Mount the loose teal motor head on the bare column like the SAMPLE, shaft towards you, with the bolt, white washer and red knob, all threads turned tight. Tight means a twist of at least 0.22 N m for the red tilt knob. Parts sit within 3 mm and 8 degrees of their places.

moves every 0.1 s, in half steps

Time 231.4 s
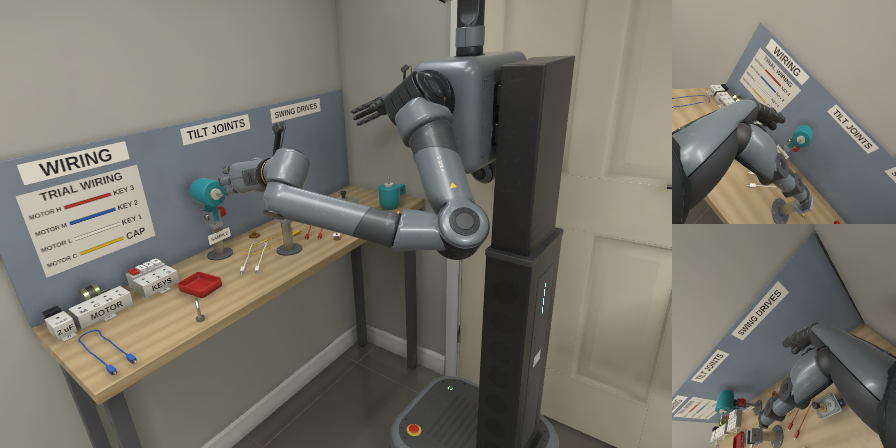C523 R519562644417523449455529585096t517487622i529606624m506607625r482607621e612606595 L442571505495526597599488508096t517513622i529394624m506393625r482393621e548588436

hold
E508498
E530493
E561485
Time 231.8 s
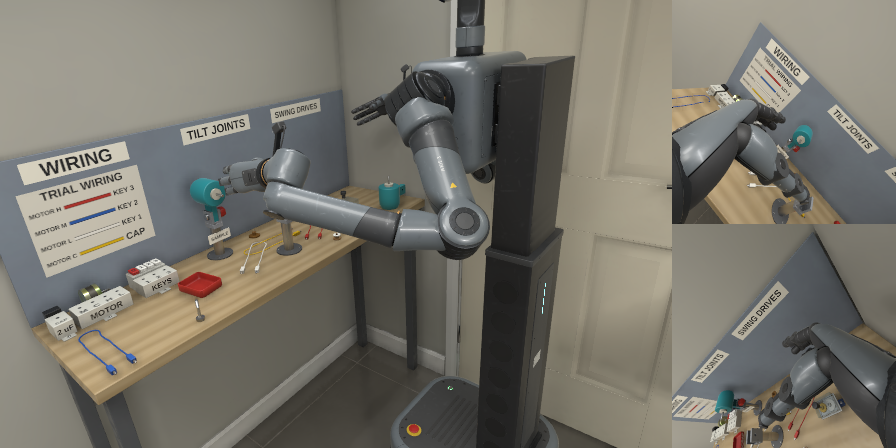C523 R519562644417523448455529585096t517487622i529606624m506607625r482607621e612606595 L442571505495526597599488508096t517513622i529394624m506393625r482393621e548588436

E594476
E622469
E641464
E649462
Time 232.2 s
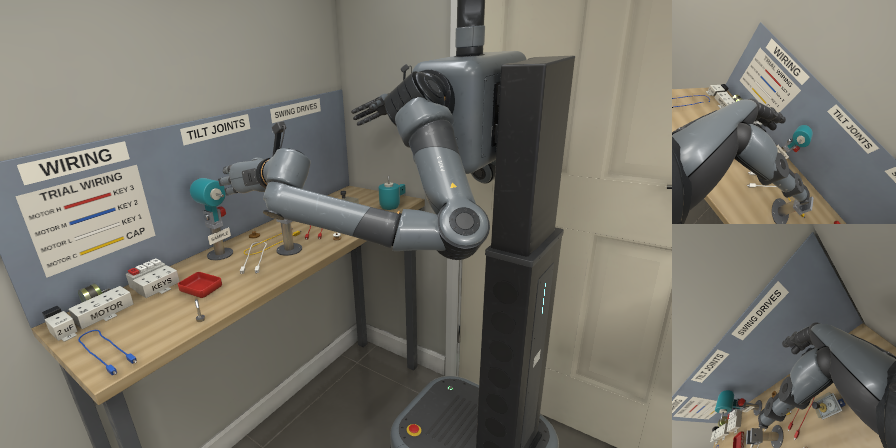C523 R519562644417523448455529585096t517487622i529606624m506607625r482607621e612606595 L442571505495526597599488508096t517513622i529394624m506393625r482393621e548588436

E646463
E631467
E606473
E573481
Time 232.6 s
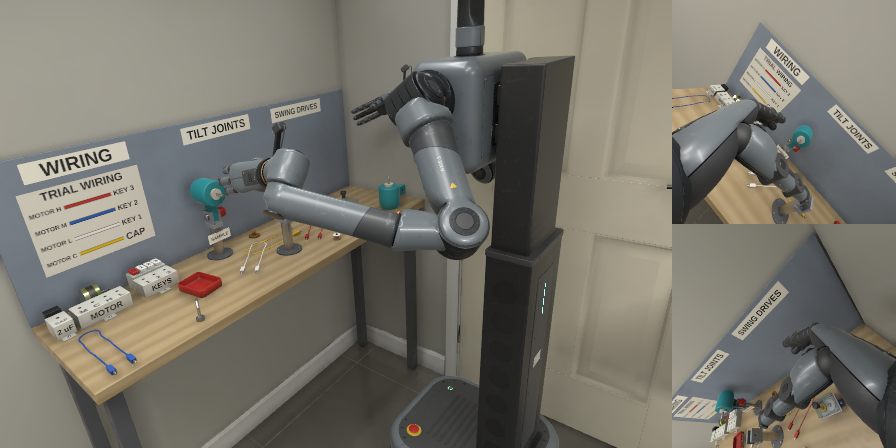C523 R519562644417523448455529585096t517487622i529606624m506607625r482607621e612606595 L442571505495526597599488508096t517513622i529394624m506393625r482393621e548588436

hold
hold
hold
hold
hold
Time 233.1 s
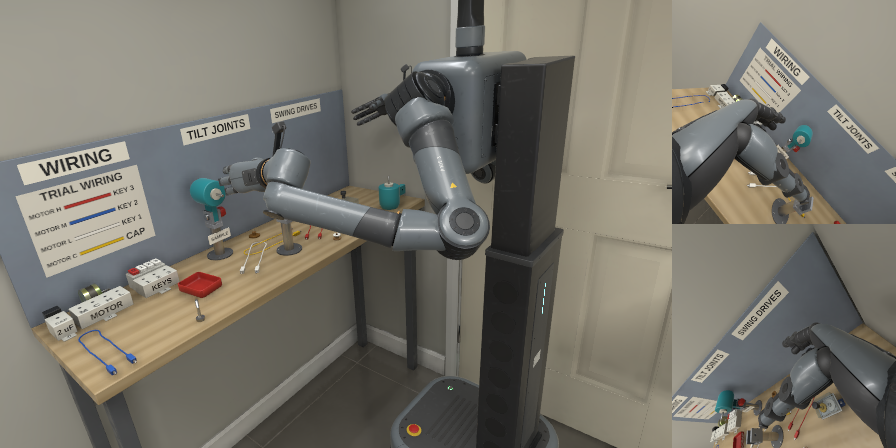C523 R519562644417523448455529585096t517487622i529606624m506607625r482607621e612606595 L442571505495526597599488508096t517513622i529394624m506393625r482393621e548588436

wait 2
E496501
E481501
E456501
E427501
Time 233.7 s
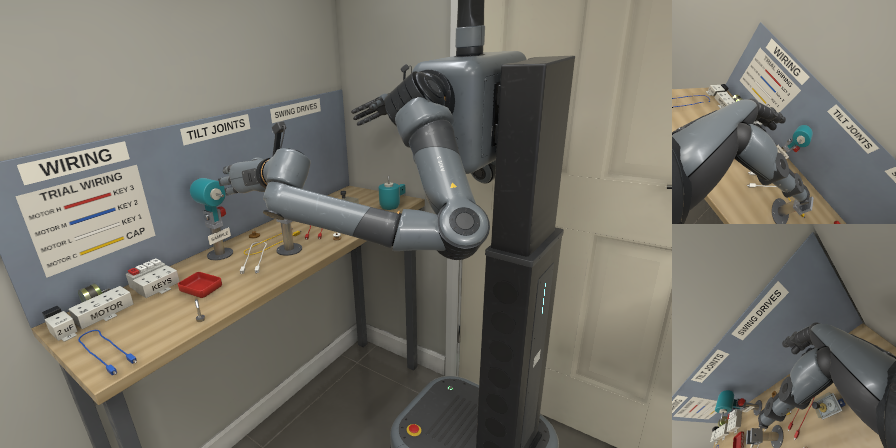C523 R519562644417523448455529585096t517487622i529606624m506607625r482607621e612606595 L442571505495526597599488508096t517513622i529394624m506393625r482393621e548588436

E399502
E374502
E353503
E339503
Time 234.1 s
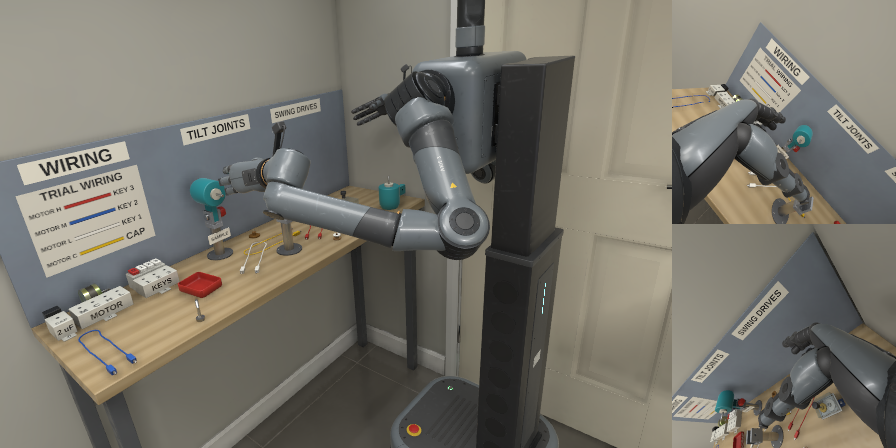C523 R519562644417523448455529585096t517487622i529606624m506607625r482607621e612606595 L442571505495526597599488508096t517513622i529394624m506393625r482393621e548588436

E332503
E332503
E338503
E350503
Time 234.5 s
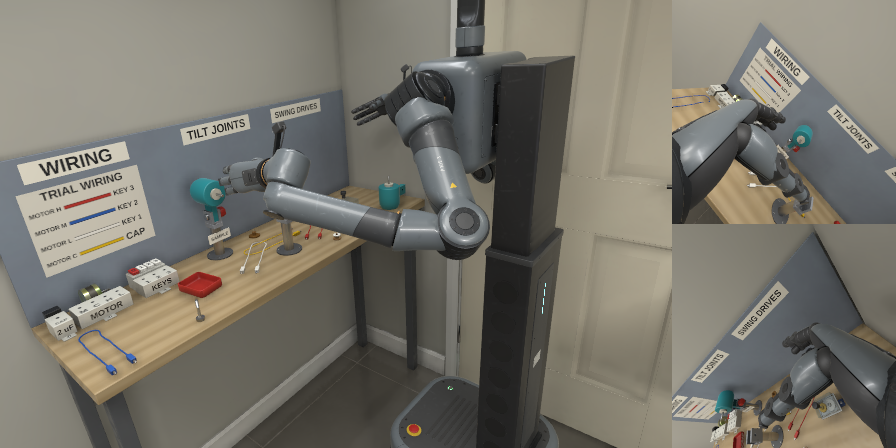C523 R519562644417523448455529585096t517487622i529606624m506607625r482607621e612606595 L442571505495526597599488508096t517513622i529394624m506393625r482393621e548588436

E369503
E393502
E422501
E453501
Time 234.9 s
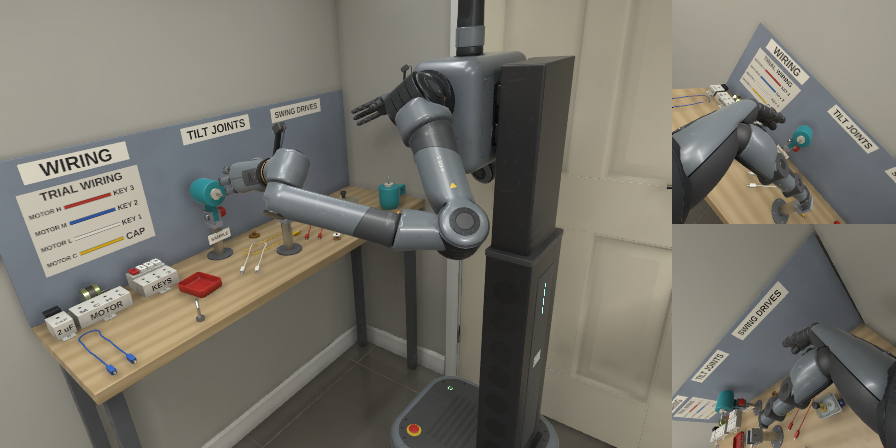C523 R519562644417523448455529585096t517487622i529606624m506607625r482607621e612606595 L442571505495526597599488508096t517513622i529394624m506393625r482393621e548588436

hold
hold
hold
hold
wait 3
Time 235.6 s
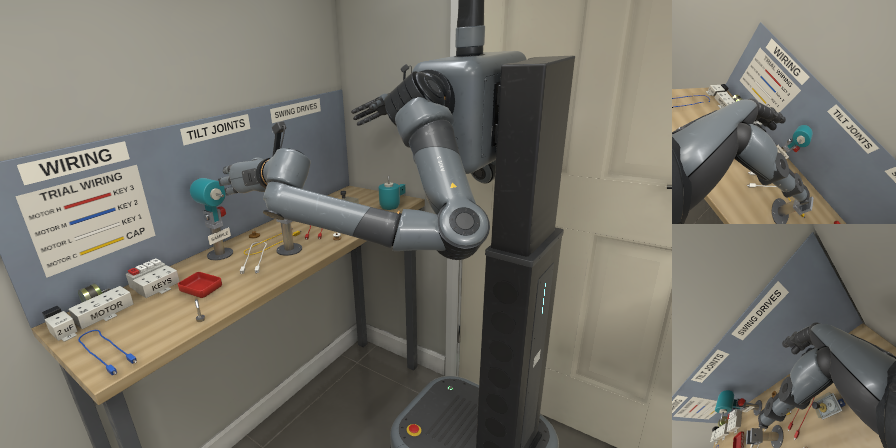C523 R519562644417523448455529585096t517487622i529606624m506607625r482607621e612606595 L442571505495526597599488508096t517513622i529394624m506393625r482393621e548588436

B500500503
B500500508
B500500515
B500500522
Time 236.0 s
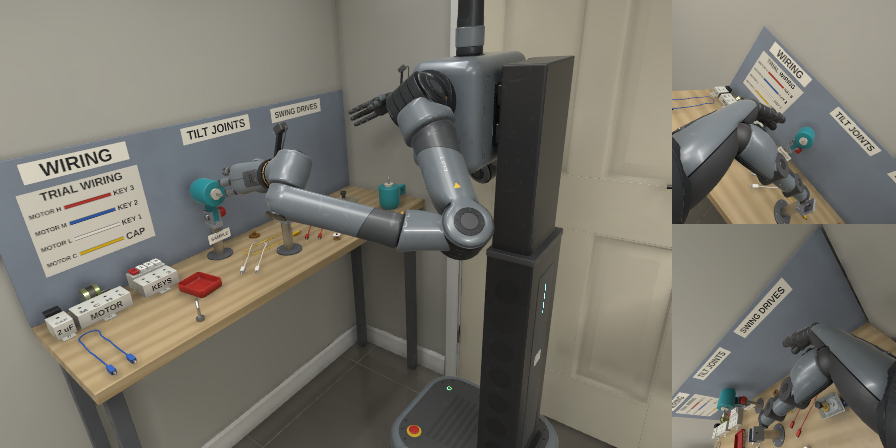C523 R517562643418523447454529584096t517487622i529606624m506607625r482607621e610606595 L442571503493526596599488510096t517513622i529394624m506393625r482393621e549588435

L499500497 B500500529
R498500499 B500500534
L501500498 B500500539
B500500545
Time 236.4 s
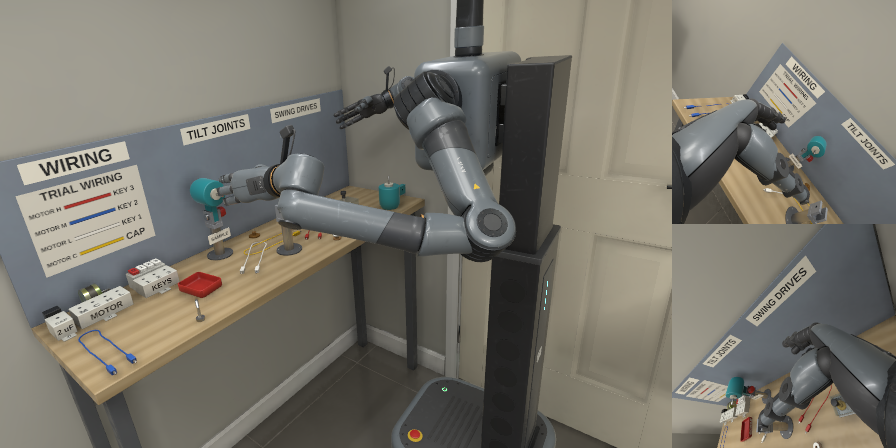C523 R502562635425523438445529578096t517487622i529606624m506607625r482607621e603606597 L445571486482526595597488521096t517513622i529394624m506393625r482393621e558588432

R499500497 B500500550
B500500555
B500500560
L501500498 B500500564
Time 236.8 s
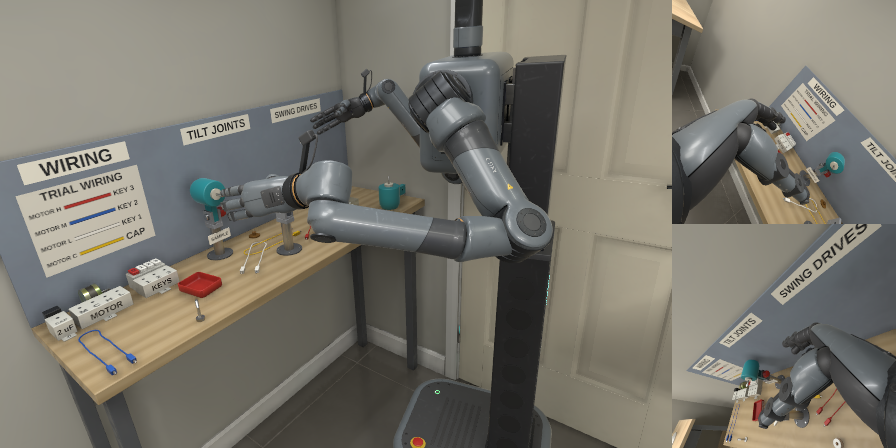C523 R486562621435523428434529569096t517487622i529606624m506607625r482607621e589606599 L451571466469526591593488535096t517513622i529394624m506393625r482393621e572588429

B500500569
B500500572
B500500576
B500500579
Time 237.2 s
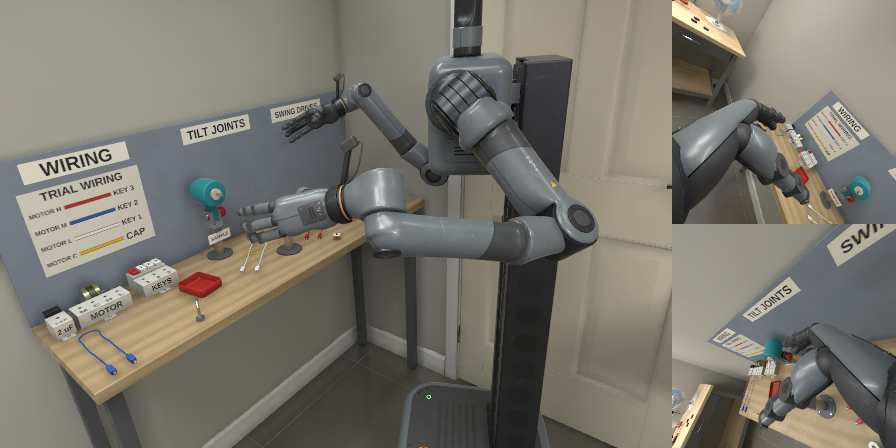C523 R464562594454523414419529551096t517487622i529606623m506607625r482607621e572606598 L467571436448526581582488557096t517513622i529394624m506393625r482393621e591588428

R499498499 L500500497 B500500582
B500500583
B500500585
B500500586
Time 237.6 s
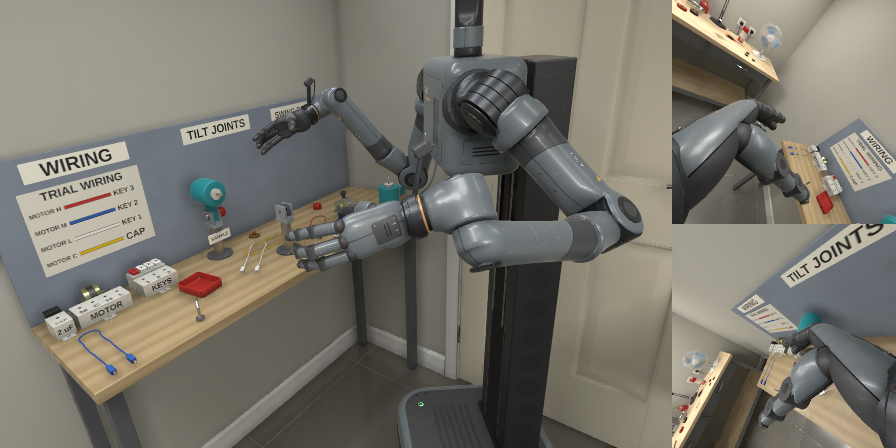C523 R450562566474523406410529532096t517487622i529606623m506607625r482607621e552606593 L487571412431526568568488573096t517513622i529394623m506393625r482393621e612588433

B500500588
B500500587
B500500587
B500500586
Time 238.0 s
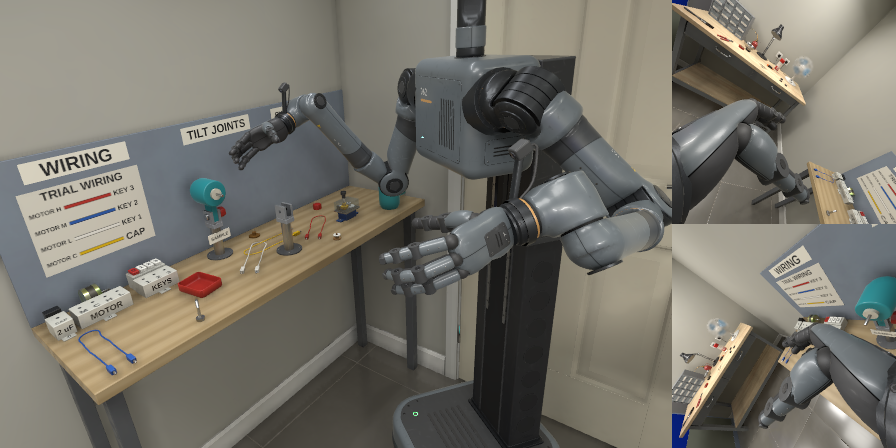C523 R441562526502523403405529505096t517487622i529606624m506607625r482607621e534606582 L522571388415526545544488589096t517513622i529394623m506393625r482393621e633588442

B500500585
B500500583
B500500581
B500500578
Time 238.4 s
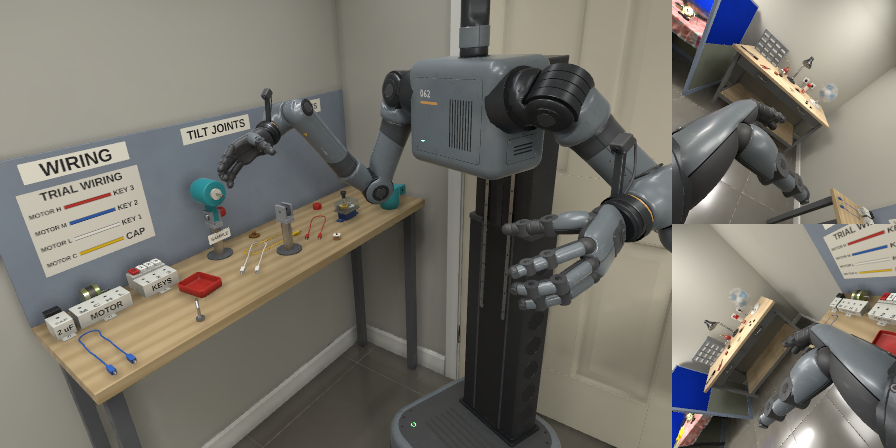C523 R444562490526523406406529482096t517487622i529606624m506607625r482607621e519606567 L555571377406526523521488597096t517513622i529394624m506393625r482393621e650588457

B500500575
B500500571
R500500502 B500500568
B500500563
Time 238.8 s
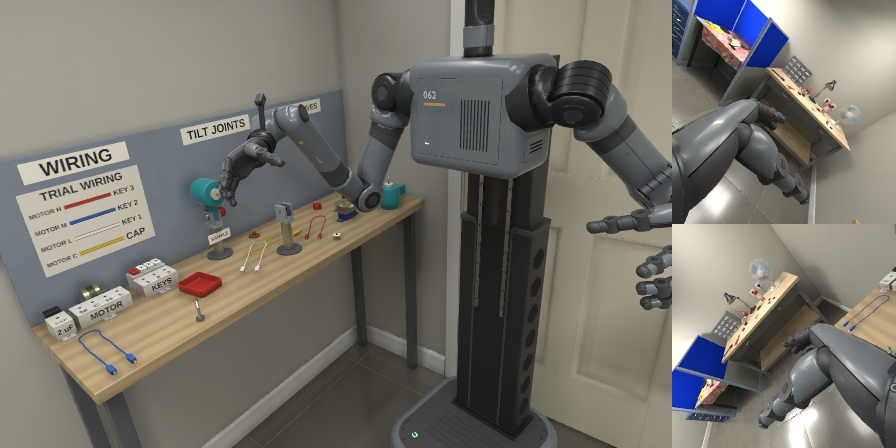C523 R452562462545523413412529462096t517487622i529606624m506607625r482607621e510606552 L585571374403526503500488599096t517513622i529394624m506393625r482393621e661588472

L498500501 B500500558
B500500553
R499500502 B500500548
B500500543
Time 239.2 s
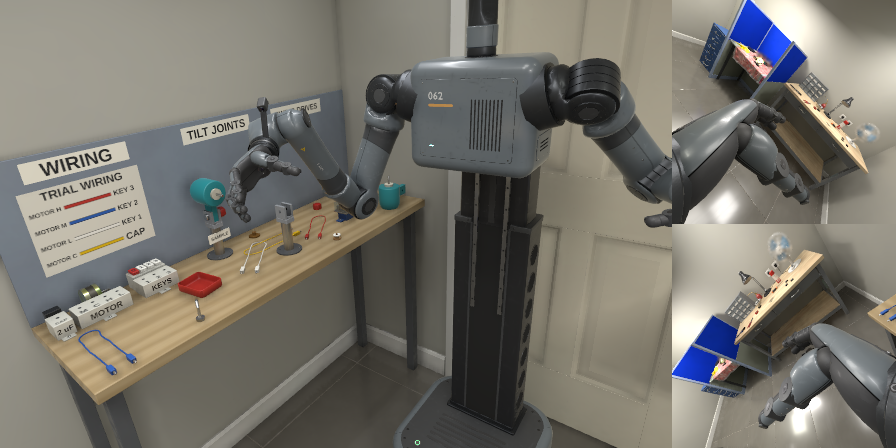C523 R463562442558523421419529449096t517487622i529606624m506607625r482607621e505606540 L607571376404526488484488598096t517513622i529394623m506393625r482393621e668588485

B500500537
R499500502 B500500531
B500500525
B500500519
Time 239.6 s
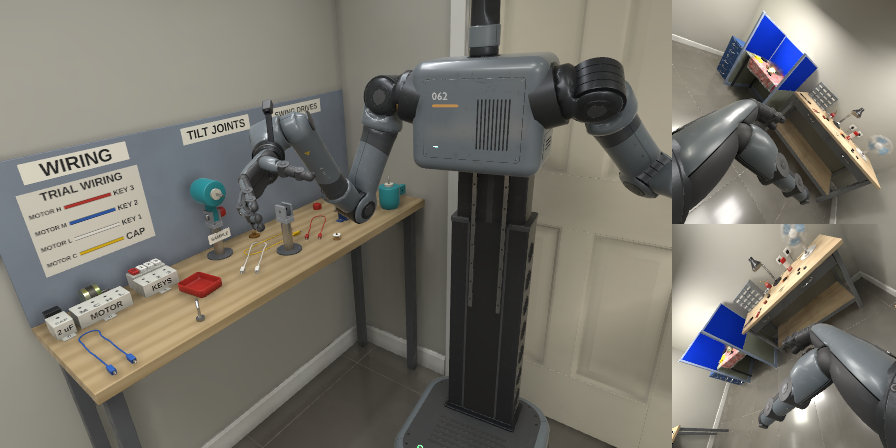C523 R470562431564523427424529442096t517487622i529606624m506607625r482607621e503606532 L620571378406526479476488596096t517513622i529394623m506393625r482393621e670588494

L497498501 B500500513
R499500502
L498500499 B503500501
B512500499
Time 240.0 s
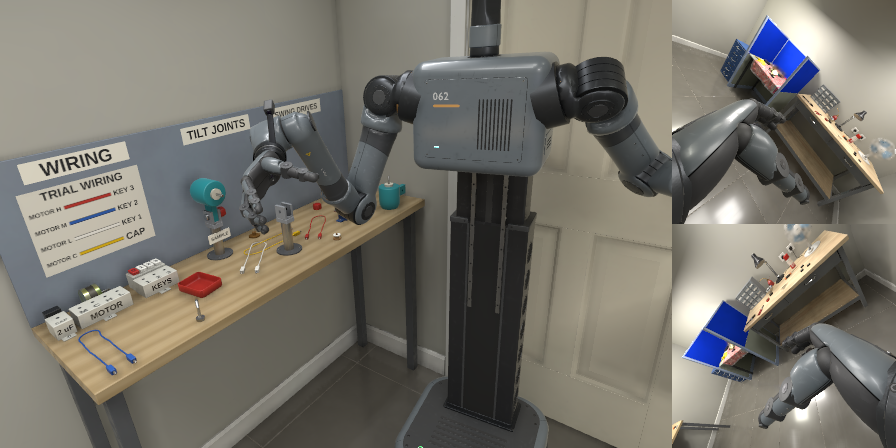C523 R471561429566523428425529441096t517487622i529606624m506607625r482607621e503606530 L622571379406526478474488596096t517513622i529394624m506393625r482393621e671588495

B524500500
B535500500
B545500500
B554500500
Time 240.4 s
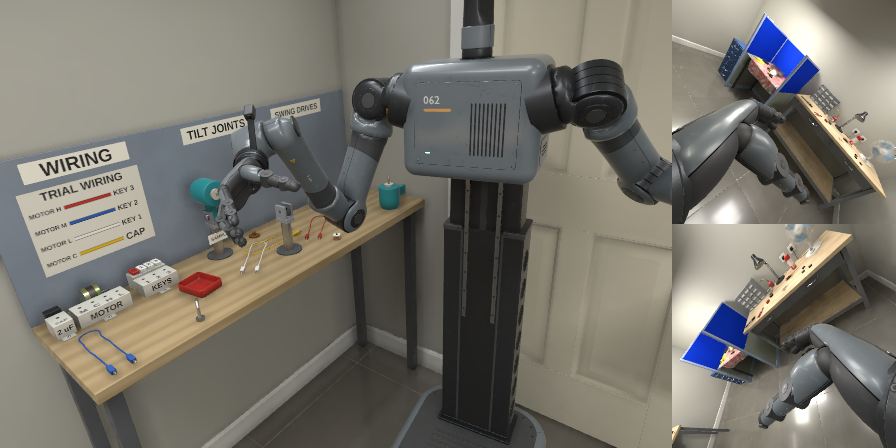C523 R462562415565523428425529441096t517487622i529606624m506607625r482607621e496606518 L613571365406526478474488596096t517513622i529394624m506393625r482393621e663588484

B560500500
B564500500
B566500500
B565500500
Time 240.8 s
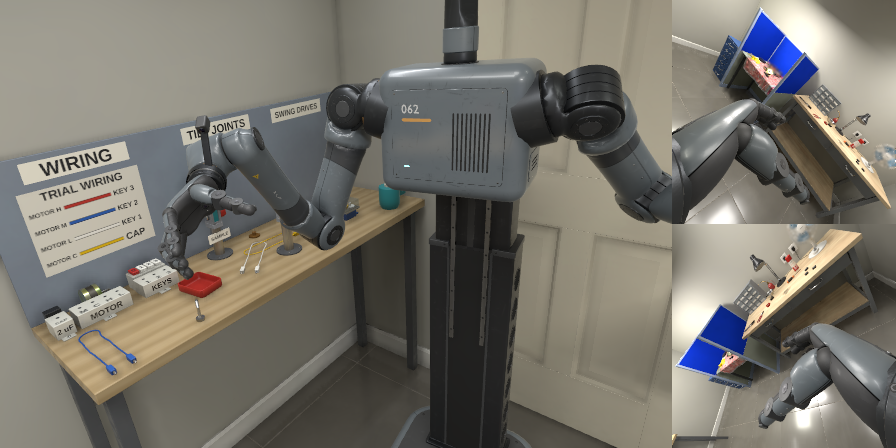C523 R449562395566523428425529441096t517487622i529606623m506607625r482607621e481606495 L600571344406526478474488596096t517513622i529394624m506393625r482393621e649588461

B562500500
B558500500
B550500501
B541500501
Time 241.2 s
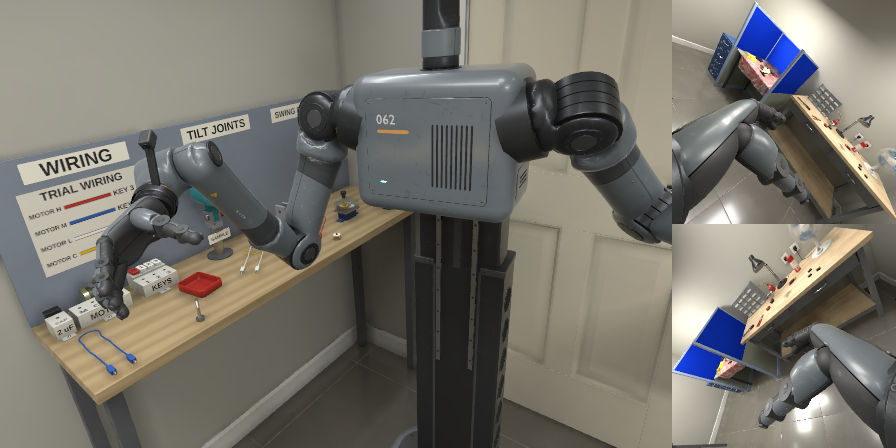C523 R434562371566523428425530441096t517487622i529606623m506607625r482607621e468606474 L585571320406526478474488596096t517513622i529394624m506393625r482393621e635588439

B531500500
B520500500
hold
B501500496
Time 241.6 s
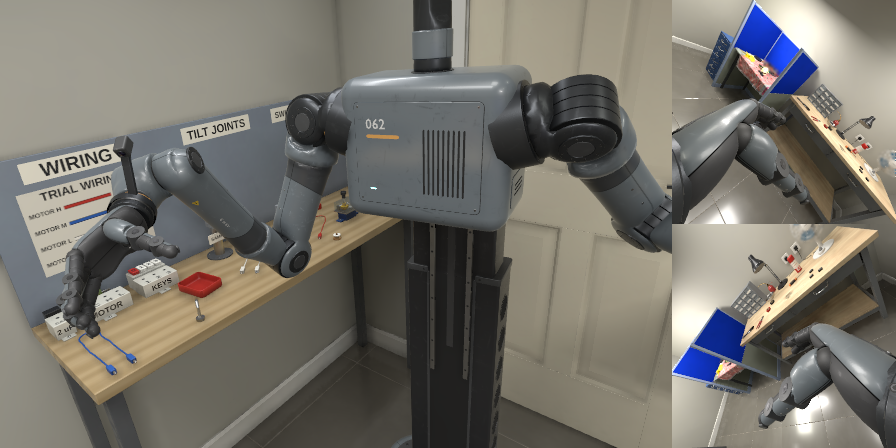C523 R430562365566523428425530441096t517487622i529606623m506607625r482607621e463606466 L581571314406526478474488596096t517513622i529394624m506393625r482393621e630588431

B499500490
B500500481
B500500473
R495504497 L493502496 B500500465
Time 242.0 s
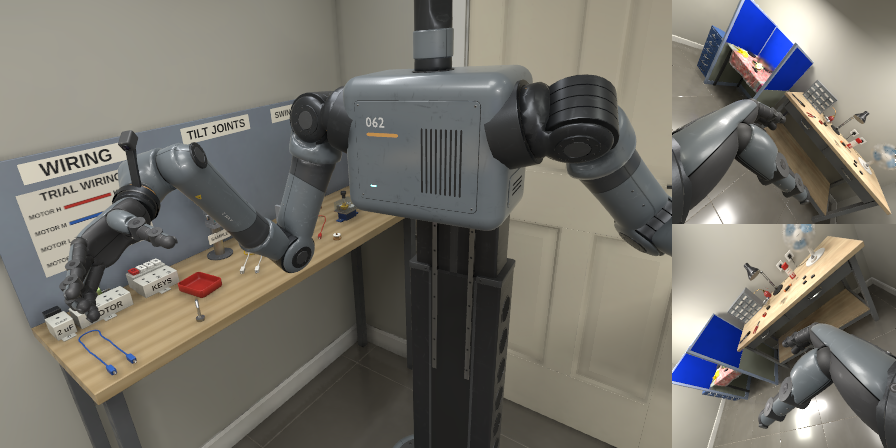C523 R426562372561523424422529445096t517487622i529606623m506607625r482607621e463606470 L573571313405526483480488597096t517513622i529394623m506393625r482393621e629588428

B500500459
R500498504 B500500453
R500498504 L501498503 B500500447
B500500441
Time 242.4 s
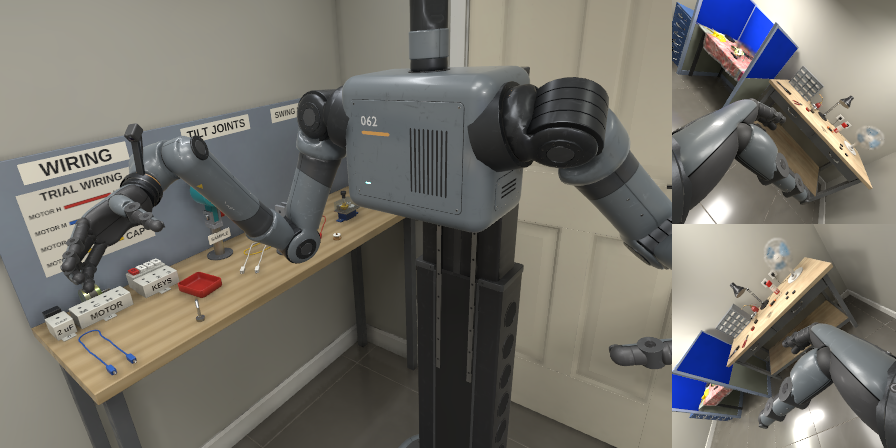C523 R415562391550523416414529457096t517487622i529606623m506607625r482607621e467606481 L552571310403526497494488599096t517513622i529394623m506393625r482393621e625588416

B500500436
L496500499 B500500432
R499500502 B500500427
B500500423
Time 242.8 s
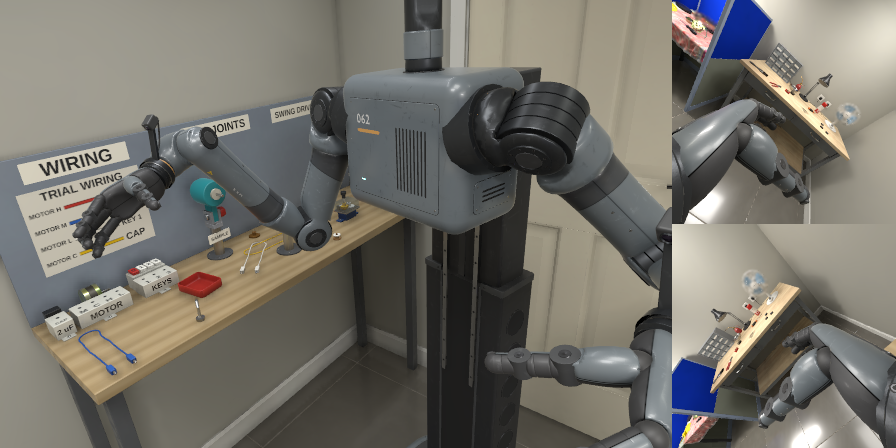C523 R405562419531523408407529476096t517487622i529606623m506607625r482607621e474606496 L522571312405526517515488598096t517513622i529394623m506393625r482393621e616588400

B500500420
B500500417
B500500415
R500500502 B500500415
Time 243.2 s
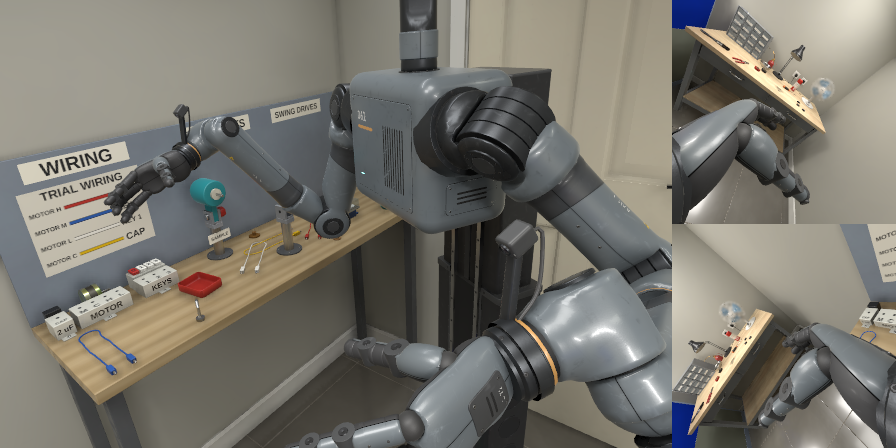C523 R401562454508523403404529499096t517487622i529606623m506607625r482607621e486606512 L488571321412526540538488592096t517513622i529394623m506393625r482393621e601588385

B500500414
B500500415
B500500416
B500500417
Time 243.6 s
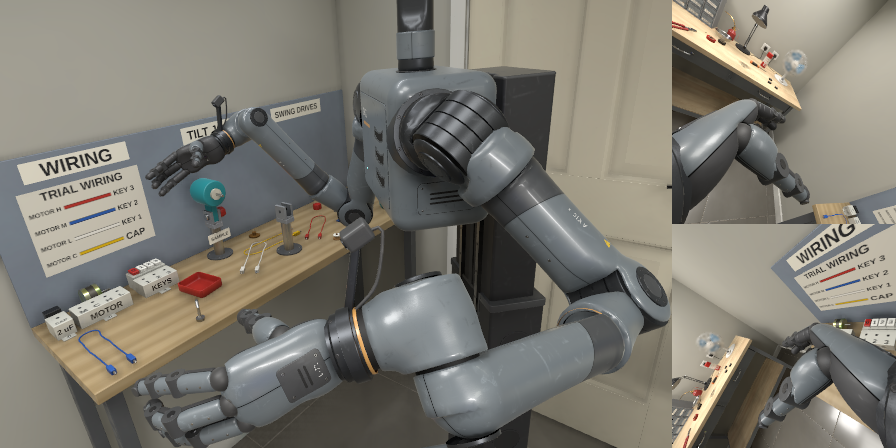C523 R406562490483523404407529523096t517487622i529606623m506607625r482607621e503606524 L457571340425526561560488579096t517513622i529394623m506393625r482393621e582588372

B500500420
B500500423
B500500427
B500500431
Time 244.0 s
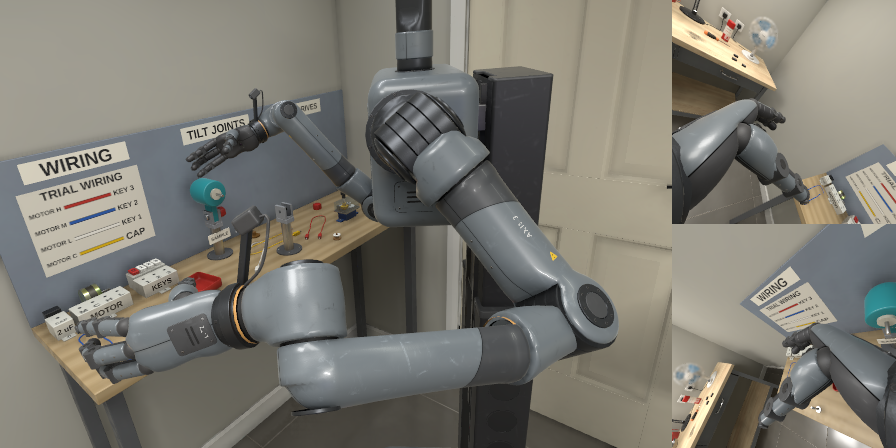C523 R418562521462523410415529544096t517487622i529606623m506607625r482607621e520606532 L434571362441526576576488564096t517513622i529394623m506393625r482393621e563588366

B500500436
R499498498 B500500441
L502500499 B500500447
R499500498 B500500454
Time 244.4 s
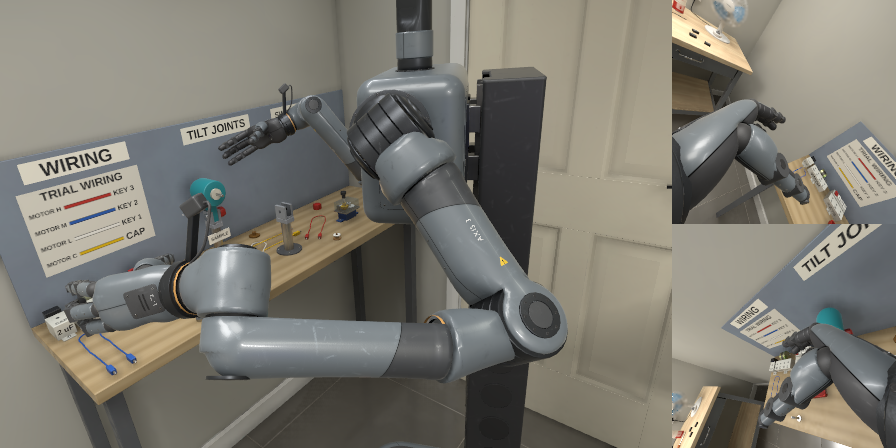C523 R430562539448523417423529556096t517487622i529606623m506607625r482607621e535606535 L421571380453526584585488551096t517513622i529394624m506393625r482393621e547588364

B500500461
B500500468
L500500497 B500500474
R500500497 B500500482
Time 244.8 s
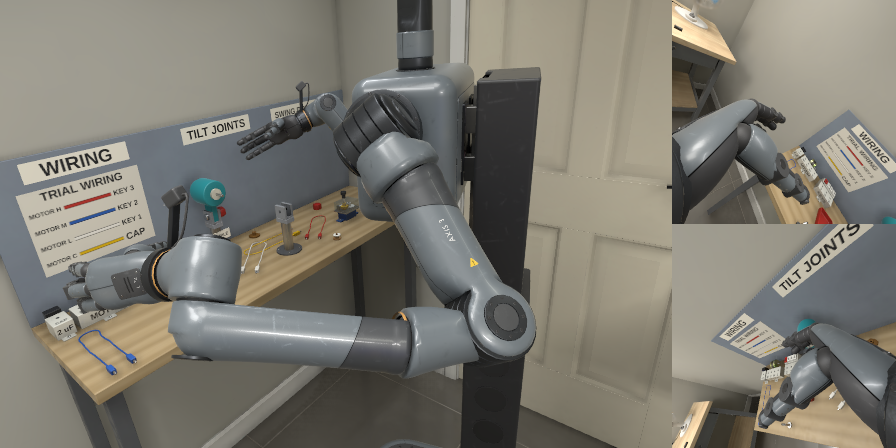C523 R440562551440523424429529564096t517487622i529606623m506607625r482607621e543606535 L414571394462526589590488541096t517513622i529394623m506393625r482393621e538588364

L501500498 B500500490
L501500498
R498500499
hold
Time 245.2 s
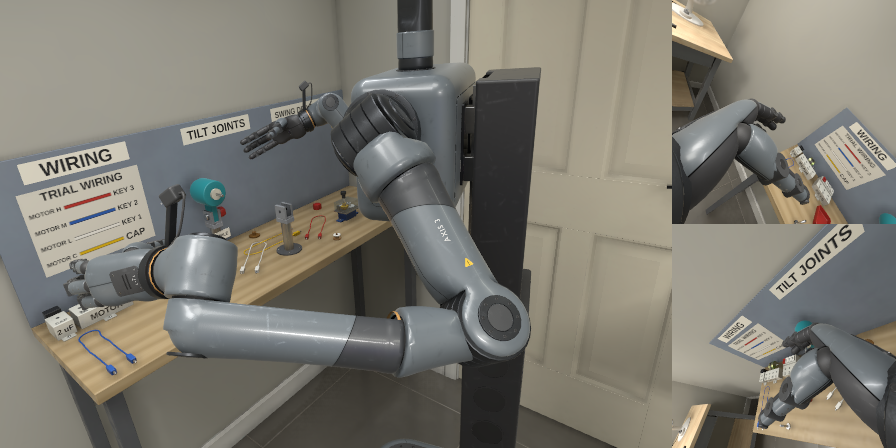C523 R440562552439523424430529565096t517487622i529606623m506607625r482607621e545606535 L413571395464526589591488540096t517513622i529394624m506393625r482393621e536588364

hold
hold
hold
R500504500 L500504500
R500514500e500514500 L500514500e500514500
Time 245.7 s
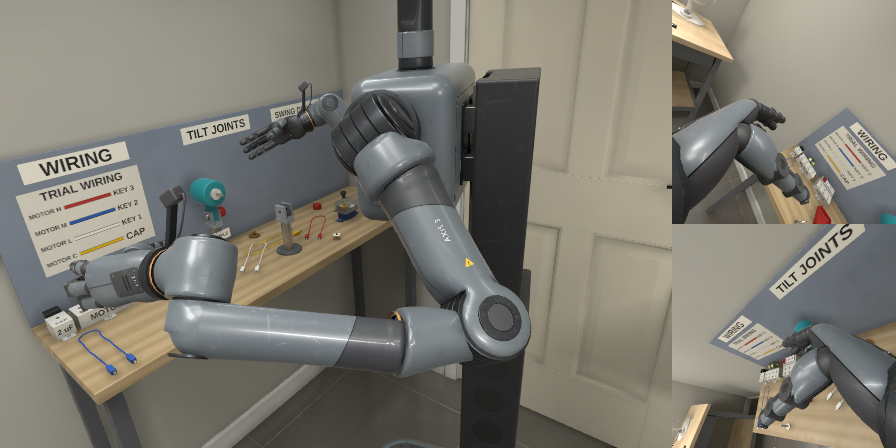C523 R440562552439523424430529565096t517487622i529606623m506607625r482607621e545606535 L413571395463526589591488540096t517513622i529394623m506393625r482393621e536588364

R500528500e499530502 L500528500e500530500
R500540500e500540500 L500540500e500540500
R500548500e504542495 L500548500e502544504
R500550500e504542495 L500548500e502544504
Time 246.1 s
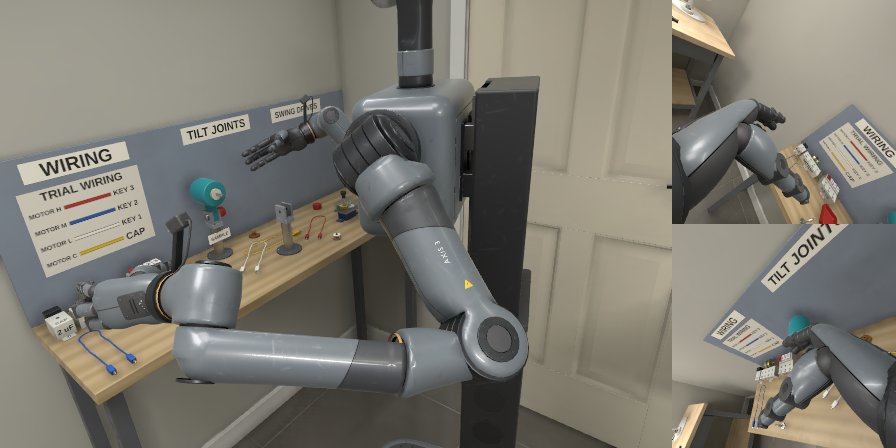C523 R440572552439523424430530565096t517487622i529606623m506607625r482607621e545613535 L413581395463526589591488541096t517513622i529394624m506393625r482393621e537595365

R500546500e503542497 L500546500e500542503
R500538500e500540500 L500540500e500540500
R500538500e499540502 L500538500e500540500
R500540500e500540500 L500538500e501540498
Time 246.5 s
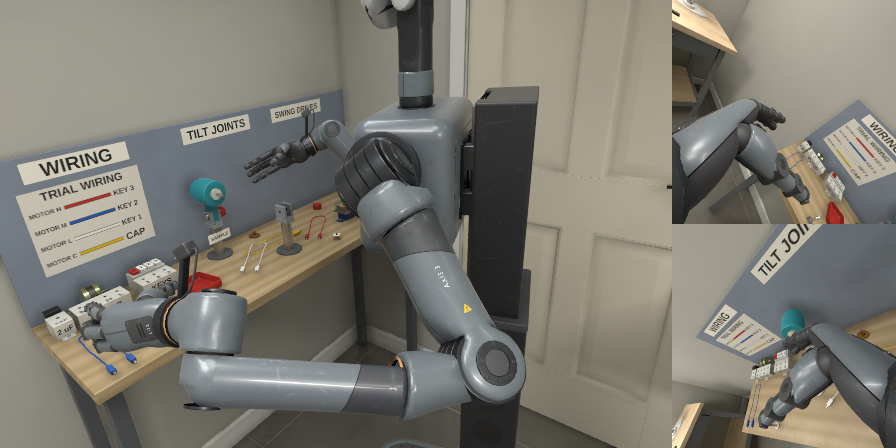C523 R440581552439523424430529565096t517487622i529606623m506607625r482607621e545622534 L413590395463526589591488540096t517513622i529394623m506393625r482393621e537604365

R500542500e500542500 L500540500e500540500
R500540500e500540500 L500540500e500540500
R500538500e499540502 L500540500e500540500
R500538500e500540500 L500540500e500540500
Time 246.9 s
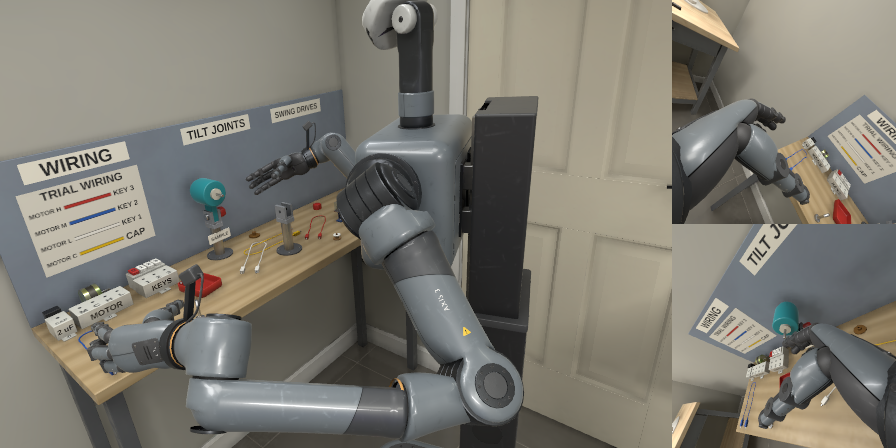C523 R440590552439523424430529565096t517487622i529606623m506607625r482607621e545631534 L413599395463526589591488540096t517513622i529394624m506393625r482393621e537613365

R500538500e500540500 L500538500e501540498
R500538500e499540502 L500538500e500538497
R500536500e497540503 L500536500e500540497
R500530500e495540506 L500530500e498538496
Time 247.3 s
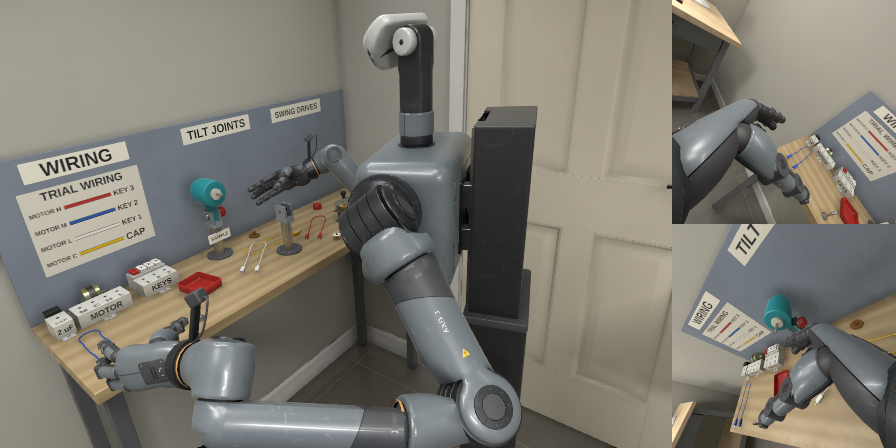C523 R440598552439523424430529565096t517487622i529606623m506607625r482607621e545640535 L413607395463526589591488541096t517513622i529394624m506393625r482393621e536622365

R500518500e495528506 L502518501e498526493
hold
hold
hold
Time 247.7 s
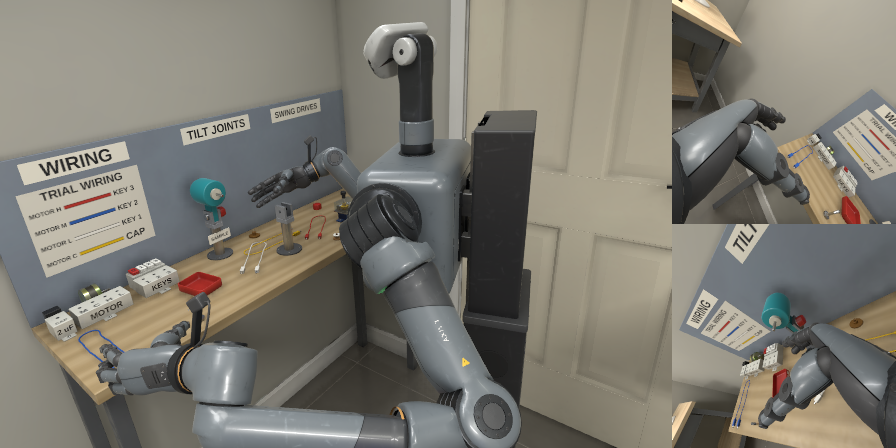C523 R440599552439523424430529565096t517487622i529606623m506607625r482607621e544643536 L413608395463526589591488540096t517513622i529394624m506393625r482393621e536625364

hold
R500502500
R502500504503502500500
R508494515507506498500
R519486531515512494500
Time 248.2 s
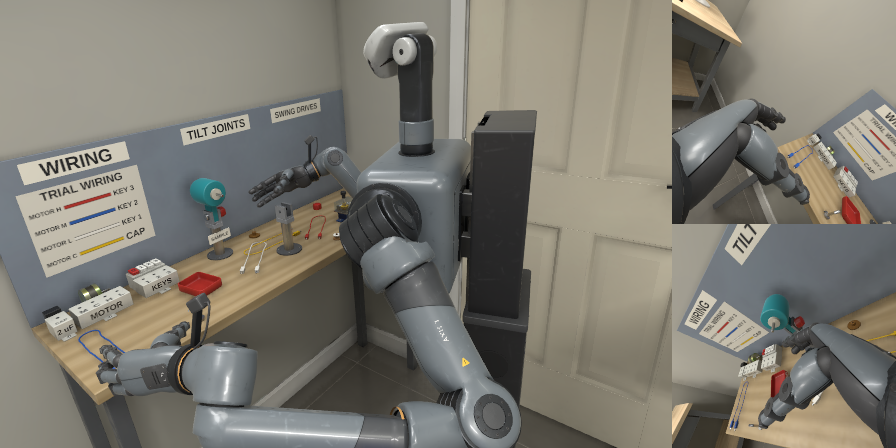C523 R441599553438525426431528567096t517487622i529606623m506607625r482607621e545643536 L413609395463526589591488540096t517513622i529394624m506393625r482393621e536625364

R529476553525520492500 L500500500
R539470572532530490500
R549468588536538491500
R559468595538542492500
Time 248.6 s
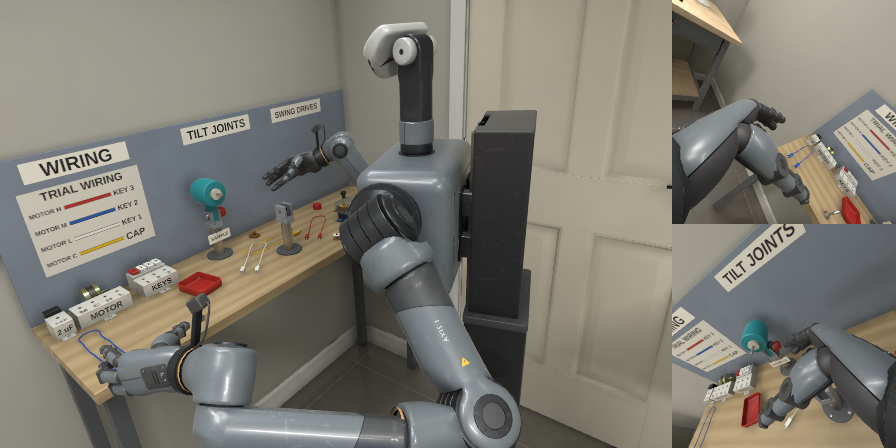C523 R449593568427544448449515585096t517487622i529606623m506607625r482607621e548640544 L413609395463526589591488540096t517513622i529394623m506393625r482393621e536625364

R562474595534546494500
R564480595529548496500
R568488593527550499500
R571496593522552502500
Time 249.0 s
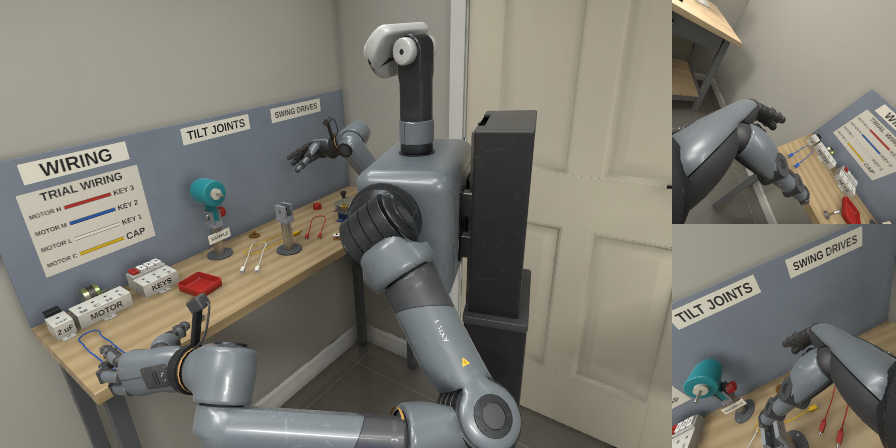C523 R462589590417554487482495598096t517487622i529606623m506607625r482607621e555638547 L413609395463526589591488540096t517513622i529394623m506393625r482393621e536625364

R574504590516554506500
R578512585511554506500e525514466
R580520582506556508500e519514461
R584528577504558508500e508516460
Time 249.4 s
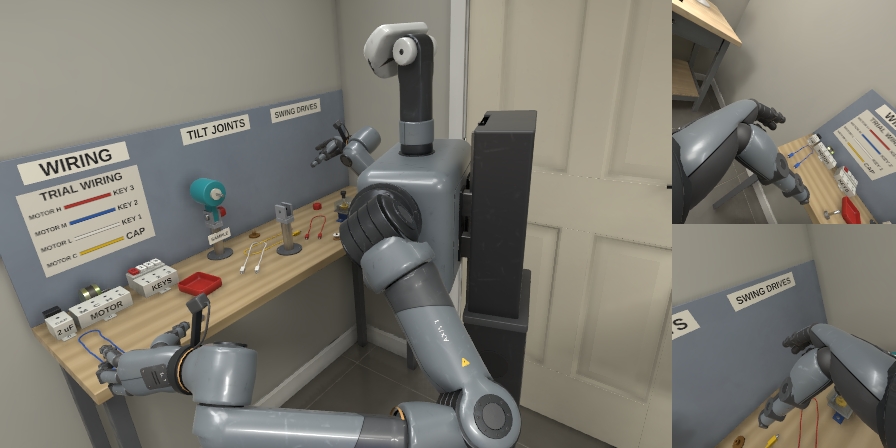C523 R479590610417550526522487597096t517487622i529606623m506607625r482607621e561641540 L413609395463526589591488540096t517513622i529394624m506393625r482393621e536625364

R586534571498558509500e495516459
R587540567492558509500e484514466
R588546560488560508500e478512474
R590552554484564507500e469508484
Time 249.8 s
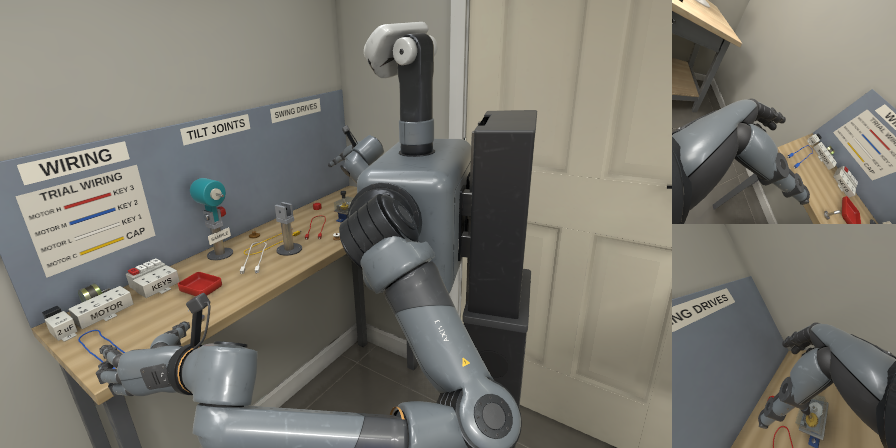C523 R499598625432547557561493579096t517487622i529606623m506607625r482607621e559644533 L413609395463526589591488540096t517513622i529394623m506393625r482393621e536625364

R591556544479566503500e461504497
R590558536474568500500e455500510
R585558526468570494500e450492526
R577556517465570492500e448486538
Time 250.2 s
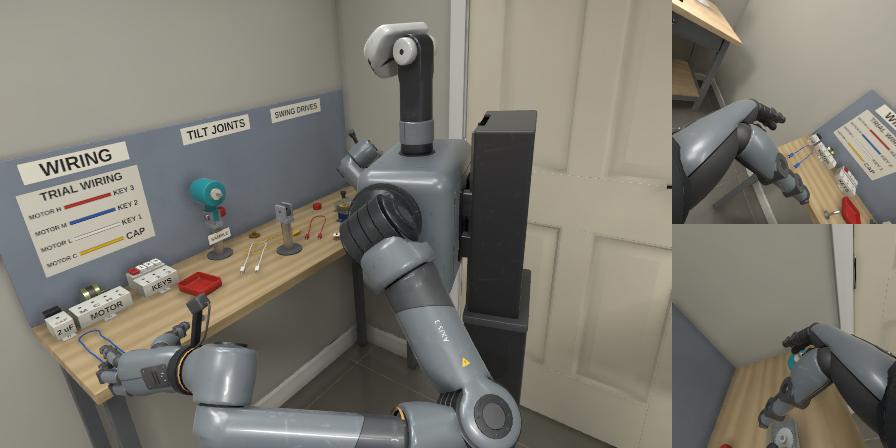C523 R520610634465559573592504540096t517487622i529606623m506607625r482607621e550643535 L413609395463526589591488540096t517513622i529394623m506393625r482393621e536625364

R565548510468562489500e444484537
R549536504472550487500e434486523
R531524500478536489500e434488510
R515516497485522493500e453490503
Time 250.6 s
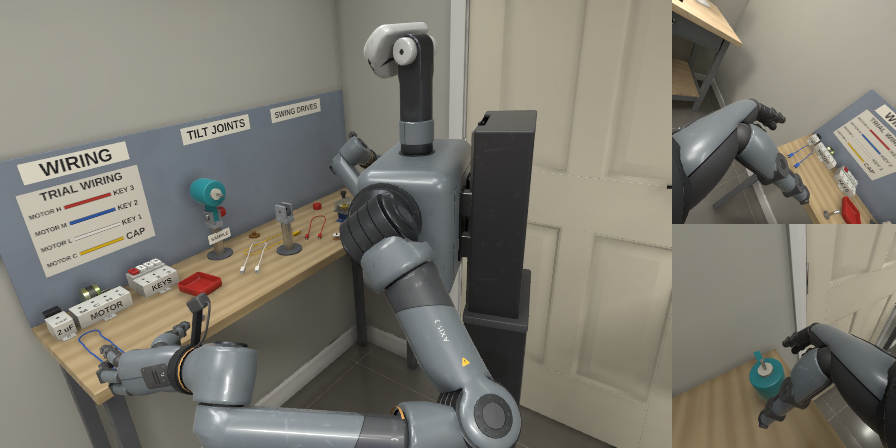C523 R532618634497574567600501503096t517487622i529606623m506607625r482607621e537640540 L413609395463526589591488541096t517513622i529394624m506393625r482393621e536625364

Re479496501
R501504498
hold
hold
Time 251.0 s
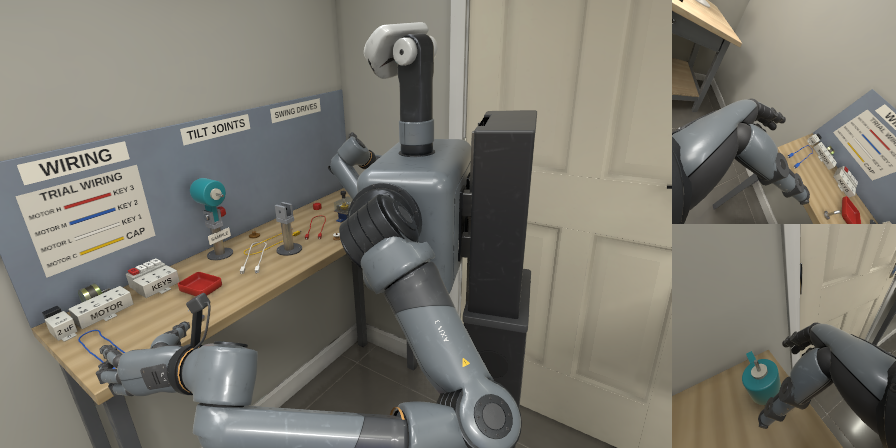C523 R533619634501576565600500498096t517487622i529606623m506607625r482607621e535640540 L413609395463526589591488540096t517513622i529394623m506393625r482393621e536625364

R505508504
R512518507500502500500
R521530515
R525540520499504502500
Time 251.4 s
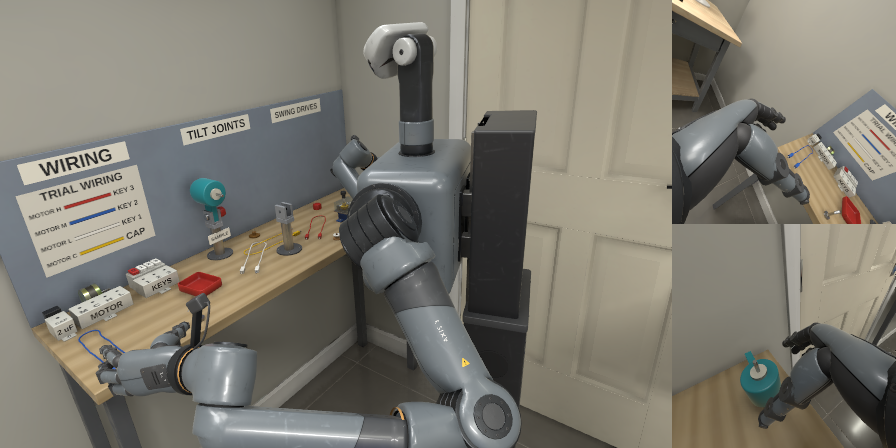C523 R536623636502576565600500498096t517487622i529606623m506607625r482607621e536641539 L413609395463526589591488540096t517513622i529394623m506393625r482393621e536625364

R524550528
R520552532500502500500
R513552537
R507550539
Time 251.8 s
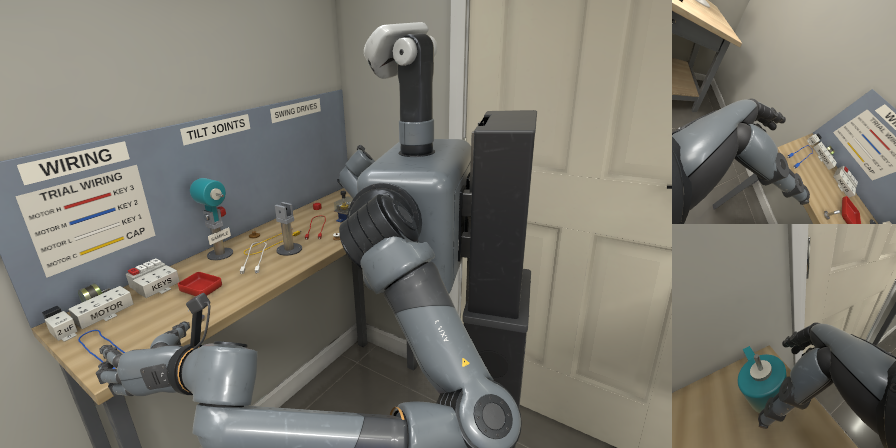C523 R540634642503577564600500496096t517487622i529606623m506607625r482607621e538641539 L413609395463526589591488540096t517513622i529394623m506393625r482393621e536625364

R502544535
R501536530
R501526521
R500516513
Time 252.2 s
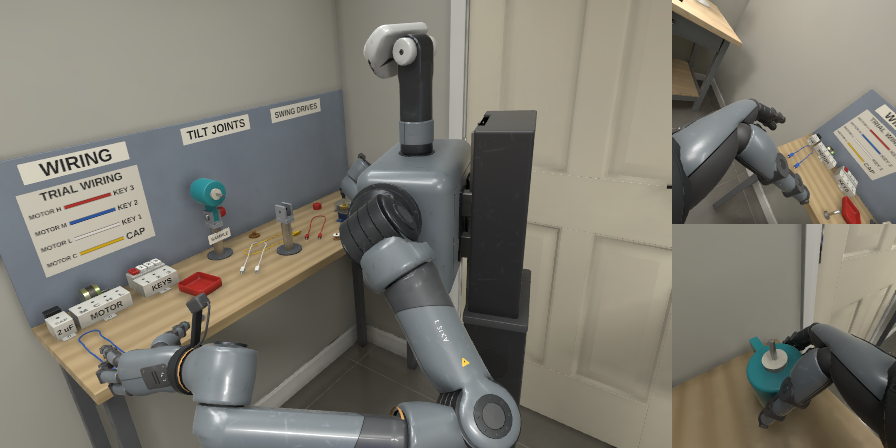C523 R541642649503577564600500495096t517487622i529606623m506607625r482607621e538641541 L413609395463526589591488540096t517513622i529394624m506393625r482393621e536625364

R501508506
hold
hold
hold
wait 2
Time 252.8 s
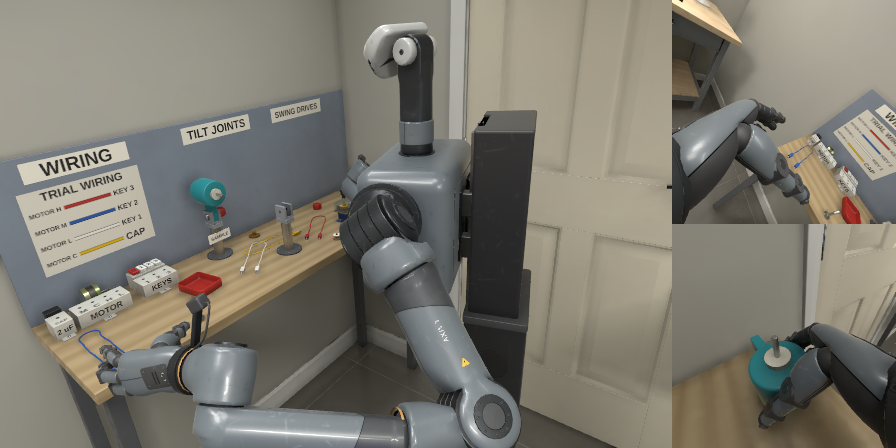C523 R541643650503576564600500496096t517487622i529606623m506607625r482607621e538640541 L413609395463526589591488541096t517513622i529394623m506393625r482393621e536625364

R502498501
hold
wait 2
R499494502i499495501m500494500r500495500
R499488502i499489501m500489500r501489500
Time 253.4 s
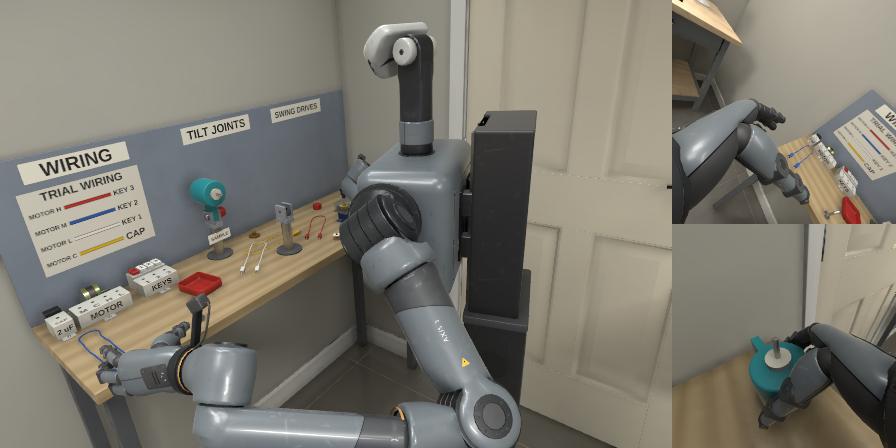C523 R540642650503576564600500496096t517487622i529603624m506604625r482604621e538640541 L413609395463526589591488541096t517513622i529394624m506393625r482393621e536625364

R499490502i499489501m500488500r501488500
Ri499488500m500488500r501489500
Rt500504501i500500501m500501500r500495500
Rt500515504i500496501m500501500
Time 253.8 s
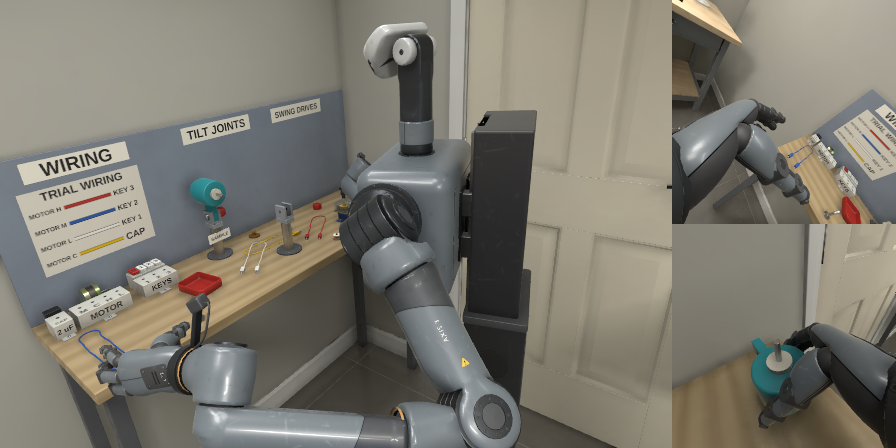C523 R540641650503576564600500496089t517488622i528593626m506594625r483592621e538640542 L413609395463526589591488540096t517513622i529394623m506393625r482393621e536625364

Rt501528505i499490501m500498500
Rt501537503i499482500m500492500
Ri499483500
R500500500t501529500i498477498m500489499r500496500
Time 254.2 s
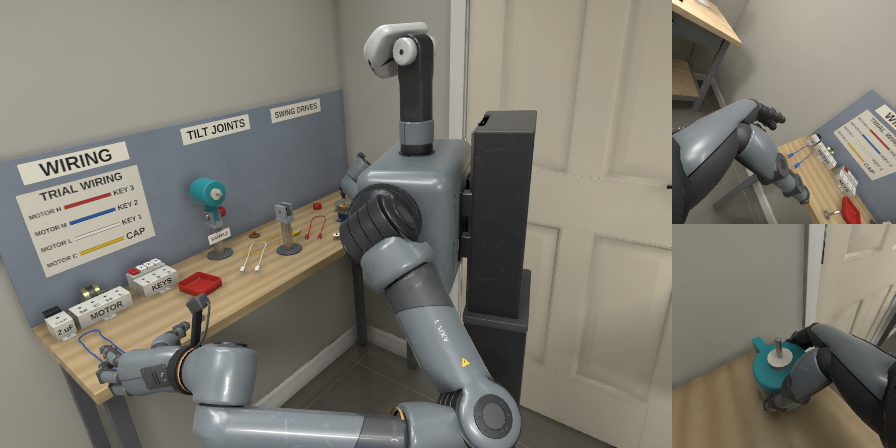C523 R541641650503577564600501495073t516503626i528591625m506593625r483592621e538640542 L413609395463526589591488540096t517513622i529394623m506393625r482393621e536625364

Rt502528500i498476498m500488499r500495500
hold
hold
R497492500
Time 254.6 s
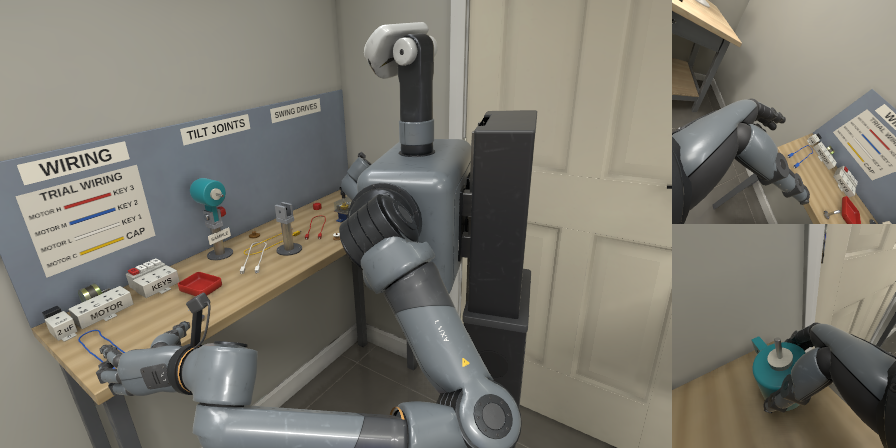C523 R541641650502577564600501495072t516503625i528591625m506592624r484587621e538640542 L413609395463526589591488540096t517513622i529394623m506393625r482393621e536625364

R498486499500500497500
R500472500499496492500
R500462497497492487500e513494513
R497456495497488479500
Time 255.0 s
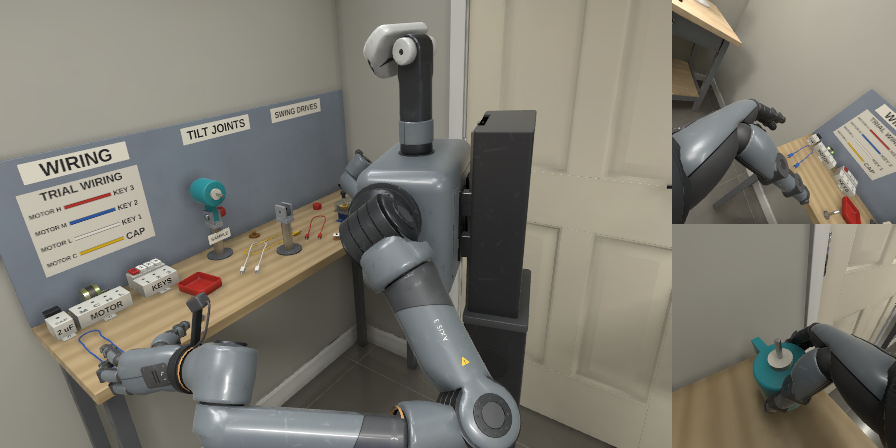C523 R540637650504578563600496498072t515503625i528591625m506592624r484588621e539639543 L413608395463526589591488540096t517513622i529394623m506393625r482393621e536625364

R492452491494482469500t505529500r500499500
R488454490490476458500
R483456489489470454500
R480460483487466453500
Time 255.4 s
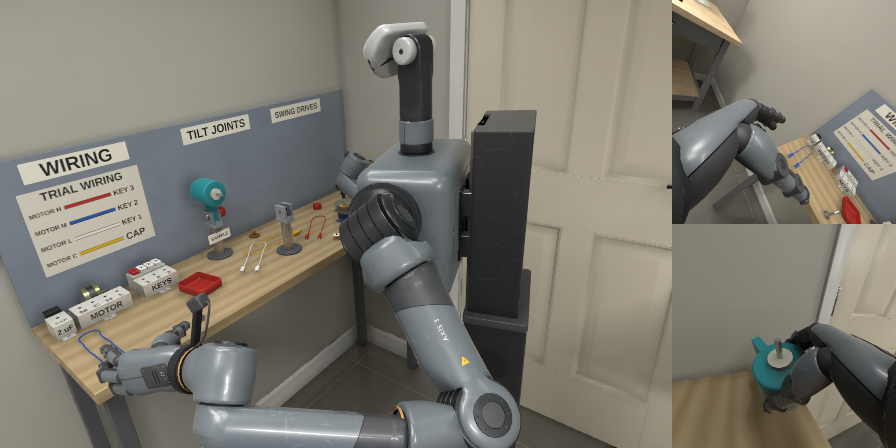C523 R537627648517579559591465520072t516502625i528590625m506592625r484587621e545639545 L413609395463526589591488541096t517513622i529394624m506393625r482393621e536625364

R477460478487466453500
R471460476489464454500e547500500
R466460475490464455500e548498501
R463462472490462455500e544496500
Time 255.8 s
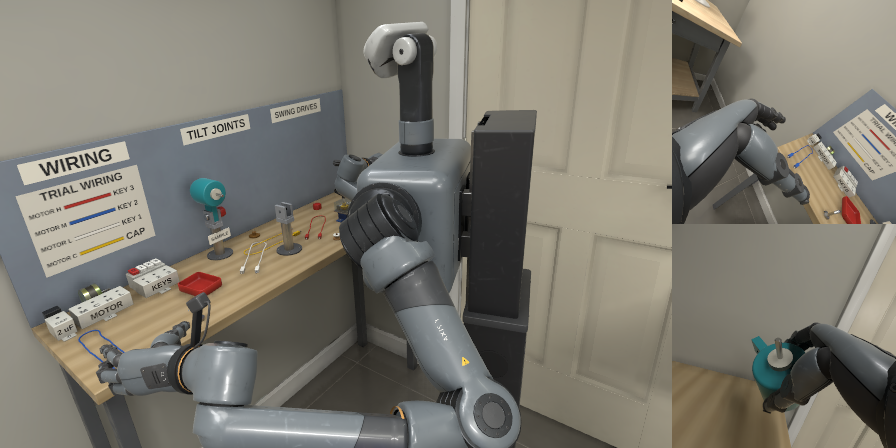C523 R531619643529576558565440546072t517502625i528590625m506591625r484587621e554639545 L413609395463526589591488540096t517513622i529394624m506393625r482393621e536625364

R459462468489462457500e541496500
R456462466488460459500
R453462466488458459500
R451462465489458460500
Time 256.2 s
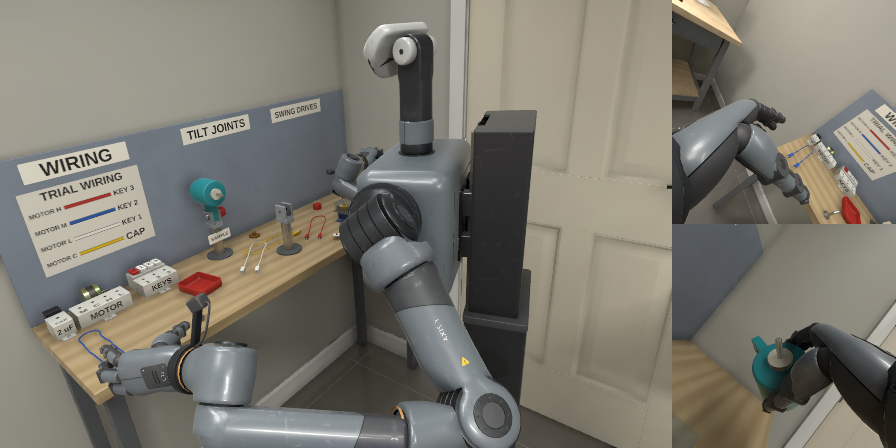C523 R521611637534572561526431567072t517502625i528590625m506591625r484587621e562638545 L413609395463526589591488540096t517513622i529394624m506393625r482393621e536625364

R447462464491458461500
R444464461489456463500t501529500m500491499e527484517
R442464460489454463500e526480522
R442466457491456464500
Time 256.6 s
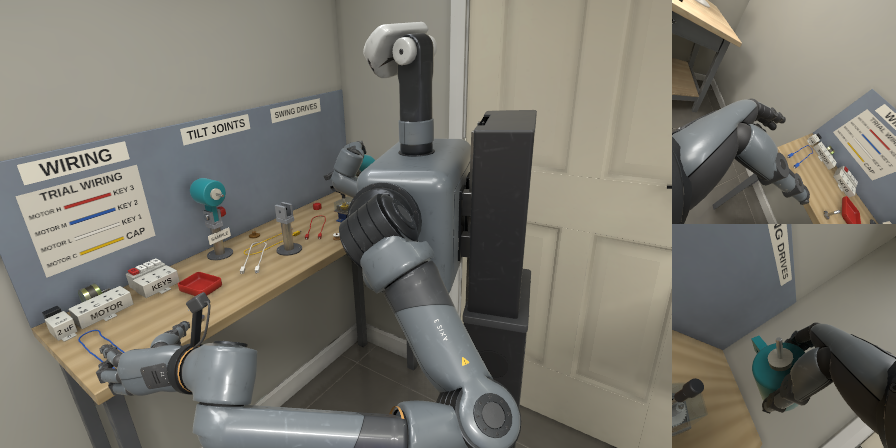C523 R509604629532567566483435574072t517502625i528590625m506591625r484587621e568634549 L413609395463526589591488540096t517513622i529394623m506393625r482393621e536625364

R440466456491456464500
R437466453491454464500
R439466452492452465500e504474532
R438468449494452466500e502472535
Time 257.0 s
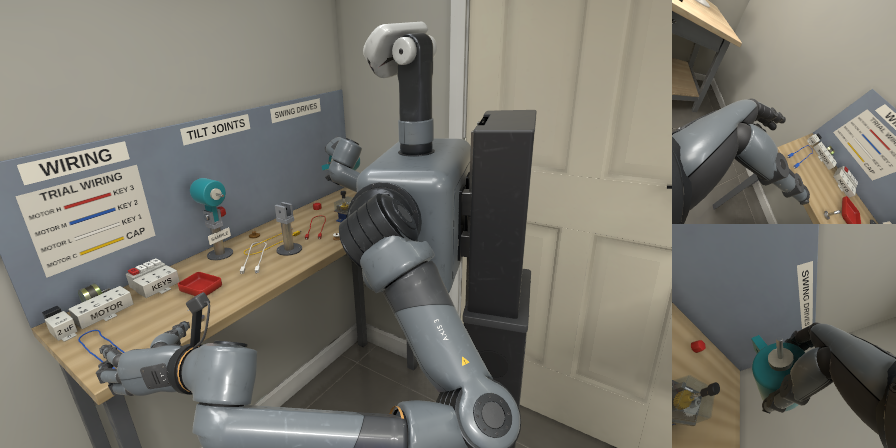C523 R495597619526564573442450565072t517502625i528590625m506591625r484587621e569630555 L413609395463526589591488540096t517513622i529394623m506393625r482393621e536625364

R440468447496452468500e493472536
R438470446497450466500e488472537
R438470443497450466500t500528500e481468539
R440472440497452466500e475466539
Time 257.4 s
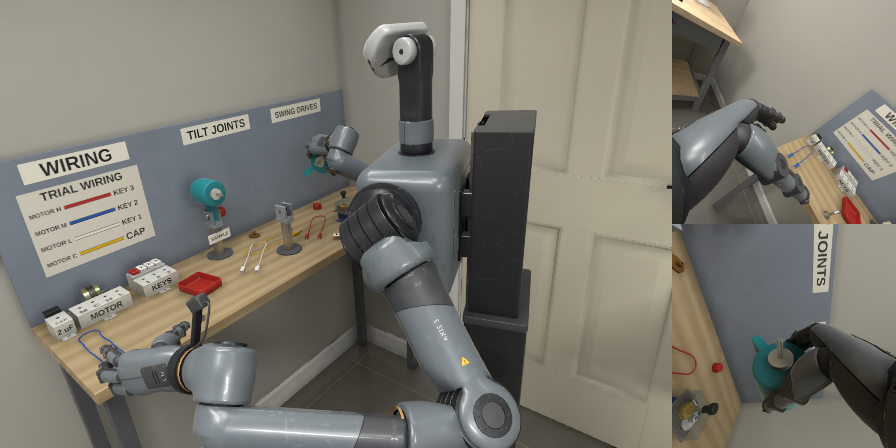C523 R481592608514561578412471538072t517502625i527590625m506591625r484587621e566623563 L413609395463526589591488540096t517513622i529394624m506393625r482393621e536625364

R443472437498452467500e471466538
R446474437500450469500e469466537
R449476437501450467500
R451480436503452468500
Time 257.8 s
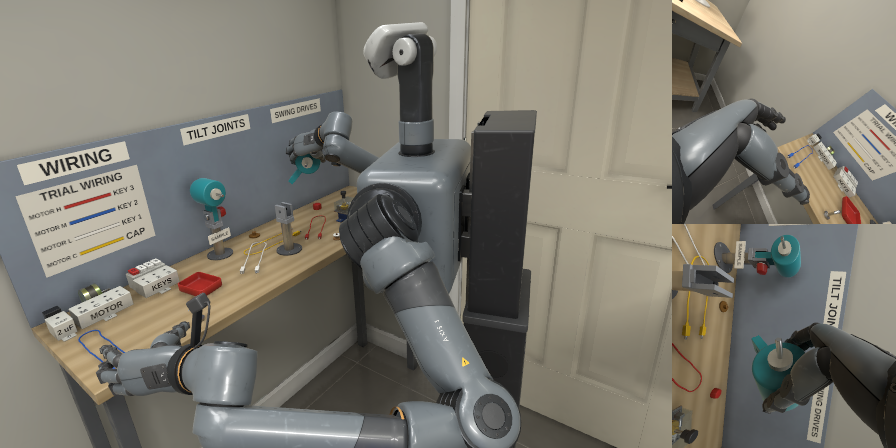C523 R469587594499559581400495503072t517502625i527590625m506591625r484587621e560616571 L413609395463526589591488541096t517513622i529394623m506393625r482393621e536625364

R454482436504452467500
R459484437507452467500
R463488441507452467500
R469492443510454466500
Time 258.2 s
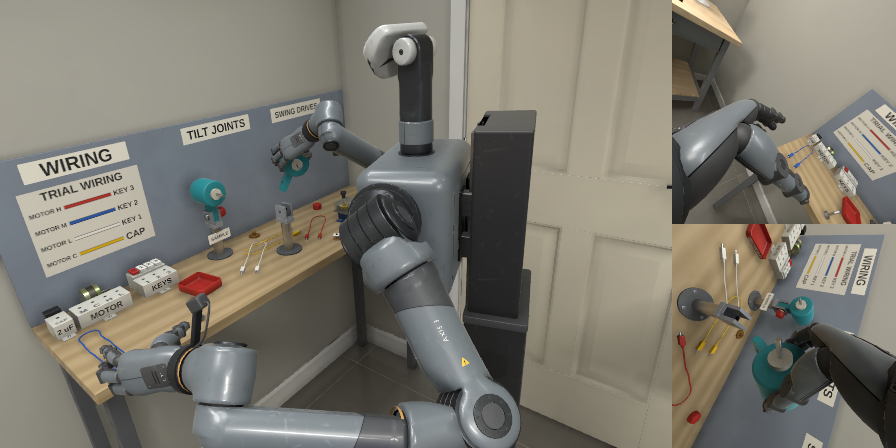C523 R459585581485557581408521468072t517502625i528590625m506591625r484587621e552607577 L413609395463526589591488541096t517513622i529394623m506393625r482393621e536625364

R472496449512456466500
R477502455514456465500
R482506462514456465500
R489510470516462469500t499528500
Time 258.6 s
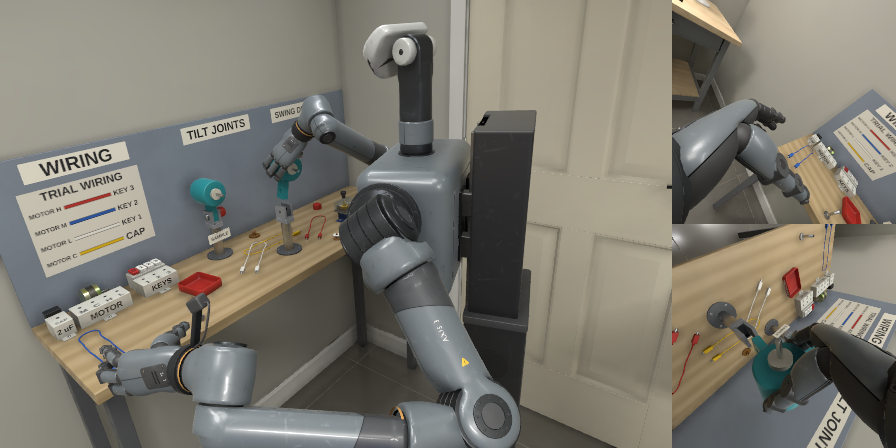C523 R454586572473554580432548445072t516502625i528590625m506591625r484587621e545599580 L413609395463526589591488541096t517513622i529394624m506393625r482393621e536625364

R494510479515468473500
R497508487511478481500
R498504493505486488500
R501502496502494494500t502527501i498477499m500490500
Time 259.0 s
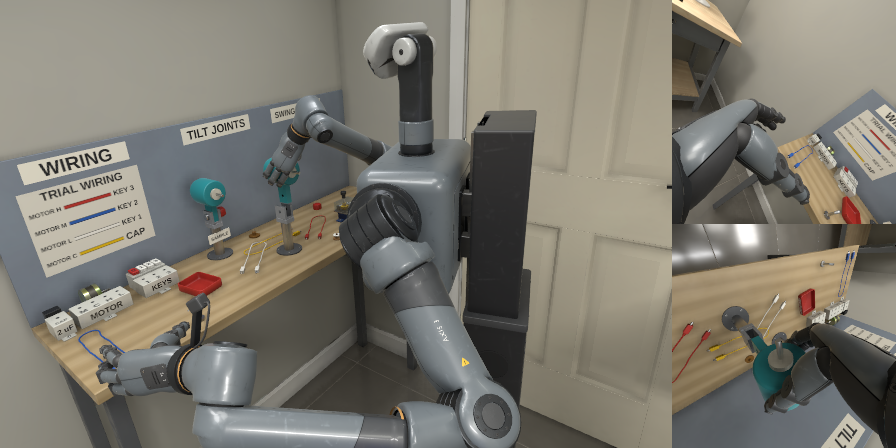C523 R453588570468553579448560439072t514502625i528590625m506592625r484587621e542595581 L413609395463526589591488541096t517513622i529394623m506393625r482393621e536625364

R501498498501498498500
hold
hold
hold
R498498499500500503500t503525501i498475499m500489499
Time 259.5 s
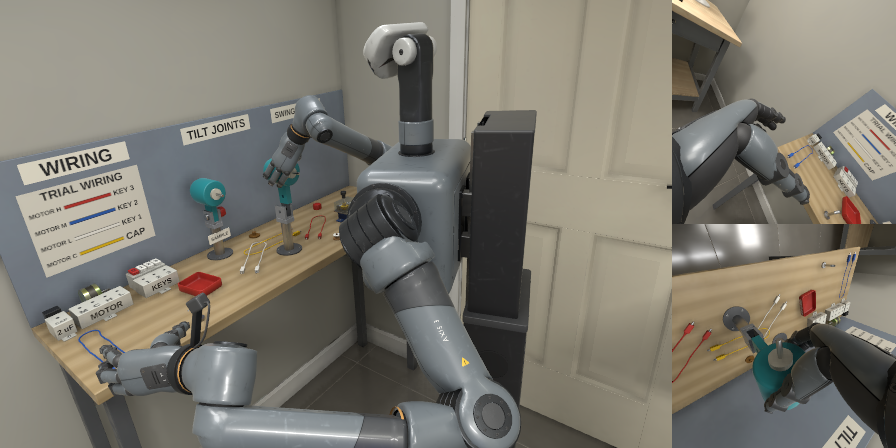C523 R453588570468552579448560439072t515503626i528591625m506592625r484587621e542595581 L413609395463526589591488540096t517513622i529394624m506393625r482393621e536625364

R498500499502500504500
R496502499503500503500
R493502499505500504500
R493502499
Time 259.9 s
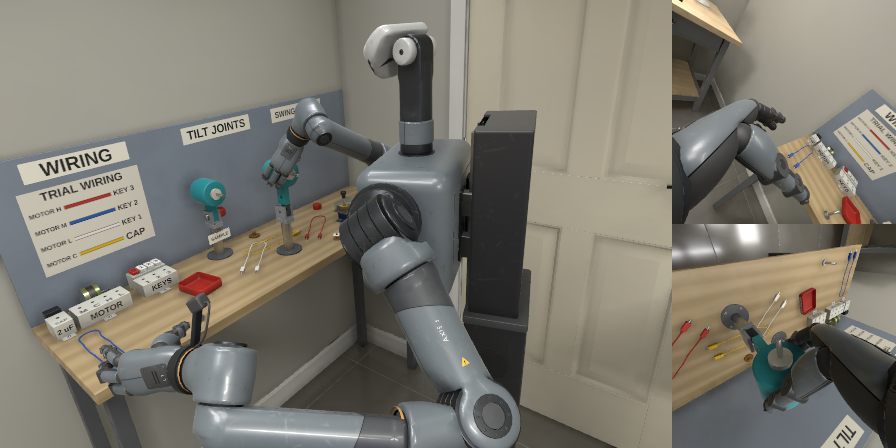C523 R452589570467550580447560440072t516503626i528591625m506592625r484587621e543595581 L413609395463526589591488540096t517513622i529394624m506393625r482393621e536625364

R497504500
R500504500502498501500
R501504498
R501504498
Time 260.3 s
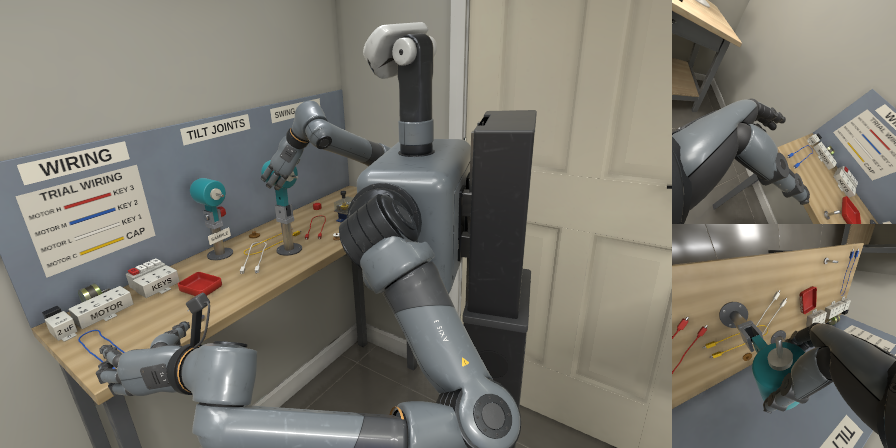C523 R451590570466549580447560440072t516503626i528591625m506592625r484587621e544596581 L413609395463526589591488540096t517513622i529394623m506393625r482393621e536625364

R501508498
R500512497
R500516497
R500508500
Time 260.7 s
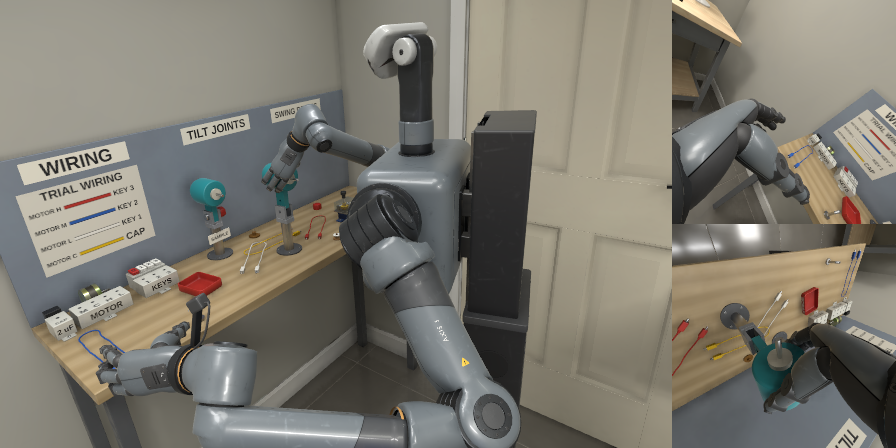C523 R451593570466549580447561440073t515502626i528591625m506592625r484587621e545597581 L413609395463526589591488540096t517513622i529394623m506393625r482393621e536625364

R501508498
R503508497
R501508496
R501508498
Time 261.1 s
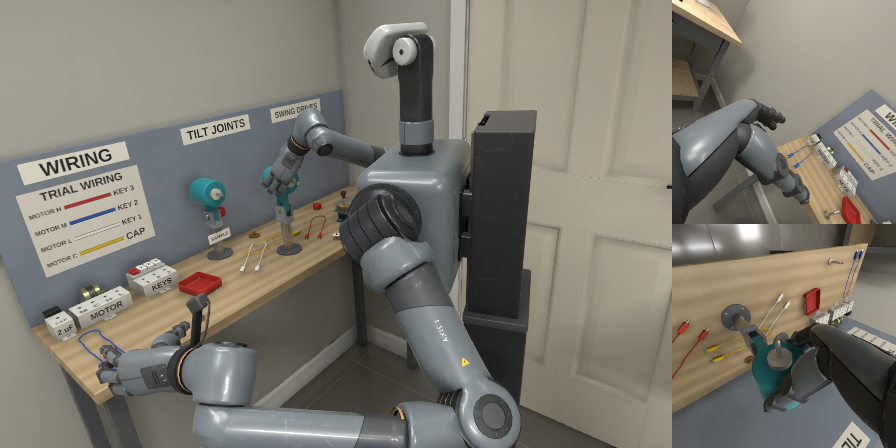C523 R451595570466549580447561441072t516502626i528591625m506592625r484587621e546598581 L413609395463526589591488540096t517513622i529394624m506393625r482393621e536625364

R501508498t503525500
R500508497
R500508497
R501508498499500502500
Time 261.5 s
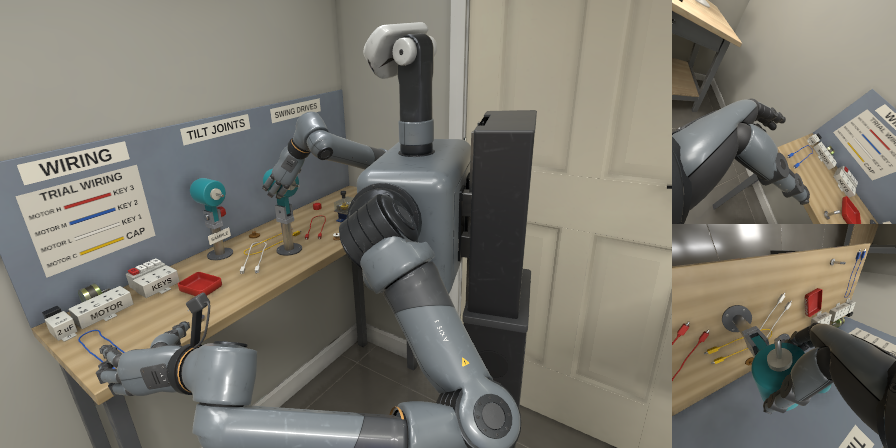C523 R451597570466549580447561441072t516502625i527590625m506591625r484587621e547598580 L413609395463526589591488540096t517513622i529394623m506393625r482393621e536625364

R501510498
R501508498
R500508500e501510496
R500506500
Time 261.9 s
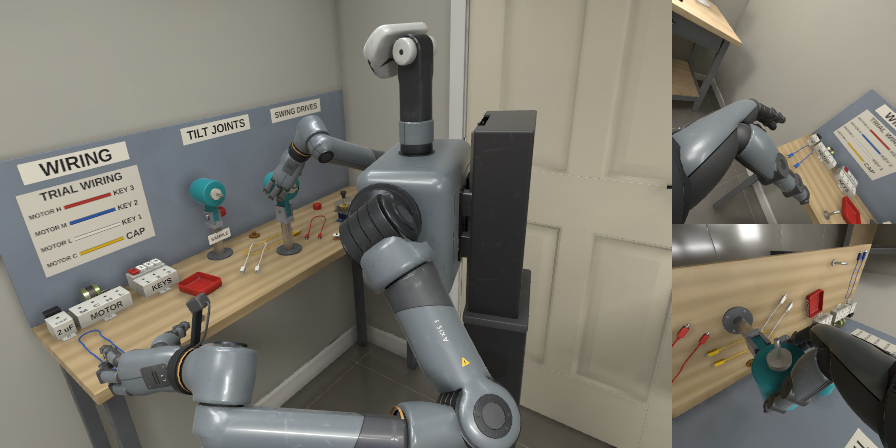C523 R451600570466549580447560440072t515501625i527590626m506591625r484587621e548600580 L413609395463526589591488540096t517513622i529394623m506393625r482393621e536625364

R501506498t504527501m499491499
hold
R500502500
hold
hold
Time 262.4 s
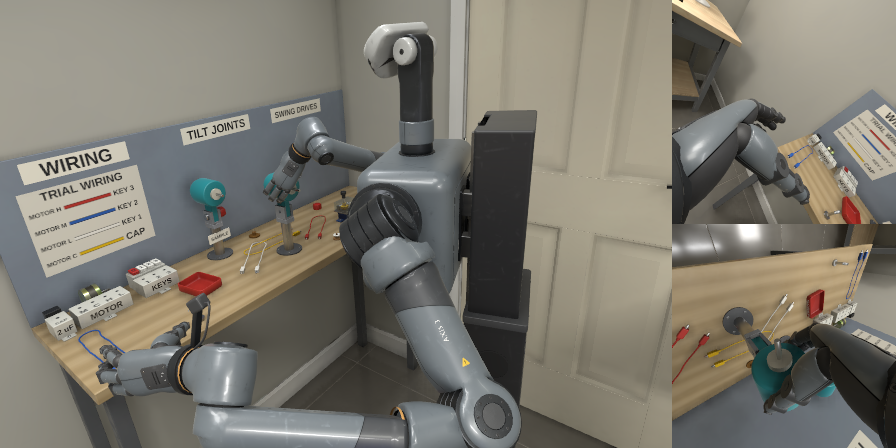C523 R451601570466549580447560440072t515501625i527589626m506591625r484587621e548600580 L413609395463526589591488540096t517513622i529394623m506393625r482393621e536625364

R500498500
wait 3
R500500500t503516502i499486500m499495500
Rt500503500i500498500m500499500
Rt500499500i500501500m500501500r500501500
Rt500499500i500501500m500501500r500502500
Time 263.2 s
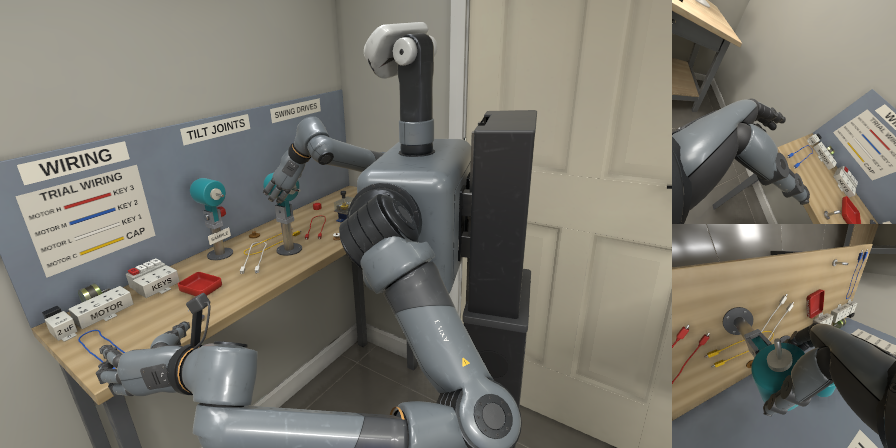C523 R451601570466549580447560440077t515499625i528591625m506592625r484587621e548600580 L413609395463526589591488540096t517513622i529394623m506393625r482393621e536625364

Rt500499500i500502500m500502500r500503500
R500500500500500500500t501499500i500502500m500502500r500503500
Rt502494499i501507501m500511500r499511500
Rt503491498i501511499m500514500r498517500
Rt503490497
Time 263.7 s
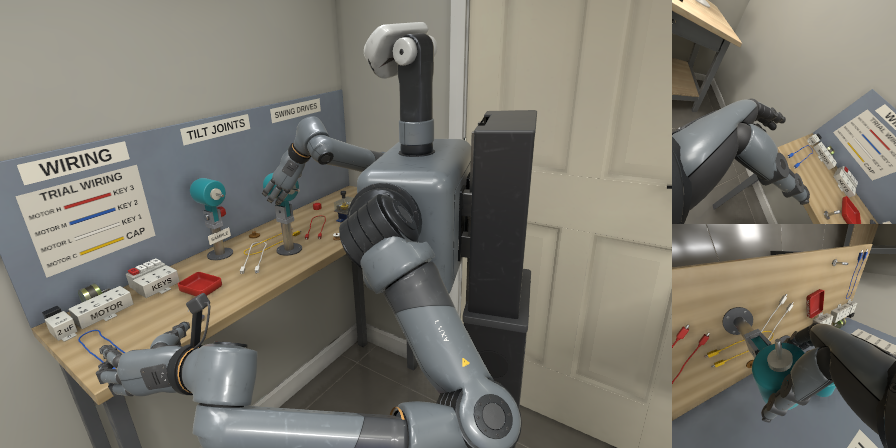C523 R451601570466549580447560440092t516492623i528600625m506602625r483599622e548600580 L413609395463526589591488540096t517513622i529394624m506393625r482393621e536625364

Rt502493498i501507498m500505499
Rt500497499i500503499r500503500
Rr500501500
hold
Rt500501500
hold
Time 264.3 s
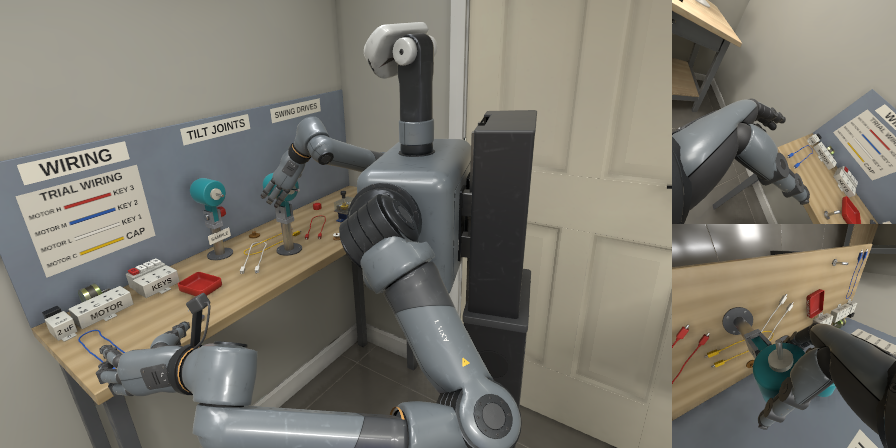C523 R451601570466549580447560440096t517487622i529606623m506607624r482607621e548600580 L413609395463526589591488540096t517513622i529394624m506393625r482393621e536625364

hold
hold
hold
R501500498
R500498497
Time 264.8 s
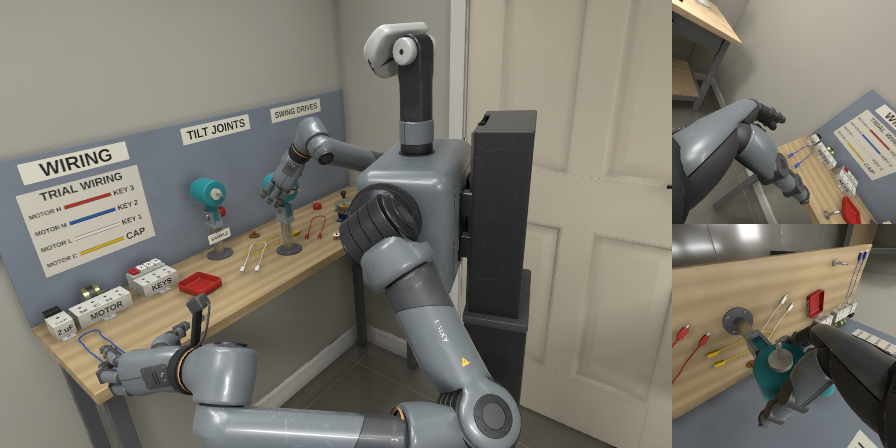C523 R451601570466549580447560440096t517487622i529606623m506607624r482607621e548600580 L413609395463526589591488540096t517513622i529394623m506393625r482393621e536625364

R498492493
R496482483500502500500
R492470472
R486456460496502502500
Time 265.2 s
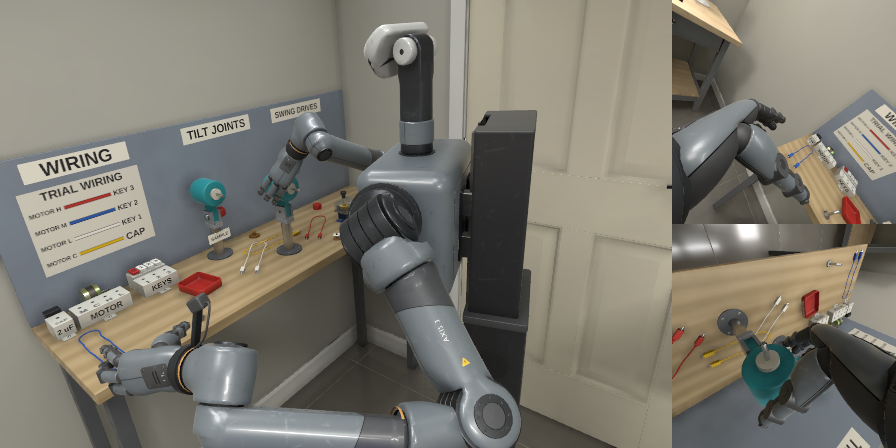C523 R450596565466549580446560441096t517487622i529606623m506607624r482607621e543599580 L413609395463526589591488540096t517513622i529394624m506393625r482393621e536625364

R484448450491506505500
R479448441481514510500
R472456433468522517500
R467470421454530524500
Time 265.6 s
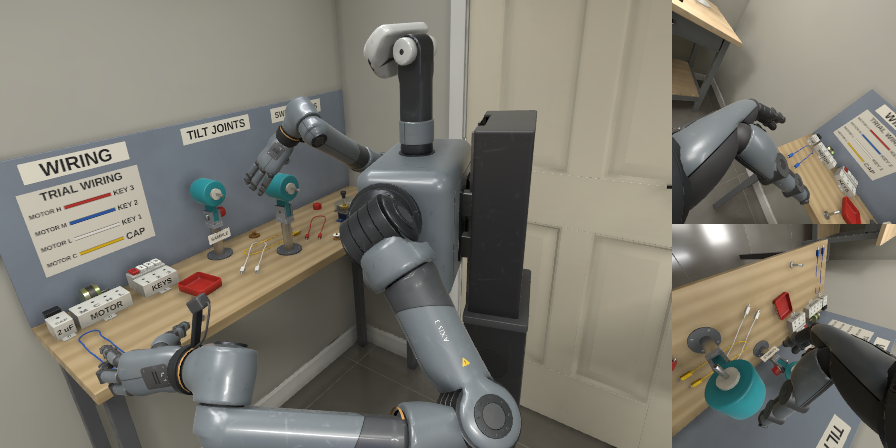C523 R446587554470558576436547439096t517487622i529606623m506607624r482607621e528597578 L413609395463526589591488541096t517513622i529394623m506393625r482393621e536625364

R462488411447534529500
R455506403445534529500
R452522398446530528500
R450534397451524527500
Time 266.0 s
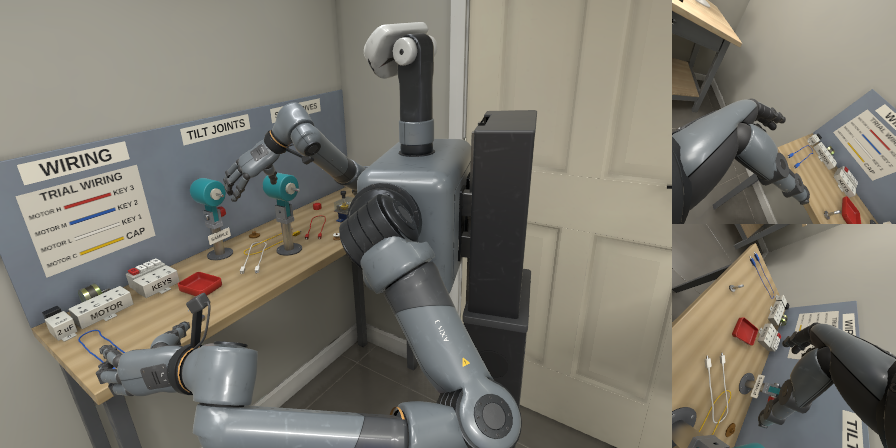C523 R435589530472580553414503449096t517487622i529606623m506607624r482607621e514604570 L413609395463526589591488541096t517513622i529394623m506393625r482393621e536625364

R449542398457520524500
R448550400459516521500
R447556401463510519500
R446562406466506519500
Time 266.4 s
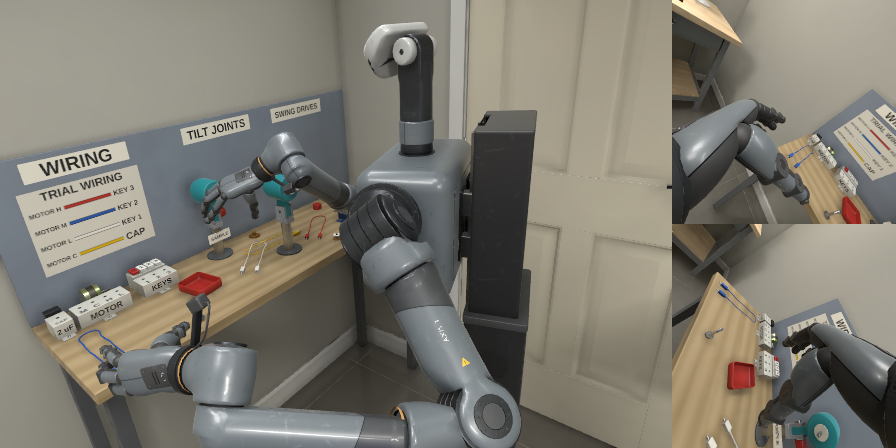C523 R423600508464588532411477461096t517487622i529606623m506607624r482607621e509615558 L413609395463526589591488541096t517513622i529394624m506393625r482393621e536625364

R442564410469500516500
R440568416471494510500
R439568423476486501500
R443566434481474492500
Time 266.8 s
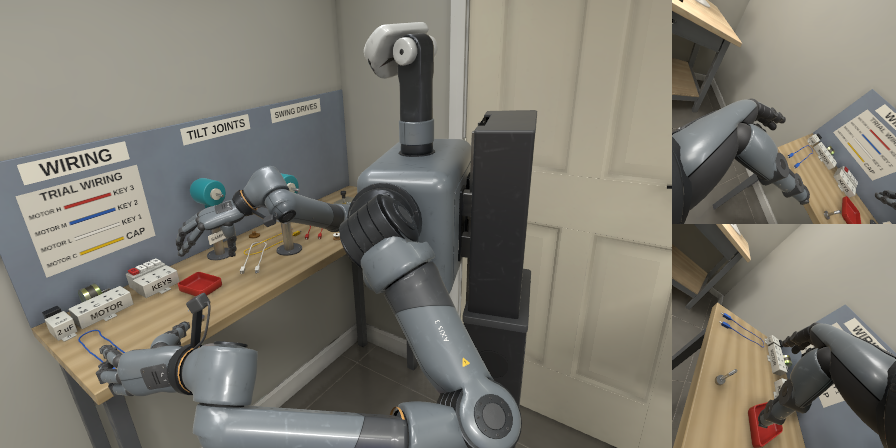C523 R410614489460591512414467462096t517487622i529606623m506607624r482607621e507623548 L413609395463526589591488541096t517513622i529394623m506393625r482393621e536625364

R448560449488464483500
R457554470497458472500
R469546484505454465500
R479536493509456464500
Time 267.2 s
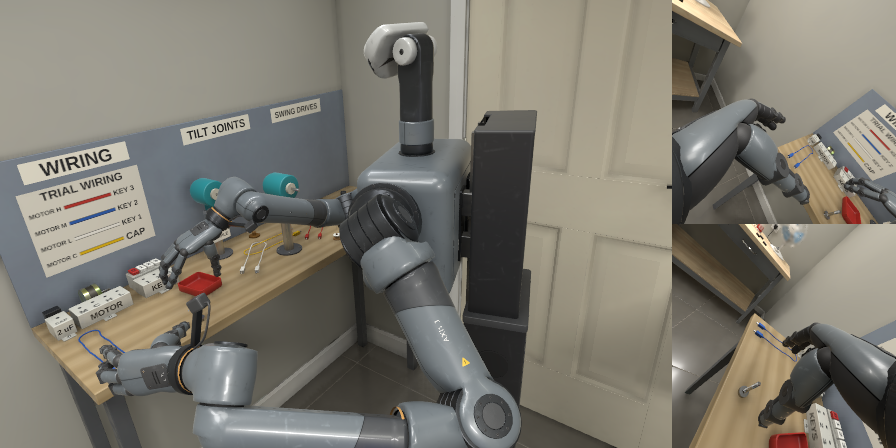C523 R402626482478598501424484437096t517487622i529606623m506607624r482607621e499616546 L413609395463526589591488541096t517513622i529394624m506393625r482393621e536625364

R490526500510464466500
R496518502509474474500
R499512502507484485500
R499504502504494493500
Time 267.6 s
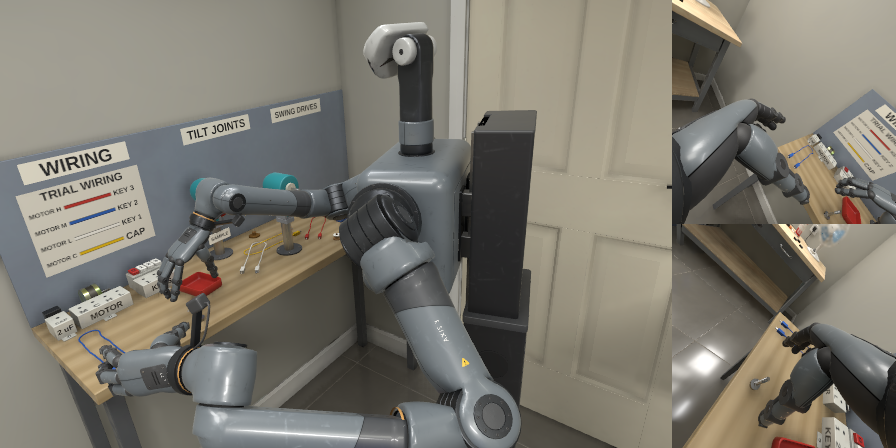C523 R402629482494600504435500424096t517487622i529606623m506607624r482607621e491608544 L413609395463526589591488541096t517513622i529394623m506393625r482393621e536625364

hold
R502498501500500500500
R502500501
hold
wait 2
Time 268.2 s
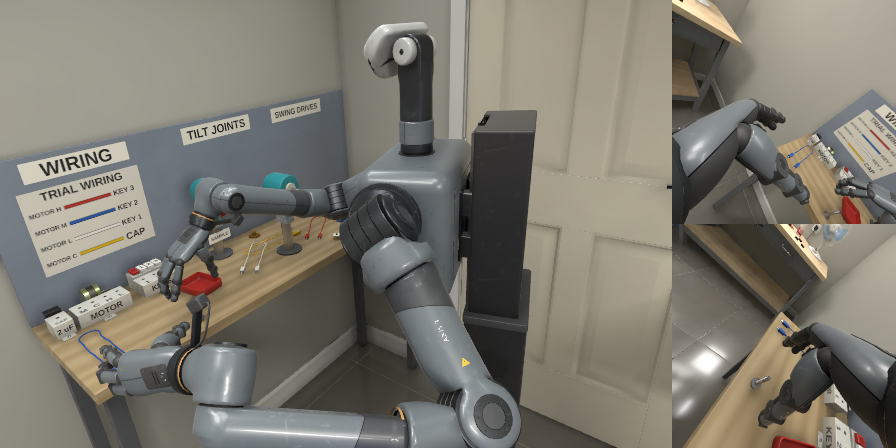C523 R402629482495600504435500424096t517487622i529606623m506607624r482607621e491608544 L413609395463526589591488540096t517513622i529394623m506393625r482393621e536625364

R500500500
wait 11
R500508500t500510502i500497501m500497500r500497500
R500516497t500515502i499492501m500491500r501492500
R501528496t500518501i499489501m500487500r501489500
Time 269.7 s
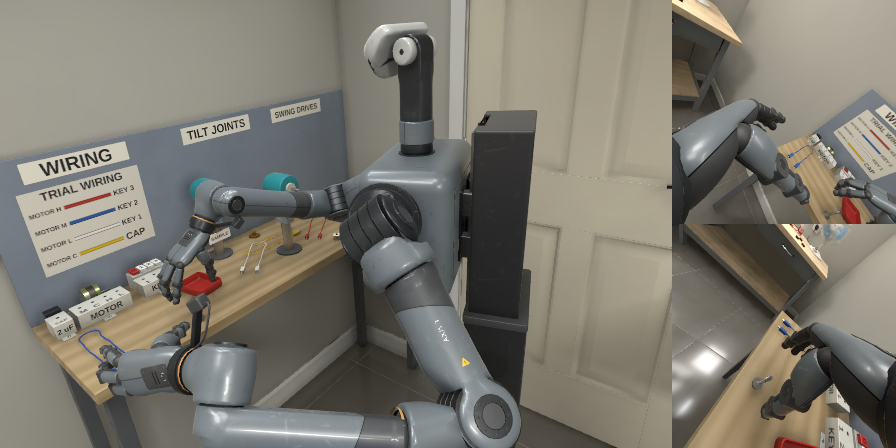C523 R402631481495600505435500424086t517498623i528600625m506602624r483601621e491608544 L413609395463526589591488540096t517513622i529394623m506393625r482393621e536625364

R501536496t500514500i499488500m500487500r501489500
R500544497t500512500i499488500m500487500r501489500
R500544497t500513500i499488500m500488500r501489500
R500538500i499487500m500488500r501489500
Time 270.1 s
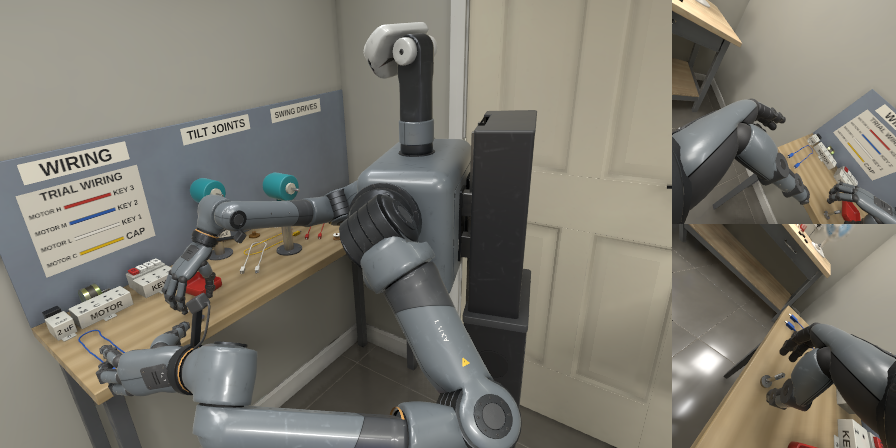C523 R402641481495600505435500424054t517514623i527585625m506585624r484587621e493611543 L413609395463526589591488540096t517513622i529394623m506393625r482393621e536625364

R500528500i499488500m500488500r501489500
R499520502t500503500i499488500m500488500r501488500
R499514502i500495500m500495500r501489500
Rt499502500i500496500m500495500r500495500
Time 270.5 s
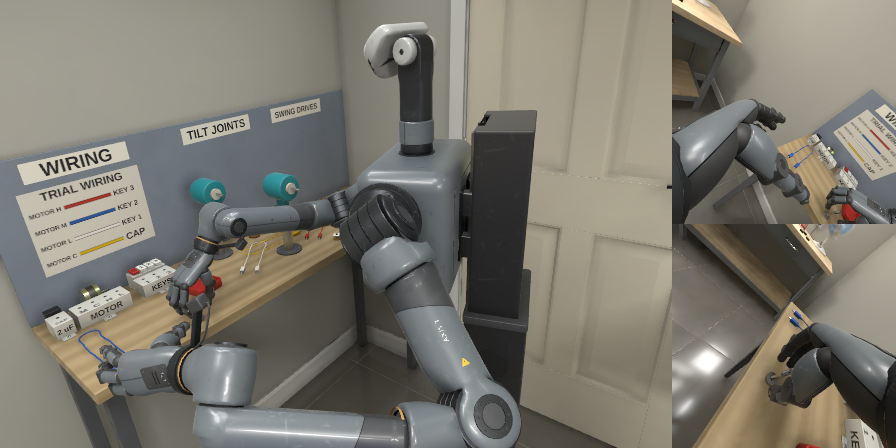C523 R402645481495600505435500424038t517519623i526573625m506574624r485573621e494613542 L413609395463526589591488540096t517513622i529394623m506393625r482393621e536625364

Rt499502500i500498500r500497500
Rt500503500
Rt500503500i500498500
Rt501512498i499493499m500497499
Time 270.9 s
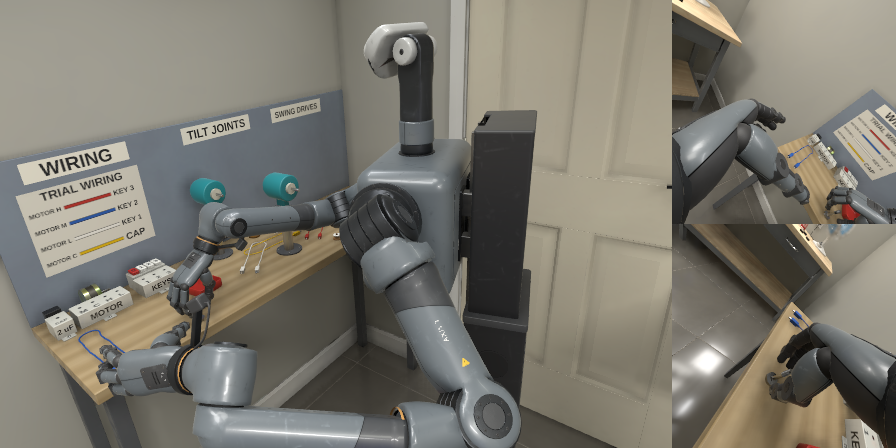C523 R402645481495600504435500424032t517522623i526571625m506571624r485572621e494613542 L413609395463526589591488540096t517513622i529394623m506393625r482393621e536625364

Rt500502500i500499500m500499500
Rt500499500i500502500m500501500
hold
hold
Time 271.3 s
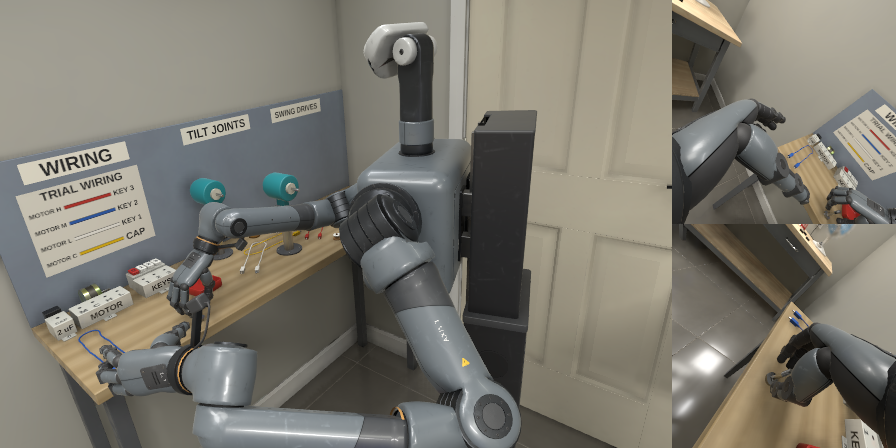C523 R402645481495600504435500424032t517523623i526571625m506571624r485572621e494613542 L413609395463526589591488540096t517513622i529394623m506393625r482393621e536625364

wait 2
Rt500504500i500495500m500496500r501494500
hold
Rm500496500r501494500
Rt500503500i500495500m500496500r501494499
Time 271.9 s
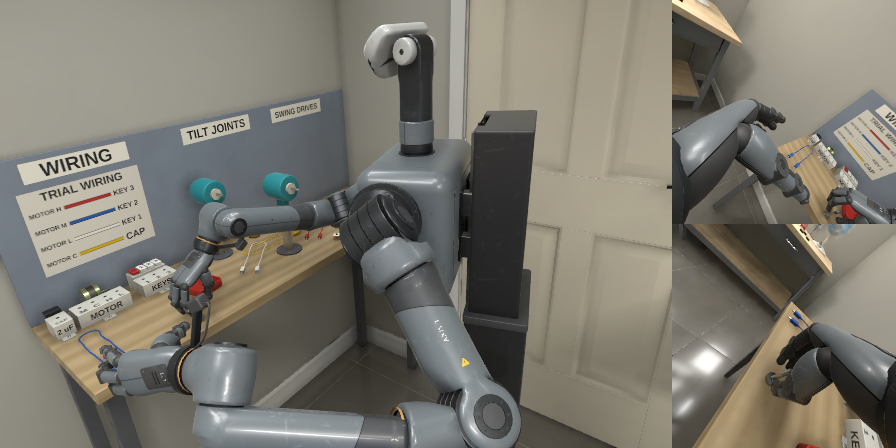C523 R402645481495600505435500424024t517526623i525567625m506568624r486566621e494613542 L413609395463526589591488540096t517513622i529394624m506393625r482393621e536625364

Rt500503500i500495500m500496500r501494500
Ri500495500m500496500r501494500
Rt500503500i500495500m500496500r500495500
Rt500503500i500495500m500496500r501494500
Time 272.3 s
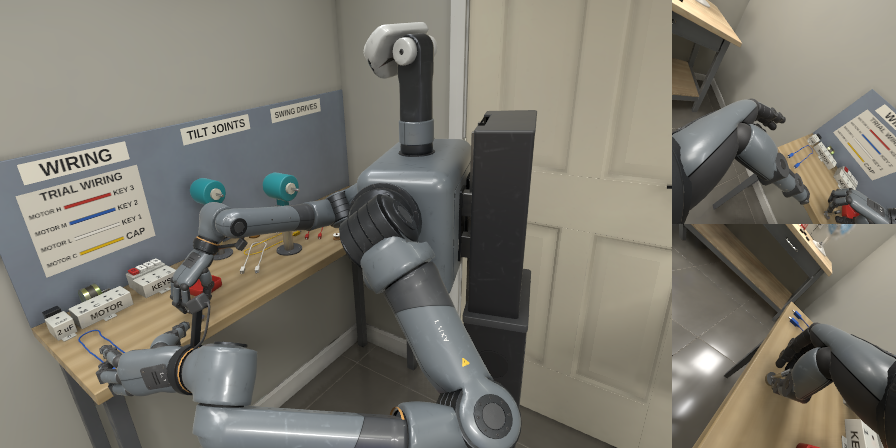C523 R402645481495600505435500424016t517529623i525561625m506563624r486559621e494613542 L413609395463526589591488540096t517513622i529394623m506393625r482393621e536625364

Rt500503500i500495500m500496500r501494500
Rt500504500i500495500m500496500r500494500
Rt500504500i500495500m500496500
Rt500504500i499495500m500496500
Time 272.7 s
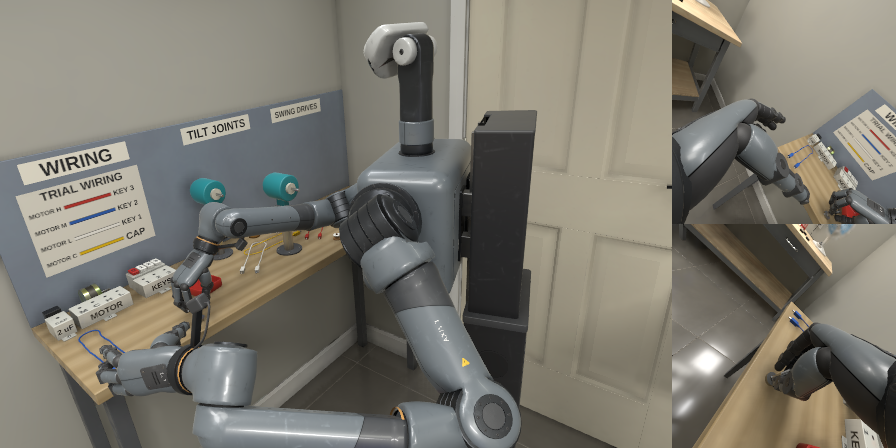C523 R402645481495600504435500424008t517533623i524556625m506559624r487553621e494613542 L413609395463526589591488540096t517513622i529394624m506393625r482393621e536625364

Rt500504500m500495500
Rt500504500m500495500
Rt500504500m500496500
Rt500502499i500497499m500500499r500497500
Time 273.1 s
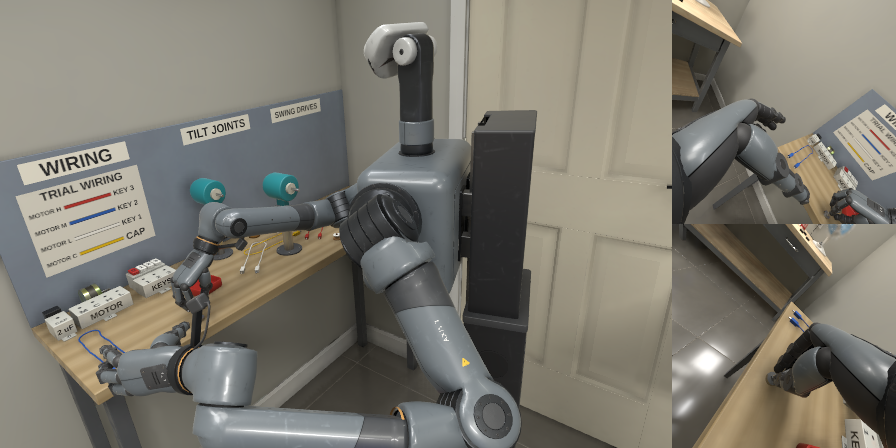C523 R402645481495600504435500424000t517537624i524552625m506553625r487551621e494613542 L413609395463526589591488540096t517513622i529394624m506393625r482393621e536625364

Rt500505498i500495498m500500499r500496500
Rt501507498i500494498m500499499
Rt501507498i500496499m500498499
Rm500497499
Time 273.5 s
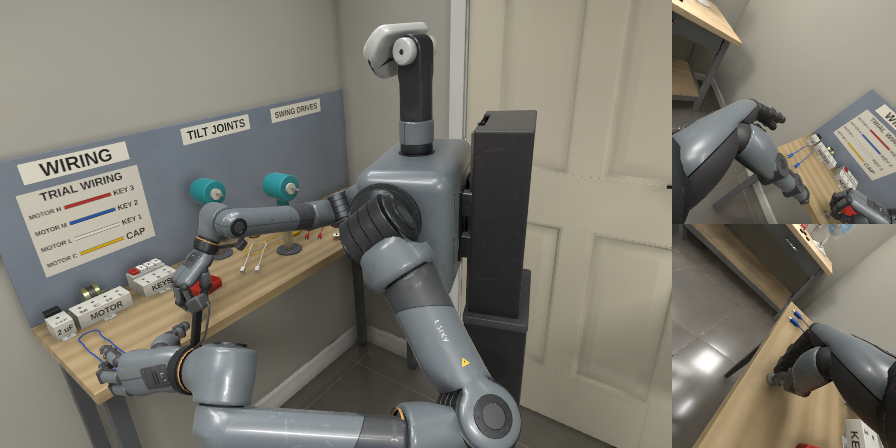C523 R402645481495600504435500424000t517539623i524549624m506555625r487548621e494613542 L413609395463526589591488540096t517513622i529394623m506393625r482393621e536625364

R500500500m500496498
hold
Rt501506498i500498499
Le504492493
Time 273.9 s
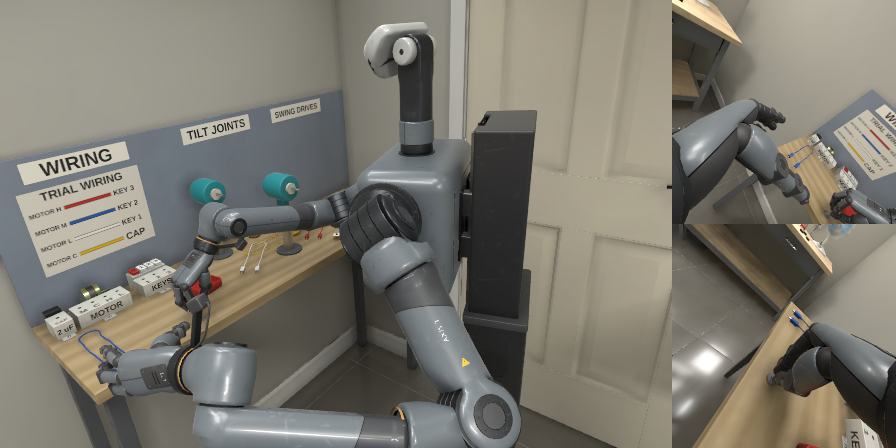C523 R402645481495600504435500424000t517539623i524548624m506554624r487548621e494613542 L413609395463526589591488540096t517513622i529394624m506393625r482393621e536625364

Ri500498499m500496498 Le507478479
Le511466471
R500496500t500506498m500495498 L499500507503502497500t500495501i499505501m500506500r501506500
R500490500 L498500519505504491500t500489502i499511501m500511500r501511500
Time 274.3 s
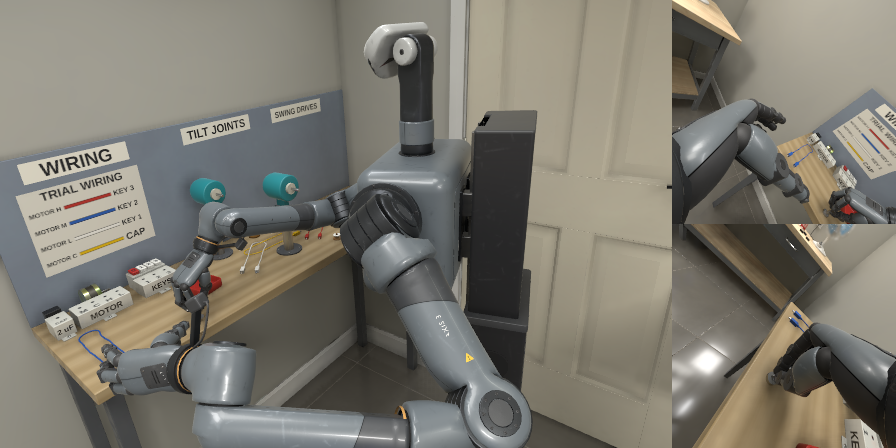C523 R402644481495600504435500424000t517540623i524547623m506554624r487548621e494613542 L413609396465525590591486539096t517510623i529397624m506396625r482396621e538620359

R500478503i500497499m500497499 L495500540510506482500i499511501m500512500r501512500
R505464507497502500500 L495500563513510472500t500488500i499512500m500512500r501512500e462476461
R514448514494504501500t500503499i500499500m500498499 L494502586519514464500t500489500i499512500m500512500r501512500
R525434526493508502500 L494504604526514456500t500490500i499511500m500512500r501512500
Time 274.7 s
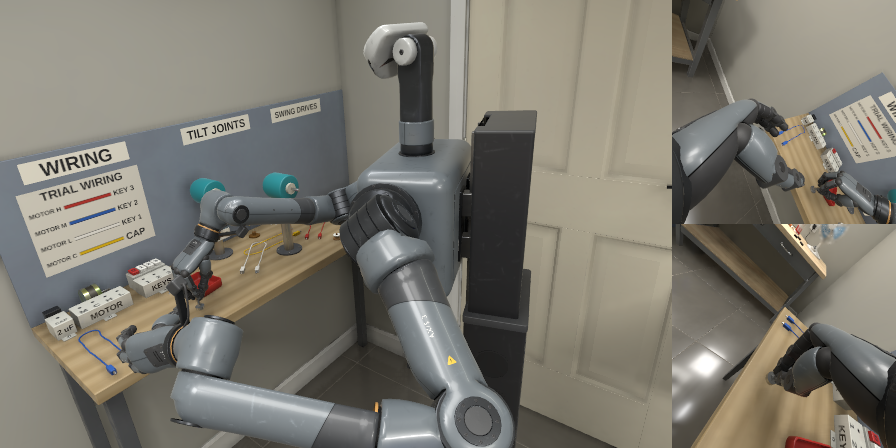C523 R404635483494600502433498426000t517540623i523547624m506555625r487548621e494612544 L412609411478520595588462529066t517495624i527413625m506412625r484412621e530615352

R538430542490510500500 L498506615528512453500t500488500i499511500m500512500r501512500
R551432555487510500500t501504499m500497499 L502506616529510456500t500488500i499511500m500512500r501512500
R559436567486510499500t501505499 L507506617530508460500t500490500i500505500m500505500r500505500
R564442576484508497500t501506498i500498499 L512508617532506461500t500498500i500504500m500505500r500504500
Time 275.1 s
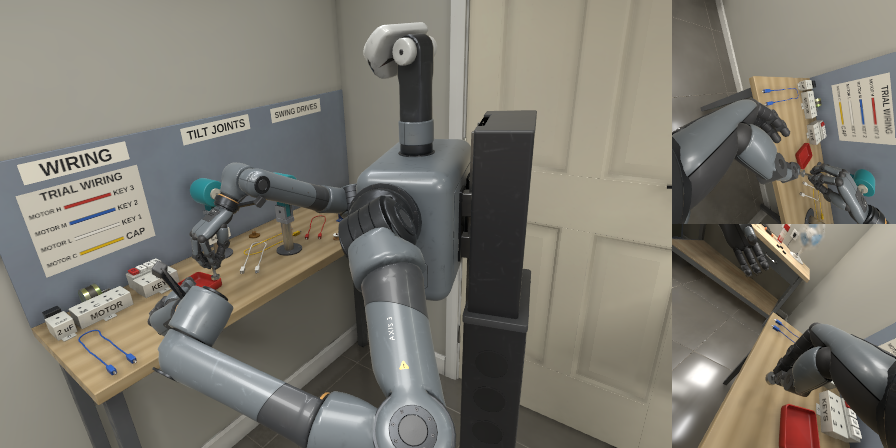C523 R415621495494600493428491432000t517540623i524547624m506555625r487548621e502613554 L413610437489503599572431511042t517483624i526424625m506424625r485424621e512612346

R563444581484504494500m500496498 L517508618532504464500t500498500i500502500
R558446584482502493500t501507498i500497499 L520510617531502469500i500503500m500501500
R548446589479500491500 L524512616531500471500t501487498i499508499m500504499r500501500e446540533
R542446594476498488500 L527514615532500474500t500498500i500501500m500501500e456552547
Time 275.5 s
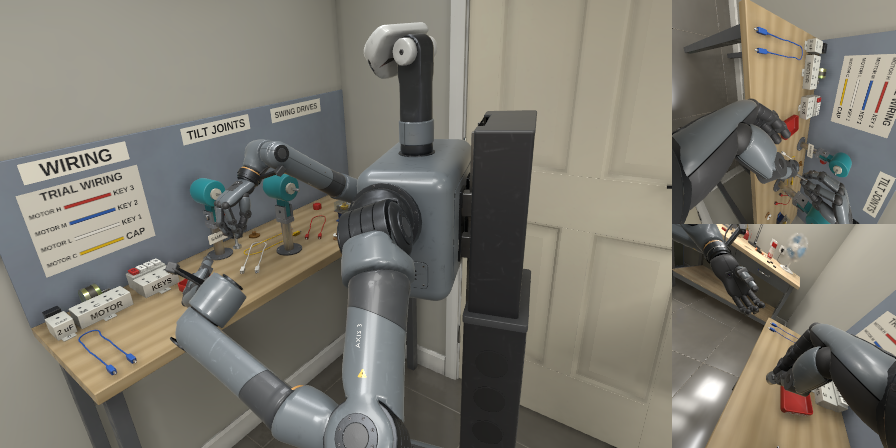C523 R427609513498598480426485434000t517540623i523547624m506555625r487548621e515613564 L418612462488482598554416491032t517477623i526429624m506427624r485425621e498618350

R532444596476494485500e522486521 L529516615533498478500i500498500e467562559
R522442599474492484500i500496499m500495499 L532518615534498481500m500498500e483568571
R510446594473490483500 L533520613532496483500i500498500m500499500e498574584
R502452585476490482500m500495498 L535520615534496484500e510572594
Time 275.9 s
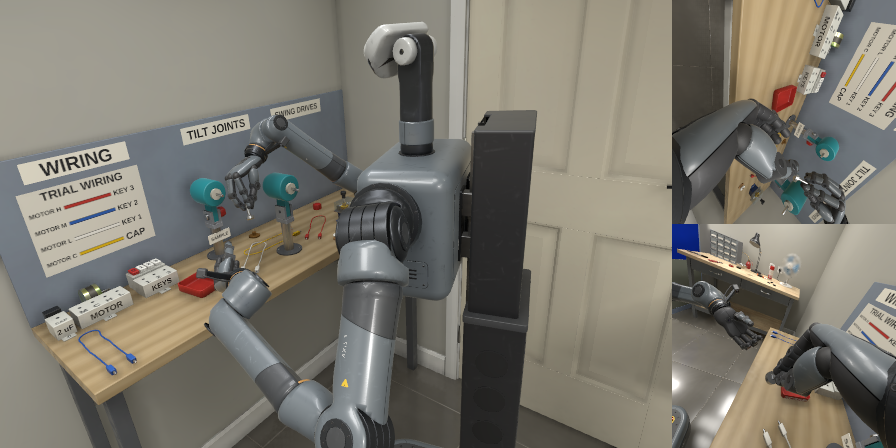C523 R432597532510592461429480433000t515539623i523547624m506554626r487548621e517609568 L425615487483461590543415471037t517480624i526426625m506426624r485426621e494632365

R498462568480490486500t502509498m500495498 L536520613537498487500e517562595
R496474546488492490500 L536518607536498491500e509546586
R498486524492496494500t502507498 L535514599535496492500e482526566
R499494507 L530510590534496494500e433504543
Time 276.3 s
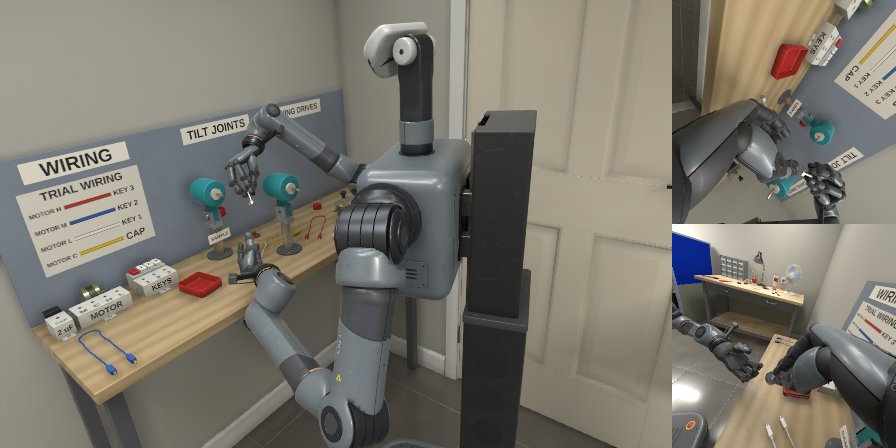C523 R432592541518587454430478432000t515539624i523546623m506554626r487548621e512603569 L433618509478440577538422450038t517480624i526426625m506426624r485426621e494641383

L520506579532498496500e392482530
L512500570531498497500e389474540
L507494560530498499500e415480552
L507484555530500501500
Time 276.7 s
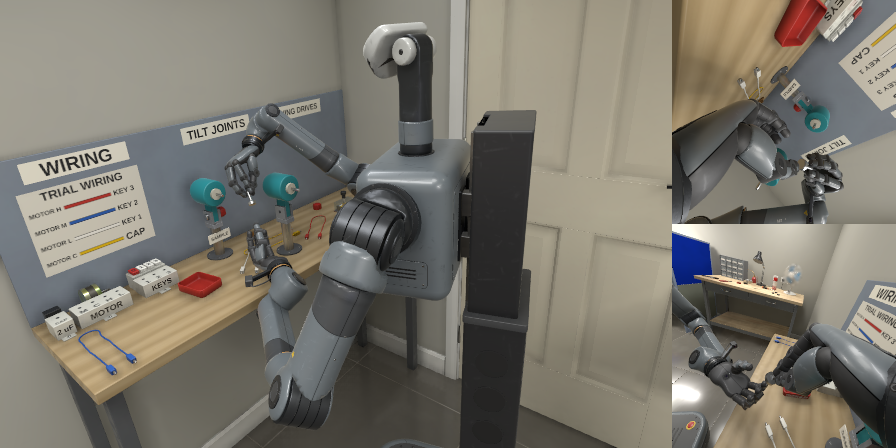C523 R431592541518587454430478432000t515539623i523545623m506554625r487548621e512603569 L435616523476423560537436433038t517480624i526426625m506426624r485426621e472637392

R502500501 L504480545524500502500
L502480533520500501500
L502486520513502500500
hold
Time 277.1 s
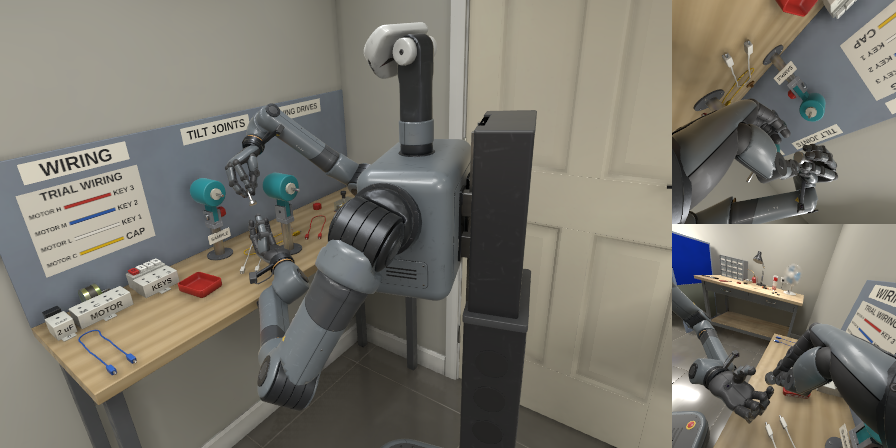C523 R432592541518587454430478432000t515539623i523545623m506554625r487548621e512603569 L436613529478416549538446425038t517480624i526426625m506426624r485426621e466636401

L500500500500500500500
hold
hold
L500496503501498498500
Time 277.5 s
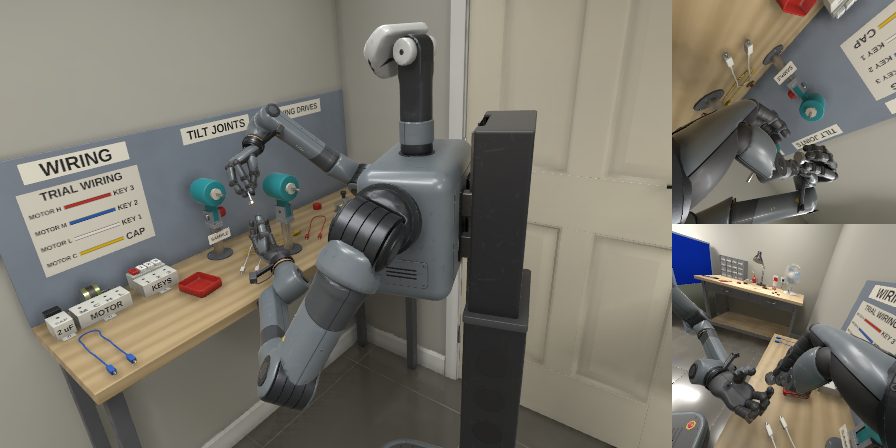C523 R432592541518587454430478432000t515539623i523545623m506554625r487548621e512603569 L436613529477416549538446425038t517480624i526426625m506426624r485426621e466636402

L501490508501498496500
L500482513501496493500
L499476517499496492500
L499474520499496492500
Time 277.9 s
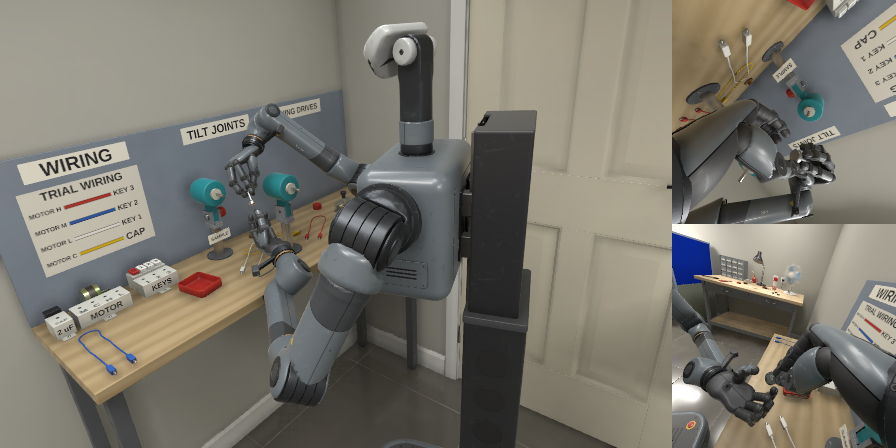C523 R432592541518587454430478432000t515539623i523544623m506554625r487548621e512603569 L435609532472417549537444426038t517480624i526426625m506426624r485426621e471639405

L496472520499496494500
L494476516500498497500
L494480511
L496486507
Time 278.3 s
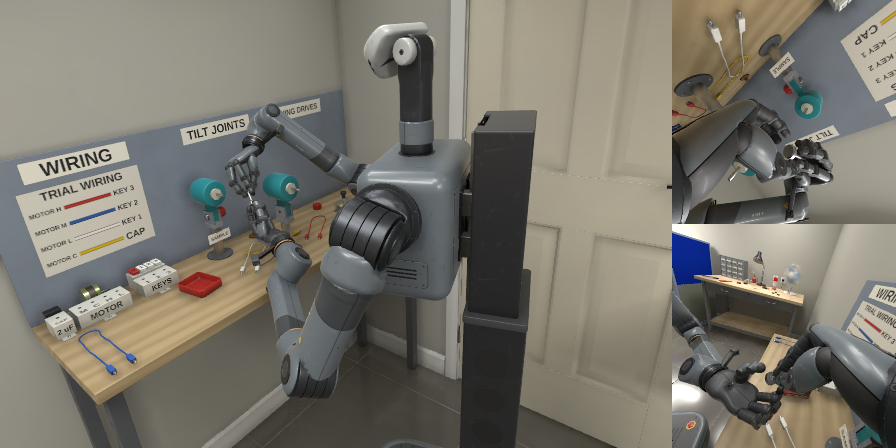C523 R432592541518587454430478432000t515539623i523545623m506554625r487548621e512603569 L434604535469418548537443426038t517480624i526426625m506426624r485426621e475641410

L496490505
hold
hold
hold
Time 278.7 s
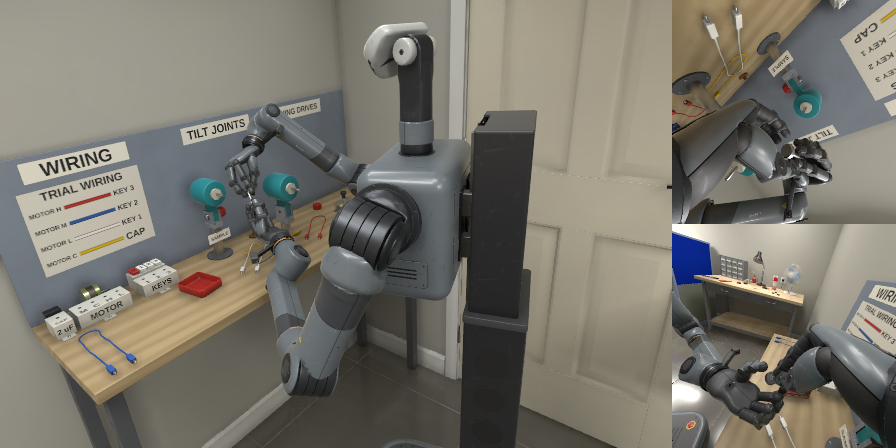C523 R432592541518587454430478432000t515539623i523544623m506554625r487548621e512603569 L434603536469418548537443426038t517480624i526426625m506426624r485426621e475641412

L498498499t500493500i499506500m500505500r501506500
L498496499t500488500i499511500m500511500r501511500
L498496499t500488500i499512500m500512500r501512500
Lt500497499i500502499m500501499r501506500
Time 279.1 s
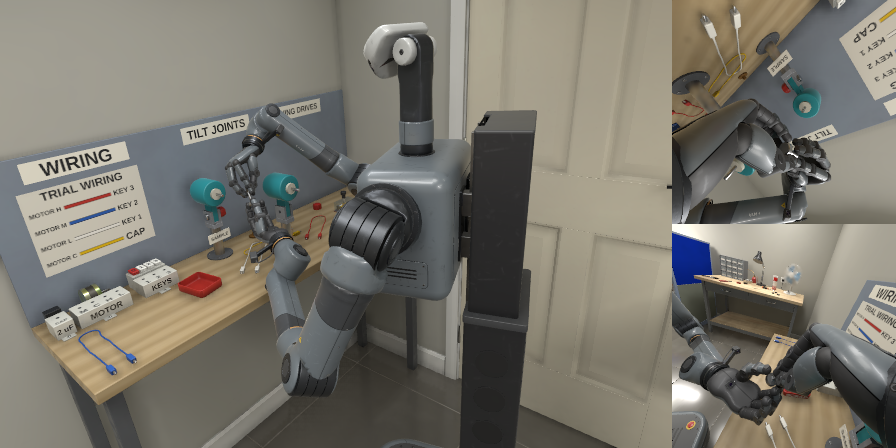C523 R432592541517587454430478432000t515539623i523545623m506554625r487548621e512603569 L434602536470418548537443426017t517470624i525436625m506437625r486437621e475641411

Lt500495498i500501499m500499499r500503500
Lt501492497i500502498m500499499
Lt501490497i500504499
Li500504499
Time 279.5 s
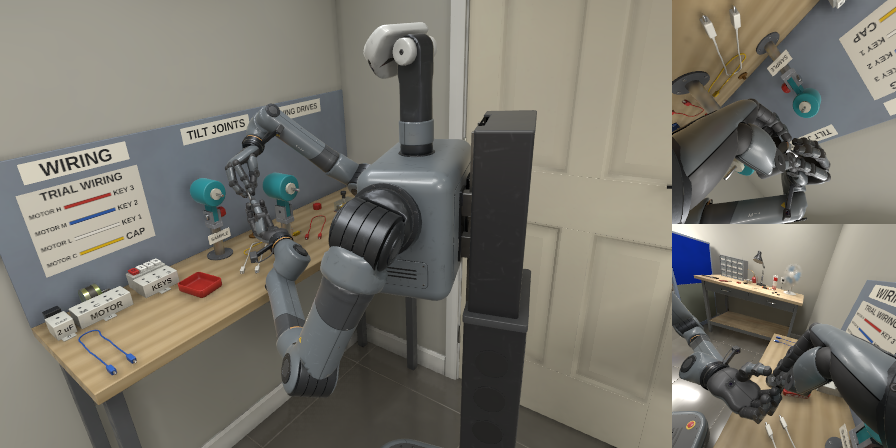C523 R432592541517587454430478432000t514539623i523545623m506554625r487548621e512603569 L434602535469418548537443426016t517468622i525436624m506435624r486438621e475641411

Lt501491498i500505499m500502500r500501500
Lt501492498
hold
Lt501491498i500506499m500503499r500501500
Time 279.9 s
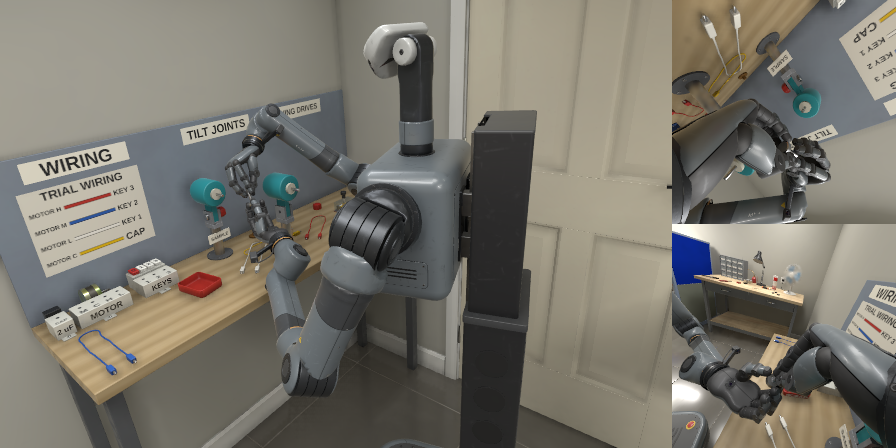C523 R432592541517587454430478432000t514538623i523545623m506554625r487548621e512603569 L434602535469418548537443426015t517467622i525436624m506435624r486439621e475641411

Rt503507498
Rt502501499i501507502m500501499r499506501 Lr500501500
Rt502490500i502519503m500507498r498517502 Lt502490497i500506498m500504499r500502500
Rt502483500i502526502m500521501r498520500 Lt502489497
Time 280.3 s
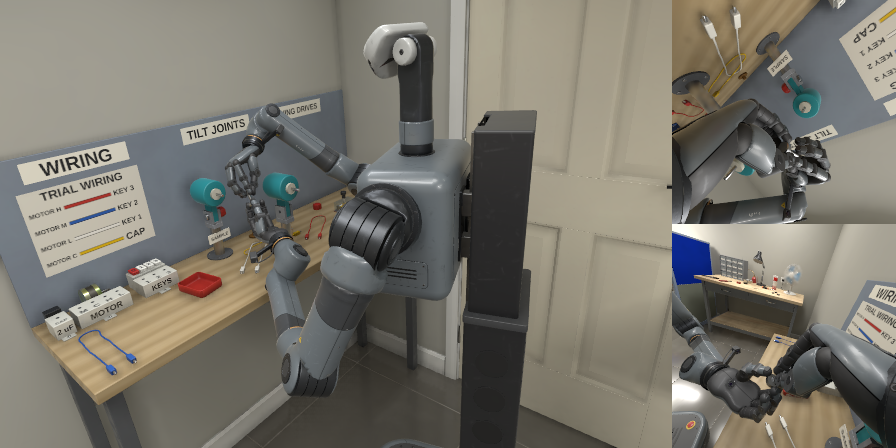C523 R432592541517587454430478432005t516534623i524554625m506558624r486558623e512603569 L434603535469418548537443426015t516467623i525437624m506436624r486440621e475641411

Rt501483501i502524501m500516500r498520500
Ri501515499m500512500r499511499
Rt500496500m500503499r499506499
hold
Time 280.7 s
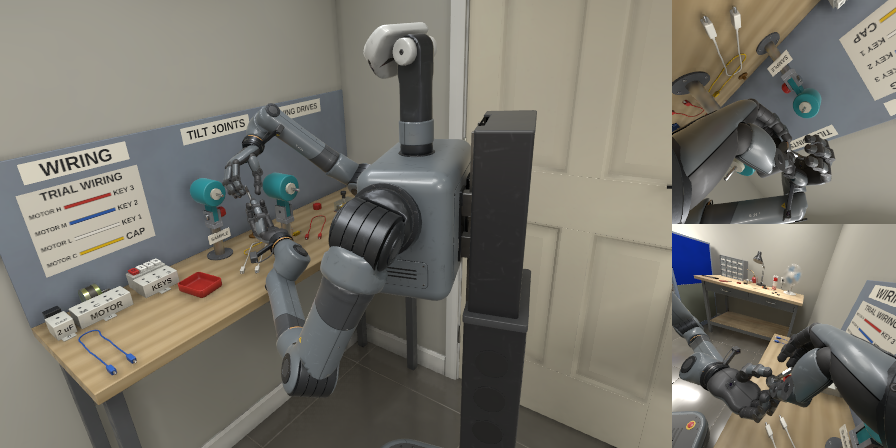C523 R432592541517587454430478432036t517521624i526573625m506573625r485573621e512603569 L434603536469418548537443426014t517467623i525437624m506436624r486441621e475641411

hold
hold
Ri500499500
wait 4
R499496502
R499490504
R497480510500502500500
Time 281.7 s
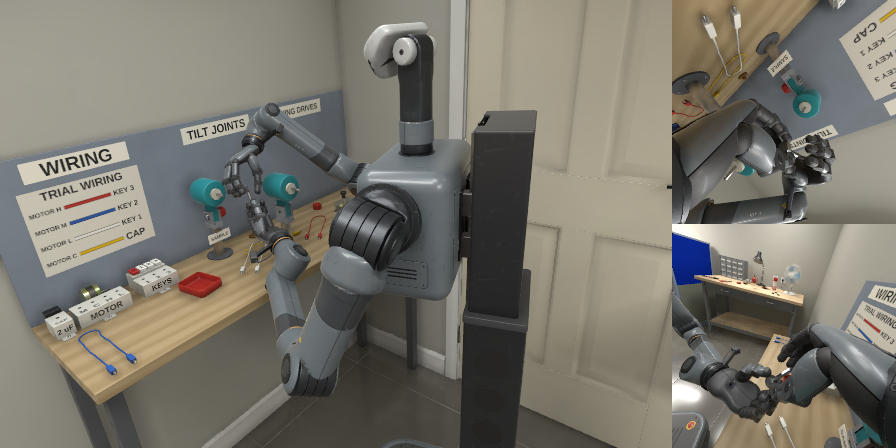C523 R431591541518587454430478432036t517521624i526573625m506573625r485573621e512602569 L434603536469418548537443426014t517467623i525437624m506436624r486441621e475641411

R496470517500506503500
R501460527498518506500 L501498498497500503500
R510456535495530512500 L501498498494498508500
R527458549493548518500 L501494498486498517500
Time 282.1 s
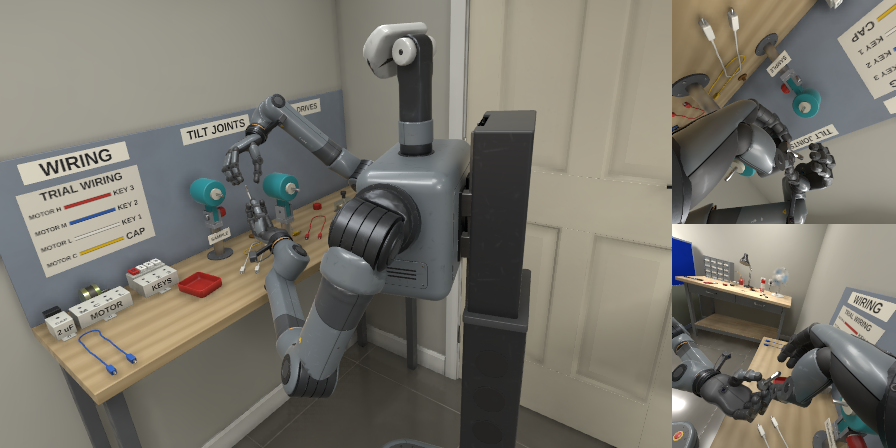C523 R431585545511587452425475439036t517521624i526573625m506573625r485573621e515601572 L433602535471418549538443427014t517467623i525437624m506436624r486441621e475641411

R546460561491562521500 L501490498480498527500
R562470572489568519500 L500486497474498538500
R576482578489568517500e623556496 L500482497469498544500
R584498580490562512500e615556481 L497484497466500550500
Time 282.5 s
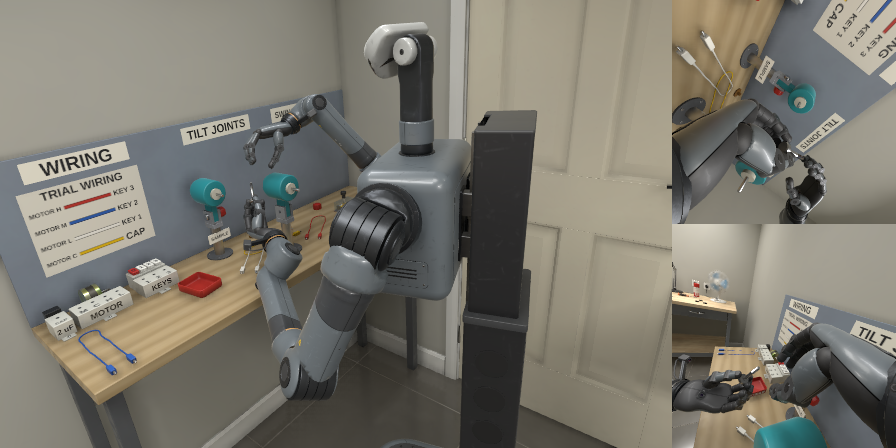C523 R442577561471582451410459486036t517521624i526573625m506573625r485573621e539611574 L434600536491424565555442440014t517467623i525437624m506436624r486441621e475641409

R589514581492556506500e605552470 L498486499467502553500
R587532580494548501500 L496490502467504553500
R584546574495540496500 L496498505469506553500
R580562566499532492500 L498506506472508552500
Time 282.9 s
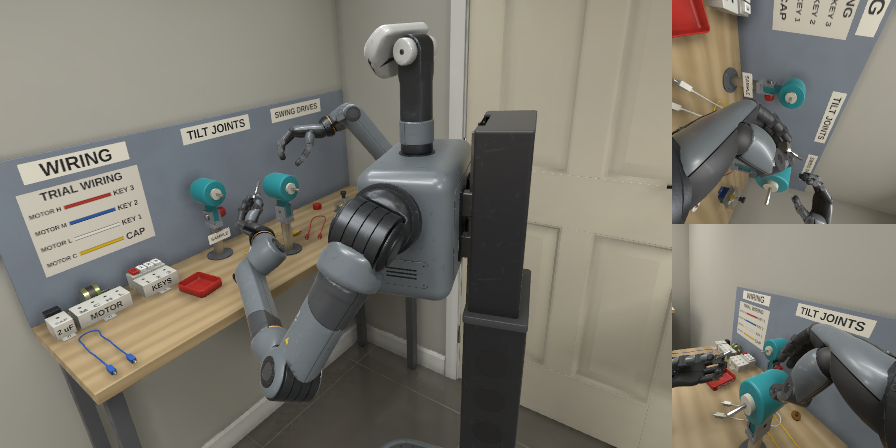C523 R461582578452579462412457521036t517521624i526573625m506573625r485573621e560621566 L435599537520445581574455451014t517467623i525437624m506436624r486441621e464635404

R575578557502524488500 L497516510474510554500
R568590546506514484500 L494526513477512556500
R560598537509508479500 L489536517481512557500
R551608526515500476500 L485546521487514557500
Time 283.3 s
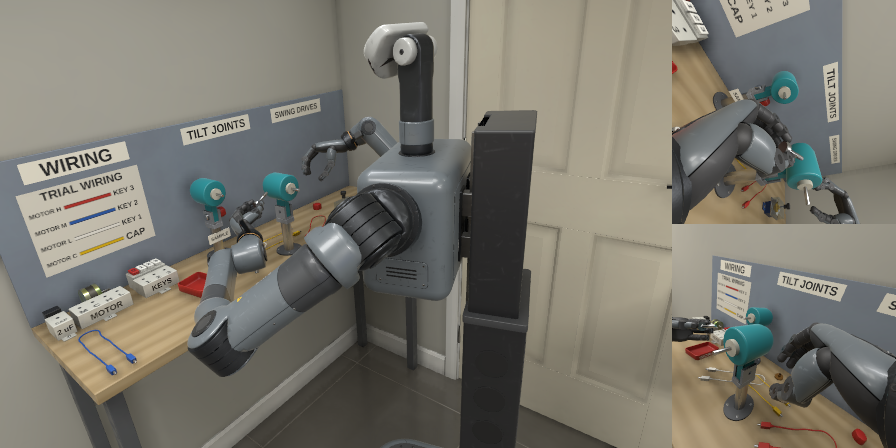C523 R474598588455584470412464531036t517521624i526573625m506573625r485573621e574627556 L435605539541469585584476451014t517467623i525437624m506436624r486441621e440609400

R545612514519490474500 L486550530493516556500
R537612505526480469500 L485548537501516558500
R531606497529472465500 L487544541508514556500
R524592494531468466500 L491534539515510548500
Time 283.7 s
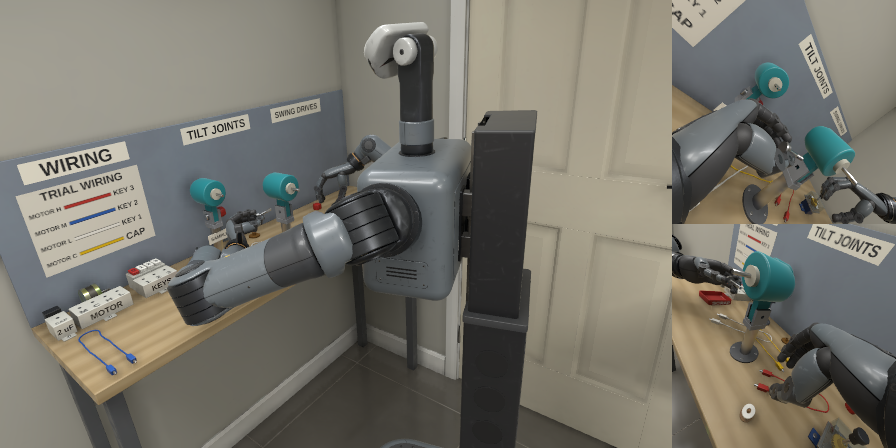C523 R485625591479596484403481514036t517521624i526573625m506573625r485573621e583625552 L432617546560495579579516441014t517467623i525437624m506436624r486441621e434596414

R516574493531468469500 L496524536518508541500
R509550492523474475500 L501514527515506528500
R504528493516482484500 L502506517510502516500
R501512496 L502500507505500507500
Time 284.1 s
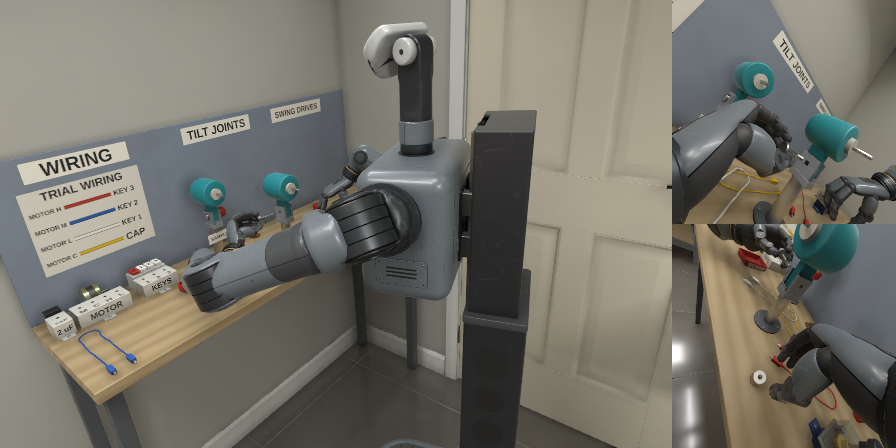C523 R488637591499600499400499493036t517521624i526573625m506573625r485573621e585621556 L431621552565500576570539440014t517467623i525437624m506436624r486441621e436599425

R500502497501498498500
hold
R500498500500500500500
R500500500i500501500
Rt500496501i500505501m500496498r500499500 L500500500
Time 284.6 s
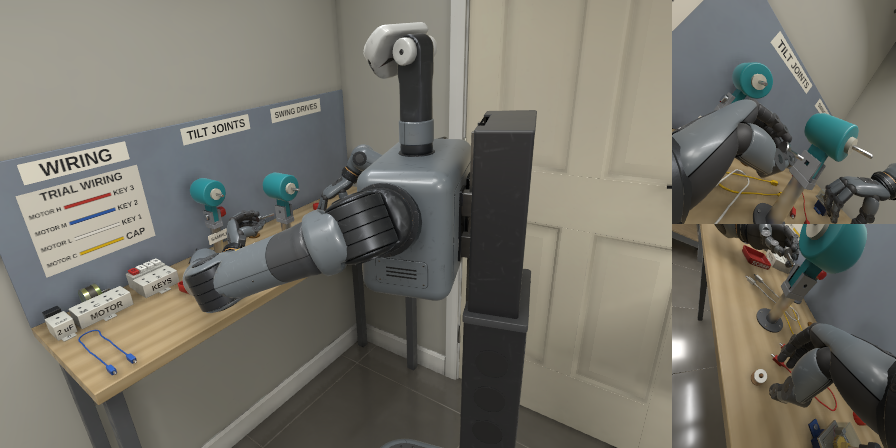C523 R488637590500600500400500492036t517521624i526573625m506573625r485573621e585621556 L432621553565500576570540440014t517467623i525437624m506436624r486441621e436599425

Rt500486501i501516502m500483487r501489495
Rt500475500i502524501m500475472r502471476
Rt500474499i502523499m500476457r502468456
Rt501479497i502517497m500487468r501481458
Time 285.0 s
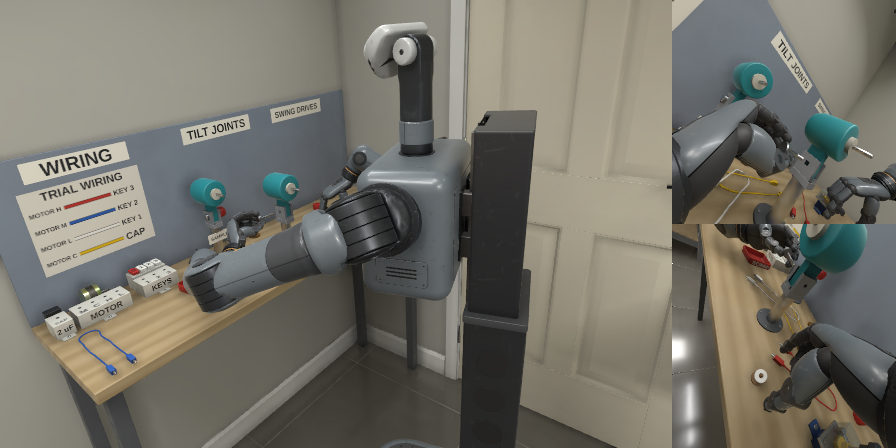C523 R488637590500600500400500492057t517499624i528596626m506547596r487545597e585621556 L432621553565500576570540441014t517467623i525437624m506436624r486441621e436599425

Rm500498482r500496471
Rm500500492r500499490
Rt500498499r500500494
hold
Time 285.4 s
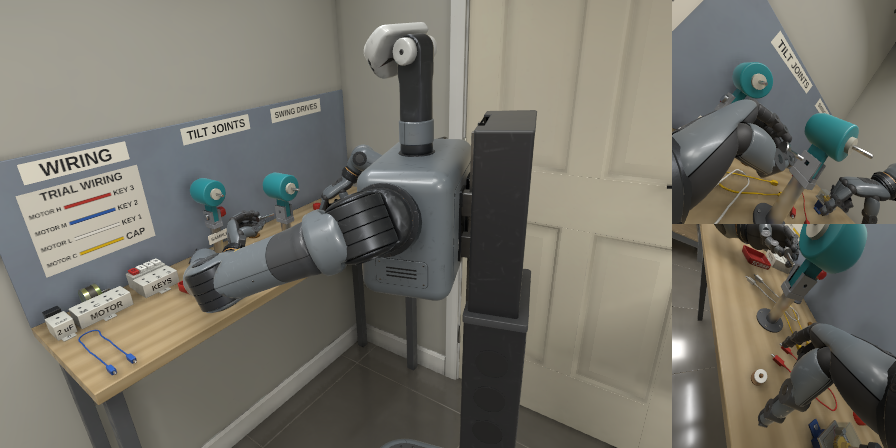C523 R488637590500600500400500492070t517488622i529605624m506544576r487540569e585621556 L432621553565500576570540440014t517467623i525437624m506436624r486441621e436599425

hold
hold
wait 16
Lt502490497m500505498
hold
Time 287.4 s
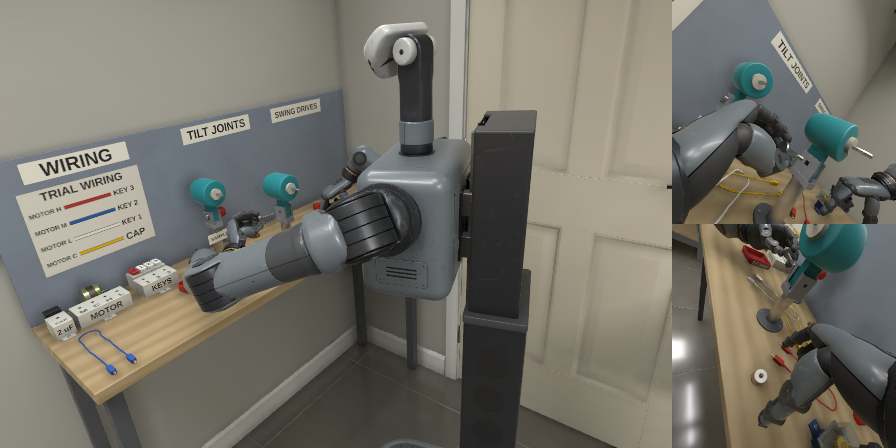C523 R488637590500600500400500492071t517487621i529605624m506544575r487540567e585621556 L432621553565500576570540440014t517467623i525437624m506436624r486441621e436599425

hold
hold
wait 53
Lt500490498i500506499
hold
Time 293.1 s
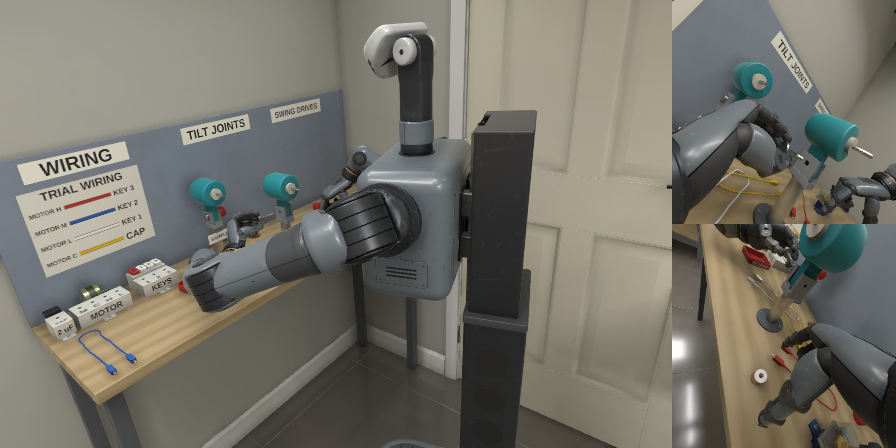C523 R488637590500600500400500492071t517487621i529605624m506544575r487540567e585621556 L432621553565500576570540440014t517467623i525437624m506436624r486441621e436599425

hold
hold
hold
Lt502490496
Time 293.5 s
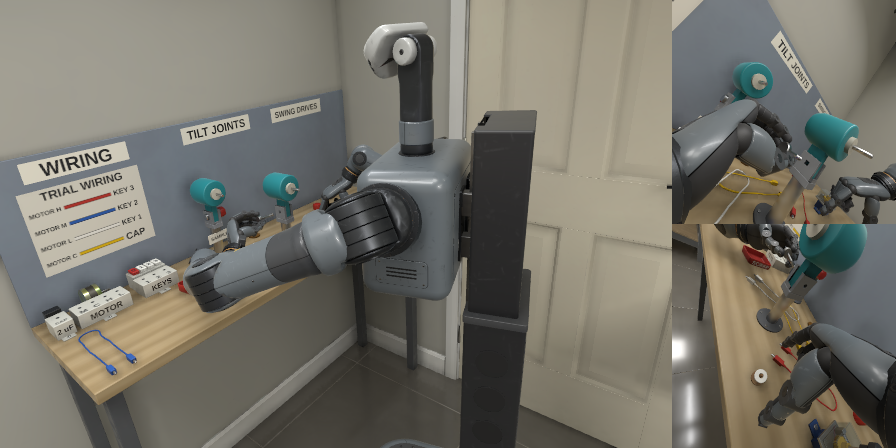C523 R488637590500600500400500492071t517487621i529605624m506544575r487540567e585621556 L432621553565500576570540440014t516468624i525437624m506436624r486441621e436599425

hold
hold
hold
hold
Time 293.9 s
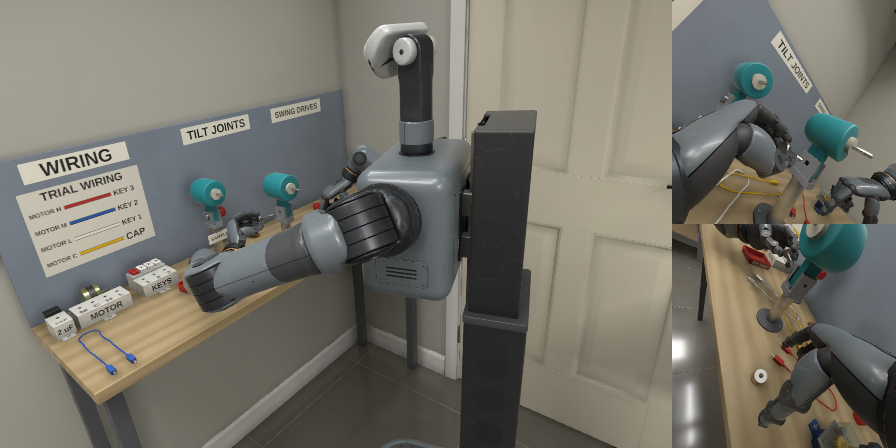C523 R488637590500600500400500492071t517487621i529605624m506544575r487540567e585621556 L432621553565500576570540440014t516467623i525437624m506436624r486441621e436599425

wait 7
Lt503490497
hold
hold
hold
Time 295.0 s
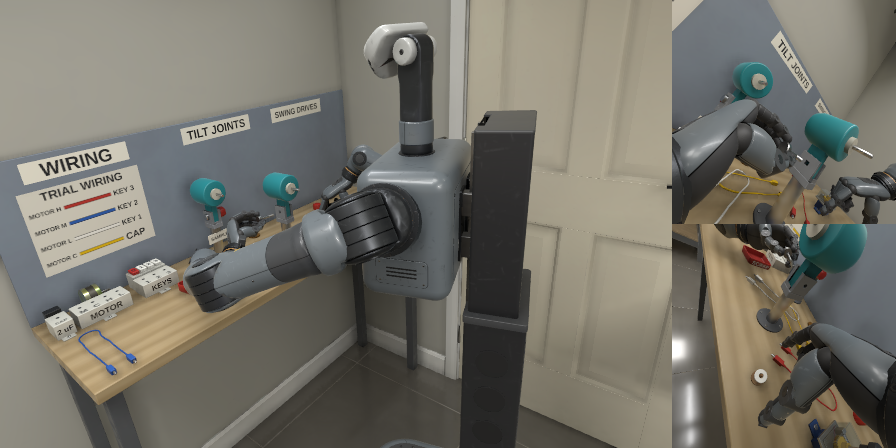C523 R488637590500600500400500492071t517487621i529605624m506544575r487540567e585621556 L432621553565500576570540440014t517468623i525437624m506436624r486441621e436599425

hold
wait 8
Lt500490498i500506498m500503499
hold
hold
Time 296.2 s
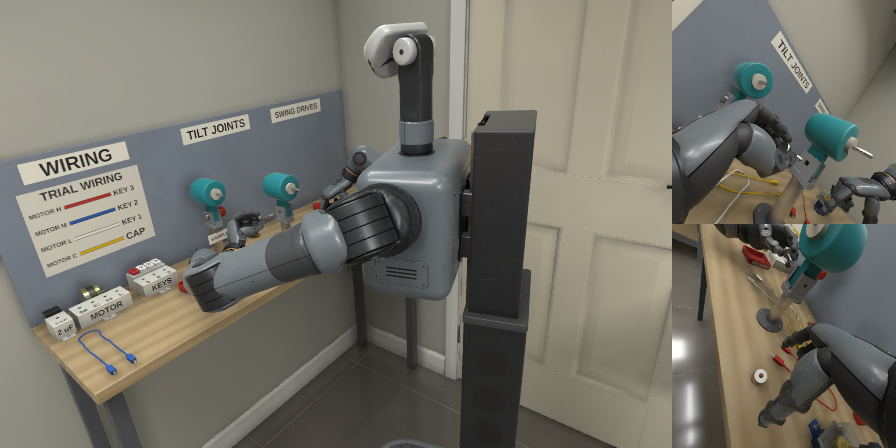C523 R488637590500600500400500492071t517487621i529605624m506544575r487540567e585621556 L432621553565500576570540440014t516468623i525437624m506436624r486441621e436599425

hold
hold
hold
hold
Rt500507502i500495501 L503500503503498503500
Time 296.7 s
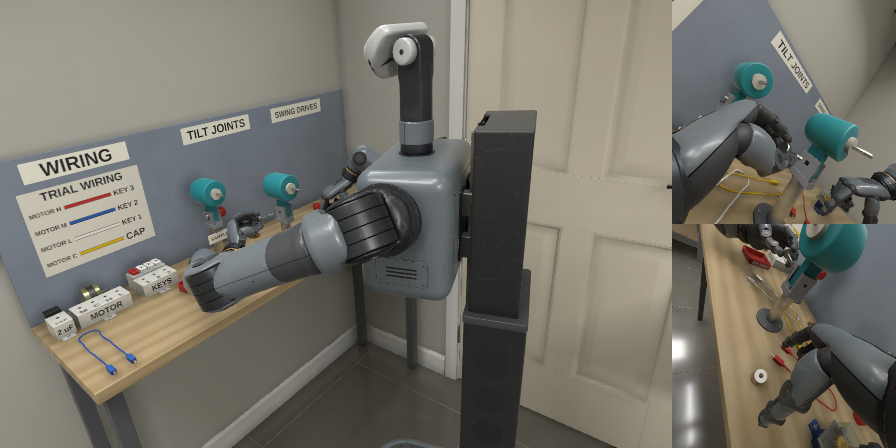C523 R488637590500600500400500492070t517487621i529605624m506544575r487540567e585621556 L432621553565500576570540441014t516468623i525438624m506436624r486441621e436599425

Rt500515502i499489501 L509502505507494504500t503489497
Rt500517498i499485499 L514504509509488505500
Rt500514494i499487496 L515506510509484505500
Rt500512487i499488489 L515504510509486505500
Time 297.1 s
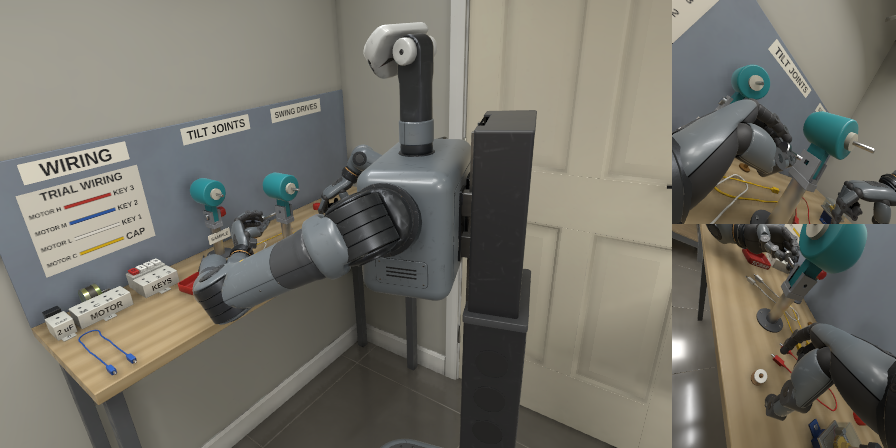C523 R488637590500600500400500492042t518507619i527587622m506544575r487540567e585621556 L434622555558498582573546450014t517468623i525437624m506436624r486441621e439605425

Rt500512487i499488486 L511502506507490504500
Rt500511491i500490489 L506502502
Rt499500500i500501500
Rt500504498i500498499m500500498r500500499 L500500500
Rm500499500r500499500
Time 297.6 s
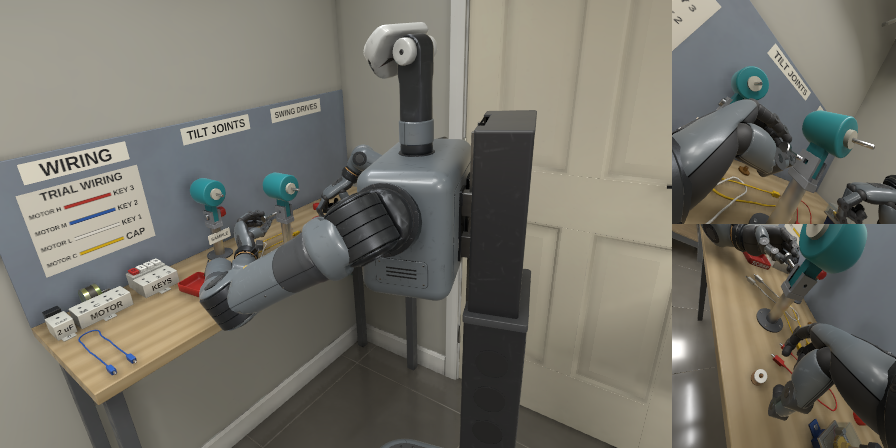C523 R488637590500600500400500492029t517516610i527579613m506544575r487540567e585621556 L435622556555496583574548453014t517468623i525437624m506436624r486441621e441609425

Rt500502497i500497496m500500501r500500501
Rt500502499i500498498m500500501r500500501
Rt500499500i500498499
Rt500503500i500495499m500500498r500500498 L501500498502502501500
Rt500499500i500499500m500500499r500500499 L503500500503504503500
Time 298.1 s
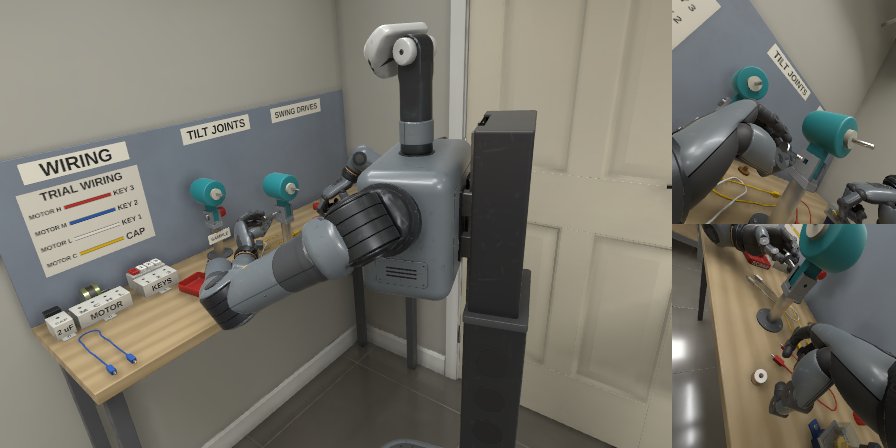C523 R488637590500600500400500492023t517519607i526573608m506544575r487540567e585621556 L435622555556496583573549453014t517468623i525437624m506436624r486441621e441609426

Rt500503500i500497500m500500499r500500499 L503498503503504503500t501489496
Rt499500500i500501501m500500501r500500501 L502498501503506505500
Rt500501500 L502498501503508505500e496484517
Rt500499500 L503500503503506503500
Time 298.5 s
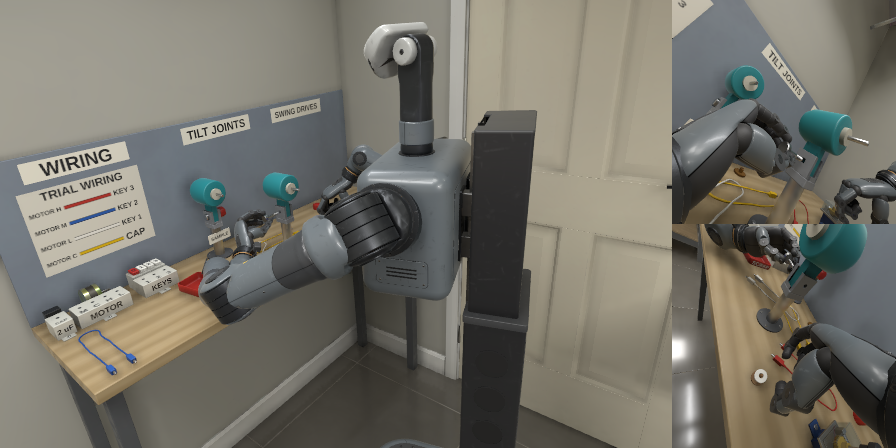C523 R488637590500600500400500492021t517521607i526572609m506544575r487540567e585621556 L436622556560496580570552451014t517467623i525437624m506436624r486441621e441607428

L506500505503504503500e499490514
L505500507e499490514
L506498508
L506500508
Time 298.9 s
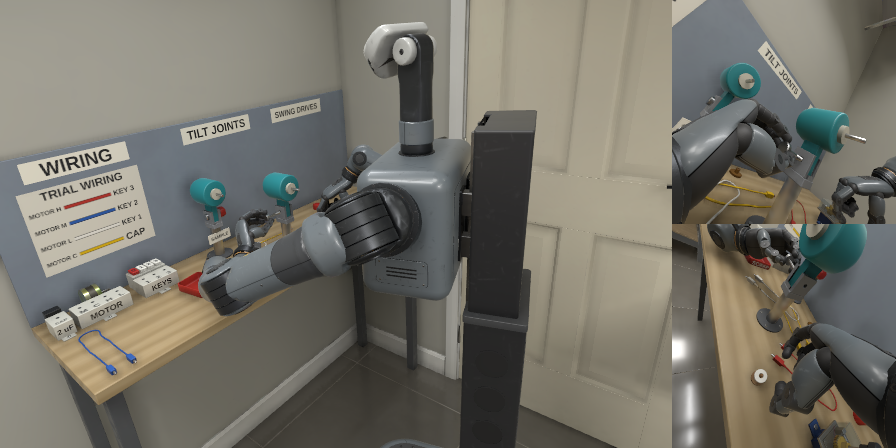C523 R488637590500600500400500492022t517520607i526573609m506544575r487540567e585621556 L437622557561495579568554450014t517467623i525437624m506436624r486441621e440605431

L509500508
L508500509
L508500509
L506500508
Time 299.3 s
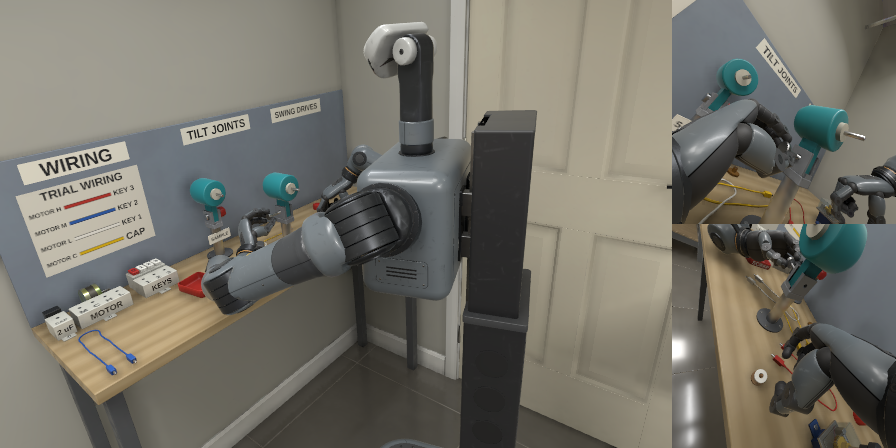C523 R488637590500600500400500492022t517520607i526573609m506544575r487540567e585621556 L439622559561495579568554450014t517467623i525437624m506436624r486441621e441606433

L509498508
L509498508
L508500509
L506500508
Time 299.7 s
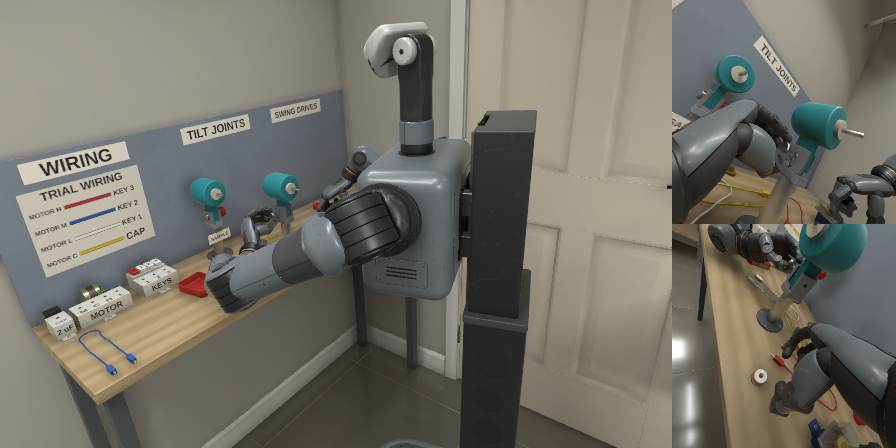C523 R488637590500600500400500492022t517520607i526573609m506544575r487540567e585621556 L440622561561495579568554450014t517467623i525437624m506436624r486441621e442606434

L506500508
L509500508
L509500508
L508500509t501490497
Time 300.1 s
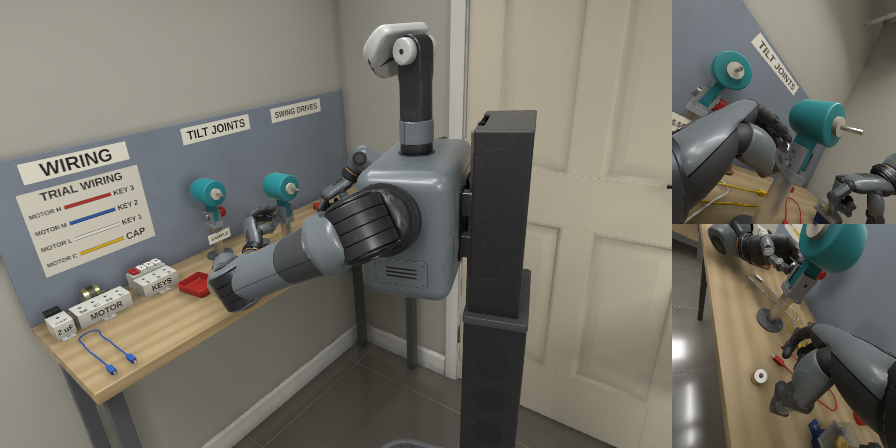C523 R488637590500600500400500492022t517520607i526573609m506544575r487540567e585621556 L442622563561495579568554450014t517467623i525437624m506436624r486441621e443606436

L506500508
L506498508
L505500507
L506500505
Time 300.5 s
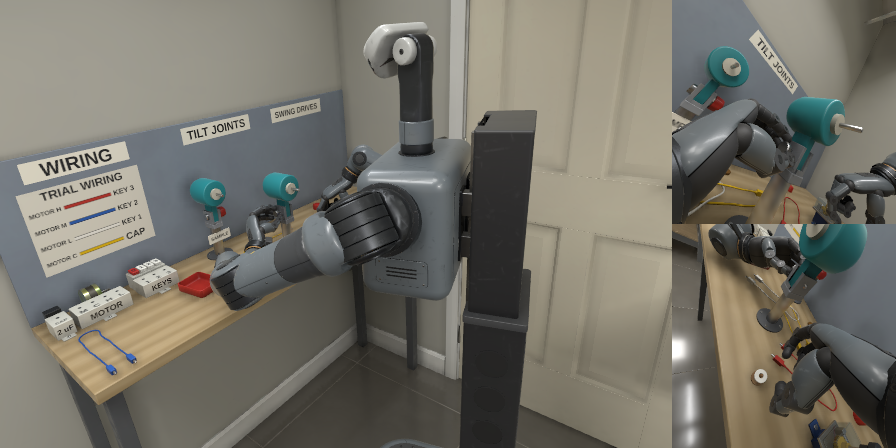C523 R488637590500600500400500492022t517520607i526573609m506544575r487540567e585621556 L443622564561495579568554450014t517467623i525437624m506436624r486441621e444607437

hold
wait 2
Lt501493498i500505498m500503499
Lt500498500i500502500m500501500
Lt500501500i500499500m500499500r500499500
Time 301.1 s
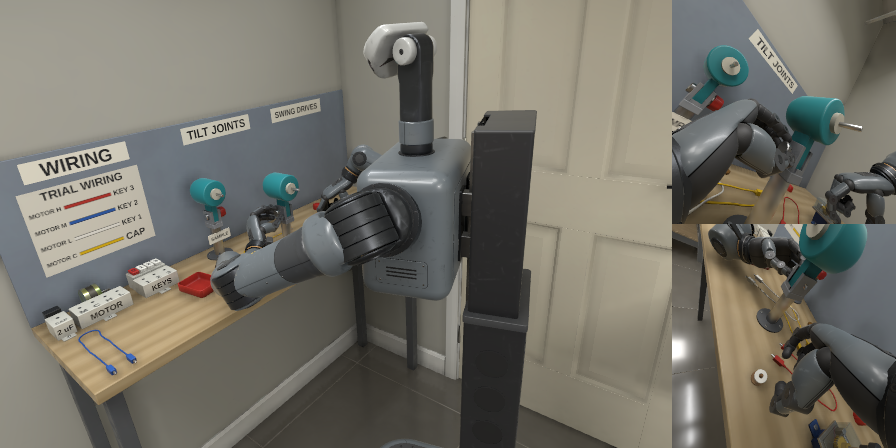C523 R488637590500600500400500492022t517520607i526573609m506544575r487540567e585621556 L444622565561495579568554450015t516468623i525437624m506436624r486441621e444607437

Lt500501500i500499500m500499500r500498500
Lt500502500i500498500m500498500r500497500
Lt500503500i500498500m500498500r500497500
Lt500507500i500495500m500495500r499494500
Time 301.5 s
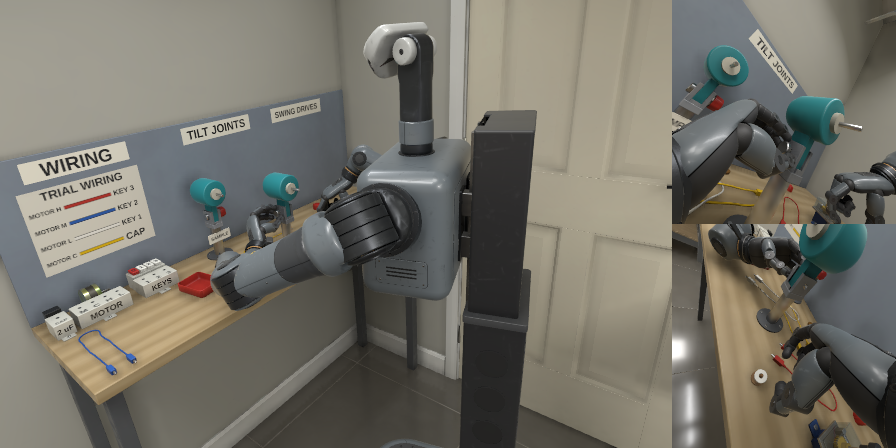C523 R488637590500600500400500492022t517520607i526573609m506544575r487540567e585621556 L444622565561495579568554450018t516469623i525434625m506433624r486438621e444607437

Lt500509500m500495500r499490500
Lt501509500m500497500r499492500
Lt501508501
Li500499500
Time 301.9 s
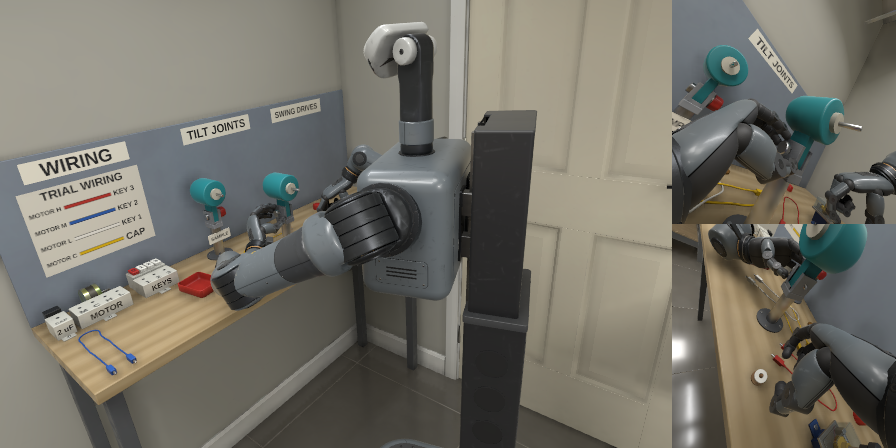C523 R488637590500600500400500492022t517520607i526573609m506544575r487540567e585621556 L444622565561495579568554450032t517478623i526430624m506429624r485429621e444607438

Lt500500501
L498500499t500497500
L494500495
L489498488
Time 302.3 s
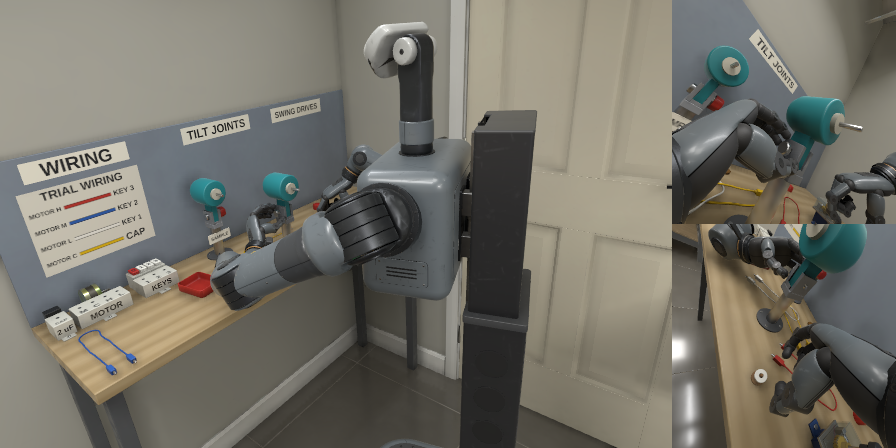C523 R488637590500600500400500493022t517520607i526573609m506544575r487540567e585621556 L443622564561495579568554450032t517478624i526430624m506429624r485429621e444607437

L485496487
L479494491
L474490500
L472486508
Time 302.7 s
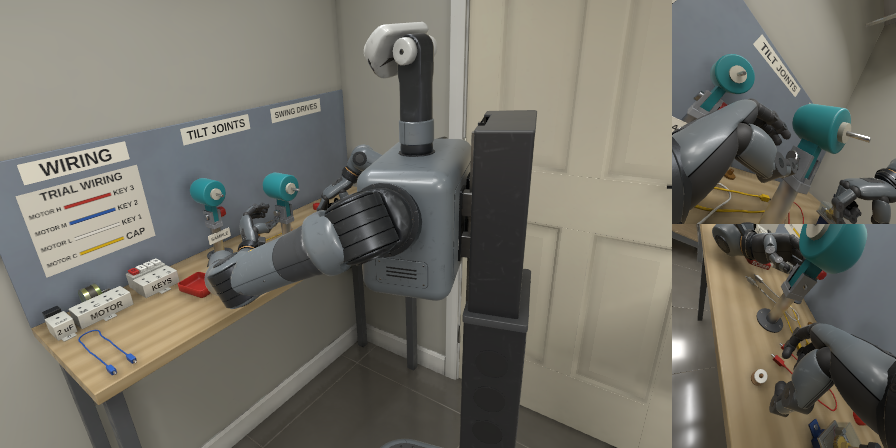C523 R488637590500600500400500492022t517520607i526573609m506544575r487540567e585621556 L438621563561496579568554450032t517478623i526430624m506429624r485429621e442605436

L478486511
L484490510
hold
L499498502
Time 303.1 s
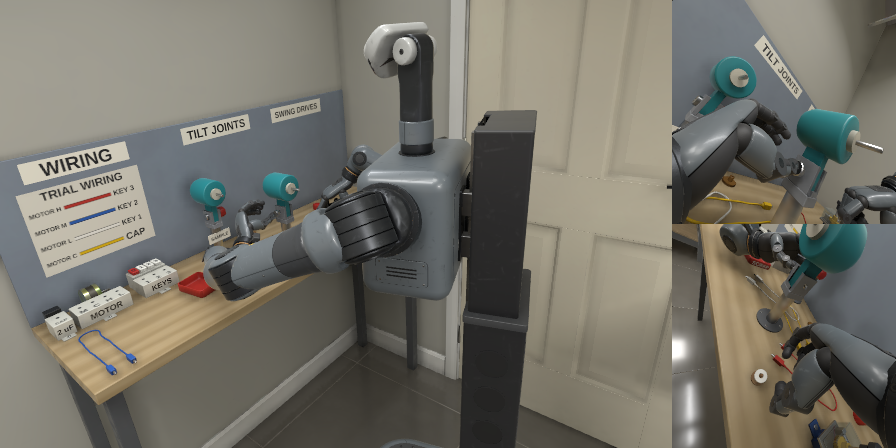C523 R488637590500600500400500492022t517520607i526573609m506544575r487540567e585621556 L435619565561495579568554450032t517478623i526430624m506429624r485429621e442603439

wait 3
L502500501
L503500503
L505500504
L505500507
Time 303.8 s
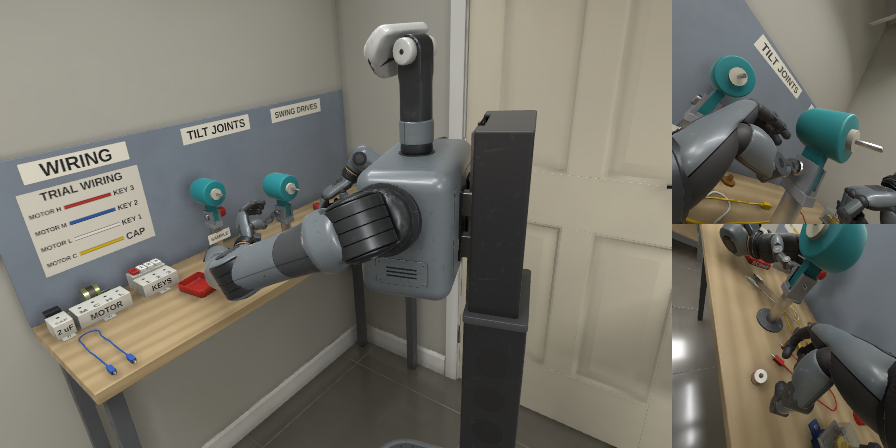C523 R488637590500600500400500492022t517520607i526573609m506544575r487540567e585621556 L436619565561495579568554450032t517478623i526430624m506429624r485429621e443603440

L505500507
L506498508
L506498508
L508500506
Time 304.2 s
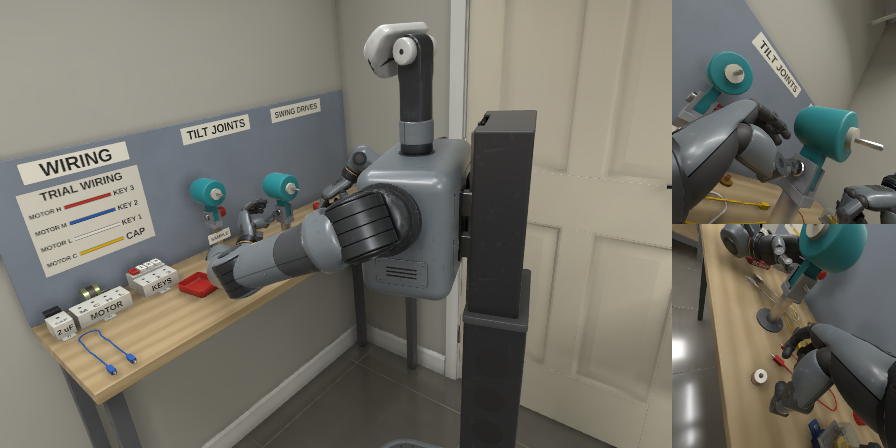C523 R488637590500600500400500492022t517520607i526573609m506544575r487540567e585621556 L437619567561496579568554450032t517478623i526430624m506429624r485429621e443603441

L506500505
L508500506
L510500510
L500500500t499500500
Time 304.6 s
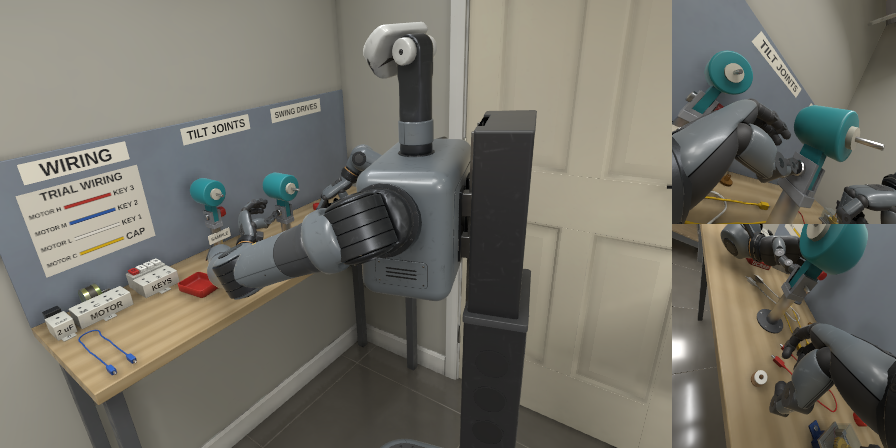C523 R487637590500600500400500492022t517520607i526573609m506544575r487540567e585621556 L437619567561495579568554450031t517477623i526430624m506429624r485429621e444603442

hold
hold
hold
hold
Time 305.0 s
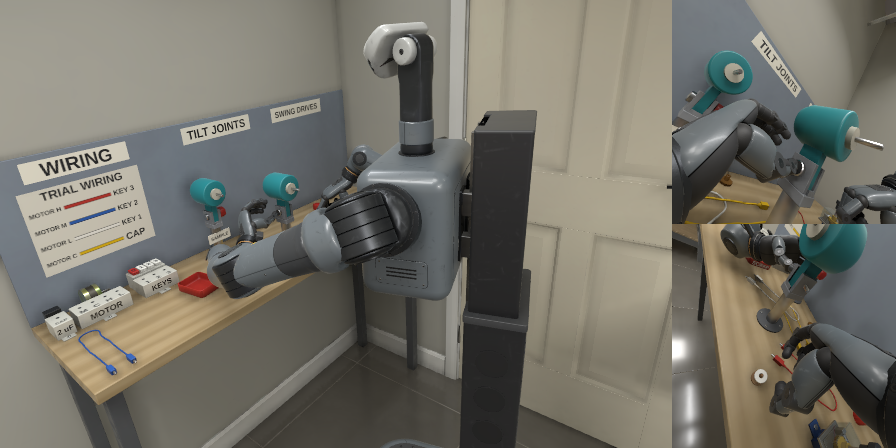C523 R488637590500600500400500492022t517520607i526573609m506544575r487540567e585621556 L437619567561496579568554450031t516477623i526430624m506429624r485429621e444603442

hold
R500508497
R499516494
R499526492
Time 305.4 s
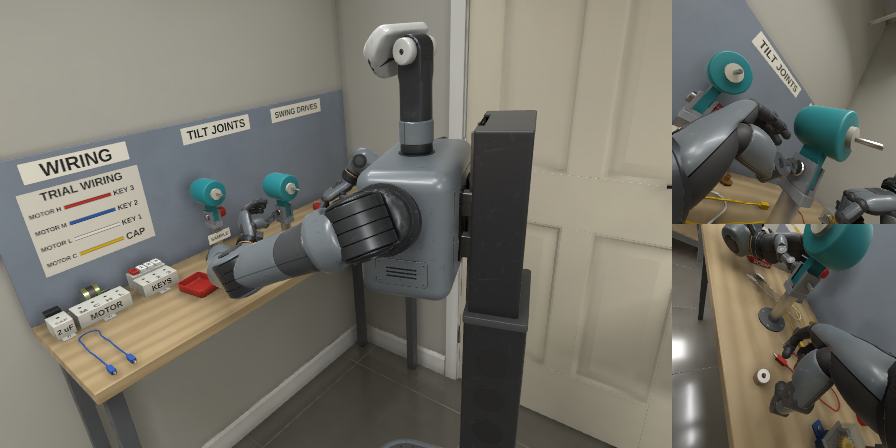C523 R488639590500600500400500493022t517520607i526573609m506544575r487540567e585621555 L437619567561496579568554450031t517477623i526430624m506429624r485429621e444603442

R498534490
R498540490
R499540494 Lt501500501
R501536496
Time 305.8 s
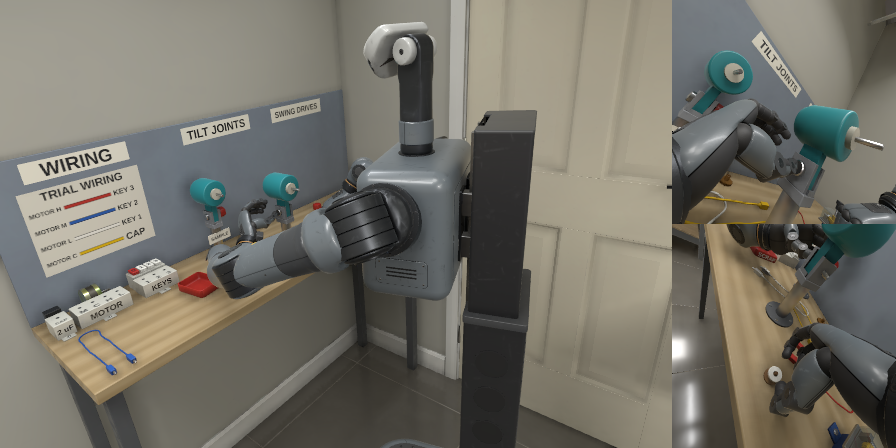C523 R487648588500600500400500493022t517520607i526573609m506544575r487540567e586623552 L437619567561496579568554450031t517477624i526430624m506429624r485429621e444603442

R500528497
R501520498
R502512501 L504498501
R500506500
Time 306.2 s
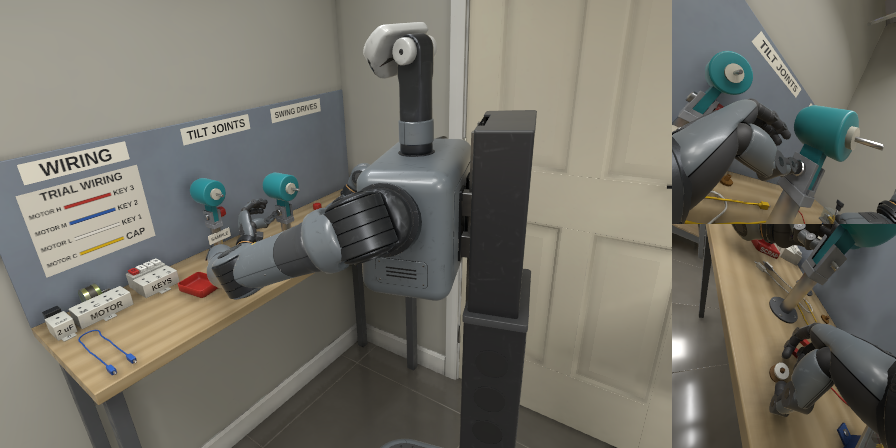C523 R487652588500600500400500493022t517520607i526573609m506544575r487540567e587624551 L437619567561496579568554450031t517476624i526430624m506429624r485429621e443603441

Lt500501500
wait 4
Lt500501499
hold
Rt500505500i499494500 L502500501
Rt500511500i499489500 Lt500501500
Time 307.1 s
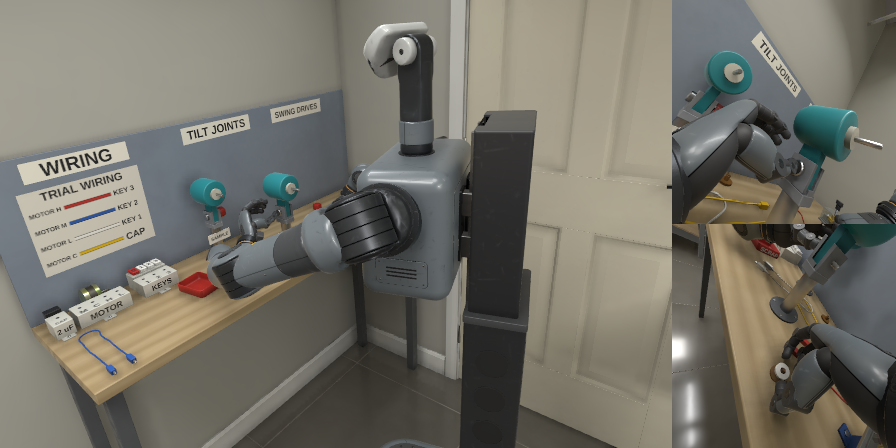C523 R487652588500600500400500493021t517521607i526572609m506544575r487540567e587624550 L437619567561496579568554450031t517477623i526430624m506429624r485429621e443603441

Rt500511500i499489500
Rt500508500i499495500
Rt500497500i500499499
Rt501496499i500497498m500500498r500500498 Lt500501501
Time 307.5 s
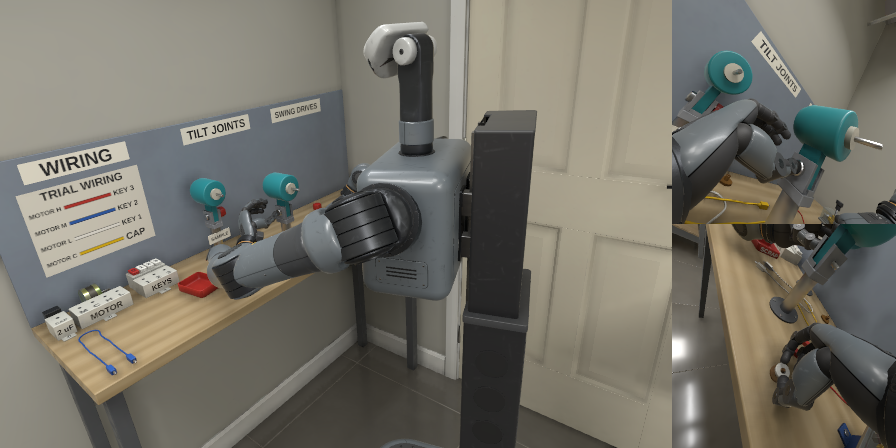C523 R487652588500600500400500493008t517528608i525563609m506544575r487540567e587624550 L437619567561496579568554450031t517477623i526430624m506429624r485429621e443603441

Rt501497499m500500497r500500497
Rt500501499i499496499m500500497r500500497
Ri500496499m500500497r500500497
Rt500502499i500496499m500500497r500500497
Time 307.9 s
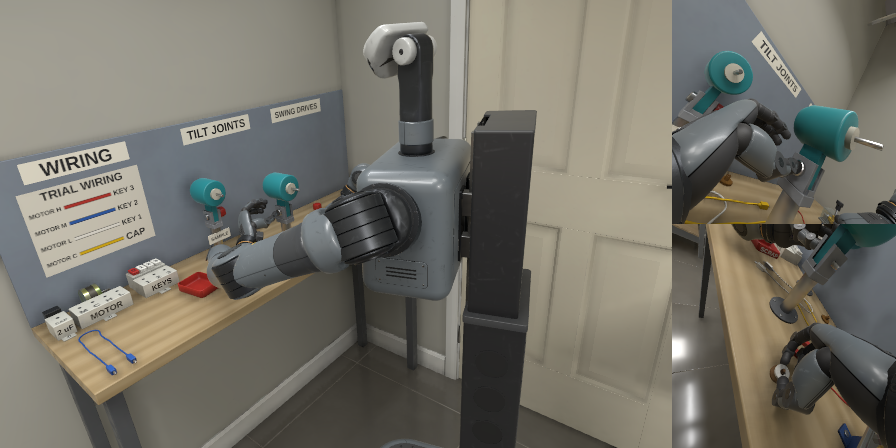C523 R487652588500600500400500493009t517527607i525561609m506544571r487540563e587624551 L437619567561495579568554450031t517477624i526430624m506429624r485429621e443603441

Rt500503499i499495499m500500497r500500497
Rm500500497r500500497
R500498500m500500497 L500500500
R500494500t501502499m500500497r500501498
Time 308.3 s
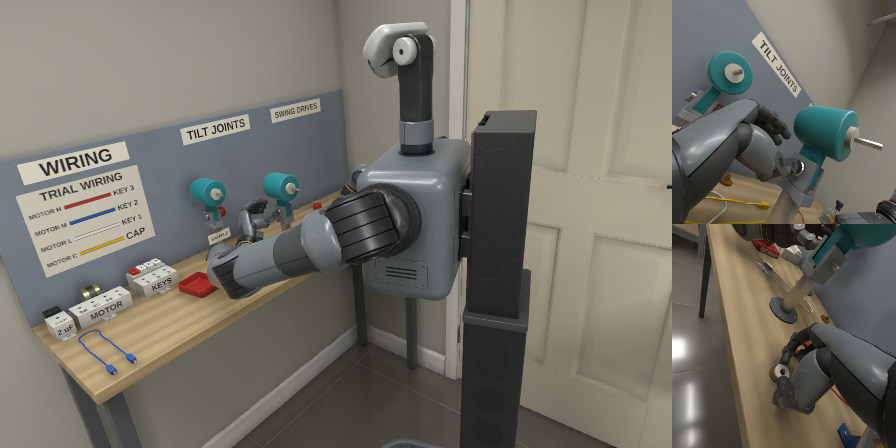C523 R487651588500600500400500493008t517528608i525561610m506544567r487540560e587624551 L437619567561495579568554450031t517477624i526430624m506429624r485429621e443603441

R500486500499500502500
R499476502493502502500
R495466503485506506500i500495497m500501499r500501499
R489458504474508510500
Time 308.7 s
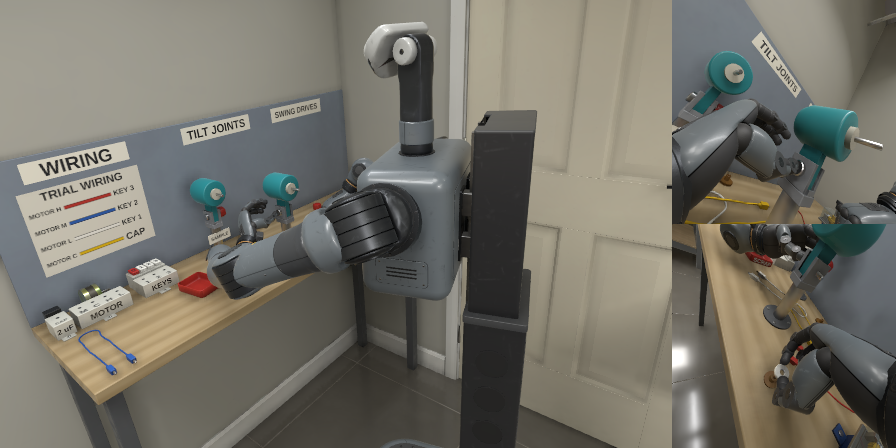C523 R486646588497600492400496496008t517528608i525561610m506544565r487542558e586624552 L437619567561495579568554450032t517477624i526430624m506429624r485429621e443603441

R483454504462512515500
R474456507449516518500
R467460509443520518500
R461464509441520518500
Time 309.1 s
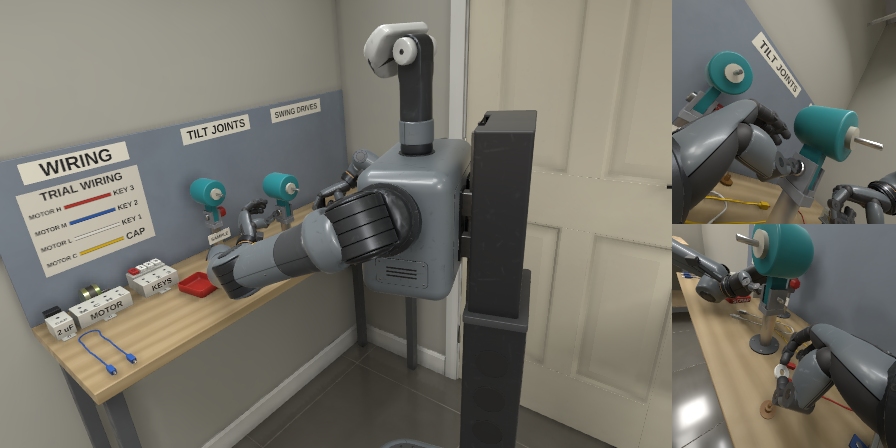C523 R479636588481588457402484512008t517528608i525561609m506545565r487542558e578627554 L437619567561496579568554450032t517477624i526430624m506429624r485429621e443603441

R460466508439522520500
R460468508441522518500
R459470505441522518500 Lt499500499
R457472501441524518500
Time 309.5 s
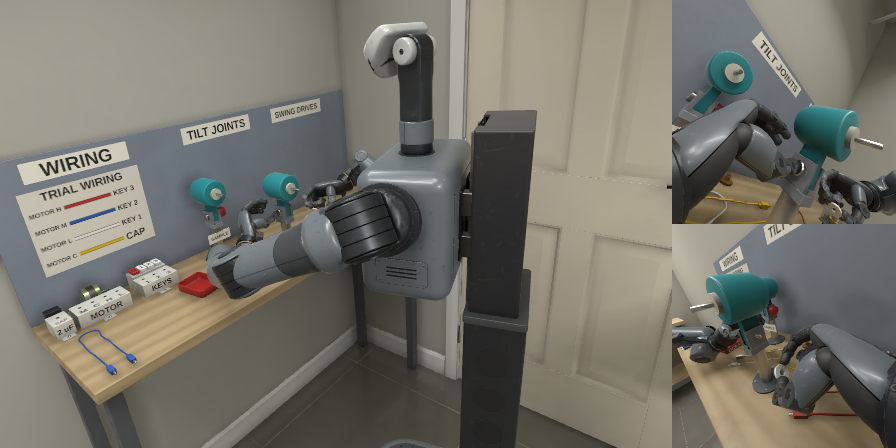C523 R470628588461558428408482535008t517528608i525561609m506545565r487542558e569631552 L437619567561496579568554450032t517477623i526430624m506429624r485429621e443603441

R459476497440524516500
R461480491440524516500
R463484485443526515500
R468490482450524513500
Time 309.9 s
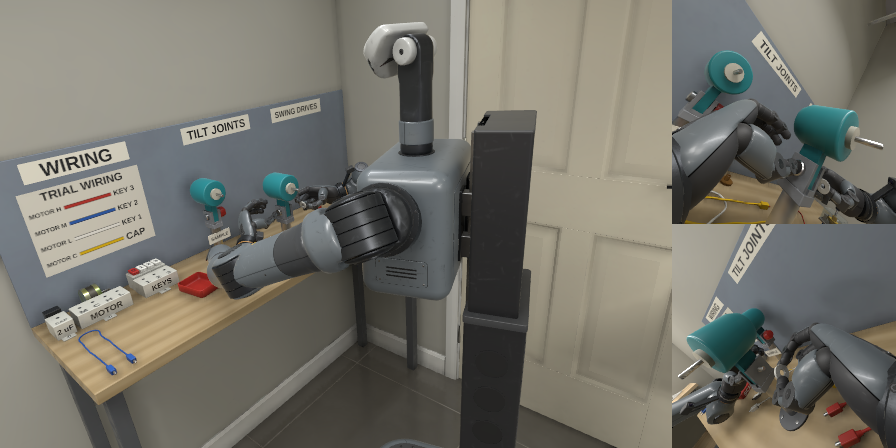C523 R461622586442519420418492557008t517528608i525561609m506545565r487542558e564638544 L437619567561496579568554450032t516477623i526430624m506429624r485429621e443603441

R474494481459520512500
R483498483470514509500
R489498488481508505500
hold
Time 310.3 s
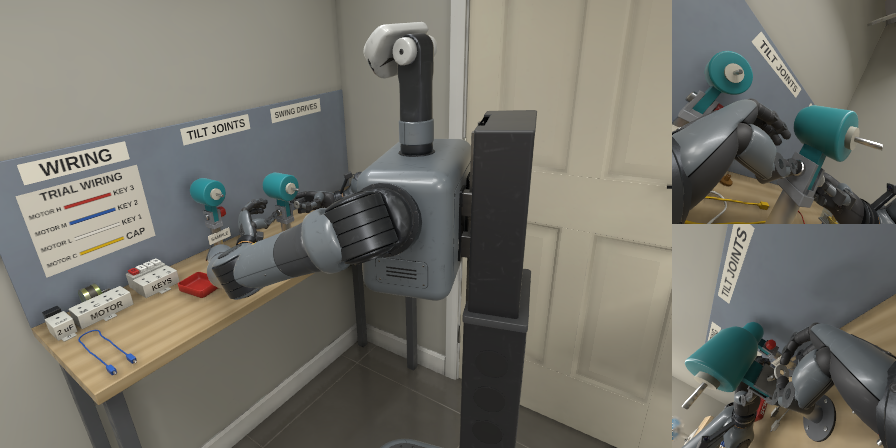C523 R457621583435500424424500565008t517528608i525561609m506545565r487542558e563642536 L437619567561495579568554450032t516477623i526430624m506429624r485429621e443603441

hold
hold
R498500499
R497500497
R497500495
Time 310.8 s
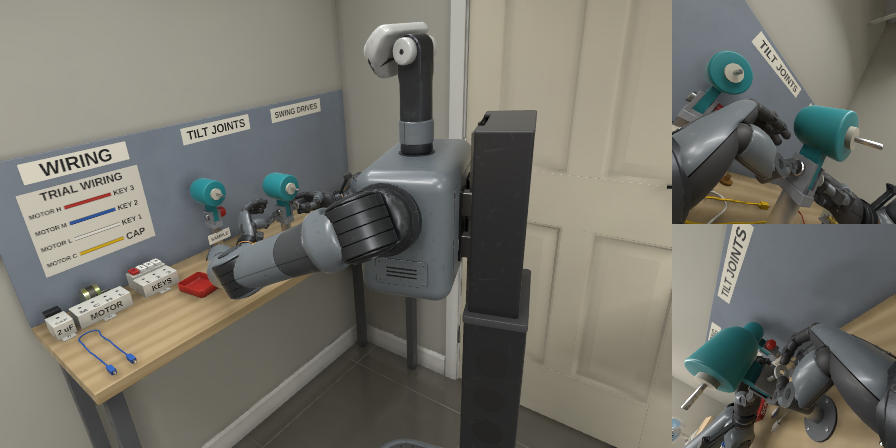C523 R457621583435500424424500565008t517528608i525561609m506545565r487542558e563642535 L437619567561495579568554450032t516477623i526430624m506429624r485429621e443603441

R495498493
R494498492
R492498491500498500500
R492498494
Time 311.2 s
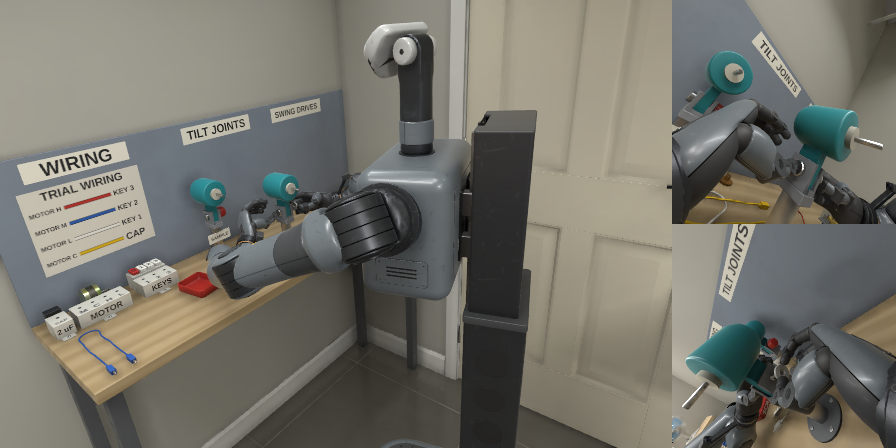C523 R455621581436500423423500564008t517528608i525561609m506545565r487542558e562642535 L437619567561495579568554450032t516477623i526430624m506429624r485429621e443603441

R492498494502498501500
R494500492
R492500491500498500500
R492498491
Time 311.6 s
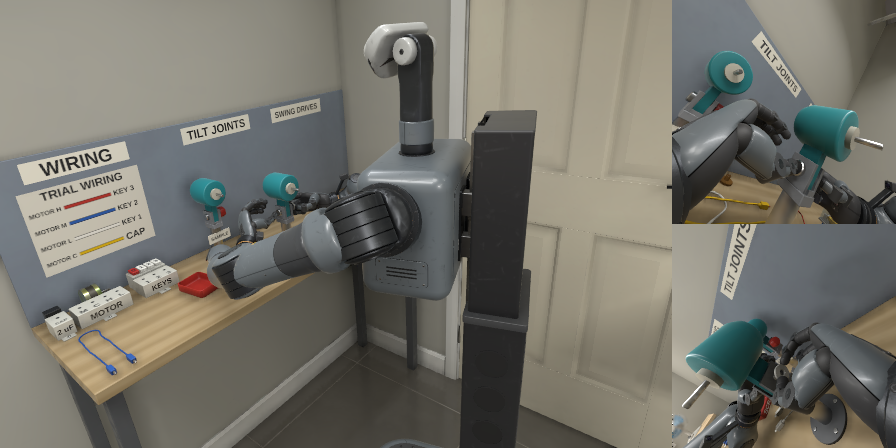C523 R454621580437500423423500563008t517528608i525561609m506545565r487542558e561642535 L437619567561495579568554450032t516477623i526430624m506429624r485429621e443603441

R494498492
R494500492
R494500492 Lt501500501
R494500492
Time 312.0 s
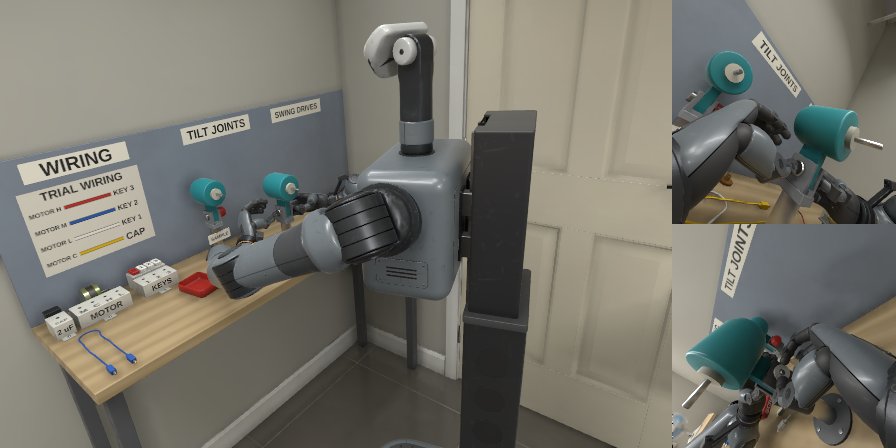C523 R452621578437500423423500563009t517528608i525561609m506545565r487542558e561643535 L437619567561496579568554450032t516477623i526430624m506429624r485429621e443603441

R495500493
R495500493
R495498493
R495498493
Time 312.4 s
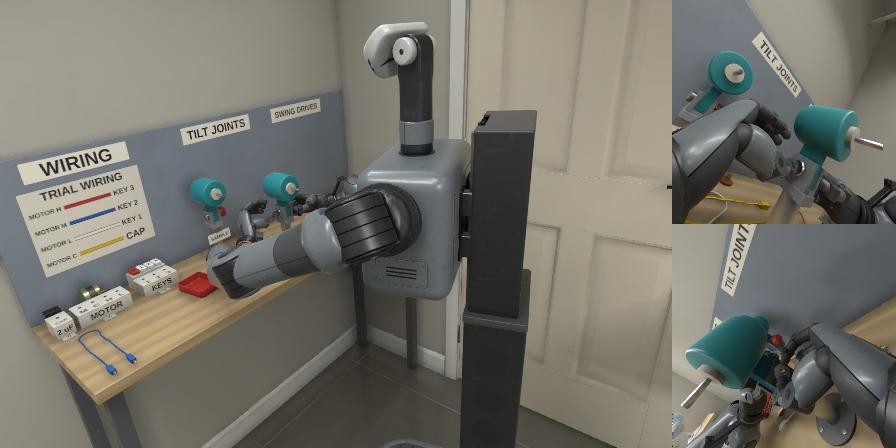C523 R451621577437500423423500563009t517528608i525561609m506545565r487542558e561643534 L437619567561496579568554450031t517477624i526430624m506429624r485429621e443603441

R494500492
R494500492
R502498501 L500500500
R502498501
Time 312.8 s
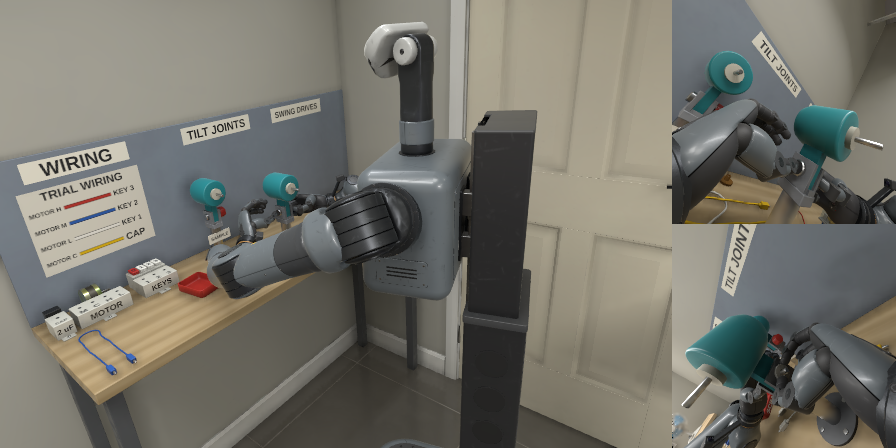C523 R451621577437500423423500563009t517528608i525561609m506545565r487542558e561643534 L437619567561496579568554450031t517477624i526430624m506429624r485429621e443603441

hold
hold
hold
hold
Rt501501499i500497499 Lt500499499
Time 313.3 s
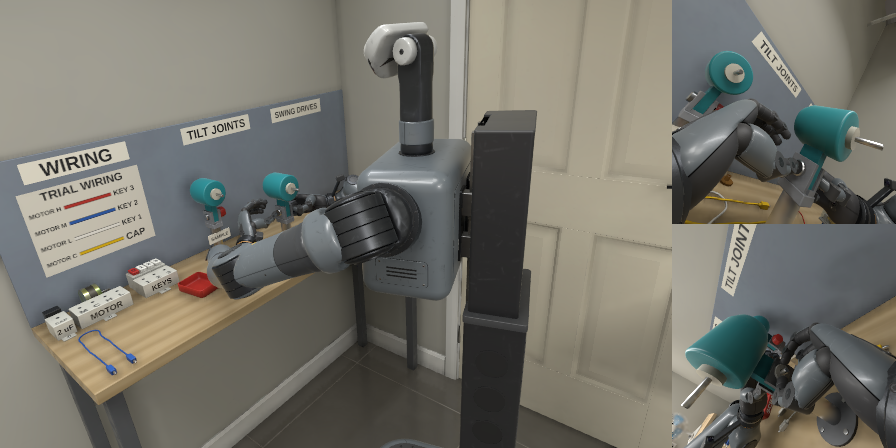C523 R451621577437500423423500563009t517528608i525561609m506545565r487542558e561643534 L437619567561496579568554450031t517477624i526430624m506429624r485429621e443603441

Rt500501500i500499500
Rt500499500i500501500
Rt500498500i500502500 Lt500501500
R501500498t500497501i500503500
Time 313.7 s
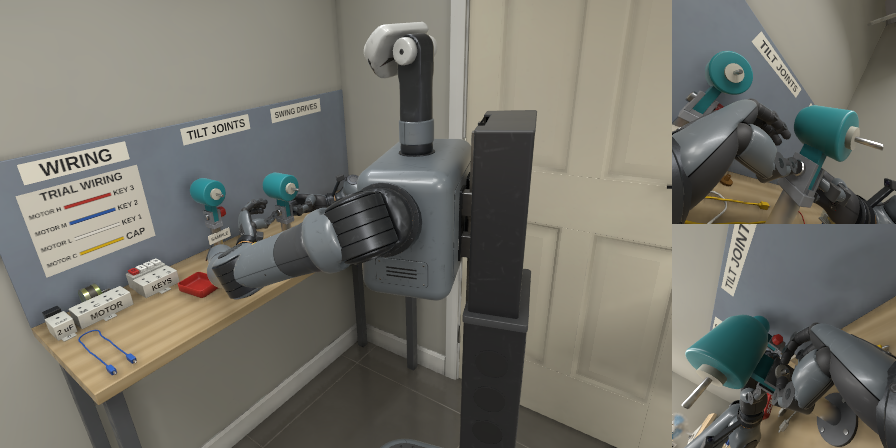C523 R451621577437500423423500563010t517527608i525561609m506545565r487542558e561643534 L437619567561495579568554450030t517476623i526430624m506429624r485429621e443603441

Rt500496500i501506500m500500502r500500501
Rt500492500i501511500m500499505r500499505
Rt500490501i501513500m500500506r500498506
Rt500493500m500500506r500499505
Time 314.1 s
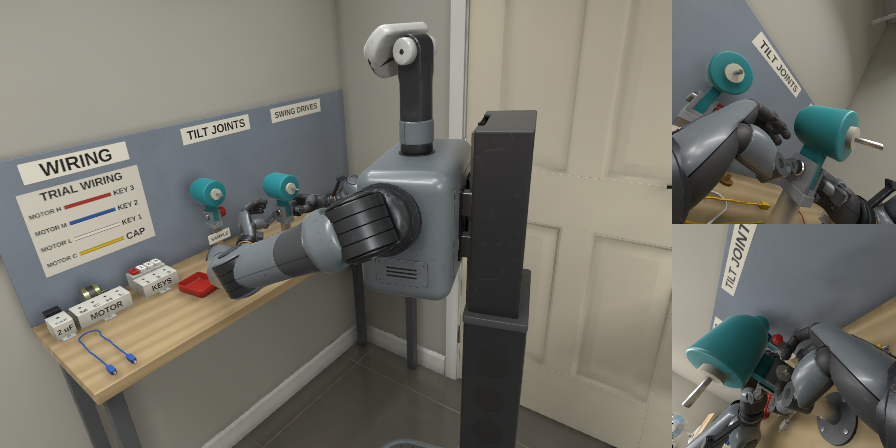C523 R451621577437500423423500563023t517519609i526572609m506544569r487541562e561643534 L437619567561495579568554450031t517477623i526430624m506429624r485429621e443603441

Rt500497499m500500505r500500504
Rr500500503
hold
Rm500500501
hold
R502500501
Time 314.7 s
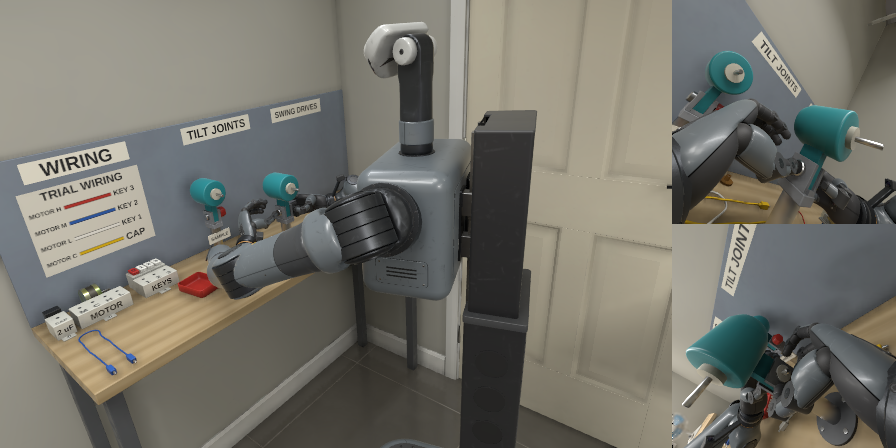C523 R451621577437500423423500563028t517516608i527577609m506544575r487540567e561643534 L437619567561495579568554450031t517477623i526430624m506429624r485429621e443603441

R505500507
R510500513501500498500
R516502524503502497500
R519506539509504489500
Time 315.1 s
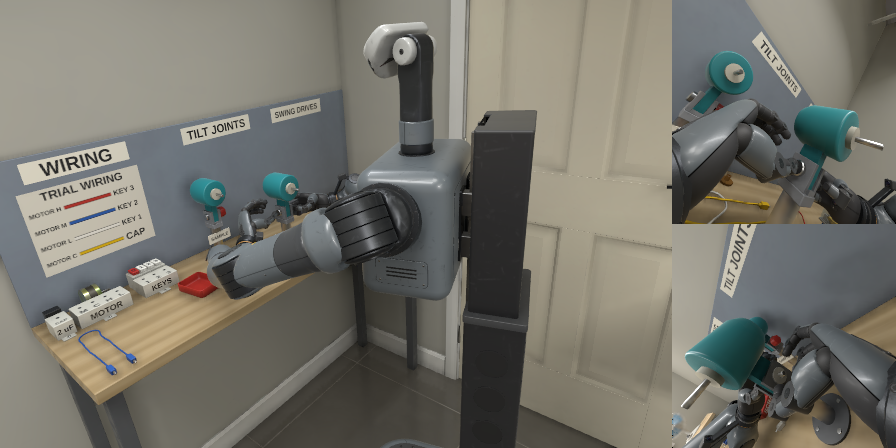C523 R453621579436501423423500564028t517516608i527577609m506544575r487540567e562642535 L437619567561495579568554450031t517477623i526430624m506429624r485429621e443603441

R520510558519508477500
R516514575528516466500
R511520590537522455500
R510522601539528447500
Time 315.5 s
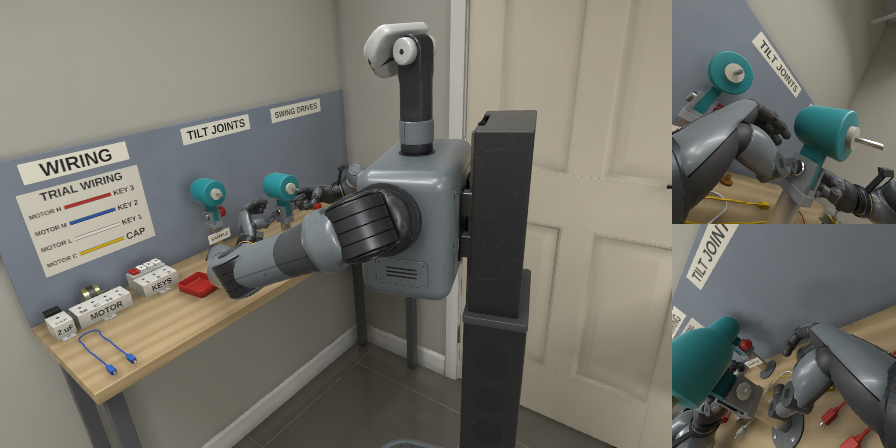C523 R456625593433525430429504570028t517516608i527577609m506544575r487540567e566636547 L437619567561496579568554450031t517477623i526430624m506429624r485429621e443603441

R510520610536532444500
R512516614533534444500
R517514615529536446500
R521512616525538448500
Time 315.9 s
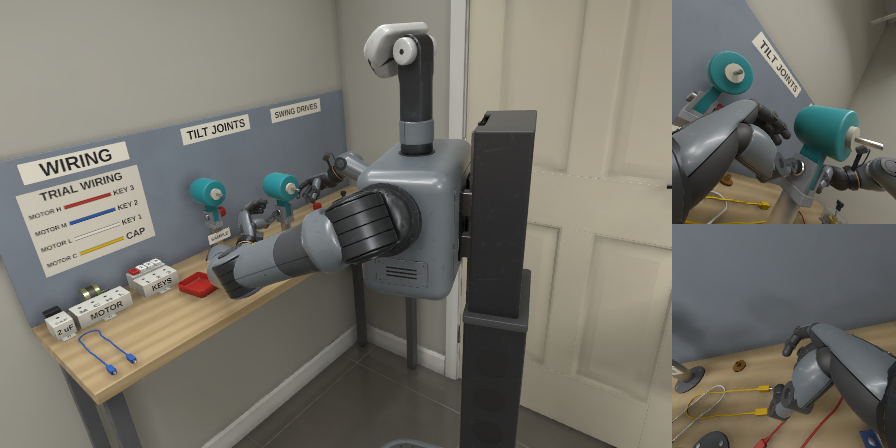C523 R459630617439567457450509586028t517516608i527577609m506544575r487540567e565625561 L437619567561496579568554450031t517477623i526430624m506429624r485429621e443603441

R522510617522540448500
R524508616521544447500
R522508612519546443500
R521508600517546442500
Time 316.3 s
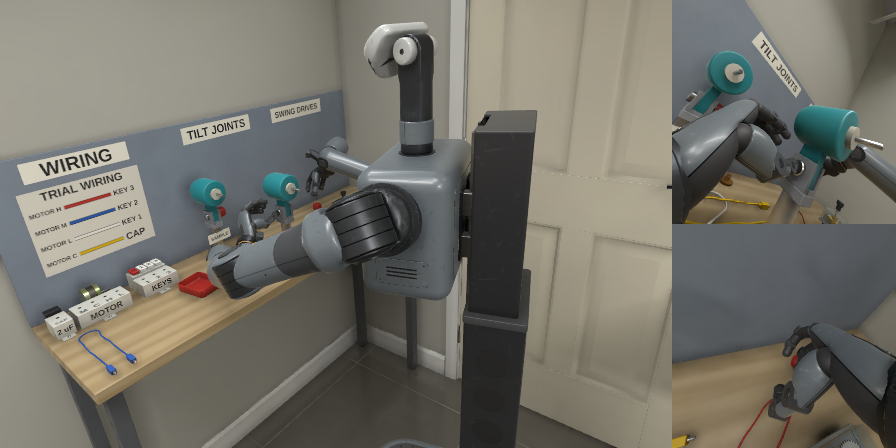C523 R466633646466593487486509599028t517516608i527577609m506544575r487540567e554613573 L437619567561496579568554450031t517477623i526430624m506429624r485429621e443603441

R516506584515542445500
R513504560511534455500
R506502536508524468500
R503504518505514481500
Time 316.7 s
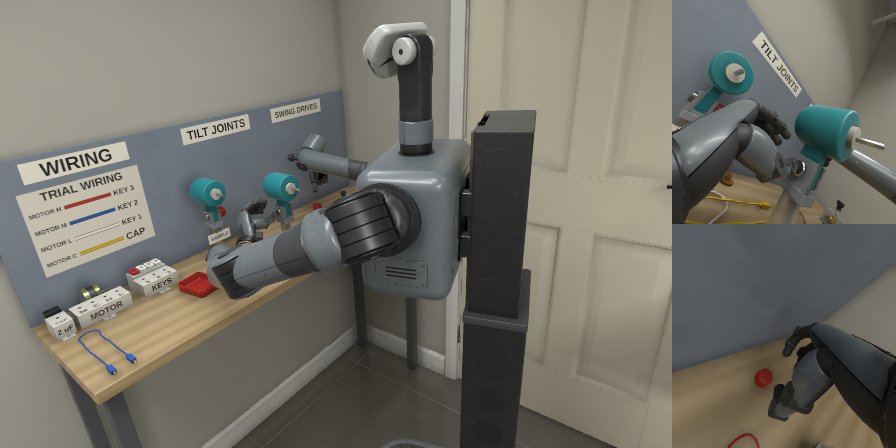C523 R470635660496600499514502599028t517516608i527577609m506544575r487540567e536603577 L437619567561495579568554450031t517477623i526430624m506429624r485429621e443603441

R501502506502506491500
hold
hold
hold
hold
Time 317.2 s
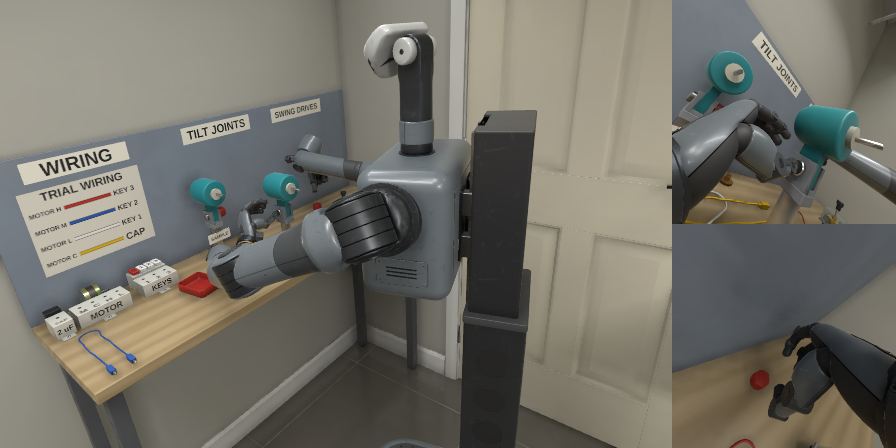C523 R470635661500600500517500599028t517516608i527577609m506544575r487540567e533602577 L437619567561495579568554450031t517477623i526430624m506429624r485429621e443603441

hold
hold
R498500499
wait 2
R501500498
hold
Rt500499503i500503504m500500503r500500501
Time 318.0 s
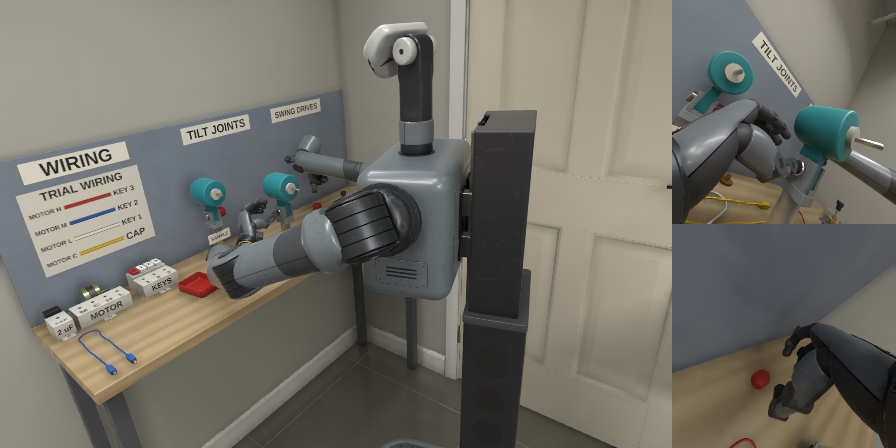C523 R470635661500600500517500599028t517516608i527577609m506544575r487540567e534603577 L437619567561495579568554450031t517477623i526430624m506429624r485429621e443603441

Rt500492510i501511512m500503519r500499511
Rt500482515i502522515m500524541r500508536
Rt500475511i502523509m500547544r497542552
Rt500479504i501513502m500558529r496559542
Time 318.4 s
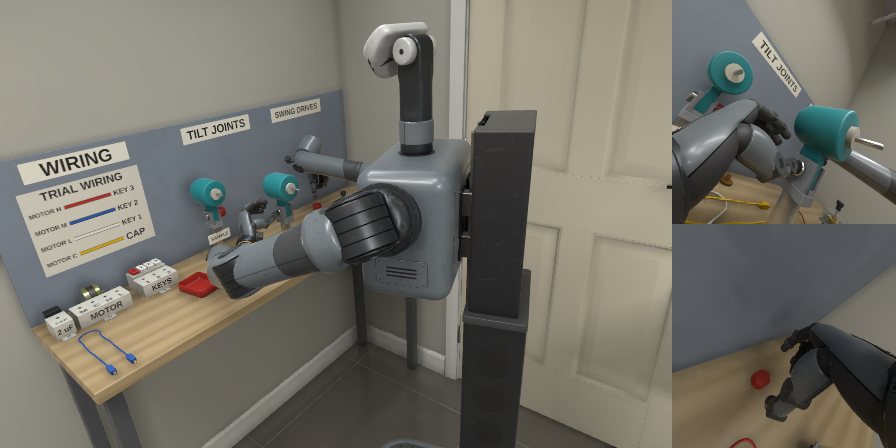C523 R470635661500600500517500599066t517499623i528599625m506564615r487548603e534603577 L437619567561495579568554450031t517477623i526430624m506429624r485429621e443603441

Ri501506499m500537510r496554519
Ri500503499m500519500r498527502
Rm500508499r499514498
R500500500t500502501i499494501m500498500r500503498
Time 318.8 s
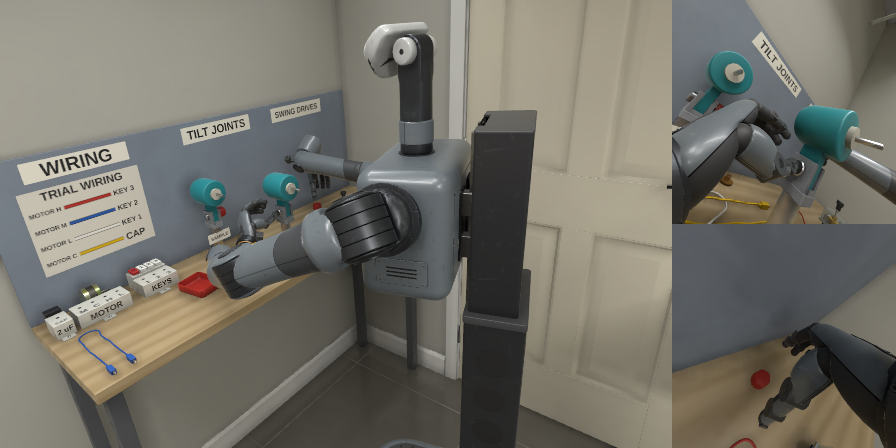C523 R470635661500600500517500599096t517487622i529605623m506604624r483601622e534603577 L437619567561495579568554450031t517477623i526430624m506429624r485429621e443603441

R499506502t500507502i499489501m500490500r500495499
R496514502t500511502i499485501m500488500r501490499
R496526502t500513501i499487500m500488500r501489500
R495536503i499488500m500488500r501488500
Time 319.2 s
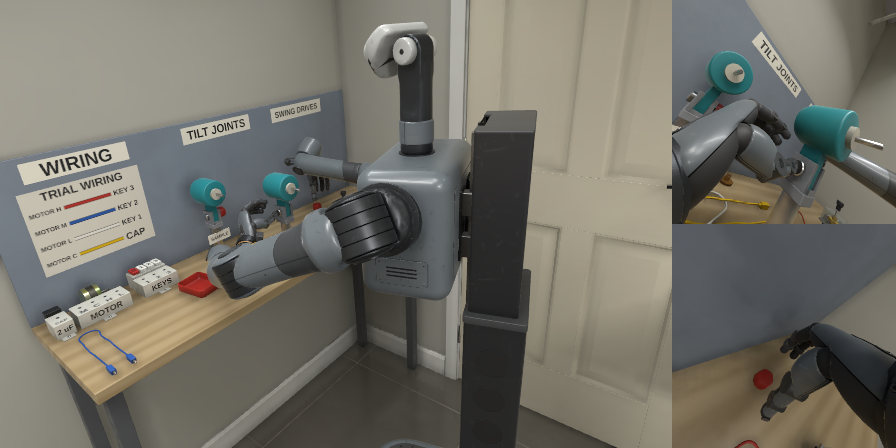C523 R469638661500600499517501599078t517497625i528590625m506593624r483594621e533603577 L437619567561495579568554450031t517477623i526430624m506429624r485429621e443603441

R496542505i499495500m500489500r501488500
R495544503t500505499i500495500m500495500r500495500
R497540500t500506500i500499500m500499500r500496500
R500530500t500503500i500496500m500499500
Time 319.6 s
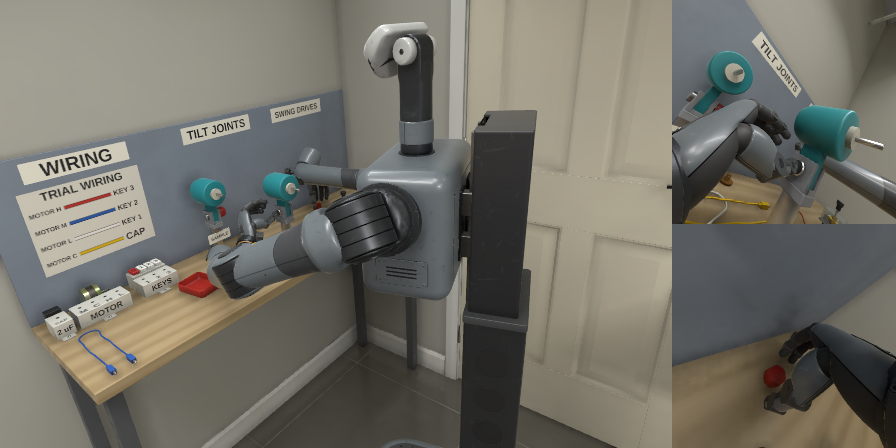C523 R468648662500600499517501599061t517506624i527583625m506583625r484584621e530606575 L437619567561496579568554450031t517477623i526430624m506429624r485429621e443603441

R500520500t500499500i500499500
R500512500t500503500
R500506500
hold
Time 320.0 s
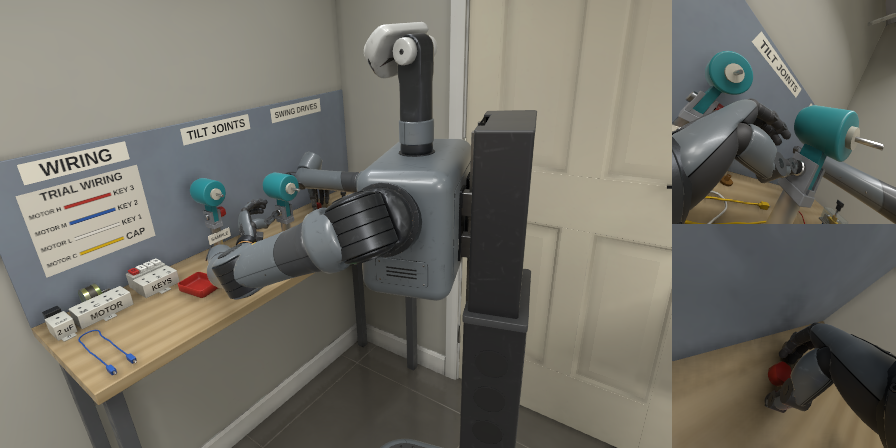C523 R468651662500600499517501599058t517507624i527582625m506582625r484582621e530606575 L437619567561496579568554450031t517477623i526430624m506429624r485429621e443603441

Rt500499500
Rt500503500i500498500m500498500
Rt499500500i500500501m500499500
Rt500501500i500499500
Rt500501500i500501500m500501500
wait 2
R502498501t500504500i500495500m500495500r500495500
Rt500509500i499489500m500489500r501489500
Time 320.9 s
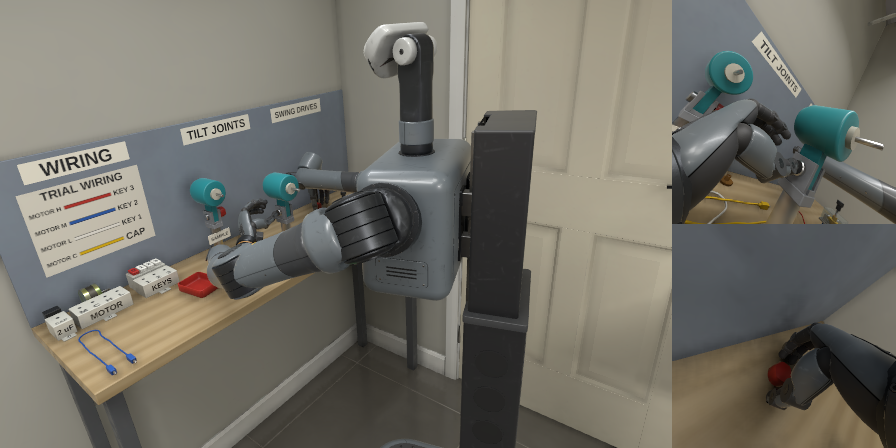C523 R469651663500600500517500599050t517512624i526579625m506579625r484580621e530606575 L437619567561495579568554450031t517477623i526430624m506429624r485429621e443603441

Rt500511500i499488500m500488500r501488500
Rt500511500i499489500m500489500r501489500
Rt500510500m500495500r500495500
Rt500500499i500499500m500496500r500496500
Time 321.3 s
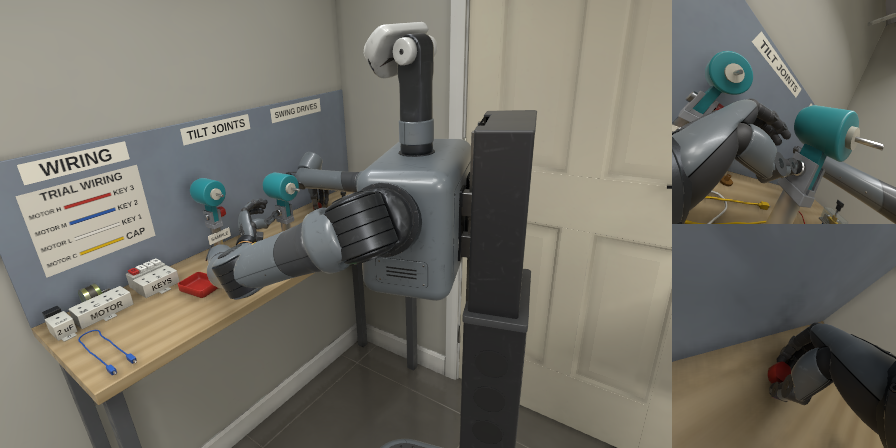C523 R469651663500600500517500599029t517523624i526569625m506568625r486568621e530606575 L437619567561495579568554450031t517477623i526430624m506429624r485429621e443603441

Rt500502499i500497499m500500499r500495500
Rt501506498i500494498m500499499
Rt501511498i499493498m500499499
hold
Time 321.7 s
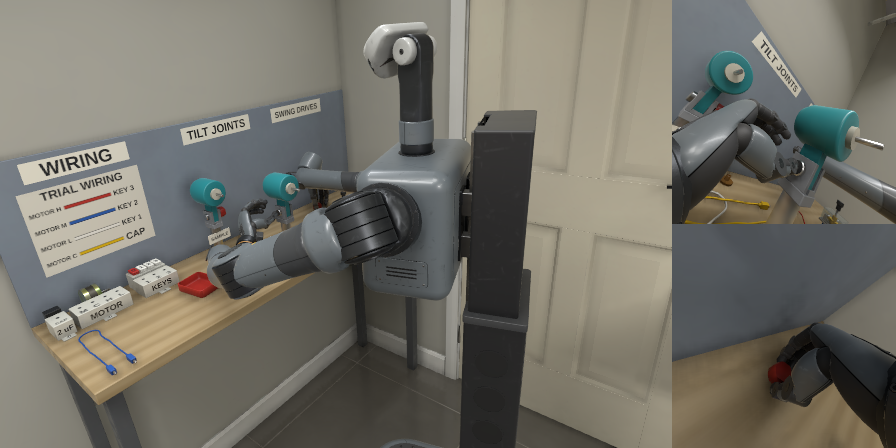C523 R469651663500600500517500599028t517523623i525568625m506567624r486563621e530606575 L437619567561495579568554450031t517477623i526430624m506429624r485429621e443603441

R500498500t501510498i499493498m500497499r500498500
hold
hold
Ri499492499
hold
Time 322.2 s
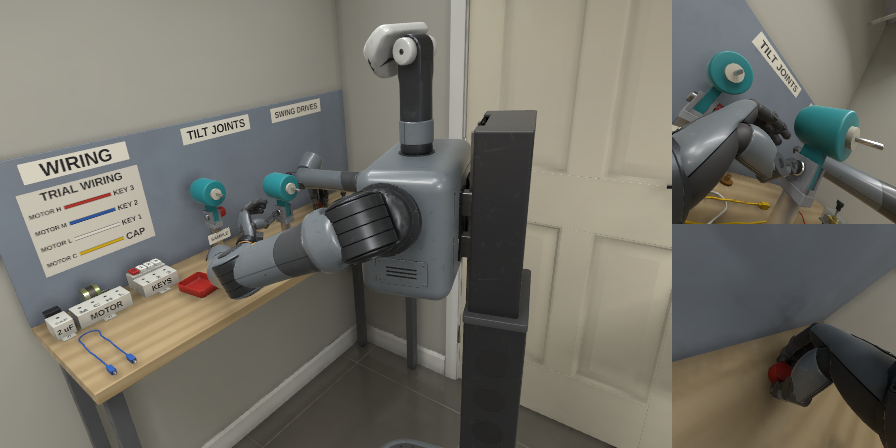C523 R468651663500600499517500599028t517523623i525568625m506567624r486562621e530606575 L437619567561495579568554450031t517477623i526430624m506429624r485429621e443603441

hold
hold
R500494500
R501486498502498501500
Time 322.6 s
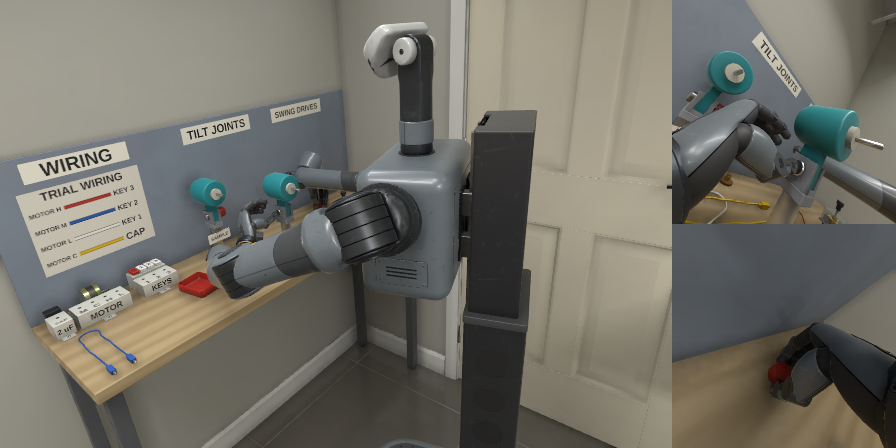C523 R468650663500600500517500599028t517523623i525568625m506567624r486562621e530606575 L437619567561495579568554450031t517477623i526430624m506429624r485429621e443603441

R501474496502496507500
R500464490501494514500
R501452477504486527500e575510507
R501446464505478538500
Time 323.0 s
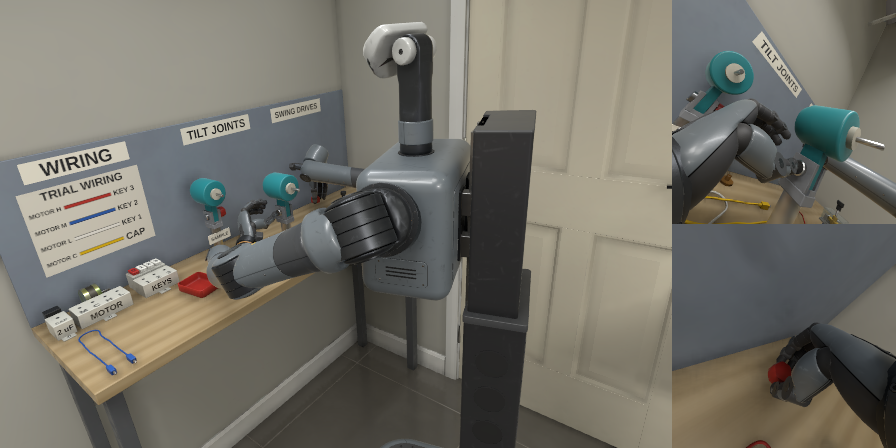C523 R468641659486599502509499600028t517523623i525568625m506567624r486562621e540608576 L437619567561495579568554450031t517477623i526430624m506429624r485429621e444603441

R499448445505470551500
R495452428504464558500
R493458414503460559500
R491462404500456560500
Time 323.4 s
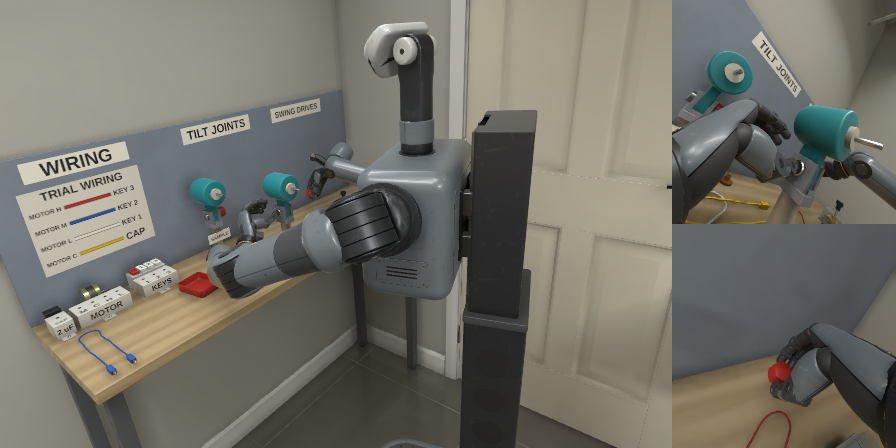C523 R465631643447585497483493598028t517523623i525568625m506567624r486562621e563616570 L437619567561495579568554450031t517477623i526430624m506429624r485429621e444603441

R492468400497454557500
R495470400495454556500
R496474401494456552500
R498480402489456548500e546512463
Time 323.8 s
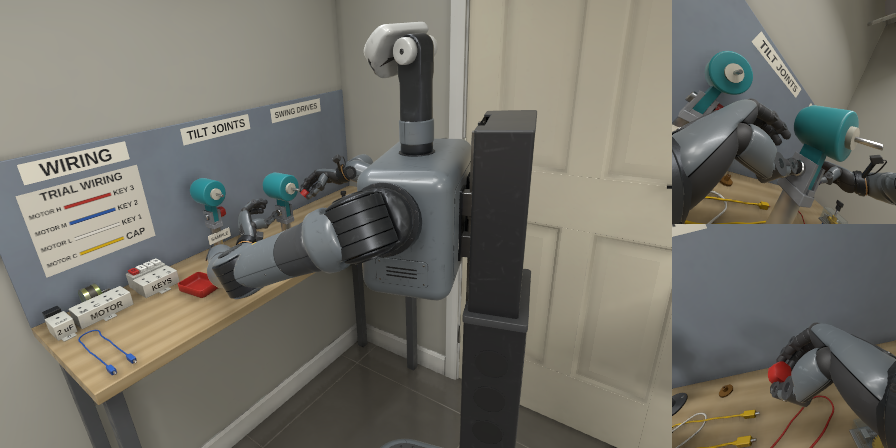C523 R463624624426562476459485590028t517523623i525568625m506567624r486562621e578622559 L437619567561495579568554450031t517477623i526430624m506429624r485429621e444603441

R500486406486458545500e531514466
R498492408484458544500e509530461
R494498407483458543500e481548453
R491500407480458546500
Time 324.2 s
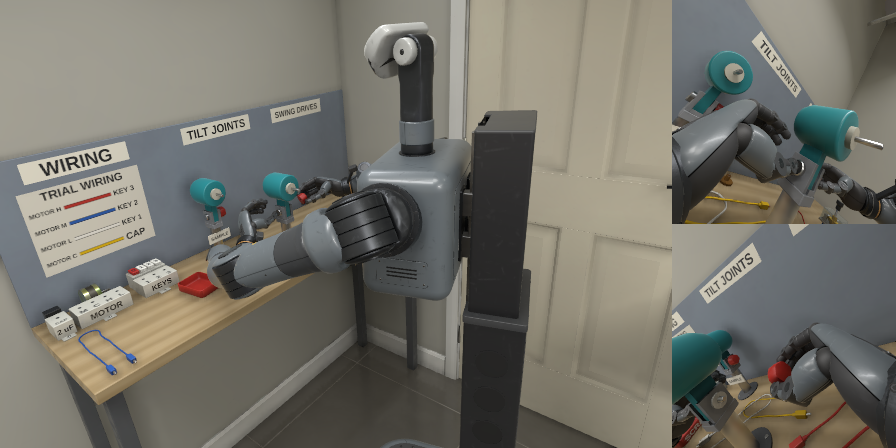C523 R462621600423530444437475574028t517523623i525568625m506567624r486562621e580628550 L437619567561496579568554450031t517477623i526430624m506429624r485429621e443603441

R486502416480460543500
R483502429481464539500
R485502449484472528500
R489502470489482519500t503510499i499492498
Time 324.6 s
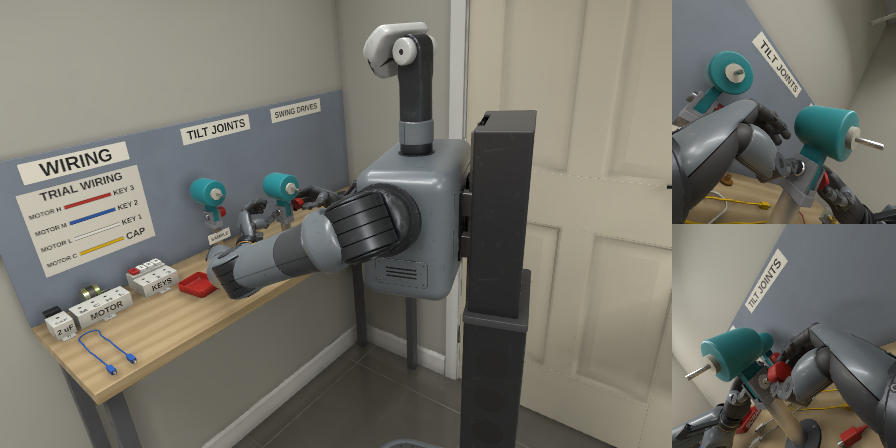C523 R460620586433503425429466562028t517523623i525568625m506567624r486562621e569638542 L437619567561496579568554450031t517477623i526430624m506429624r485429621e443603441

R494502485495490509500
R498502496497496503500
hold
R500500500
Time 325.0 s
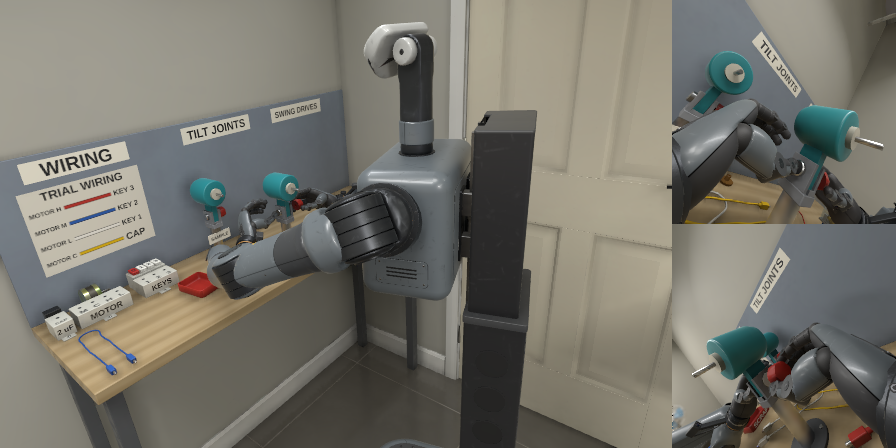C523 R460621585436500424428465560028t518523624i525568625m506566624r486562621e567639541 L437619567561496579568554450031t517477623i526430624m506429624r485429621e443603441

Rt500510498m500498500
hold
hold
hold
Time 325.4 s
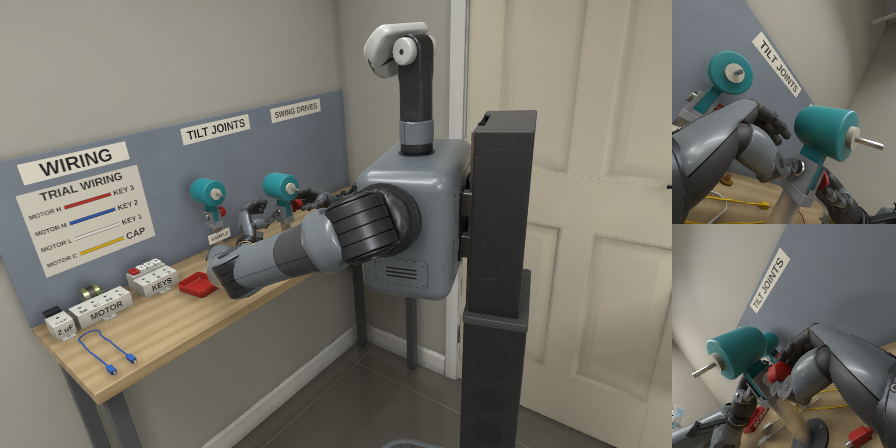C523 R460621585436500424428466560028t517523624i525568625m506566624r486562621e567639541 L437619567561495579568554450031t517477623i526430624m506429624r485429621e443603441

hold
hold
hold
hold
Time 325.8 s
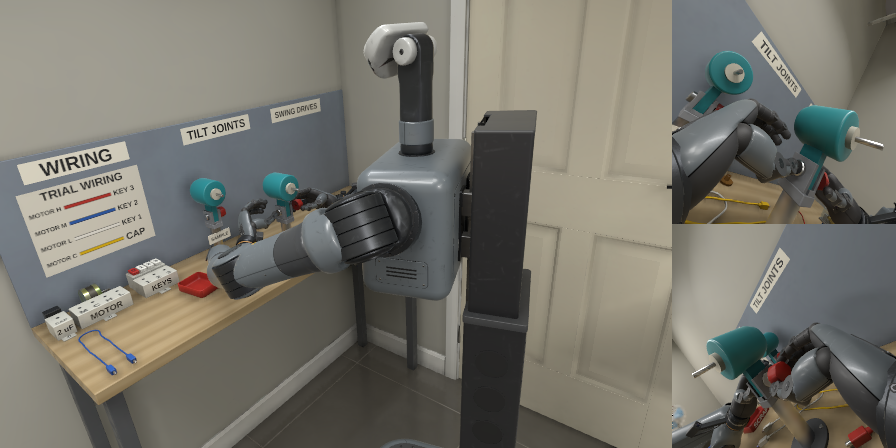C523 R460621585435500424428466560028t517523624i525568625m506566624r486562621e567639541 L437619567561495579568554450031t517477623i526430624m506429624r485429621e443603441

hold
hold
hold
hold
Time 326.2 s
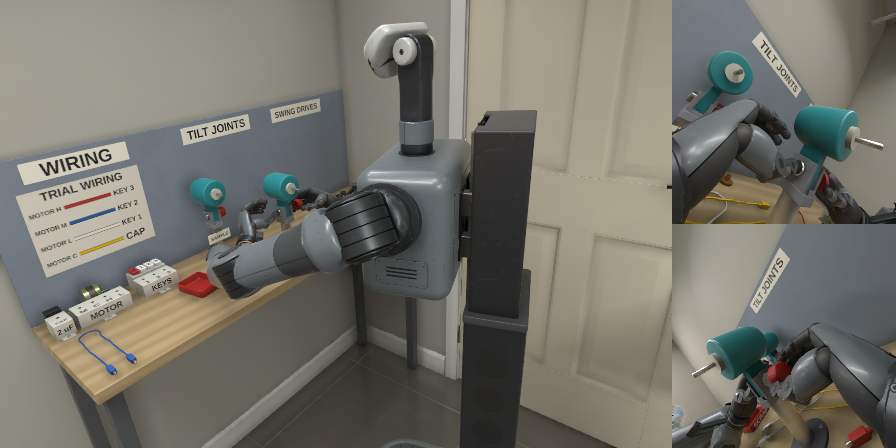C523 R460621585435500424428466560028t517523624i525568625m506566624r486562621e567639541 L437619567561495579568554450031t517477623i526430624m506429624r485429621e443603441

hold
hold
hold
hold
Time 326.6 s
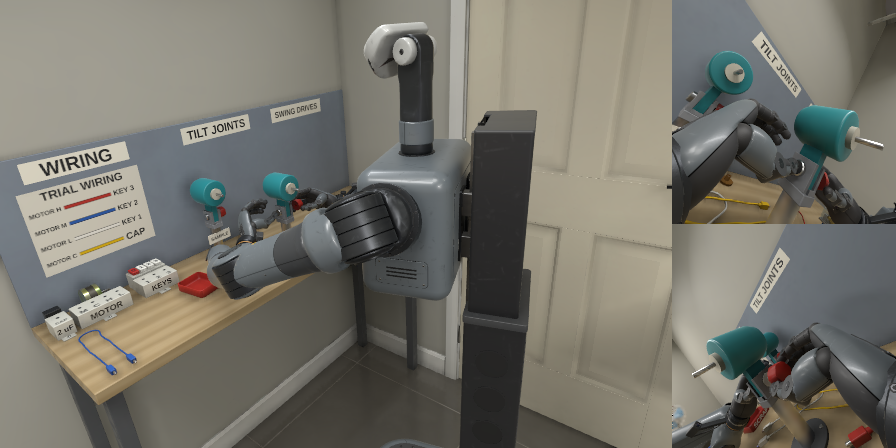C523 R460621585435500424428466560028t517523624i525568625m506566624r486562621e567639541 L437619567561495579568554450031t517477623i526430624m506429624r485429621e443603441

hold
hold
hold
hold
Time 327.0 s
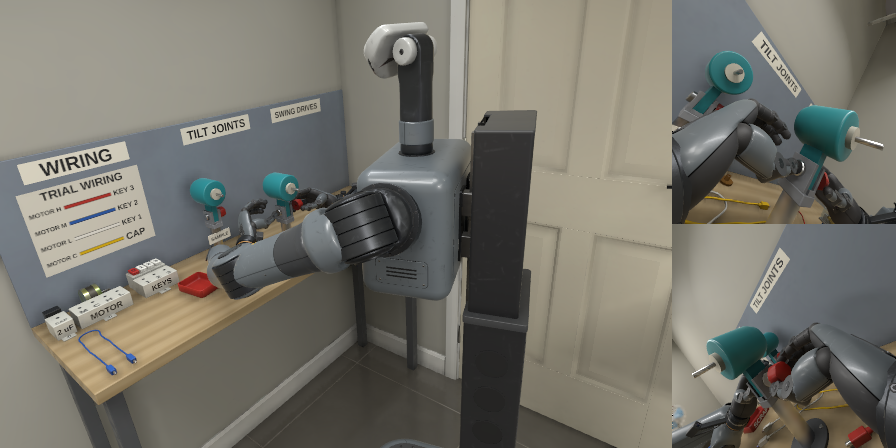C523 R460621585435500424428466560028t517523624i525568625m506566624r486562621e567639541 L437619567561495579568554450031t517477623i526430624m506429624r485429621e443603441

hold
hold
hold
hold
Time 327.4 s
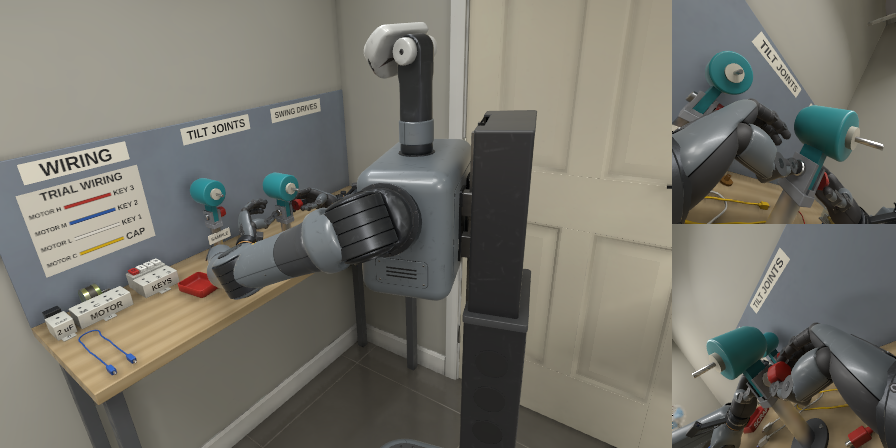C523 R460621585435500424428466560028t517523624i525568625m506566624r486562621e567639541 L437619567561495579568554450031t517477623i526430624m506429624r485429621e443603441

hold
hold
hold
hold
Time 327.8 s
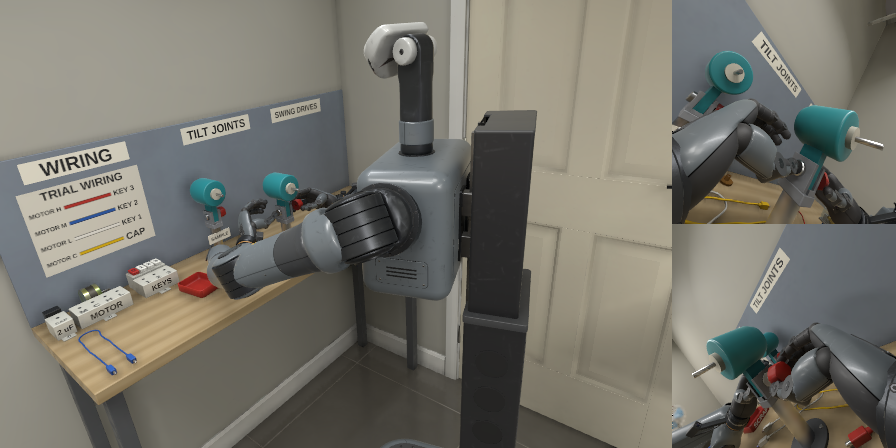C523 R460621585435500424428466560028t517523624i525568625m506566624r486562621e567639541 L437619567561495579568554450031t517477623i526430624m506429624r485429621e443603441

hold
R500500497
R498500496
R497500495499502502500
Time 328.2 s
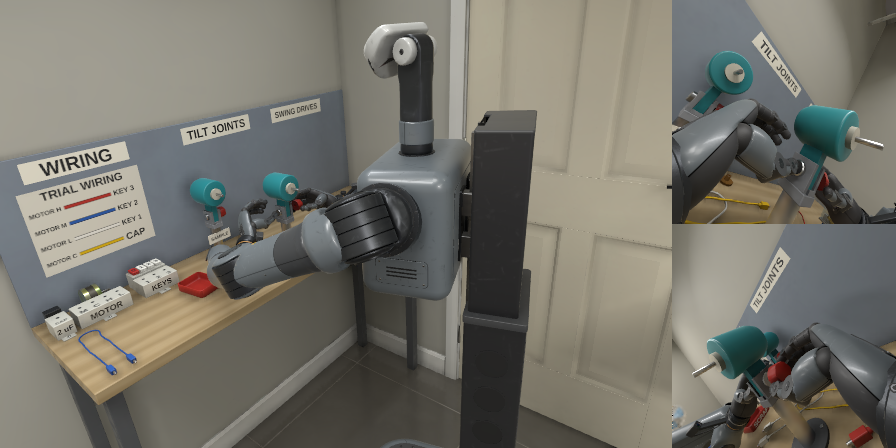C523 R459621585435500424428466561028t517523624i525568625m506566624r486562621e567639541 L437619567561495579568554450031t517477623i526430624m506429624r485429621e443603441

R494498492
R492498491497502500500
R492500491
R494500492499500502500
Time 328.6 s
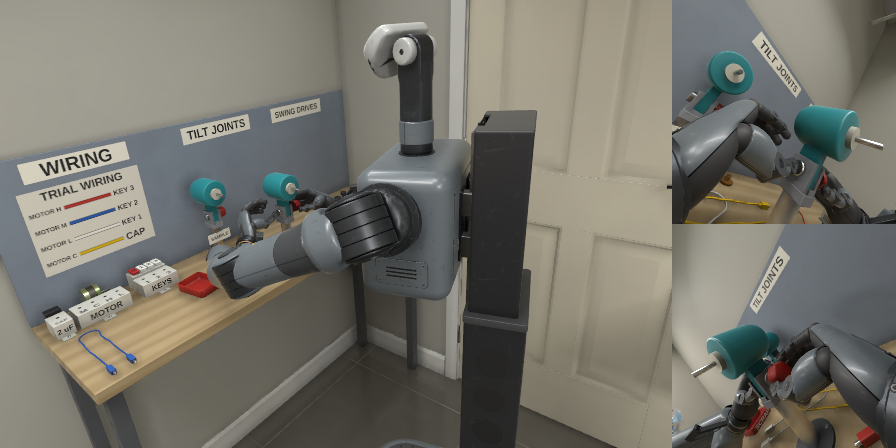C523 R458621583434499424429466562028t517523624i525568625m506566624r486562621e566640540 L437619567561495579568554450031t517477623i526430624m506429624r485429621e443603441

R494498492499500502500
R492498491
R494500492
R495500493
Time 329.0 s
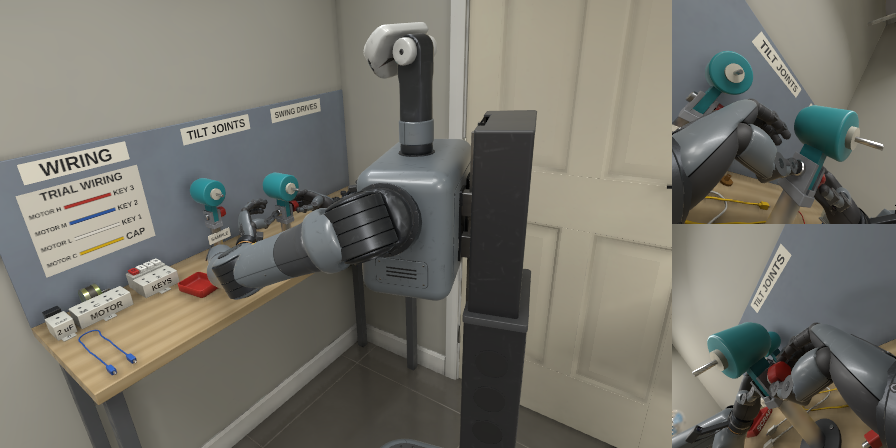C523 R456621582434498425429466562028t517523624i525568625m506566624r486562621e566640539 L437619567561495579568554450031t517477623i526430624m506429624r485429621e443603441

R494500492
R495500493
R497500495
hold
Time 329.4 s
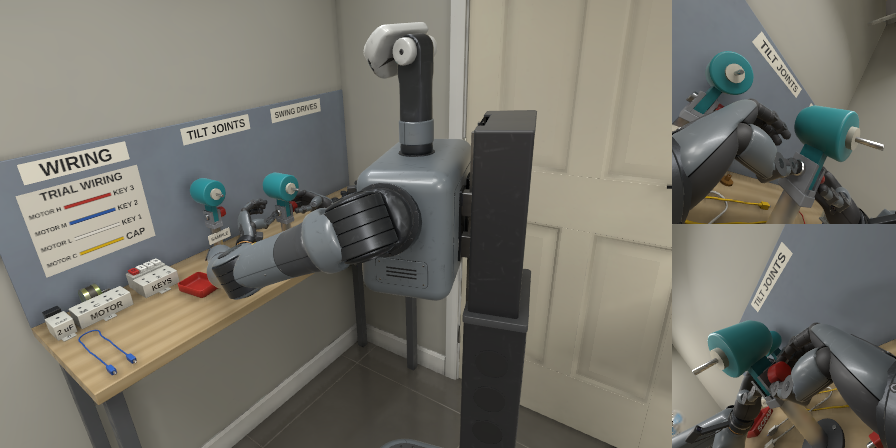C523 R456621581434498425430466562028t517523624i525568625m506566624r486562621e566640539 L437619567561495579568554450031t517477623i526430624m506429624r485429621e443603441

hold
hold
Lt499500501
hold
R497498497495500493500t501508498
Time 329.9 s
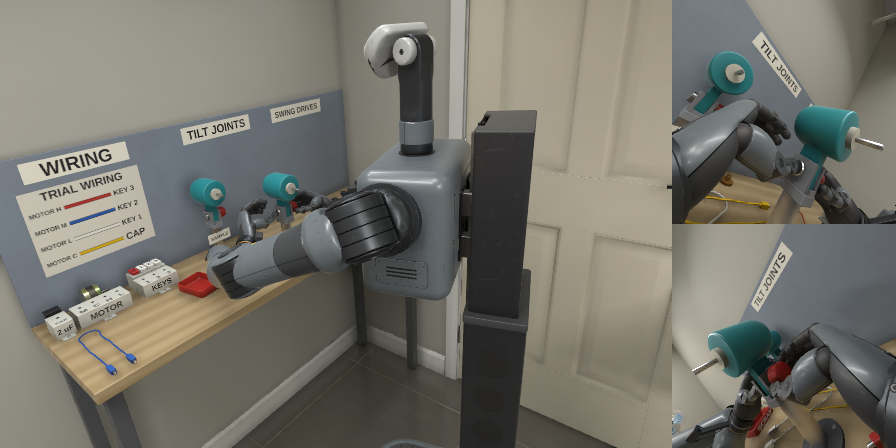C523 R456621581434498425430466562027t517523624i525568625m506566624r486562621e566640539 L437619567561496579568554450031t517477624i526430624m506429624r485429621e443603441

R500498497486500483500i500493498m500498499
R501500498470500465500t501507499
R503500500451500444500t502509498m500498499e581436562
R504498498439500429500t502510498 Lt499501500
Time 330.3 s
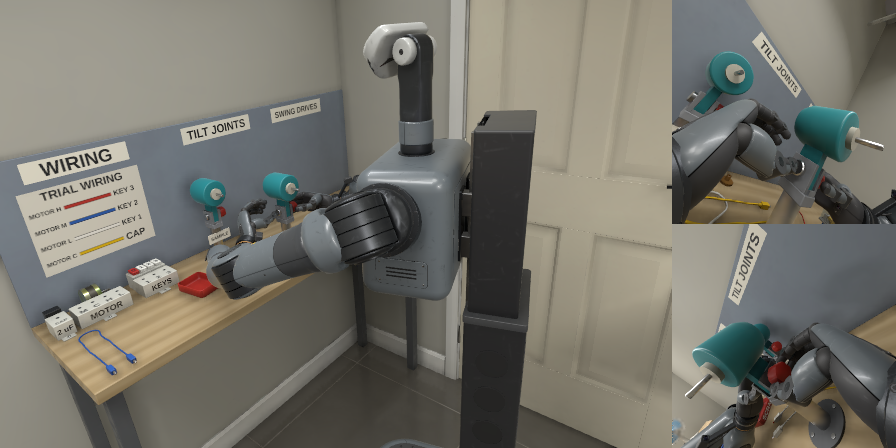C523 R455621580434498425425491566028t516522624i525567625m506566624r486562621e576633546 L437619567561495579568554450030t517476624i526430624m506429624r485429621e443603441

R504498498436500424500 Lt500502500
R503498500433502421500i499492498 Lt500502500
R502498501430502419500m500497499
R502498501430502419500e475396578
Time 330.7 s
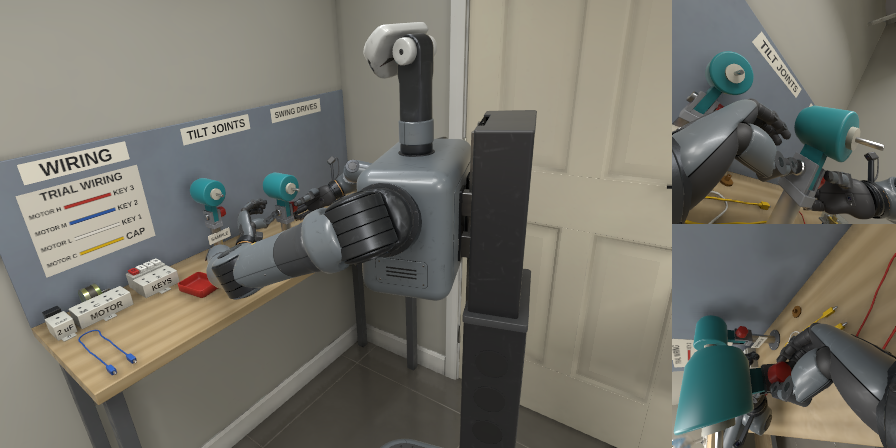C523 R455620580434500425446569548028t517523623i525568625m506567624r486562621e584609565 L437619567561495579568554450031t517476624i526430624m506429624r485429621e443603441

R500498503430500416500
R502498504430500416500 Lt500502500
R501498506430500416500
R499500504431500417500
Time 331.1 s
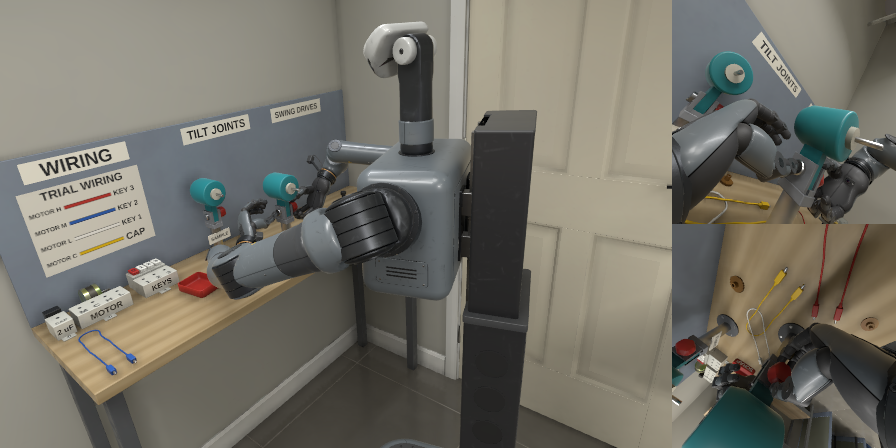C523 R455620580434501425501600501028t516523623i525567625m506566624r486562621e571594578 L437619567561495579568554450032t517478624i526430624m506429624r485429621e444603441

R499500504430500416500
R499500502428500417500 Lt500499500
R497500500428500417500
R497500500438500428500
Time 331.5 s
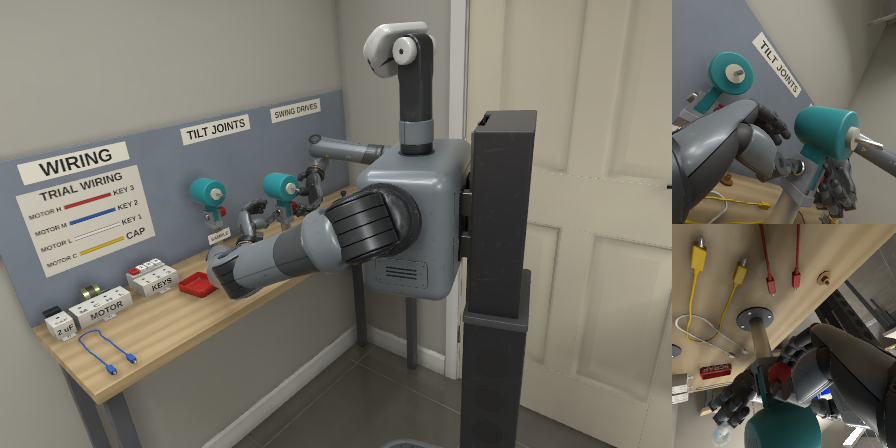C523 R455619580435502424555569454028t516522623i525567625m506566624r486562621e550594582 L437619567561495579568554450032t517478624i526430624m506429624r485429621e444603441

R498500499465498458500
hold
hold
R500502500499500502500
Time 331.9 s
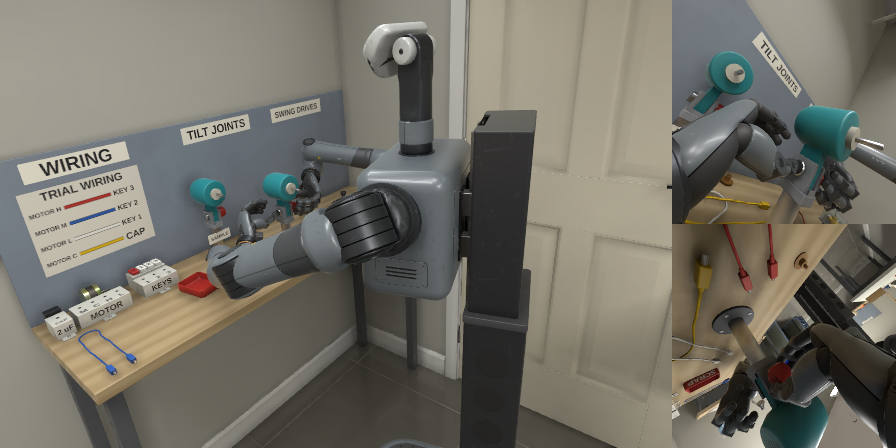C523 R455619580436503424567550445028t516522623i525567625m506566624r486562621e543595581 L437619567561495579568554450032t517477624i526430624m506429624r485429621e444603441

hold
R497502500508500512500t502507499i500495499m500498499
R499504502533500545500t501502500i500499500m500499500
R500502503556500577500t500499500i500501500m500501500r500501500
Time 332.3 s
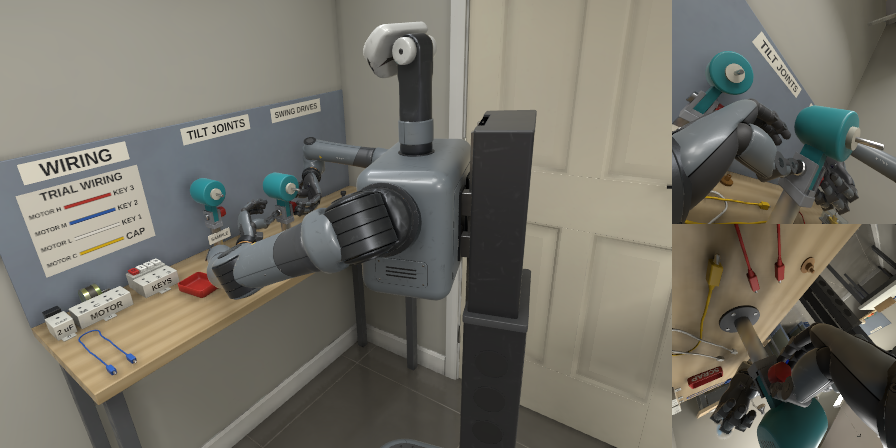C523 R455619580435503424564557448028t517522623i525568625m506566624r486562621e547594582 L437619567561495579568554450032t517477624i526430624m506429624r485429621e444603441

R500500503569500589500t500498500i500501500m500502500r500502500
R499500502574498590500t500498500i500502500m500502500r500503500
R498498499574498590500t500497500i500502500m500503500r500503500
R498498499572498588500t500494500i501507500m500508500r499509500e595526464
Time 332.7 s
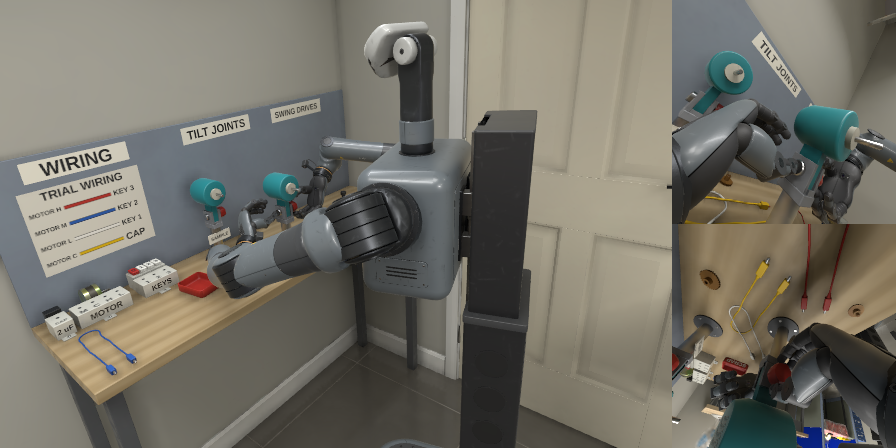C523 R455620580435500424503600497033t517520624i526570625m506569624r486564621e569593579 L437619567561495579568554450031t517477624i526430624m506429624r485429621e443603442

R500496497572500586500t500491500i501511500m500512500r499513500
R500496497574500587500t500493500
R500498497572500588500r499511500
R500500500563502578500t500499500
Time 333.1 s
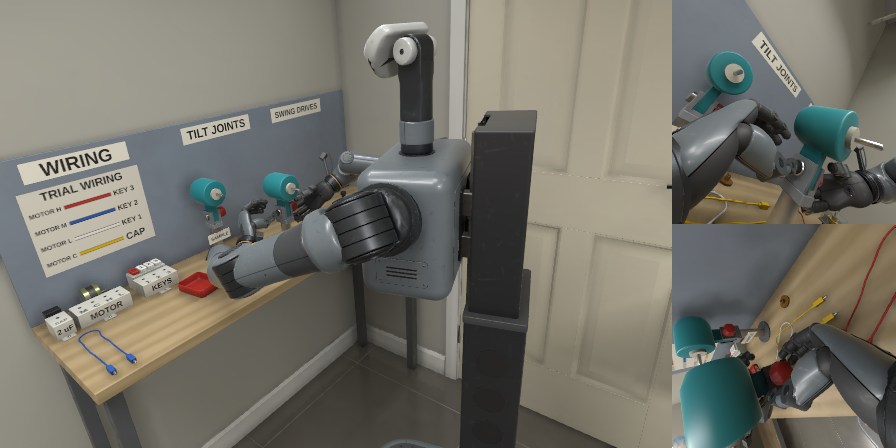C523 R455620580436501423446570546052t517512624i527581625m506581624r485578621e583606568 L437619567561495579568554450031t517477624i526430624m506429624r485429621e443603441

R500500500535504545500r500504500
R500500500511502515500
hold
hold
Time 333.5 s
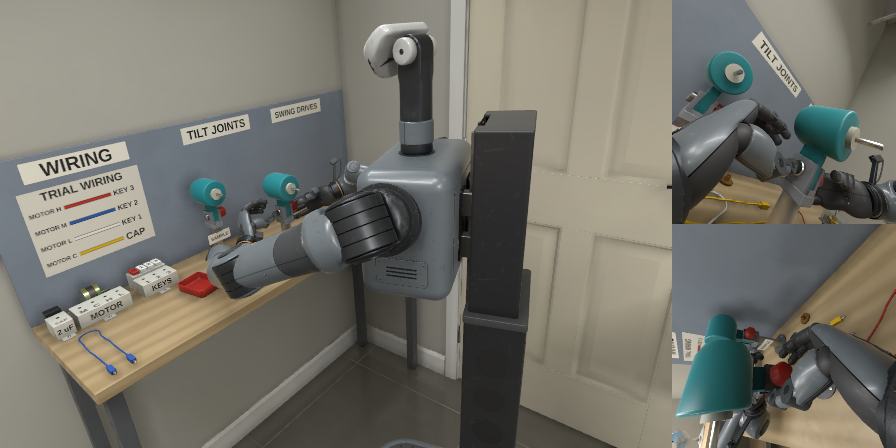C523 R455620580435500424434550557053t516512624i527581625m506581624r484582621e584614562 L437619567561496579568554450031t517477624i526430624m506429624r485429621e443603441

hold
hold
R481500513
R464500528
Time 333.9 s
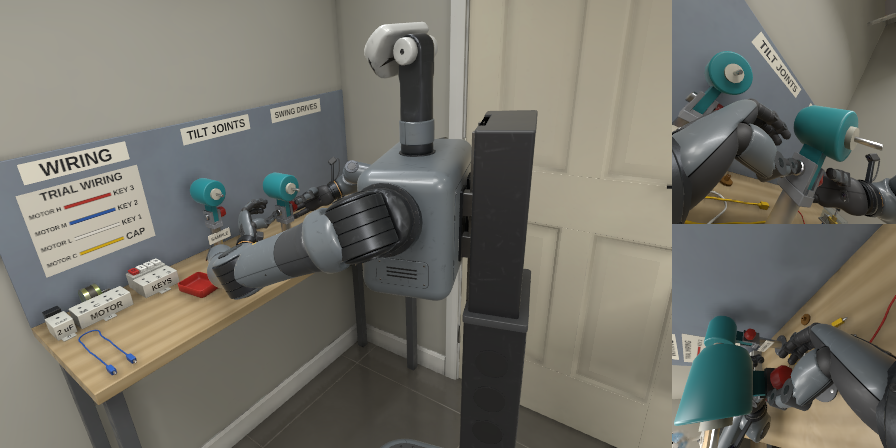C523 R454619581435500424434550556053t516512624i527581625m506581624r484582621e583615563 L437619567561496579568554450031t517477624i526430624m506429624r485429621e443603441

R465502530
R474504522
R480510517t500504500
R482518516
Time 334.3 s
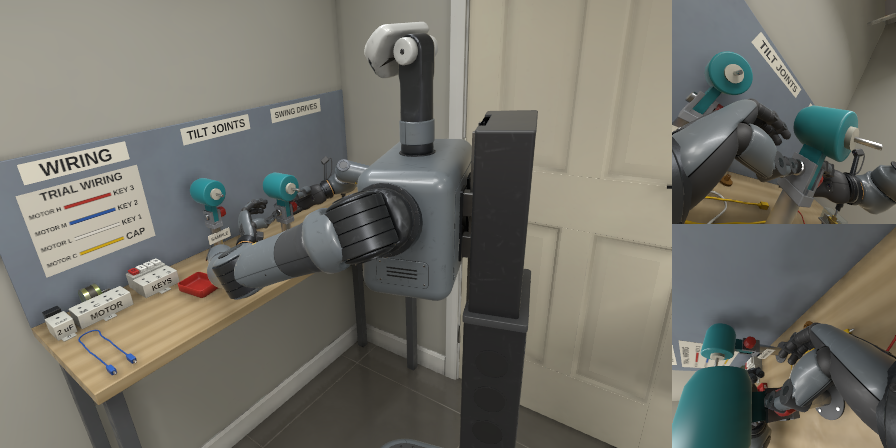C523 R447620587435500424434550556058t519507624i527581625m506581624r484582621e575615566 L437619567561495579568554450031t517477624i526430624m506429624r485429621e443603441

R487528513t499508500
R493534505t497509500
R503534497t495507499m500501500
R512532489t493503499
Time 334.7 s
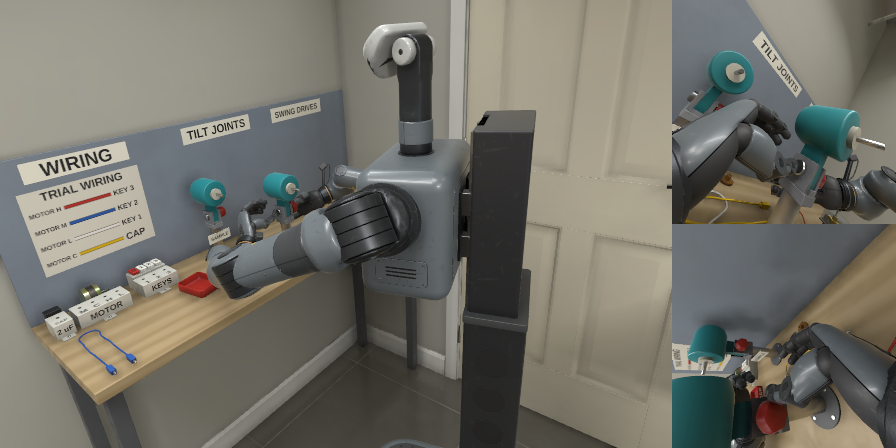C523 R446626588435500424434551556046t520519623i527581625m506581624r484582621e573617565 L437619567561496579568554450031t517477624i526430624m506429624r485429621e443603441

R518522481t492498500
R522510477t493494500
R523500475t496491501
R523490478t499491500
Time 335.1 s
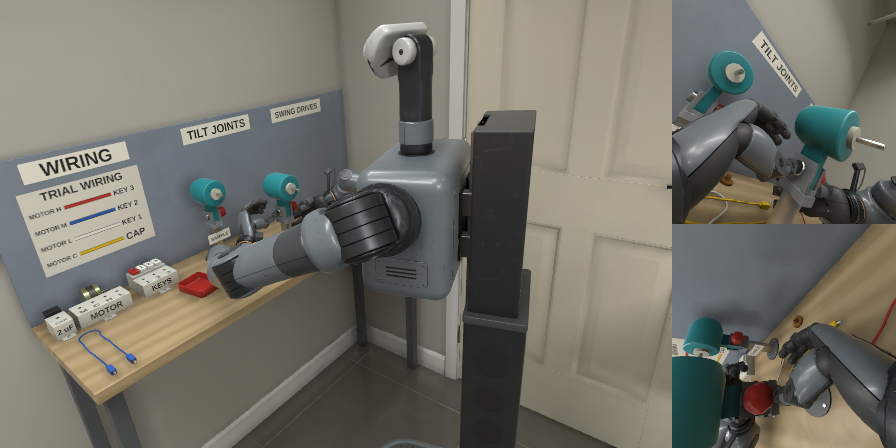C523 R450629584435500424434550556046t512519623i527581625m506582624r484582621e577618563 L437619567561496579568554450031t517477624i526430624m506429624r485429621e443603441

R518480481t501489501
R513472487t503489500
R507468495t505491501
R499468502t507495500e503484513
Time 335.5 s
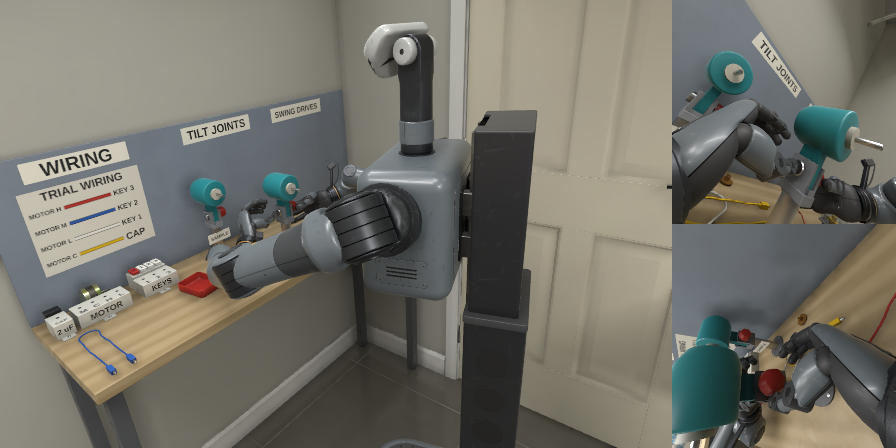C523 R453624582435500424434550557057t512508623i527581625m506582624r484582621e581617562 L437619567561496579568554450031t516477624i526430624m506429624r485429621e443603441

R491476508t506499500e493486515
R484482513t502504500e484492516
R480490517t500505500e479496513
R479500519e474500512
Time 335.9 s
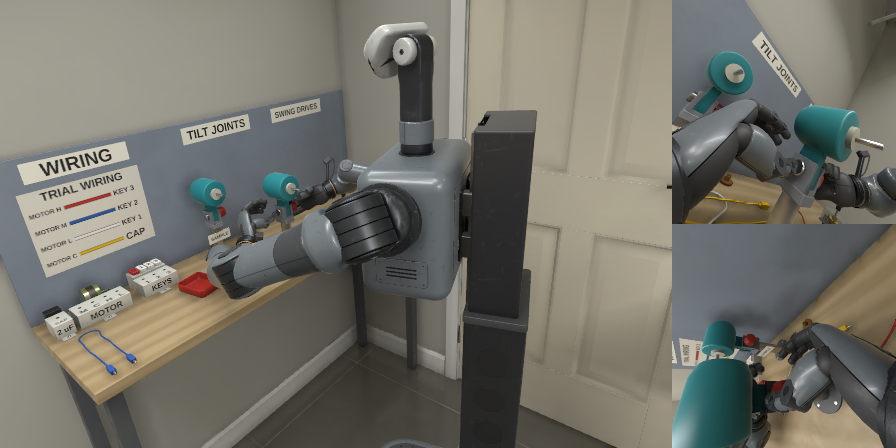C523 R450620585435500424434550556057t517508623i527581625m506582624r484582621e578615565 L437619567561495579568554450031t517477624i526430624m506429624r485429621e443603441

R480508517t500505500
R483520514t500507500
R487528510t499508500
R493534505t497509500
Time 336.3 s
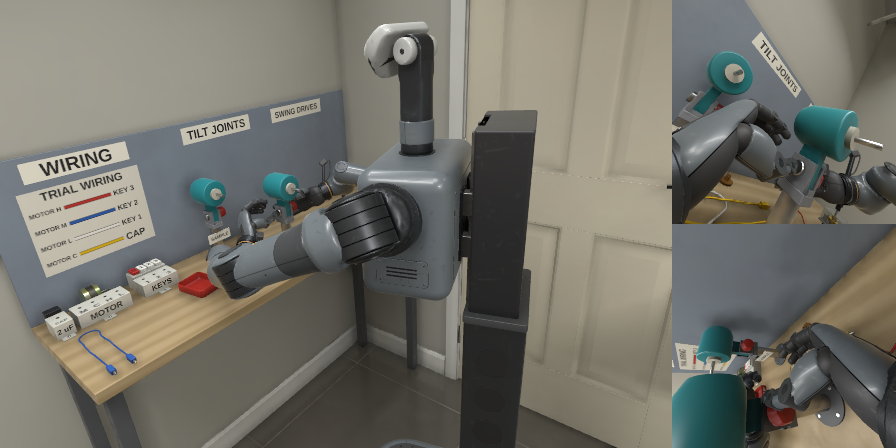C523 R446622588435500424434550556054t522511624i527581625m506582624r484582621e574616566 L437619567561495579568554450031t517477624i526430624m506429624r485429621e444603441

R503538497t494507500
R512532489t492503500
R518522481t493498500
R522512477t494494500
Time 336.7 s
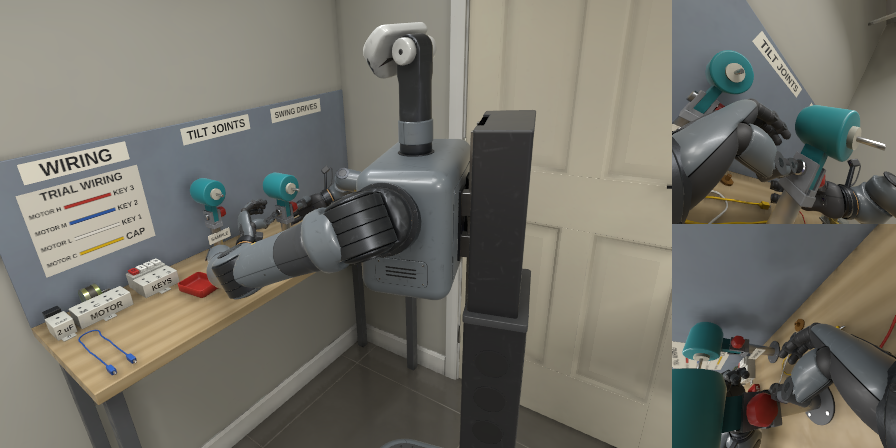C523 R448628587435500424434551556043t516522623i527581625m506582624r484582621e575618564 L437619567561496579568554450031t517477624i526430624m506429624r485429621e443603441

R523500475t496491500
R522490477t498489500
R518480481t501489500
R513472487t503489501
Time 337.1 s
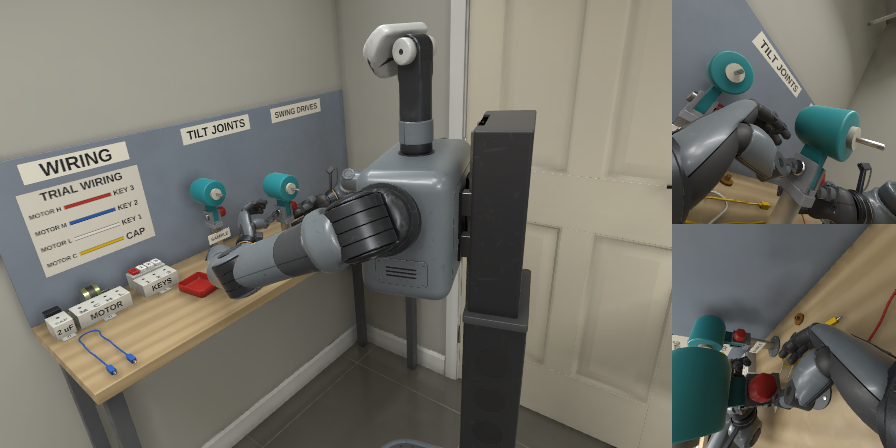C523 R452627583435500424434550556052t510513623i527581625m506582624r484582621e580617562 L437619567561496579568554450031t517477624i526430624m506429624r485429621e443603441

R507468495t505491501
R499470502t507495501
R492476509t506499500
R484482513t502504500
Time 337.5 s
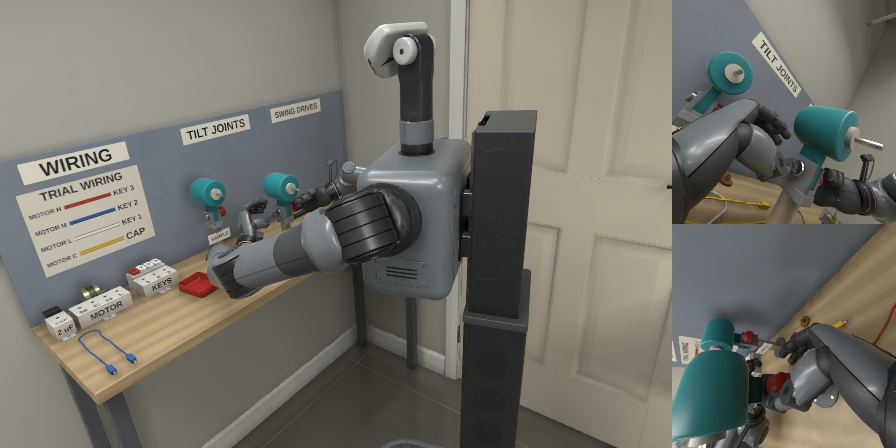C523 R452620583435500424434550556058t517507624i527581625m506582624r484582621e581615563 L437619567561495579568554450031t517477624i526430624m506429624r485429621e444603441

R480490517t500505500
R479500519t499505500
R480508517
R482518516t499507500
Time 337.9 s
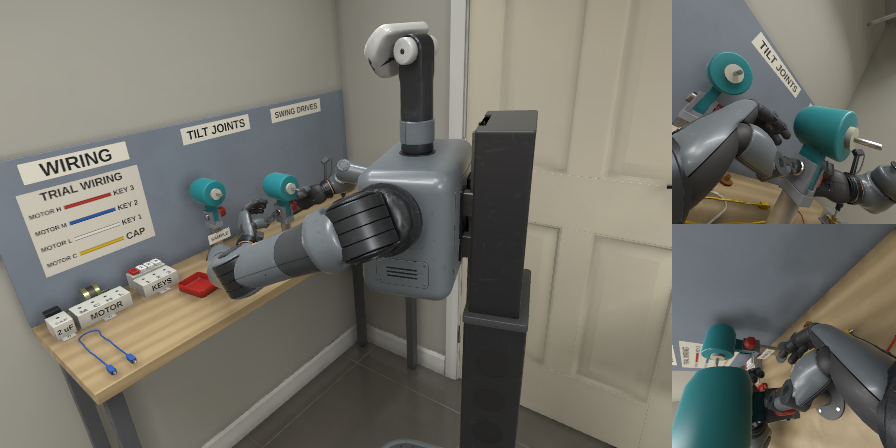C523 R447620587435500424434550556058t518507624i527581625m506582624r484582621e575615566 L437619567561495579568554450031t517477624i526430624m506429624r485429621e443603441

R487530510t499508500
R493536505t497509500
R503536497t494507499
R512532489t492503499
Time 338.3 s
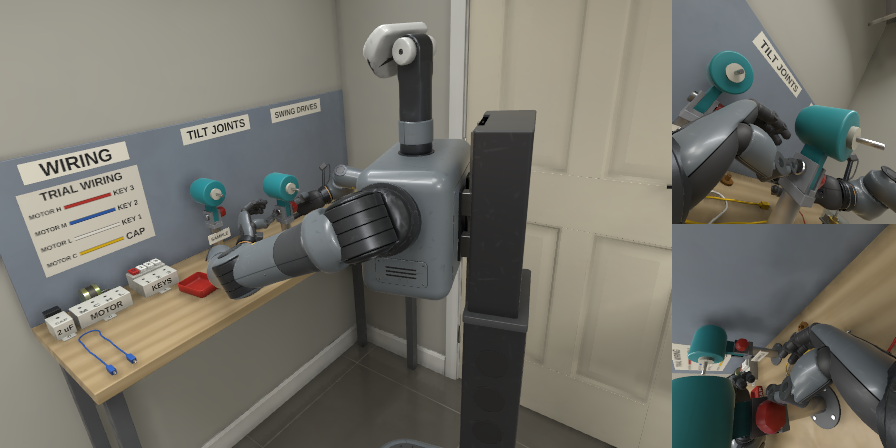C523 R446626588435500424434551556046t520519623i527581625m506582624r484582621e573617565 L437619567561496579568554450031t517477624i526430624m506429624r485429621e443603441

R518522481t493498499
R522512477t494494500e525498489
R523500475t497491501
R523490478t499490501
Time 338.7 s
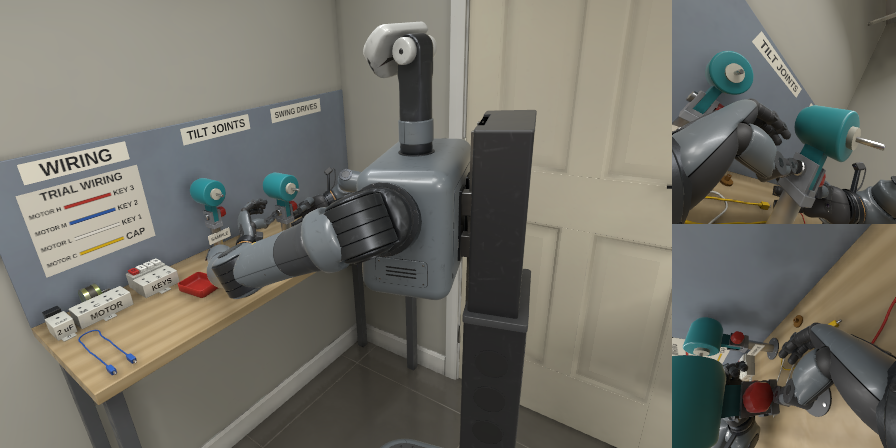C523 R451628584435500424434550556046t512519623i527581625m506582624r484582621e578618563 L437619567561496579568554450031t517477624i526430624m506429624r485429621e443603441

R518480484t502490501
R514472486t503490500
R514460486t505492500
R518458484t506495500
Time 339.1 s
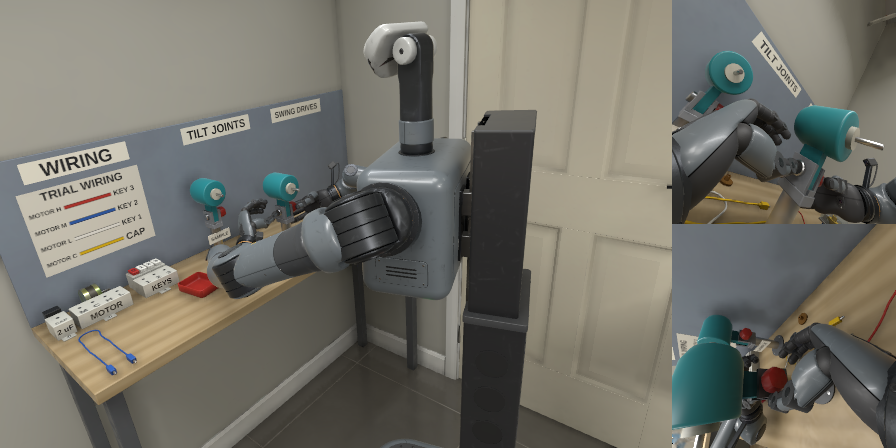C523 R454622581435500424434550557057t515508623i527581625m506582624r484582621e582615562 L437619567561495579568554450031t517477624i526430624m506429624r485429621e444603441

R512474489t504501500
R504492495t502504500
Rt500504500
hold
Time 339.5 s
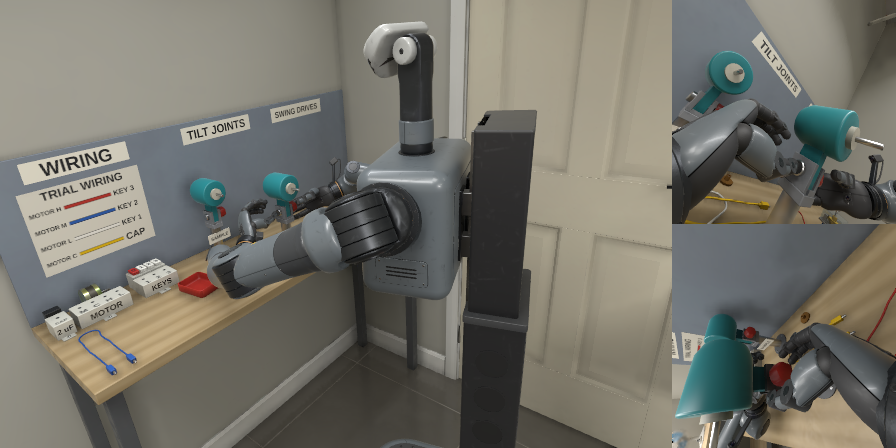C523 R455620580435500424434550556054t517511623i527581625m506582624r484582621e584614562 L437619567561495579568554450031t517477624i526430624m506429624r485429621e444603441

hold
hold
R483500517
R467500530
R465500530
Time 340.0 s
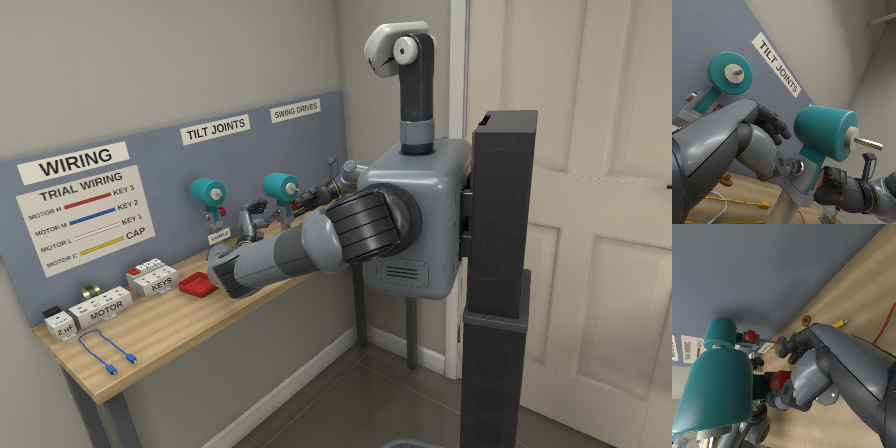C523 R452620583435500424434550556054t517511623i527581625m506582624r484582621e580614564 L437619567561496579568554450031t517477624i526430624m506429624r485429621e444603441

R474502522
R480508517t500505501
R482518516t500507501
R487528513t499508500
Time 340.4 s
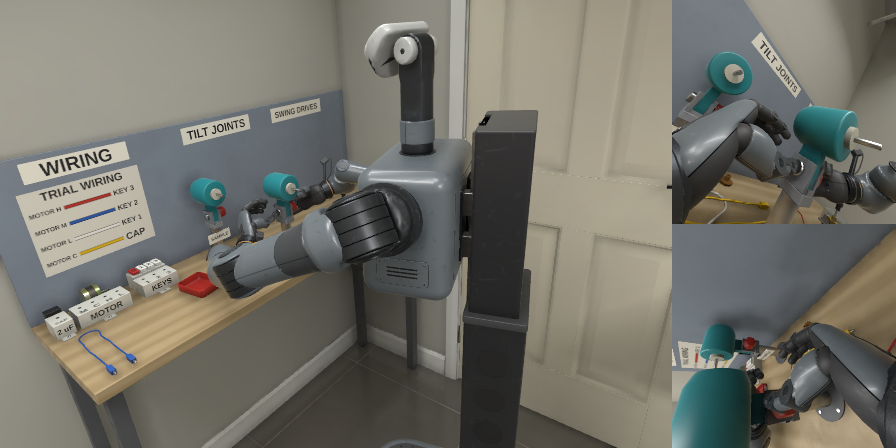C523 R447620587435500424434550556059t519506624i527581625m506582624r484582621e574615566 L437619567561495579568554450031t517477624i526430624m506429624r485429621e444603441

R493534505t497509500
R504538495t494508499
R512532489
R518522481t493498500
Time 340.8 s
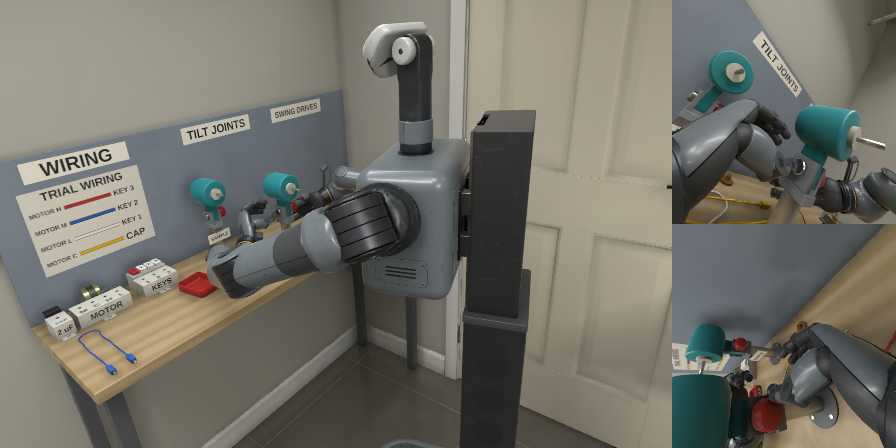C523 R447627588435500424434551556045t519520623i527581625m506582624r484582621e574618565 L437619567561496579568554450031t517477624i526430624m506429624r485429621e444603441

R522510477t495495500
R523500478t497493500
R522490479t499491500
R517480483t501489501e524486499
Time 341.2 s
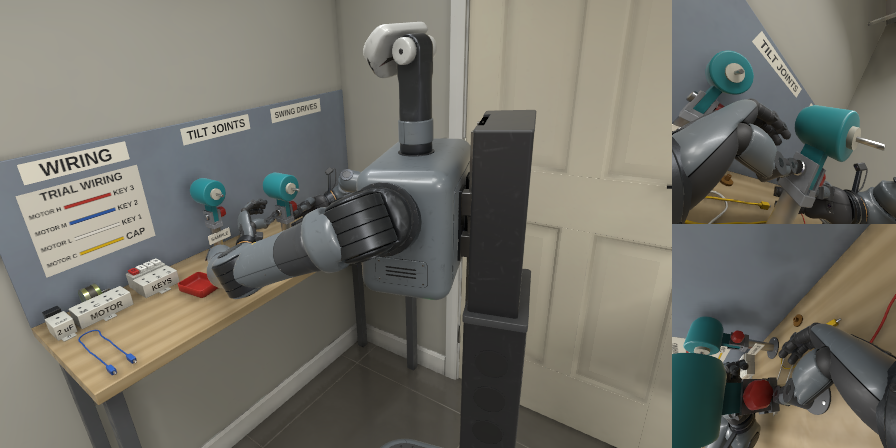C523 R451628584435500424434550556046t512519623i527581625m506582624r484582621e579618562 L437619567561496579568554450031t517477624i526430624m506429624r485429621e444603441

R513472487t503489501
R507468495t505490501
R499468502t507494501
R490474510t506498500
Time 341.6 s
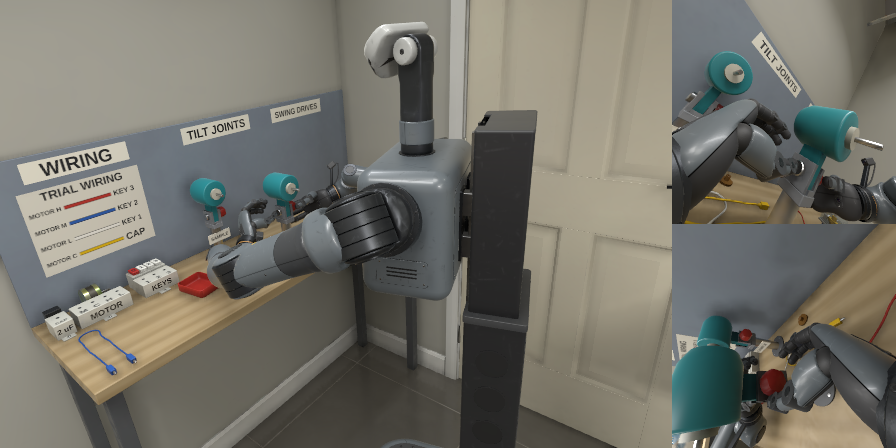C523 R453622582435500424434550557058t515507624i527581625m506582624r484582621e581615563 L437619567561495579568554450031t517477624i526430624m506429624r485429621e443603441

R484482513t503503500
R480492517t500505500
R480498517t499505500
R480508517
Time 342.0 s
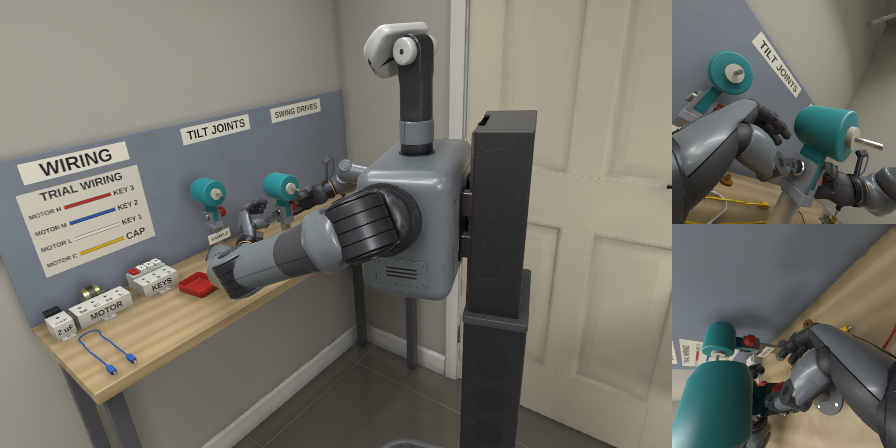C523 R449619585435500424434550556058t517507624i527581625m506582624r484582621e577614566 L437619567561495579568554450031t517477624i526430624m506429624r485429621e443603441

R482520516t499507500
R487528513t498508500
R493534505t496509499
R504536495t494507499
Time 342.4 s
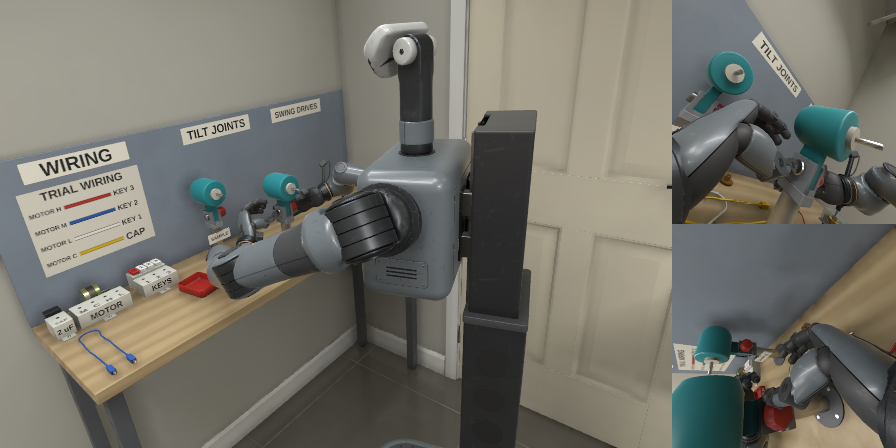C523 R446623588435499424434550556051t522514624i527581625m506582624r484582621e573616566 L437619567561495579568554450031t517477624i526430624m506429624r485429621e443603441

R512532489t493503499
R518522481t493498500
R522512477t495495500
R523500478t497492501
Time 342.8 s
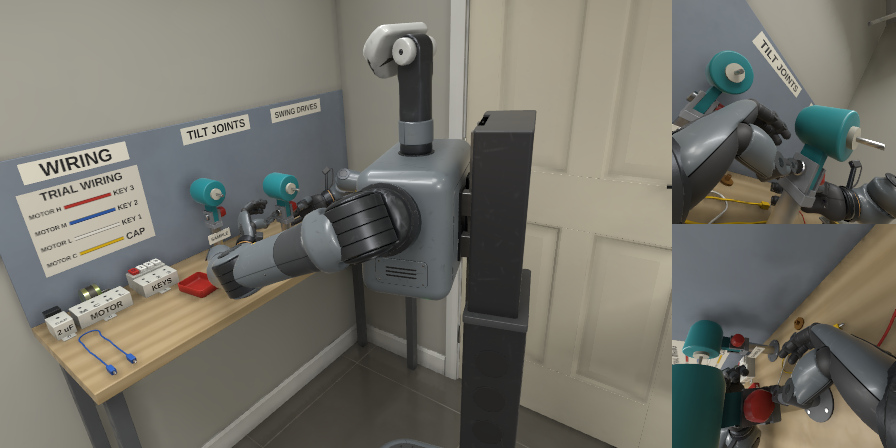C523 R449629586435500424434550556045t514520623i527581625m506582624r484582621e576618564 L437619567561496579568554450031t517477624i526430624m506429624r485429621e443603441

R521490481t500491501
R517480483t502490501
R516472484505500507500t503490501
R514460483531498538500t506491500
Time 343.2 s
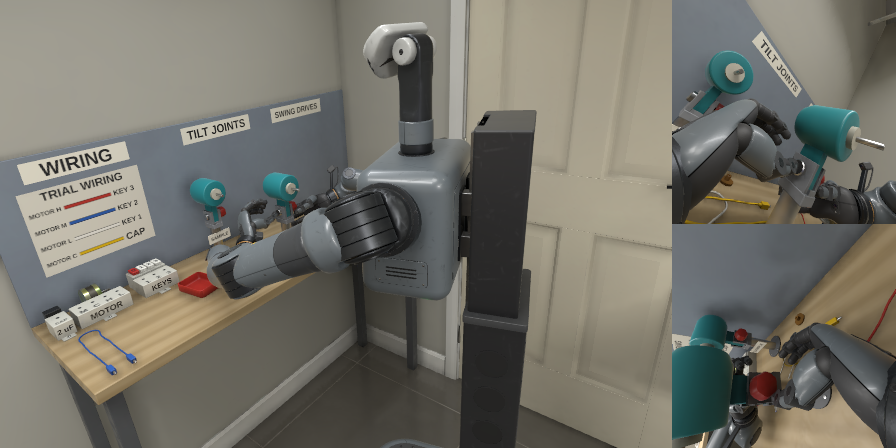C523 R453626582435500424433548557053t511512623i527581625m506582624r484582621e581617562 L437619567561496579568554450031t517477624i526430624m506429624r485429621e443603441

R515456482558498568500t507494500
R510476488569500580500t504500500
R501494496567500579500t501504500
R497504497547500557500
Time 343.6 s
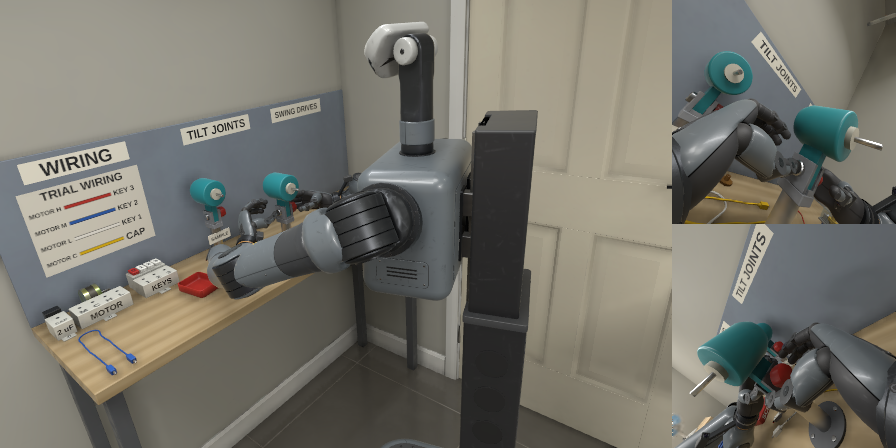C523 R455620580435501424425479563056t518509623i527581625m506582624r484582621e572636543 L437619567561496579568554450031t517477624i526430624m506429624r485429621e443603441

R497504497519500524500
hold
hold
Rt500501500i500499499m500499500r500499500
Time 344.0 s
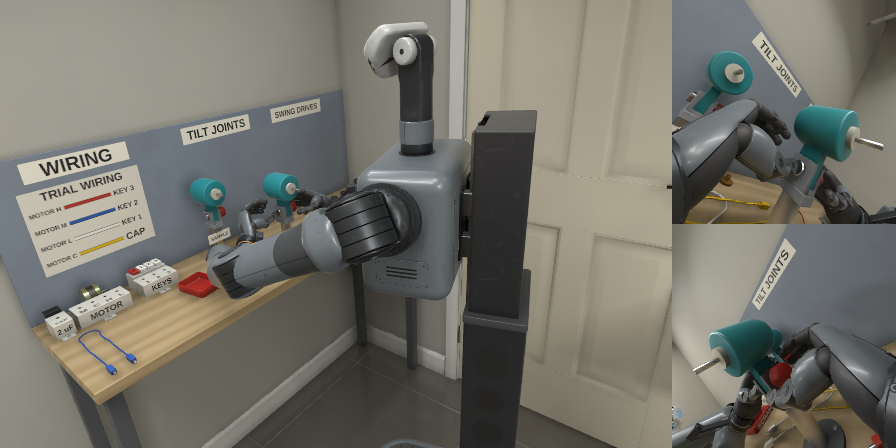C523 R455620580435500424428466561054t517511623i527581625m506582624r484582621e567639540 L437619567561496579568554450031t517477624i526430624m506429624r485429621e443603441

R498500499498500499500t500507500i499494499m500494500r501493500
Rt500512500i499488500m500488500r501488500
R500500500498500499500t500512500i499488500m500489500r501488500
R500500500497500497500t500510500i499489500m500489500r501489500
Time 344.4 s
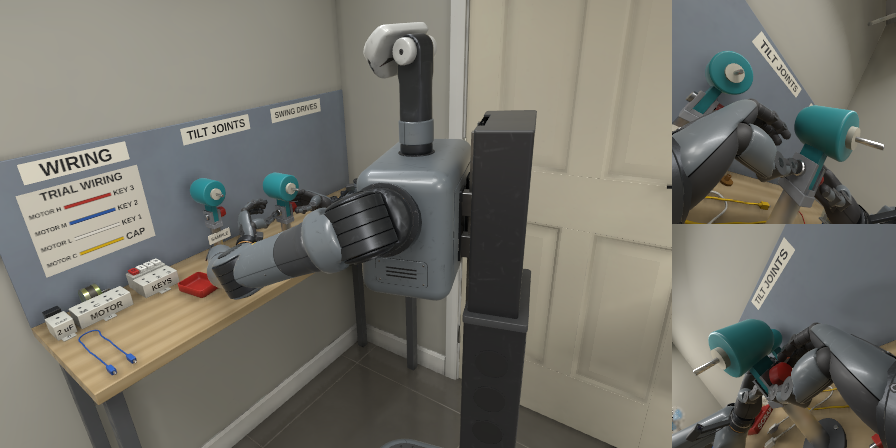C523 R455620580435500424428467561034t517521624i526571625m506572624r485571621e567639541 L437619567561495579568554450031t517477624i526430624m506429624r485429621e443603441

R500500500497500495500t500508500i500495500m500496500r501494500
R500500500497500495500t500497500i500501500m500496500r500496500
R500500500490500490500t501507498i500495499m500499499r500497500
R500500500468500463500t502518495i499490497m500496498e555458540
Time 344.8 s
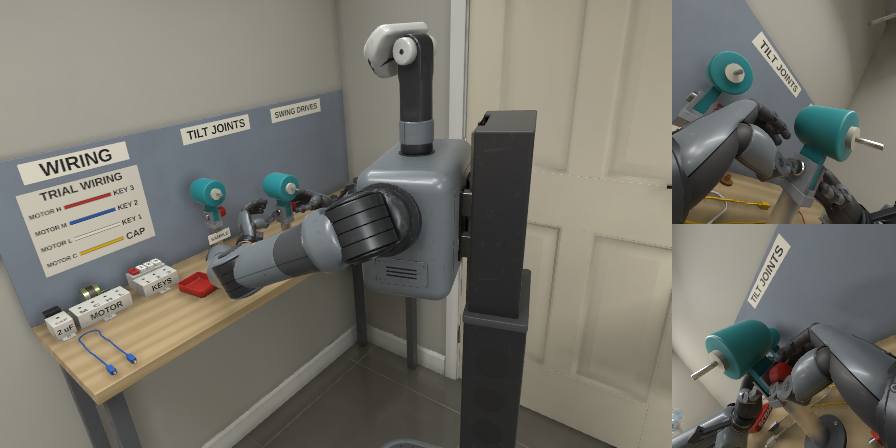C523 R455620580435500424427474563029t517522624i525568625m506568625r486564621e569638542 L437619567561495579568554450031t517477624i526430624m506429624r485429621e443603441

R503498500444500436500t501521494i499489497m500496498
R504498501434500422500t501517496i499491498
R505500504431500420500t503520495i499488497m500493498r500499500
R503500505430502419500t504522494i499486496m500491498
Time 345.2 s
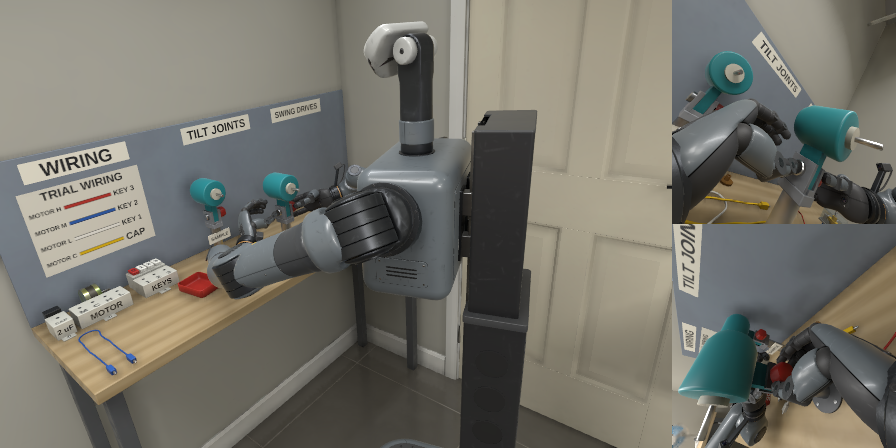C523 R455620579436499423430541558026t516525623i525567625m506569624r486563621e584617560 L437619567561495579568554450031t517477624i526430624m506429624r485429621e444603441

R502502504428502414500t504523493i499484495m500490497e488380584
R503502505427500413500
R503502505428500414500
R503502505428498414500
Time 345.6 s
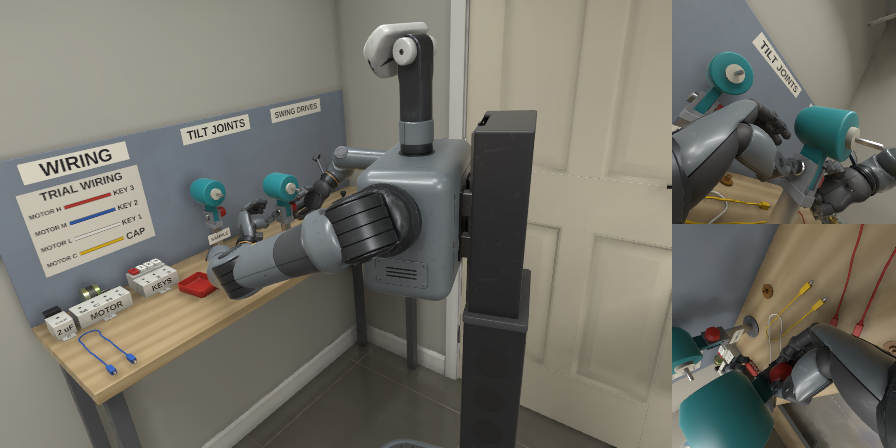C523 R454620579435499424475595520026t516525623i525566625m506568624r486562621e577595575 L437619567561495579568554451031t517477624i526430624m506429624r485429621e443603441

R505502504428498414500
R505502504427498413500
R505500504427500413500
R504500501427500413500
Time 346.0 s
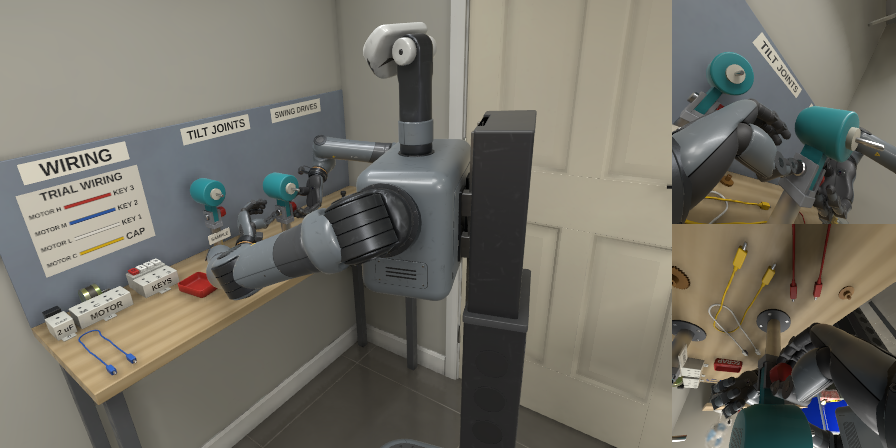C523 R454620579434500425536587468026t516525623i525566625m506568624r486562621e557592582 L437619567561495579568554451031t517477624i526430624m506429624r485429621e443603441

R504500501428498417500
R504500501451496444500t504525492
hold
R504498501495498496500
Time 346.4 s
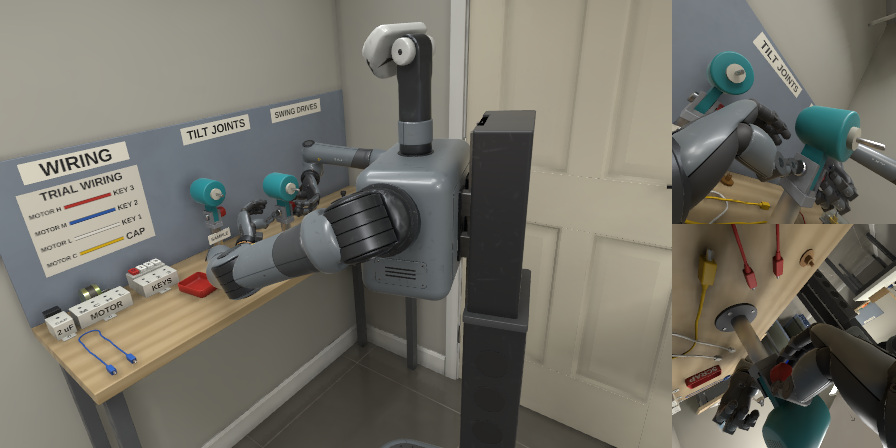C523 R454620580435500424566550444026t516525623i525566625m506568624r486562621e543595582 L437619567561495579568554450031t517477624i526430624m506429624r485429621e443603441

hold
R502500501500500500500
hold
hold
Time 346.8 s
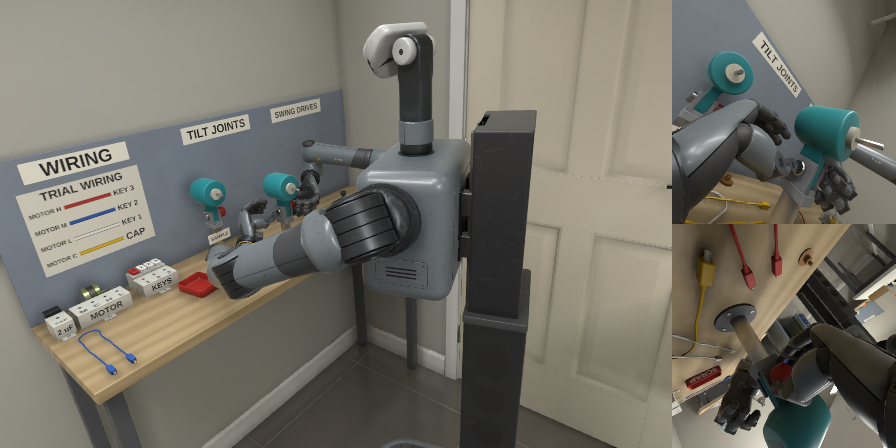C523 R454620580434501425566550443026t516525623i525566625m506568624r486562621e543595582 L437619567561495579568554450031t517477624i526430624m506429624r485429621e443603441

hold
R503500503504498508500t505523493i499487496m500492498
R503500503528498539500t502511497i499493498m500496499
R505498504556498570500t499500500i500499500m500500499
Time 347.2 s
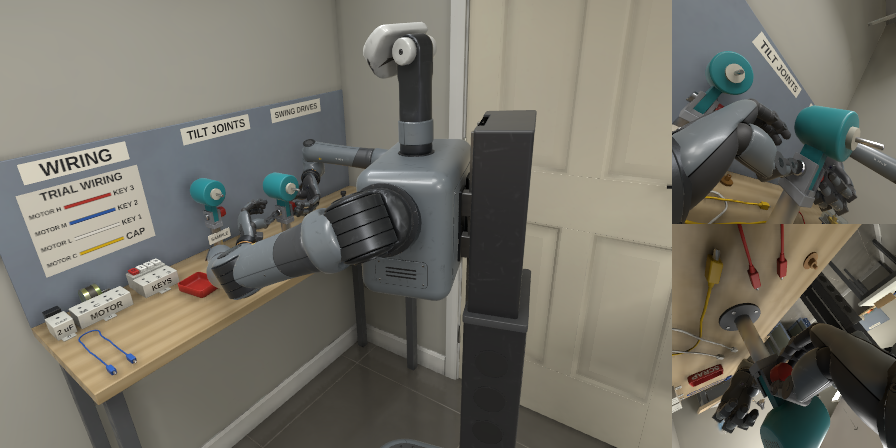C523 R454620580435500424560561448026t517525623i525566625m506568625r486562621e546594582 L437619567561495579568554450031t517477624i526430624m506429624r485429621e443603441

R506498505572498586500t499499500i500501500m500501500r500501500
R505498504575498588500t499499500i500502500m500502500r500502500
R504496501575498591500t500499500i500503500m500503500r500503500
R503496497574498590500t499499499i500503500m500504500r500504500e599512468
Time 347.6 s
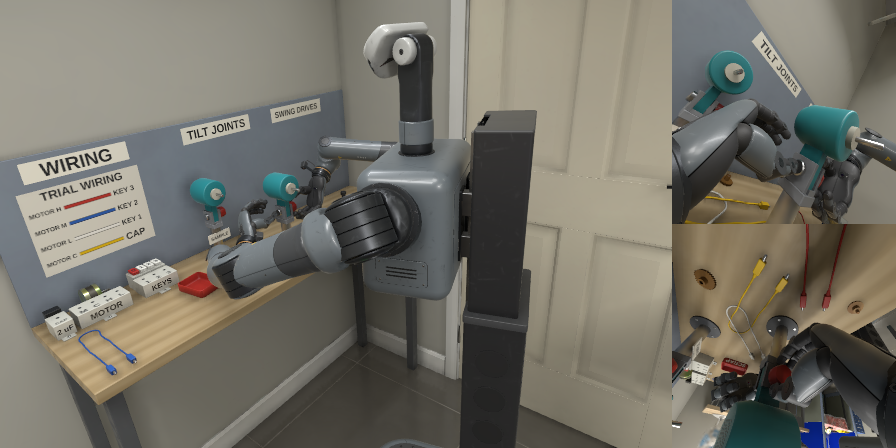C523 R455620580435500424506600494032t516521624i525569625m506570624r486564621e568590580 L437619567561495579568554450031t517477624i526430624m506429624r485429621e443603441

R500496497575498588500t500496499i501507500m500506500r499510500
R500496497575500588500t500496500m500504500r499510500
R498496499575500591500t501497500r499508500
R500496500574500590500t501500500
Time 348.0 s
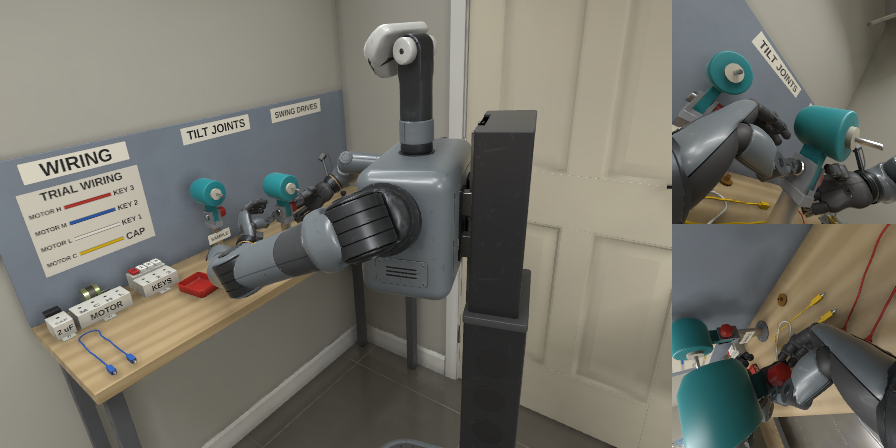C523 R455620580436500424454580539041t516517623i526575625m506575624r485573621e583603569 L437619567561495579568554450031t517477624i526430624m506429624r485429621e444603442

R500496500572500586500
R500498500569500583500t500501500
R498502499566500580500
R497502497566500578500
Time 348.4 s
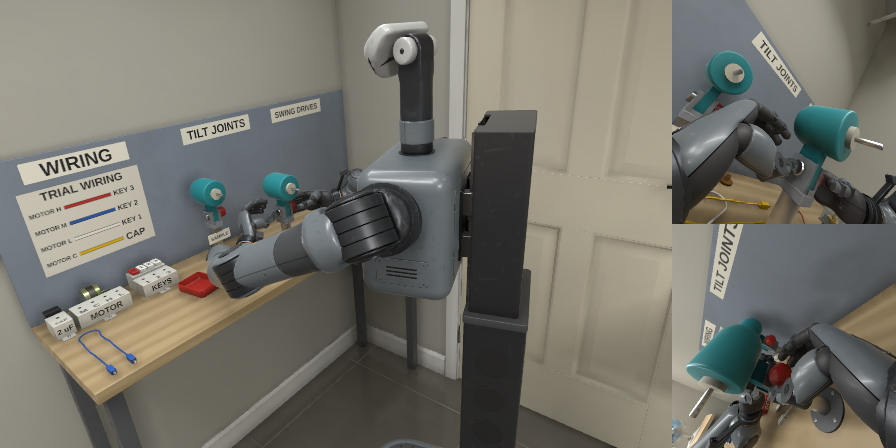C523 R455620580436500423423500564041t517518623i526576625m506575624r485576621e578630549 L437619567561496579568554450031t517477624i526430624m506429624r485429621e444603441

R495502496548500558500
R498502496523500529500
R501500498
hold
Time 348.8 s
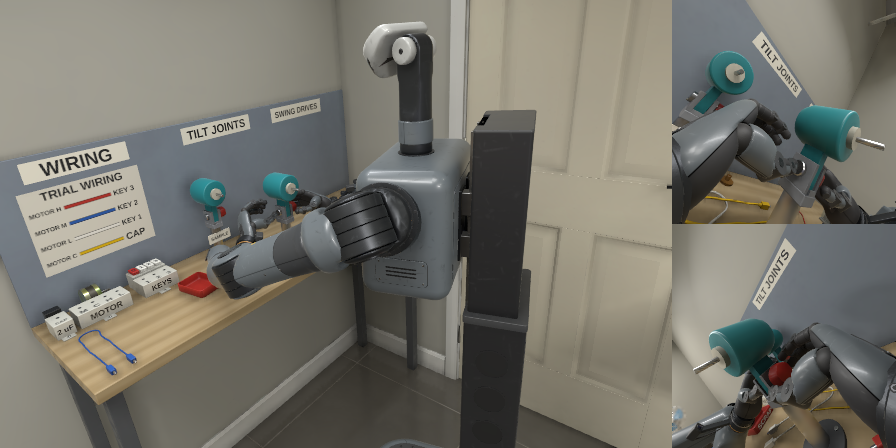C523 R455620580435500424429466561041t517518623i526576625m506575624r485576621e567639541 L437619567561495579568554450031t517477624i526430624m506429624r485429621e444603441

Ri500499500r500499500
R500500500500500497500t500506500i499494500m500494500r501493500
R500500500497500495500t500511500i499489500m500489500r501489500
R500500500495500493500t500504500i500498500m500499500r500495500
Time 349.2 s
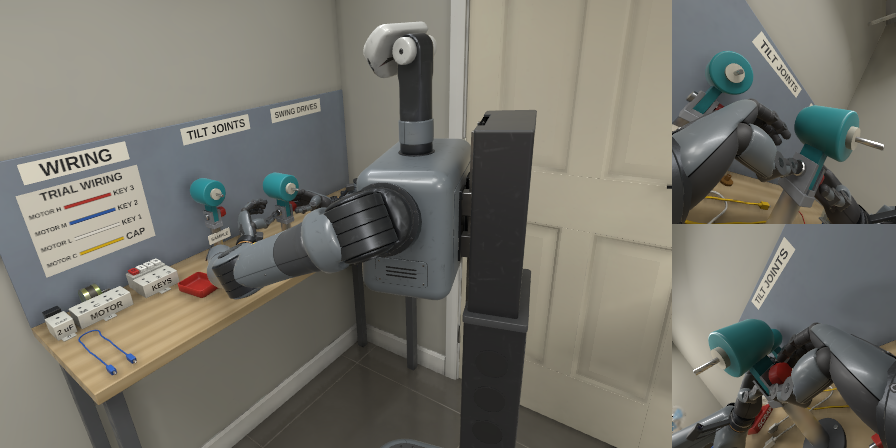C523 R455620580435500424428467561035t517520623i526572625m506572624r485572621e568638541 L437619567561495579568554450031t517477624i526430624m506429624r485429621e444603441

R500498500494500492500t501510498i500496499m500500499r500498499
R500498500478500474500t502520495i499492497m500499498
R500500503452502445500t503524493i499488496m500495498e576432565
R502498504436502426500
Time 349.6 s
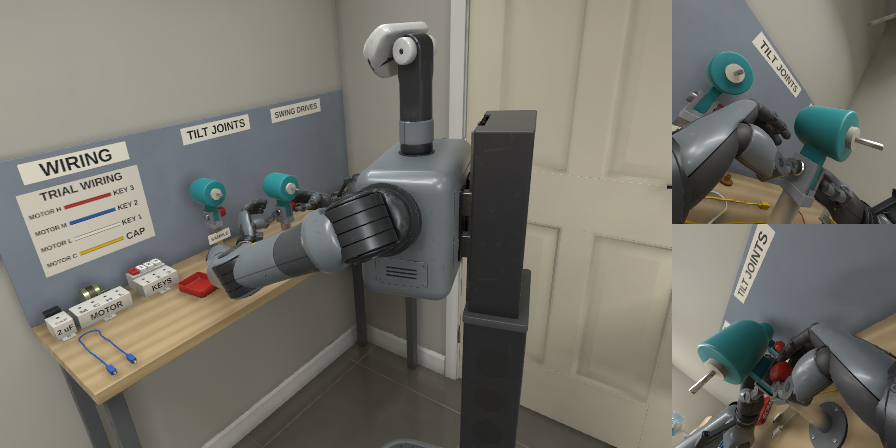C523 R455620579436500423423496564027t515525623i525568624m506570623r486568621e577631548 L437619567561495579568554450031t517477624i526430624m506429624r485429621e444603441

R502500507431502420500t505525493i499487497m500493499r500497500
R501500508430500419500t505523493
R501502508430500416500t505523493i499486496m500491498r500497500e495372587
R502504507429502413500t505524493i499485496r500498500
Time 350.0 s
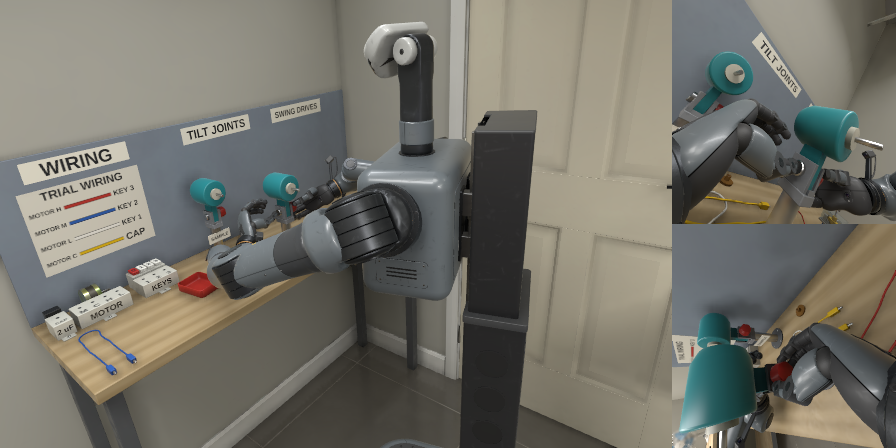C523 R454619579436499423438560551026t515526623i525568624m506570624r486565621e583605568 L437619567561495579568554450031t517477624i526430624m506429624r485429621e443603441

R502504507429502413500
R502504507428500412500
R503504505425500412500
R506504502425500412500t509525492i499489496m500491497
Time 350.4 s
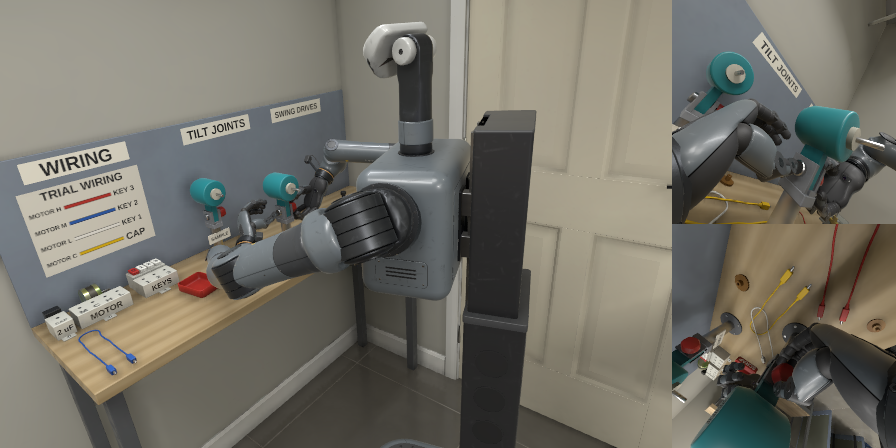C523 R453619580435499424499600499025t512526623i525565624m506570624r486564620e569591579 L437619567561495579568554451031t517477624i526430624m506429624r485429621e443603441

R508502499426498410500 L503498500
R510500498436498421500
R504496498518500522500t513525492i499491497m500488496
hold
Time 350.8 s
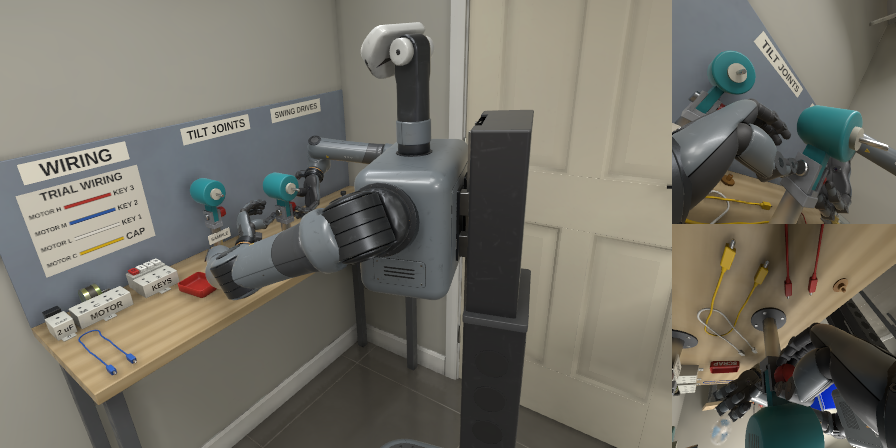C523 R452620581434499425529592472021t516529623i525561623m506572625r486564621e559591582 L436620567561495579569553450031t517477624i526430624m506429624r485429621e443603441

Rt507522493m500485496r500497499
Rt498521492i499490497m500489497
R505498497t497520493 L498502499
R508498496500498500500t498513496i499494498m500493498 L503498497
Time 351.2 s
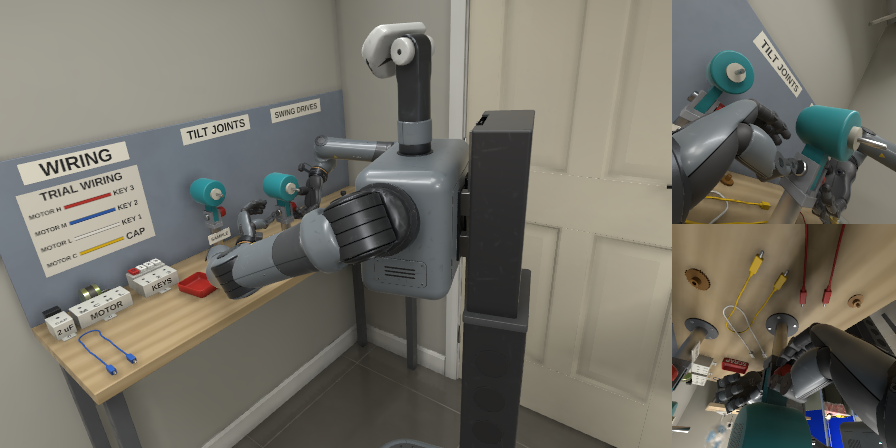C523 R453620581434499425520596481018t522532622i525563623m506571625r486561620e562590581 L437620567561495579568554450031t517477624i526430624m506429624r485429621e443603441

R515498494501496498500t500503499i500499499m500498499r500501500
R519498495511494509500t501500500i500501500m500501500r500502500
R519498495537496543500t500499500i500502500m500502500r500503501e558498486
R515496494562498575500t499500499i500502500m500503500r500504501e588510472
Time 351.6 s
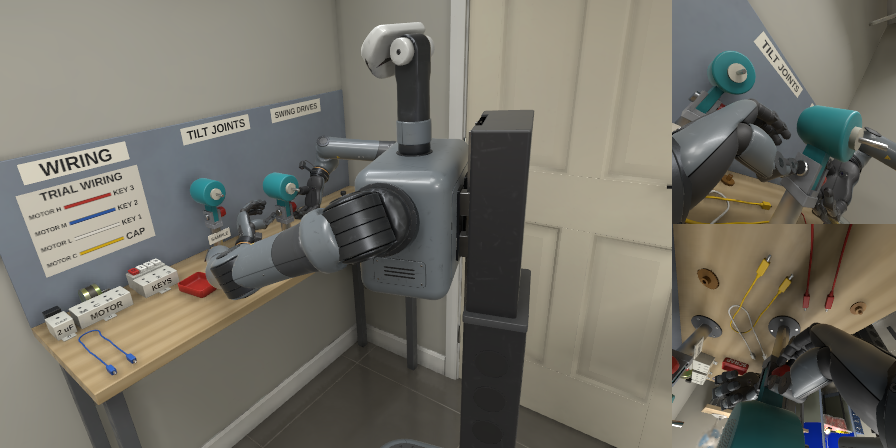C523 R453620580435500424514598488023t525529623i525565623m506571625r486562620e567590580 L436620567561495579568553450031t517477624i526430624m506429624r485429621e443603441

R515496494575498588500t497499499i500502500m500503500r500504500e594532459 L508496499
R511496496578498591500t494493500i501507501m500506500r499510500
R503498497578500591500t492492500i501507500m500504499r499510500 L498500499
R500496497575500591500t491491500i501506500m500501499
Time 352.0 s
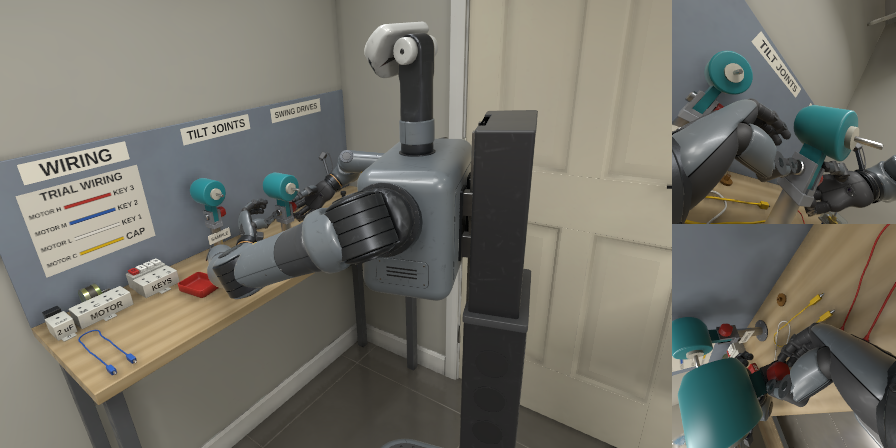C523 R455620580436501423448573545037t522522623i526573624m506577625r485572620e584602570 L437619567561495579568554450031t517477624i526430624m506429624r485429621e444603442

R500498497572500585500t494495500i500503500m500498500 L498500499
R498500499569502583500t498499500
R497502497566502580500i500499500
R495504496566500578500t501501501
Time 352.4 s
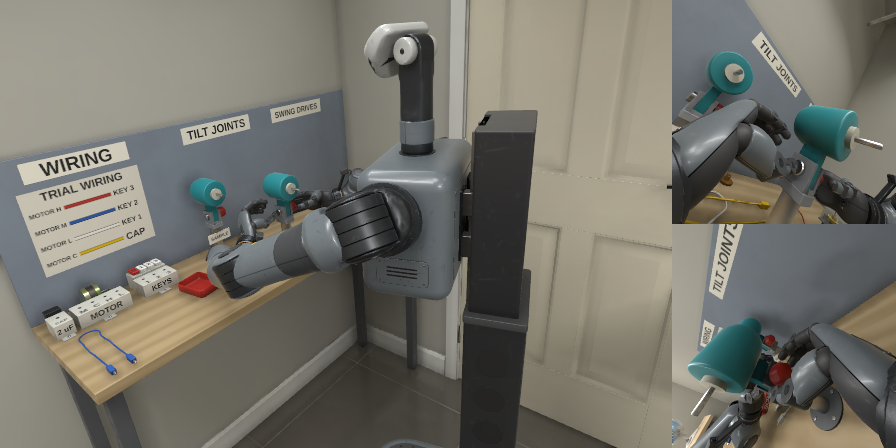C523 R456619580435501424424501565042t517517623i526576624m506576625r485575620e579629549 L437619567561496579568554450031t517477624i526430624m506429624r485429621e443603441

R497504495550500559500
R498502496522500526500
R501500498505500507500
R503498500 L503498500
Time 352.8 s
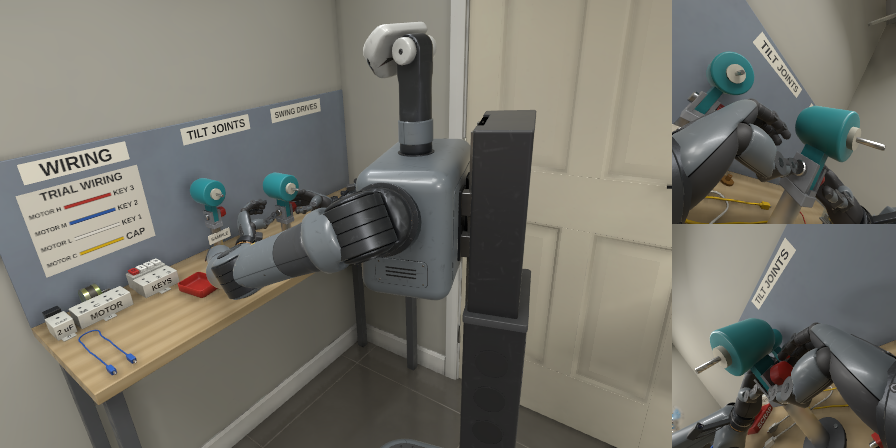C523 R455620579435500424429467561041t517518624i526576624m506575625r485575620e569638541 L437619567561495579568554450031t517477624i526430624m506429624r485429621e443603441

R502500501500500500500t500501500m500499500
R497500503t500507500i499495501m500493500r500495501
R496500505500500497500t500511500i499489501m500489500r501489500
R499500504497500497500t500505500i499489500m500494500r501490500 L502500501
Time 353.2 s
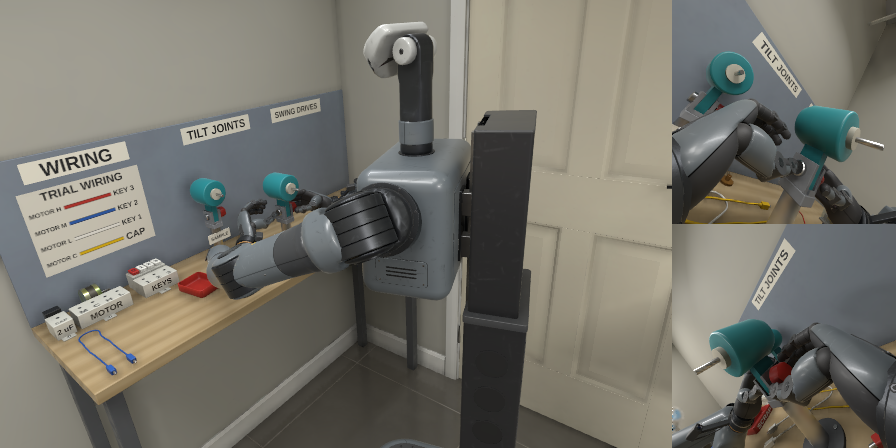C523 R455620580435501424428467561031t517523624i526571625m506570625r485571621e568638541 L437619567561495579568554450031t517477624i526430624m506429624r485429621e443603441

R500500503497500497500t500500499i499493499m500495499r500495500
R500500500495500496500t500508498m500498499r500495500
R500500500497500495500t501519495i499491497m500495498
R502500501489500485500t503529492i499487496m500494498
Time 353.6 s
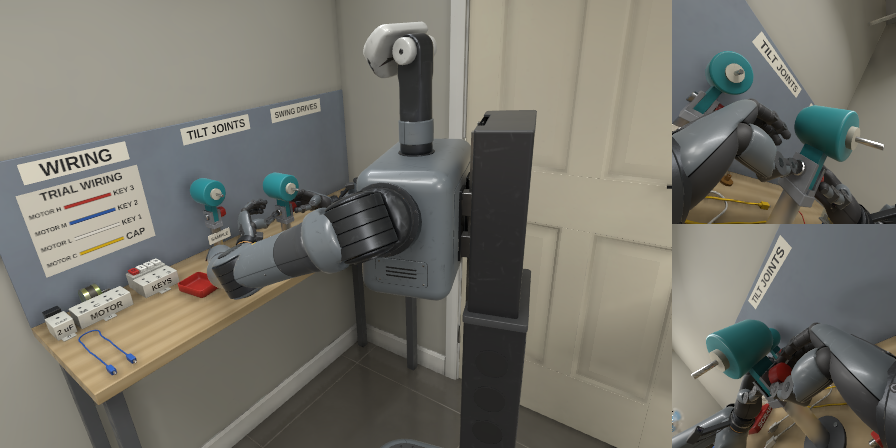C523 R455620580435500424427471562028t516523624i525567625m506567625r486563621e569638542 L437619567561495579568554450031t517477624i526430624m506429624r485429621e444603441

R503500503475500471500t503529491i499486495m500493497e543468533
R502500504467500462500t505528491i499485495m500492497r500499500
R501502506465500458500m500491497
R502502507463502457500t510527492i499486496
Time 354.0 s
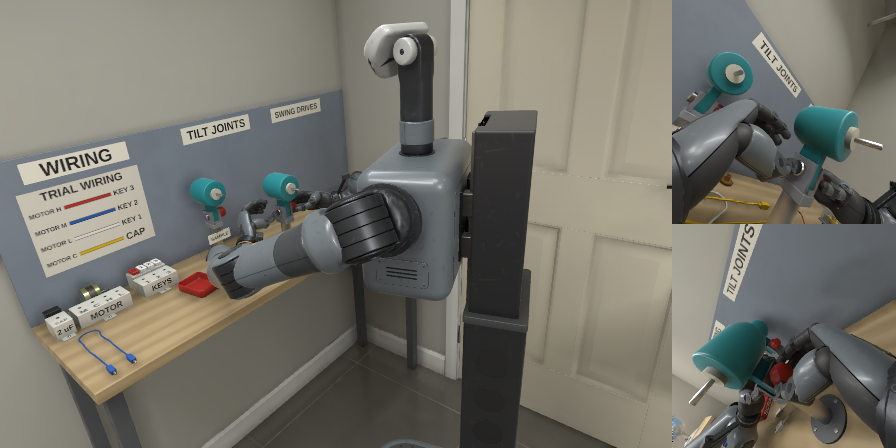C523 R455619580435500424424503565026t510525623i525566624m506568625r486561621e579629550 L437619567561495579568554450031t517477624i526430624m506429624r485429621e444603441

R502504507462502455500t513527492e540422562
R502504507467500462500
R500504500513500513500i499489497m500488496
hold
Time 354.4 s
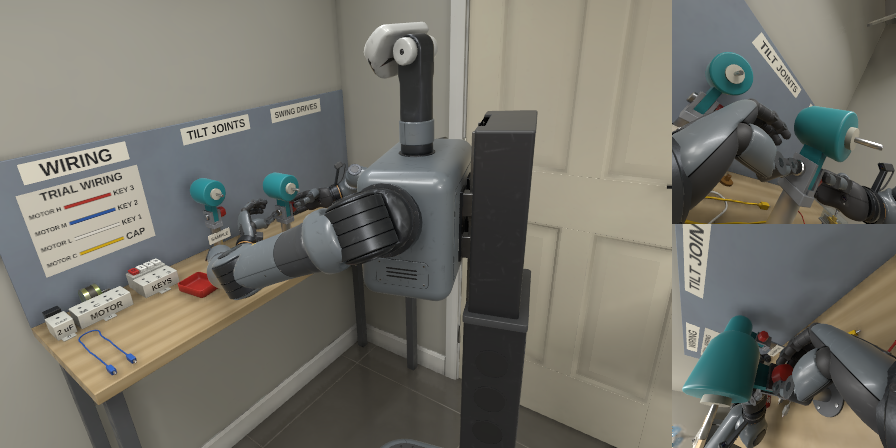C523 R454619580435500424426521563025t515526623i525564624m506569625r486561621e582622556 L437619567561495579568554450031t517477624i526430624m506429624r485429621e443603441

hold
hold
hold
R502504501490500490500t504524492m500489496
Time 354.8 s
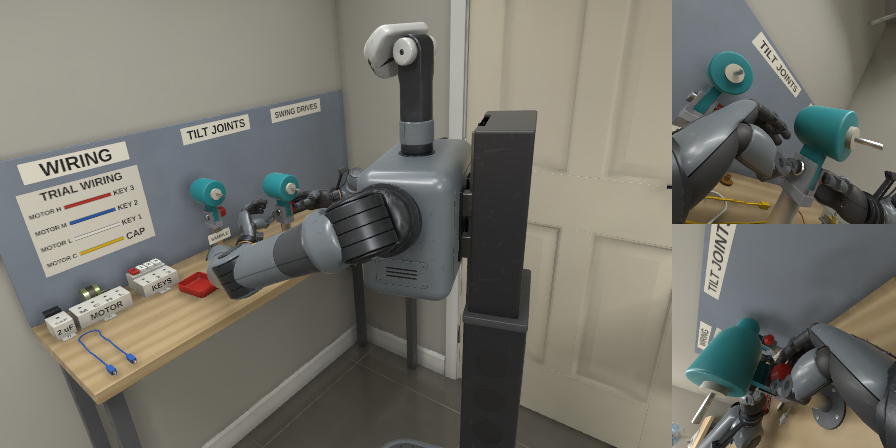C523 R455619580435500424425514565024t518526624i525565625m506569625r486561621e582624554 L437619567561495579568554450031t517477624i526430624m506429624r485429621e443603441

R502504501481500479500
R503504503478500474500t505522493i499490497
R503504503479500475500
R503506503486500483500
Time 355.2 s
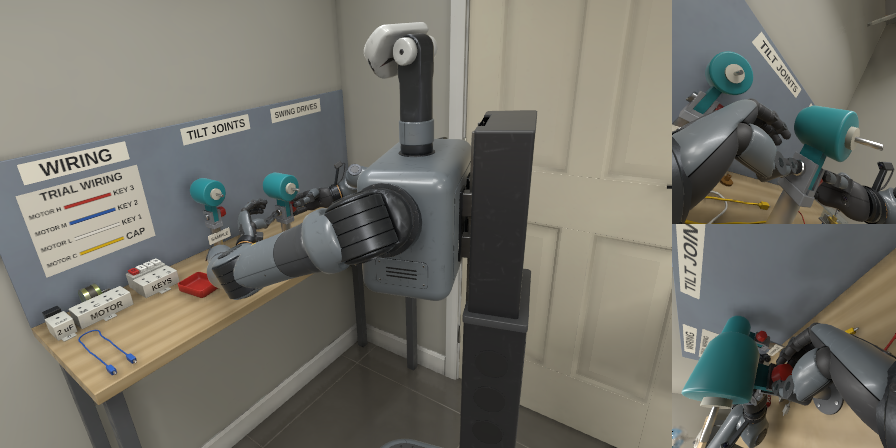C523 R454619580435500424429534561025t514526623i525565625m506570625r486561621e584617560 L437619567561495579568554450031t517477624i526430624m506429624r485429621e443603441

Rt509522494
hold
hold
R500500500500500500500
Rt510523493
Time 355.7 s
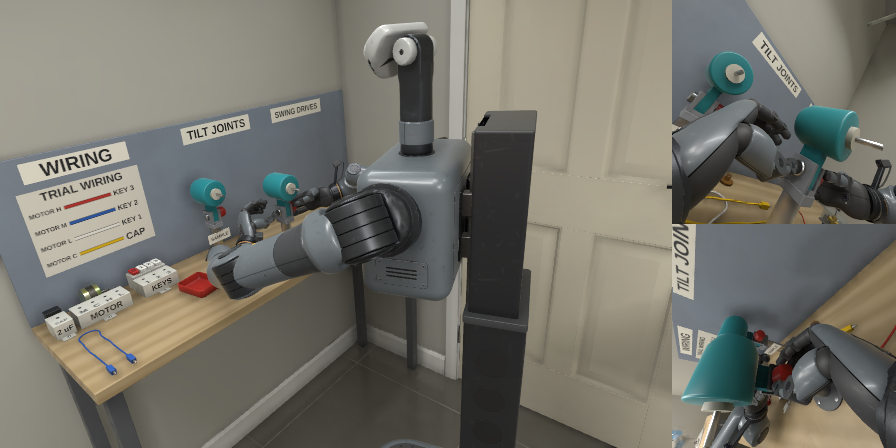C523 R454618580435500424429536561025t515526623i525564624m506570625r486561621e584616560 L437619567561495579568554450031t517477624i526430624m506429624r485429621e443603441

hold
hold
R500500500500500500500
hold
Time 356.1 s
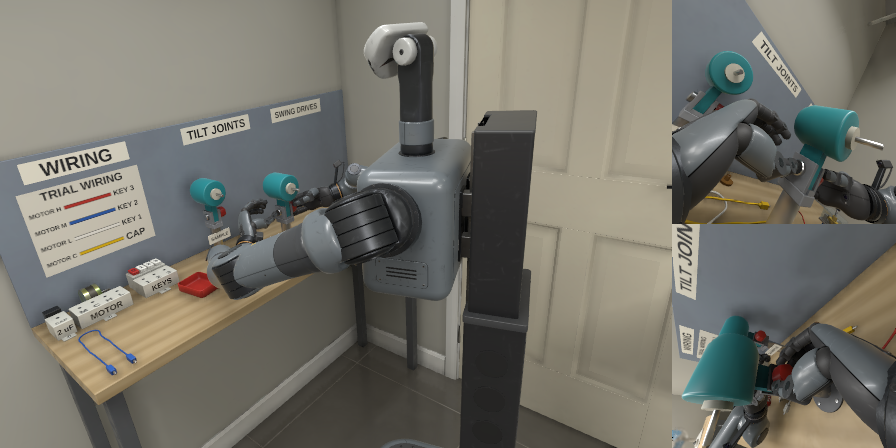C523 R454618580435500424429534561025t516526623i525564624m506570625r486561621e584617560 L437619567561495579568554450031t517477624i526430624m506429624r485429621e443603441

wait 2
Rt506516496i499494498m500490497
Rt502505499i500498499m500497499
Rt500499500i500501500m500501500r500501500
Rt500499500i500502500m500501500r500502500
Rt500498500i500502500m500502500r500503500
Rt501498500i500502500m500502500r500503500
Rt501494500i501508500m500506500r499508500
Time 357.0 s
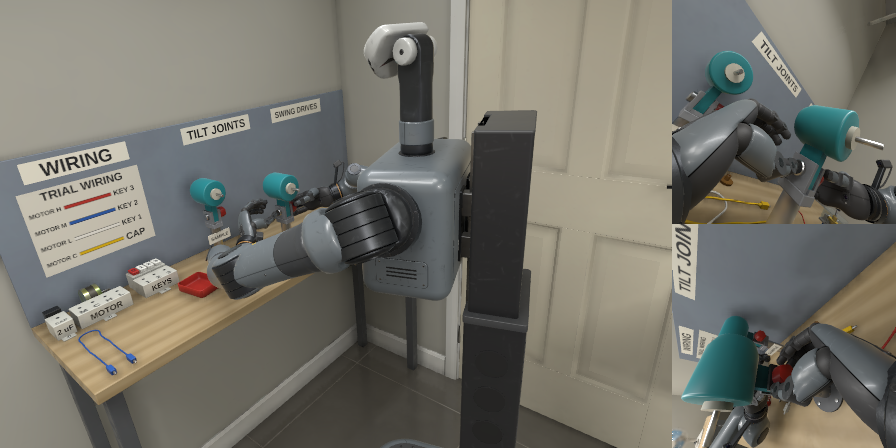C523 R454618580435500424429535561031t516522624i525567624m506573625r486564621e584616560 L437619567561495579568554450031t517477624i526430624m506429624r485429621e443603441

Rt501490500i501515500m500510499r499511500
Rt501489500i501514500m500510499r499516500
Rm500505499r499512500
Rt500496500r499508500
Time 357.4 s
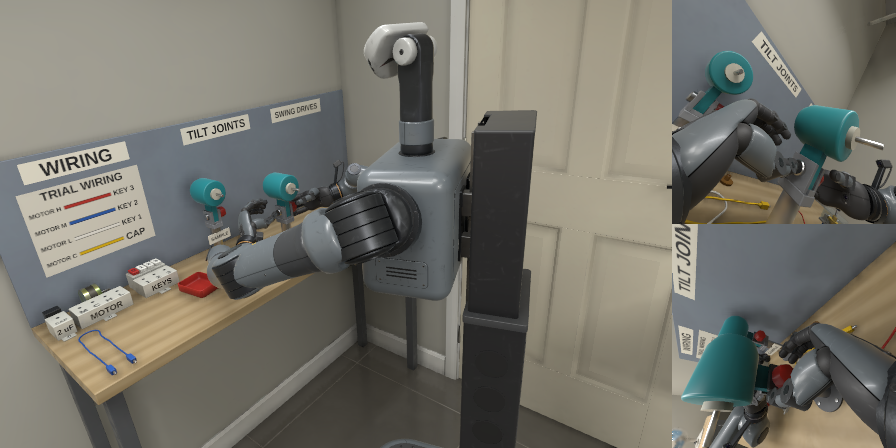C523 R454618580435500424429535561054t517512624i527582625m506583625r485579621e584616560 L437619567561495579568554450031t517477624i526430624m506429624r485429621e443603441

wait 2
Rr500501500
L498500499
L495500493
R502500501 L490500487
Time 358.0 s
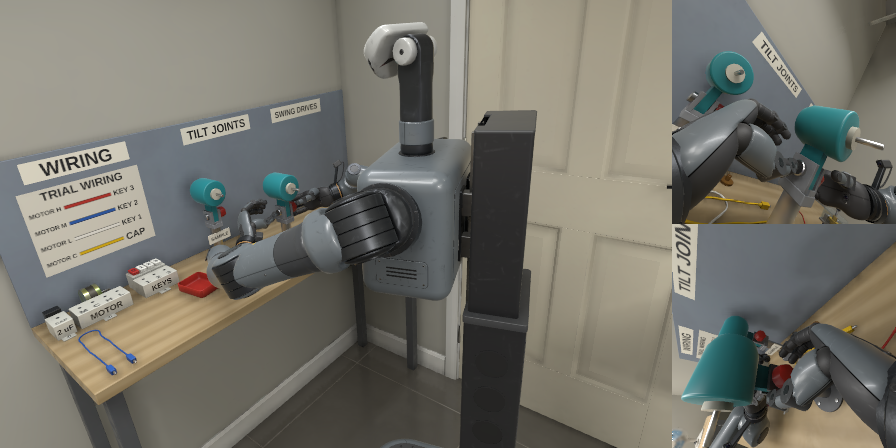C523 R454618580435500424429535561056t517510624i527582625m506583624r484583621e584616560 L437619566561496579568554450031t517477624i526430624m506429624r485429621e443603441

R506504505498500496500 L484498476
R514506511497500495500 L478494464
R523502519 L475490446
R532498527498498499500 L475484436
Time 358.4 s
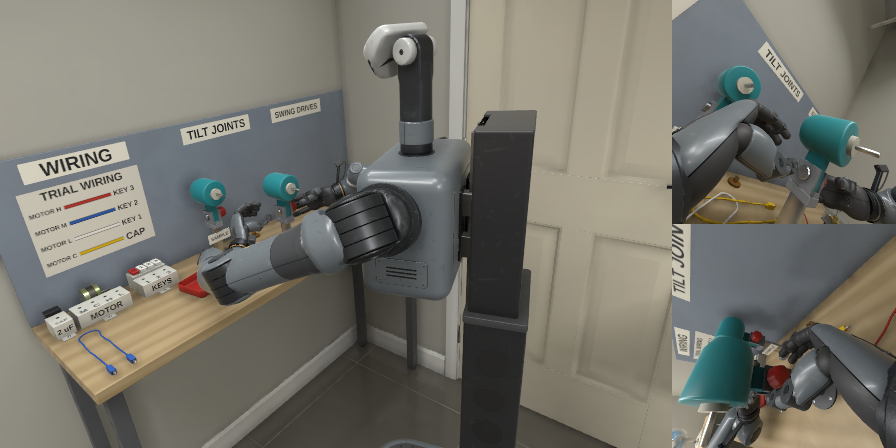C523 R457619582435500424430538561056t517510624i527582625m506583624r484583621e586616560 L432618559561496579568554450031t517477624i526430624m506429624r485429621e439602433

R546490533 L480482434
R557486534500500500500 L484482440
R563484534 L489486457
R558484527 L495490472
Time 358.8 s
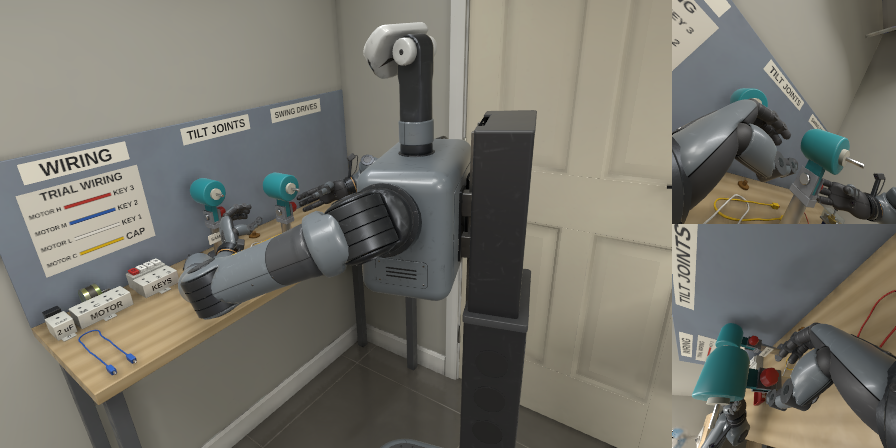C523 R469616589435500424430538560056t517511624i527582625m506583624r484583621e590616556 L429615546561496579568554451031t517477624i526430624m506429624r485429621e435599420

R542488519 L497496487
R525492510
R512494505
hold
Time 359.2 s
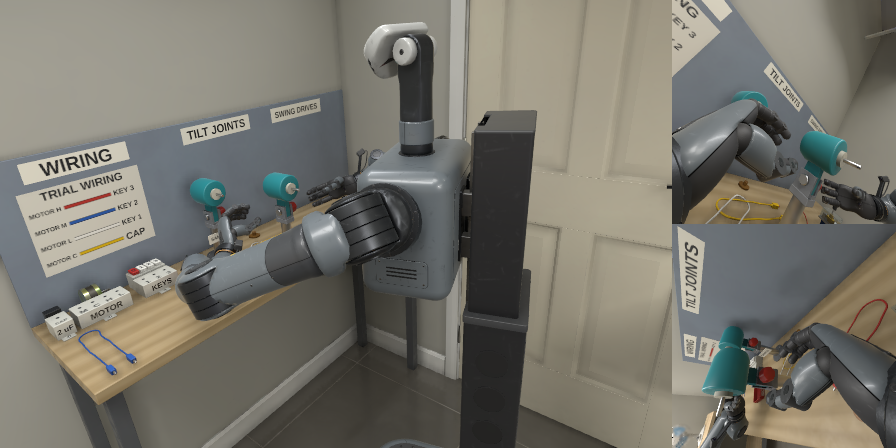C523 R475614592435500424430538560056t517511624i527582625m506583624r484583621e593615554 L428614545561495579568554450031t517477624i526430624m506429624r485429621e435599419

hold
hold
hold
hold
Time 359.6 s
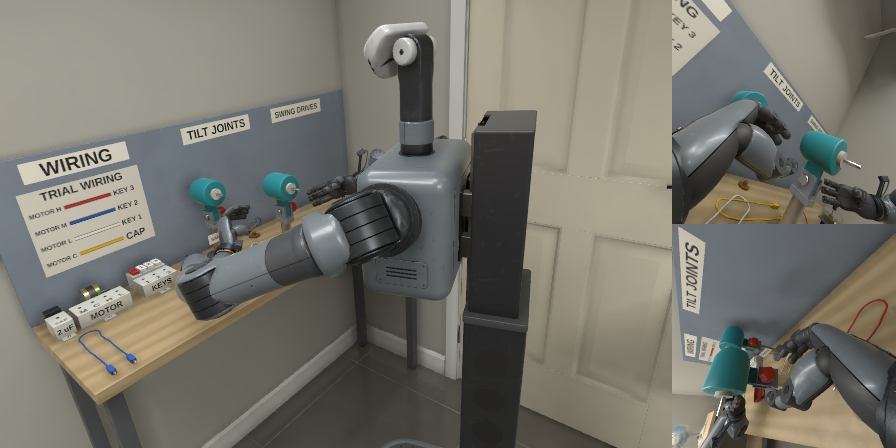C523 R475614592435500424430538560056t517511624i527582625m506583624r484583621e593615555 L428614545561495579568554450031t517477624i526430624m506429624r485429621e435599419

hold
hold
hold
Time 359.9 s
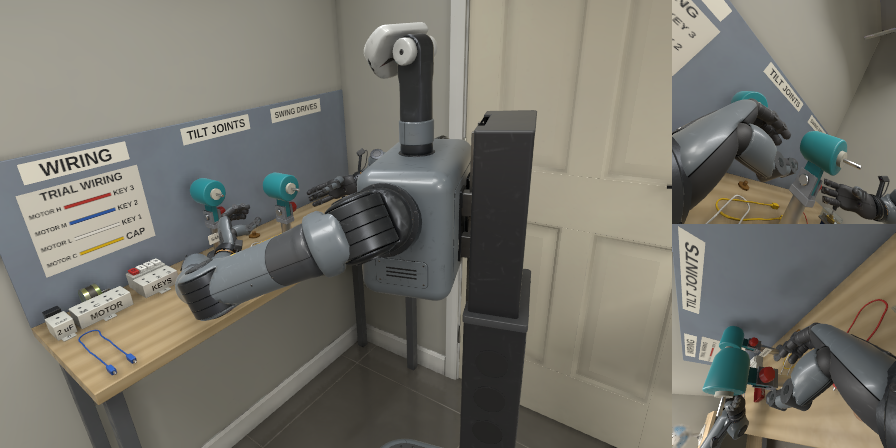C523 R475614592435500424430538560056t517511624i527582625m506583624r484583621e593615555 L428614545561495579568554450031t517477624i526430624m506429624r485429621e435599419

hold
hold
hold
R500500500
done
